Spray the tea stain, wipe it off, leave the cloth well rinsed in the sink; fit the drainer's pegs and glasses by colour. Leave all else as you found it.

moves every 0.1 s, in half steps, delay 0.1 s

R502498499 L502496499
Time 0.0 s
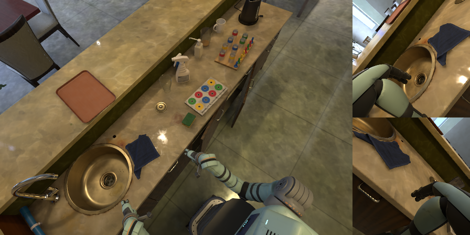C564 R505772316500600500429500571080t513490603i518589604m503590605e575770273 L432753250500600500571500429081t513510603i518411604m503410605e476763194

R503488507e497498514
R504474519e493492531
R506458536e486486550
R507444549e482478566
R506438553e481472574
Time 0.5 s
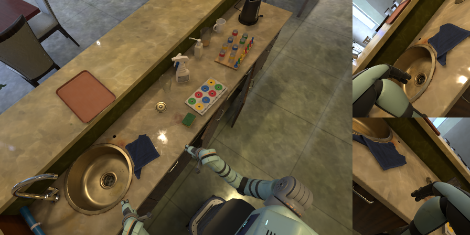C564 R506765322500600500429500571080t513490603i518589604m503590605e574769279 L432753250500600500571500429081t513510603i518411604m503410605e476763194

R506436553e484468574
R506446545e491470566
R505460532e500476553
R504474517e504484536
Re503494515
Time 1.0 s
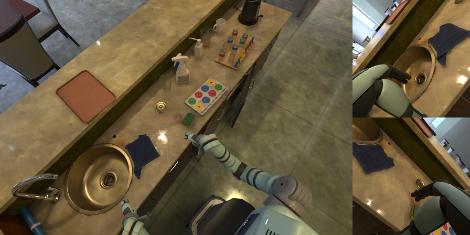C564 R507752334500600500429500571080t513490603i518589604m503590605e570761297 L432753250500600500571500429081t513510603i518411604m503410605e476763193

R502496500
hold
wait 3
R505496497
hold
hold
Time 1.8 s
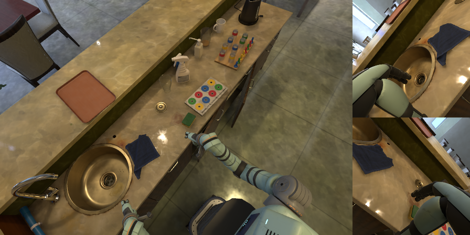C564 R507752334500600500429500571080t513490603i518589604m503590605e570760298 L432753250500600500571500429081t513510603i518411604m503410605e476763194

R502496499
B501497501
B504490503
B507481506
B511472509
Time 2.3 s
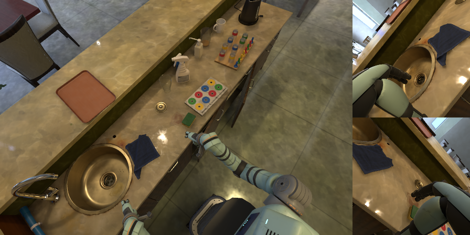C564 R507751335500600500429500570080t513490603i518589604m503590605e571760300 L432753251500600500571500430081t513510603i518411604m503410605e477763195

B515463512
B518456515
B520450517
B522444518
B524440520
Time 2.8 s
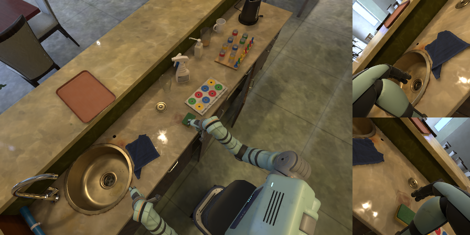C564 R511751356500600500425500566080t513490603i518589604m503590605e575760321 L440753268500600500575500434081t513510603i518411604m503410605e487763212

B525439520
B525438520
B525438520
B524440520
B522444519
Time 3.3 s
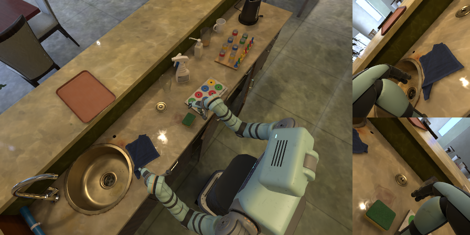C564 R514751386500600500420500560080t513490603i518589604m503590605e580760356 L450753292500600500580500440081t513510603i518411604m503410605e501763240

L501498496 B520449517
B518456514
B515463512
B511471510
B508480507
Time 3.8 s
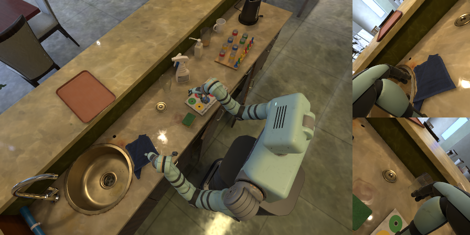C564 R514752408500600500417500556080t513490603i518589604m503590605e583760383 L456753311500600500583500444081t513510603i518411604m503410605e510763262

B504489503
hold
hold
hold
hold
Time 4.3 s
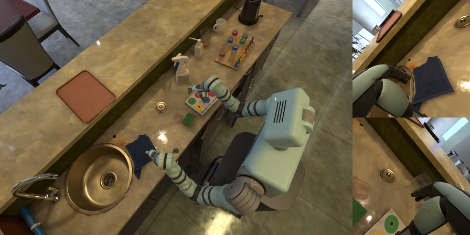C564 R514751410500600500416500555080t513490603i518589604m503590605e583760388 L457753313500600500584500445081t513510603i518411604m503410605e512763267

hold
hold
hold
hold
hold
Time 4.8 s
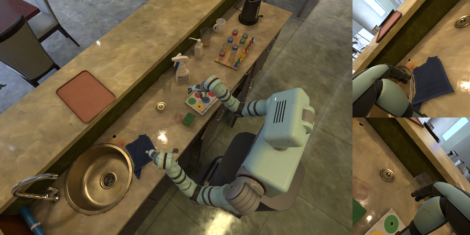C564 R514751411500600500416500555080t513490603i518589604m503590605e583760389 L457753314500600500584500445081t513510603i518411604m503410605e512763267

R502500499e504502511 L502500499
R502512500e511508531 L502512500e495514497
R501528502e516520545 L502528500e492528492
R501542502e510534535 L500540500e490540491
R500550500498500500500e503546515 L500550500e489546487
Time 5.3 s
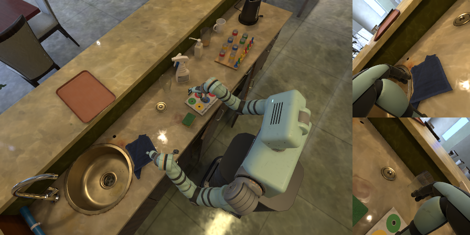C564 R514756411500600500416500555080t513490603i518589604m503590605e586763394 L457758313500600500584500445081t513510603i518411604m503410605e512766266

R500550498e497552505 L500550500500500500500e489546485
R500542498e494550501 L502542499e486544490
R502536499e490548500 L502536499e483542492
R504538499e490550500 L502538500500500500500e482540490
R502540500e488550499 L502538500e480540487
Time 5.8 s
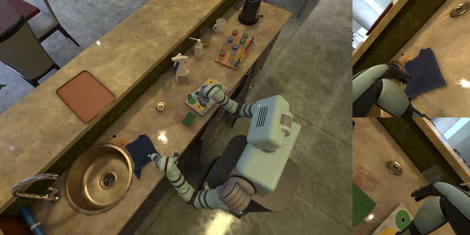C564 R514770411501600499416501555080t513490603i518589604m503590605e585776396 L457772313500600500584499445081t513510603i518411604m503410605e509779262

R502538500e488548505 L502538499e477538482
R502536499e492544519 L502536499e473534475
R502534499e493544521 L502534499e467528467
R502532499e487546511 L502532499e458518453
R502524499e476548498 L502526499e446502442
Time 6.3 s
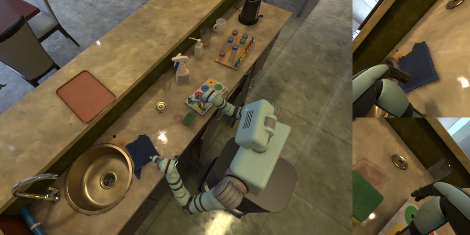C564 R514781411501600499416501555080t513490603i518589604m503590605e583790398 L457783314500600499584499445081t513510603i518411604m503410605e502789256

R502512499502500500500e469540491 L502512499e441480439
R502498499e481518493 L502498499502500500500e457466449
Le484476474
hold
hold
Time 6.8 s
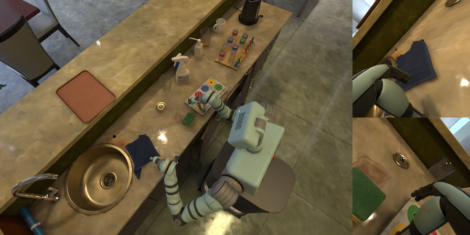C564 R514783411500600500416500555080t513490603i518589604m503590605e578798397 L457785313500600500584500445081t513510603i518411604m503410605e491785242

hold
R500496508498506508500t500504501i500497501m500496500 L500500500
R500492518496512516500t500505501m500498500
R500488527497518522500t500516504i500490503m500495501
R500486533496522528500t500503501i500498501m500499500
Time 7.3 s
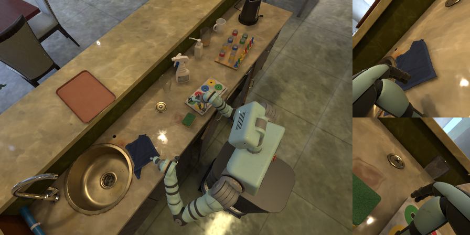C564 R513783413493600499420495560080t513494604i518586605m503587605e581798399 L457785313500600500584500445081t513510603i518411604m503410605e491785242

R500488535495522530500t500498500m500499500
R498488534495522530500i500503499
R498486533495522530500t500496499
R498486533495522530500
R498488533494522527500
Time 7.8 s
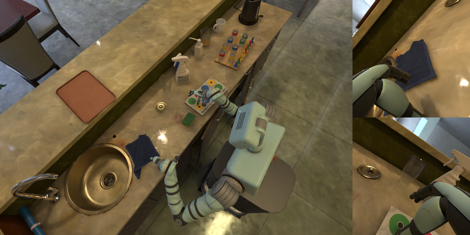C564 R512779423466594498439479576077t513494605i518583606m503586605e590799403 L457785313500600500584500445081t513510603i518411604m503410605e491785242

R498488534496524528500
R498488533495524530500
R499488531495522530500
R501488529495522530500
R505486530495522530500
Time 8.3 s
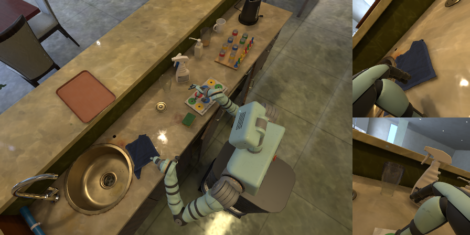C564 R510776432442581504463470588078t512494605i518583606m503586605e595801401 L457785313500600500584500445081t513510603i518411604m503410605e491785242

R508486529495520532500
R508486527495520532500
R510486527495520532500
R512484526495520532500
R515484524495520532500
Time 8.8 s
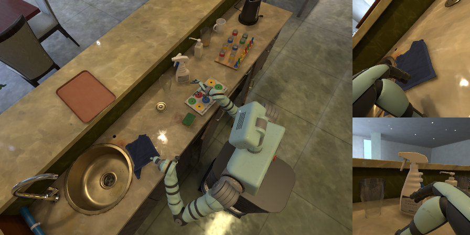C564 R511772441422561513491468594078t512494605i518583606m503586605e599804396 L457785313500600500584500445081t513510603i518411604m503410605e491785242

R516482526497518532500e508508481
R515482530495516532500
R512482536494516534500
R506480543492516533500e492498498
R503478550492514533500e494492517
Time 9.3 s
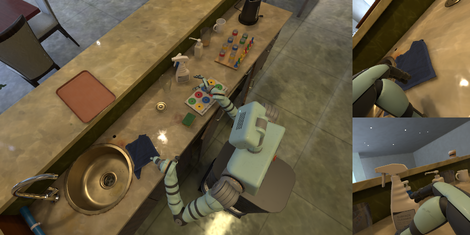C564 R514767450410537524515475596078t512494604i518583606m503586605e599806390 L457785313500600500584500445081t513510603i518411604m503410605e491785242

R499474557490512535500e483492519
R495474565490510535500
R491472572490510535500
R489474573488508532500
R492478562490506526500
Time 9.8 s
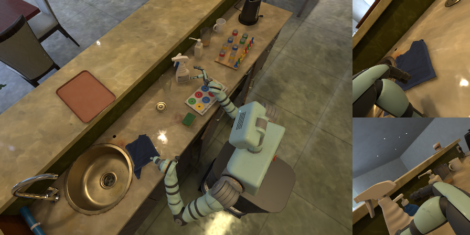C564 R512760468405509530530492595078t512494604i518583606m503586605e593804394 L457786313500600500584500445081t513510603i518411604m503410605e491785242

R493482546493504519500
R496488524496502509500
hold
hold
hold
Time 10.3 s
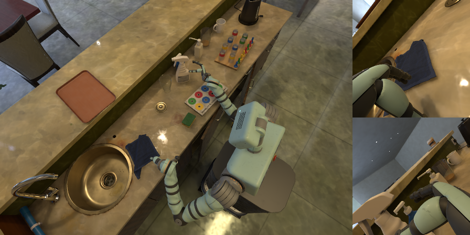C564 R510757476405500532532500595078t512494604i518583606m503586605e587800398 L457786313500600500584500445081t513510603i518411604m503410605e491785242

R480496508t500502500m500498500
R457496517500502500500t500505500i500499499m500496500e464482512
R446498520i500499499m500496500
R446496520500502500500t500504500i500500499m500495500
R448494519t500504500i500502499m500495500
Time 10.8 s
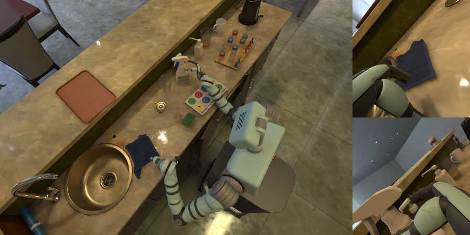C564 R501757480406500533533500594070t513498605i518580607m503582605e581797400 L457786313500600500584500445081t513510603i518411604m503410605e491785242

R451494517t500504500i500503498m500495500
R456494514t500504500i500508498m500495500
R464496512t500504500m500495500
R482496508t500504500m500495500
Rt500504500m500495500
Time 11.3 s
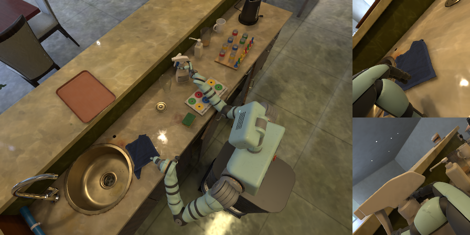C564 R488756484406500533533500594063t513504605i518586605m504574605e570790402 L457786313500600500584500445081t513510603i518411604m503410605e491785242

R502496499t500504500m500495500
Rt500504500m500495500
Rt500504500m500495500
Rm500495500
Rt500503500m500495500
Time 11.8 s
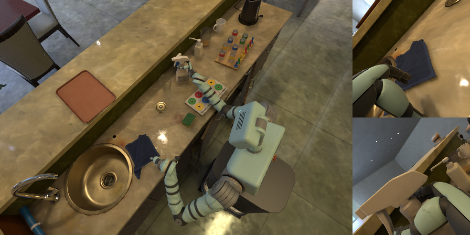C564 R488756484406500533533500594055t513509605i518587605m504567606e569790402 L457786313500600500584500445081t513510603i518411604m503410605e491785242

Rt500503500m500495500
Rt500503500m500495500
Rt500503500m500495500
Rt500503500m500494500
Rt500503500m500494500
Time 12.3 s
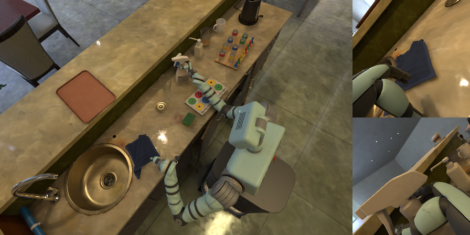C564 R488756484406500533533500594047t513513605i518587605m504559606e569790402 L457786313500600500584500445081t513510603i518411604m503410605e491785242

Rt500503500m500494500
Rt500503500m500494500
Rt500503500m500494500
Rt500503500m500494500
Rt500504500m500494500
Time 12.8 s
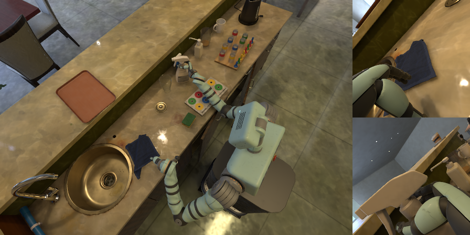C564 R488756484406500533533500594038t513517605i518587605m504550606e569790402 L457786313500600500584500445081t513510603i518411604m503410605e491785242

Rt500504500m500494500
Rt500504500m500499499
Rt500504500
Rt500504500
Rt500504500
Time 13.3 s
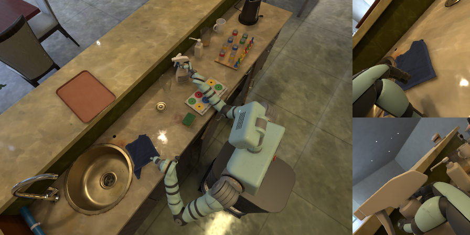C564 R488756484406500533533500594032t513523605i518587605m504547605e569790402 L457786313500600500584500445081t513510603i518411604m503410605e491785242

Rt500504500
Rt500504500
Rt500505498i500497501m500498499
Rt501515494i500488503m500493497
R504496501t501517493i500487503
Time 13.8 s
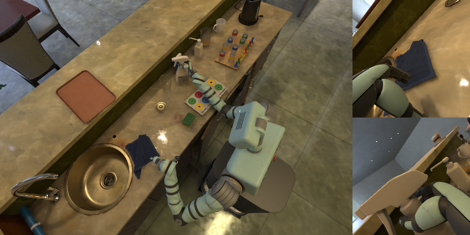C564 R488756484406500533533500594026t513528604i518586605m504548605e569790402 L457786313500600500584500445081t513510603i518411604m503410605e491785242

Rt501510496i500492501
Rt500503499i500497500m500495497
Ri500499500m500495498
Rt500502500i500498500
Rt500505499
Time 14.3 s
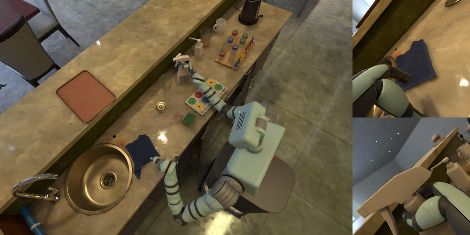C564 R488756484406500533533500594009t514536601i518575608m503542603e569790402 L457786313500600500584500445081t513510603i518411604m503410605e491785242

Rt501510496i500494500m501495497
Rt501513494i500492501m501493497
Rt501515493i500491501m501492496
Ri500493500m500492496
Rt501513493i499493499m500490494
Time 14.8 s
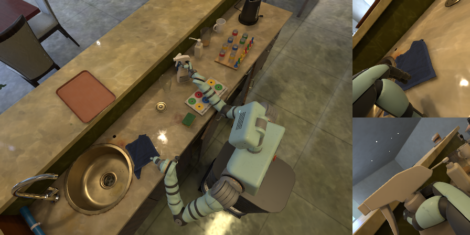C564 R488756484406500534534500594002t514540600i518566609m504542603e569790402 L457786313500600500584500445081t513510603i518411604m503410605e491785242

Rt501515492i499493499
Ri500496499
Rt502523491i500490496m502483494
Rt501523491
Rt501524490i500494497
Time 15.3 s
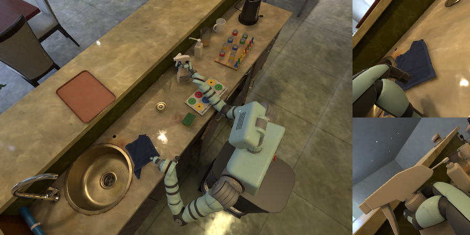C564 R488756484406500533533500594000t514540601i517557606m503541604e569790402 L457786313500600500584500445081t513510603i518411604m503410605e491785242

Rt502527485i500501499m502484492
Lt504498501i500498499
Lt528480501i501489495m500493499
Rm502482490 Lt548454491i502481490m500483496
Lt545432474i504472480m500468486
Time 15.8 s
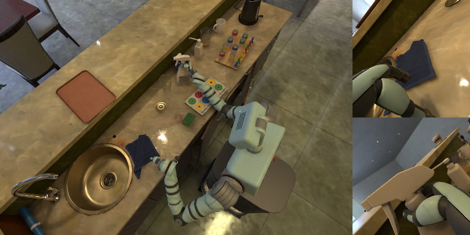C564 R488755484406500533533499594000t514540602i517556604m503543606e569790402 L457786313500600500584500445081t529501605i518406602m503407605e491785242

Lt515424461m500470483
Rt500525486 Lt489442466m500483490
Lt480467481m500493493
Li501496496m500496495
hold
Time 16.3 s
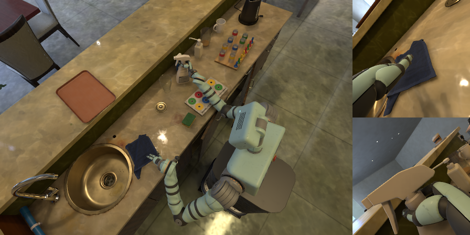C564 R488755484406500533533499594000t516540602i517557604m503542605e569790402 L457786313500600500584500445024t552416564i522383586m503375589e491785242

R504490501t498525486i501500500m502482490 L512496511500504502500t496498499i501497497m500497498
R506468499e497492512 L530496530499514504500i500498497
R514452485501500496500e500492510 L549496546501522506500i500498497
R526452461500502484500e500500498 L566496561501528506500m501500500
R534464442500502475500t499524487m503481489e508508494 L575498567500532508500m500499498
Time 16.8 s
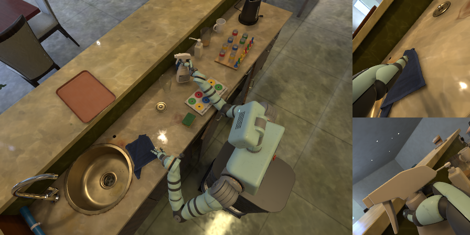C564 R490750482406503534534499594000t514541602i518557604m503542605e569789403 L464786321497600500577502436025t546413563i522381584m503371586e491786246

R538484433499502471500e518516494 L576498571500534508500
R538498433499502469500e517518488 L573496573503534507500
R538502433500502467500e517514490 L573498573503534507500m500499498
R537502431500502467500e514512493 L574498571502534509500m500499499
R537502431500502467500e511508496 L573498566504532511500m500498498
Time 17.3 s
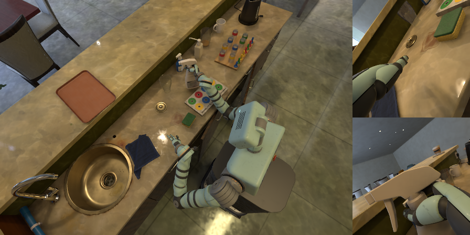C564 R500749465411529536535489593000t514541602i518558604m503542605e573793400 L484786341489599502552508415024t546413563i522381584m503373588e490790262

R535502432500504467500m503480488e506506493 L570498562509532512500
R533500432502502467500e501504494 L563498556513530515500m500498497
R531500429503502468500e500502500 L556500548516526518500
R529500431504502466500e496500499 L550500543518522521500
R527500430504502466500e483502475 L541500534517518523500m500499498
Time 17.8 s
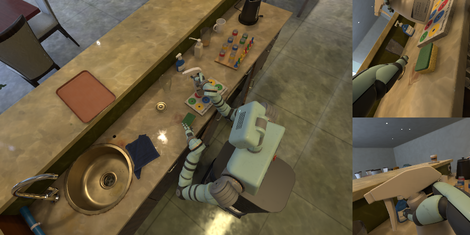C564 R509751446424552540533478592000t514541602i518558604m503542604e576796399 L501786358476596516525522406024t546413563i522381583m503372587e494793274

R528502426506502466500t498523487e476508455 L535500527519516523500m500499498
R529506421508502467500e481512450 L530500521521514525500
R532508417510504467500e488512454 L528500521521512525500
R536510418510504467500m503479487 L528500521520512527500
R538514418509504469500 L528500521518512527500
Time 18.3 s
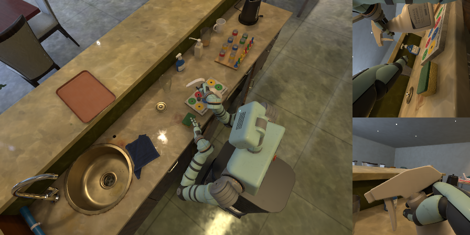C564 R518754426442567546527462589000t514541602i518558604m503541604e573798389 L509787366458583537505542410024t546413563i522381583m503373589e495794273

R538516418511504472500 L528500521518512527500
R535516420513504472500 L526500521521512525500
R531514431510504476500e513512470 L523500518517512523500
R523510448507502481500e509508480 L518500512512508517500
R516504469505502489500t496523487i500499501m503480487e504504484 L512500509508504510500
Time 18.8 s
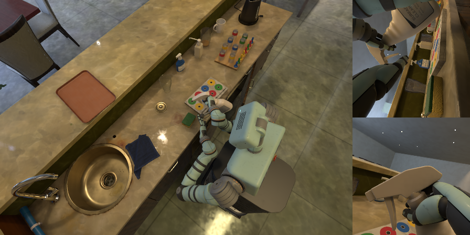C564 R528759406459572555520448583000t515541602i518558604m503540604e577803378 L515787372445564554484555418024t546413563i522381583m503373589e494793272

R508500485e500502492 L505498503503502505500
R501498494499500496500e495500497
R500496498499500494500t495523487i500496499m503480487 Li500498497
R502496499499500494500 Li500498498
hold
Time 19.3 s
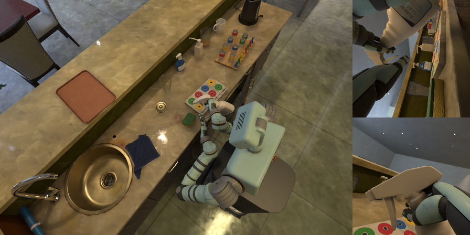C564 R529760404461573557519446582000t515541602i517559605m503540603e577803376 L516787373444561556481557420024t546413563i522381583m503373589e494793272

Ri500498500
Li501498497
R502496499499500496500
R500496498 L504496499
L505494497
R500496498t494523487m503479486 Li500499498
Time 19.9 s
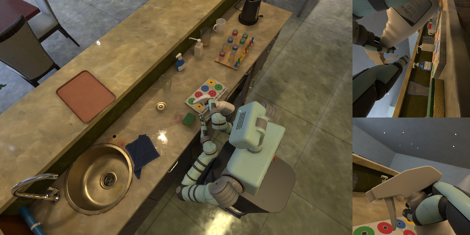C564 R529760404462574556518447582000t515541602i517559605m503540603e577803376 L516787373444561556481557420024t546413563i523379582m503373588e494793272

hold
hold
R499498494499496494500 L495494521499504498500i500499498
R498500489498494489500 L488490542497508497500e471472534
R496502489497492487500 L484488550497510497500e466464541
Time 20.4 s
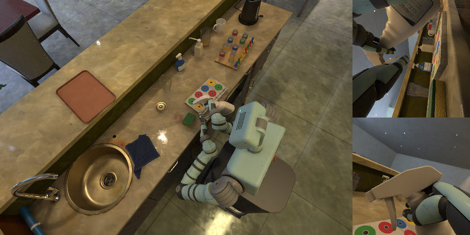C564 R528760403462574555516446583000t514541602i517559605m503539603e577803375 L515786376446562557480556420024t546413563i523381583m503373588e493793274

R495502486497490487500 L484486550497510497500i500497497
R495500486496490489500 L495478540497508497500
R498498489498494489500t493524486 L506470526496506499500
L515466514
R501496496 L519466505i500500499
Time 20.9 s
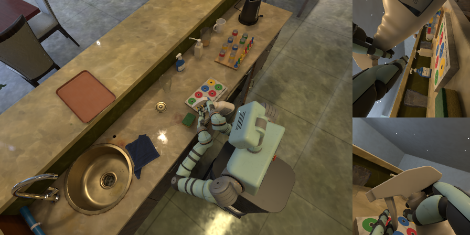C564 R527762400465578551506447585000t514541602i517559605m503539603e576803373 L514781387451565558475553419024t546413563i522380582m503373588e487785285

R500498498 L514476501i500499499
Re502500509 L506490499i500498497m500499498
L497504497m500497496
L486518497i499497496m500496495
L484524496m500495494
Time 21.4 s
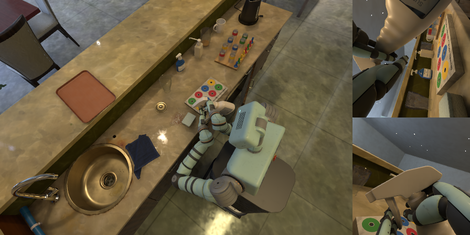C564 R527762400465578551506447585000t513541602i517559605m503539603e576803374 L514780387451565558475553419022t546413563i522382585m503375590e488785287

L489520495i500496494m500497496
L501500496i500500499e495494497
L515478499m500500499
L520470501i501501500m500500499
L518472502i501497496m500500499
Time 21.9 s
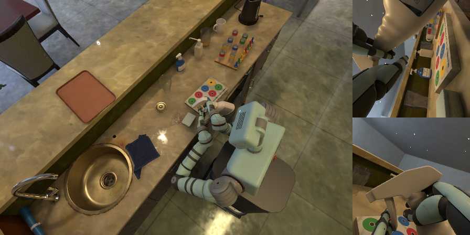C564 R527762400465578551506447585000t513541602i517559605m503539603e576803374 L514781387451565558475553419021t546413563i522384586m503374590e487784285

L512480501i501495494m500496494
L504490499i500494493m500493492
L495506497i500494492m500492491
L486520497m500493490
L482524496i500496493m500494492
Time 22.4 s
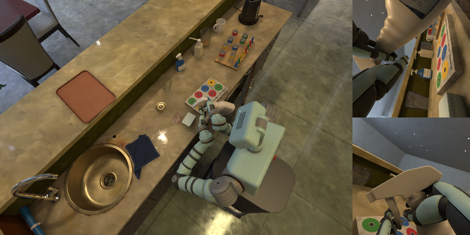C564 R527762400465578551506447585000t513541602i517559605m503539603e576803374 L514780387451565558475553419023t546413563i522382584m504374589e488784287

L484522496i501496493m500498497
L492514498i501500499m500500499
hold
Lm500500499
Li500501500m500500499
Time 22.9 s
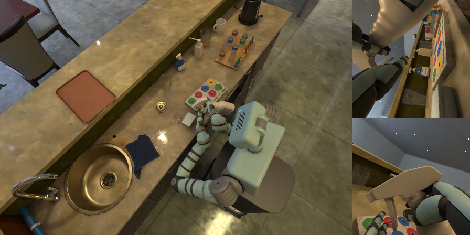C564 R527762400465578551506447585000t513541602i517559605m503539603e576803374 L512784387451565558475554419023t546413563i522382584m504374589e487785283

R500494502499498498500i501499500m503479485 L501496494i500497497m500500499
R491490522495498503500 L504496476m500496495
R483484547492500508500 L504498456500500498500e492500463
R473480572490498516500e489486549 L495496435499498498500i500500499e485496443
R465476586489498522500e492484562 L479494423495496495500i500500499e482488430
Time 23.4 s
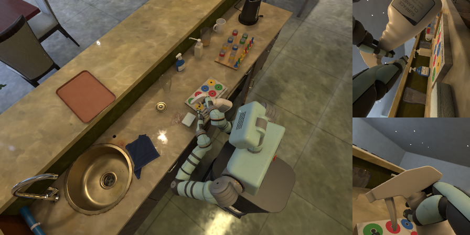C564 R523760408459578547508452587000t513541602i518559605m503539603e575802376 L512784380451565558476554419023t546413563i522380582m504374590e486785279

R466474593489498528500e497484563 L456488434490494489500e473474432
R470476594491498531500e508486563 L434486447487490485500i500501500e462456442
R475476589492498533500e518486572 L423484459486488482500i500497496
R478476583494498534500e529486570 L420482465486490482500
R479478579496500534500e534488566 L418482466486490482500
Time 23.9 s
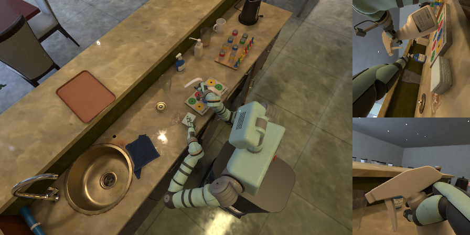C564 R513755432437567539519465592000t513541602i518559605m503539603e575798393 L496782365457577547488547413022t546413563i522383586m504374589e478776262

R478478577498500534500e534486557 L418480464486488482500
R473478578500498535500e531484551 L418482464486488482500
R467480580500498537500e528482548 L418482466486488482500i500501500
R464482584501500537500e522478546 L418484466486488482500
R459482585502500535500e513476542 L418484466484488482500i501498497
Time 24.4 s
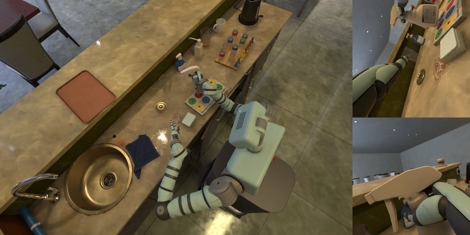C564 R504750454417543537528475593000t513541602i518559605m503539603e583793408 L473778355467589532505536407022t546413563i522383586m504374589e471756249

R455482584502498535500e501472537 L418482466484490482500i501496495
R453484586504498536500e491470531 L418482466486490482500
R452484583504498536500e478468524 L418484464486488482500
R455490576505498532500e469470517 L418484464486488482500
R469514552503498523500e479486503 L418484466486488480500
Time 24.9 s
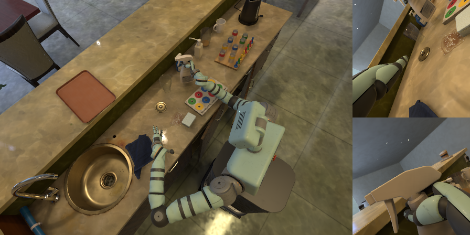C564 R490746478408512536534483593000t512541602i518559605m503539602e582786417 L450775346481597516520520404023t546413563i522382585m504374589e469740243

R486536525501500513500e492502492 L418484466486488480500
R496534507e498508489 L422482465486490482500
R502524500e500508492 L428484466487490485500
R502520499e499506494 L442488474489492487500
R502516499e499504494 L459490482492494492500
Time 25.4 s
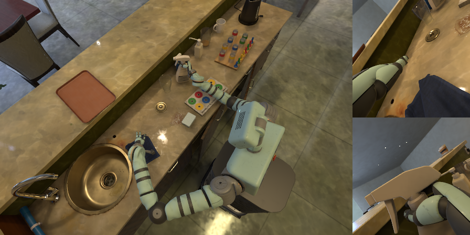C564 R487755483407504536535485592000t512541602i518559605m503538602e580786416 L429772336497600503531503405023t546413563i522382585m504373589e468734246

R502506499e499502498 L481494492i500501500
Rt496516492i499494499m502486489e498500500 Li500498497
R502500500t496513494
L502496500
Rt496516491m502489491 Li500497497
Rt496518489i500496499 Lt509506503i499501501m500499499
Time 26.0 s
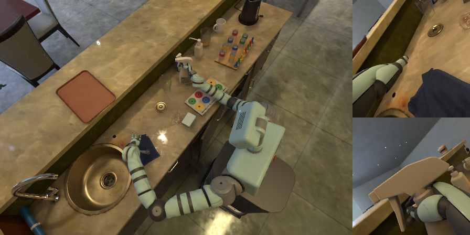C564 R487756483407504536535485592000t512548600i517557605m505529598e581786415 L425771335500600500533500406023t546413563i522382585m504373589e467733249

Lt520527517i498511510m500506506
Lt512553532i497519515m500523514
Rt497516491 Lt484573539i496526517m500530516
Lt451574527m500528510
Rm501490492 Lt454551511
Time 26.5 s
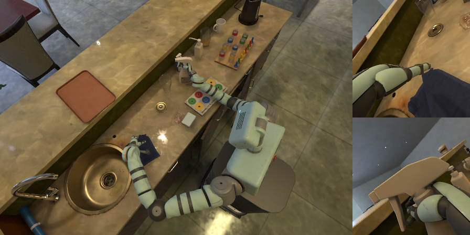C564 R487756483407504536535485592000t512549599i517557604m505529598e581786415 L425771335500600500533500406050t561458592i519399598m504393602e467733249

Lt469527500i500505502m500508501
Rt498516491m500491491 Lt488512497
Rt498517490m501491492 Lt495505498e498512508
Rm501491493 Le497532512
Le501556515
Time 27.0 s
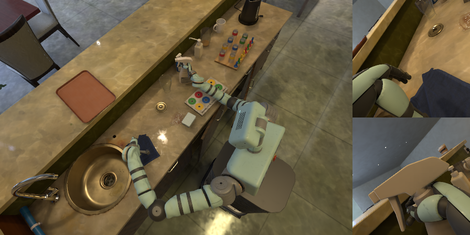C564 R487756483407504536535485592000t512549600i517557604m505530598e580786415 L425771335500600500533500406081t514510604i518411604m504410606e467734249

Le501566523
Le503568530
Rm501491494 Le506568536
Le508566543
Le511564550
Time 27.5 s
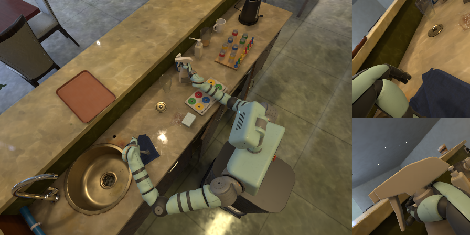C564 R487756483407504536535485592000t512549599i517557604m505530598e581786415 L425771335500600500533500406081t513511603i518411604m504410606e468751254

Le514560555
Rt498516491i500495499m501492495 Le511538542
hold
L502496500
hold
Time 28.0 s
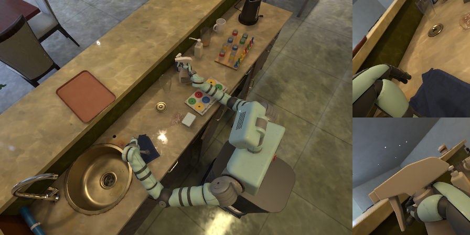C564 R487756483407504536535485593000t512549600i517557604m505530599e581786415 L425771335500600500533500406081t513511603i518411604m504410606e471763263

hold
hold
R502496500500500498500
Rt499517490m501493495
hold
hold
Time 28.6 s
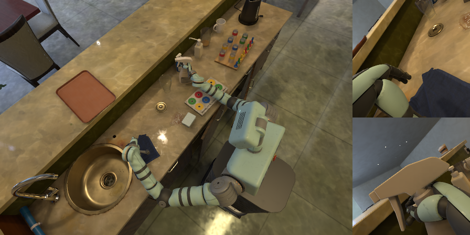C564 R487756483407505536535485592000t512549600i517557604m505530599e581786416 L425771335500600500533500406081t513511603i518411604m504410606e471763263

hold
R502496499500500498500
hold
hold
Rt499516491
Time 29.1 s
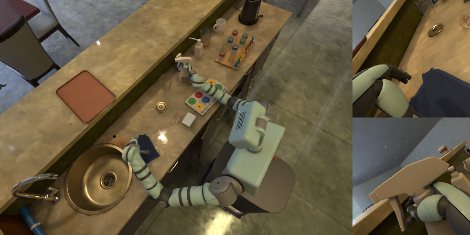C564 R487756483407506536535484592000t512549599i517557604m505530599e581786416 L425771335500600500533500406081t513511603i518411604m504410606e471763263

R502496500500500502500t500511494i500497499m500496496 L502498499
Rt501503499i500499500m499499499 L502506499
R502498499t501499501i500501500m499501499 L502516500
R509502496501500504500t500498501i500501500m499502500 L502526500
R515506495501498506500t499498500i500502500m499503499 L502532499
R520506494t498498500i500502500m499503500 L502534499
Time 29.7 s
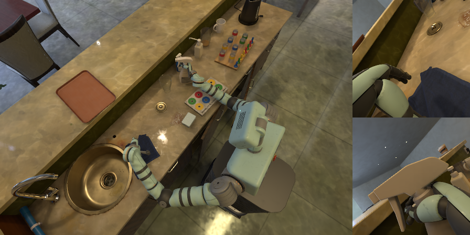C564 R488756483407504536535485592000t516546601i518558604m504532599e581787415 L425775335500600500533500406081t513511603i518411604m504410606e472765263

R521508497500498502500t497489502i500507501m498510502 L502534500
R519506498t497476503i500515501m497524505 L501528502
R517502498500498502500t497466502i500523500m498531504 L502524500
R515498495t498465500i500520500m499529503 L502520499
R512498495t500472500i500515499m501523502 L502520499500500500500
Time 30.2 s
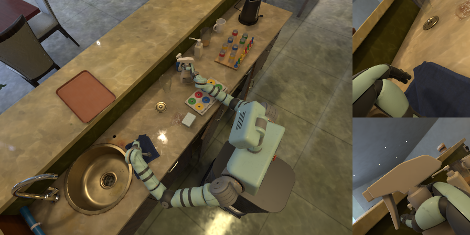C564 R492758482406502534533486593026t513525604i518574605m501554603e586789415 L425784335500600500533500406081t513511603i518411604m504410606e474770262

R510496494t500476499m502518502 L502520499
R509496496502498500500t501486500i500503499m502517501 L502522499
R511498496t500490499m502514501 L502522499
R513498497500500502500m501509500 L502520500
R516498493498504501500 L502522499
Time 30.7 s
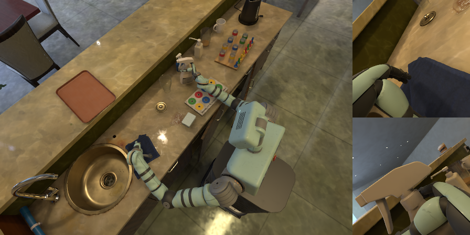C564 R494758481406502533532485593080t512491604i518587605m503586605e589790414 L425791335500600500533500406081t513511603i518411604m504410606e476773262

R521496491496506501500 L502522499
R525494489495506503500e506510491 L502516499
R530496487495508505500e509512488 L502512499
R541498483494508507500 L502508500
R553496477492508506500 L502504499
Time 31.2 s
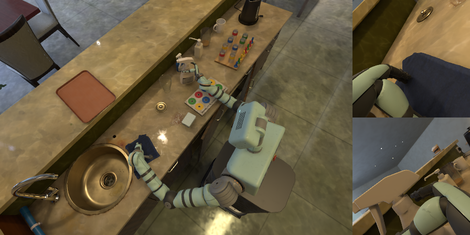C564 R500758479407501538538490592080t512489603i518586605m503590605e591793412 L425797335500600500533500406081t513511603i518411604m504410606e478775262

R565494470490510506500 L502504499
R567490460491508504500e532526469 L502504499
R550488446497498493500e541516485 L502506499
R529486437505488481500e541504499 L502504500
R511486435508482473500e537496511 L500502500m500501500
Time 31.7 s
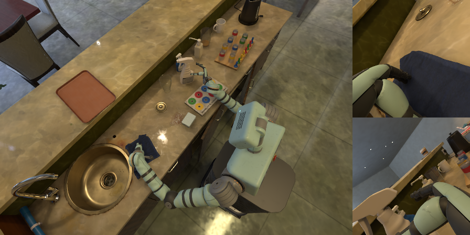C564 R515757469409502542542497591080t512489603i518586605m503590605e600800404 L425799335500600500533500406081t513511603i518411604m504409605e479776262

R501486434509480471500e528490519
R499488436509480469500
R496488437509478469500 Lm499501500
R494490439509478469500
R492492438509478471500e506482526 Lm499501500
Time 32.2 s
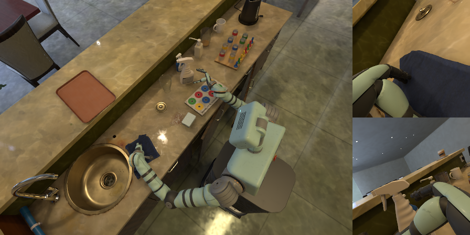C564 R516755452407524527523480595080t512489603i518586605m503590605e608798408 L425799335500600500533500406081t513511603i518411604m504410605e479777262

R491494440509480471500e500480527 Lm499502500
R489498444509480469500
R486502445509478469500
R486504445509478471500
R484506447509480471500
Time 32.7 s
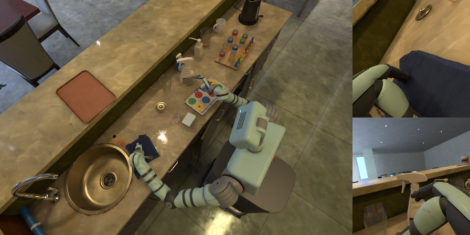C564 R514756435413548513497469595080t512489603i518586605m503590605e606794414 L425799335500600500533500406081t513511603i518411604m503410605e479776262

R481508448509480471500e469484519
R482512446509478471500 Lm500502501
R482514446509478471500
R484516445509480469500
R484518445509480469500
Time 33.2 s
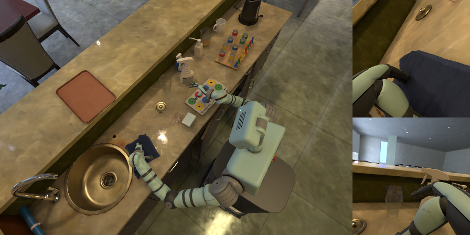C564 R509760421428569503470465589080t512489603i518586605m503590605e598790417 L425799335500600500533500406081t513511603i518411604m503410605e479777262

R485522443509480471500e460492497 Li500500499
R487524441507480471500e461494493
R487528441507480469500 Lm499502501
R487530441509478469500 Li499501500
R489530442509478471500 Li500502501
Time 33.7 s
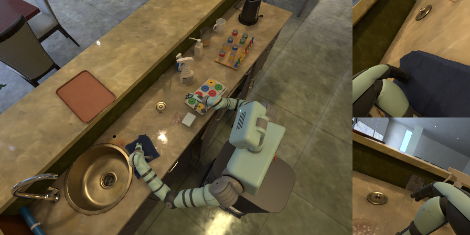C564 R505768405451587498445470578080t512489603i518586605m503590605e586789414 L425799335500600500533500406081t513511603i518411603m503410605e479776262

R489528444506482473500
R490522455505486479500 Li500501501
R495514468506490485500 Li500499500
R499506485502494492500 Lm500502501
R501500496
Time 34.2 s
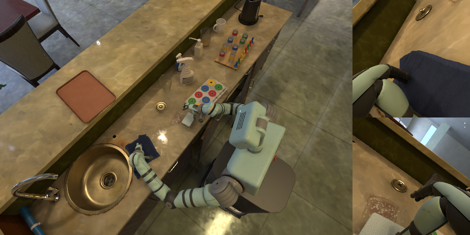C564 R503776392472596499428479566080t512489603i518586605m503590605e576791407 L425799335500600501533501405081t513511603i518412604m503410605e479776262

hold
R502496500500500500500
L502500499
hold
Li500501500
Li500502500
Lt500489502i500510502m500506500
hold
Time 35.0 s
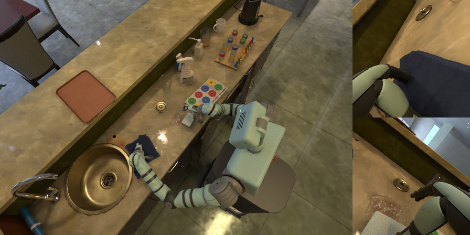C564 R503776391473596498427480565080t512489603i518586605m503590605e576791407 L425799335500600501533501406081t513511603i518412604m503410606e479777262

L502502499i500509501m500505500
Lt500494500m500505500
R502498499 Lt500496500i500505500m500505500
Lt500496500i500506500m500505500
Lt500495500i500506500m500506500
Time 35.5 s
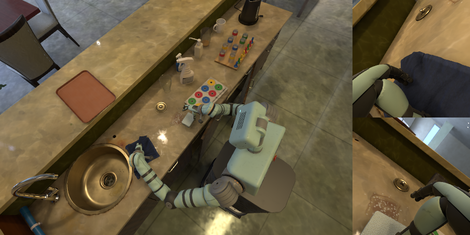C564 R503776391473596498427480565080t512489603i518586605m503590605e576791407 L425799335500600501533501406066t513498605i517422605m504416605e479777262

L500502498i500506500m500506500
Lt499496500i500506501m500506501
L502502499t499496500i500507501m500506501
Lt500496500i500506500m500506501
Lt500496500i500504500m500505500
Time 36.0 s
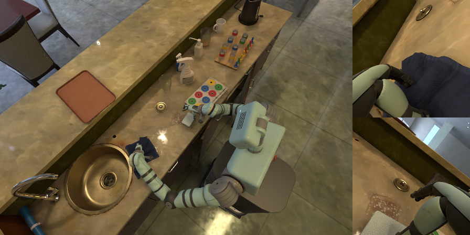C564 R503776391473596498427480565080t512489603i518586605m503590605e576791407 L425799335500600501533501406054t513492605i517428606m504423605e479777262

Lt500496500i500504500m500505500
Lt500496500i500505500m500505500
Lt500496500m500505500
Li500505500m500505500
Lt500497500i500505500m500505500
Lt500496500i500505500
Li501505500m500505501
Lt500496500i501505500
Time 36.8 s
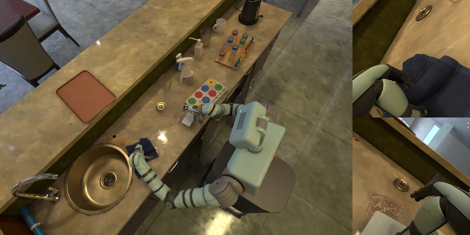C564 R503776391473596498427480565080t512489603i518586605m503590605e576791407 L425799335500600501533501406040t513485605i517435605m504431605e479777262

Lt500496500i500505500m500505500
Lt500496500i500505500m500505500
Lt500496500i500506500m500505500
L500502498t500496500i500506500m500505500
Lt500495500i500506500m500505500
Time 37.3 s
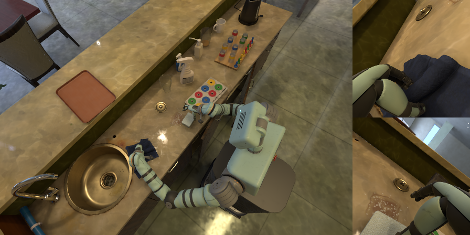C564 R503776391473596498427480565080t512489603i518586605m503590605e576791407 L425799335500600501533501406029t513480605i518441606m504437605e479777262

Lt500495500i500506500m500505500
Lt500495500i500506500
L502504499t500495500i500506500m500504501
Lt500495500i500506500m500504501
Lt500494499i500507499m500504500
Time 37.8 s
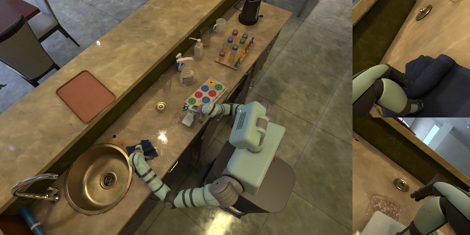C564 R503776391473596498427480565080t512489603i518586605m503590605e576791407 L425799335500600501533501406015t513474605i518449606m504443605e479776262

Lt500494500i500507500m500505500
Lt500494499i500507499m500505500
L503502497t500493499i500502499m500505500
Lt500497499m500506500
L502504499m500506500
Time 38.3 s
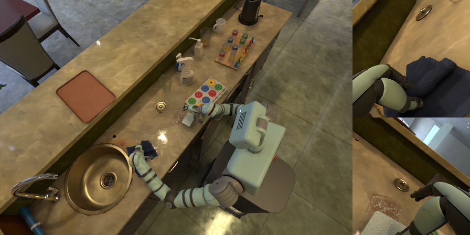C564 R503776391473596498427480565080t512489603i518586605m503590605e576791407 L425799335500600500533500406008t513471606i518454606m504448606e479776262

Lt500491497i499507498m500503498
Lt502478491i499515494m500506496
Lt504467483i498522489m500509494
L500502498t505464480i497524487m500510495
hold
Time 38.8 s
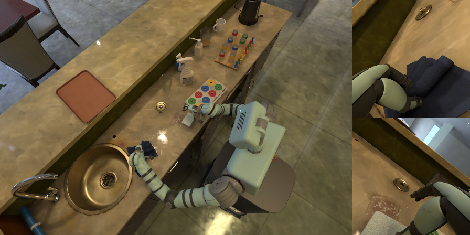C564 R503776391473596498427480565080t512489603i518586605m503590605e576791407 L425799335500600500533500406003t513469605i519455606m503452604e479776262

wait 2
R500510500501496494500e501494513 L500486498
R500522500505492489500e505492515 L500468498
R500528500506490485500e505494512 L502450500
R500532498504488482500e504492511 L504436501
R500534498505488481500 L504432499
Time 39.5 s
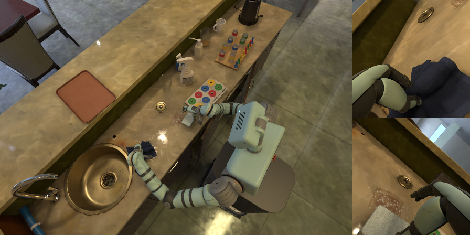C564 R503781391480598500422484561080t512489603i518586605m503590605e577790409 L424793335500600500533500406002t513468605i518454606m503452604e477774262

R502532500506488483500 L502432499
R502532500505492489500 L502432500
R502532499501496494500 L502434500
R502530499 L504434501m501510495
R504530499500498500500 L504434499
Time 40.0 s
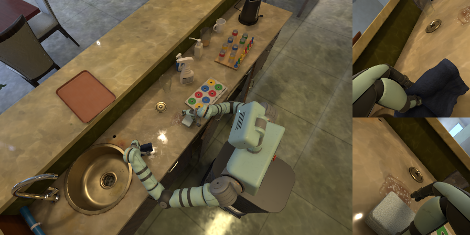C564 R503791391493600503416493554080t512489603i518586605m503590605e579790410 L424776335500600500533500406002t513468605i518454606m503452604e472764262

R504530501 L504450499
R502526500 L502464500
R500514500 L502480500
hold
R502498499i500503499
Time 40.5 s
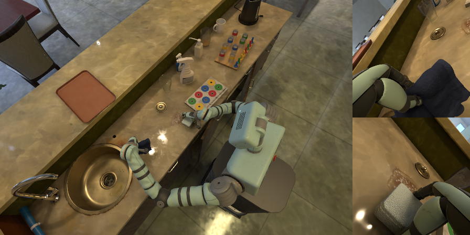C564 R503798391493600503415493553080t512489603i518586605m503590605e583791411 L425765335500600500533500406002t513468605i518454606m502453604e469757262

hold
Rt501501500i500501500m500499500
Rt500506502i500494501m500494500
Rt500511501i500488501m500488500
Rt500516501i500488500m500488500
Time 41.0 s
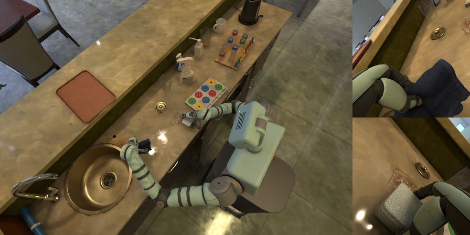C564 R503799391493600502415493553080t513491603i518586605m503588605e583791411 L425765335500600500533500406002t513468605i518454606m502453604e469757262

Rt500512500i500490500m500488500
Rt500509500i500497500m500494500
Rt500505500i500495500m500495500
Rt500505500m500495500
hold
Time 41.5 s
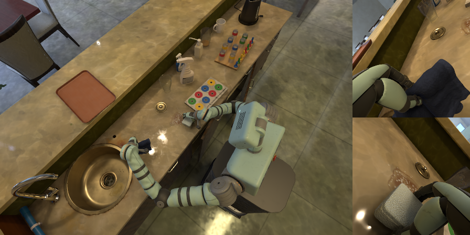C564 R503799391493600502415493553057t513505605i518574606m504575606e583791411 L425765335500600500533500406002t513468605i518454606m502453604e469757262

Ri500499500m500499500
Rt500509500i500496500m500498499
Rt501514499i500492500m500496499
Rt501514499
Rt501513499i500492500m500494500
Rt500510499i500493499
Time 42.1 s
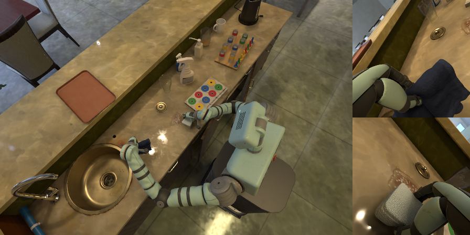C564 R503799391493600502415493553047t513511604i518570605m504571605e583791411 L425765335500600500533500406002t513468605i518454606m502453604e469757262

Rt500506500
Rt500504500i500496500
Rt500503500
Rt500503500i500498500
Rt500502500i500498500
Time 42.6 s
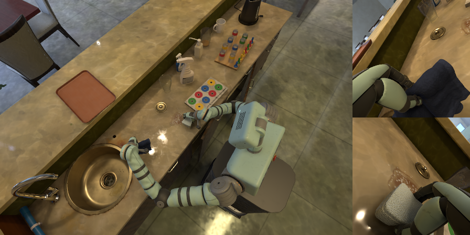C564 R503799391493600502415493553044t513512605i518568605m504569605e583791411 L425765335500600500533500406002t513468605i518454606m502453604e469757262

hold
Rt500503500i500498500
Ri500498500m500498500
R502490500t500507500i500496500m500497500 L504486501
R502474500t501511499i500493499m500495499 L509462506
R504456501t501516498i500490499m500494499 L524450520e493478523
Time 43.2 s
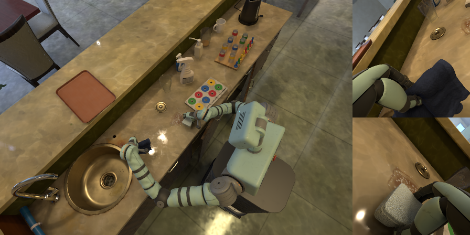C564 R503798391493600503415493553047t512509605i518569606m504569606e583791411 L425764335500600500533500406002t513468605i518454606m502453604e469757262

R506442501 L551466543
R510436511t500511498i500494499 L574486563500498500500
R519440525t500507499 L580500570
R528452539501498502500t500504500i500497500e508484527 L581506573500498498500e504512546
R537468554503498505500t500503500i500498500 L581508573e506514551
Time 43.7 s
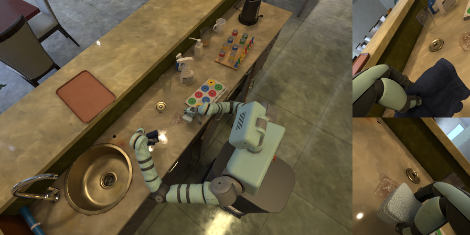C564 R505784394493600502415493553037t513516604i518565605m504567605e577789410 L439758347500600500534500406002t513468605i518454606m502453604e468754269

R544482564503498505500t500502500i500498500m500497500 L583508573e508510553
R548488567503498503500i500498500 L582508571500500500500e509506556
R546492564503496503500t500503500m500498500 L580508568500498500500e510506560
R544492564503496505500i500498500 L580508568e514504563
R544492566t500504500 L580506568e517502566
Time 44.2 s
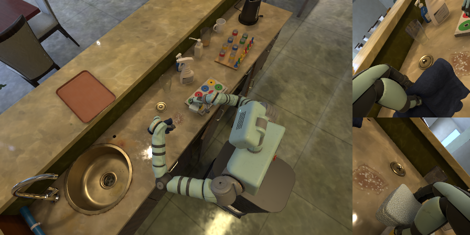C564 R516779411489599504414488550042t512512605i518566605m504567606e593786420 L460761367500600499536499407002t513468605i518454606m502453604e470756283

R546492566503498503500 L580506568e523500567
R544492564503498503500 L579510568502498500500e527500568
R543490562503498505500t501508499i500496499m500497499 L579508568e531498569
R537492554t501510499i500494499m500496499 L572506562e532498565
R528494539501498502500 L557504546500500498500
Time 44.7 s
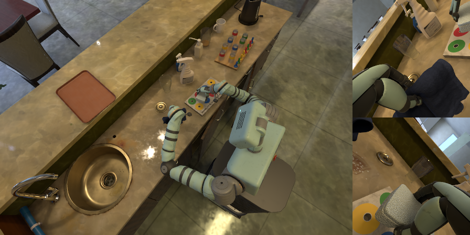C564 R527778429485599506414484548044t512511605i518567605m504567606e610786422 L482764387500600499537499407002t513468605i518454606m502453604e476756302

R517496523t500507499i500496500 L536502529
R506496508502500500500t500505499i500497500 L516500510
Rt500504500i500498500m500497500 L504498499
R501496496m500498500
Rt500504500i500498500
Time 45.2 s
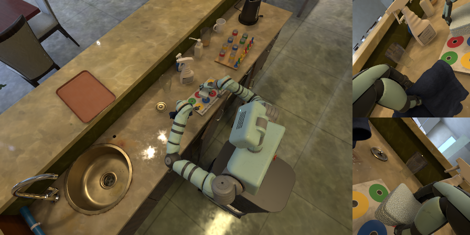C564 R531778436484598506413483547042t513512604i518566605m504567605e615786422 L491766395501600499537499407002t513468605i518454606m502453604e480755309

hold
R500496498
R499494496t501507499i500496499m500497499 L499496496
Rt501508499
Rm500496499
Ri500496500
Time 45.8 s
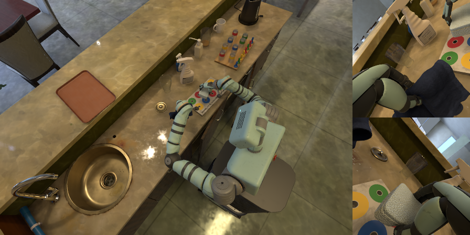C564 R531777436484598507413483547043t513511604i518566605m504567605e615785422 L491766395501600499537499407002t513468605i518454606m502453604e480755309

Rt500506500m500497500
Rt500505500i500497500
hold
Rt500505500i500498500
Rt500505500m500498499 L507514496
L515540495
Rt500507500i500497500 L522560495
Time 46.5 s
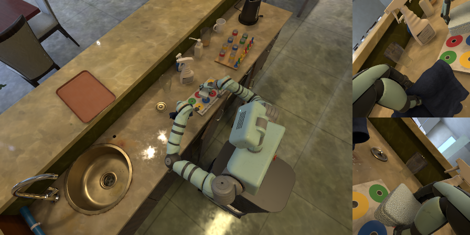C564 R531777436484598507413483547044t513510605i518567605m504567606e615785422 L492768394501600500537499407002t513468605i518454606m502453604e480756309

Rt500510499i500495499m500496499 L526572496
Rt501512498i500493499m500495499 L528578496
L526578494
Rt500508499i500495500m500496500 L522568495
Rt500505500i500497500m500497500 L515552495
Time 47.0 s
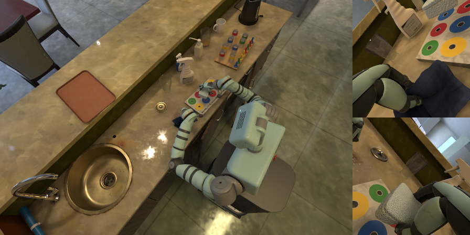C564 R531777436484598507413483547038t513514604i518565605m504566605e615785422 L498789394501600499537499407002t513468605i518454606m502453604e485768306

Rt500503500i500498500m500498500 L507538497
Rt500503500i500498500 L503530497
Ri500498500 L501518496
Rt500504500i500498500 L501508496
Rt500504500 L500504498500498500500
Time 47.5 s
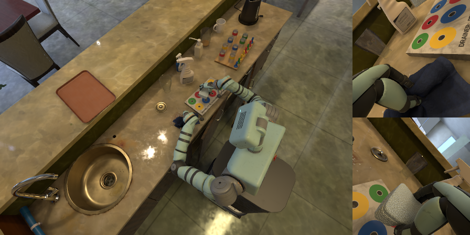C564 R531777436484598507413482547042t512511604i518566605m504567606e615785422 L500798394501600500537500407002t513468605i518454606m502453604e487774303

Ri500498500
Rt500504500m500498500
Rt501506500i500497500
Rt501508499i500495499m500497499 L486502507
Rt501510499i500494499m500496499 L466502523
L450502536
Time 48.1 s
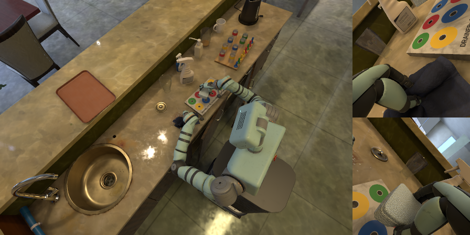C564 R532777436484598507413482547044t513510605i518567605m504567606e615785422 L499798395501600500537500407002t513468605i518454606m502453604e487774304

Rt500507500i500496500 L443502540
Rt500506500i500497500 L443502542
Rt500505500i500498500m500498500 L441502542
Rt500505500 L442502529
Rt500504500i500498500 L441502513
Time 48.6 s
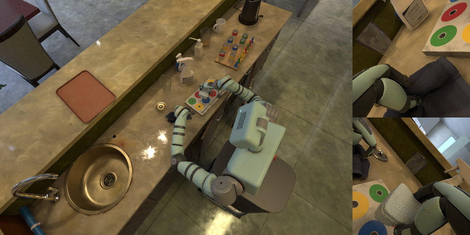C564 R532777436484598507413482547042t513511605i518566605m504567606e615785422 L485798406501600499537499407002t513468605i519454606m502453604e488767311

L466502486
L501502459
Rt500508499i500496500m500496499 L531502448
Rt500510499i500494499 L549502448
L557502450
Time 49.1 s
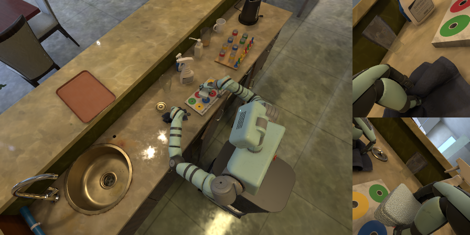C564 R531777436484598507413483547044t513510605i518567606m504567606e615785422 L480798402500600500537500407002t513468605i518454606m502453604e485768307

Rt500507499i500496499 L559502452
Rt500506500 L547502449
Rt500505499i500498500m500498499 L530502443
Rt500504500m500498500 L497502462
L463504491
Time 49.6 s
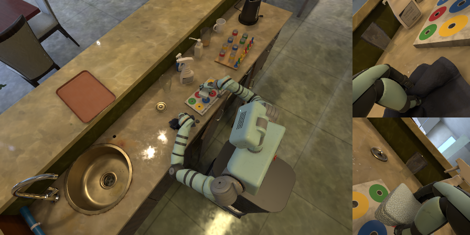C564 R532777436484598507413483547042t512512605i518566605m504567605e615785422 L493798389500600501538501407002t513468605i518454606m502453604e484775297

Rt500504500i500498500 L444502518
L441502533
Rt501508499i500496500m500496499 L441504542
Rt501510499i500494500 L441502542
Rt501510499m500495499 L442502529
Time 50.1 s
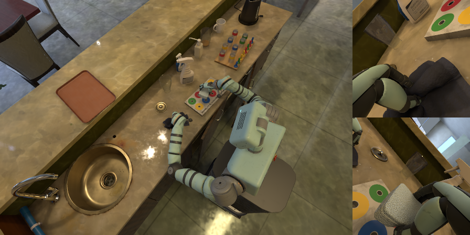C564 R532777436484598507413482547044t512510605i518567605m504567606e615785422 L480798394501600500537499407002t513468605i519454606m502453604e483771300

Rt500508499i500495499m500496499 L441502513
Rt500506500i500497500 L466502488
Rt500505500m500498500 L501502459
Rt500504500i500498500 L531502448
L549502448
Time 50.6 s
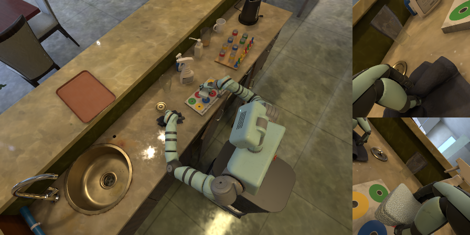C564 R531777436484598507413483547042t512512605i518566606m504566605e615785422 L471798395501600500537500407002t513468605i519454606m502453604e481768300

Rt500504500i500498500 L557502450
L557502452
L551504457
Rt501506499i500496499 L546504462
Rt501509499i500495499m500496499 L531502474
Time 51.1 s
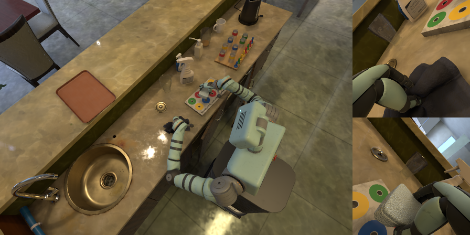C564 R532777436484598507413483547044t512510605i518567606m504567606e615785422 L484798382500600501538501407002t513468605i518454606m502453604e481775290

Rt501510499i500494499 L513502487
Rt500508499i500496499
Rt500506500i500497500
Rt500505500m500498500
Rt500504500i500498500 L501488496
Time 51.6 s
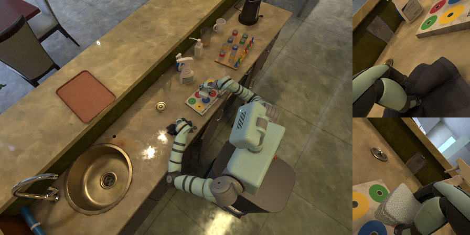C564 R531777436484598507413483547042t513512604i518566605m504566605e615785422 L488798379500600500537500407002t513468605i518454606m502453604e481776288

L503468495
L506446491
Rt500504500i500498500 L511426490
L511416490
Rt500505500 L511414490
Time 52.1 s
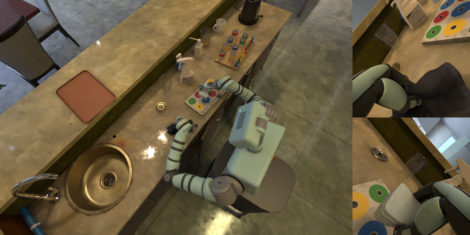C564 R531777436484598507413483547044t512510605i518567605m504567606e615785422 L490785378501600500538500407002t513468605i518454606m502453604e478771290

Rt501509499i500495500m500496499 L507414489500498500500
Rt501512499i499493500m500495499 L499414485500492500500
Rt501512499i499493499 L490424483500484500500
Rt500509499i500495499m500496499 L474446479500474500500
Rt500506499i500497499m500497499 L464468477500468500500e486468489
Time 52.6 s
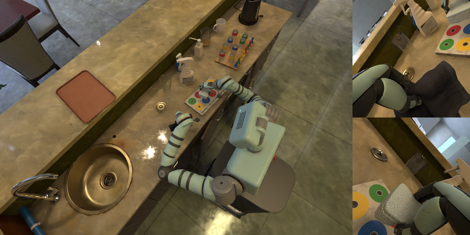C564 R531777436484598507413483547040t513513605i517565605m504566606e615785422 L489764375500600500546500411002t512468605i518454606m502453604e472755293

Rt500505500i500498500 L460480476500466502500e489478487
Rt500504500i500498500m500498500 L458486476500466502500
Rt500504500i500498500 L460488476501466502500
Rt500504500m500498500 L460486478501464502500
Ri500498500 L460486478500464500500
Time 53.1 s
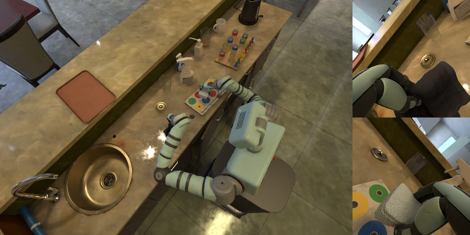C564 R531777436484598507413483547042t512511605i518566605m504567606e615785422 L478760369499600501572501430002t512468604i519455606m502453604e468746289

L460486476500466502500
Rt500504500 L460488476500466502500
Rt501507499i500496499 L460486478501466502500
Rt501510499i500495499m500496499 L460486478501466502500e497478493
Rt501511499i500494500 L466488480500470500500e499482496
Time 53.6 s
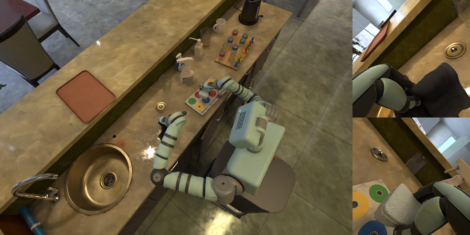C564 R531777436484598507413483547043t513511605i518567605m504567606e615785422 L466757363498600501591502458002t511468604i519455606m502452604e466737285

Rt500509499i500495500 L473488483500476500500
Rt500506499i500496500m500497499 L484492488500484502500
Rt500505500i500497500 L493494494
Rt500504500i500498500m500498500
Rt500504500
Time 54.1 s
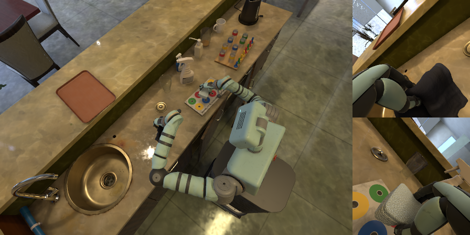C564 R531777436484598507413483547042t513512605i518566606m504566605e615785422 L461755361497600500596503473002t510468604i519455606m502452604e466732284

hold
Rt500504500i500498500
hold
L502498499
Rt500508499i500496499
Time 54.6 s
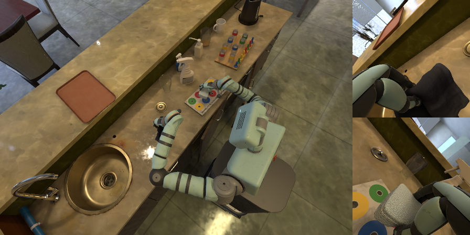C564 R531777436484598507413483547044t512510605i518567606m504567606e615785422 L461755361497600500596503472002t510468604i519455606m502452604e466732284

Rt501511499i500494499m500496499 L503498497
Rt501511499m500495499 L503498497
Rt501509499m500496499
Rt500506499i500496499
Ri500497500
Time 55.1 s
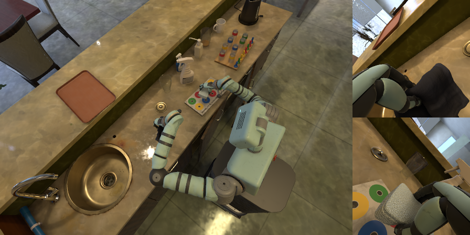C564 R531777436484598507413483547040t513513605i518566605m504566606e615785422 L461756361497600500596503472002t510468604i519455606m502452604e466732284

Rt500504500i500498500m500498500
Rt500504500
Rt500504500i500498500
hold
R495498488t500505500
R483500469500502498500t500504500
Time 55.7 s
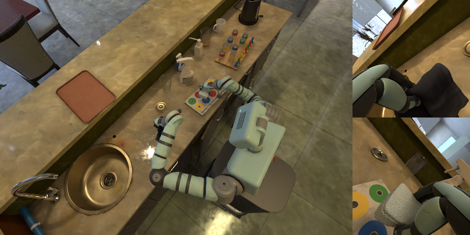C564 R531777435484598507413483547043t512511605i518567605m504567606e615785422 L461756361497600500596503472002t510468604i519455606m502452604e466732284

R467500447499502496500
R453500427497502495500t500507499i500496499e435500505
R446502415497504495500t501510499i500494499m500496499e420504498
R445504411497504495500t501511499e414502492
R445502411497504495500t501509499e411500483
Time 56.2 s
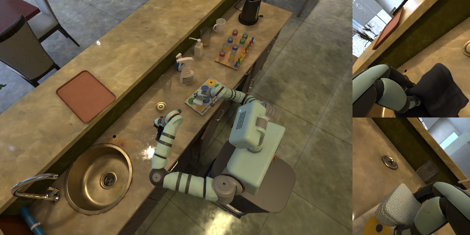C564 R520779418488599506414487550042t513511604i518566605m504567606e602785423 L461756361497600500596503472002t510468604i519455606m502452604e466732284

R445502411495502497500t500507499i500497500m500497499e409502474
R446504413495502497500t500505499e413502467
R449510418497504495500t500504500i500498500m500498500e421504461
R458518433t500504500
R476532455498502500500t500504500i500498500
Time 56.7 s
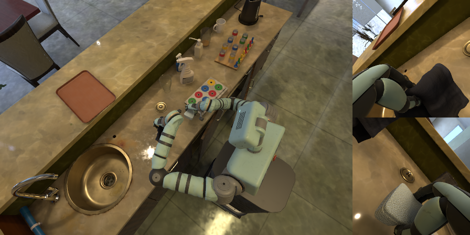C564 R505782396493600504415492553042t513511604i518566605m504567606e579785415 L461756361497600500596503472002t510468604i519455606m502452604e465732284

R491544477498500500500
R500550492
R502546499
R502534500t500506500i500497500
R502522500i500496500
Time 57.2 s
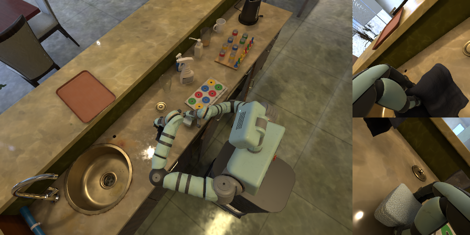C564 R503794391493600503416493553044t512510604i518567605m504567606e580789412 L461756361497600500596503472002t510468604i519455606m502452604e466732284

R502518499t500507500
R502512499t501508499m500496499
R502504499i500495499
hold
Rt500506500i500497500
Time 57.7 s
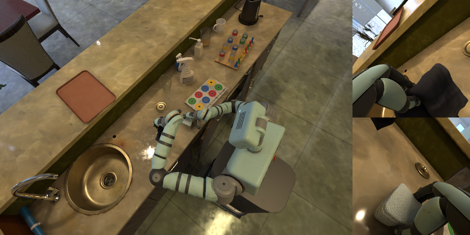C564 R503799391493600503415493553042t513512604i518566605m504567606e583790412 L461756361497600500596503472002t510468604i519455606m502452604e466732284

Rt500505500m500498499
Rt500504500i500498500m500498500
Rt500499501i500503501m500504500
Rt500489501i500512501m500512500
Rt500484500i500516500m500517500
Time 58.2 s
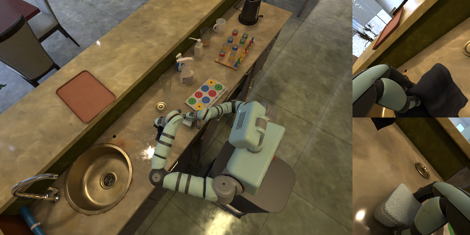C564 R503799391493600503415493553049t513508605i518570606m504570606e583790412 L461756361497600500596503472002t510468604i519455606m502452604e466732284

Rt500486499i500514499m500514500
Rm500508499
Rt500498499i500503499
hold
Ri500499500
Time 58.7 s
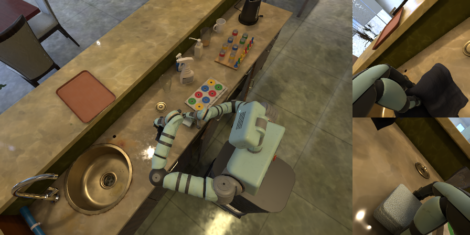C564 R503799391493600503415493553080t513493604i518586605m504586605e583790412 L461756361497600500596503472002t510468604i519455606m502452604e466732284

hold
Rm500499500
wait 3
R502492500
R502474500
R500456498
R502444499498500500500e470488497
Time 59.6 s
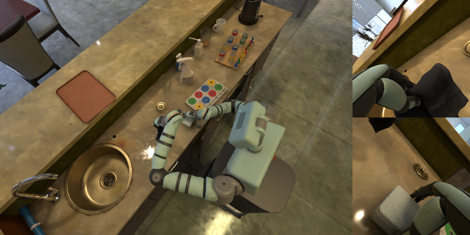C564 R503795392493600503416493553079t513493604i518585605m504585605e582790412 L461756361497600500596503472002t510468604i519455606m502452604e466732284

R504444501497498495500e469484499
R508456508496494491500e476480507
R513472515493492486500e488472526
R515486516491492486500e498470534
R512496511493494488500e504476528
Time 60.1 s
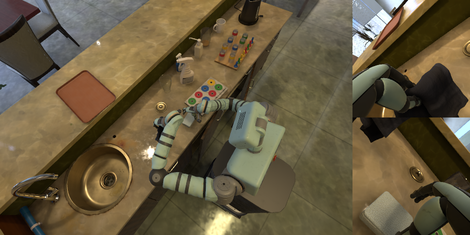C564 R505785394501600498413502549079t513493604i518585605m504585605e576785414 L461756361497600500596503472002t510468604i519455606m502452604e466732284

R507498504
hold
R502496499
hold
hold
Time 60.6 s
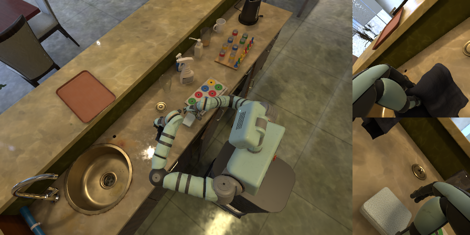C564 R506785395505600495412507547079t513493604i518585605m504585605e577782418 L461756361497600500596503472002t510468604i519455606m502452604e466732284

hold
hold
hold
hold
hold
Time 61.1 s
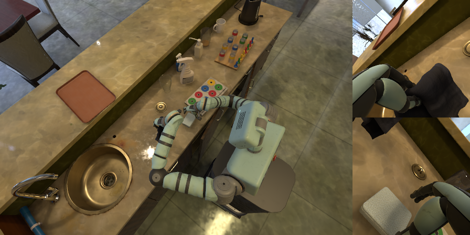C564 R506785395505600495412507547079t513493604i518585605m504585605e577782418 L461756361497600500596503472002t510468604i519455606m502452604e466732284

hold
R501490496e503468523 L502490499e501474496
R501476496e513400565 L504476499e506412483
R504464499e519352576 L505462497502500500500e515378479
R506464499e520354556 L505462497e520392484
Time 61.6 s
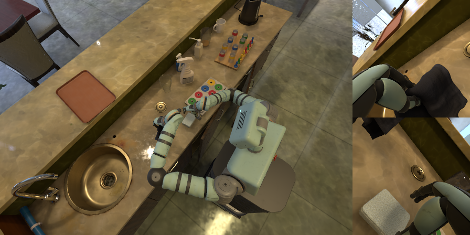C564 R505782395505600496412506547079t513493604i518585605m504585605e578772425 L461753361497600500596503472002t510468604i519455606m502452604e466723283

R504478501e513386534 L502480499e517426496
R500494502e506430520 L498496500e510462500
Re500474510
L498500500
R500496500
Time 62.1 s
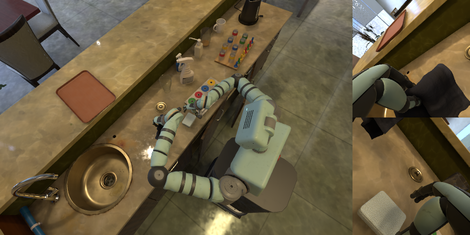C564 R506779395505600495412507547079t513493604i518585605m504585605e580746434 L461750361497600501596503473002t510468604i519455606m502452604e469705280

L505492497500500500500
hold
B500505498
B499513495
B499521491
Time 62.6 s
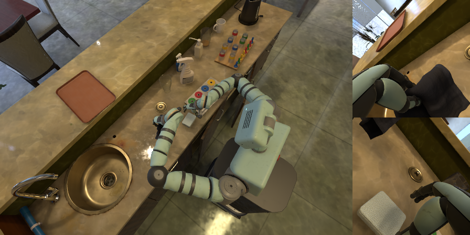C564 R506779395505600495412506548079t513493604i518585605m504585605e580746434 L461750361497600500596503472002t510468604i519455606m502452604e469705280

B499529487
B499538484
B499545481
B499551478
B498556476
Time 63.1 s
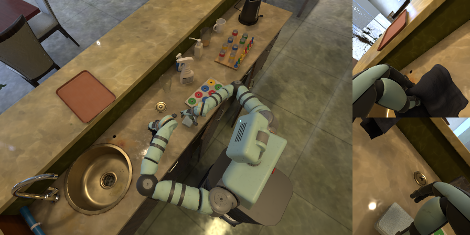C564 R501779382505600495415507553079t513493604i518585605m504585605e577746419 L453750351497600501594503467002t511468604i519455606m502452604e458705271

B498560475
B498564473
B499567471
B499569470
B499570471
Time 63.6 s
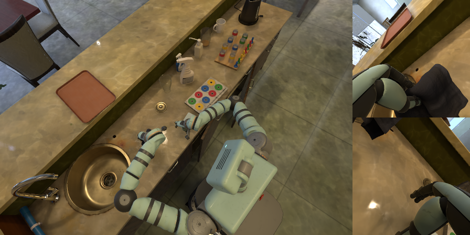C564 R490779362504600495421506561079t513493604i518585605m504585605e571746392 L440750336497600501590503457002t511468604i519455606m502452604e437705257

B498570471
B498568471
B499565472
B499561474
B498557476
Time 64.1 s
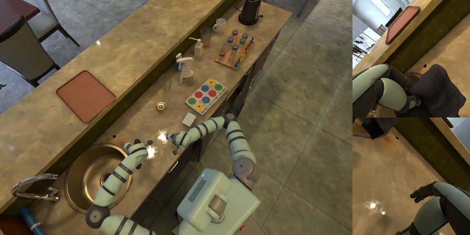C564 R476779342504600494429506570079t513493604i518585605m504585605e560746362 L423750322498600502585503447002t511468604i519455606m502452604e412705243

B498552478
B499546480
B499539483
B499531487
R506498501 B499524490
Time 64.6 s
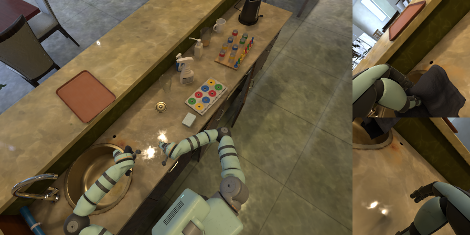C564 R465779329503600494434507575079t513493604i518585605m504585605e550746342 L411750313498600502581503441002t511468604i519455606m502452604e393705235

B499516493
hold
hold
hold
hold
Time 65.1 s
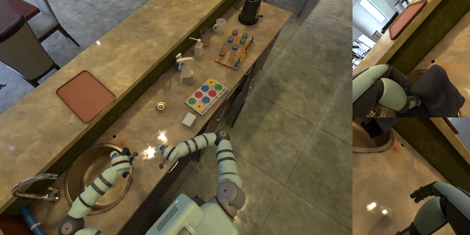C564 R463779327503600494435507576079t513493604i518585605m504585605e547746337 L409750311498600502580503440002t511468604i519455606m502452604e387705233

hold
hold
hold
hold
hold
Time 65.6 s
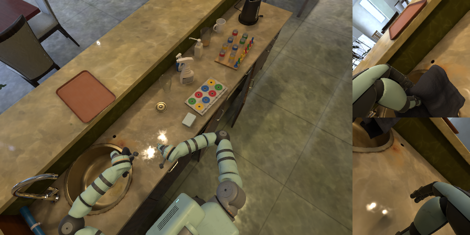C564 R463779327503600494435507576079t513493604i518585605m504585605e547746337 L408750311498600502580503440002t511468604i519455606m502452604e387705233

hold
hold
hold
hold
hold
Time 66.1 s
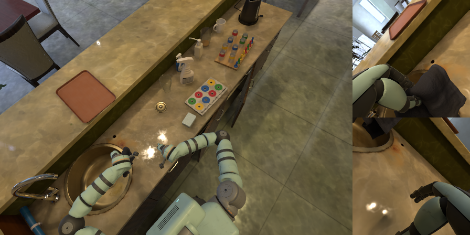C564 R463779327503600494435507576079t513493604i518585605m504585605e547746337 L409750312498600502580503440002t511468604i519455606m502452604e387705233

hold
L478510489
L454524479
L431534469
L418542464
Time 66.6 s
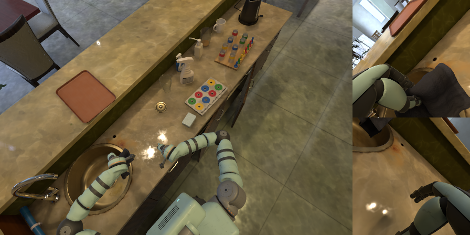C564 R463779327503600494435507576079t513493604i518585605m504585605e547746337 L402754309498600502580503440002t511468604i519455606m502452604e385708230

L412546463501502502500
L412544463
L414544463
L416544464
L414544463
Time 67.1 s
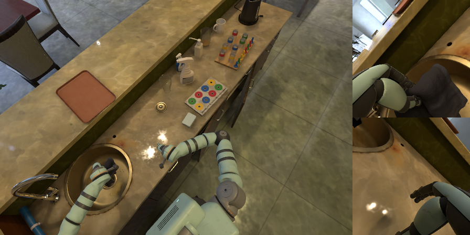C564 R463779327503600494435507576079t513493604i518585605m504585605e547746337 L378767299497600502579504439002t511468604i519455606m502452604e377717213

L414544463502500500500
L414546463
L416546464501502502500
L421552469
L428560475
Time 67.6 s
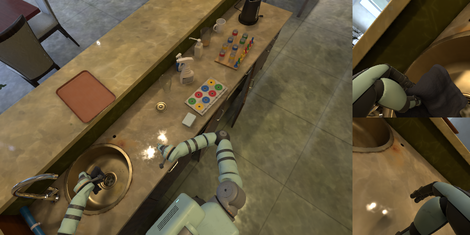C564 R463779327503600494435507576079t513493604i518585605m504585605e547746337 L354780290497600503579505438002t511468604i519455606m502452604e375723200

L443568482
L455572489e503534513
L468574495
L477578501
L483582504
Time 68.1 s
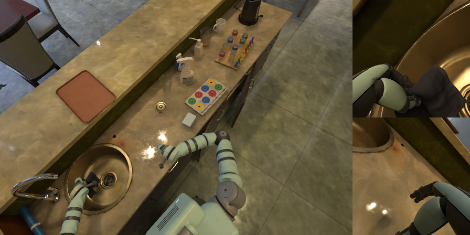C564 R463779327503600494435507576079t513493604i518585605m504585605e547746337 L340801286497600503579505438002t511468604i519455606m502452604e376732201

L483582504
L485582505
L485580505
L487574503
L491566504
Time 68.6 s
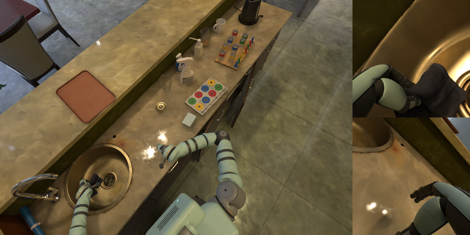C564 R463779327503600494435507576079t513493604i518585605m504585605e547746337 L334824287497600503578504438002t511468604i519455606m502452604e379747209

L495552503
L500536502
L504518499
L504502499
hold
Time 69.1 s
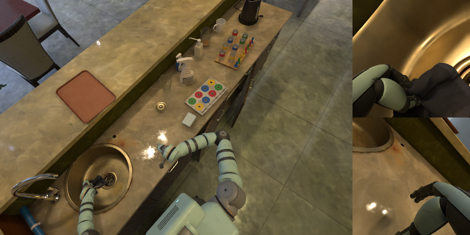C564 R463779327503600494435507576079t513493604i518585605m504585605e547746337 L333835288496600503579505438002t511468604i519455606m502452604e385756216

hold
Lt506466482i497523488m502509496
Lt504479490i498511494m501501498
Lt502507500i499488501m501485502
Lt502527500i500477500m500478501
Lt502532500i500471499m500480501
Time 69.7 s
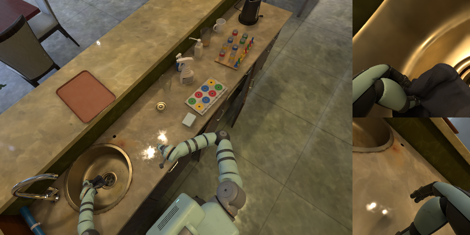C564 R463779327503600494435507576079t513493604i518585605m504585605e547746337 L332835288496600503579505438005t511468604i518453605m503448604e385756216

Lt501531498i500472497m500483499
Lt501520497i500479496m500491499
Lt500504500i500495500m500496500
Lt501497501i500503501
Lt499495501i500508502
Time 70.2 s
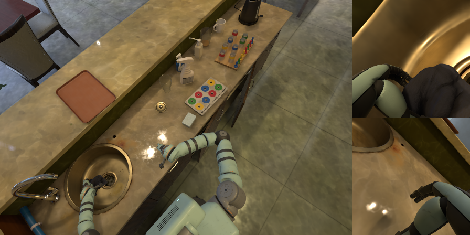C564 R463779327503600494435507576079t513493604i518585605m504585605e547746337 L332835288496600503579505438070t514503603i518418603m503424605e385756216

Lt499492501i500509501m500502500
Lt500488501i500511501m500505500
L505492497t500489500
L507470496t500494500i500505500m500504500e488480489
L508446492i500503499m500504499e477462476
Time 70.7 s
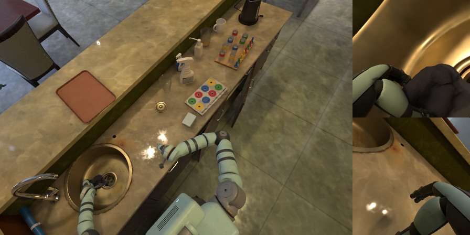C564 R463779327503600494435507576079t513493604i518585605m504585605e547746337 L333835288496600503578505438048t513490605i518432606m503428605e384756216

L512420491t500499500i500503500m500505500
L515404489t500507500i500492500m500496500
L517396490t500509499i500490500m500493500
L517394490t500508500
L513396487502500500500m500496500
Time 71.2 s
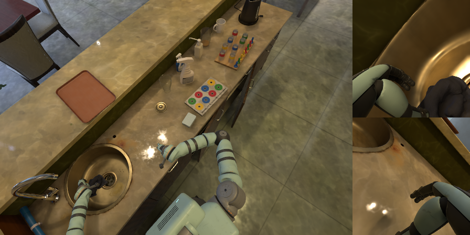C564 R463779327503600494435507576079t513493604i518585605m504585605e547746337 L335814286496600503579506438052t513493605i518429606m503428605e377742205

L510396486503500503500
L499398479506500508500e495444462
L488402471511500513500
L477416466516500520500
L468430462519500525500
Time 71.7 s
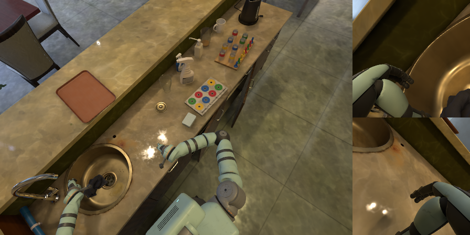C564 R463779327503600494435507576079t513493604i518585605m504585605e547746337 L335787281489599509578514439060t513497605i518425605m503425605e375726192

L464438461520500527500
L462442462522500528500
L457444465523500526500
L450448470521500525500
L438458485515500522500
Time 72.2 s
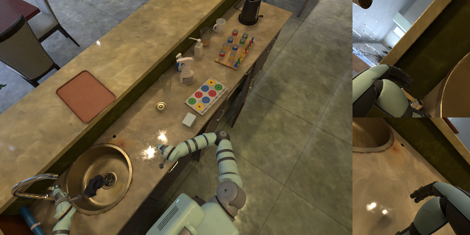C564 R463779327503600494435507576079t513493604i518585605m504585605e547746337 L324771271466590527571544445060t513497605i518425605m503424605e377721178

L430470502511500515500
L438482512506500508500
L453490516503500505500
L477494509
hold
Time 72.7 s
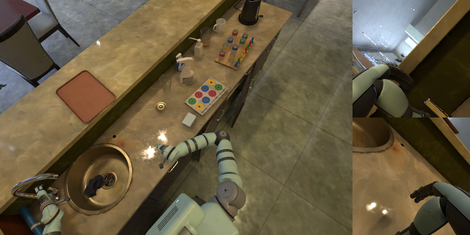C564 R463779327503600494435507576079t513493604i518585605m504585605e547746337 L306764272456582535565557449060t513497605i518425605m503424605e376724181

hold
hold
L502496500
hold
L500502502t500497500i500506500m500505500
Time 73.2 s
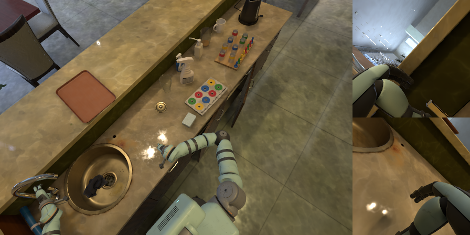C564 R463779327503600494435507576079t513493604i518585605m504585605e547746337 L306764272455582535564557449060t513497605i518425605m503424605e376725182

L494512507
L491520510t500497500i500506500m500505500
L494524509t500497500i500505500m500505500
L497522505t500497500i500505500m500505500e498516518
L501520502t500497500i500505500m500505500
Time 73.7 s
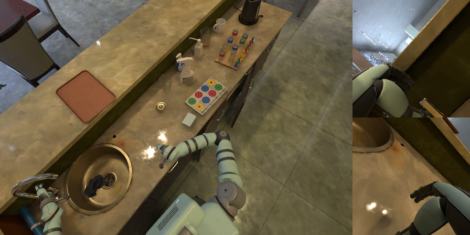C564 R463779327503600494435507576079t513493604i518585605m504585605e547746337 L303769274455582535565557449050t513494605i518432605m503430605e376729185

L502518500t500497500i500505500m500505500
L502518500t500497500i500505500m500505500
L502514500t500496500i500505500m500505500
Lt500496500i500504500m500505500
L504496499t500495500i500504500m500505500
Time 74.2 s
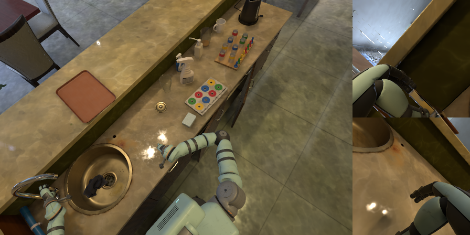C564 R463779327503600494435507576079t513493604i518585605m504585605e547746337 L303775275455582535565557449038t513490605i518439605m503438605e376732187

Lt500495500i500504500m500505500
Lt500494500i500504500m500505500
L502496499t500494500i500504500m500505500
Lt500494500i500505500m500505500
Lt499494500i500505500m500505500
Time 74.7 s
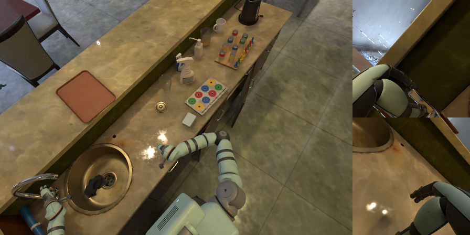C564 R463779327503600494435507576079t513493604i518585605m504585605e547746337 L303775275455582535564557449024t513482605i518445605m503445605e376733186

Lt499494500i500505500m500505500
Lt500494500i501500500m500506500
Lt500494500i500499500m500500499
Lt500493499m500499499
Lt500494500
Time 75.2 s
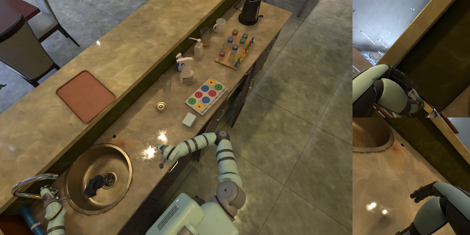C564 R463779327503600494435507576079t513493604i518585605m504585605e547746337 L303775275455582535565557449012t513474605i518448606m503450606e376733186

Lt500494500
L507496496t501493498i500506498m500503499
L515496489t502481492i499514495m501508497
L522500485t504472484i499523490m501513494
L529502480t503474485i499526488m501515493
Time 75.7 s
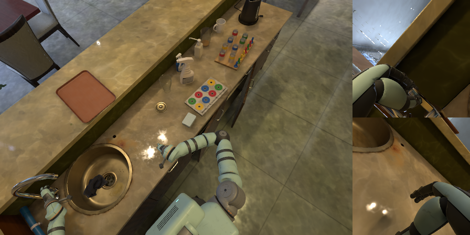C564 R463779327503600494435507576079t513493604i518585605m504585605e547746337 L304775274455582535565557449005t513465604i518447606m503448606e376732185

L529504480t503479487i499526487m501516492
L529508482t502482489i500528486
L528512486i499530485m500506497
L527516488t501483490
L526520488m500503498
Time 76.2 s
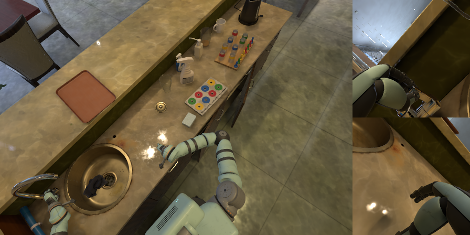C564 R463779327503600494435507576079t513493604i518585605m504585605e547746337 L309777270454582536564558450000t515460601i518446606m504457602e377733179

L523526489i498527487m500502499
L518522492t501481489i498526488
L513516497
hold
hold
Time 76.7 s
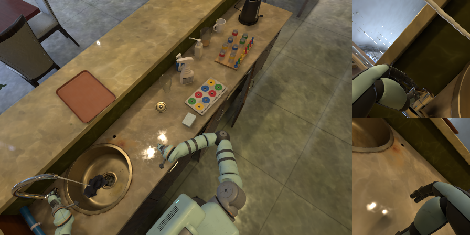C564 R463779327503600494435507576079t513493604i518585605m504585605e547746337 L312780267454581536564559450000t514460601i519444606m503458602e378735176

hold
L508510500t501482490m501501500
hold
hold
Li497528487
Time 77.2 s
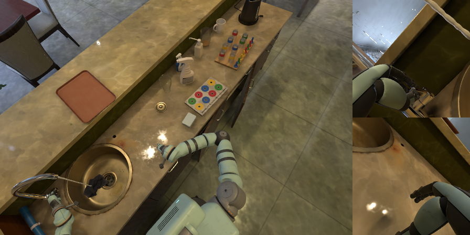C564 R463779327503600494435507576079t513493604i518585605m504585605e547746337 L312780267454581536564559451000t514460601i520444606m504458602e378735176

hold
hold
hold
hold
Lt501483490i499529486
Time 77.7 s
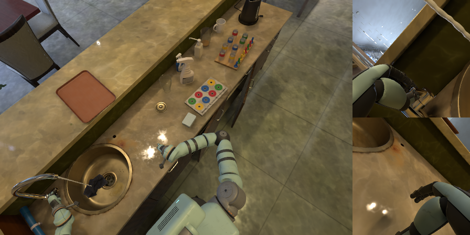C564 R463779327503600494435507576079t513493604i518585605m504585605e547746337 L312780267454581536564558450000t514460601i518444606m504458603e378735176

hold
hold
hold
hold
Lt500483491i499529487m499500500
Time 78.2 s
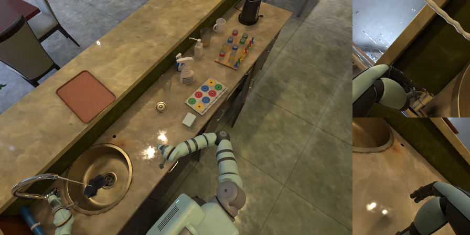C564 R463779327503600494435507576079t513493604i518585605m504585605e547746337 L312780267454581536564558450000t514460601i517444606m504458602e378735176

hold
hold
hold
hold
hold
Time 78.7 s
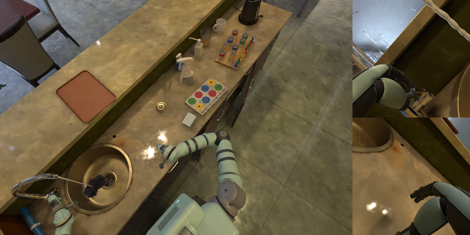C564 R463779327503600494435507576079t513493604i518585605m504585605e547746337 L312780267454581536564558450000t513460602i518444606m503458602e378735176

hold
hold
hold
Lt501484491i499530486m501499501
hold
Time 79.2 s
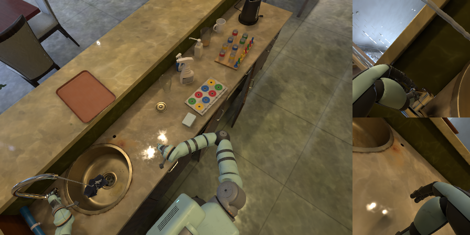C564 R463779327503600494435507576079t513493604i518585605m504585605e547746337 L312780267454581536564558450000t513460602i518444606m503458602e378735176

hold
hold
hold
hold
hold
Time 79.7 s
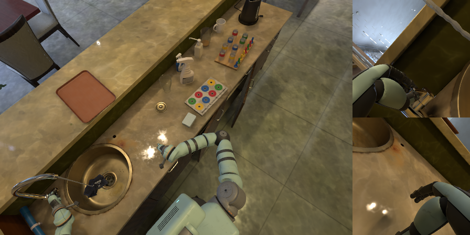C564 R463779327503600494435507576079t513493604i518585605m504585605e547746337 L312780267454581536564558450000t513460602i517444606m504457603e378735176

hold
hold
Lt500485491i499530485
hold
hold
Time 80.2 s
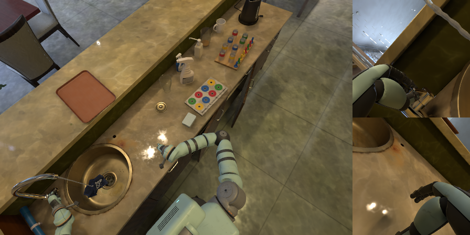C564 R463779327503600494435507576079t513493604i518585605m504585605e547746337 L312780267454581536564558450000t513460602i518445606m504457603e378735176

hold
hold
hold
hold
hold
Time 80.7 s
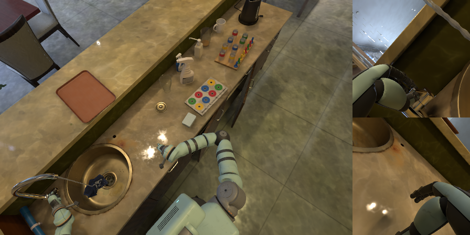C564 R463779327503600494435507576079t513493604i518585605m504585605e547746337 L312780267454581536564558450000t513461602i518445605m504458603e378735176

hold
Lt499485492m500498501
hold
hold
hold
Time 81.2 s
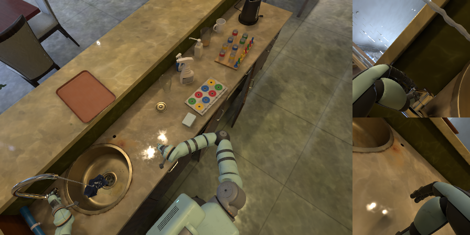C564 R463779327503600494435507576079t513493604i518585605m504585605e547746337 L312780267454581536564558450000t513461602i518445605m504458603e378735176

hold
hold
hold
hold
hold
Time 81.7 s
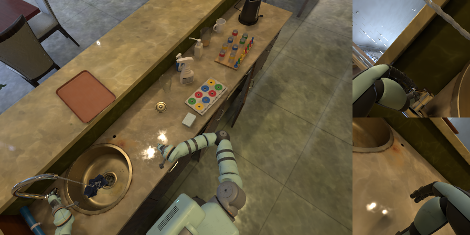C564 R463779327503600494435507576079t513493604i518585605m504585605e547746337 L312780267454581536564558450000t513461602i518445605m503458603e378735176

hold
hold
hold
hold
hold
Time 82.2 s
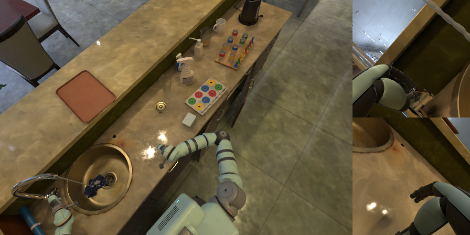C564 R463779327503600494435507576079t513493604i518585605m504585605e547746337 L312780267454581536564558450000t513461602i518445605m503458603e378735176

L503500503
L498492508
L493486511i498532483m500496502
L491482512t500479490m500497502
L490480514t501474488i498526485
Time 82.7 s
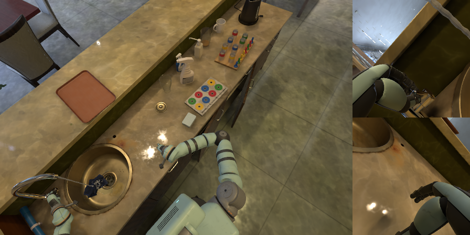C564 R463779327503600494435507576079t513493604i518585605m504585605e547746337 L311779268455582536565557450000t512467603i518452604m504458603e377734178

L488478516t503469485i499522487m500498501
L484480515t504465483i499518489m500502499
L482482516t505465483i499515490m500507495
L481486518
L479490518i499516490m501504497
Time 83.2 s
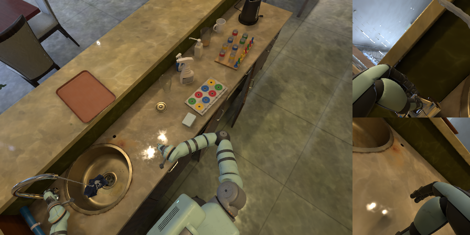C564 R463779327503600494435506576079t513493604i518585605m504585605e547746337 L307776271455582535565557450002t511473605i517459602m503457603e377733182

L479494520m501502498
L479496520
L486498515
hold
Lt505467484m500506497
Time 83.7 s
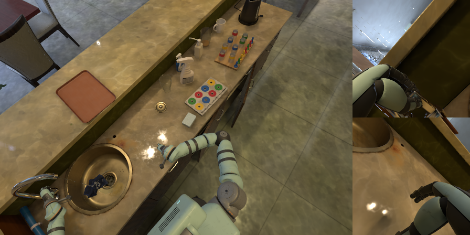C564 R463779327503600494435506576079t513493604i518585605m504585605e547746337 L304774274456583535565556449003t511471605i518455604m503455603e376733186

hold
hold
L494502509
L491502510
hold
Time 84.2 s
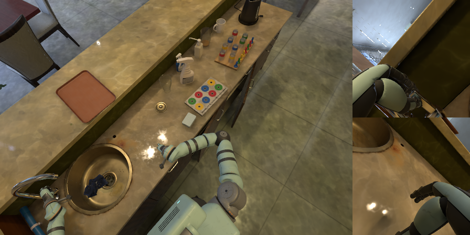C564 R463779327503600494435506576079t513493604i518585605m504585605e547746337 L303774274455583535565556449002t511471605i518455604m503457603e376733187

hold
hold
L493500511e499502514
L491500512t505469484m501502498
hold
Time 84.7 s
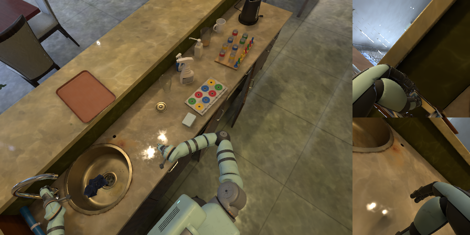C564 R463779327503600494435506576079t513493604i518585605m504585605e547746337 L303774275455583535565556449002t511470604i518454604m503458602e376732188

hold
Lt506467482i498519491m501504498
hold
hold
L495500511
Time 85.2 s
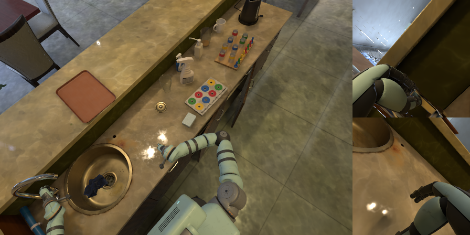C564 R463779326503600494435506576079t513493604i518585605m504585605e547746337 L302774275455583534565556449001t512469604i519452605m504457602e376732188

L493500513
hold
hold
hold
L501502506t504473487i498515492
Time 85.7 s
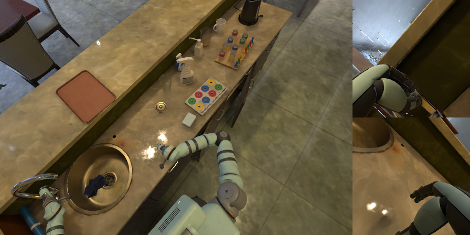C564 R463779326503600494435506576079t513493604i518585605m504585605e547746337 L302774275455583534565556449001t512469604i519453605m504458602e376732189

L508500502t501489496i499506497m500501499
L508500502t500501500i500501500m500499500
L505494503t500503501i500501500m500499500
L507474504t500503500i500500499m500498500
L510452502t500503500i500500499m500497500
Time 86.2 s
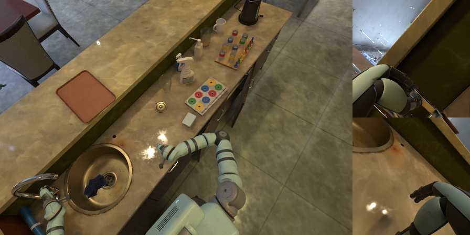C564 R463779327503600494435507576079t513493604i518585605m504585605e547746337 L302774274455582535565557449004t512470604i519450606m504457602e376732187

L521442499501496502500t500505500i500496500m500493501
L537450492503490507500t500510500i499490500m500485502
L556484480502480511500t500508500m500487502
L574516472503470513500i499494500m500491502e506516475
L583528470505466514500e503526488
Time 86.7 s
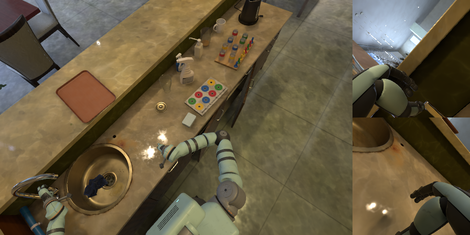C564 R463779327503600494435507576079t513493604i518585605m504585605e547746337 L310765273449580532566560455023t512479604i518443605m504444604e376727181

L586530473505466515500
L586532473505466515500
L586530473505466515500
L587532471505464515500
L587532471503464515500
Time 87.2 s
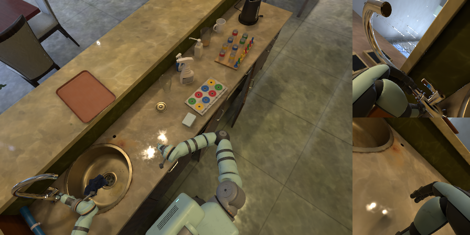C564 R463779327503600494435507576079t513493604i518585605m504585605e547746337 L331773264431570516567571480028t512481604i518440605m504441605e378739179

L585532473503464515500
L580532476503466515500
L567526479504472511500e557608522
L549518483502480509500e554584515
L527510490501488506500
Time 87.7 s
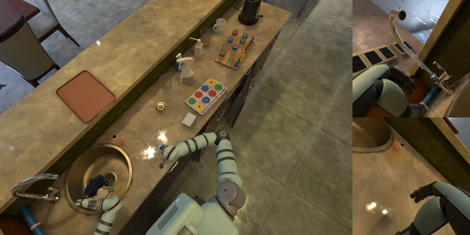C564 R463779327503600494435507576079t513493604i518585605m504585605e547746337 L352781257421561496561580503028t512481604i518440605m504441605e388768185

hold
hold
hold
hold
hold
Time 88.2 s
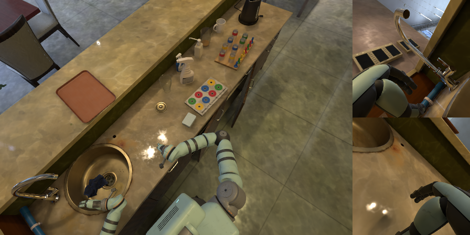C564 R463779327503600494435507576079t513493604i518585605m504585605e547746337 L355782255419558492558581506028t512481604i518440605m504441605e392774186

hold
L504496501
hold
hold
hold
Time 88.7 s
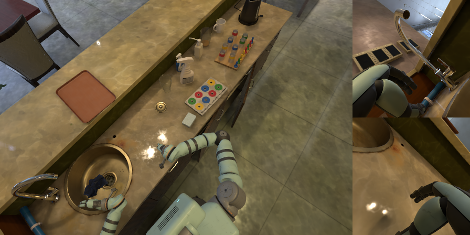C564 R463779327503600494435507576079t513493604i518585605m504585605e547746337 L355782256419558492558581506028t512481604i518440605m504441605e392774186

hold
hold
hold
hold
hold
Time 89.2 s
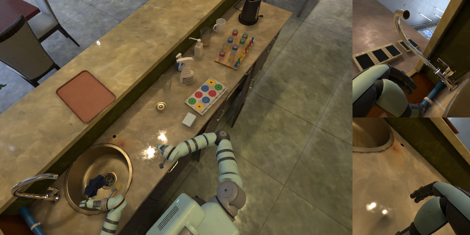C564 R463779327503600494435507576079t513493604i518585605m504585605e547746337 L355782256419558492558581506028t512481604i518440605m504441605e392774186

hold
hold
hold
hold
hold
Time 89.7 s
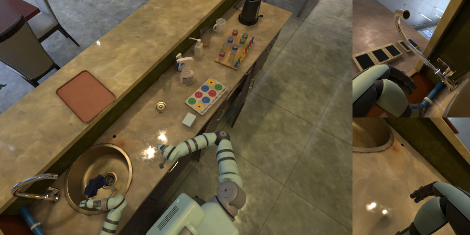C564 R463779327503600494435507576079t513493604i518585605m504585605e547746337 L355782256419558492558581506028t512481604i518440605m504441605e392774186

hold
hold
hold
hold
hold
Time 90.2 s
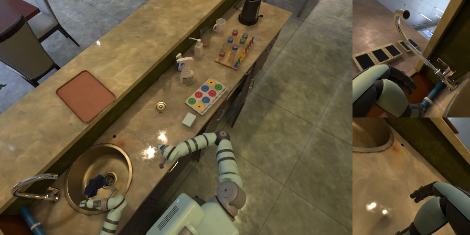C564 R463779327503600494435507576079t513493604i518585605m504585605e547746337 L355782256419558492558581506028t512481604i518440605m504441605e392774186

hold
hold
hold
hold
hold
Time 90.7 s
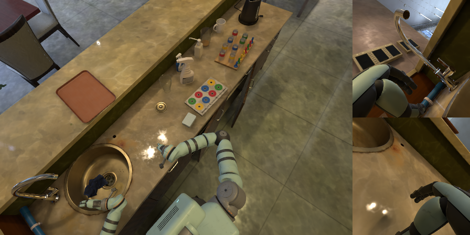C564 R463779327503600494435507576079t513493604i518585605m504585605e547746337 L355782256419558492558581506028t512481604i518440605m504441605e392774186

hold
hold
hold
hold
hold
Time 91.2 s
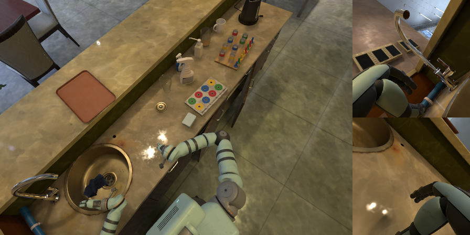C564 R463779327503600494435507576079t513493604i518585605m504585605e547746337 L355782256419558492558581506028t512481604i518440605m504441605e392774186

hold
hold
hold
hold
hold
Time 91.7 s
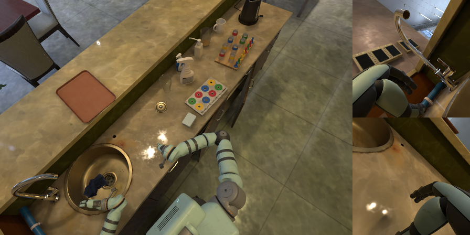C564 R463779327503600494435507576079t513493604i518585605m504585605e547746337 L355782256419558492558581506028t512481604i518440605m504441605e392774186

hold
hold
hold
hold
hold
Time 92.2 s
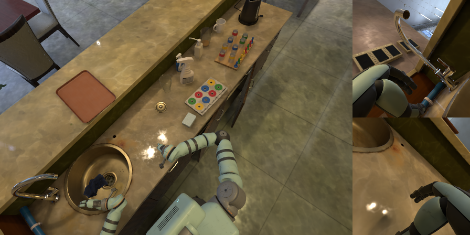C564 R463779327503600494435507576079t513493604i518585605m504585605e547746337 L355782256419558492558581506028t512481604i518440605m504441605e392774186

hold
hold
hold
hold
hold
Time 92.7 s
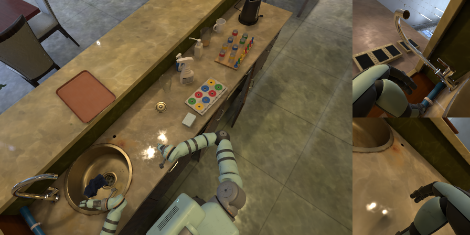C564 R463779327503600494435507576079t513493604i518585605m504585605e547746337 L355782256419558492558581506028t512481604i518440605m504441605e392774186

hold
hold
hold
hold
hold
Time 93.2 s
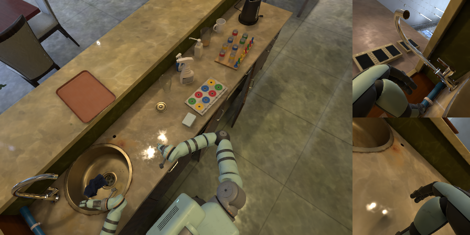C564 R463779327503600494435507576079t513493604i518585605m504585605e547746337 L355782256419558492558581506028t512481604i518440605m504441605e392774186

hold
R502490499e500490500 L502490499e513510499
R502476499e502464499 L502476499e540524497
R503460497502500500500e505442495 L502460499e560522498
R503448497e506432491 L503448497e567512502
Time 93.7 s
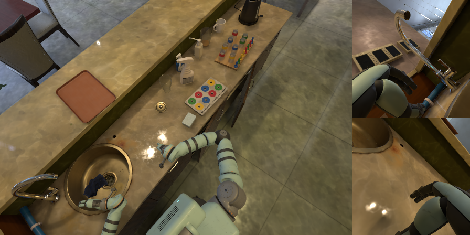C564 R463777327503600494435507576079t513493604i518585605m504585605e547742337 L355780256419559492558581506028t512481604i518440605m504441605e396777186

R503440497e504430491 L503442497e570506508
R502450499e505442489 L502450499e559494510
R500458500e505450489 L500458500e551484510
R500460500e505450489 L500458500e553484512
R500460500e505452489 L500462498e553482512
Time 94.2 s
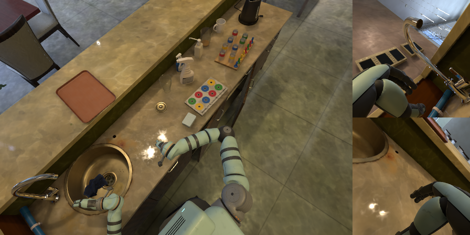C564 R463763327503600495435506576079t513493604i518585605m504585605e548724334 L355766256419559492558581506028t512481604i518440605m504441605e413776187

R502460499e505454489 L502462499e557482518
R502468499e505458489 L502468499e565482521
R500482498498500500500e502470490 L502482500e564488523
R500494500e501488496 Le548500522
hold
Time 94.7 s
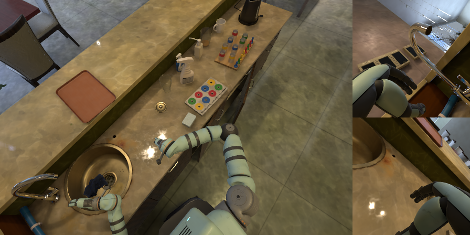C564 R463755327503600494435506576079t513493604i518585605m504585605e549712332 L355758256419559492558581506028t512481604i518440605m504441605e430772192

R500498500
L500494498500500500500
hold
hold
B500497501
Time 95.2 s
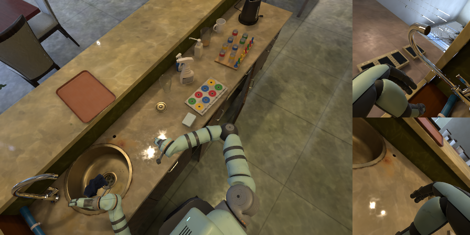C564 R463755327503600494435507576079t513493604i518585605m504585605e549712332 L355759256419559492558581505028t512481604i518440605m504441605e432773194

B499493503
B498488506
B498482508
B498477511
L506494501 B497472513
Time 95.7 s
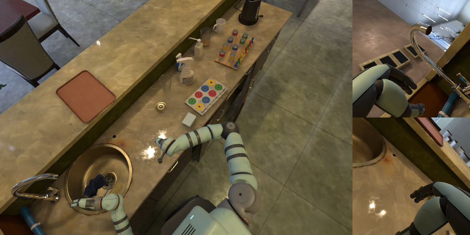C564 R465755328504600494434507575079t513493604i518585605m504585605e552712335 L359759255420559491559581507028t512481604i518440605m504441605e437773195

B496467515
B496463517
B496459519
B495455521
B495450524
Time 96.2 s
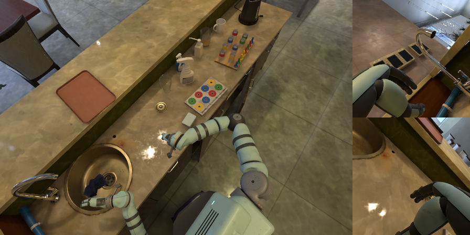C564 R475755335504600494430507571079t513493604i518585605m504585605e561712346 L373759256420559486558581510028t512481604i518440605m504441605e454773200

B495447525
B494443526
B494440528
B494437529
B494434530
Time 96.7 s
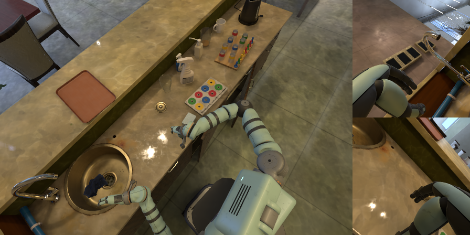C564 R489755346504600495423507564079t513493604i518585605m504585605e573712366 L395758258422559478557581516028t512481604i518440605m504441605e482773210

B494433531
B494431533
B493429533
B493428533
B493427534
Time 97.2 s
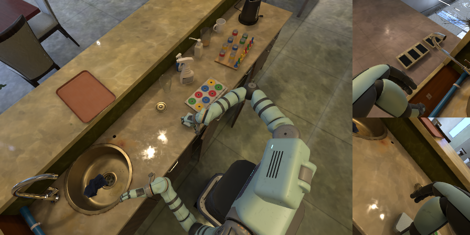C564 R504755363505600495416507554079t513493604i518585605m504585605e586712392 L422759263425559469554581522028t512481604i518440605m504441605e514773226

B493427534
B493426534
B494427534
B494427534
B493429533
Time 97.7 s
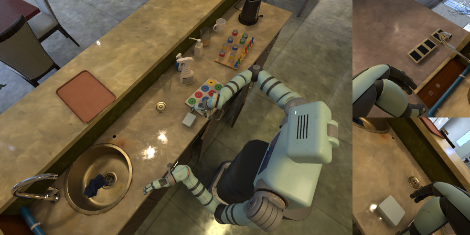C564 R519755382505600496410507542079t513493604i518585605m504585605e596712422 L451758273430559459551581529028t512481604i518440605m504441605e546773248

B493430533
B494431532
B494434531
B494436530
B494440528
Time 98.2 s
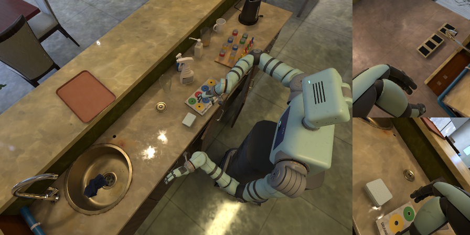C564 R531755402506600497405507531079t513493604i518585605m504585605e601712451 L476758285435559451547581535028t512481604i518440605m504441605e574773273

B494443526
B495446525
B495449524
B495453522
B496457520
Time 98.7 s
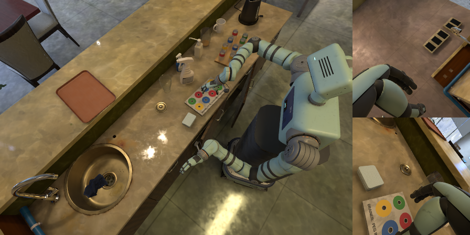C564 R538755420506600497402507521079t513493604i518585605m504585605e603712476 L496758298441559445543581540028t512481604i518440605m504441605e594773295

B496462518
B496466516
B497471513
B498476511
B498481509
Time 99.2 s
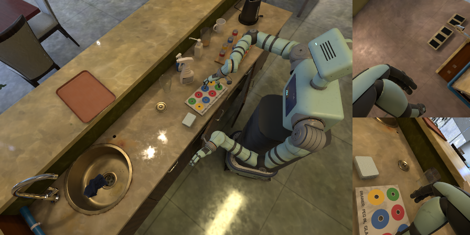C564 R542755432506600497401507514079t513493604i518585605m504585605e603712491 L508758307444559441540581543028t512481604i518440605m504441605e606773311

B498486507
B499491504
hold
hold
hold
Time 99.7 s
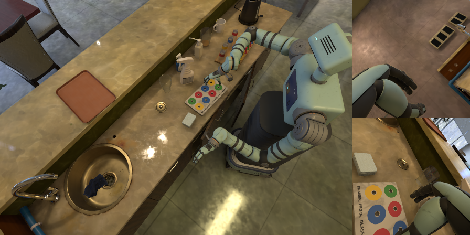C564 R543755436506600497401507512079t513493604i518585605m504585605e603712497 L512758311446558440539581543028t512481604i518440605m504441605e610773316

R518500519500508500500t500507500i500495500m500494500
R536504546502518500500t500512500i500489500m500489500
R550508565501526502500t500513500i500488500m500487500
R560512578501530502500t500513500i500489500m500488500
R563512581502532500500t500513500i500489500m500488500
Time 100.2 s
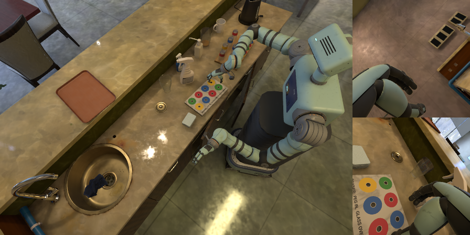C564 R549756444505600498403506524059t513504604i518575605m504575605e610711503 L511758310446559440539581544028t512481604i518440605m504441605e610773316

R561510580502532499500t500506500i500490500m500495500
R561512582502532500500t500504500i500495500m500495500
R563512583502534500500t500499500i500499500m499500500
R563512583502534500500t500504500i500498500m500498500
R563510581502532500500t500501500i500499500m500498500
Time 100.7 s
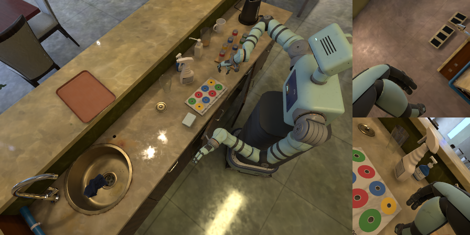C564 R566760466503600497415504552038t513514604i518564606m504565605e630706514 L511758310446559440539581543028t512481604i518440605m504441605e610773316

R563510581502532499500t500502500i500497500m500499500
R561512580504534499500t500506499i500495499m500497500
R561512580504534501500t500501500i500499500m500499500
R561512580502532500500i500502500
R561512580502532500500i500503500
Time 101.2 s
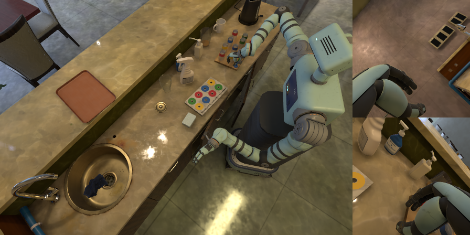C564 R582764489502600498435502576030t513518604i518560605m504562605e650696519 L511758310446559440539581543028t512481604i518440605m504441605e610773316

R561510580502532500500
R561510580502534500500
R560512578504532501500
R552524566504526501500
R541534551502522499500
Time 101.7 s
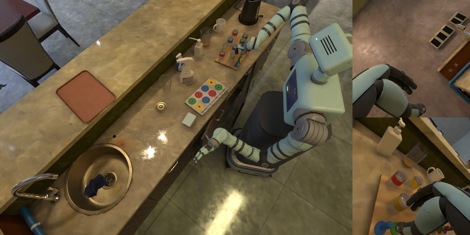C564 R599768512500600499462501592033t513517604i518562605m504562605e664683517 L511758310446559440539581543028t512481604i518440605m504441605e610773316

R524540530500514498500
R510540511
R504522501
R503504497502500500500
hold
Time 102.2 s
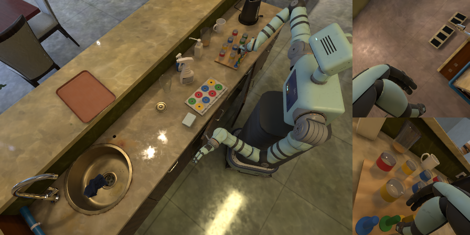C564 R604778519501600499471501596033t513517604i518562605m504562605e664686518 L511758310446559440539581543028t512481604i518440605m504441605e610773316

hold
R501514496t500503500i500498500m500498500
R501534496t500505500i500496500m500495500
R501544496i500496500
R501546496t500504500i500496500m500495500
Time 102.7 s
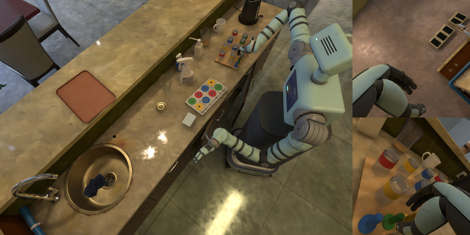C564 R605782519501600500472500596029t513519604i518561605m504561605e663690518 L511758310446559440539581543028t512481604i518440605m504441605e610773316

R500540498t500504500i500496500m500495500
R502532499i500496500m500495500
R503518497t500504500i500496500m500495500
Rt500504500i500496500m500495500
R500496498t500504500i500496500m500495500
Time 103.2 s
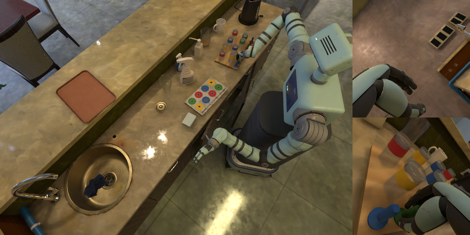C564 R605793519501600500472500596017t513524604i518555605m504553605e661698519 L511758310446559440539581543028t512481604i518440605m504441605e610773316

Rt500504500i500496500m500495500
Rt500502500i500496500m499500500
Rt500499500i500495500m500501500
Ri500497500
R500494498t500507498i500498499m501496499
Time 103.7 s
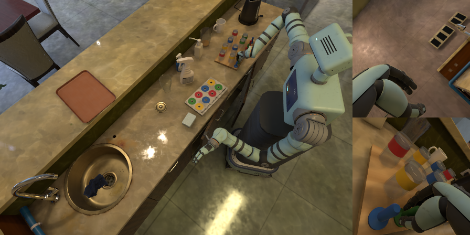C564 R605793519500600500472500596010t513527605i518550606m503550606e661698519 L511758310446559440539581543028t512481604i518440605m504441605e610773316

R502476499t501511497i500495498m500495498
R502454499t500508498i500497499m500496499
R502438499t500507498i499496498
R500430498t500508498i499495498m500496498
R500440498t500509497m500495498
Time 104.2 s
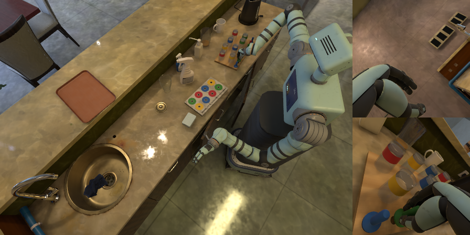C564 R605785519500600500472500596008t513528604i518549605m503549606e663692519 L511758310446559440539581543028t512481604i518440605m504441605e610773316

R501456496t500510497
R501474496
hold
hold
R502498499
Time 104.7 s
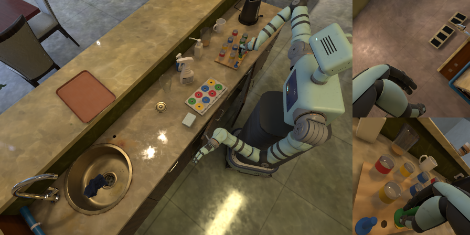C564 R604775519500600500471500596007t513529604i517548605m503549606e665684517 L511758310446559440539581543028t512481604i518440605m504441605e610773316

R502494499
R497472495
R487452485500496500500
R464460463500488500500
R442480441500480500500
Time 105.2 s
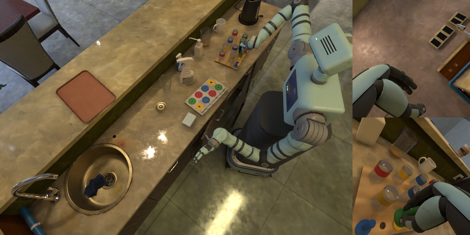C564 R603770517500600500470500596007t513529604i517548605m503549606e666681516 L511758310446559440539581543028t512481604i518440605m504441605e610773316

R430496430502476500500e445560514
R426504429502476500500t500510497i500494498e436568512
R425508427500476500500t500511496m501494497e431568506
R427508427500476502500t500513496i500493497e427564497
R429508428501476502500
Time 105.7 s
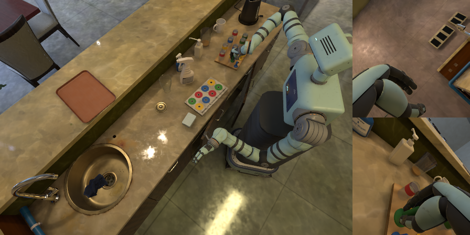C564 R584769500501600501451500587007t513529604i518548605m503549606e652696519 L511758310446559440539581543028t512481604i518440605m504441605e610773316

R429506428502476500500
R429508428502476500500i499494498
R429508428500476502500
R427508427500476502500
R427508427501478502500
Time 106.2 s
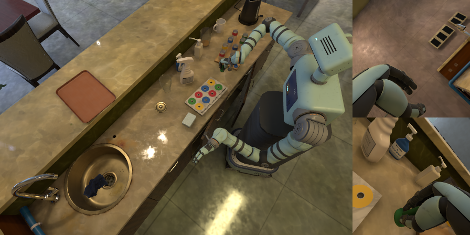C564 R564773480501600502433499574007t513529604i518548605m503549606e631712514 L511758310446559440539581544028t512481604i518440605m504441605e610773316

R429508428501478502500
R428508430500476502500
R428506430500476500500
R428506430500476500500e438516448
R428508430500476502500e441512445
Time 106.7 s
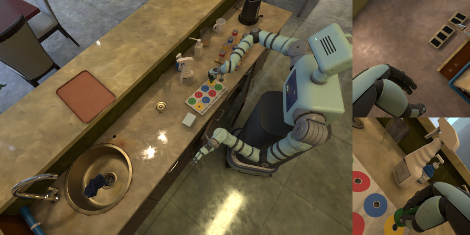C564 R543776461500600503418498557007t513529604i518548605m503549606e612721501 L511758310446559440539581544028t512481604i518440605m504441605e610773316

R428508430501476502500e446512442
R428506432501476502500e449510437
R428508432500476502500e452508433
R428508432500476502500e455506430
R431508434500478502500e459504429
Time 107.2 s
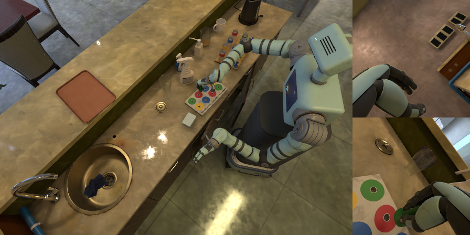C564 R523778441500600504407498537007t513529604i518548605m503549606e597724484 L511758310446559440539581544028t512481604i518440605m504441605e610773316

R446506448500482502500e469500439
R463502465499486504500m501492497
R481498483
R497498497500498502500
R501498502
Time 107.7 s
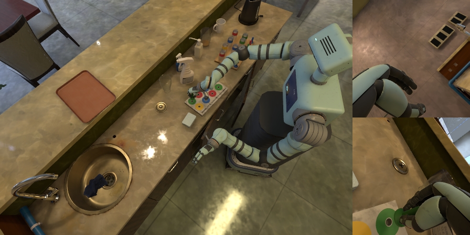C564 R510780428498600504403497523007t513529604i518548605m504549606e589724470 L511759310446559440539581544028t512481604i518440605m504441605e610773316

hold
R501500502
R501516502504500501500
R503530503508500502500
R503530503
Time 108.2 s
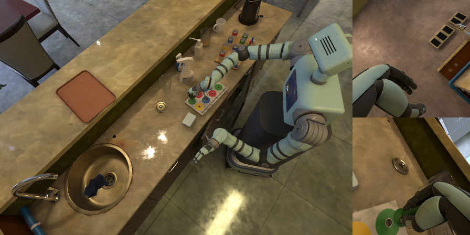C564 R509782429498600506403497523007t513529604i518548605m504549606e589725469 L511758310446559440539581544028t512481604i518440605m504441605e610773316

R502524500
R502520500502500500500
R504520501
R504520501
R502520500
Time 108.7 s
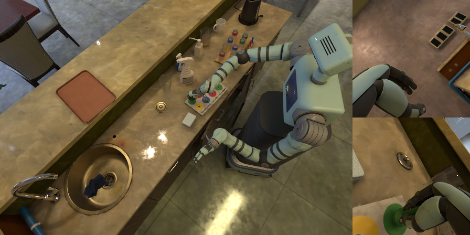C564 R509790429497600509403495523007t513529604i518548605m504549606e590729467 L511758310446559440539581544028t512481604i518440605m504441605e610773316

R504524501
R504524499
R504518499
R504518501t501513496m500494498
hold
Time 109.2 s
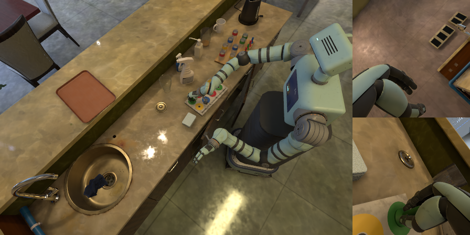C564 R509793429496600509403494523007t513529604i518548605m504549605e590730465 L512758310446559440539581544028t512481604i518440605m504441605e610772316

hold
R504522501
R504526501
hold
hold
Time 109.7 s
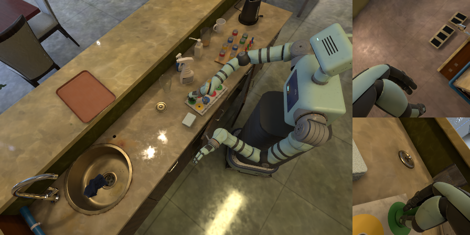C564 R509793429496599509403494523007t513529604i518547604m503549604e590730464 L512758310446559440539581544028t512481604i518440605m504441605e610772316

Rt500507498i500499499m500497500
hold
Rt500506498i500499500
R506516501t500502499i500502501m501500501
R506508501t500494500i500509501m500507501
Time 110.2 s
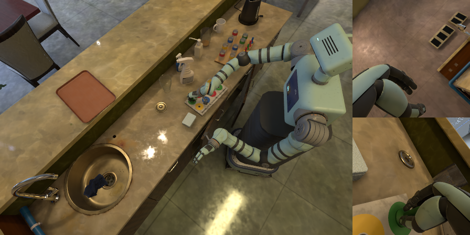C564 R509793429496599509403494523008t513528604i518548604m503550604e590731464 L512758310446559440539581544028t512481604i518440605m504441605e610773316

R504502501t500489500i500513500m500511501
R504492501t500488500i500513500m501511501
Rt500490500
R504486499t500496500i500503500
R504466499m500501500e494482507
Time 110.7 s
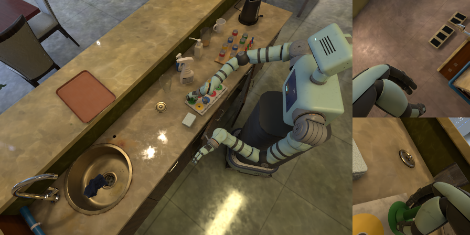C564 R509793429497600509403495523032t513517604i518562605m504562605e590730466 L511758310446559440539581544028t512481604i518440605m504441605e610773316

R505444503t500501500e493470519
R519432517e502468542
R537430535498500500500
R557452555
R570476570
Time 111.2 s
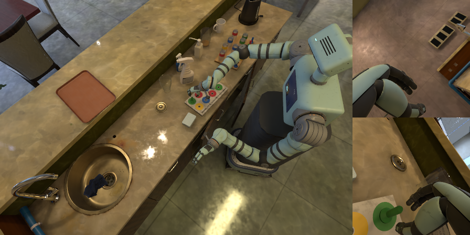C564 R513779433497600508403495523034t513516604i518563605m504563605e591724475 L511759310446559440539581544028t512481604i518440605m504441605e610773316

R577490576499500498500
R579492574
R577494574499500498500e568480576
R577494576497500497500e572474570
R577494574e577472565
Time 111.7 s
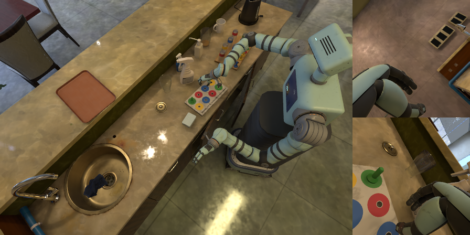C564 R533776452497600507403496523034t513516604i518563605m504563605e608720498 L511758310446559440539581543028t512481604i518440605m504441605e610773316

R577494574e581470558
R577492574499502498500e584464553
R579492574e586460545
R577494574498500500500e591452540
R577492574498500500500
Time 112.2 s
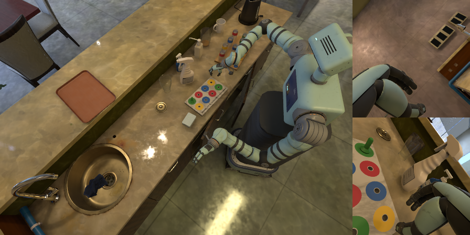C564 R554774473498600505403497523034t513516604i518563605m504563605e631711514 L511758310446559440539581543028t512481604i518440605m504441605e610773316

R577492574499500498500
R575492573499500498500
R575492573499500498500
R576492571
R576492571498500500500
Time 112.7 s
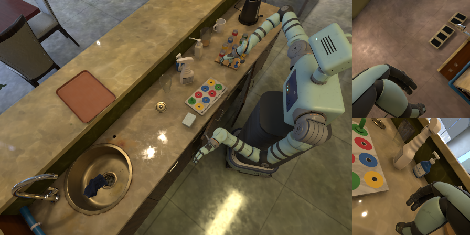C564 R574773493498600503403498523034t513516604i518563605m504563605e655694519 L511758310446559440539581543028t512481604i518440605m504441605e610773316

R576492571
R576490571499500498500
R576490571497502497500
R576492571
R574496571
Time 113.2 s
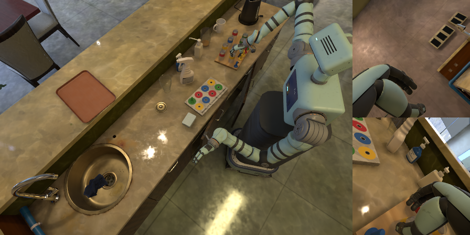C564 R595771513499600501403499523034t513516604i518563605m504563605e670675514 L511758310446559440539581543028t512481604i518440605m504441605e610773316

R566506561498500500500
R556520550
R534534531
R516540510
R506526499
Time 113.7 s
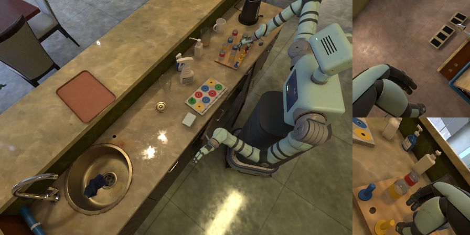C564 R610775529499600499403499524034t513516604i518563605m504563605e677674512 L511758310446559440539581543028t512481604i518440605m504441605e610773316

hold
hold
hold
hold
hold
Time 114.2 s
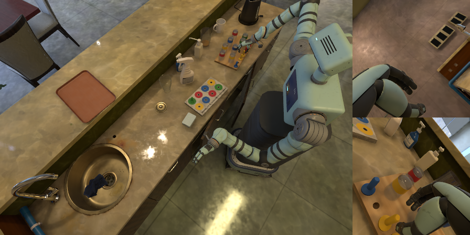C564 R611779529500600500403500524034t513516604i518563605m504563605e677677513 L511758310446559440539581543028t512481604i518440605m504441605e610773316

hold
hold
Re489494502
hold
R501498496t500501500i500499500m500498500
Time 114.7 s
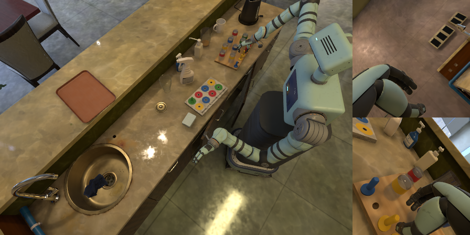C564 R611778529500600500403500524034t513516604i518563605m504563605e676677513 L511758310446559440539581543028t512481604i518440605m504441605e610773316

R501512494t500504500i500496500m500495500e486504505
R504528493m500495500
R501540494t500504500i500496500m500495500
R501544496t500504500i500496500m500495500
R503542497i500496500m500495500
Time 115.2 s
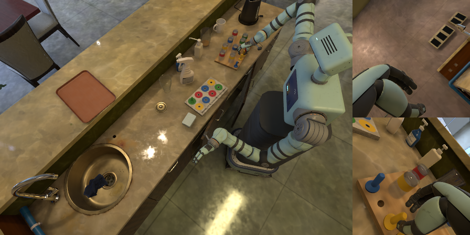C564 R611785528500600500403500524026t513520604i518559605m504558605e672679515 L511758310446559440539581543028t512481604i518440605m504441605e610772316

R503534497t500503500i500496500m500495500
R500520498t500504500i500496500m500495500
Ri500496500m500495500
Rt500504500i500496500m500495500
R502496499t500504500i500496500m500495500
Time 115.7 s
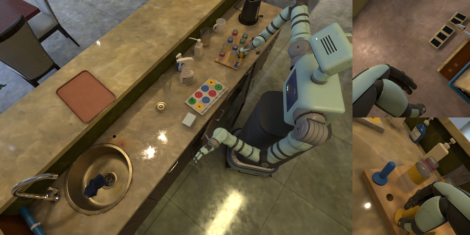C564 R611793528500600500403500524014t513525604i518553605m504550605e666684517 L511758310446559440539581543028t512481604i518440605m504441605e610772316

Rt499500500i500496500m500499499
Ri500496500m500500499
Ri500496500
R502494499i500495500
R502480499t501506499i499499499m500498499
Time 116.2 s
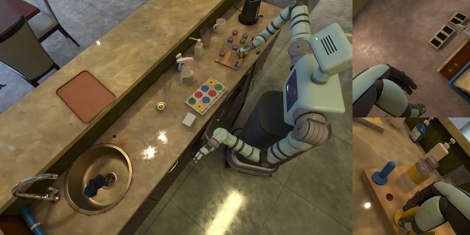C564 R611793528500600500403500524010t513525605i518548605m504549605e666684517 L511758310446559440539581543028t512481604i518440605m504441605e610772316

R500460498t501511497i499496498m500497499
R500440498t502514496i499495497m500496498
R503430497t501510497m500496499
R501436494
R499450496t501510497i499493498m500495498
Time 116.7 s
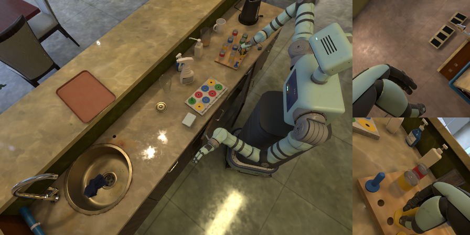C564 R611782528500600500403500524007t513528604i518547605m503549605e674677514 L511758310446559440539581543028t512481604i518440605m504441605e610772316

R499472498t501512496i499493497
R499488498i499492497m501494497
Ri500492497m501495498
hold
hold
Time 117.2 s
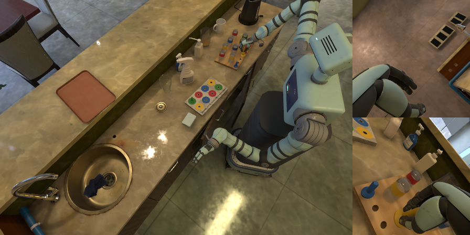C564 R611775528500600500403500524007t513528604i517547605m503548605e675673512 L511758310446559440539581543028t512481604i518440605m504441605e610772316

R502496499
hold
R500492498
R497470493
R490450481
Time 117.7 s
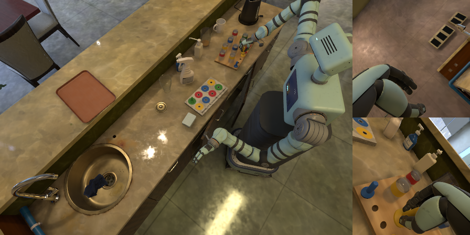C564 R611775528500600500403500524007t513528604i518546605m504548605e676673511 L511758310446559440539581543028t512481604i518440605m504441605e610772316

R467460455e476466488
R445480429502500500500t500510497i499494498m500494497
R437498419t500509497i499495498m500495497
R433506416t500510497i499494498m500494497
R433508416500500502500t500512496i499493497
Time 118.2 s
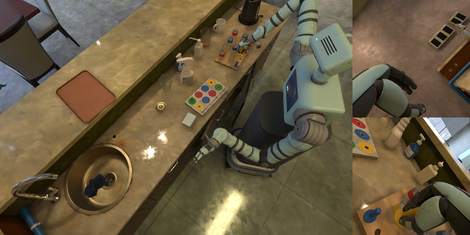C564 R600768515500600501403500524007t513528604i518547605m503548605e668666510 L511758310446559440539581544028t512481604i518440605m504441605e610773316

R437506419501500502500
R441504420
R439506418500500500500
R436508415
R433506416
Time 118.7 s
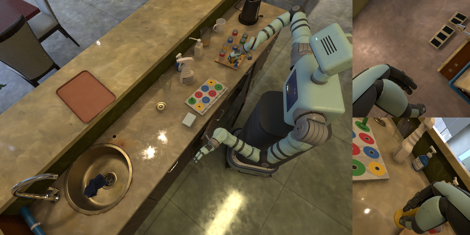C564 R583771493500600502403500524006t513528604i517546605m503548605e668702519 L512758310446559440539581543028t512481604i518440605m504441605e610773316

R435506417502500500500
R436506415
R437506417
R439506420502500500500
R439506418
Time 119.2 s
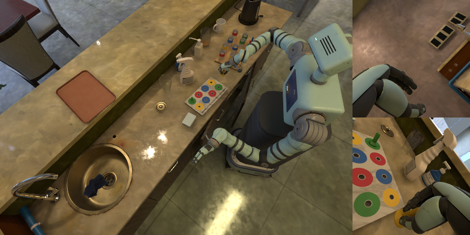C564 R565774471501600502403500524006t513528604i517546605m503548605e645730512 L511758310446559440539581544028t512481604i518440605m504441605e610773316

R439508418501498502500
R439508420
R439506420502500500500
R439506420
R437508419
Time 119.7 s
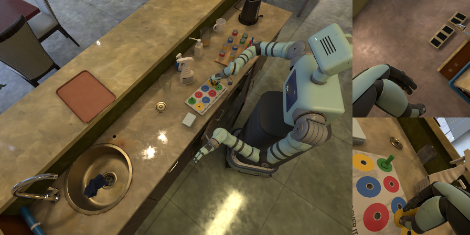C564 R547777449501600504403500523006t513528604i517546605m503548605e621742495 L511758310446559440539581544028t512481604i518440605m504441605e610773316

R439508420
R439508420501500502500
R438508422
R443506429
R456504442e458482441
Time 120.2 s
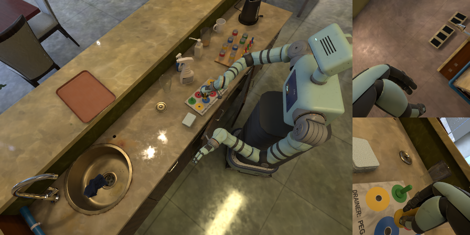C564 R529780426501600506403500523006t513528604i517546605m503548605e602744473 L511758310446559440539581544028t512481604i518440605m504441605e610773316

R468502462500500502500t499512496
R485500484
R499498498
Rt500510497i500495498
Rt499507498i500496499m501495498
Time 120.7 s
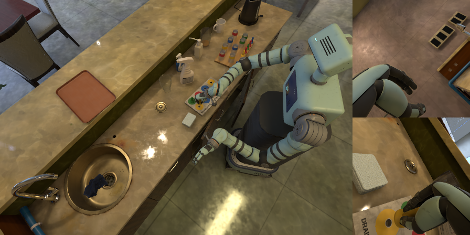C564 R522781417501600506403499523006t512528604i517546605m503548605e596742463 L511758310446559440539581544028t512481604i518440605m504441605e610773316

hold
hold
R501496504t500508498
hold
hold
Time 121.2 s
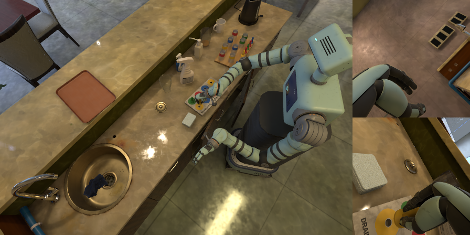C564 R522781417500600506403499523007t512527604i518546605m503548605e596742464 L511758310446559440539581544028t512481604i518440605m504441605e610773316

R503500503
R503516503498500500500
R501530502494500499500
R502530500
R504522501498500500500
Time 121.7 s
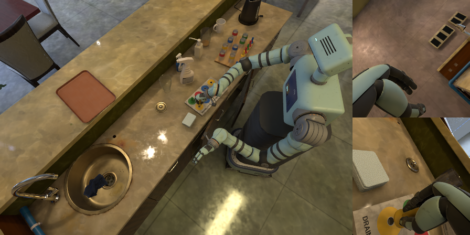C564 R522785417501600504403500523007t512527604i518546605m503548605e597743464 L511758310446559440539581544028t512481604i518440605m504441605e610773316

R504520501
R502520500
R502518500
R502520500t501509497
R502524500t501511497m500494497
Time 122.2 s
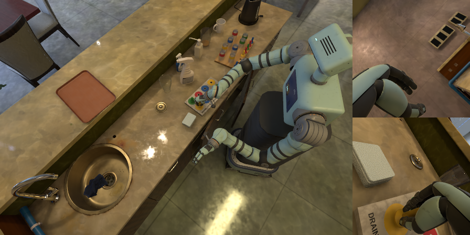C564 R522791418501600503403500523007t512527604i518546605m503548605e598745463 L511758310446559440539581544028t512481604i518440605m504441605e610773316

R504524501t501512497i500495498
R504518501t501513496
Rt502514496i499494498m501495500
Rt502512496i499496498m501496500
Rt501507498i499499499m501498501
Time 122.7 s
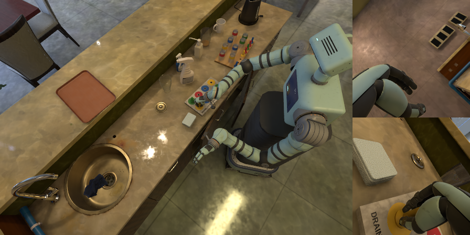C564 R522793417500600503403500523007t512527604i518545605m503548604e598745462 L512758310446559440539581544028t512481604i518440605m504441605e610773316

hold
R506506501t501503499i500503500m500502501
R506498501t500496500i500511501m500509502
R504496501t500490500i500515501m500513501
R504490501t500489500i500513500m500512500
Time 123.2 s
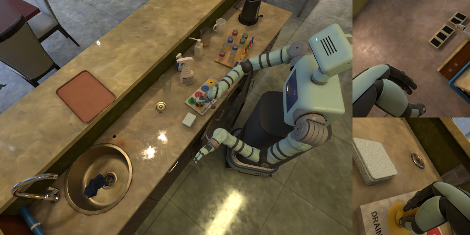C564 R522793417501600503403500523011t513526604i518549605m503551605e598745463 L511759310446559440539581544028t512481604i518440605m504441605e610773316

R504468501t500493500i500508500m500507500
R505442503i500503500e491482512
R516428518e497480530
R532430538
R549454561498500500500
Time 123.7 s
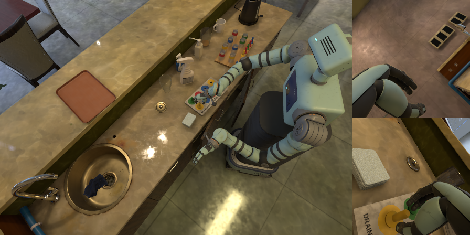C564 R523783419501600503403500523033t512516604i518562605m503563605e598743467 L511758310446559440539581544028t512481604i518440605m504441605e610773316

R560478578
R566490585
R569494584
R567494584e568490578
R567494584e570482576
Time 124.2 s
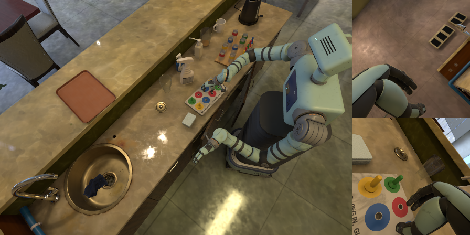C564 R539776439501600502403500523034t512516604i518562605m503563605e612744487 L511758310446559440539581543028t512481604i518440605m504441605e610773316

R567494584e578478572
R567494584
R567492584
R567494584500502500500
R567494584
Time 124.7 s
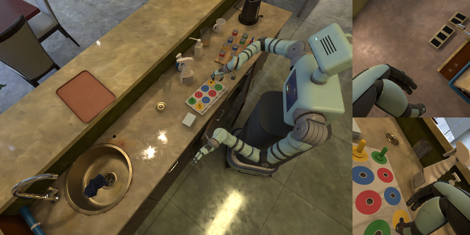C564 R556775462501600502403500523034t512516604i518562605m503563605e634737506 L511758310446559440539581543028t512481604i518440605m504441605e610773316

R567492582498500500500
R565492581
R565494581
R567492582
R567492582
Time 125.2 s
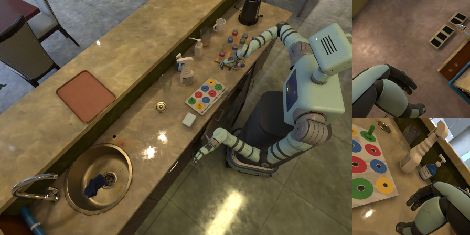C564 R574774485500600501403500523034t512516604i518562605m503563605e660719517 L511758310446559440539581543028t512481604i518440605m504441605e610773316

R565492581
R563490583500502500500e522350487
R558492575501502502500e466324471
R557494565500498500500e445354462
R562492566
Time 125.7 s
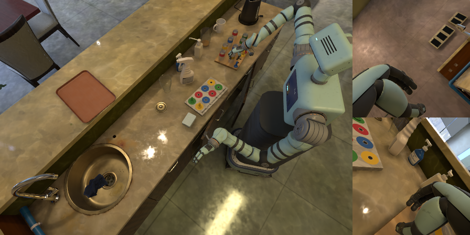C564 R591772508499600502403498524034t512516604i518562605m503563605e668680515 L512758310446558440539581543028t512481604i518440605m504441605e610773316

R566488577
R565490573
R557494563
R550496557500500498500
R550496557
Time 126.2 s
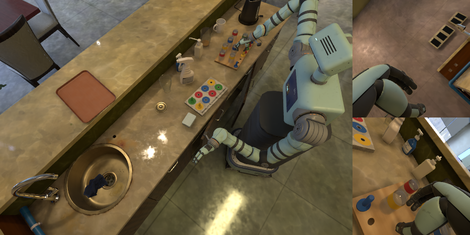C564 R606770527499600501403499523034t512516604i518562605m503563605e672669510 L511758310446559440539581543028t512481604i518440605m504441605e610773316

R554494560
R554498560500502500500
R550512557
R542526549500500500500
R526536529e487526513
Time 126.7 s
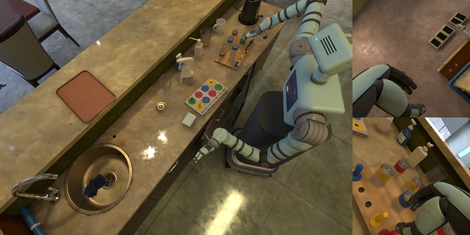C564 R620771543500600500403500524034t512516604i518562605m503563605e684675509 L511758310446559440539581543028t512481604i518440605m504441605e610773316

R510536511
R504520501
hold
hold
hold
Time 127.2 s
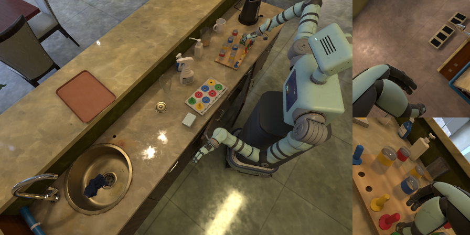C564 R623779548500600500403500524034t512516604i518562605m503563605e681680511 L511758310446559440539581543028t512481604i518440605m504441605e610773316

R500496498
hold
R499496496
hold
R501494496
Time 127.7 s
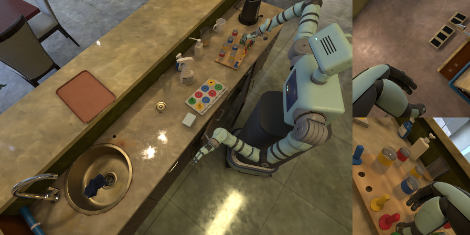C564 R623778547500600500403500524034t512516604i518562605m503563605e681680512 L511758310446559440539581543028t512481604i518440605m504441605e610773316

hold
hold
R499514496t500502500m500499500
R499530494t500506500i500496500m500495500e466508515
R499538494e442500519
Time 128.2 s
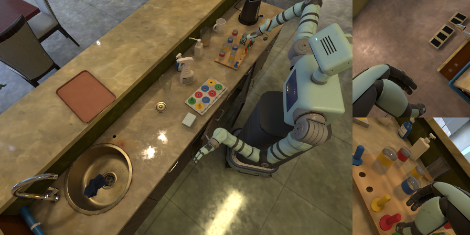C564 R623780547500600500403500524033t512516604i518562605m503563605e681681512 L511758310446559440539581543028t512481604i518440605m504441605e610773316

R503546497i500496500m500495500e431506521
R502542499t500504500i500496500m500495500e438514518
R502536500i500496500m500495500e452520513
R502520499t500504500i500496500m500495500
R500504498t500504500i500496500m500495500
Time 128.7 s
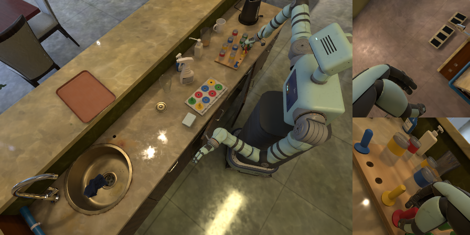C564 R623792546500600500403500523019t513523604i517556605m503555605e665683517 L511758310446559440539581543028t512481604i518440605m504441605e610773316

R500496498i500496500m500495500
Rt500504500i500496500m500495500
Rt500504500i500495500m500494500
Rt500499500i500495500m500500499
Ri500495500
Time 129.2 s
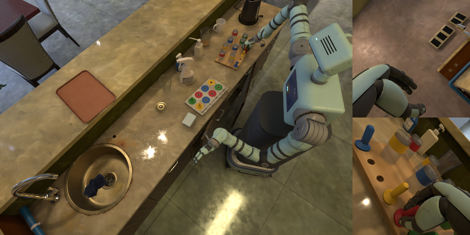C564 R623793547500600500403500524010t513527605i517550605m503549606e664684517 L511758310446559440539581543028t512481604i518440605m504441605e610773316

R502496499t500504499i500499500m500497499
R503480497t501510498i500497499m500495499
R501460496t501513497i500496498m500494499
R501442496i500495498
R503430497i499494498m501494498e556470478
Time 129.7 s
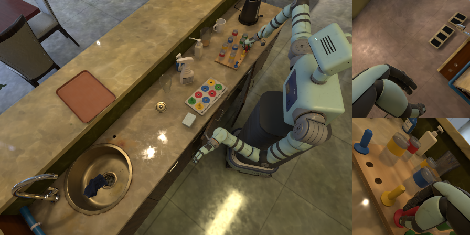C564 R623789546500600500403500524007t513528605i518548606m503548606e669682516 L511758310446559440539581543028t512481604i518440605m504441605e610773316

R502434500t500511496i499493497m501493496e540470481
R502450500t500513496m501492496
R499470498t501514495i500492497
hold
hold
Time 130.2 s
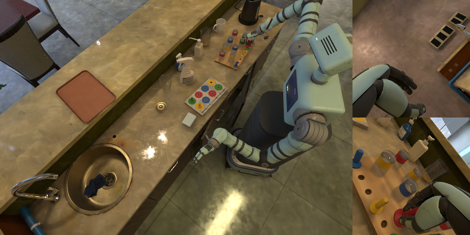C564 R623775546500600500403500524006t513528605i518547605m503548606e679675511 L511758310446559440539581543028t512481604i518440605m504441605e610773316

R502496499t500514495i499493497
hold
hold
Re489494502
hold
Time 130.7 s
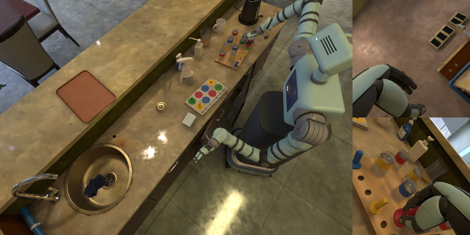C564 R623775547500600500403500524006t513528604i518547605m503548606e679675511 L511758310446559440539581543028t512481604i518440605m504441605e610773316

Re489494502
R501494496
R496478491e495482495
R488456483
R466456461
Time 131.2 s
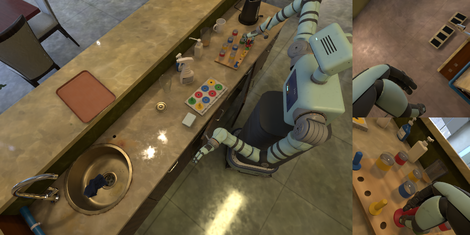C564 R622774546500600500403500523006t513528604i518547605m503548606e677672511 L511758310446559440539581543028t512481604i518440605m504441605e610773316

R443470437m501491496
R431482426502500500500
R428486423
R427488425
R428486423501500502500
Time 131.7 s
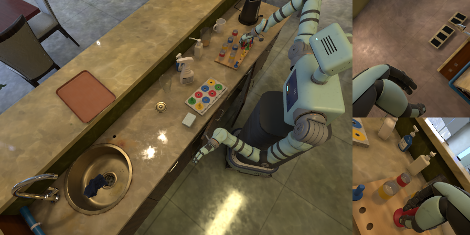C564 R607767530500600501403500524006t513528604i518547605m504548606e673667509 L511758310446559440539581543028t512481604i518440605m504441605e610773316

R426488421
R426488423
R428490423501498502500
R428494423
R427500425i499494498m500491495
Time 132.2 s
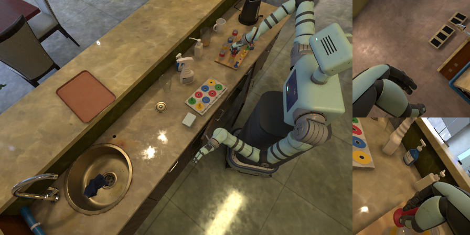C564 R587765510500600503403499524006t513528604i518547605m504548606e667676514 L511758310446559440539581544028t512481604i518440605m504441605e610773316

R429504426
R430510424t499510497i499497499m500492496
R428514423i500496499
R428516423503500503500t499511497i500495498m501492496
R430518422t499513496i500494498m501491496
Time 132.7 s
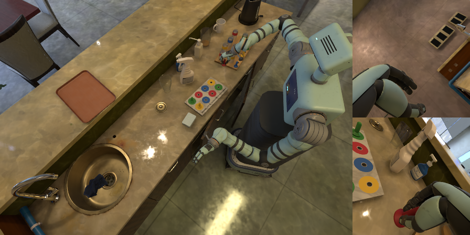C564 R567768490500600503403499523007t513528605i517548605m503548606e655714518 L511758310446559440539581543028t512481604i518440605m504441605e610773316

R432518424t500514495i499494497
R431518426502500500500i499494498
R431518426m501491495
R432516424501500502500
R431516426
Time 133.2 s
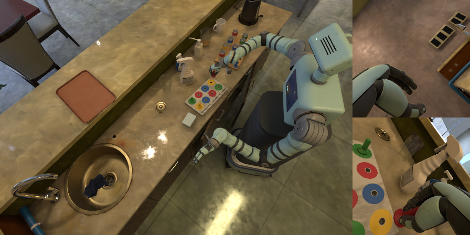C564 R547774469499600505403498523006t513528604i518547605m504548606e630733507 L511758310446559440539581544028t512481604i518440605m504441605e610773316

R431516426501500502500
R431516426
R433516429
R446514442501500502500
R461510458
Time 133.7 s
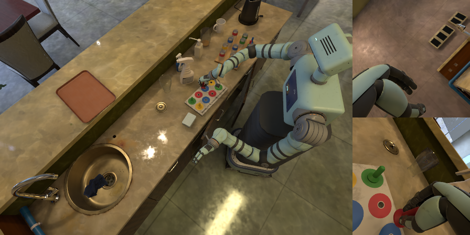C564 R527779448499600506403498523007t513528605i518547605m504548606e609740487 L511758310446559440539581544028t512481604i518440605m504441605e610773316

R480506479
R495500495
Rt499510497i500497499m499492496
hold
hold
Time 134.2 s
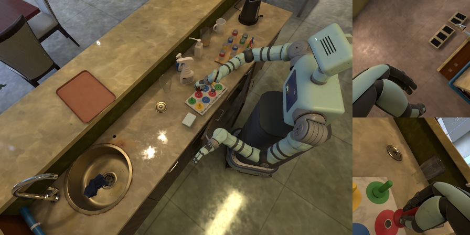C564 R522781442498600506403497523007t513528605i518547605m504548606e604740481 L511758310446559440539581544028t512481604i518440605m504441605e610773316

hold
R504498501
R505498503
hold
hold
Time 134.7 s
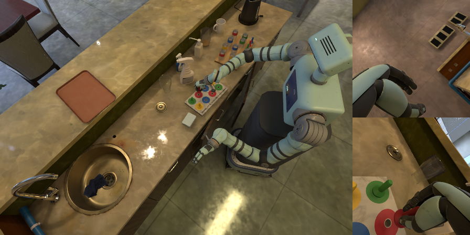C564 R522781443498600506403496523007t513528605i518547605m502548605e605741481 L511758310446559440539581544028t512481604i518440605m504441605e610773316

hold
R500514500496500499500
R500532500494500501500
R502530500
R501522502498500501500
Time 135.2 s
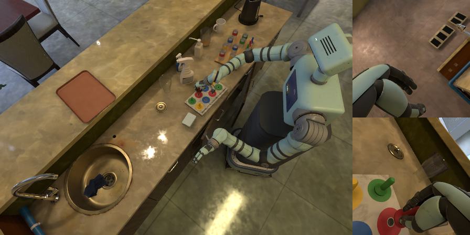C564 R522785443498600504403497523007t513528605i518547605m502548605e605742481 L511758310446559440539581544028t512481604i518440605m504441605e610773316

R502520500
R502520500
R502518500
R502518499
R502522499t499511497
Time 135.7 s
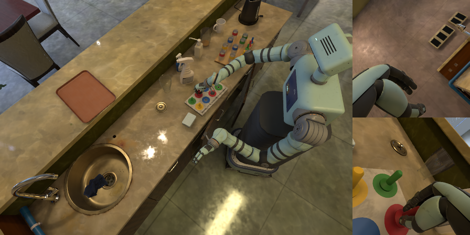C564 R522791443497600503403497523007t513528604i518547605m502547605e607744480 L511758310446559440539581544028t512481604i518440605m504441605e610773316

R502522499t499512496i499495498m502491496
R504516499t499514496
R504516499t501515495i499493497m501494499
hold
hold
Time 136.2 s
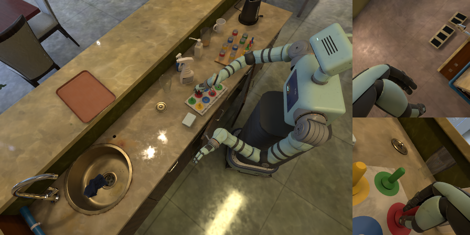C564 R521793443497600503403496523007t513528605i517546605m503548604e607745479 L512758310446559440539581544028t512481604i518440605m504441605e610773316

R504506499t500511496i500495498m501495499e499496504
R504498501t500504499i500499500m501498500
R502498500t500499500i500501500m500500499
R502494499t500499500m500501499
R504470499t500498500i500502500m500502500
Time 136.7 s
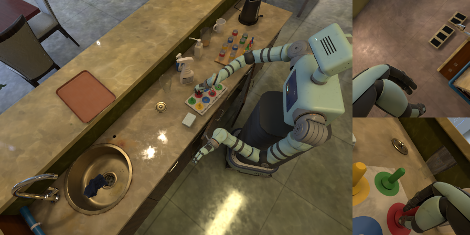C564 R521793443497600503403497523008t514527605i517547605m503548605e606744480 L511759310446559440539581544028t512481604i518440605m504441605e610773316

R506444501t500498500i500503500m500502500
R521430515t500495500i500507500m500506500
R540430532498498500500t500490500i500514500m500512500
R558456551t499492500i500513500
R574484563500498498500i500508500
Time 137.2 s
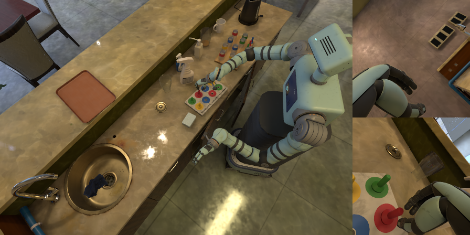C564 R526779446497600502403497523021t513521605i517555605m503555605e609741487 L511758310446559440539581544028t512481604i518440605m504441605e610773316

R580496568500498498500i500502500e572484570
R580498568499498498500
R581500566499498498500
R580500568499498498500
R580500568500498498500
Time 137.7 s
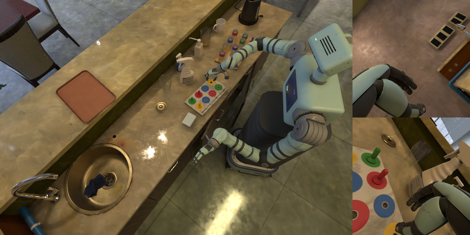C564 R546778464498600502402497521034t513516605i517563605m503562605e629736505 L511758310446559440539581543028t512481604i518440605m504441605e610773316

R581500566500496498500
R581500566
R579498568499498498500
R579498568499498498500
R579498566
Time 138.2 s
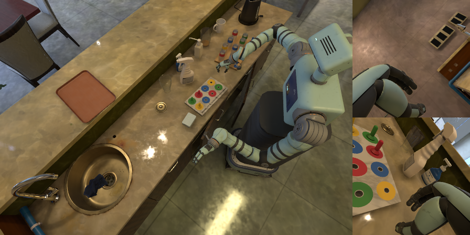C564 R568778483499600501402499518034t513516605i517563605m503562605e655722517 L511758310446559440539581543028t512481604i518440605m504441605e610773316

R579498566500498498500
R579498566
R579498566500498498500
R574498563500498500500
R560498549498498500500
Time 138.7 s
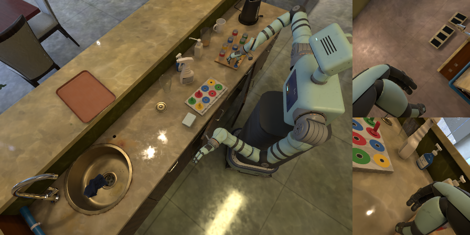C564 R589778502500600501401499516034t513516605i517563605m503562605e671693518 L511758310446559440539581543028t512481604i518440605m504441605e610773316

R546498531499498498500
R525498514
R510496502
hold
hold
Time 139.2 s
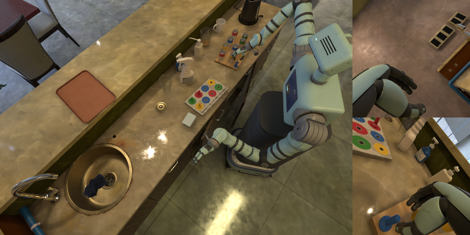C564 R599778510500600500401500515034t513516605i517563605m503562605e666676514 L511758310446559440539581543028t512481604i518440605m504441605e610773316

hold
hold
R503496497
R503494495
hold
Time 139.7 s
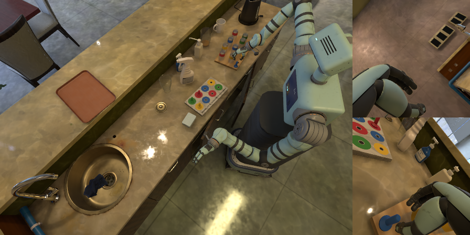C564 R599778510500600500401500515034t513516605i517563605m503562605e666676514 L511758310446559440539581543028t512481604i518440605m504441605e610773316

hold
hold
R502516499t500506500i500496500m500496500
R502534499
R504544501t500506499i500496500m500496500
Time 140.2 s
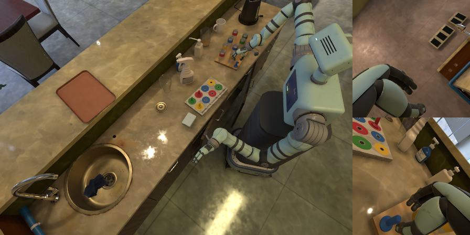C564 R599780509500600500401500515032t513517605i517562605m503562605e668679515 L511758310446559440539581544028t512481604i518440605m504441605e610773316

R502546499t500505499i500496500m500496500
R501542496500498500500t500505500i500496500m500496500
R501534496t500503500i500496500m500496500
R500518498t500502500i500496500m500496500
Rt500503500i500496500m500496500
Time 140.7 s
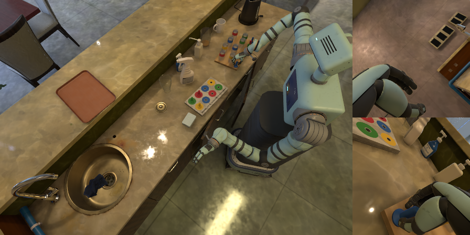C564 R599792510500600500401501515017t513525604i517555605m503555605e675698517 L511758310446559440539581543028t512481604i518440605m504441605e610773316

Rt500503500i500496500m500496500
Rt500503500i500496500m500495500
Rt500504500i500495500m500495500
Rt500499500i501500500m500495500
Rt500504499i500498499m501500499
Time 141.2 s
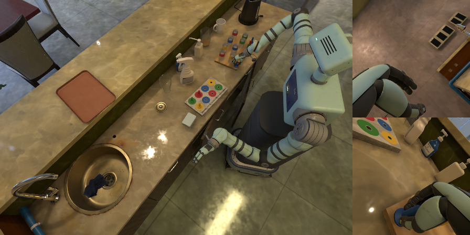C564 R599793510500600500401500515010t513527605i517550606m503549605e675699517 L511758310446559440539581543028t512481604i518440605m504441605e610773316

R502494499t501509497i500496498m501499499
R502476499t501511497i499495498
R502456499t500509497
R502442499i500494498m500496498
R500436498
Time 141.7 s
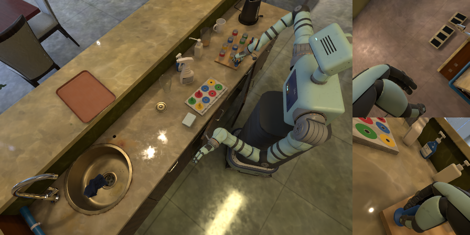C564 R599788510500600500401500515008t513529604i517550605m504550605e674693517 L511758310446559440539581543028t512481604i518440605m504441605e610773316

R499444494t500509497
R500454492t501510497i499493498
R502464500t501511497
Rm500496498
Rt501512496
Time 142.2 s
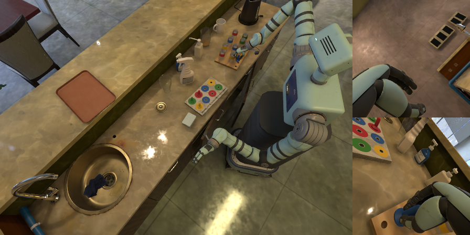C564 R599776509500600500401500515007t513529604i518549605m503549605e664672513 L511758310446559440539581543028t512481604i518440605m504441605e610773316

hold
Ri500492497
hold
hold
Re510504502
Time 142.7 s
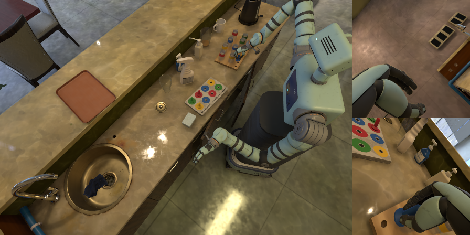C564 R599776510500600500401500515007t513529604i518549605m503549605e664672512 L511758310446559440539581543028t512481604i518440605m504441605e610773316

R501496496
R488498481e510522509
R472500463502502500500e521552517
R455500446501504502500e535598527
R447500430e531636526
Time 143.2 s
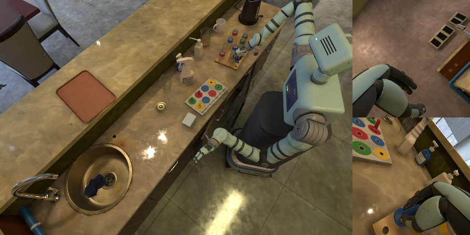C564 R596776506500600500401500515007t513530604i518549605m503549605e667678515 L511758310446559440539581543028t512481604i518440605m504441605e610773316

R443502421m501494498
R437502417500502502500
R437502417
R437502417
R437502419500502502500
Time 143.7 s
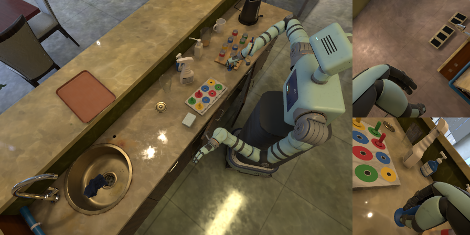C564 R579777485499600500402499518006t513530604i518548605m503550605e665714518 L511758310446559440539581543028t512481604i518440605m504441605e610772316

R437500419
R439500420501502502500
R438502422501502502500
R440502422501504504500
R440502422
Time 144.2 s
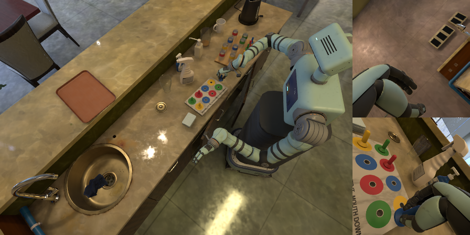C564 R561779463498600501402498519006t513530604i518548605m503550605e642737508 L511758310446559440539581544028t512481604i518440605m504441605e610772316

R438502422500502502500
R438502422500502502500
R440502422
R442502425499502504500
R451502437e443506443
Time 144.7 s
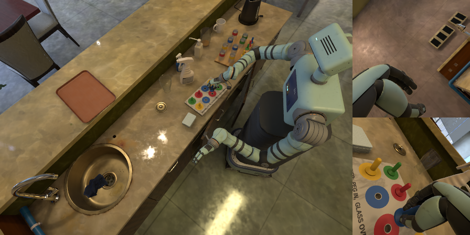C564 R544780442497600501402497521006t513530604i518548605m503550605e620747490 L511758310446559440539581544028t512481604i518440605m504441605e610772316

R465500455500502502500e456498459
R481498475
hold
hold
hold
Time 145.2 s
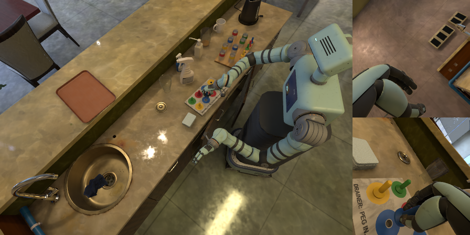C564 R535781431496600501403496523006t513530604i518548605m503550605e610748480 L511758310446559440539581544028t512481604i518440605m504441605e610773316

hold
hold
R501500502
Ri499494498m500493496
hold
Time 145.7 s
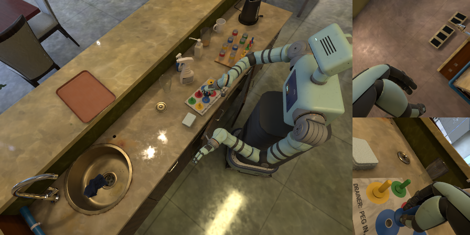C564 R535781431495600501403495523006t513530604i518548605m503550605e611748481 L511758310446559440539581544028t512481604i518440605m504441605e610773316

hold
R502514500502500499500
R500530498505500497500
R500530498504500499500
R500522500
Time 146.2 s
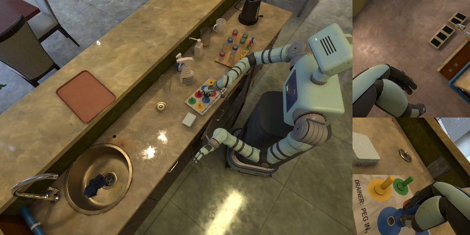C564 R535785432497600503403496523006t514530604i518548605m503549605e611749480 L511758310446559440539581544028t512481604i518440605m504441605e610773316

R502520500
R502518499
R502518500
R502518500t499511496m501495498
R504522501
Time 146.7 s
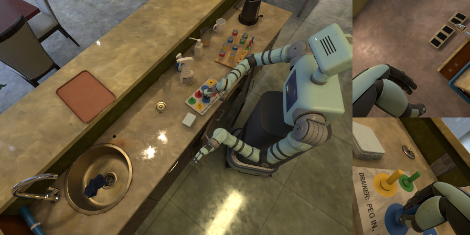C564 R535791431496600503403496523006t514530604i518548605m503549604e612751478 L511758310446559440539581544028t512481604i518440605m504441605e610773316

R504524501
hold
Rt500512496m501496499
R502516500
hold
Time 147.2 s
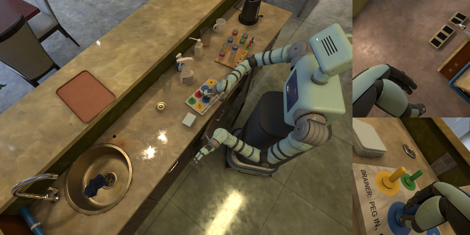C564 R535793431495600504403495523006t514530604i518548605m503549604e612751478 L512758310446559440539581544028t512481604i518440605m504441605e610773316

R504512501t500509497i499495498m500497500
R504504501t500503499i500498499m500499500
R502496500t500499500i500501500m500501500
Rt500499500i500501500
R504492501t500498500i500502500m500502500
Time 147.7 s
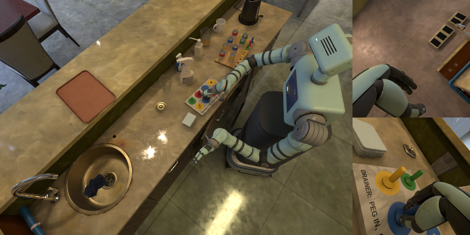C564 R535793431496600503403496523008t514528604i518549605m503550604e612751478 L511759310446559440539581544028t512481604i518440605m504441605e610773316

R504468501t500498500i500503500m500503500e492488506
R505442503t500494500i500507500m500506500e489482510
R518428521500504500500t499490500i500511500m500510501e499482520
R532430540500506500500
R547454562500508498500m500506501
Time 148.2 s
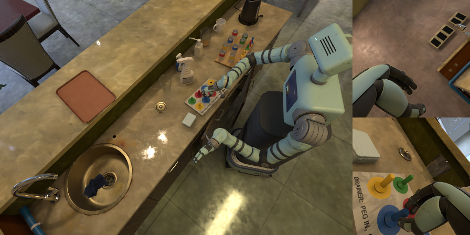C564 R536783433496600503403496524021t514522604i518556605m503556604e612749481 L511758310446559440539581544028t512481604i518440605m504441605e610773316

R559480580499512498500
R566490585498512500500
R566494585500512500500
R566494587500512498500e574474563
R564494587500512498500e576466559
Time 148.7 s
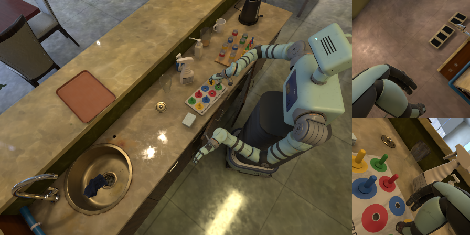C564 R552776454497600502406496533032t513517604i518562605m503562605e628747497 L511758310446559440539581543028t512481604i518440605m504441605e610773316

R564494585500514498500e582462554
R566494585500514498500
R566494585500512498500
R564492585500512500500
R564492585500512500500
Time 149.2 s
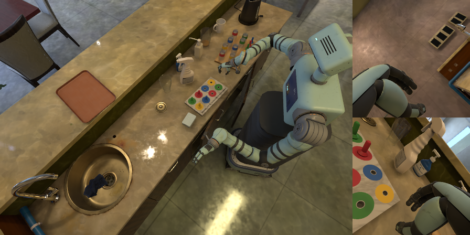C564 R569775478498600502410497544032t513517604i518562605m503562605e651735511 L511758310446559440539581543028t512481604i518440605m504441605e610773316

R565494583500512498500
R562494585500512498500
R562492585500514500500
R565492583500514500500
R565492583500512498500
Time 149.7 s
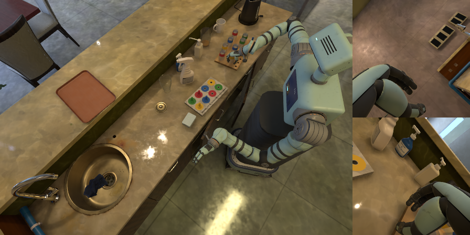C564 R586774501498600502416498554032t513517604i518562605m503562605e673711517 L511758310446559440539581543028t512481604i518440605m504441605e610773316

R565494581500512498500
R565494581500512498500
R567494584500512500500
R566492585500512500500e572524474
R566492585502514499500e570540471
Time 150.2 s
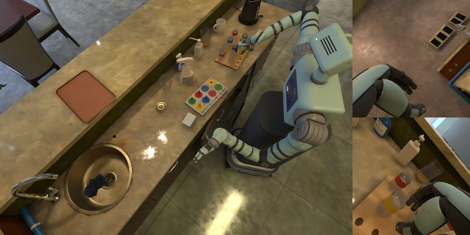C564 R603773524499600501422499563032t513517604i518562605m503562605e689696513 L511758310446559440539581543028t512481604i518440605m504441605e610773316

R566492585502514499500e561554469
R565492583500512498500e548542472
R563492581500512500500e534528477
R563492581500512500500e526522484
R565492583500512498500e517514490
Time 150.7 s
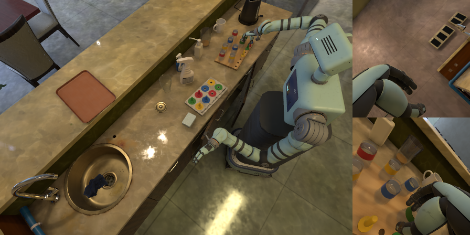C564 R621771548499600500430499572032t513517604i518562605m503562605e704706506 L511758310446559440539581543028t512481604i518440605m504441605e610772316

R565492583502512499500e503502497
R563494581502512499500
R557506573500512498500
R545520560500510500500
R527532535
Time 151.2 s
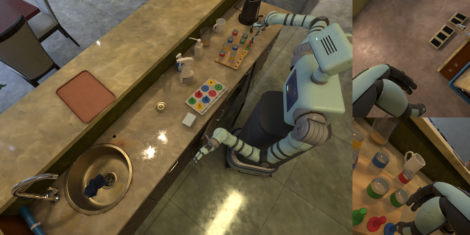C564 R638771571500600500439500579032t513517604i518562605m503562605e705708505 L511758310446559440539581543028t512481604i518440605m504441605e610773316

R509538512
R504524501
hold
hold
hold
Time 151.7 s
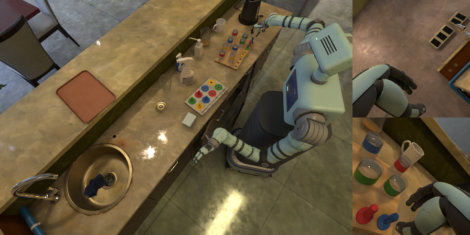C564 R641779576500600500440500580032t513517604i518562605m503562605e703713506 L511758310446559440539581543028t512481604i518440605m504441605e610773316

hold
hold
R499496496
R499494496
hold
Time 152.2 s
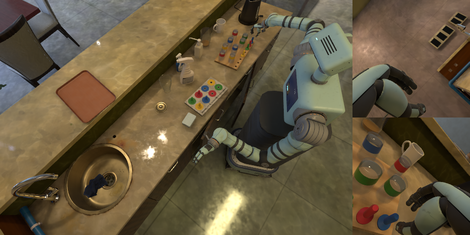C564 R641778576500600500440500580032t513517604i518562605m503562605e703713506 L511758310446559440539581543028t512481604i518440605m504441605e610773316

hold
hold
R499516494t500505500i499497500m501495500
R498534491
R497542493i499497500m500495500
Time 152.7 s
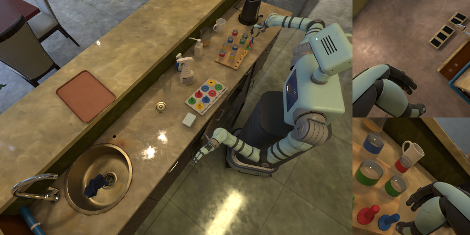C564 R641780575500600500440500580031t513518604i518561605m503561605e703713506 L511758310446559440539581543028t512481604i518440605m504441605e610773316

R499546496t499503500i500497500m500495500
R501542496t499503500i500497500m500495500
R501532496i500497500m500495500
R502518499t500503500i500497500m500495500
Rt500503500i500497500m500495500
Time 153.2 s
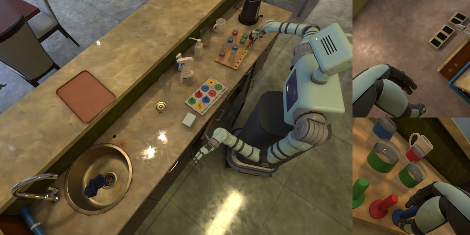C564 R640792575500600500440500580019t512523604i518557605m504553605e700721505 L511758310446559440539581543028t512481604i518440605m504441605e610773316

Rt500503500i500497500m500495500
Rt500503500i500497500m500495500
Rt500503501i500497501m500499500
Rt500499500i500497500m500500499
Ri500496500
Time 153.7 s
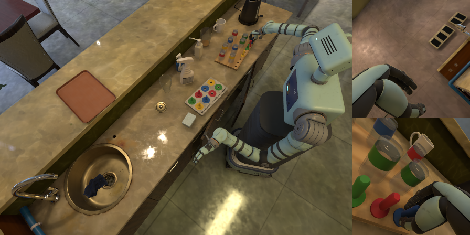C564 R640793575500600500440500580011t513526605i517552605m503548606e700722505 L511758310446559440539581543028t512481604i518440605m504441605e610773316

R500492498i500494500
R500476498t500502500i500499500
R501456496t501507499i500498499m500498500
R501438496t501510498i500498498m500498499
R503430497t501507498
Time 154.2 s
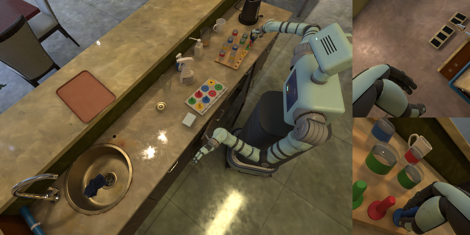C564 R640788575500600500440500580010t513526605i518549606m503548605e701719505 L511758310446559440539581543028t512481604i518440605m504441605e610773316

R500438498t500507498i500495498m500498499
R500454498t500507498m500497499
R500474498t500508498i499494498
hold
Ri499494498
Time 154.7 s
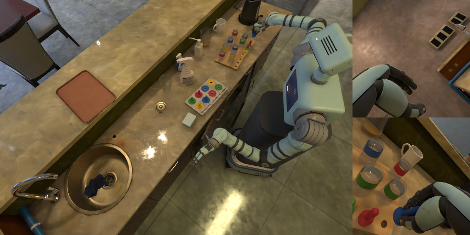C564 R640775574500600500440500580008t513528604i518550605m503548605e704710506 L511758310446559440539581543028t512481604i518440605m504441605e610773316

hold
R501492496
R497470493
R490450483500498500500
R467454457500494498500e510498492
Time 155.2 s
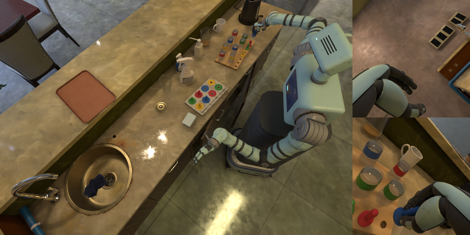C564 R640773574500600500440500580008t512528604i517550605m503548605e704709505 L511758310446559440539581543028t512481604i518440605m504441605e610773316

R442470433500490498500t501509497m501497499
R432484424502486500500t501510497i500493498m501496499
R429492419500486500500t501511496m500496498
R429496417500486500500t501512496i500491497m500495498
R429496419500486498500
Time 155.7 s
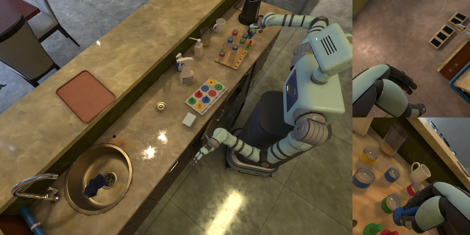C564 R625766558501600501433500574008t513528604i518549605m504548605e704707506 L511758310446559440539581543028t512481604i518440605m504441605e610773316

R431496420500486498500
R431496418500486500500
R431496418498486500500
R429496417498486500500
R429496419500486500500
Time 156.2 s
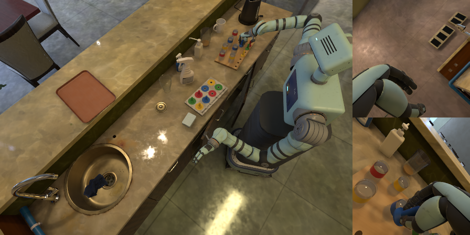C564 R605766536502600502424500565007t513528604i518549605m503547605e694705511 L511758310446559440539581543028t512481604i518440605m504441605e610773316

R429496417500486500500
R431496418500486500500e421484522 Le502500500
R433494420500486500500e426516517 Le501500502
R432496422500486500500e430558510
R429500419498486500500e427578505
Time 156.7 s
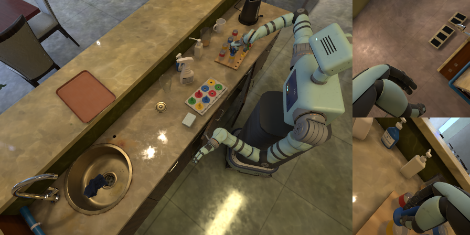C564 R586766514503600504416501555007t513528604i518549605m503547605e674703518 L511758310446559440539581544028t512481604i518440605m504441605e610773316

R429504417498486500500e417586495
R429508417500486500500
R429508417500486500500
R431512420500486500500
R431516420500486500500
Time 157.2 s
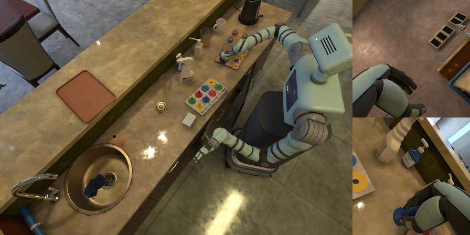C564 R566769492504600504410502544007t513528604i518549605m503547605e652724516 L511758310446559440539581543028t512481604i518440605m504441605e610773316

R433520420500486500500
R434522421500486500500
R434524423500486500500
R434526423500488500500
R437524426500488500500
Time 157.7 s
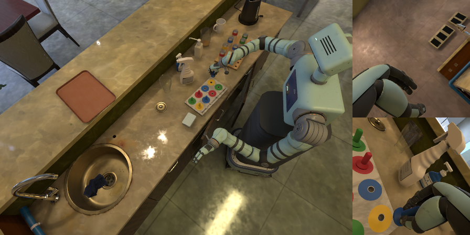C564 R547776471505600505405503531007t513528604i518549605m503547605e629738503 L511758310446559440539581544028t512481604i518440605m504441605e610773316

R450518441501490502500
R465512459500494502500
R482506479500496502500
hold
hold
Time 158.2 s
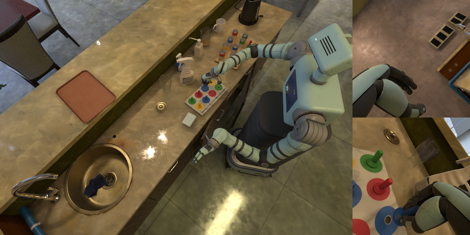C564 R534781457505600506403503524007t513528604i518549605m503547605e616742492 L511758310446559440539581544028t512481604i518440605m504441605e610773316

Rt502512496i499492497m500495497
hold
hold
R502498500
hold
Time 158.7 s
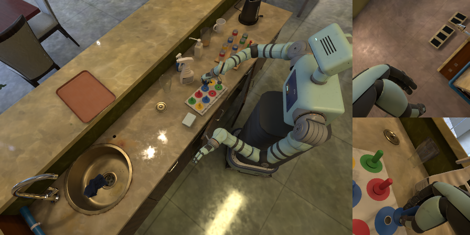C564 R535781457504600506403503524007t513528604i518549605m503547604e616742492 L511758310446559440539581544028t512481604i518440605m504441605e610773316

hold
hold
R504514501496500501500
R504530501491500502500
R504530501493500503500
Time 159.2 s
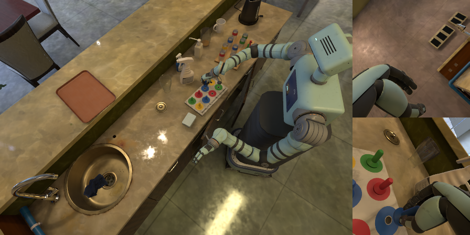C564 R535782457504600505403503524007t513528604i518549605m503546604e617743492 L511758310446559440539581544028t512481604i518440605m504441605e610773316

R502524500
R502522500498500501500t500512496
R502518499
R502518499
R504520499
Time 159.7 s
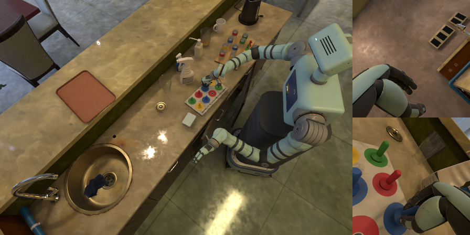C564 R535790457502600501403502523007t513528604i518549605m503547604e620746492 L511758310446559440539581544028t512481604i518440605m504441605e610773316

R502522499
R502524499
R504518499
Rt501513496m501497501
R504516499
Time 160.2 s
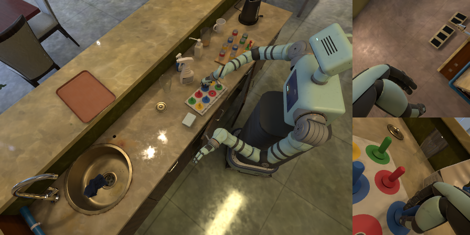C564 R535793457502600501403501523007t513528604i518548605m503546603e620747491 L512758310446559440539581544028t512481604i518440605m504441605e610773316

hold
hold
Re508522483
Re516542469
R505516497e520550459
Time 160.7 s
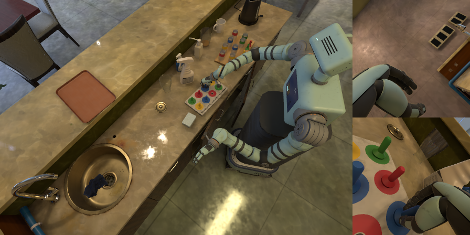C564 R534793458502600502403501523007t513527604i518548605m503546603e620748490 L512758310446559440539581544028t512481604i518440605m504441605e610773316

R505514497t500509497i499496498m500498500e518544459
R505506497t500502500i500499500m500499500e510526476
R504498499t500499500i500501500m500501500
R504498499t500498500i500501500m500501500
R504490499t500498500i500502500m500502500
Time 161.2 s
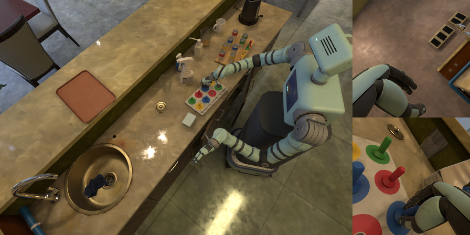C564 R535793457502600501403502523009t513527605i518550605m503547603e623756483 L511759310446559440539581544028t512481604i518440605m504441605e610773316

R504462499t500497500i500502500m500503500
R509436504t500494500i500507500m500509501
R524426522500498500500t500491500i500511500m500513501
R541434543500496500500i500510500
R561460564500494500500
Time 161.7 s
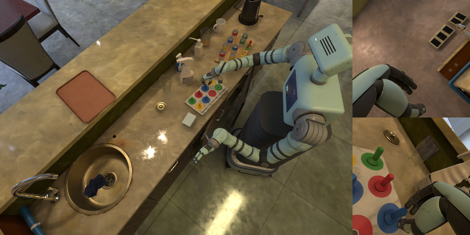C564 R537782459502600501403502523023t513521604i518557605m503556604e624754486 L511758310446559440539581544028t512481604i518440605m504441605e610773316

R572482577500494500500i500502500m501503501
R575492581500492498500
R576492580500492498500i500499500
R574492577498494500500
R574492579500494500500
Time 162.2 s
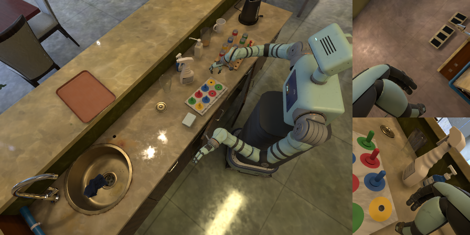C564 R555776479502600501401502516034t513516604i518563605m504563605e645748502 L511758310446559440539581543028t512481604i518440605m504441605e610773316

R574492579500492500500
R576492578500492500500
R574492577500492500500e586462512
R574492577500492500500e579466504
R574492577500494498500e574468499
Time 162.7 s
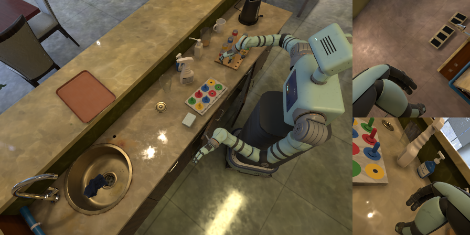C564 R575774501501600500400501509034t513516604i518562605m504563605e671737509 L511758310446559440539581543028t512481604i518440605m504441605e610773316

R574492577500494498500
R574492579500494500500
R574492577500492500500
R574492577502492500500
R574492577502494500500e534496485
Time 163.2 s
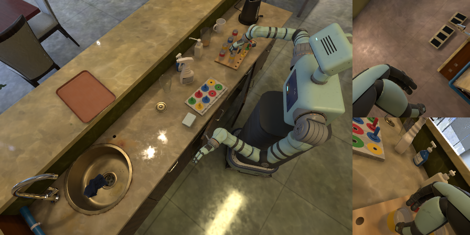C564 R596773523501600500400501502034t513516604i518562605m504563605e689729508 L511758310446559440539581543028t512481604i518440605m504441605e610773316

R574492577500494498500e526500488
R572492577500492498500
R573492575500492498500
R575492575502492499500
R574492577502492500500
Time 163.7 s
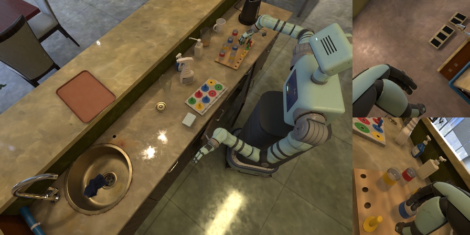C564 R616771545500600499400500496034t513516604i518562605m504563605e696728505 L511758310446559440539581543028t512481604i518440605m504441605e610773316

R571496574500492500500
R562508566500494498500
R552522551501496496500
R528536527
R510538509502498499500
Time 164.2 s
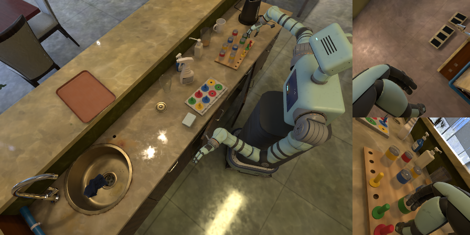C564 R633773564500600499401499490034t513516604i518562605m504563605e692727507 L511758310446559440539581543028t512481604i518440605m504441605e610773316

R502520500
R501504496
hold
hold
hold
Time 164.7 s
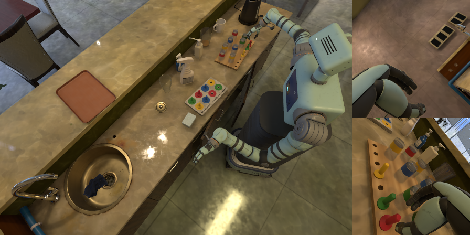C564 R635779566500600500401500489034t513516604i518562605m504563605e691730507 L511758310446559440539581543028t512481604i518440605m504441605e610773316

hold
hold
hold
R501512494t500504500i500497500m500496500
R502532492t500505500i500495500m500495500
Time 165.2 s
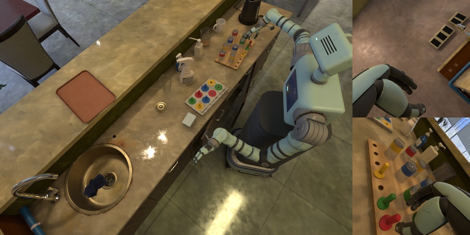C564 R635779566500600500401500489034t513516604i518562605m504563605e690730507 L511758310446559440539581543028t512481604i518440605m504441605e610773316

R501542494m500495500
R500544498t499504500i500495500m500495500
R500540498t499504500i500495500m500495500
R502532499t500504500i500495500m500495500
R502516499t500504500i500495500m500494500
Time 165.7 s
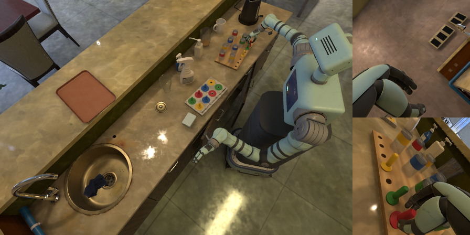C564 R634790565500600500401500489021t513522604i518556605m504555606e687735506 L511758310446559440539581543028t512481604i518440605m504441605e610773316

R501502496t500504500i500495500m500494500
Rt500504500i500495500m500494500
Rt500504500i500495500m500494500
Rt500499500i500495500m500499499
Rt500502500i500499500m500498499
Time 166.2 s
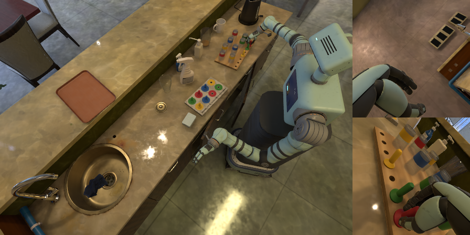C564 R634793565500600500401500489010t513526605i518549606m504548606e686737505 L511758310446559440539581543028t512481604i518440605m504441605e610773316

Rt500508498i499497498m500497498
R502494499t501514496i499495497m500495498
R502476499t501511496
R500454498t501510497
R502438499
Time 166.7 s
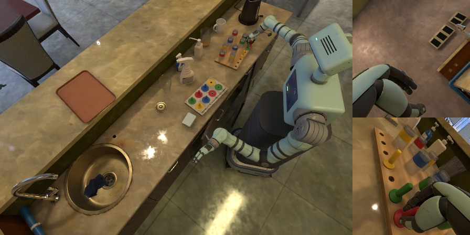C564 R635791565500600500401500489007t513528604i518548605m504548606e687736505 L511758310446559440539581543028t512481604i518440605m504441605e610773316

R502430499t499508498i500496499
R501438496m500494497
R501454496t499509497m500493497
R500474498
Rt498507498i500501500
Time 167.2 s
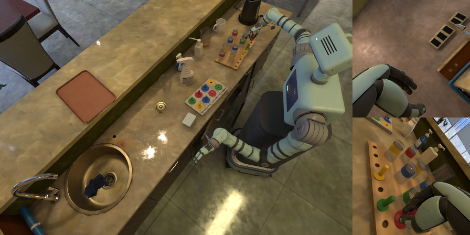C564 R635776565500600500401500489004t514529604i518544604m503549606e692728507 L511758310446559440539581543028t512481604i518440605m504441605e610773316

hold
hold
R498470491t497506498i500498500
R490446481500502500500t497503499i499500500m501494497
R472454454500504500500
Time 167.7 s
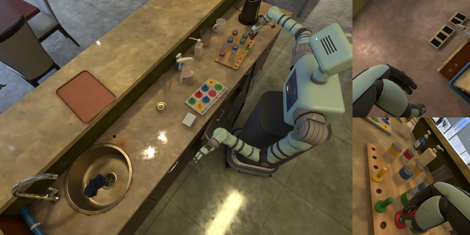C564 R634773565500600500401500489004t514529604i518544604m503549606e693727507 L511758310446559440539581543028t512481604i518440605m504441605e610773316

R451474429502506500500t497505498i500499500
R442490414501506502500t498507497m501494497
R439498412501506502500t499509497i500498499
R439500412501508502500t499510497i500497499m500493497
R439502412501508502500t499511496i500497498m500492496
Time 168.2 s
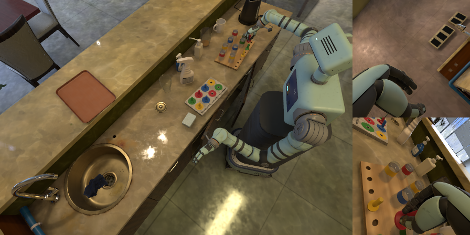C564 R621767547500600502400500494005t513528604i517543604m504549606e700725504 L511758310446559440539581543028t512481604i518440605m504441605e610773316

R439502412501506502500m500491496
R439500412501506502500t499511497e486508505
R439500412501506502500i500499500m501490496e477510509
R439500412501506502500e470508513
R439500412501506502500e461510517
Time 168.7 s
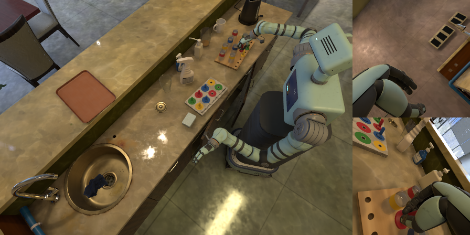C564 R604768523500600504400500501002t513530604i517541603m503549606e698726505 L511758310446559440539581543028t512481604i518440605m504441605e610773316

R439500412501508502500e450516519
R439500412501508502500e440520519
R439498412501506502500e431528514
R441498412501506502500e420536510
R441500412501506502500e411542502
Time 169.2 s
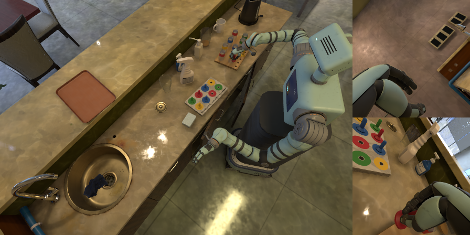C564 R587769500499600507400498508002t513530604i518541603m503549607e683731510 L511758310446559440539581543028t512481604i518440605m504441605e610773316

R439500412500506502500e403548494
R439498412500508502500m501489494e397552482
R441500412502508500500e396554471
R441500412502506500500e395552459
R441500412501506502500
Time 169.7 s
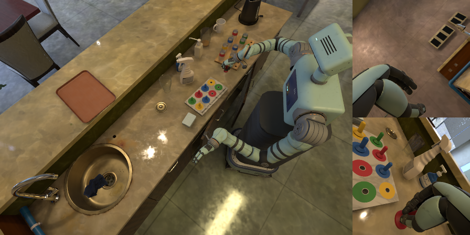C564 R570770476499600508401497515002t513530604i518541603m503549606e656744506 L511758310446559440539581543028t512481604i518440605m504441605e610773316

R441500412501506502500
R440500414501506502500
R442502416501508502500
R450512424502506500500
R461526439502504500500
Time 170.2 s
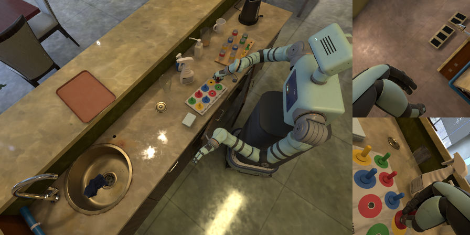C564 R553772453498599511402496521002t513530604i518541603m503549606e629754489 L511758310446559440539581544028t512481604i518440605m504441605e610773316

R477536466
R493538486
R500526498
Rt497506498i500503501m501491496
hold
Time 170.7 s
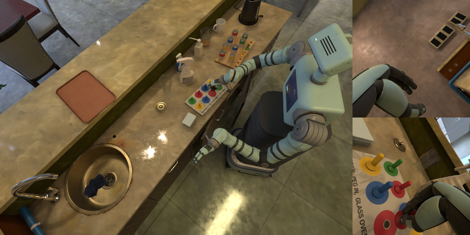C564 R547780444498599512403496523002t513530604i518541603m503549606e624757482 L511758310446559440539581544028t512481604i518440605m504441605e610773316

hold
Ri500499500
Rt498504499i500501500m500493497
hold
R504496501
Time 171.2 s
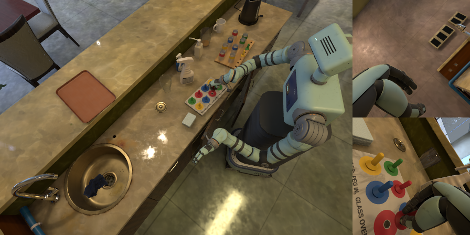C564 R547781444498599511403496523005t512528604i518543604m504549606e624757482 L511758310446559440539581544028t512481604i518440605m504441605e610773316

hold
hold
hold
R502516500494500501500
R502534500490500500500
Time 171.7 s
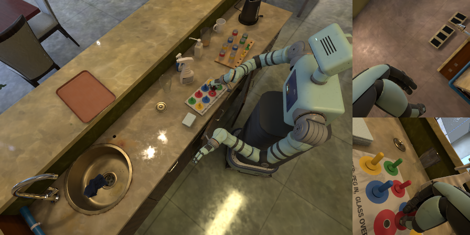C564 R547780444498599511403496523006t512528605i518544604m503549606e624757482 L511758310446559440539581544028t512481604i518440605m504441605e610773316

R502532500
R502524500496500499500e504498507
R500522500
R500520500
R502518499
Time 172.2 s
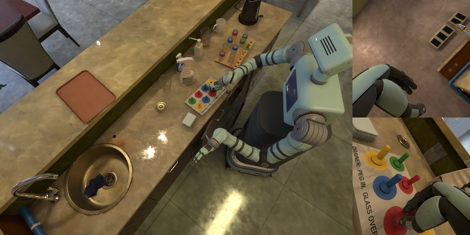C564 R547789444499600506403498523006t512528605i518544604m503549606e627758483 L511758310446559440539581544028t512481604i518440605m504441605e610773316

R504520499t499506498i500499500
R504524501t499508498i500498500
R502524500t500509497
R504518499t502509497m500495498
Rt501507498i500501500m500496499
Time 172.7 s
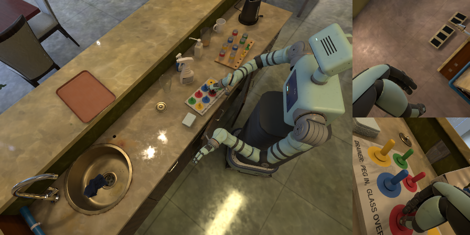C564 R546793444498600506403497523005t512528605i518543604m503548605e627758483 L511758310446559440539581544028t512481604i518440605m504441605e610773316

hold
hold
R504506501t501505499i500502501m501496500
R504498501t501498500i500508502m500503501
R504496501t500491500i500516501m500510500
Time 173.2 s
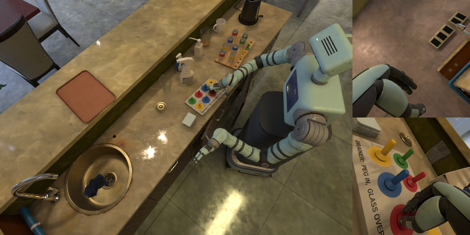C564 R547793444498600506403497523005t512528604i518544604m503549605e627758483 L511759310446559440539581544028t512481604i518440605m504441605e610773316

R504492501t500488500i500516501m500512500
R504468499m501510500
R506444501
R514430518e498484518
R528428537m500501500e512480536
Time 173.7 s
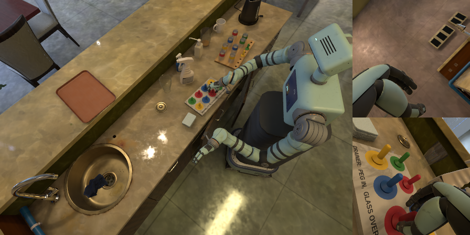C564 R547787444499600506403498523032t513517604i518561606m504562605e627758483 L511758310446559440539581544028t512481604i518440605m504441605e610773316

R545450560e541480551
R558478577498500500500e568478561
R565488583e581472564
R565490583498502500500e586464561
R563490583
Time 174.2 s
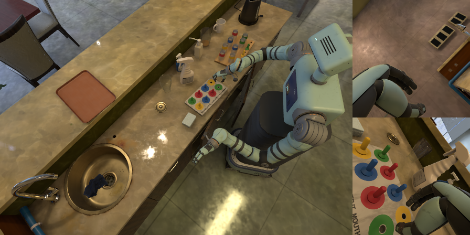C564 R560776461498600505403497523033t513516604i518562606m504563605e640752497 L511758310446559440539581543028t512481604i518440605m504441605e610773316

R563492583
R563492581
R563490581499500498500
R563490583
R563490583e589438513
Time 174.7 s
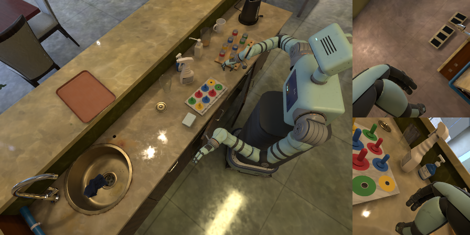C564 R577774484499600503403498524033t513516604i518562606m504563605e666737510 L511758310446559440539581543028t512481604i518440605m504441605e610773316

R563490581500500500500
R563492581498500500500
R563492581
R563490581e566464483
R563490581
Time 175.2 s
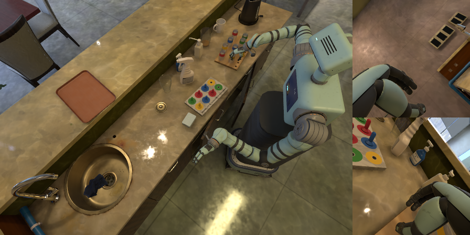C564 R594772507499600501403499523033t513516604i518562606m504563605e689720511 L511758310446559440539581543028t512481604i518440605m504441605e610773316

R563492581500500498500
R563492581499500498500
R562492578
R555504571
R546520556
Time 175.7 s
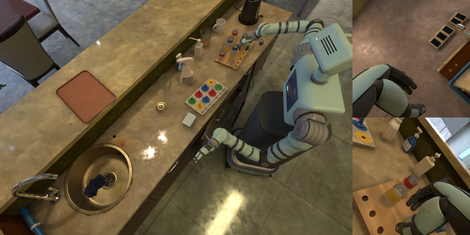C564 R610771529500600500403500523033t513516604i518562606m504563605e702712506 L511758310446559440539581543028t512481604i518440605m504441605e610773316

R527532533
R510536511500500500500
R504522501
hold
hold
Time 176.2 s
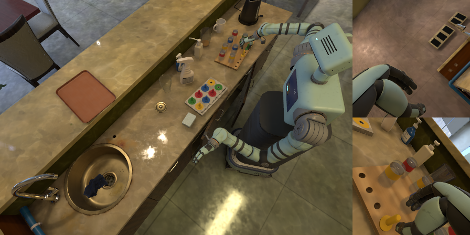C564 R617779538500600499403500523033t513516604i518562606m504563605e704717504 L511758310446559440539581543028t512481604i518440605m504441605e610773316

R501496496
hold
hold
hold
R499496496
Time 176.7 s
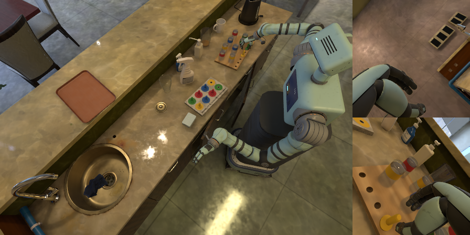C564 R617779538500600500403500523033t513516604i518562606m504563605e704717504 L511758310446559440539581543028t512481604i518440605m504441605e610773316

hold
hold
R502496499
hold
R502506499t500505500i500494500m500495500
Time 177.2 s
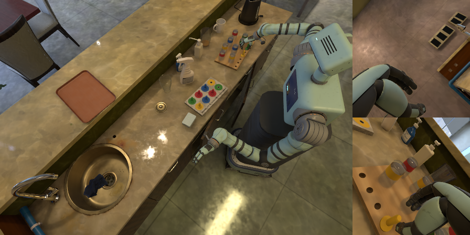C564 R617779538500600500403500523033t513516604i518562606m504563605e704717504 L511758310446559440539581543028t512481604i518440605m504441605e610773316

R503522497
R503536497t500505500i500493500m500495500
R502544499t500504500i500493500m500495500
R500542498t500504500i500493500m500495500
R500536498t500504500i500493499m500495500
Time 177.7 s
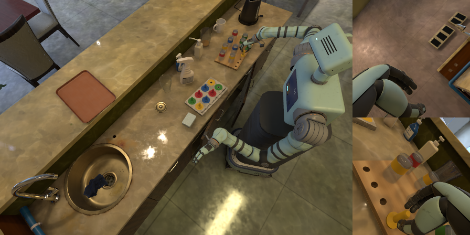C564 R617787538500600500403500523021t513521604i518554606m504557605e703722503 L511758310446559440539581543028t512481604i518440605m504441605e610773316

R501524496t500504500i500493499m500495500
R503508497t500504500i500494500m500495500
Rt500504500i500499500m500495500
Rt500499500i500501500m500495500
Rt500502499i500495498m500499499
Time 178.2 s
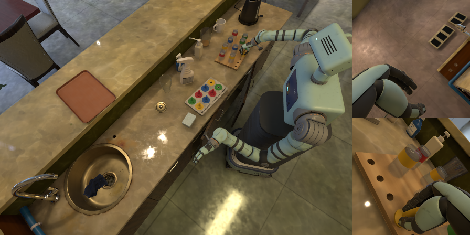C564 R617793537500600500403500523010t513526605i518547606m504550606e702726503 L511758310446559440539581543028t512481604i518440605m504441605e610773316

Rt500508498i499491497m500498498
Rt501513496i499488496m500496497
Rt501510498i499492498m500497499
R502486499t501510497i499492497e502500499
R502466499t501511496i499491496m500496498
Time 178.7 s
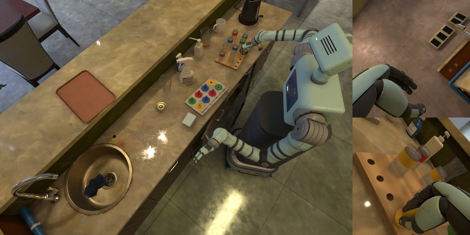C564 R617793537500600500403500523007t513527604i518545606m503549605e702726503 L511758310446559440539581543028t512481604i518440605m504441605e610773316

R500446498t501512496
R500432498
R500432498
R501446496t502513496
R500464498m501496498
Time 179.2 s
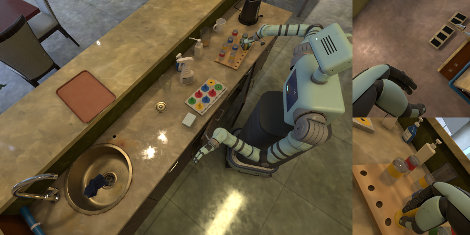C564 R617779537500600500403500523006t512527604i517544605m503549605e704718504 L511758310446559440539581543028t512481604i518440605m504441605e610773316

hold
R502494499
hold
hold
R494472490
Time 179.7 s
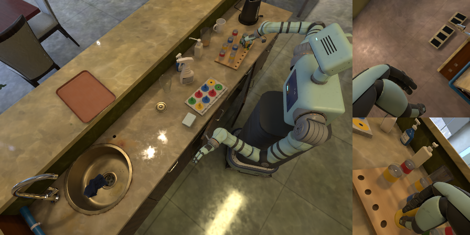C564 R617775538500600500403500523006t512528604i517545605m504549605e705715504 L511758310446559440539581543028t512481604i518440605m504441605e610773316

R482452479
R459460457
R439476436502500500500
R429486428
R425490427e442496529
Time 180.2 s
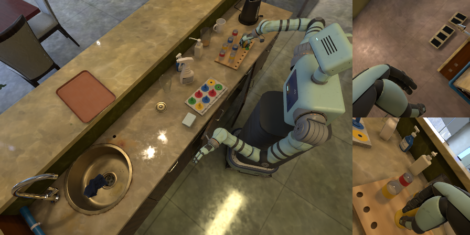C564 R608768529500600500403500524006t512528604i517545605m504549605e701710507 L511758310446559440539581543028t512481604i518440605m504441605e610773316

R427492427500500500500e433500529
R427492425
R427498425501500502500
R429504428e417526520
R429510428e418560509
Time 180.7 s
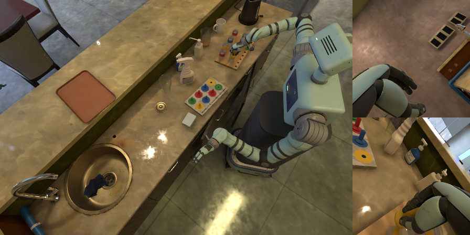C564 R588767510500600502403500524006t512528604i517545605m504549605e682709515 L511758310446559440539581543028t512481604i518440605m504441605e610773316

R429516428500500500500
R429520428
R429522428
R429522428501500502500
R429522426
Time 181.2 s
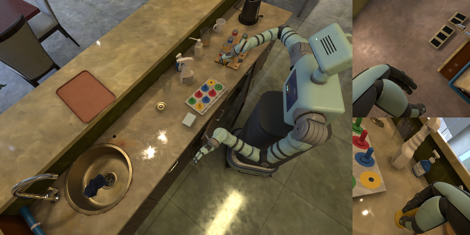C564 R568773491500600503403500524006t512528604i517545605m504549605e658728515 L511758310446559440539581543028t512481604i518440605m504441605e610773316

R431524428
R434522433
R447518444502498500500
R464512461
R484504480
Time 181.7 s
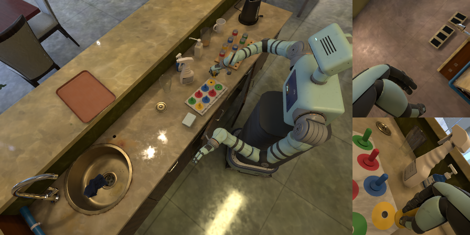C564 R549780473500600504403499523006t512528604i517545605m504549605e636743503 L511758310446559440539581544028t512481604i518440605m504441605e610773316

R497498493
hold
hold
R502498500
hold
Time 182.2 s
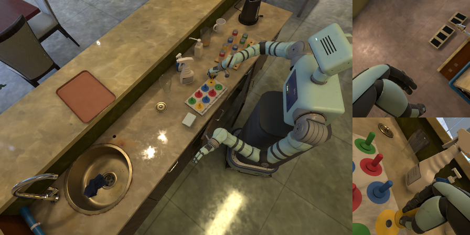C564 R547781470500600504403499523006t512528604i517545605m504549605e634744501 L511758310446559440539581543028t512481604i518440605m504441605e610773316

R502498500
R503498503
hold
hold
Rt503513495i500493497m500495498
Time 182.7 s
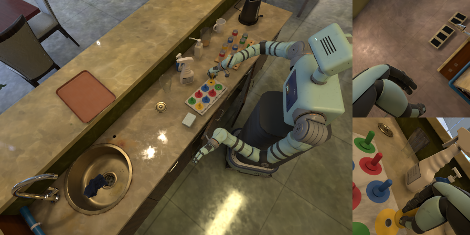C564 R547781471500600504403499523006t512528604i517545605m504549605e634744501 L511758310446559440539581544028t512481604i518440605m504441605e610773316

hold
R500506498498500500500
R500524498495500497500
R500530498493500496500t501509497i499494498
R500526498t500509498
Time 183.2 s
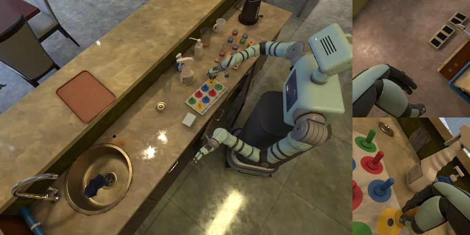C564 R547784470501600502403500523005t514529603i519545605m503549605e634745501 L511758310446559440539581544028t512481604i518440605m504441605e610773316

R500520498498500500500
R502518499
R502518499
R502518499
R504524499t501511496i499494498
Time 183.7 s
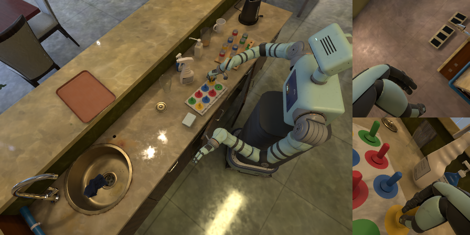C564 R546790470502600500403502523005t514529604i519544605m503550605e635747499 L511758310446559440539581544028t512481604i518440605m504441605e610773316

R504526499
R504520499
R504516499t500506498m500496499
Rt499504499i499498499m500497500
hold
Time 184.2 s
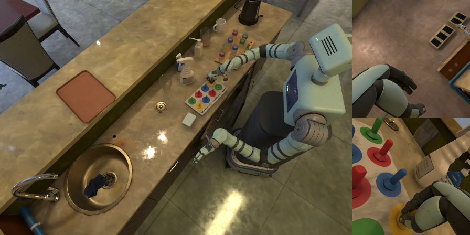C564 R546793470501600500403501523003t515529604i518541604m503550604e635748498 L512758310446559440539581544028t512481604i518440605m504441605e610773316

hold
R506504501t499503499i500501500m501498500
R505496503t499497500i500509502m500504501
R505494503t498490501i501516502m500510501
R504490501t498488501i501519501m500510500
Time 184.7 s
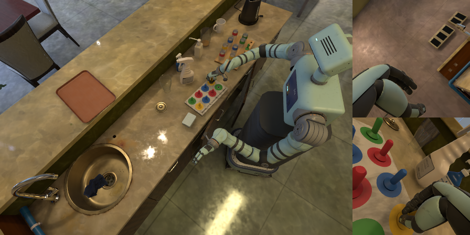C564 R546793470502600500403502523005t514529604i518543604m503551605e635748499 L511759310446559440539581544028t512481604i518440605m504441605e610773316

R502468499t499490501i500514500m500509500
R504442501t500494500
R519428517500496500500t500498500
R535428533500490500500
R555452554500486500500
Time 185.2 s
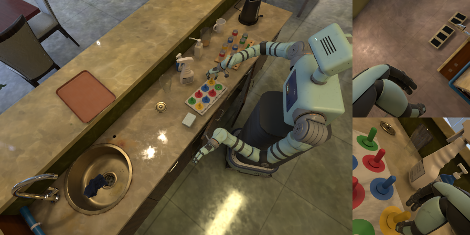C564 R548783472502600500403502522033t513516605i518562606m503562605e636744502 L511758310446559440539581544028t512481604i518440605m504441605e610773316

R568478569500482500500
R575488575498480500500
R575490575498480500500
R573492575500480500500
R573492575500480500500
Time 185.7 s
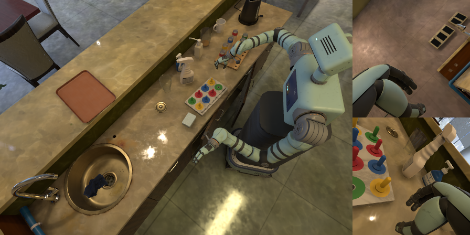C564 R566776490501600499400501506033t513516605i518562606m503563605e658728515 L511758310446559440539581543028t512481604i518440605m504441605e610773316

R573490573500480500500e570420510
R573490573500480500500e563424503
R573490573500480500500e556432497
R573490573502480500500e556462491
R573492575502480499500e557504485
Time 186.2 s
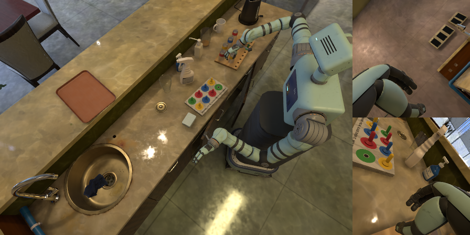C564 R585774511500600499401500487033t513516605i518562606m503563605e677706517 L511758310446559440539581543028t512481604i518440605m504441605e610773316

R573492575500480498500e554524482
R575492573500480500500
R576492571500480500500
R576494571500480498500
R576492571500478498500
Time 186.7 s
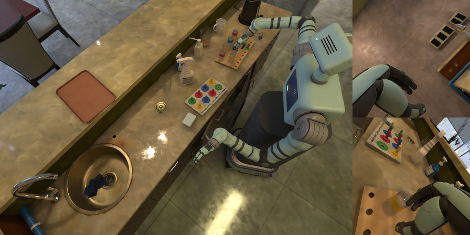C564 R605772532499600499405499469033t513516605i518562606m503563605e691711512 L511758310446559440539581543028t512481604i518440605m504441605e610773316

R576492571500478498500
R572496570500480498500
R565508563500482498500
R554524550500484498500
R534536529
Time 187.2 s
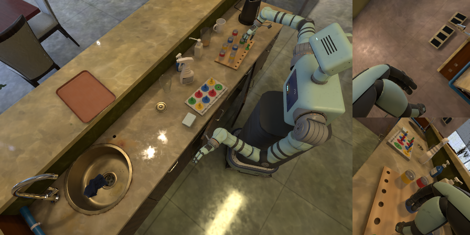C564 R624771552499600499412499452033t513516605i518562606m503563605e690715512 L511758310446559440539581543028t512481604i518440605m504441605e610773316

R514540510500496498500
R504526499
hold
hold
R503498497
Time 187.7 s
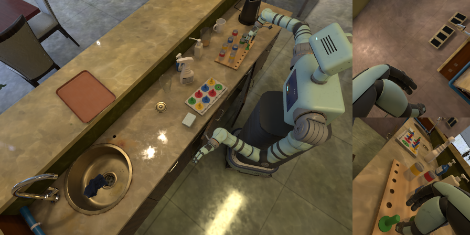C564 R628778556499600499414499448033t513516605i518562606m503563605e686720512 L511758310446559440539581543028t512481604i518440605m504441605e610773316

R503500497t500505500i500496500m500497500
R505516497t500507500i500494500m500495500
R507532497i500494500m500495500
R505542497t500506500i500494500m500495500
R500544498t500505500i500494500m500495500
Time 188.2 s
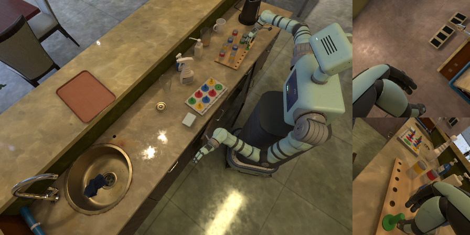C564 R629783556500600499414499448023t513522605i518557606m503559605e685723512 L511758310446559440539581543028t512481604i518440605m504441605e610773316

R500540498t500505500i500494500m500495500
R500532498t500505500i500493500m500494500
R503518497t500505500i500493500m500494500
Rt500506500i500493500m500494500
Rt500503499i500497499m500499499
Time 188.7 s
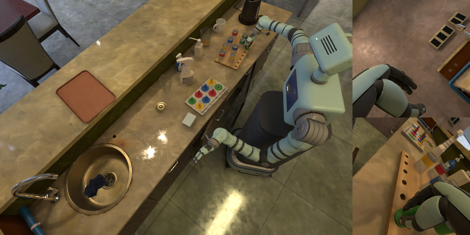C564 R629793556499600499415499448009t513528605i518549606m503551606e682729511 L511758310446559440539581543028t512481604i518440605m504441605e610773316

Rt500508497i499495497m501498498
Rt501513495i499492496m501496498
Rt501514495m501496498
Rt501510497i500494498
R500494498
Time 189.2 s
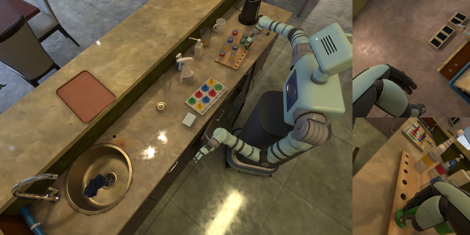C564 R629793556500600499414499448006t513530605i518547605m503551605e682729511 L511758310446559440539581543028t512481604i518440605m504441605e610773316

R500476498i499494498
R500454498m500495498
R503438497e520458509
R503430497
R501440496
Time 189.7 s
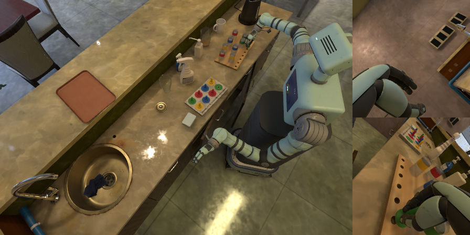C564 R629785556500600500414499448006t513530604i518546605m503551605e685723511 L511758310446559440539581543028t512481604i518440605m504441605e610773316

R500454498t501511496i500494498m500494498
R502474499t501510497i500495498m500495498
hold
R500496498t500509497
hold
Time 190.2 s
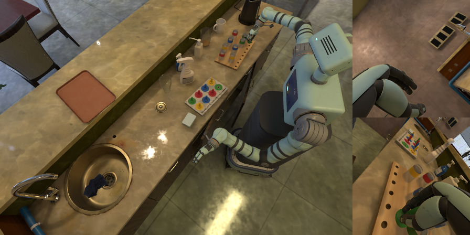C564 R629775556500600499414499448005t513530604i518545605m503551606e688717512 L511758310446559440539581543028t512481604i518440605m504441605e610773316

hold
hold
R503496497
R503494497
hold
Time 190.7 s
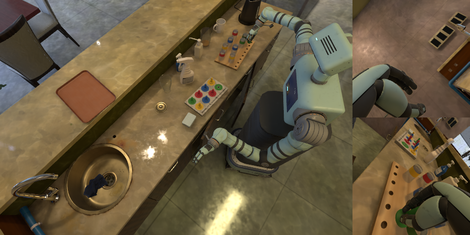C564 R629775556500600499414499448005t513530604i518545605m503551606e688717512 L511758310446559440539581543028t512481604i518440605m504441605e610773316

hold
hold
R498472491e507500497
R492450484500502500500e515492495
R475456457500510500500e529484492
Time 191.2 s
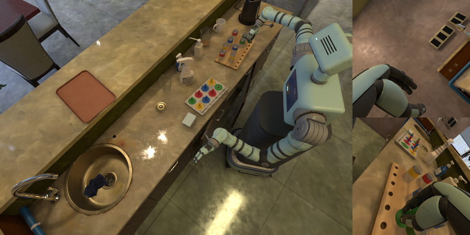C564 R629773555500600499414499448005t513530604i518545605m503551606e688717512 L511758310446559440539581543028t512481604i518440605m504441605e610773316

R454474432500516500500
R448488418501518502500i499496499m501494497
R444498415501518502500t501511496i499495498m501493497
R444502415500518502500t501512496i499494498
R443502412499518504500t501513496
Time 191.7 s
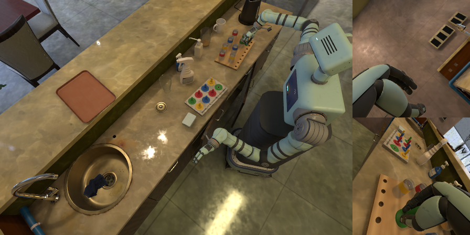C564 R617767539500600501408500460005t513531604i518545605m503551605e696714509 L511758310446559440539581543028t512481604i518440605m504441605e610773316

R443502412499520504500
R442500414500520502500
R443502412500518502500
R443502412499518504500
R442502414501520504500
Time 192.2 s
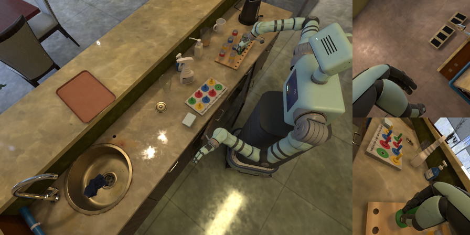C564 R601769516499600501403499477004t513531605i518545605m503551605e694709511 L511758310446559440539581543028t512481604i518440605m504441605e610773316

R445502413501520502500
R445500413500518502500e442528517
R444500415499518504500e438562510
R442502416499520504500e429582504
R442500416500520502500e417596493
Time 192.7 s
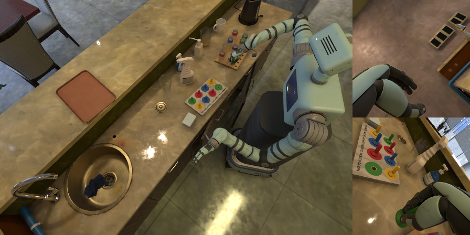C564 R585770493497600502400498495004t513531605i518545605m503551606e678712516 L511758310446559440539581543028t512481604i518440605m504441605e610773317

R442500414501518502500
R443500412501518502500
R444500415500518502500
R446502417500518502500
R453514427501516502500m501492496
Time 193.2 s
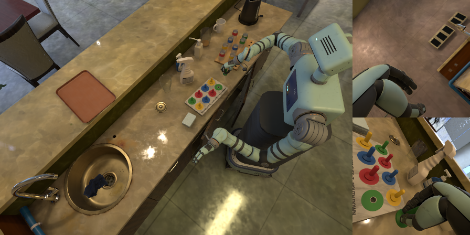C564 R569772470496600503401496513004t513531605i518545605m503551605e653737510 L511758310446559440539581544028t512481604i518440605m504441605e610773317

R466528445501512502500
R481536467
R495536486500502500500
R500522498t500510496i500496498
R502506500t500508497i500497499m500493497
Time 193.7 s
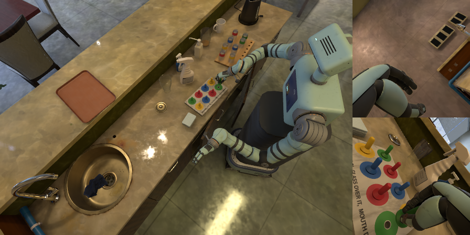C564 R561780457496600505403495523005t513531605i518545605m504551605e640749499 L511758310446559440539581544028t512481604i518440605m504441605e610773316

hold
Rt500509497i499498499
hold
hold
R502496500
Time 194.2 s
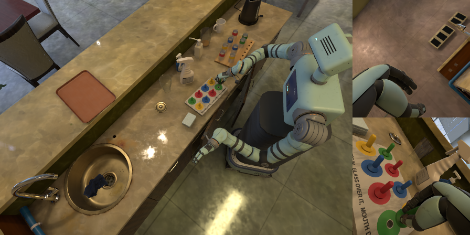C564 R560781457496600504403495523005t513530604i518546605m503551605e641750499 L511758310446559440539581544028t512481604i518440605m504441605e610773316

R501498502
hold
hold
R502496499
hold
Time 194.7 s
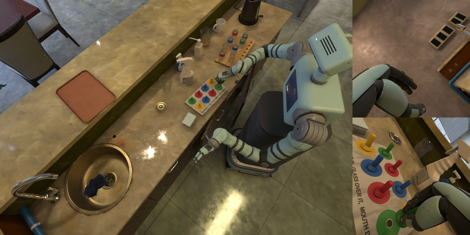C564 R560781458496600504403495522005t513530604i518546605m503551605e641750499 L511758310446559440539581544028t512481604i518440605m504441605e610773316

R502506499
R500524500498500501500
R500532502496500501500
R502526500
R502520499
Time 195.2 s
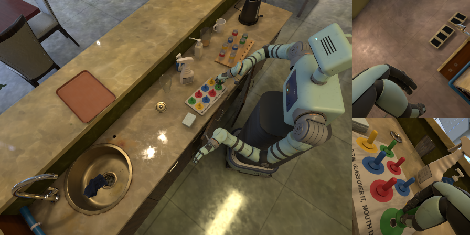C564 R560786458496600503403495523005t513530604i518546605m503551605e642751499 L511758310446559440539581544028t512481604i518440605m504441605e610773316

R502520499
R502520500
R502518500
R502520499
R504524499t500510496i500496498
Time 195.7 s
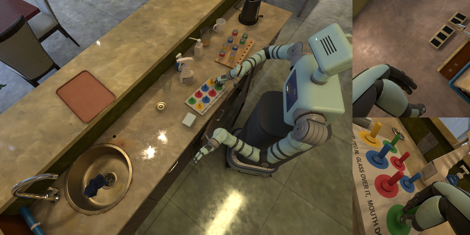C564 R560791458495600503403495523005t513531604i518546605m503551605e644752498 L511758310446559440539581544028t512481604i518440605m504441605e610773316

R504522499t501512496i500495498
R504516499i499492497m500494498
Rt501507498i499496499m500496500
Rt501506498
hold
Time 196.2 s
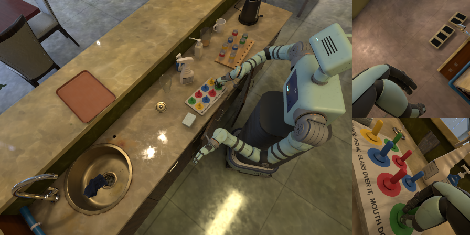C564 R560793458494600503403494523005t513531604i518545605m503552605e644753497 L512758310446559440539581544028t512481604i518440605m504441605e610773316

R504508501t501503499i500499500m501498500
R504498501t500491501i501512502m500509501
R504494501t500477501i500521502m500520500
Rt500473501i500525501m500518500
R502478499t500480500i500521499m501516499
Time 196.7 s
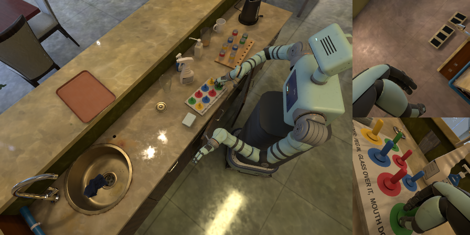C564 R560793458496600503403495523022t513523605i518555607m503560606e644753497 L511758310446559440539581544028t512481604i518440605m504441605e610773316

R503452497
R510432511t500496499e493472523
R520426536
R533440561499502498500
R546468583
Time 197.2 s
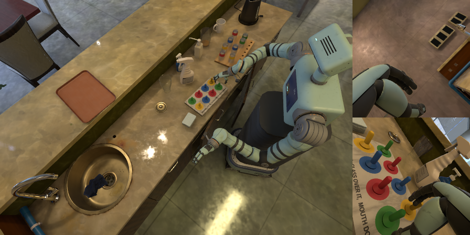C564 R562780462495600502403495523060t513503605i518576606m504576606e645747503 L511758310446559440539581544028t512481604i518440605m504441605e610773316

R552484592
R554490595
R554492595
R552490594500500498500
R552490594
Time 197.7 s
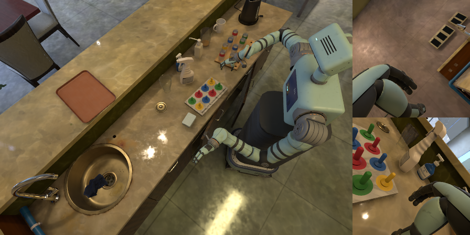C564 R576775486496600501403496523061t513502605i518576606m504576605e666727514 L511758310446559440539581543028t512481604i518440605m504441605e610773316

R552490594
R552490594
R552490592499500498500e540424495 Le502500500
R552490592
R552490592
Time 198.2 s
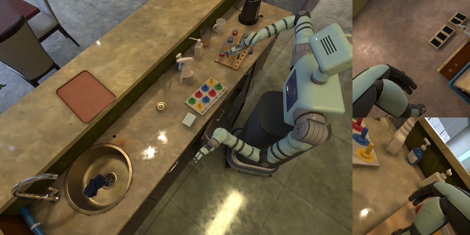C564 R589773513498600500403498523061t513502605i518576606m504576605e681703516 L511758310446559440539581543028t512481604i518440605m504441605e610773316

R554490593
R554490595e527486490
R553490597502502499500e531516491
R554490595500502498500
R554490593
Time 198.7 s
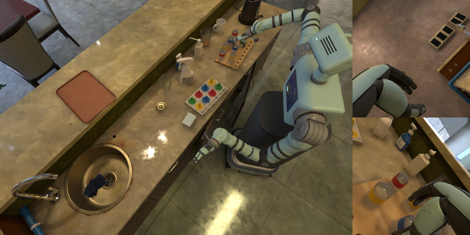C564 R603771539498600500403498524061t513502605i518576606m504576605e689696513 L511758310446559440539581543028t512481604i518440605m504441605e610773317

R552490592
R547490581500500498500
R535492560
R522494536
hold
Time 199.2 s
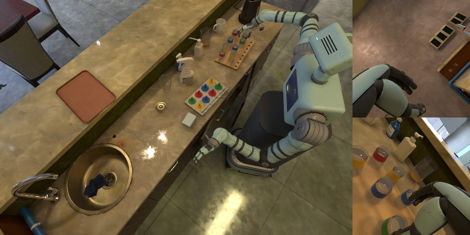C564 R616769563499600499403499524061t513502605i518576606m504576605e692707512 L511758310446559440539581543028t512481604i518440605m504441605e610773317

R502496500
hold
hold
hold
hold
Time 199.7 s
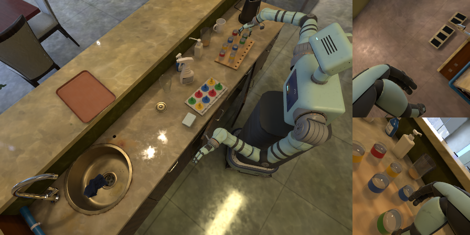C564 R617769565499600500403499524061t513502605i518576606m504576605e691708512 L511758310446559440539581543028t512481604i518440605m504441605e610773317

R501494496
hold
R501496496
hold
hold
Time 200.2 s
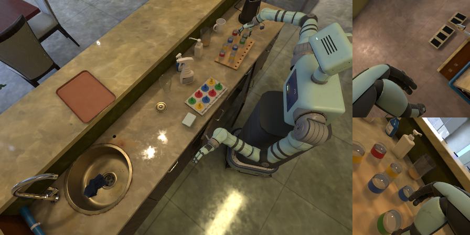C564 R617769564499600500403499524061t513502605i518576606m504576605e691708512 L511758310446559440539581543028t512481604i518440605m504441605e610773317

hold
Re503534495
Re503572488
Re496594481
Re482598479
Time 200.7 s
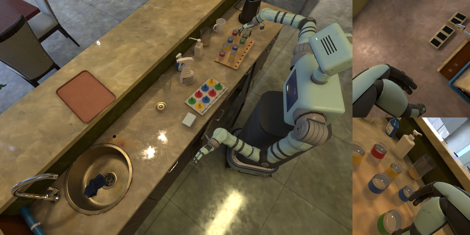C564 R617769564499600500403499524061t513502605i518576606m504576605e692715511 L511758310446559440539581543028t512481604i518440605m504441605e610773317

Re469596476
Re454592477
Re452574478
hold
hold
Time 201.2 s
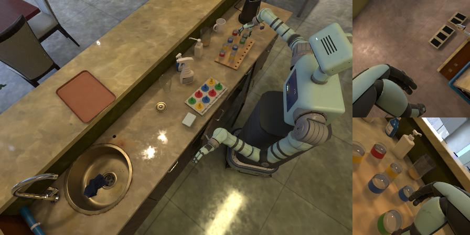C564 R617769564499600500403499524061t513502605i518576606m504576605e683740505 L511758310446559440539581543028t512481604i518440605m504441605e610773317

Re496504499
hold
Rt500501500i500501500m500499500
R500508498t500505500i500497500m500495500
R503526497
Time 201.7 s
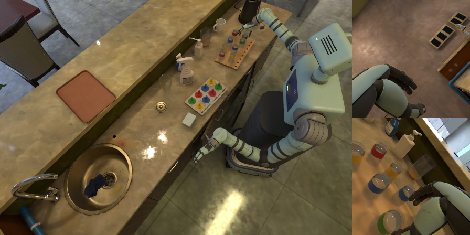C564 R617769564499600500403499524061t513502605i518576606m504576605e682741504 L511758310446559440539581543028t512481604i518440605m504441605e610773317

R503538497t500505500m500495500
R500542498t500504500i500497500m500495500
R501542496t500504500i500496500m500495500
R501534496t500504500m500495500
R502520499t500504500i500496500m500495500
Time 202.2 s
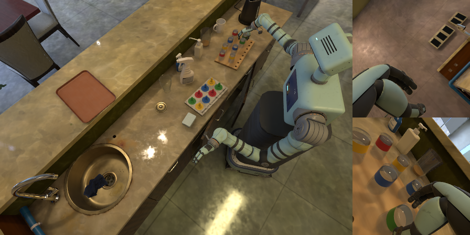C564 R617780564499600500403499524048t513509605i518572606m504568606e680746502 L511758310446559440539581543028t512481604i518440605m504441605e610773317

Rt500504500i500496500m500495500
Rt500504500i500496500m500494500
Rt500499500i500495500m499500500
Ri500495500
R500498498i500494500
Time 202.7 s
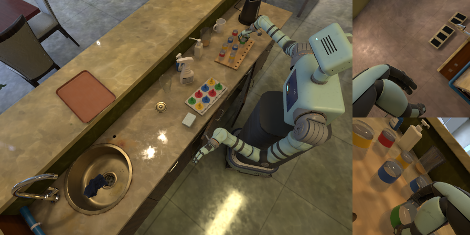C564 R617783564499600500403499524040t513512605i518566606m504564606e680747501 L511758310446559440539581543028t512481604i518440605m504441605e610773317

Ri500494500
Rt500505499i500498499m500498499
R503476497t500509499i500497499m501497499
R503450497
R500426498i500495499m500497499
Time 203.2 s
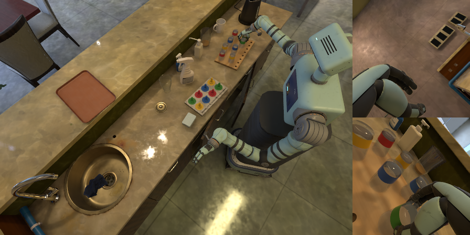C564 R617781564499600500403500524038t513511604i518562605m503563605e680746501 L511758310446559440539581543028t512481604i518440605m504441605e610773317

R500414498t501509499i499494499m500496499e508466520
R500418498t501510499i499493499
R500434498t501512499i499493499
R501458496t501513498i500492498m500496499
R503480497t501514498i500491498m500495499
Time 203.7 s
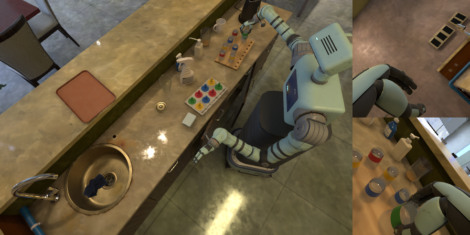C564 R617762564499600500403499524037t513512604i518562605m503563605e683738506 L511758310446559440539581543028t512481604i518440605m504441605e610773317

hold
hold
R483496475
R464496452
R448496432
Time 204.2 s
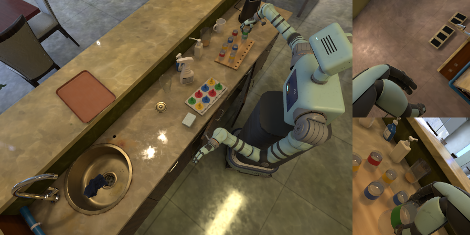C564 R616760562499600500403499524036t513513604i518561605m503562605e684737506 L511758310446559440539581543028t512481604i518440605m504441605e610773317

R439496420502498500500e494518492
R434496415e487518495
R434496415e484512498
R434496413500500500500e477508503
R434496413e470508503
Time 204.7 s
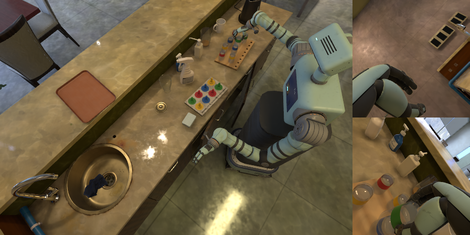C564 R599760542500600501403499524036t513513604i518561605m503562605e682741505 L511758310446559440539581543028t512481604i518440605m504441605e610773317

R434494415e464508506
R434494415e457506508
R434496413502498500500e449506508
R434496413e441506507
R434496415e434508503
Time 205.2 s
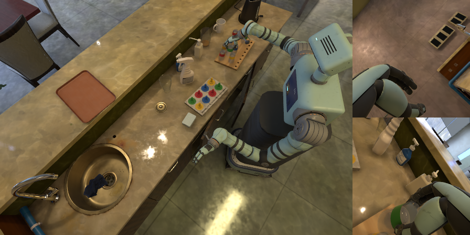C564 R580760519500600502403500523036t513513604i518561605m503562605e671742506 L511758310446559440539581543028t512481604i518440605m504441605e610773317

R434494415e426510499
R434494415e422510492
R436496415502500500500e417512487
R436494415t502514498e412514479
R434496415
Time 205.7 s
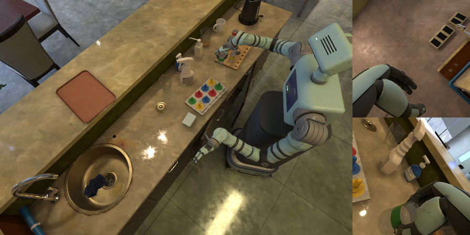C564 R562760496501600503403500523036t513513604i518561605m503562605e651744505 L511758310446559440539581543028t512481604i518440605m504441605e610773317

R434494415
R436496413
R436496415
R436494415502500500500
R436496415
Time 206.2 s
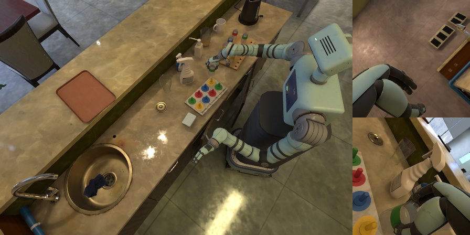C564 R543761472501600504403500524036t514513604i518561605m503562605e626747496 L511758310446559440539581544028t512481604i518440605m504441605e610773317

R436496415
R436496415
R435496417501498502500
R435496417
R437498417
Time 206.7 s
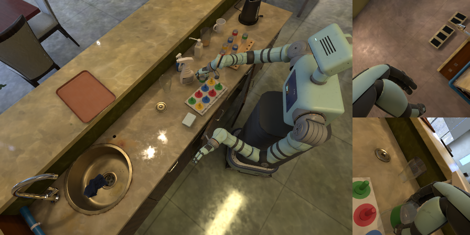C564 R525760449501600506403500523036t514513604i518561605m503562605e605744479 L511758310446559440539581544028t512481604i518440605m504441605e610773317

R440504422
R447514430
R465534455
R484552480500500502500
R497562495
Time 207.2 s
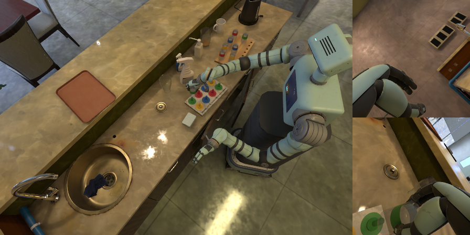C564 R509764430501600506403499523036t514513604i518561605m503562605e593738461 L511759310446559440539581544028t512481604i518440605m504441605e610773317

R503562503
R503550503
R503538503
R502526500500500500500
R502520500
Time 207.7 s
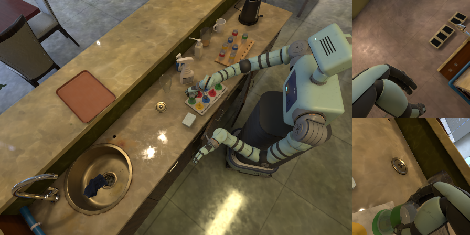C564 R509780429500600506403499523036t514513604i518561605m503562605e595742460 L511758310446559440539581544028t512481604i518440605m504441605e610773317

hold
R504500501
hold
hold
R502496500t500511499i499494499m500496499
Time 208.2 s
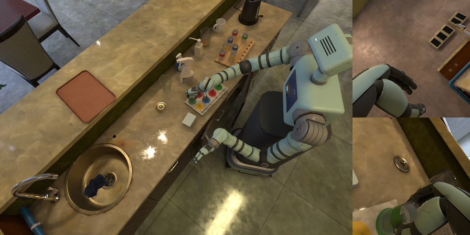C564 R509783429501600506403499523036t514513604i518561605m503562605e596743459 L511758310446559440539581544028t512481604i518440605m504441605e610773317

R502494500t500504500i500498500m500499500
Rt500499500i500501500m500501500
R504490501t500499500i500501500
R503470503t500498500i500502500m500502500
R508448508t500498500i500502500m500503500
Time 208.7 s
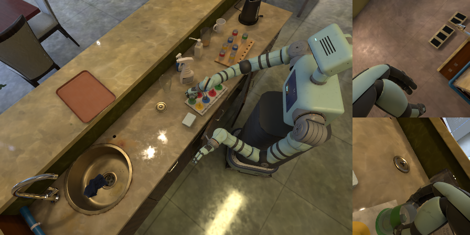C564 R509782429501600506403499523040t514511605i518563605m503563605e596743459 L511758310446559440539581544028t512481604i518440605m504441605e610773317

R527444527t500495500i500507500m500507500e510496535
R547452552t500490500i500512500m500512500
R562472570498500500500t499493500i500511500
R568488576
R570496578
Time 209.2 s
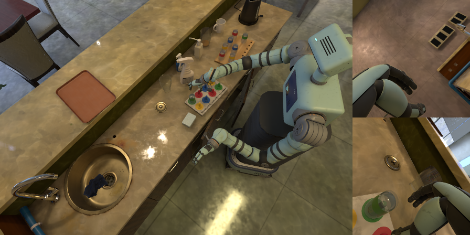C564 R517771439500600506403499523058t513503605i518574606m503574605e601745470 L511758310446559440539581544028t512481604i518440605m504441605e610773317

R568496578
R568496578498500500500
R570498578
R570498578
R570496576499500498500
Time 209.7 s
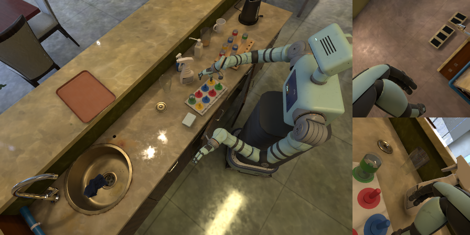C564 R535770460499600504403499523062t513502605i518576605m503576605e620750488 L511758310446559440539581544028t512481604i518440605m504441605e610773317

R568496576e577484557
R568498578498502500500
R568496578
R568496576
R569496574
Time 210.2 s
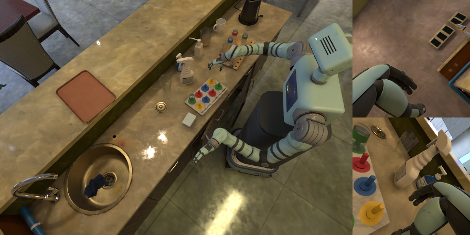C564 R554770481500600503403499523062t513502605i518576605m503576605e643746503 L511758310446559440539581543028t512481604i518440605m504441605e610773317

R569496574499500498500
R566496575e584472520
R566496575500500500500
R569496574500500500500
R569496574498500500500
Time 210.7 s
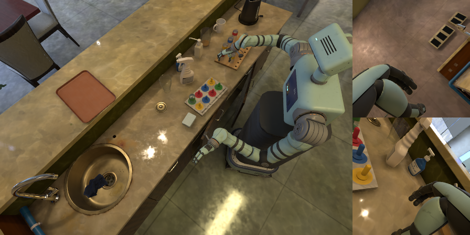C564 R572769502500600501403500523062t513502605i518576605m503576605e667738509 L511758310446559440539581543028t512481604i518440605m504441605e610773317

R567496573e567480493
R563496570e558488489
R551496555
R536496537
R520496519
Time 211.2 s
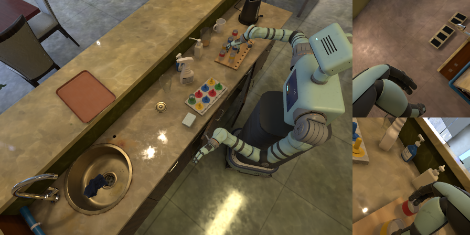C564 R589769521500600500403500523062t513502605i518576605m503576605e684732508 L511758310446559440539581543028t512481604i518440605m504441605e610773317

hold
hold
hold
R499516498t500505500i500495500m501495500
R499534496
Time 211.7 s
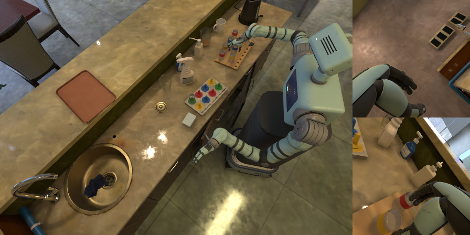C564 R592769524500600500403500523062t513502605i518576605m503576605e686732508 L511758310446559440539581543028t512481604i518440605m504441605e610773317

R501542496m500495500
R501544496t500504500i500495500m500495500
R500542498t500504500i500495500m500495500
R500532498t500504500i500495500m500495500
R500516498t500504500i500495500m500495500
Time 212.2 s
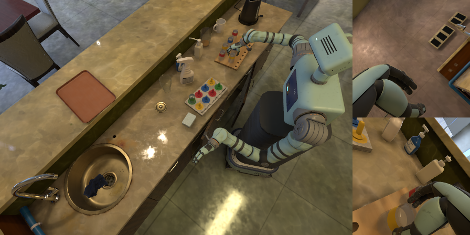C564 R591781524500600500403500523048t513508605i518569605m504569605e686738505 L511758310446559440539581543028t512481604i518440605m504441605e610773317

Rt500504500i500495500m500495500
Rt500504500i500495500m500495500
R503496497t500499500i500495500m500499500
Rt500504500i500498500
Rt500510499i499496499m500498499
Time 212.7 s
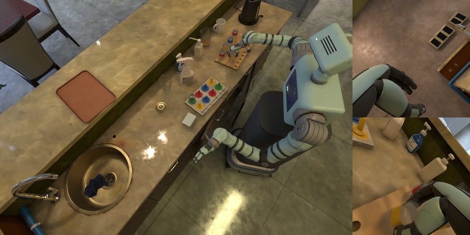C564 R591783524500600501403500523040t513511605i518563606m504563605e685740504 L511758310446559440539581543028t512481604i518440605m504441605e610773317

Rt501516498i499493498m500496499
R500492498
R500468498t501515498i500490498m500494499
R500442498e501474515
R502422499e501462521
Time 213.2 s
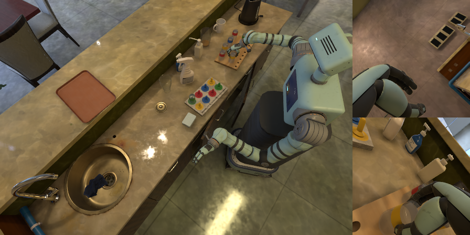C564 R591781524500600501403500523037t513513605i518563605m503563605e686738505 L511758310446559440539581543028t512481604i518440605m504441605e610773317

R502414499e501454523
R501424496
R501440496
R500466498
hold
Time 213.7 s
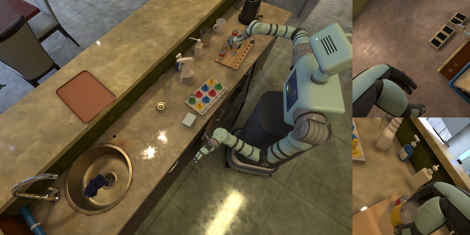C564 R591762523500600501403500523037t513513605i518562605m503563605e686727510 L511758310446559440539581543028t512481604i518440605m504441605e610773317

R502496499
hold
hold
hold
R486496474500498500500
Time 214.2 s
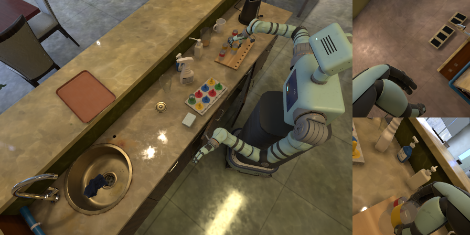C564 R591761524500600501403500523037t513513605i518562605m503563605e686727510 L511758310446559440539581543028t512481604i518440605m504441605e610773317

R469496448
R453494427500496500500
R445496413500494500500e443506515
R442496406502492500500e431512513
R442496406500492502500e424516507
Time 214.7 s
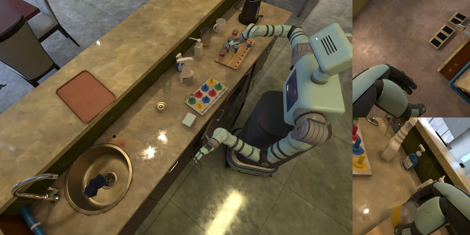C564 R582761509501600501402501520037t513513605i518562605m503563605e677726513 L511758310446559440539581543028t512481604i518440605m504441605e610773317

R442494406500494502500e418520501
R442494406500494500500e409526495
R442494406500492500500e404530488
R442496406500492502500e405532477
R442496408500494502500e403532469
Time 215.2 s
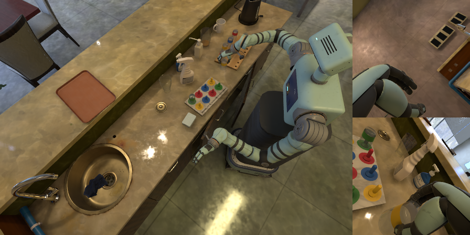C564 R565761484501600502401501514037t513513605i518562605m503563605e653732513 L511758310446559440539581543028t512481604i518440605m504441605e610773317

R444494409500494500500e402530461
R444496407500494500500
R444496407500492502500
R444496409501492502500
R444496409502494500500
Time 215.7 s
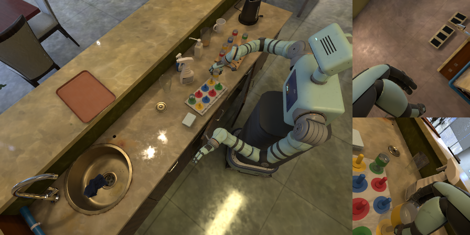C564 R549761459501600503400500508037t513513605i518562605m503563605e627739502 L511758310446559440539581544028t512481604i518440605m504441605e610773317

R444496409500494500500
R444496409500494502500
R443496411500494502500
R445498413500494500500
R448504416500494500500
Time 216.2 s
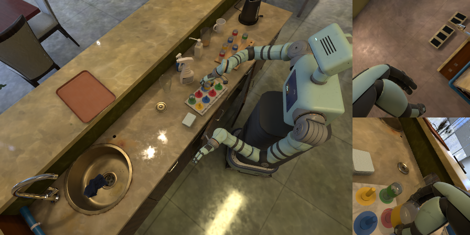C564 R532761434501600504400501502037t513513605i518562605m503563605e605740483 L511758310446559440539581544028t512481604i518440605m504441605e610773317

R452514423500494502500
R469534449
R485552476
R497562495
R501562502
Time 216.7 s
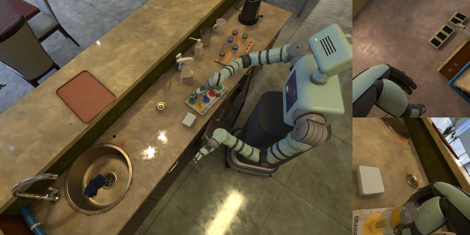C564 R522768417501600505400501498037t513513605i518562605m503563605e596740468 L511759310446559440539581544028t512481604i518440605m504441605e610773317

R503550505
R503538503
R504528501
R502520500500498500500
R502508500
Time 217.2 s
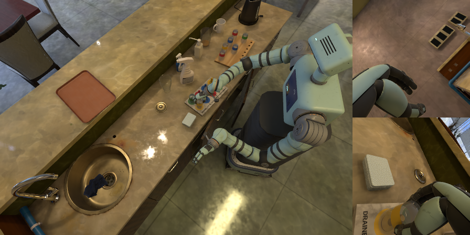C564 R522782417500600504400500498037t513513605i518562605m503563605e599745467 L511758310446559440539581544028t512481604i518440605m504441605e610773317

hold
hold
hold
R502498500t501508499i500495499m500497499
R502496500t500501500i500500501m500499500
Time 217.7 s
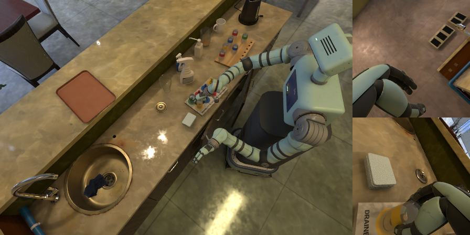C564 R522783417500600504400500497037t513513605i518562605m503563605e600745467 L511758310446559440539581544028t512481604i518440605m504441605e610773317

Rt500499500i500501500m500501500
R502492500t500499500i500502500m500502500
R503470503t500498500i500502500m500503500
R506448510t500498500i500503500m500503500
R516444535500504500500t500493500i500509500m500509500
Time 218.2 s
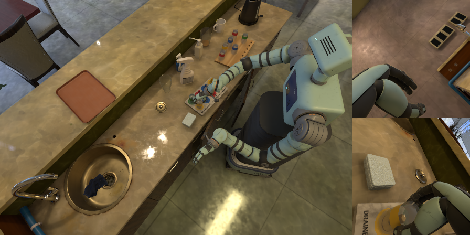C564 R522780417500600504400501497042t512510605i518565605m503565605e599744467 L511758310446559440539581544028t512481604i518440605m504441605e610773317

R529454560t500492500i500511500m500511500
R538472581498506500500
R542486592498506500500
R543494595500506500500e553496572
R544496593500506500500
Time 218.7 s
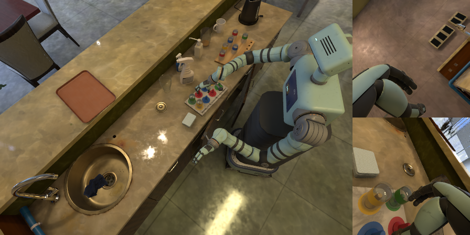C564 R529771434500600503400500501061t512502605i518576606m503576605e607744481 L511758310446559440539581544028t512481604i518440605m504441605e610773317

R542496592500506500500
R542496592500506500500
R542496592498506500500
R542498592499506498500t500501500
R542498592500508498500
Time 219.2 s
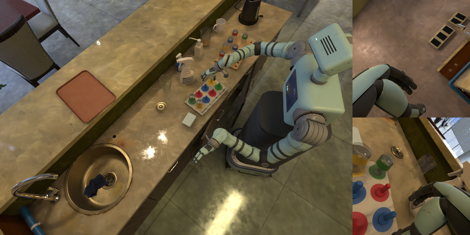C564 R540770460500600502400499507062t512502605i518576606m503577605e624741499 L511758310446559440539581544028t512481604i518440605m504441605e610773317

R542496590500508500500
R542494590500506500500
R542496590500506500500
R542496590500506500500
R540496590500506500500
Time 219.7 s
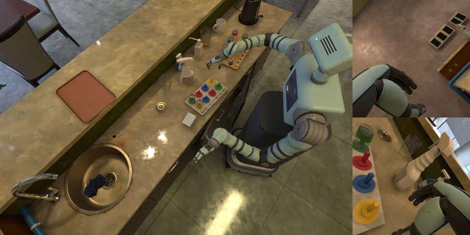C564 R551770485500600502401500513061t512502605i518576606m503577605e643733510 L511758310446559440539581543028t512481604i518440605m504441605e610773317

R540496590500506500500
R542494590500506500500
R542494590500506500500e549470511
R542496590500506500500e543474508
R540496590500508500500e537474507
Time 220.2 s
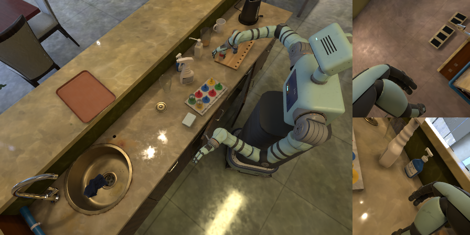C564 R563770510500600501402500518061t512502605i518576606m503577605e659724516 L511758310446559440539581543028t512481604i518440605m504441605e610773317

R540494583500506500500e532480503
R533496567500504500500e524484502
R524496547500504500500
R511496523
R505496505
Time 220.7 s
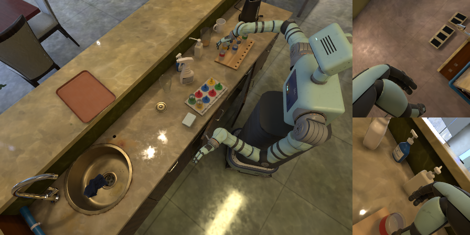C564 R572769531499600499403500523061t512502605i518576606m503577605e667718517 L511758310446559440539581543028t512481604i518440605m504441605e610773317

hold
hold
R501514494t500501500i500498500m500497500
R503532495t500504500i500496500m500495500
R503540495
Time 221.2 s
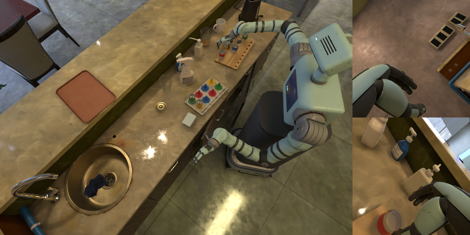C564 R572771532500600500403500523061t512502605i518576606m503576605e667719517 L511758310446559440539581543028t512481604i518440605m504441605e610773317

R501542496t500504500i500496500m500495500
R500538498t500504500i500496500m500495500
R501530496i500496500m500495500
R503516497t500504500i500495500m500495500
Rt500504500i500495500m500495500
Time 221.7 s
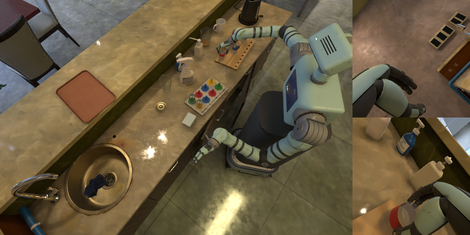C564 R572782531500600500403500523048t513508605i518570606m503568605e666726515 L511758310446559440539581543028t512481604i518440605m504441605e610773317

Rt500504500i500495500m500495500
R500496498t500504500i500495500m500495500
Rt500504500i500494500m500499500
Rt500499500i500494500
Rt500503499i500498499m500498499
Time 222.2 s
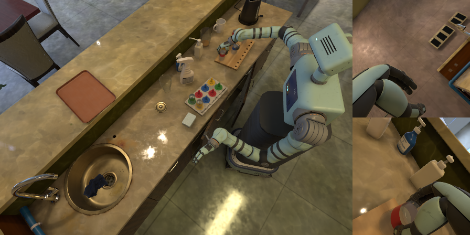C564 R572783531500600500403500523039t513511605i518563606m503563606e666726515 L511758310446559440539581543028t512481604i518440605m504441605e610773317

R500492498t501509499i499496499m500496499
R502470499t501512499i499495499m500496499
R503442497t501509499i499496499
R503422497t501509499i500494499
R501412496t500510499m501496499
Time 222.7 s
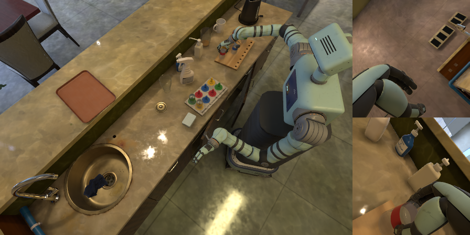C564 R572777531500600500403500523037t513512605i518562605m503562605e667722516 L511758310446559440539581543028t512481604i518440605m504441605e610773317

R500422498t500512499i500493499
R500440498t500513498i500492498m500495499
R500466498
R502486499t501513498
hold
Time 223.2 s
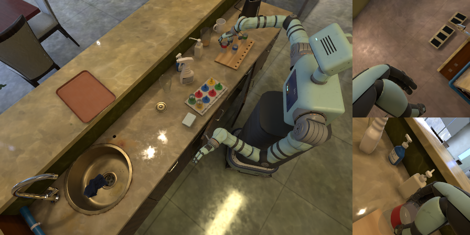C564 R572761531500600500403500523037t513512605i518561605m503562605e668711518 L511758310446559440539581543028t512481604i518440605m504441605e610773317

hold
R488496473e488516499
R472496446
R458496424502500499500
R451496410
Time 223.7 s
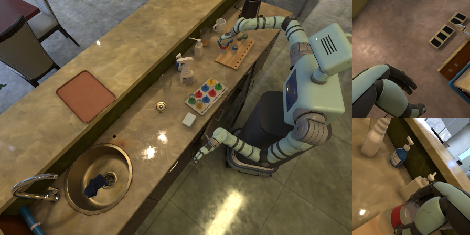C564 R569761526500600500403500523037t513512605i518561605m503562605e665713518 L511758310446559440539581543028t512481604i518440605m504441605e610773317

R448496406
R447494403502500500500
R447494403
R449496404
R448496406500500500500
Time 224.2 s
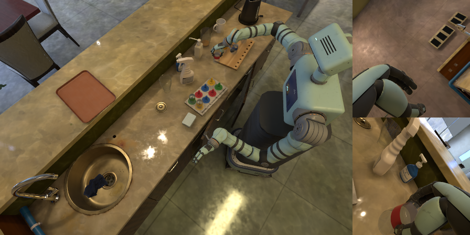C564 R555761501501600502403501524037t513512605i518561605m503562605e648721516 L511758310446559440539581543028t512481604i518440605m504441605e610773317

R448496406502500500500
R448496406
R449496404502498500500e415532451
R451496404
R450496406
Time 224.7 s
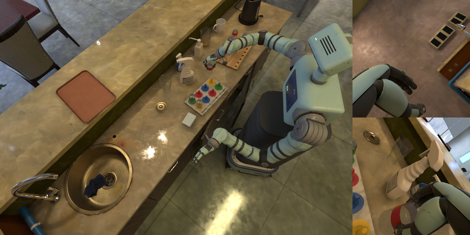C564 R540761476501600504403501524037t513512605i518561605m503562605e625730506 L511758310446559440539581544028t512481604i518440605m504441605e610773317

R448496406502500499500
R450498406
R453504411
R459514422
R473532448
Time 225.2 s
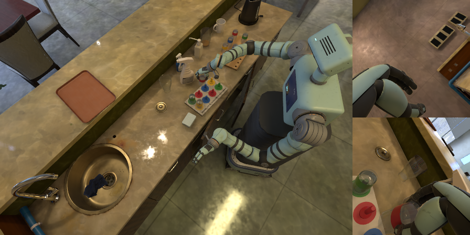C564 R525761450503600505403502524037t513512605i518561605m503562605e604733488 L511758310446559440539581544028t512481604i518440605m504441605e610773317

R489550477
R499562494
R502562500
R502550500
R502536500
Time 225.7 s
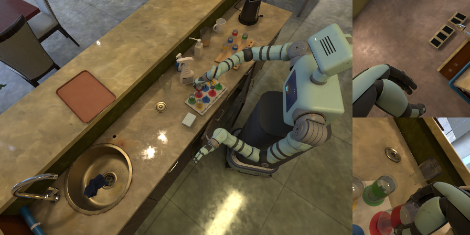C564 R521776443502600505403501523037t513512605i518561605m503562605e602738481 L511758310446559440539581544028t512481604i518440605m504441605e610773317

R504526501
R504518501
R502508500
hold
hold
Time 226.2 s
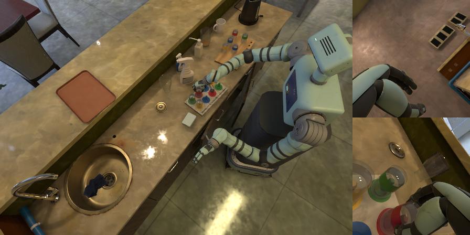C564 R521783443502600505403501523037t513512605i518561605m503562605e604741480 L511758310446559440539581544028t512481604i518440605m504441605e610773317

hold
R502498500t500507499i499496499m500497499
R502496500t500501500i500500501m500499500
R504494501t500499500i500501500m500501500
R504490501t500499500i500502500m500502500
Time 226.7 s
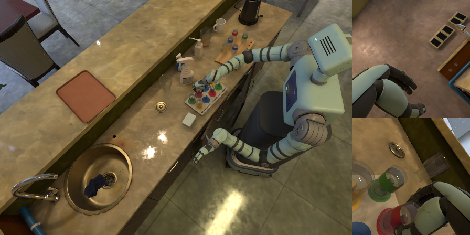C564 R521783443502600505403501523038t512511604i518562605m503562605e603741480 L511758310446559440539581544028t512481604i518440605m504441605e610773317

R503470503t500498500i500502500m500503500
R506446508t500497500i500503500m500503500
R526444531t500493500i500509500m500510500
R546454558t500492500i500512500m500511500e535480560
R560472576t500494500m501509500
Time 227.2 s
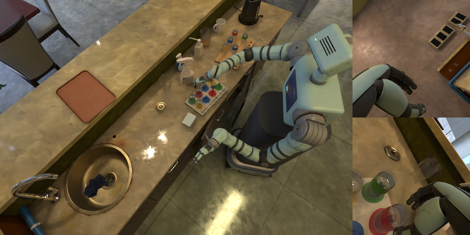C564 R523774446502600505403501523047t512507605i518566605m503567605e605739484 L511758310446559440539581544028t512481604i518440605m504441605e610773317

R565488583t500497500
R566496585498500500500
R564498585
R564498585
R565496583
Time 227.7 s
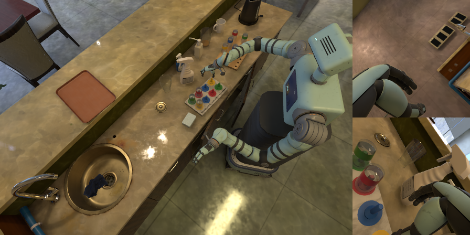C564 R540771468501600504403500523062t512502605i518576605m504576605e624735503 L511758310446559440539581543028t512481604i518440605m504441605e610773317

R567494584t500501500
R565494583498500500500
R565496583
R565496583
R563496583500502500500
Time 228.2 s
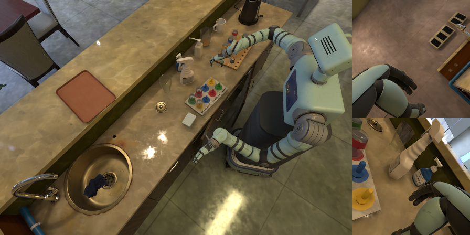C564 R558770491501600503403501523061t512502605i518576605m504576605e648724515 L511758310446559440539581543028t512481604i518440605m504441605e610773317

R563496581
R565496581498500500500
R565496583
R565496583
R565496581
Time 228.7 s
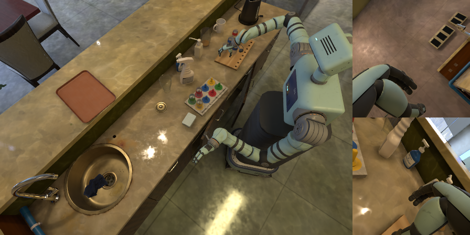C564 R575770514501600501403501523061t512502605i518576605m504576605e667705519 L511758310446559440539581543028t512481604i518440605m504441605e610773317

R565494581498500500500
R562494576
R552496566500500502500
R544496558
R542492555
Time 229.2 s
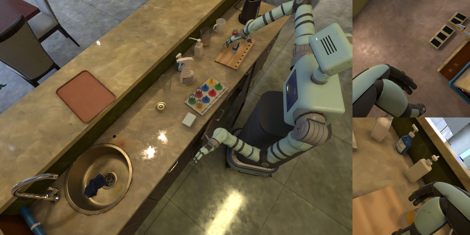C564 R591770536501600500403501523061t512502605i518576605m504576605e668679515 L511758310446559440539581543028t512481604i518440605m504441605e610773317

R540492548
R536494539
R524496522
R511496505
hold
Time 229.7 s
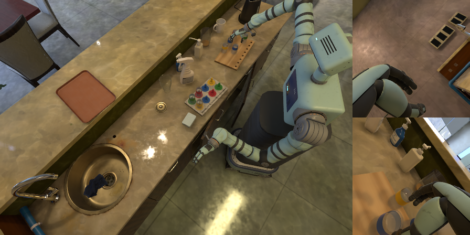C564 R600769548500600500403500523061t512502605i518576605m504576605e668677514 L511758310446559440539581543028t512481604i518440605m504441605e610773317

hold
hold
hold
hold
hold
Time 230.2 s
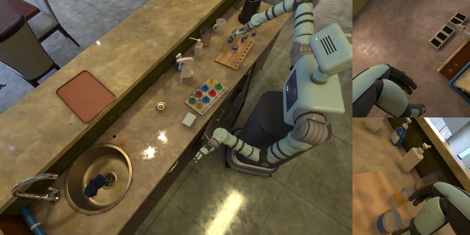C564 R600769548501600500403501523061t512502605i518576605m504576605e668677514 L511758310446559440539581543028t512481604i518440605m504441605e610773317

R503496497
hold
hold
R503512497t500502500i500498500m500498500
R501530494t500504500i500495500m500495500
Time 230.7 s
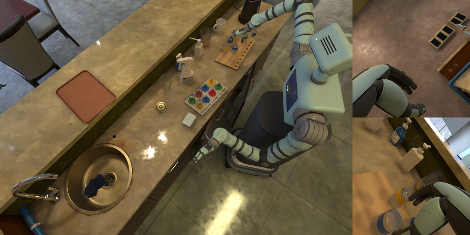C564 R600769548501600500403501523061t512502605i518576605m504576605e668677514 L511758310446559440539581543028t512481604i518440605m504441605e610773317

R501542496t500504500
R503544497t500504500i500495500m500495500
R503538497t500504500i500495500m500495500
R503530497t500504500i500495500m500495500
R503516497t500504500i500495500m500495500
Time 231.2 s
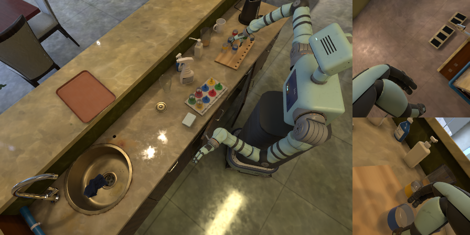C564 R600780548500600500403500523050t513507605i518569605m504570605e669686517 L511758310446559440539581543028t512481604i518440605m504441605e610773317

Rt500504500i500495500m500495500
Rt500504500i500495500m500495500
Rt500504500i500495500m500495500
Rt500499500i500495500m500499500
Rt500504500i499498500m500499500
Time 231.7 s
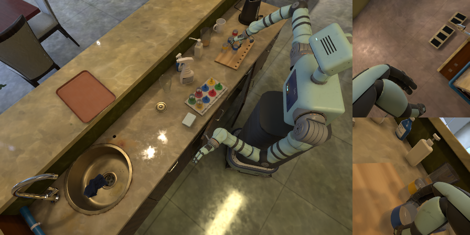C564 R600783547500600500403500523039t513511605i518563605m504563606e669689517 L511758310446559440539581543028t512481604i518440605m504441605e610773317

Rt501510499i499496499m500498499
R500492498t501516497i499493498m500496498
R500468498m500495498
R502442499t501515497i500490498m500493498
R503422497t500514498m500493499
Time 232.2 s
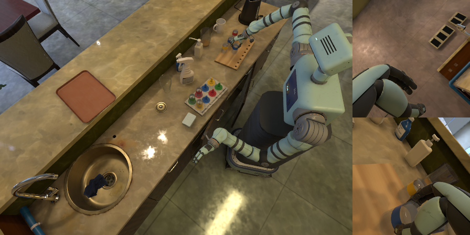C564 R600781548500600500403500523036t513513604i517562605m504563605e669686517 L511758310446559440539581543028t512481604i518440605m504441605e610773317

R503412497
R503422497
R502440499
R502466500
hold
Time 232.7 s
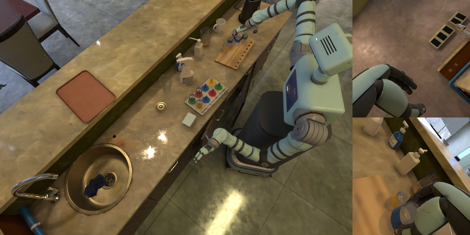C564 R600761547500600500403500523036t513512604i518561605m503562606e669671512 L511758310446559440539581544028t512481604i518440605m504441605e610773317

hold
hold
R503496497
hold
hold
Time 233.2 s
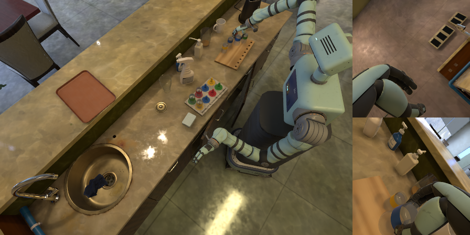C564 R600760548501600500403500523036t513512604i518561605m503562606e670671512 L511758310446559440539581543028t512481604i518440605m504441605e610773317

hold
Re506506501
R493496484
R481496460e502500500
R469494439500496500500
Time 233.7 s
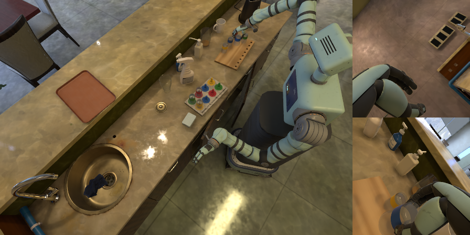C564 R599761546500600500403500523036t512512604i518561605m503562606e670671512 L511758310446559440539581543028t512481604i518440605m504441605e610773317

R457494420502494500500
R452496408502494500500
R449498404500494500500e469496499
R447498401498494500500e494534515
R448496406500494502500e521588534
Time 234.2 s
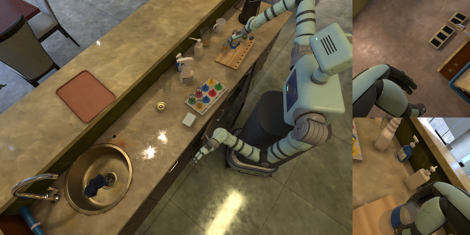C564 R588761525501600501402501518036t512512604i518561605m503562606e664668511 L511758310446559440539581543028t512481604i518440605m504441605e610773317

R451494410e525634541
R451496410500496502500e502648533
R450496406500494502500e471632518 Le497502495
R449496404501492502500
R449498404502492500500
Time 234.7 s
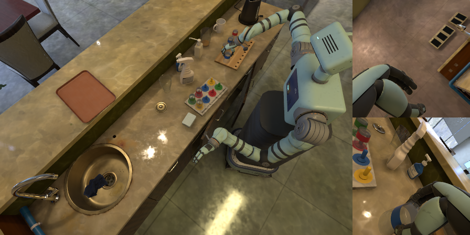C564 R574760501500600501401500514036t512512604i518561605m503562606e665699519 L512758311446558440539581543028t512481604i518440605m504441605e610772316

R449494404500492500500
R450496406500494500500
R452496407500494502500
R452496407500494502500
R452498408500494500500
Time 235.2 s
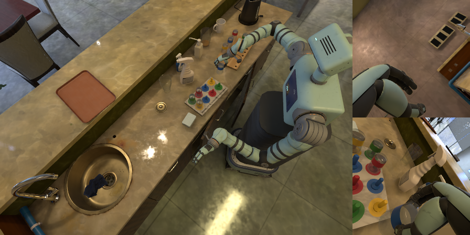C564 R559760475500600502400500507036t512512604i518561605m503562606e643720516 L511758310446559440539581543028t512481604i518440605m504441605e610773316

R450496408502494500500
R450496406501494502500
R450496406500494502500
R452496408500494500500
R455502413500494500500
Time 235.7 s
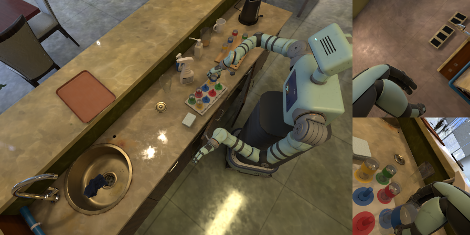C564 R545761449500600503400500502036t512512604i518561605m503562606e618729502 L511758310446559440539581544028t512481604i518440605m504441605e610773316

R457510420500494502500
R469526439
R485546466
R496558489
R500562500
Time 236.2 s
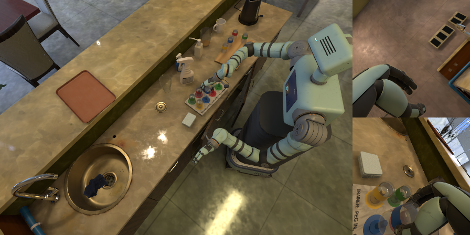C564 R535767431499600503400500498036t512512604i518561605m503562606e605735488 L511759310446559440539581544028t512481604i518440605m504441605e610773316

R503556503
R504542501
R502528500500498500500
R502522500
R502514500
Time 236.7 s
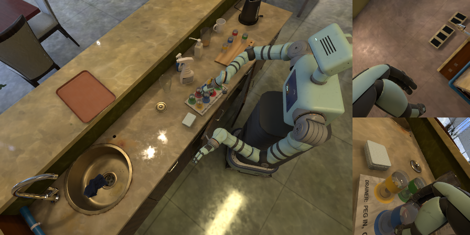C564 R534781431499600503400499498036t512512604i518561605m503562606e608741486 L511758310446559440539581544028t512481604i518440605m504441605e610773316

hold
hold
R502498499t500511499i500494499m500496499
R502496499t500504500i500498500m500498500
R502494500t500499500i500501500m500501500
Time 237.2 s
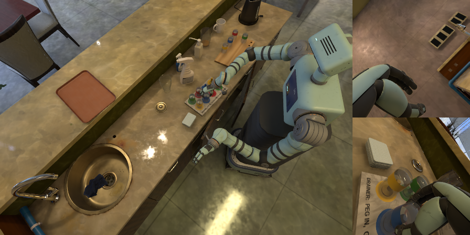C564 R534783431499600503400499497036t512512604i518561605m503562606e609742485 L511758310446559440539581544028t512481604i518440605m504441605e610773316

R502490500t500499500i500501500m500501500
R504470501t500498500i500502500m500502500
R506448508500502500500t500498500i500502500m500503500
R516444535t500495500i500507500m500507500
R530454565500504500500t501491500i500512500m500512500
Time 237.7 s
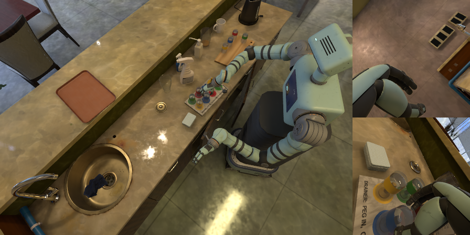C564 R535777432499600503400499498041t512510605i518563605m503565606e608740487 L511758310446559440539581544028t512481604i518440605m504441605e610773316

R537474585500506500500t501493500i500511500
R542488592m500506499
R541494594500504500500
R541496594500506500500
R541496594500506498500
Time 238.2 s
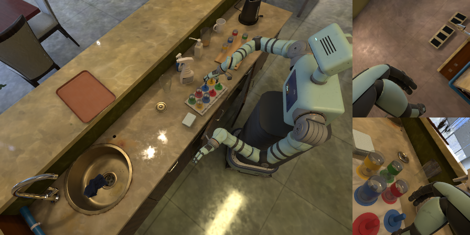C564 R544771454499600502400499502061t513502605i518575605m503576605e623734503 L511758310446559440539581543028t512481604i518440605m504441605e610773316

R542496592500506498500
R542498592498506500500
R541496594500504500500
R541496594500504500500
R542496592500506500500
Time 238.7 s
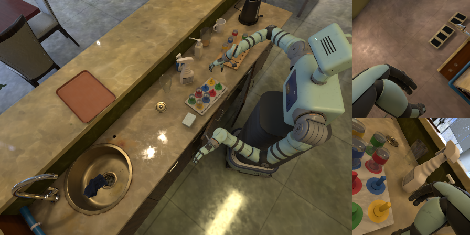C564 R555770480499600502400499507061t513502605i518576605m503576605e643723515 L511758310446559440539581543028t512481604i518440605m504441605e610773316

R540496592500506500500
R540496592500506498500
R542496592500506498500
R542496592500506500500
R542496592500506500500
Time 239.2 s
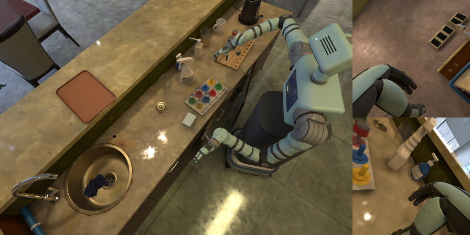C564 R566770506500600501401500512061t513502605i518576605m503576605e659708519 L511758310446559440539581543028t512481604i518440605m504441605e610773316

R542494592
R542494592500504500500
R540496592500506500500
R542496592500506500500
R542494592502506500500
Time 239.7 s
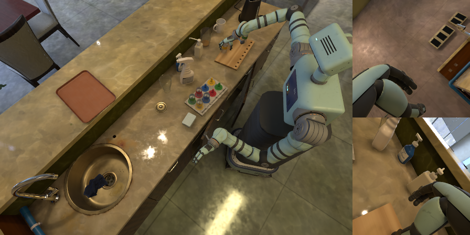C564 R577770532500600500401500517061t513502605i518576605m503576605e666696519 L511758310446559440539581543028t512481604i518440605m504441605e610773316

R542494592502506500500
R542496592500504498500
R542496590500504498500
R539496585500506500500
R531496569
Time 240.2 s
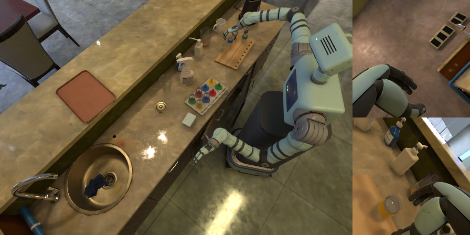C564 R588769558500600500402500521061t513502605i518576605m503576605e669700518 L511758310446559440539581543028t512481604i518440605m504441605e610773316

R521496548
R511494523502502499500
hold
R503496497
hold
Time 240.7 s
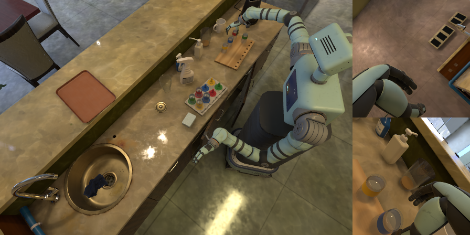C564 R593769570500600500403500524061t513502605i518576605m503576605e668706519 L511758310446559440539581543028t512481604i518440605m504441605e610773316

R500498498t500503500i500498500m500497500
R501514496t500505500i500495500m500495500
R499530494t500505500m500495500
R499540494t500505500i500495500m500495500
R501544496t500505500i500495500m500495500
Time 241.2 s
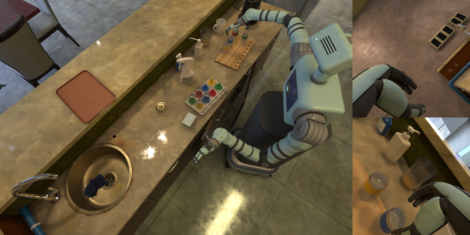C564 R593773569500600500403500524054t513505605i518572605m503572605e667708518 L511758310446559440539581543028t512481604i518440605m504441605e610773316

R502540499i500495500m500495500
R502530499t500504500i500495500m500495500
R503514497t500504500i500495500m500495500
R501502496t500504500i500495500m500495500
Rt500504500i500495500m500495500
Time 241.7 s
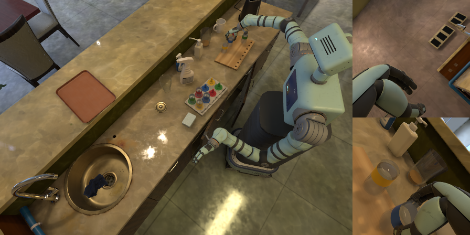C564 R593783569500600500403500524041t513511605i518565605m503565605e666716518 L511758310446559440539581543028t512481604i518440605m504441605e610773316

Rt500503500i500498500m501500500
Rt500509499i499496499m500499499
Rt501514498i499493498m500498499
Rt501515498i499492498m500496499
R500492498i500491498m500494499
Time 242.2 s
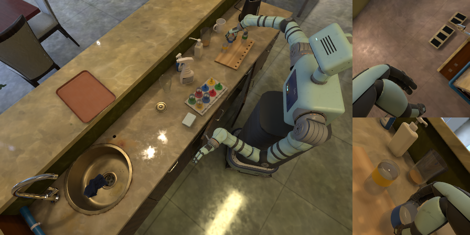C564 R593783569500600500403500524038t513513604i518563605m503564605e666716518 L511758310446559440539581543028t512481604i518440605m504441605e610773316

R502468499t501514498
R502440499
R503420497
R501412496
R501422496
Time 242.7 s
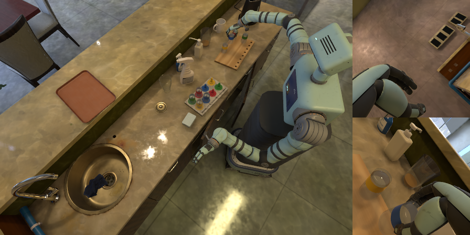C564 R593773569500600500403500524037t513513605i518562605m503563605e668708518 L511758310446559440539581543028t512481604i518440605m504441605e610773316

R501442496e502460500
R502466499e502478500
R502486499e498494500
Re498498500
hold
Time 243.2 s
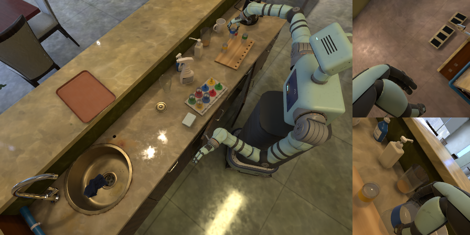C564 R593760569500600500403500524037t513513605i518562605m503563605e669699518 L511758310446559440539581543028t512481604i518440605m504441605e610773316

hold
R490496471
R474496445
R463494423
R456494407
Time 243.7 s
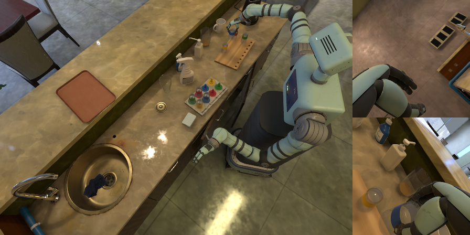C564 R590761564500600500403500524037t513513605i518562605m503563605e669696518 L511758310446559440539581543028t512481604i518440605m504441605e610773316

R452494400
R449494402502498500500
R451496402
R451496402t499514498
R451496402
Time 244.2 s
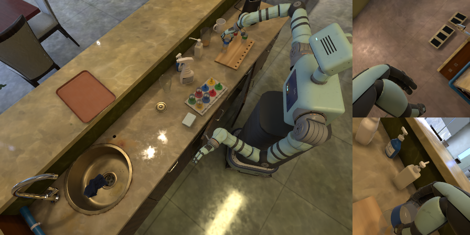C564 R577761538501600502403500523037t513513605i518562605m503563605e666690518 L511758310446559440539581543028t512481604i518440605m504441605e610773316

R451494402
R451496402
R451496402500500500500
R451496402
R451496402
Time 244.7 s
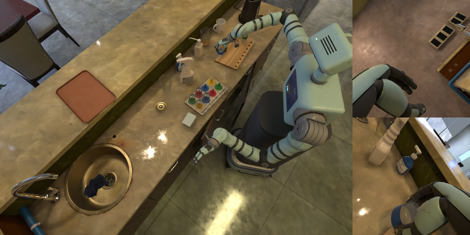C564 R563761512501600502403500523037t512513605i518562605m503563605e657703519 L511758310446559440539581543028t512481604i518440605m504441605e610773316

R451496402t501514498
R451496402
R453496403502500500500
R453496403
R452496400
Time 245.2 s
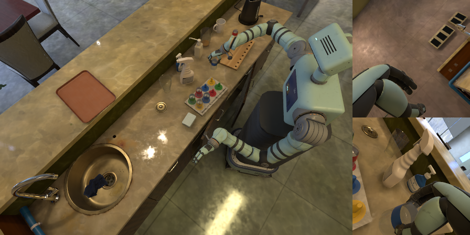C564 R549761486501600502403500524037t512513605i518562605m503563605e637717515 L511758310446559440539581543028t512481604i518440605m504441605e610773316

R451496402
R456502407
R462514419
R474532445
R488550471500498500500
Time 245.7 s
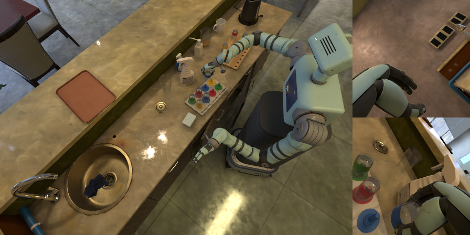C564 R536763460501600503403500524037t512513605i518562605m503563605e615726502 L511758310446559440539581544028t512481604i518440605m504441605e610773316

R498560491t502515498
R502562500
R504552501
R504536501
R502526499
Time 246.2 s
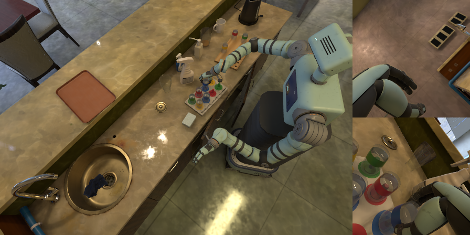C564 R534778457501600503403501523037t513513605i518562605m503563605e615734497 L511758310446559440539581544028t512481604i518440605m504441605e610773316

R502518499
R502508499
hold
R502500500
hold
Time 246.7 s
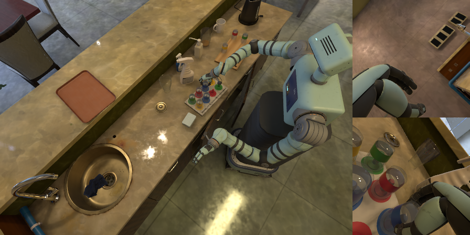C564 R534783457501600503403500523037t513513605i518562605m503563605e616736496 L511758310446559440539581544028t512481604i518440605m504441605e610773316

Rt500511498i499494499m500496499
R502498500502502500500t500504500i500498500m500499500
R504496501t500499500i500501500m500501500
R502496499500500500500t500499500i500501500m500501500
R502492500t500498500i500502500m500502500
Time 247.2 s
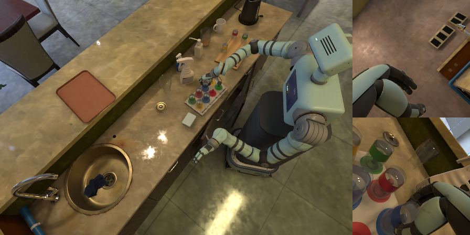C564 R534783457501600504403500523039t513512605i518563605m503564605e615737496 L511758310446559440539581544028t512481604i518440605m504441605e610773316

R504470501t500498500i500502500m500503500
R506446508500502500500t500495500i500506500m500506500
R519444531500506500500t500491500i500511500m500510500
R535454562500510500500i500510500
R547472581500512500500
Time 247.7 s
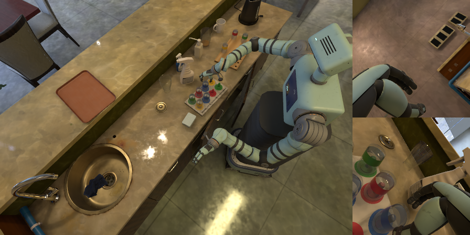C564 R536774460501600504403500525050t513507605i518570605m503571605e617732499 L511758310446559440539581544028t512481604i518440605m504441605e610773316

R551488590498512500500
R550496592500514500500
R549496590500514500500m501501500
R549496590500514500500e565458536
R549496588500514500500
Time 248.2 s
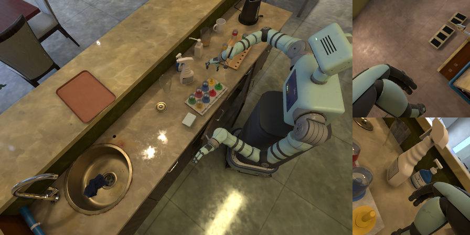C564 R548771484501600503407500537061t513502605i518576605m503576605e635724512 L511758310446559440539581543028t512481604i518440605m504441605e610773316

R551494588500514500500
R551494590500514500500t500501500
R549496590500514500500
R549496590500514500500
R549496590500514500500
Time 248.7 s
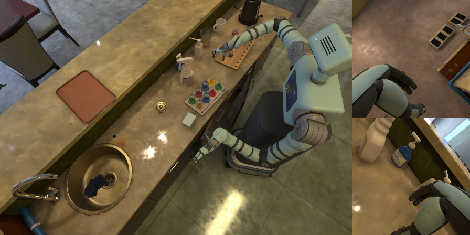C564 R562770509501600502413500549061t513502605i518576605m504576605e652711518 L511758310446559440539581543028t512481604i518440605m504441605e610773316

R549496588500514500500
R551494588502514500500
R551494590502514500500
R549496588500514500500
R549496588500514500500
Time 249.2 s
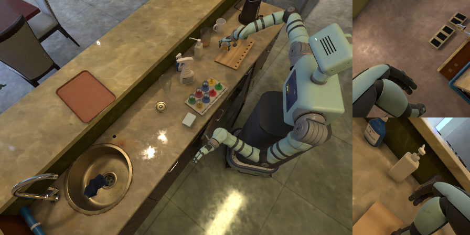C564 R575770534501600501420500560061t513502605i518576605m504576605e663698519 L511758310446559440539581543028t512481604i518440605m504441605e610773316

R551494588500514500500
R551494590500514500500
R549496588502514500500
R549494588502514500500
R551494588500514500500
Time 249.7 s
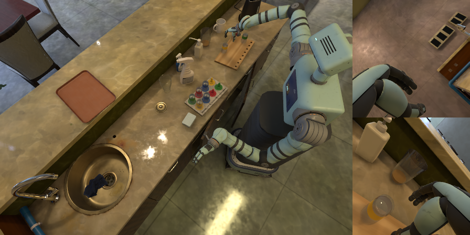C564 R588770559500600501428500570061t513502605i518576605m504576605e666692518 L511758310446559440539581543028t512481604i518440605m504441605e610773316

R551496590500514500500
R549496588502514500500
R548494585502512500500
R539494569502510500500
R528496546502508500500
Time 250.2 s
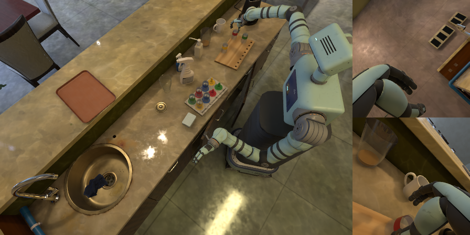C564 R602769584500600500438500578061t513502605i518576605m504576605e666698519 L511758310446559440539581543028t512481604i518440605m504441605e610773316

R515496522
hold
R500496498500500498500
R501496496
hold
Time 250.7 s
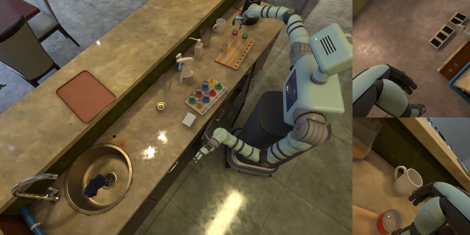C564 R605769591500600500440500580061t513502605i518576605m504576605e665703519 L511758310446559440539581543028t512481604i518440605m504441605e610773316

R501498496t500502500i500496500m500497500
R501514496t500504500i500494500m500495500
R501530494
R499540494t499504500i500494500m500495500
R501542496t499504500i500495500m500495500
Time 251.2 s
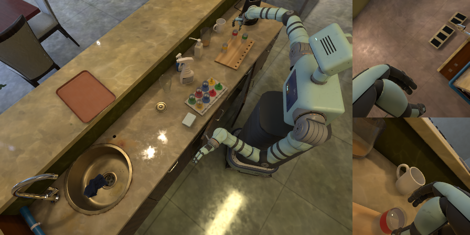C564 R605773591500600500440500580054t513505605i518571605m504572605e664705519 L511758310446559440539581543028t512481604i518440605m504441605e610773316

R500538498i500495500m500495500
R500530498t500504500i500495500m500495500
R503516497t500504500i500495500m500495500
R503502497t500504500i500495500m500495500
Rt500504500i500498500m500495500
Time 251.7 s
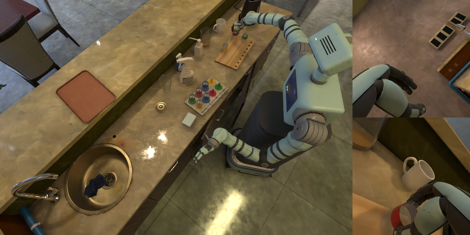C564 R605783590500600500440500580041t513510605i518564605m504565605e662712518 L511758310446559440539581543028t512481604i518440605m504441605e610773316

Rt500501500m499500500
Rt501506499i499497499m500499499
Rt501512499i499494499m500498499
Rt501515498i499492499m500496499
R502492499t501513498
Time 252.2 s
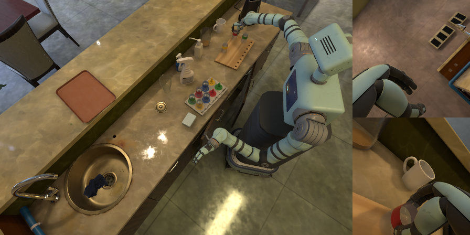C564 R605783590500600500440500580038t513512605i518562605m504563605e662712518 L511758310446559440539581543028t512481604i518440605m504441605e610773316

R502468499t501514498i500490498m500493499
R501442496t500513498i500489498
R501420496
R501410496t500514498
R503422497
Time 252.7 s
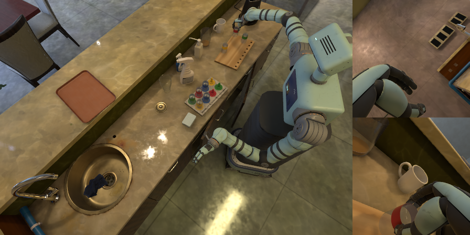C564 R605773590500600500440500580036t513512605i518561605m503562606e664705519 L511758310446559440539581543028t512481604i518440605m504441605e610773316

R502440499
R502464499
hold
R500494498
hold
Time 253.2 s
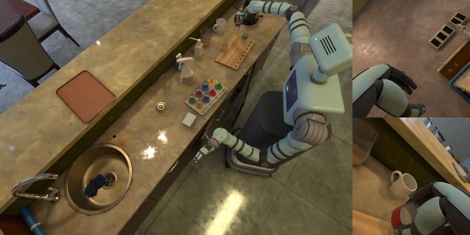C564 R605760590500600500440500580036t512512605i518561605m503562606e666696519 L511758310446559440539581543028t512481604i518440605m504441605e610773316

R500496492
R492494471500496500500
R482494446500490500500
R473494424502486500500
R465496405500482500500
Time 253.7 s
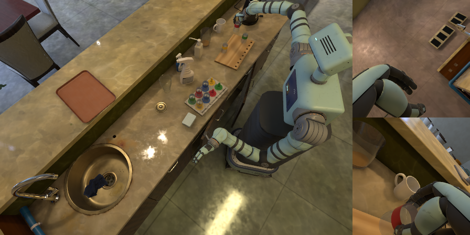C564 R603760585500600500438500578036t512512605i518561605m503562606e667692518 L511758310446559440539581543028t512481604i518440605m504441605e610773316

R462496399498482500500
R462496399500482500500
R462496399500480500500
R462496399498480500500
R462496399498482500500
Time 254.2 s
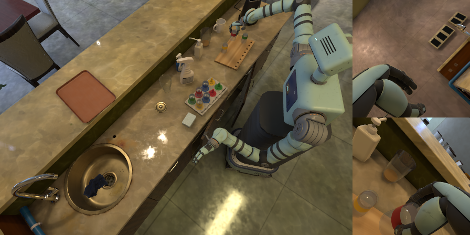C564 R592761559501600502425499566036t512512605i518560605m503562606e667679515 L511758310446559440539581543028t512481604i518440605m504441605e610773316

R462496399500482500500
R462496399500480500500
R462496399500480500500
R462496399498482500500
R462496401498482500500
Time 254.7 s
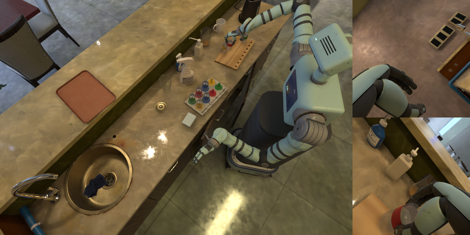C564 R582761532501600502415500552036t512512605i518560605m503562606e667682516 L511758310446559440539581543028t512481604i518440605m504441605e610773316

R462496401500480500500e478564513
R462496401500480500500
R462496401500482500500
R464496399498482500500
R464496401500480500500
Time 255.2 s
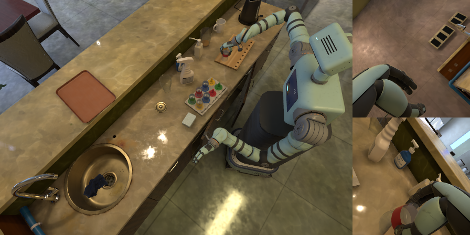C564 R571761505501600502407501537036t512512605i518560605m503562606e661699519 L511758310446559440539581543028t512481604i518440605m504441605e610772316

R462496401500480500500
R462496399500482500500
R464496401500482500500
R464496401500482500500
R462496401498482500500
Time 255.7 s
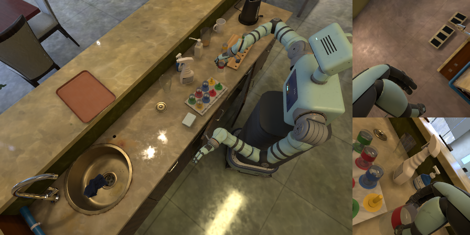C564 R560761478502600503402501519036t512512605i518560605m503562606e643716516 L511758310446559440539581543028t512481604i518440605m504441605e610772316

R462496401498482500500
R464498401500482500500
R468506410500482500500
R471516421500484500500
R483534449500490502500
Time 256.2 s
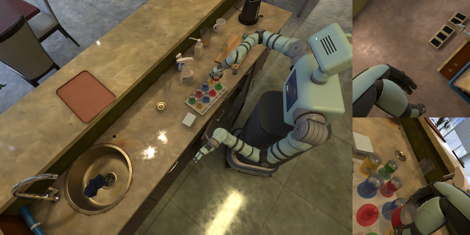C564 R550762452502600503400502502036t512512605i518560605m503562606e621726505 L511758310446559440539581544028t512481604i518440605m504441605e610772316

R493552476500496502500
R500560492
R504560499
R504548501
R502534500
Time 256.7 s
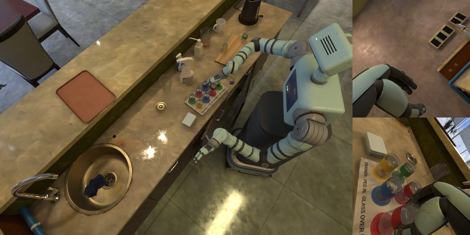C564 R547776444502600503400502498036t512512605i518560605m503562606e619736499 L511758310446559440539581544028t512481604i518440605m504441605e610772316

R502526499
R502518499
R502508500
hold
hold
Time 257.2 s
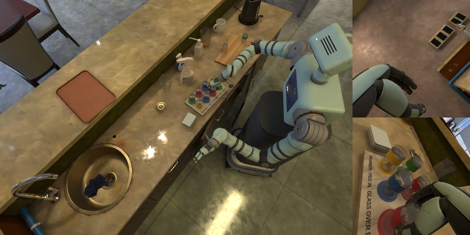C564 R547783444501600503400501498036t512512605i518560605m503562605e621739498 L511758310446559440539581544028t512481604i518440605m504441605e610772316

hold
R500498500t501508499i500496499m500497499
R502496500t501500500i500500501m500499500
R502496500t500499500i500501500m500501500
R502492500t500499500i500502500m500502500
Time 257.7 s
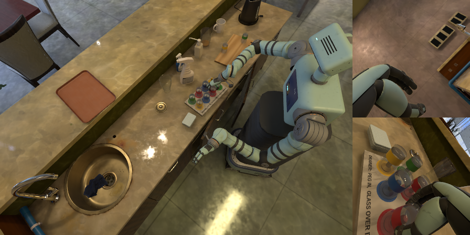C564 R547783444501600503400502498037t512511605i518560605m503562605e621739498 L511758310446559440539581544028t512481604i518440605m504441605e610772316

R501468502t500499500i500502500m500503500
R504444509t500498500i500503500m500503500
R516444539500502500500t500493500i500511500m500509500
R524456573498506500500t500491500i500514500m500512500
R531474594498506500500t501494500
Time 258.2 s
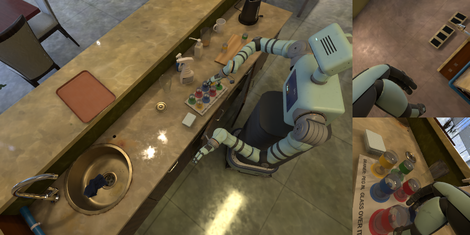C564 R548774448501600503400501498046t512508605i518565606m503567606e622734502 L511758310446559440539581544028t512481604i518440605m504441605e610772316

R536488601500506500500
R535496603500508500500
R533496602500508500500
R531496602500508500500
R532496600500508500500t500501500
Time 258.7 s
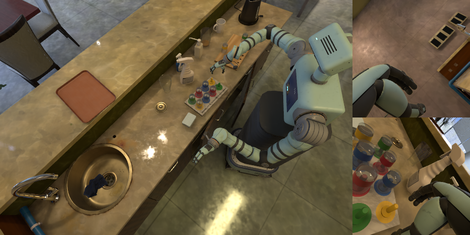C564 R557771476501600502400501505062t513502605i518576606m503577605e642722515 L511758310446559440539581543028t512481604i518440605m504441605e610772316

R534496600500508500500
R533494602500508502500
R533494602500508502500
R534496600500506500500
R534496600500506500500
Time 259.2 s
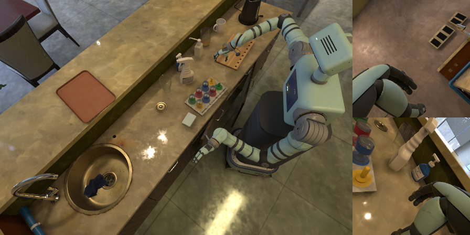C564 R565770504500600501401500512061t513502605i518576606m503577605e658707519 L511758310446559440539581543028t512481604i518440605m504441605e610772316

R534494600500508500500
R533494602500508500500
R534494600502508500500
R534494600502508500500
R533496596500506500500
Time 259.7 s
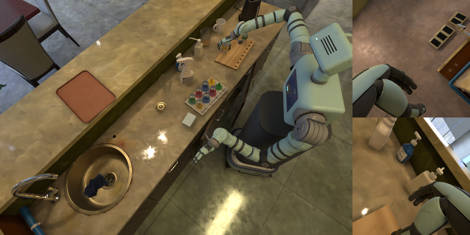C564 R574770532500600500402500519061t513502605i518576606m503577605e664697519 L511758310446559440539581543028t512481604i518440605m504441605e610772316

R525496578500506500500
R518496554
R512496527
hold
hold
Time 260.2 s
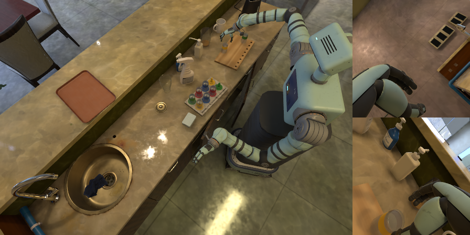C564 R580769551500600500403500523061t513502605i518576606m503577605e665700519 L511758310446559440539581543028t512481604i518440605m504441605e610772316

hold
hold
hold
R500496498
hold
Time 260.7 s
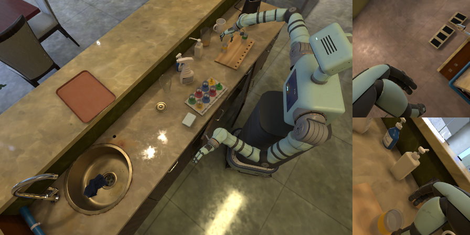C564 R580769551500600500403500523061t513502605i518576606m503577605e665700519 L511758310446559440539581543028t512481604i518440605m504441605e610772316

hold
hold
R501514496t500504500i500497500m500495500
R501532496
R503540497t500504500i500496500m500495500
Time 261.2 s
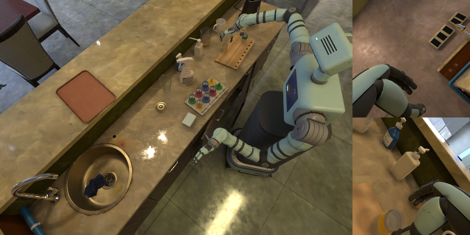C564 R580771551500600500403500523060t513503605i518576606m503576605e665701519 L511758310446559440539581543028t512481604i518440605m504441605e610772316

R502542499t500504500i500497500m500495500
R500538498t500504500i500496500m500495500
R500530498t500504500i500496500m500495500
R503514497t500504500i500496500m500495500
Rt500504500i500496500m500495500
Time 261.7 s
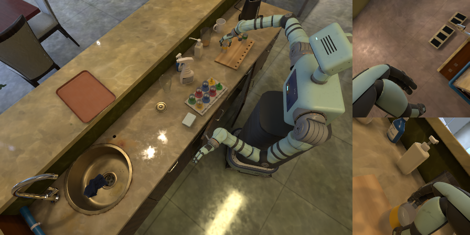C564 R580782551500600500403500523047t513509605i518570606m503568606e663709519 L511758310446559440539581543028t512481604i518440605m504441605e610772316

Rt500504500i500495500m500495500
R500496498t500504500i500495500m500494500
Rt499499500i500495500m500500499
Ri500494500
Ri500496500
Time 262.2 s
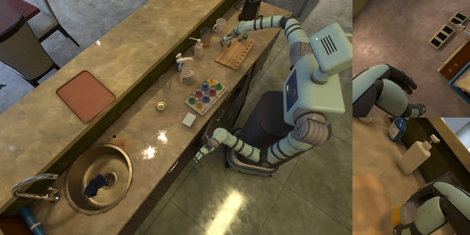C564 R580783551500600500403500523039t513511605i518563606m503563606e663710519 L511758310446559440539581543028t512481604i518440605m504441605e610772316

R502492499t500507499i500497499m500496499
R502468499t501513499i499496499m500495500
R500442498t501509499i499498499m500496500
R501422496t501508499i500496499
R503414497t501509499i500494499m501496499
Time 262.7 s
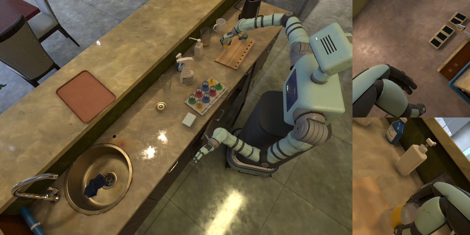C564 R580777551500600500403500523037t513512605i518562605m503563605e664705519 L511758310446559440539581543028t512481604i518440605m504441605e610772316

R503422497t501510499i500493499m501495499
R501440496t501512499
R500464498t501513498i499492498m500494498
Rt501514498
hold
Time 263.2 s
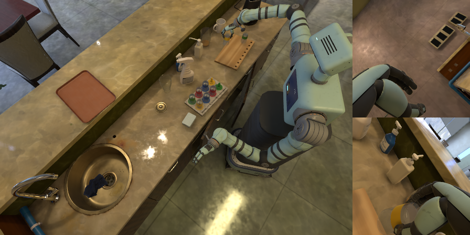C564 R580761551500600500403500523036t513512605i518561605m504562605e666694518 L511758310446559440539581543028t512481604i518440605m504441605e610772316

hold
R492496471
R480494444502502499500
R469494421504500499500
R463496405504500499500
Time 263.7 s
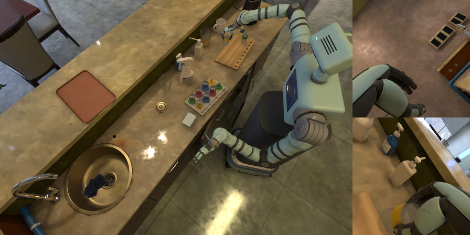C564 R577761546501600501403501524036t513512605i517561605m503562605e665692518 L511758310446559440539581543028t512481604i518440605m504441605e610772316

R462496401502500499500
R462496401502500499500
R461496403502500499500
R462496401502500499500
R462496401502500499500
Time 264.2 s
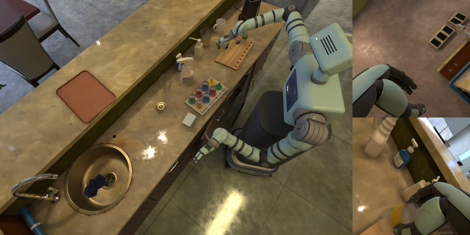C564 R567761520502600504403501523036t514512605i517561605m503562605e660698519 L511758310446559440539581543028t512481604i518440605m504441605e610772316

R460496400502500499500
R460496400504500499500
R462496401
R462496401502500499500
R461498403504500499500
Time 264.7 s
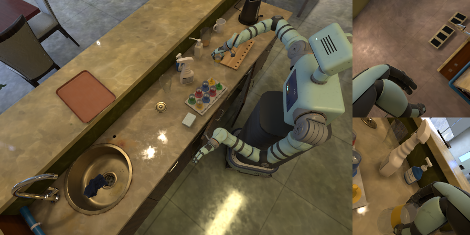C564 R555761493504600508403502524036t514512605i517561605m503562605e643712517 L511758310446559440539581543028t512481604i518440605m504441605e610772316

R466506410t499514498i500493499
R471516421502500499500
R481536448
R493552476
R500560492
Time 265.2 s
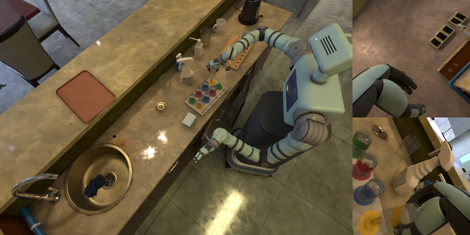C564 R546766471505599511403503524036t512513605i518561605m503562605e625723509 L511758310446559440539581544028t512481604i518440605m504441605e610772316

R504560499
R504546501
R502534500
R500526498
R502518499
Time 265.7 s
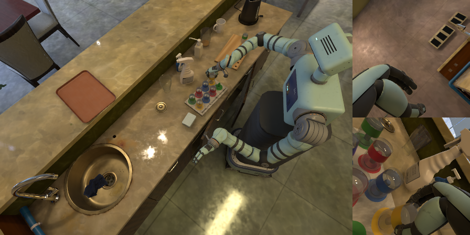C564 R546780471505599510403503524036t512513605i518561605m503562605e626731506 L511758310446559440539581543028t512481604i518440605m504441605e610772316

R502508499t502514498
hold
hold
hold
Re501516494
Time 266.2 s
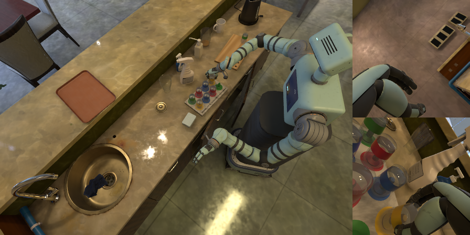C564 R546783471505599510403502524036t513512605i518561605m503562605e627732505 L511758310446559440539581544028t512481604i518440605m504441605e610772316

Re510542484
R502500499e517560471
Re519566463
R502500499502500500500t501513498i500494499e516566457
Rt500506500i500497500m500498500e512548466
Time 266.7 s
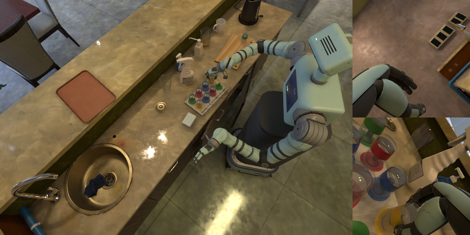C564 R546783470505599510403503524036t513512605i518561605m503562605e630743500 L511758310446559440539581544028t512481604i518440605m504441605e610773316

R502496500t500499500i500501500m500501500
Rt500499500
R504496501t500499500i500502500m500502500
R504476501t500498500i500502500m500502500
R506450501t500496500i500504500m500504500
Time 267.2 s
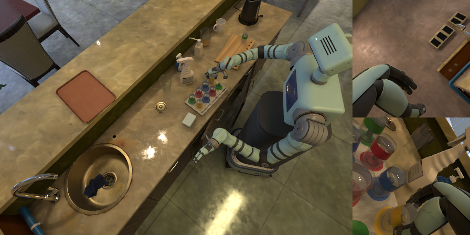C564 R546782471505599511403502524040t513510605i518563605m503564605e631749496 L511758310446559440539581544028t512481604i518440605m504441605e610773316

R519442523t500492500i500511500m500510500
R539450552498500500500t500492500i500512500m500511500
R555468573t500495500
R563486583498500501500
R564494587498500501500
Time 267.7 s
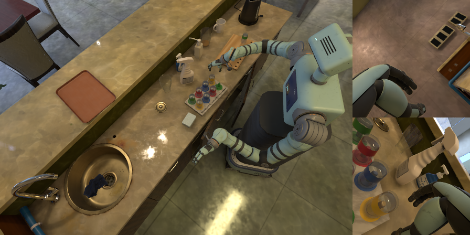C564 R554771481505599510403502524060t513502605i518575606m503575605e639742504 L511758310446559440539581544028t512481604i518440605m504441605e610773316

R564496585498500501500
R564496585e587466523
R564496585498500500500e583466515
R564496585e580464511
R563494583498500501500e571464504
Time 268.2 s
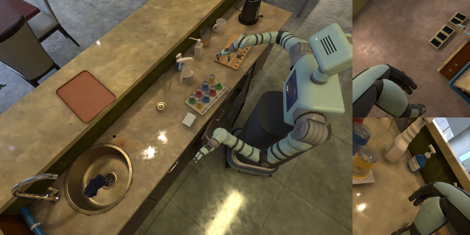C564 R571771505504600507403502523061t513502605i518576605m503576605e664732513 L511758310446559440539581543028t512481604i518440605m504441605e610773316

R562494585e568468500
R564496585e557476495
R565496583498502500500e554486490
R563496583498502501500e545488490
R563496583e537490490
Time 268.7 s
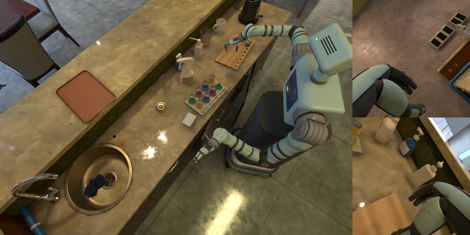C564 R588770528502600505403501524061t513502605i518576605m503576605e682725512 L511758310446559440539581543028t512481604i518440605m504441605e610773316

R562496585500500500500e527494492
R564496585498500500500e518500492
R565496583498500500500
R563494583
R563496583500500500500e492516498
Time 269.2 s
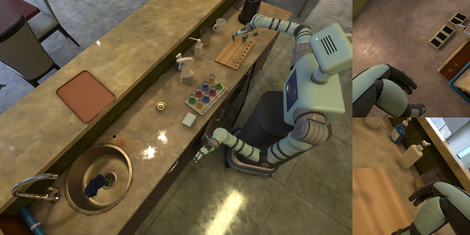C564 R605770552501600502403501524061t513502605i518576605m503576605e690724510 L511758310446559440539581543028t512481604i518440605m504441605e610772316

R563496583500500502500e481518504
R561496582498500500500
R551496570
R539496550500500500500
R524494528
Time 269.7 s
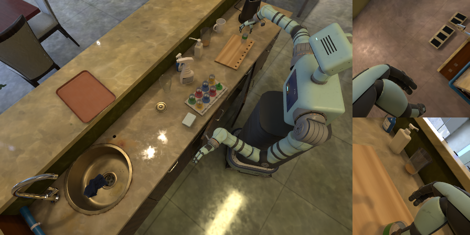C564 R621769575500600500403500524061t513502605i518576605m503576605e685725511 L511758310446559440539581543028t512481604i518440605m504441605e610773316

hold
hold
hold
hold
R500516498t500502500i500497500m501496500
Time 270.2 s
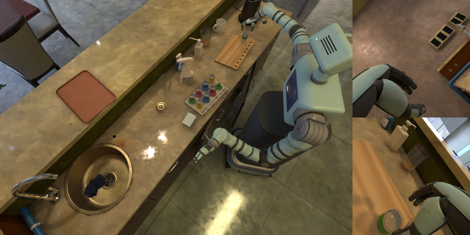C564 R624769578500600500403500524061t513502605i518576605m503576605e682725512 L511758310446559440539581543028t512481604i518440605m504441605e610773316

R501534496t500504500i500495500m501495500
R501542496m500495500
R501542496t500504500i500495500m500495500
R501538496t500503500i500495500m500495500
R500530498t500503500i500495500m500495500
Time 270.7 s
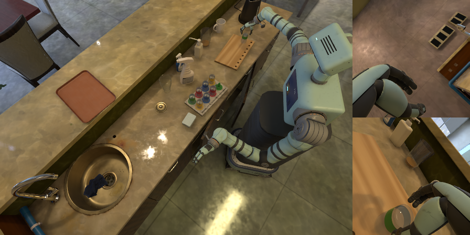C564 R624778578500600500403500524053t513505605i518571605m503571605e680730511 L511758310446559440539581543028t512481604i518440605m504441605e610773316

R500516498t500503500i500495500m500495500
Rt500504500i500495500m500495500
R503496497i500495500m500495500
Rt500504500i500495500m500495500
Rt500499500i500494500m500498500
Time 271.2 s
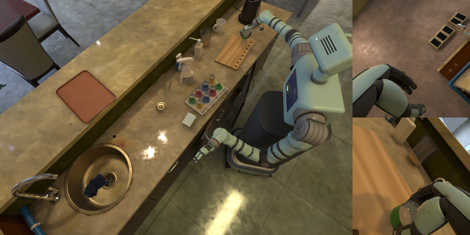C564 R624783578500600500403500524041t513510605i518563605m504563605e679732510 L511758310446559440539581543028t512481604i518440605m504441605e610773316

Rt500504500i500498500
Rt500510499i500496499m500499499
R500492498t501517498i499494498m500497499
R500468498t501515498i499492498
R502442499t501515498i499490498m500494499
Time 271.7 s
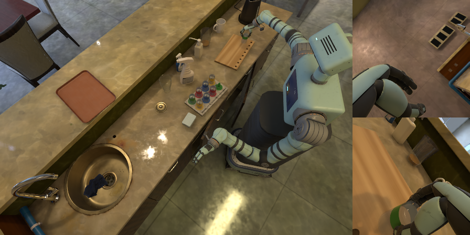C564 R624783578500600500403500524038t513511605i518562605m503562605e679732510 L511758310446559440539581543028t512481604i518440605m504441605e610773316

R503422497i500489498
R501412496
R501422496
R500440498
R500466498
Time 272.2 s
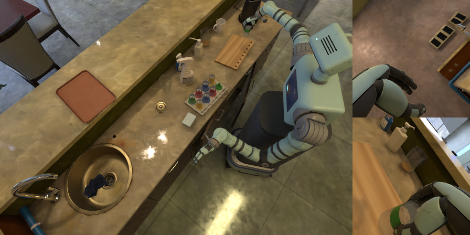C564 R624764578500600500403500524037t513511605i518561605m503561605e684723512 L511758310446559440539581543028t512481604i518440605m504441605e610773316

hold
hold
hold
R488494473
R474494445502498500500
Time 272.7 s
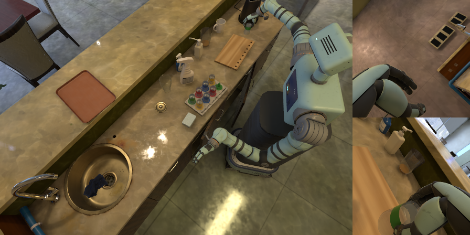C564 R624761578500600500403500524037t513511605i518561605m503561605e684721513 L511758310446559440539581543028t512481604i518440605m504441605e610773316

R463496423502494500500
R455496411500494500500
R451496404500494500500
R451496404500494500500
R451496404500492502500
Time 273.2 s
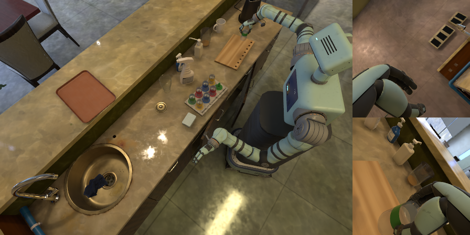C564 R613761558500600501402500520037t513511605i518561605m503561605e692721509 L511758310446559440539581543028t512481604i518440605m504441605e610773316

R449496402500492502500
R449496402500494500500
R451496404500494500500
R451496404500494502500
R449496404500494502500
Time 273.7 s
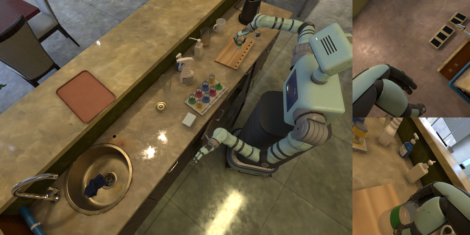C564 R599761533501600502401500514037t513511605i518561605m503561605e692719510 L511758310446559440539581543028t512481604i518440605m504441605e610773316

R451496404498492501500e461496516
R449496404500492500500e453498518
R449496404500494500500e442496519
R451494404500494502500e434498517
R451494404500494502500e429510514
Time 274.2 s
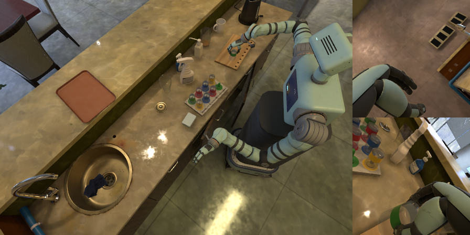C564 R585761507501600503400500508037t513511605i518561605m503561605e681717514 L511758310446559440539581543028t512481604i518440605m504441605e610773316

R449496404500494500500e420524510
R449494404500492500500e413534502
R449494402500492502500e407544492
R451496402500494502500e403550483
R452498407500494502500e401550475
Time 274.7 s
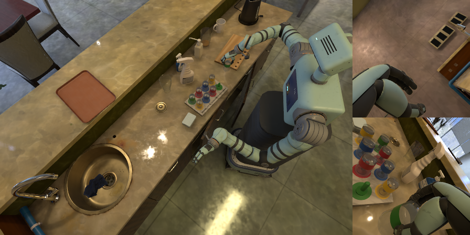C564 R571761481500600503400500502037t513511605i518561605m503561605e659724516 L511758310446559440539581543028t512481604i518440605m504441605e610772316

R453502411500494500500e407546468
R459514420500494500500
R476534447
R491552475500498502500
R500560492
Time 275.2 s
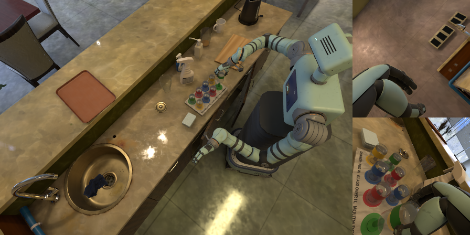C564 R560766460500600504400500498037t513511605i518561605m503561605e638736508 L511758310446559440539581544028t512481604i518440605m504441605e610773316

R502560499
R502548500
R502536499
R502526499
R502518500
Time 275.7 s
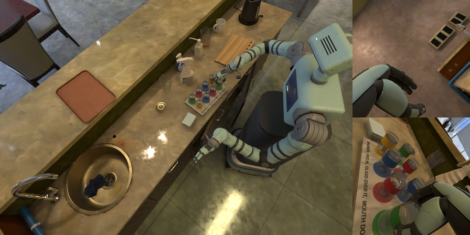C564 R559780459500600503400500497037t513511605i518561605m503561605e641744504 L511758310446559440539581543028t512481604i518440605m504441605e610773316

R502508500
hold
hold
hold
R500498498t501508499i499495499m500497499
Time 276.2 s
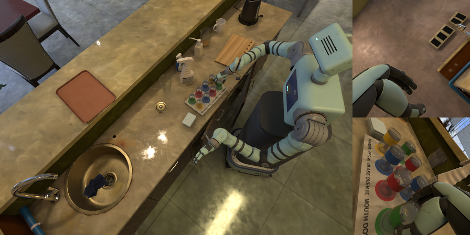C564 R559783459499600503400499497037t513511605i518561605m503561605e642745503 L511758310446559440539581544028t512481604i518440605m504441605e610773316

R502496499t500501500i500500501m500499500
R502496499t500499500i500501500m500501500
R502492500t500499500i500502500m500502500
R502474499t500498500i500502499m500503500
R502454499t500498500i500503500m500503500
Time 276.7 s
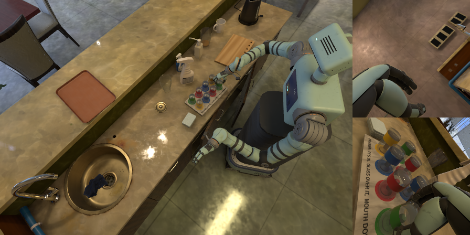C564 R559782459500600503400500497041t513509605i518563606m503563605e642745503 L511758310446559440539581543028t512481604i518440605m504441605e610773316

R500442498t500493500i500510500m500510500
R499440494t500492500i500512500m500512500
R496438483t500495500
R493440470
R486444447
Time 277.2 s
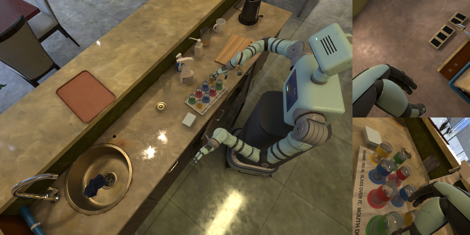C564 R559768458499600503400499497060t513502605i518575605m503575605e637739506 L511758310446559440539581543028t512481604i518440605m504441605e610773316

R480448429
R478452419
R478458419
R483466434
R490476455
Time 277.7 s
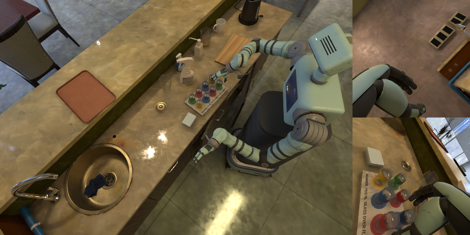C564 R553755439500600504400500498061t513502605i518576605m503576605e616736497 L511758310446559440539581544028t512481604i518440605m504441605e610773316

R497486477
hold
hold
hold
hold
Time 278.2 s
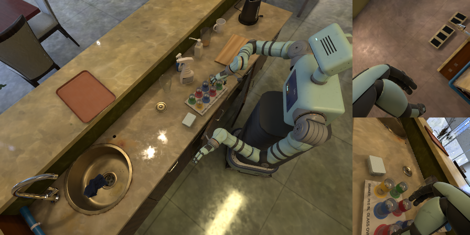C564 R552752433500600503400500497061t513502605i518576605m503576605e610734493 L511758310446559440539581544028t512481604i518440605m504441605e610773316

hold
R502498500
hold
R504498501
hold
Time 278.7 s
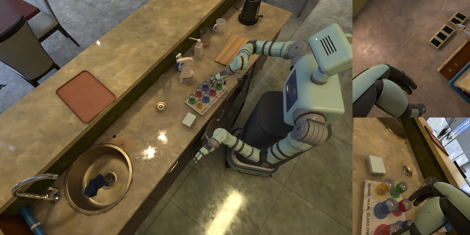C564 R552753433500600503400500497061t513502605i518576605m503576605e610734493 L511758310446559440539581544028t512481604i518440605m504441605e610773316

hold
hold
hold
hold
hold
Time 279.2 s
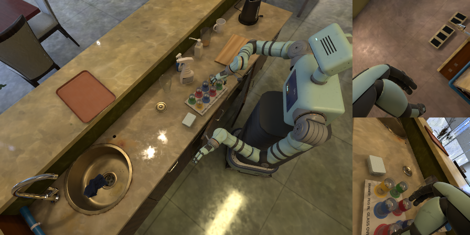C564 R552753433499600503400500497061t513502605i518576605m503576605e611734493 L511758310446559440539581544028t512481604i518440605m504441605e610773316

hold
hold
hold
hold
hold
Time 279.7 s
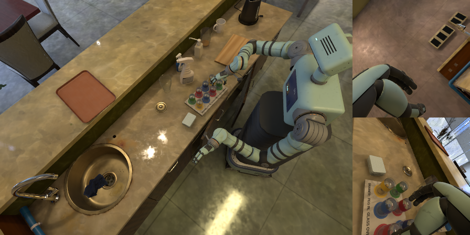C564 R552753433499600503400500497061t513502605i518576605m503576605e611734493 L511758310446559440539581544028t512481604i518440605m504441605e610773316

hold
hold
hold
hold
hold
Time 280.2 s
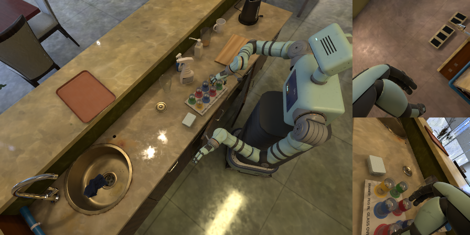C564 R552753433499600503400500497061t513502605i518576605m503576605e611734493 L511758310446559440539581544028t512481604i518440605m504441605e610773316

done
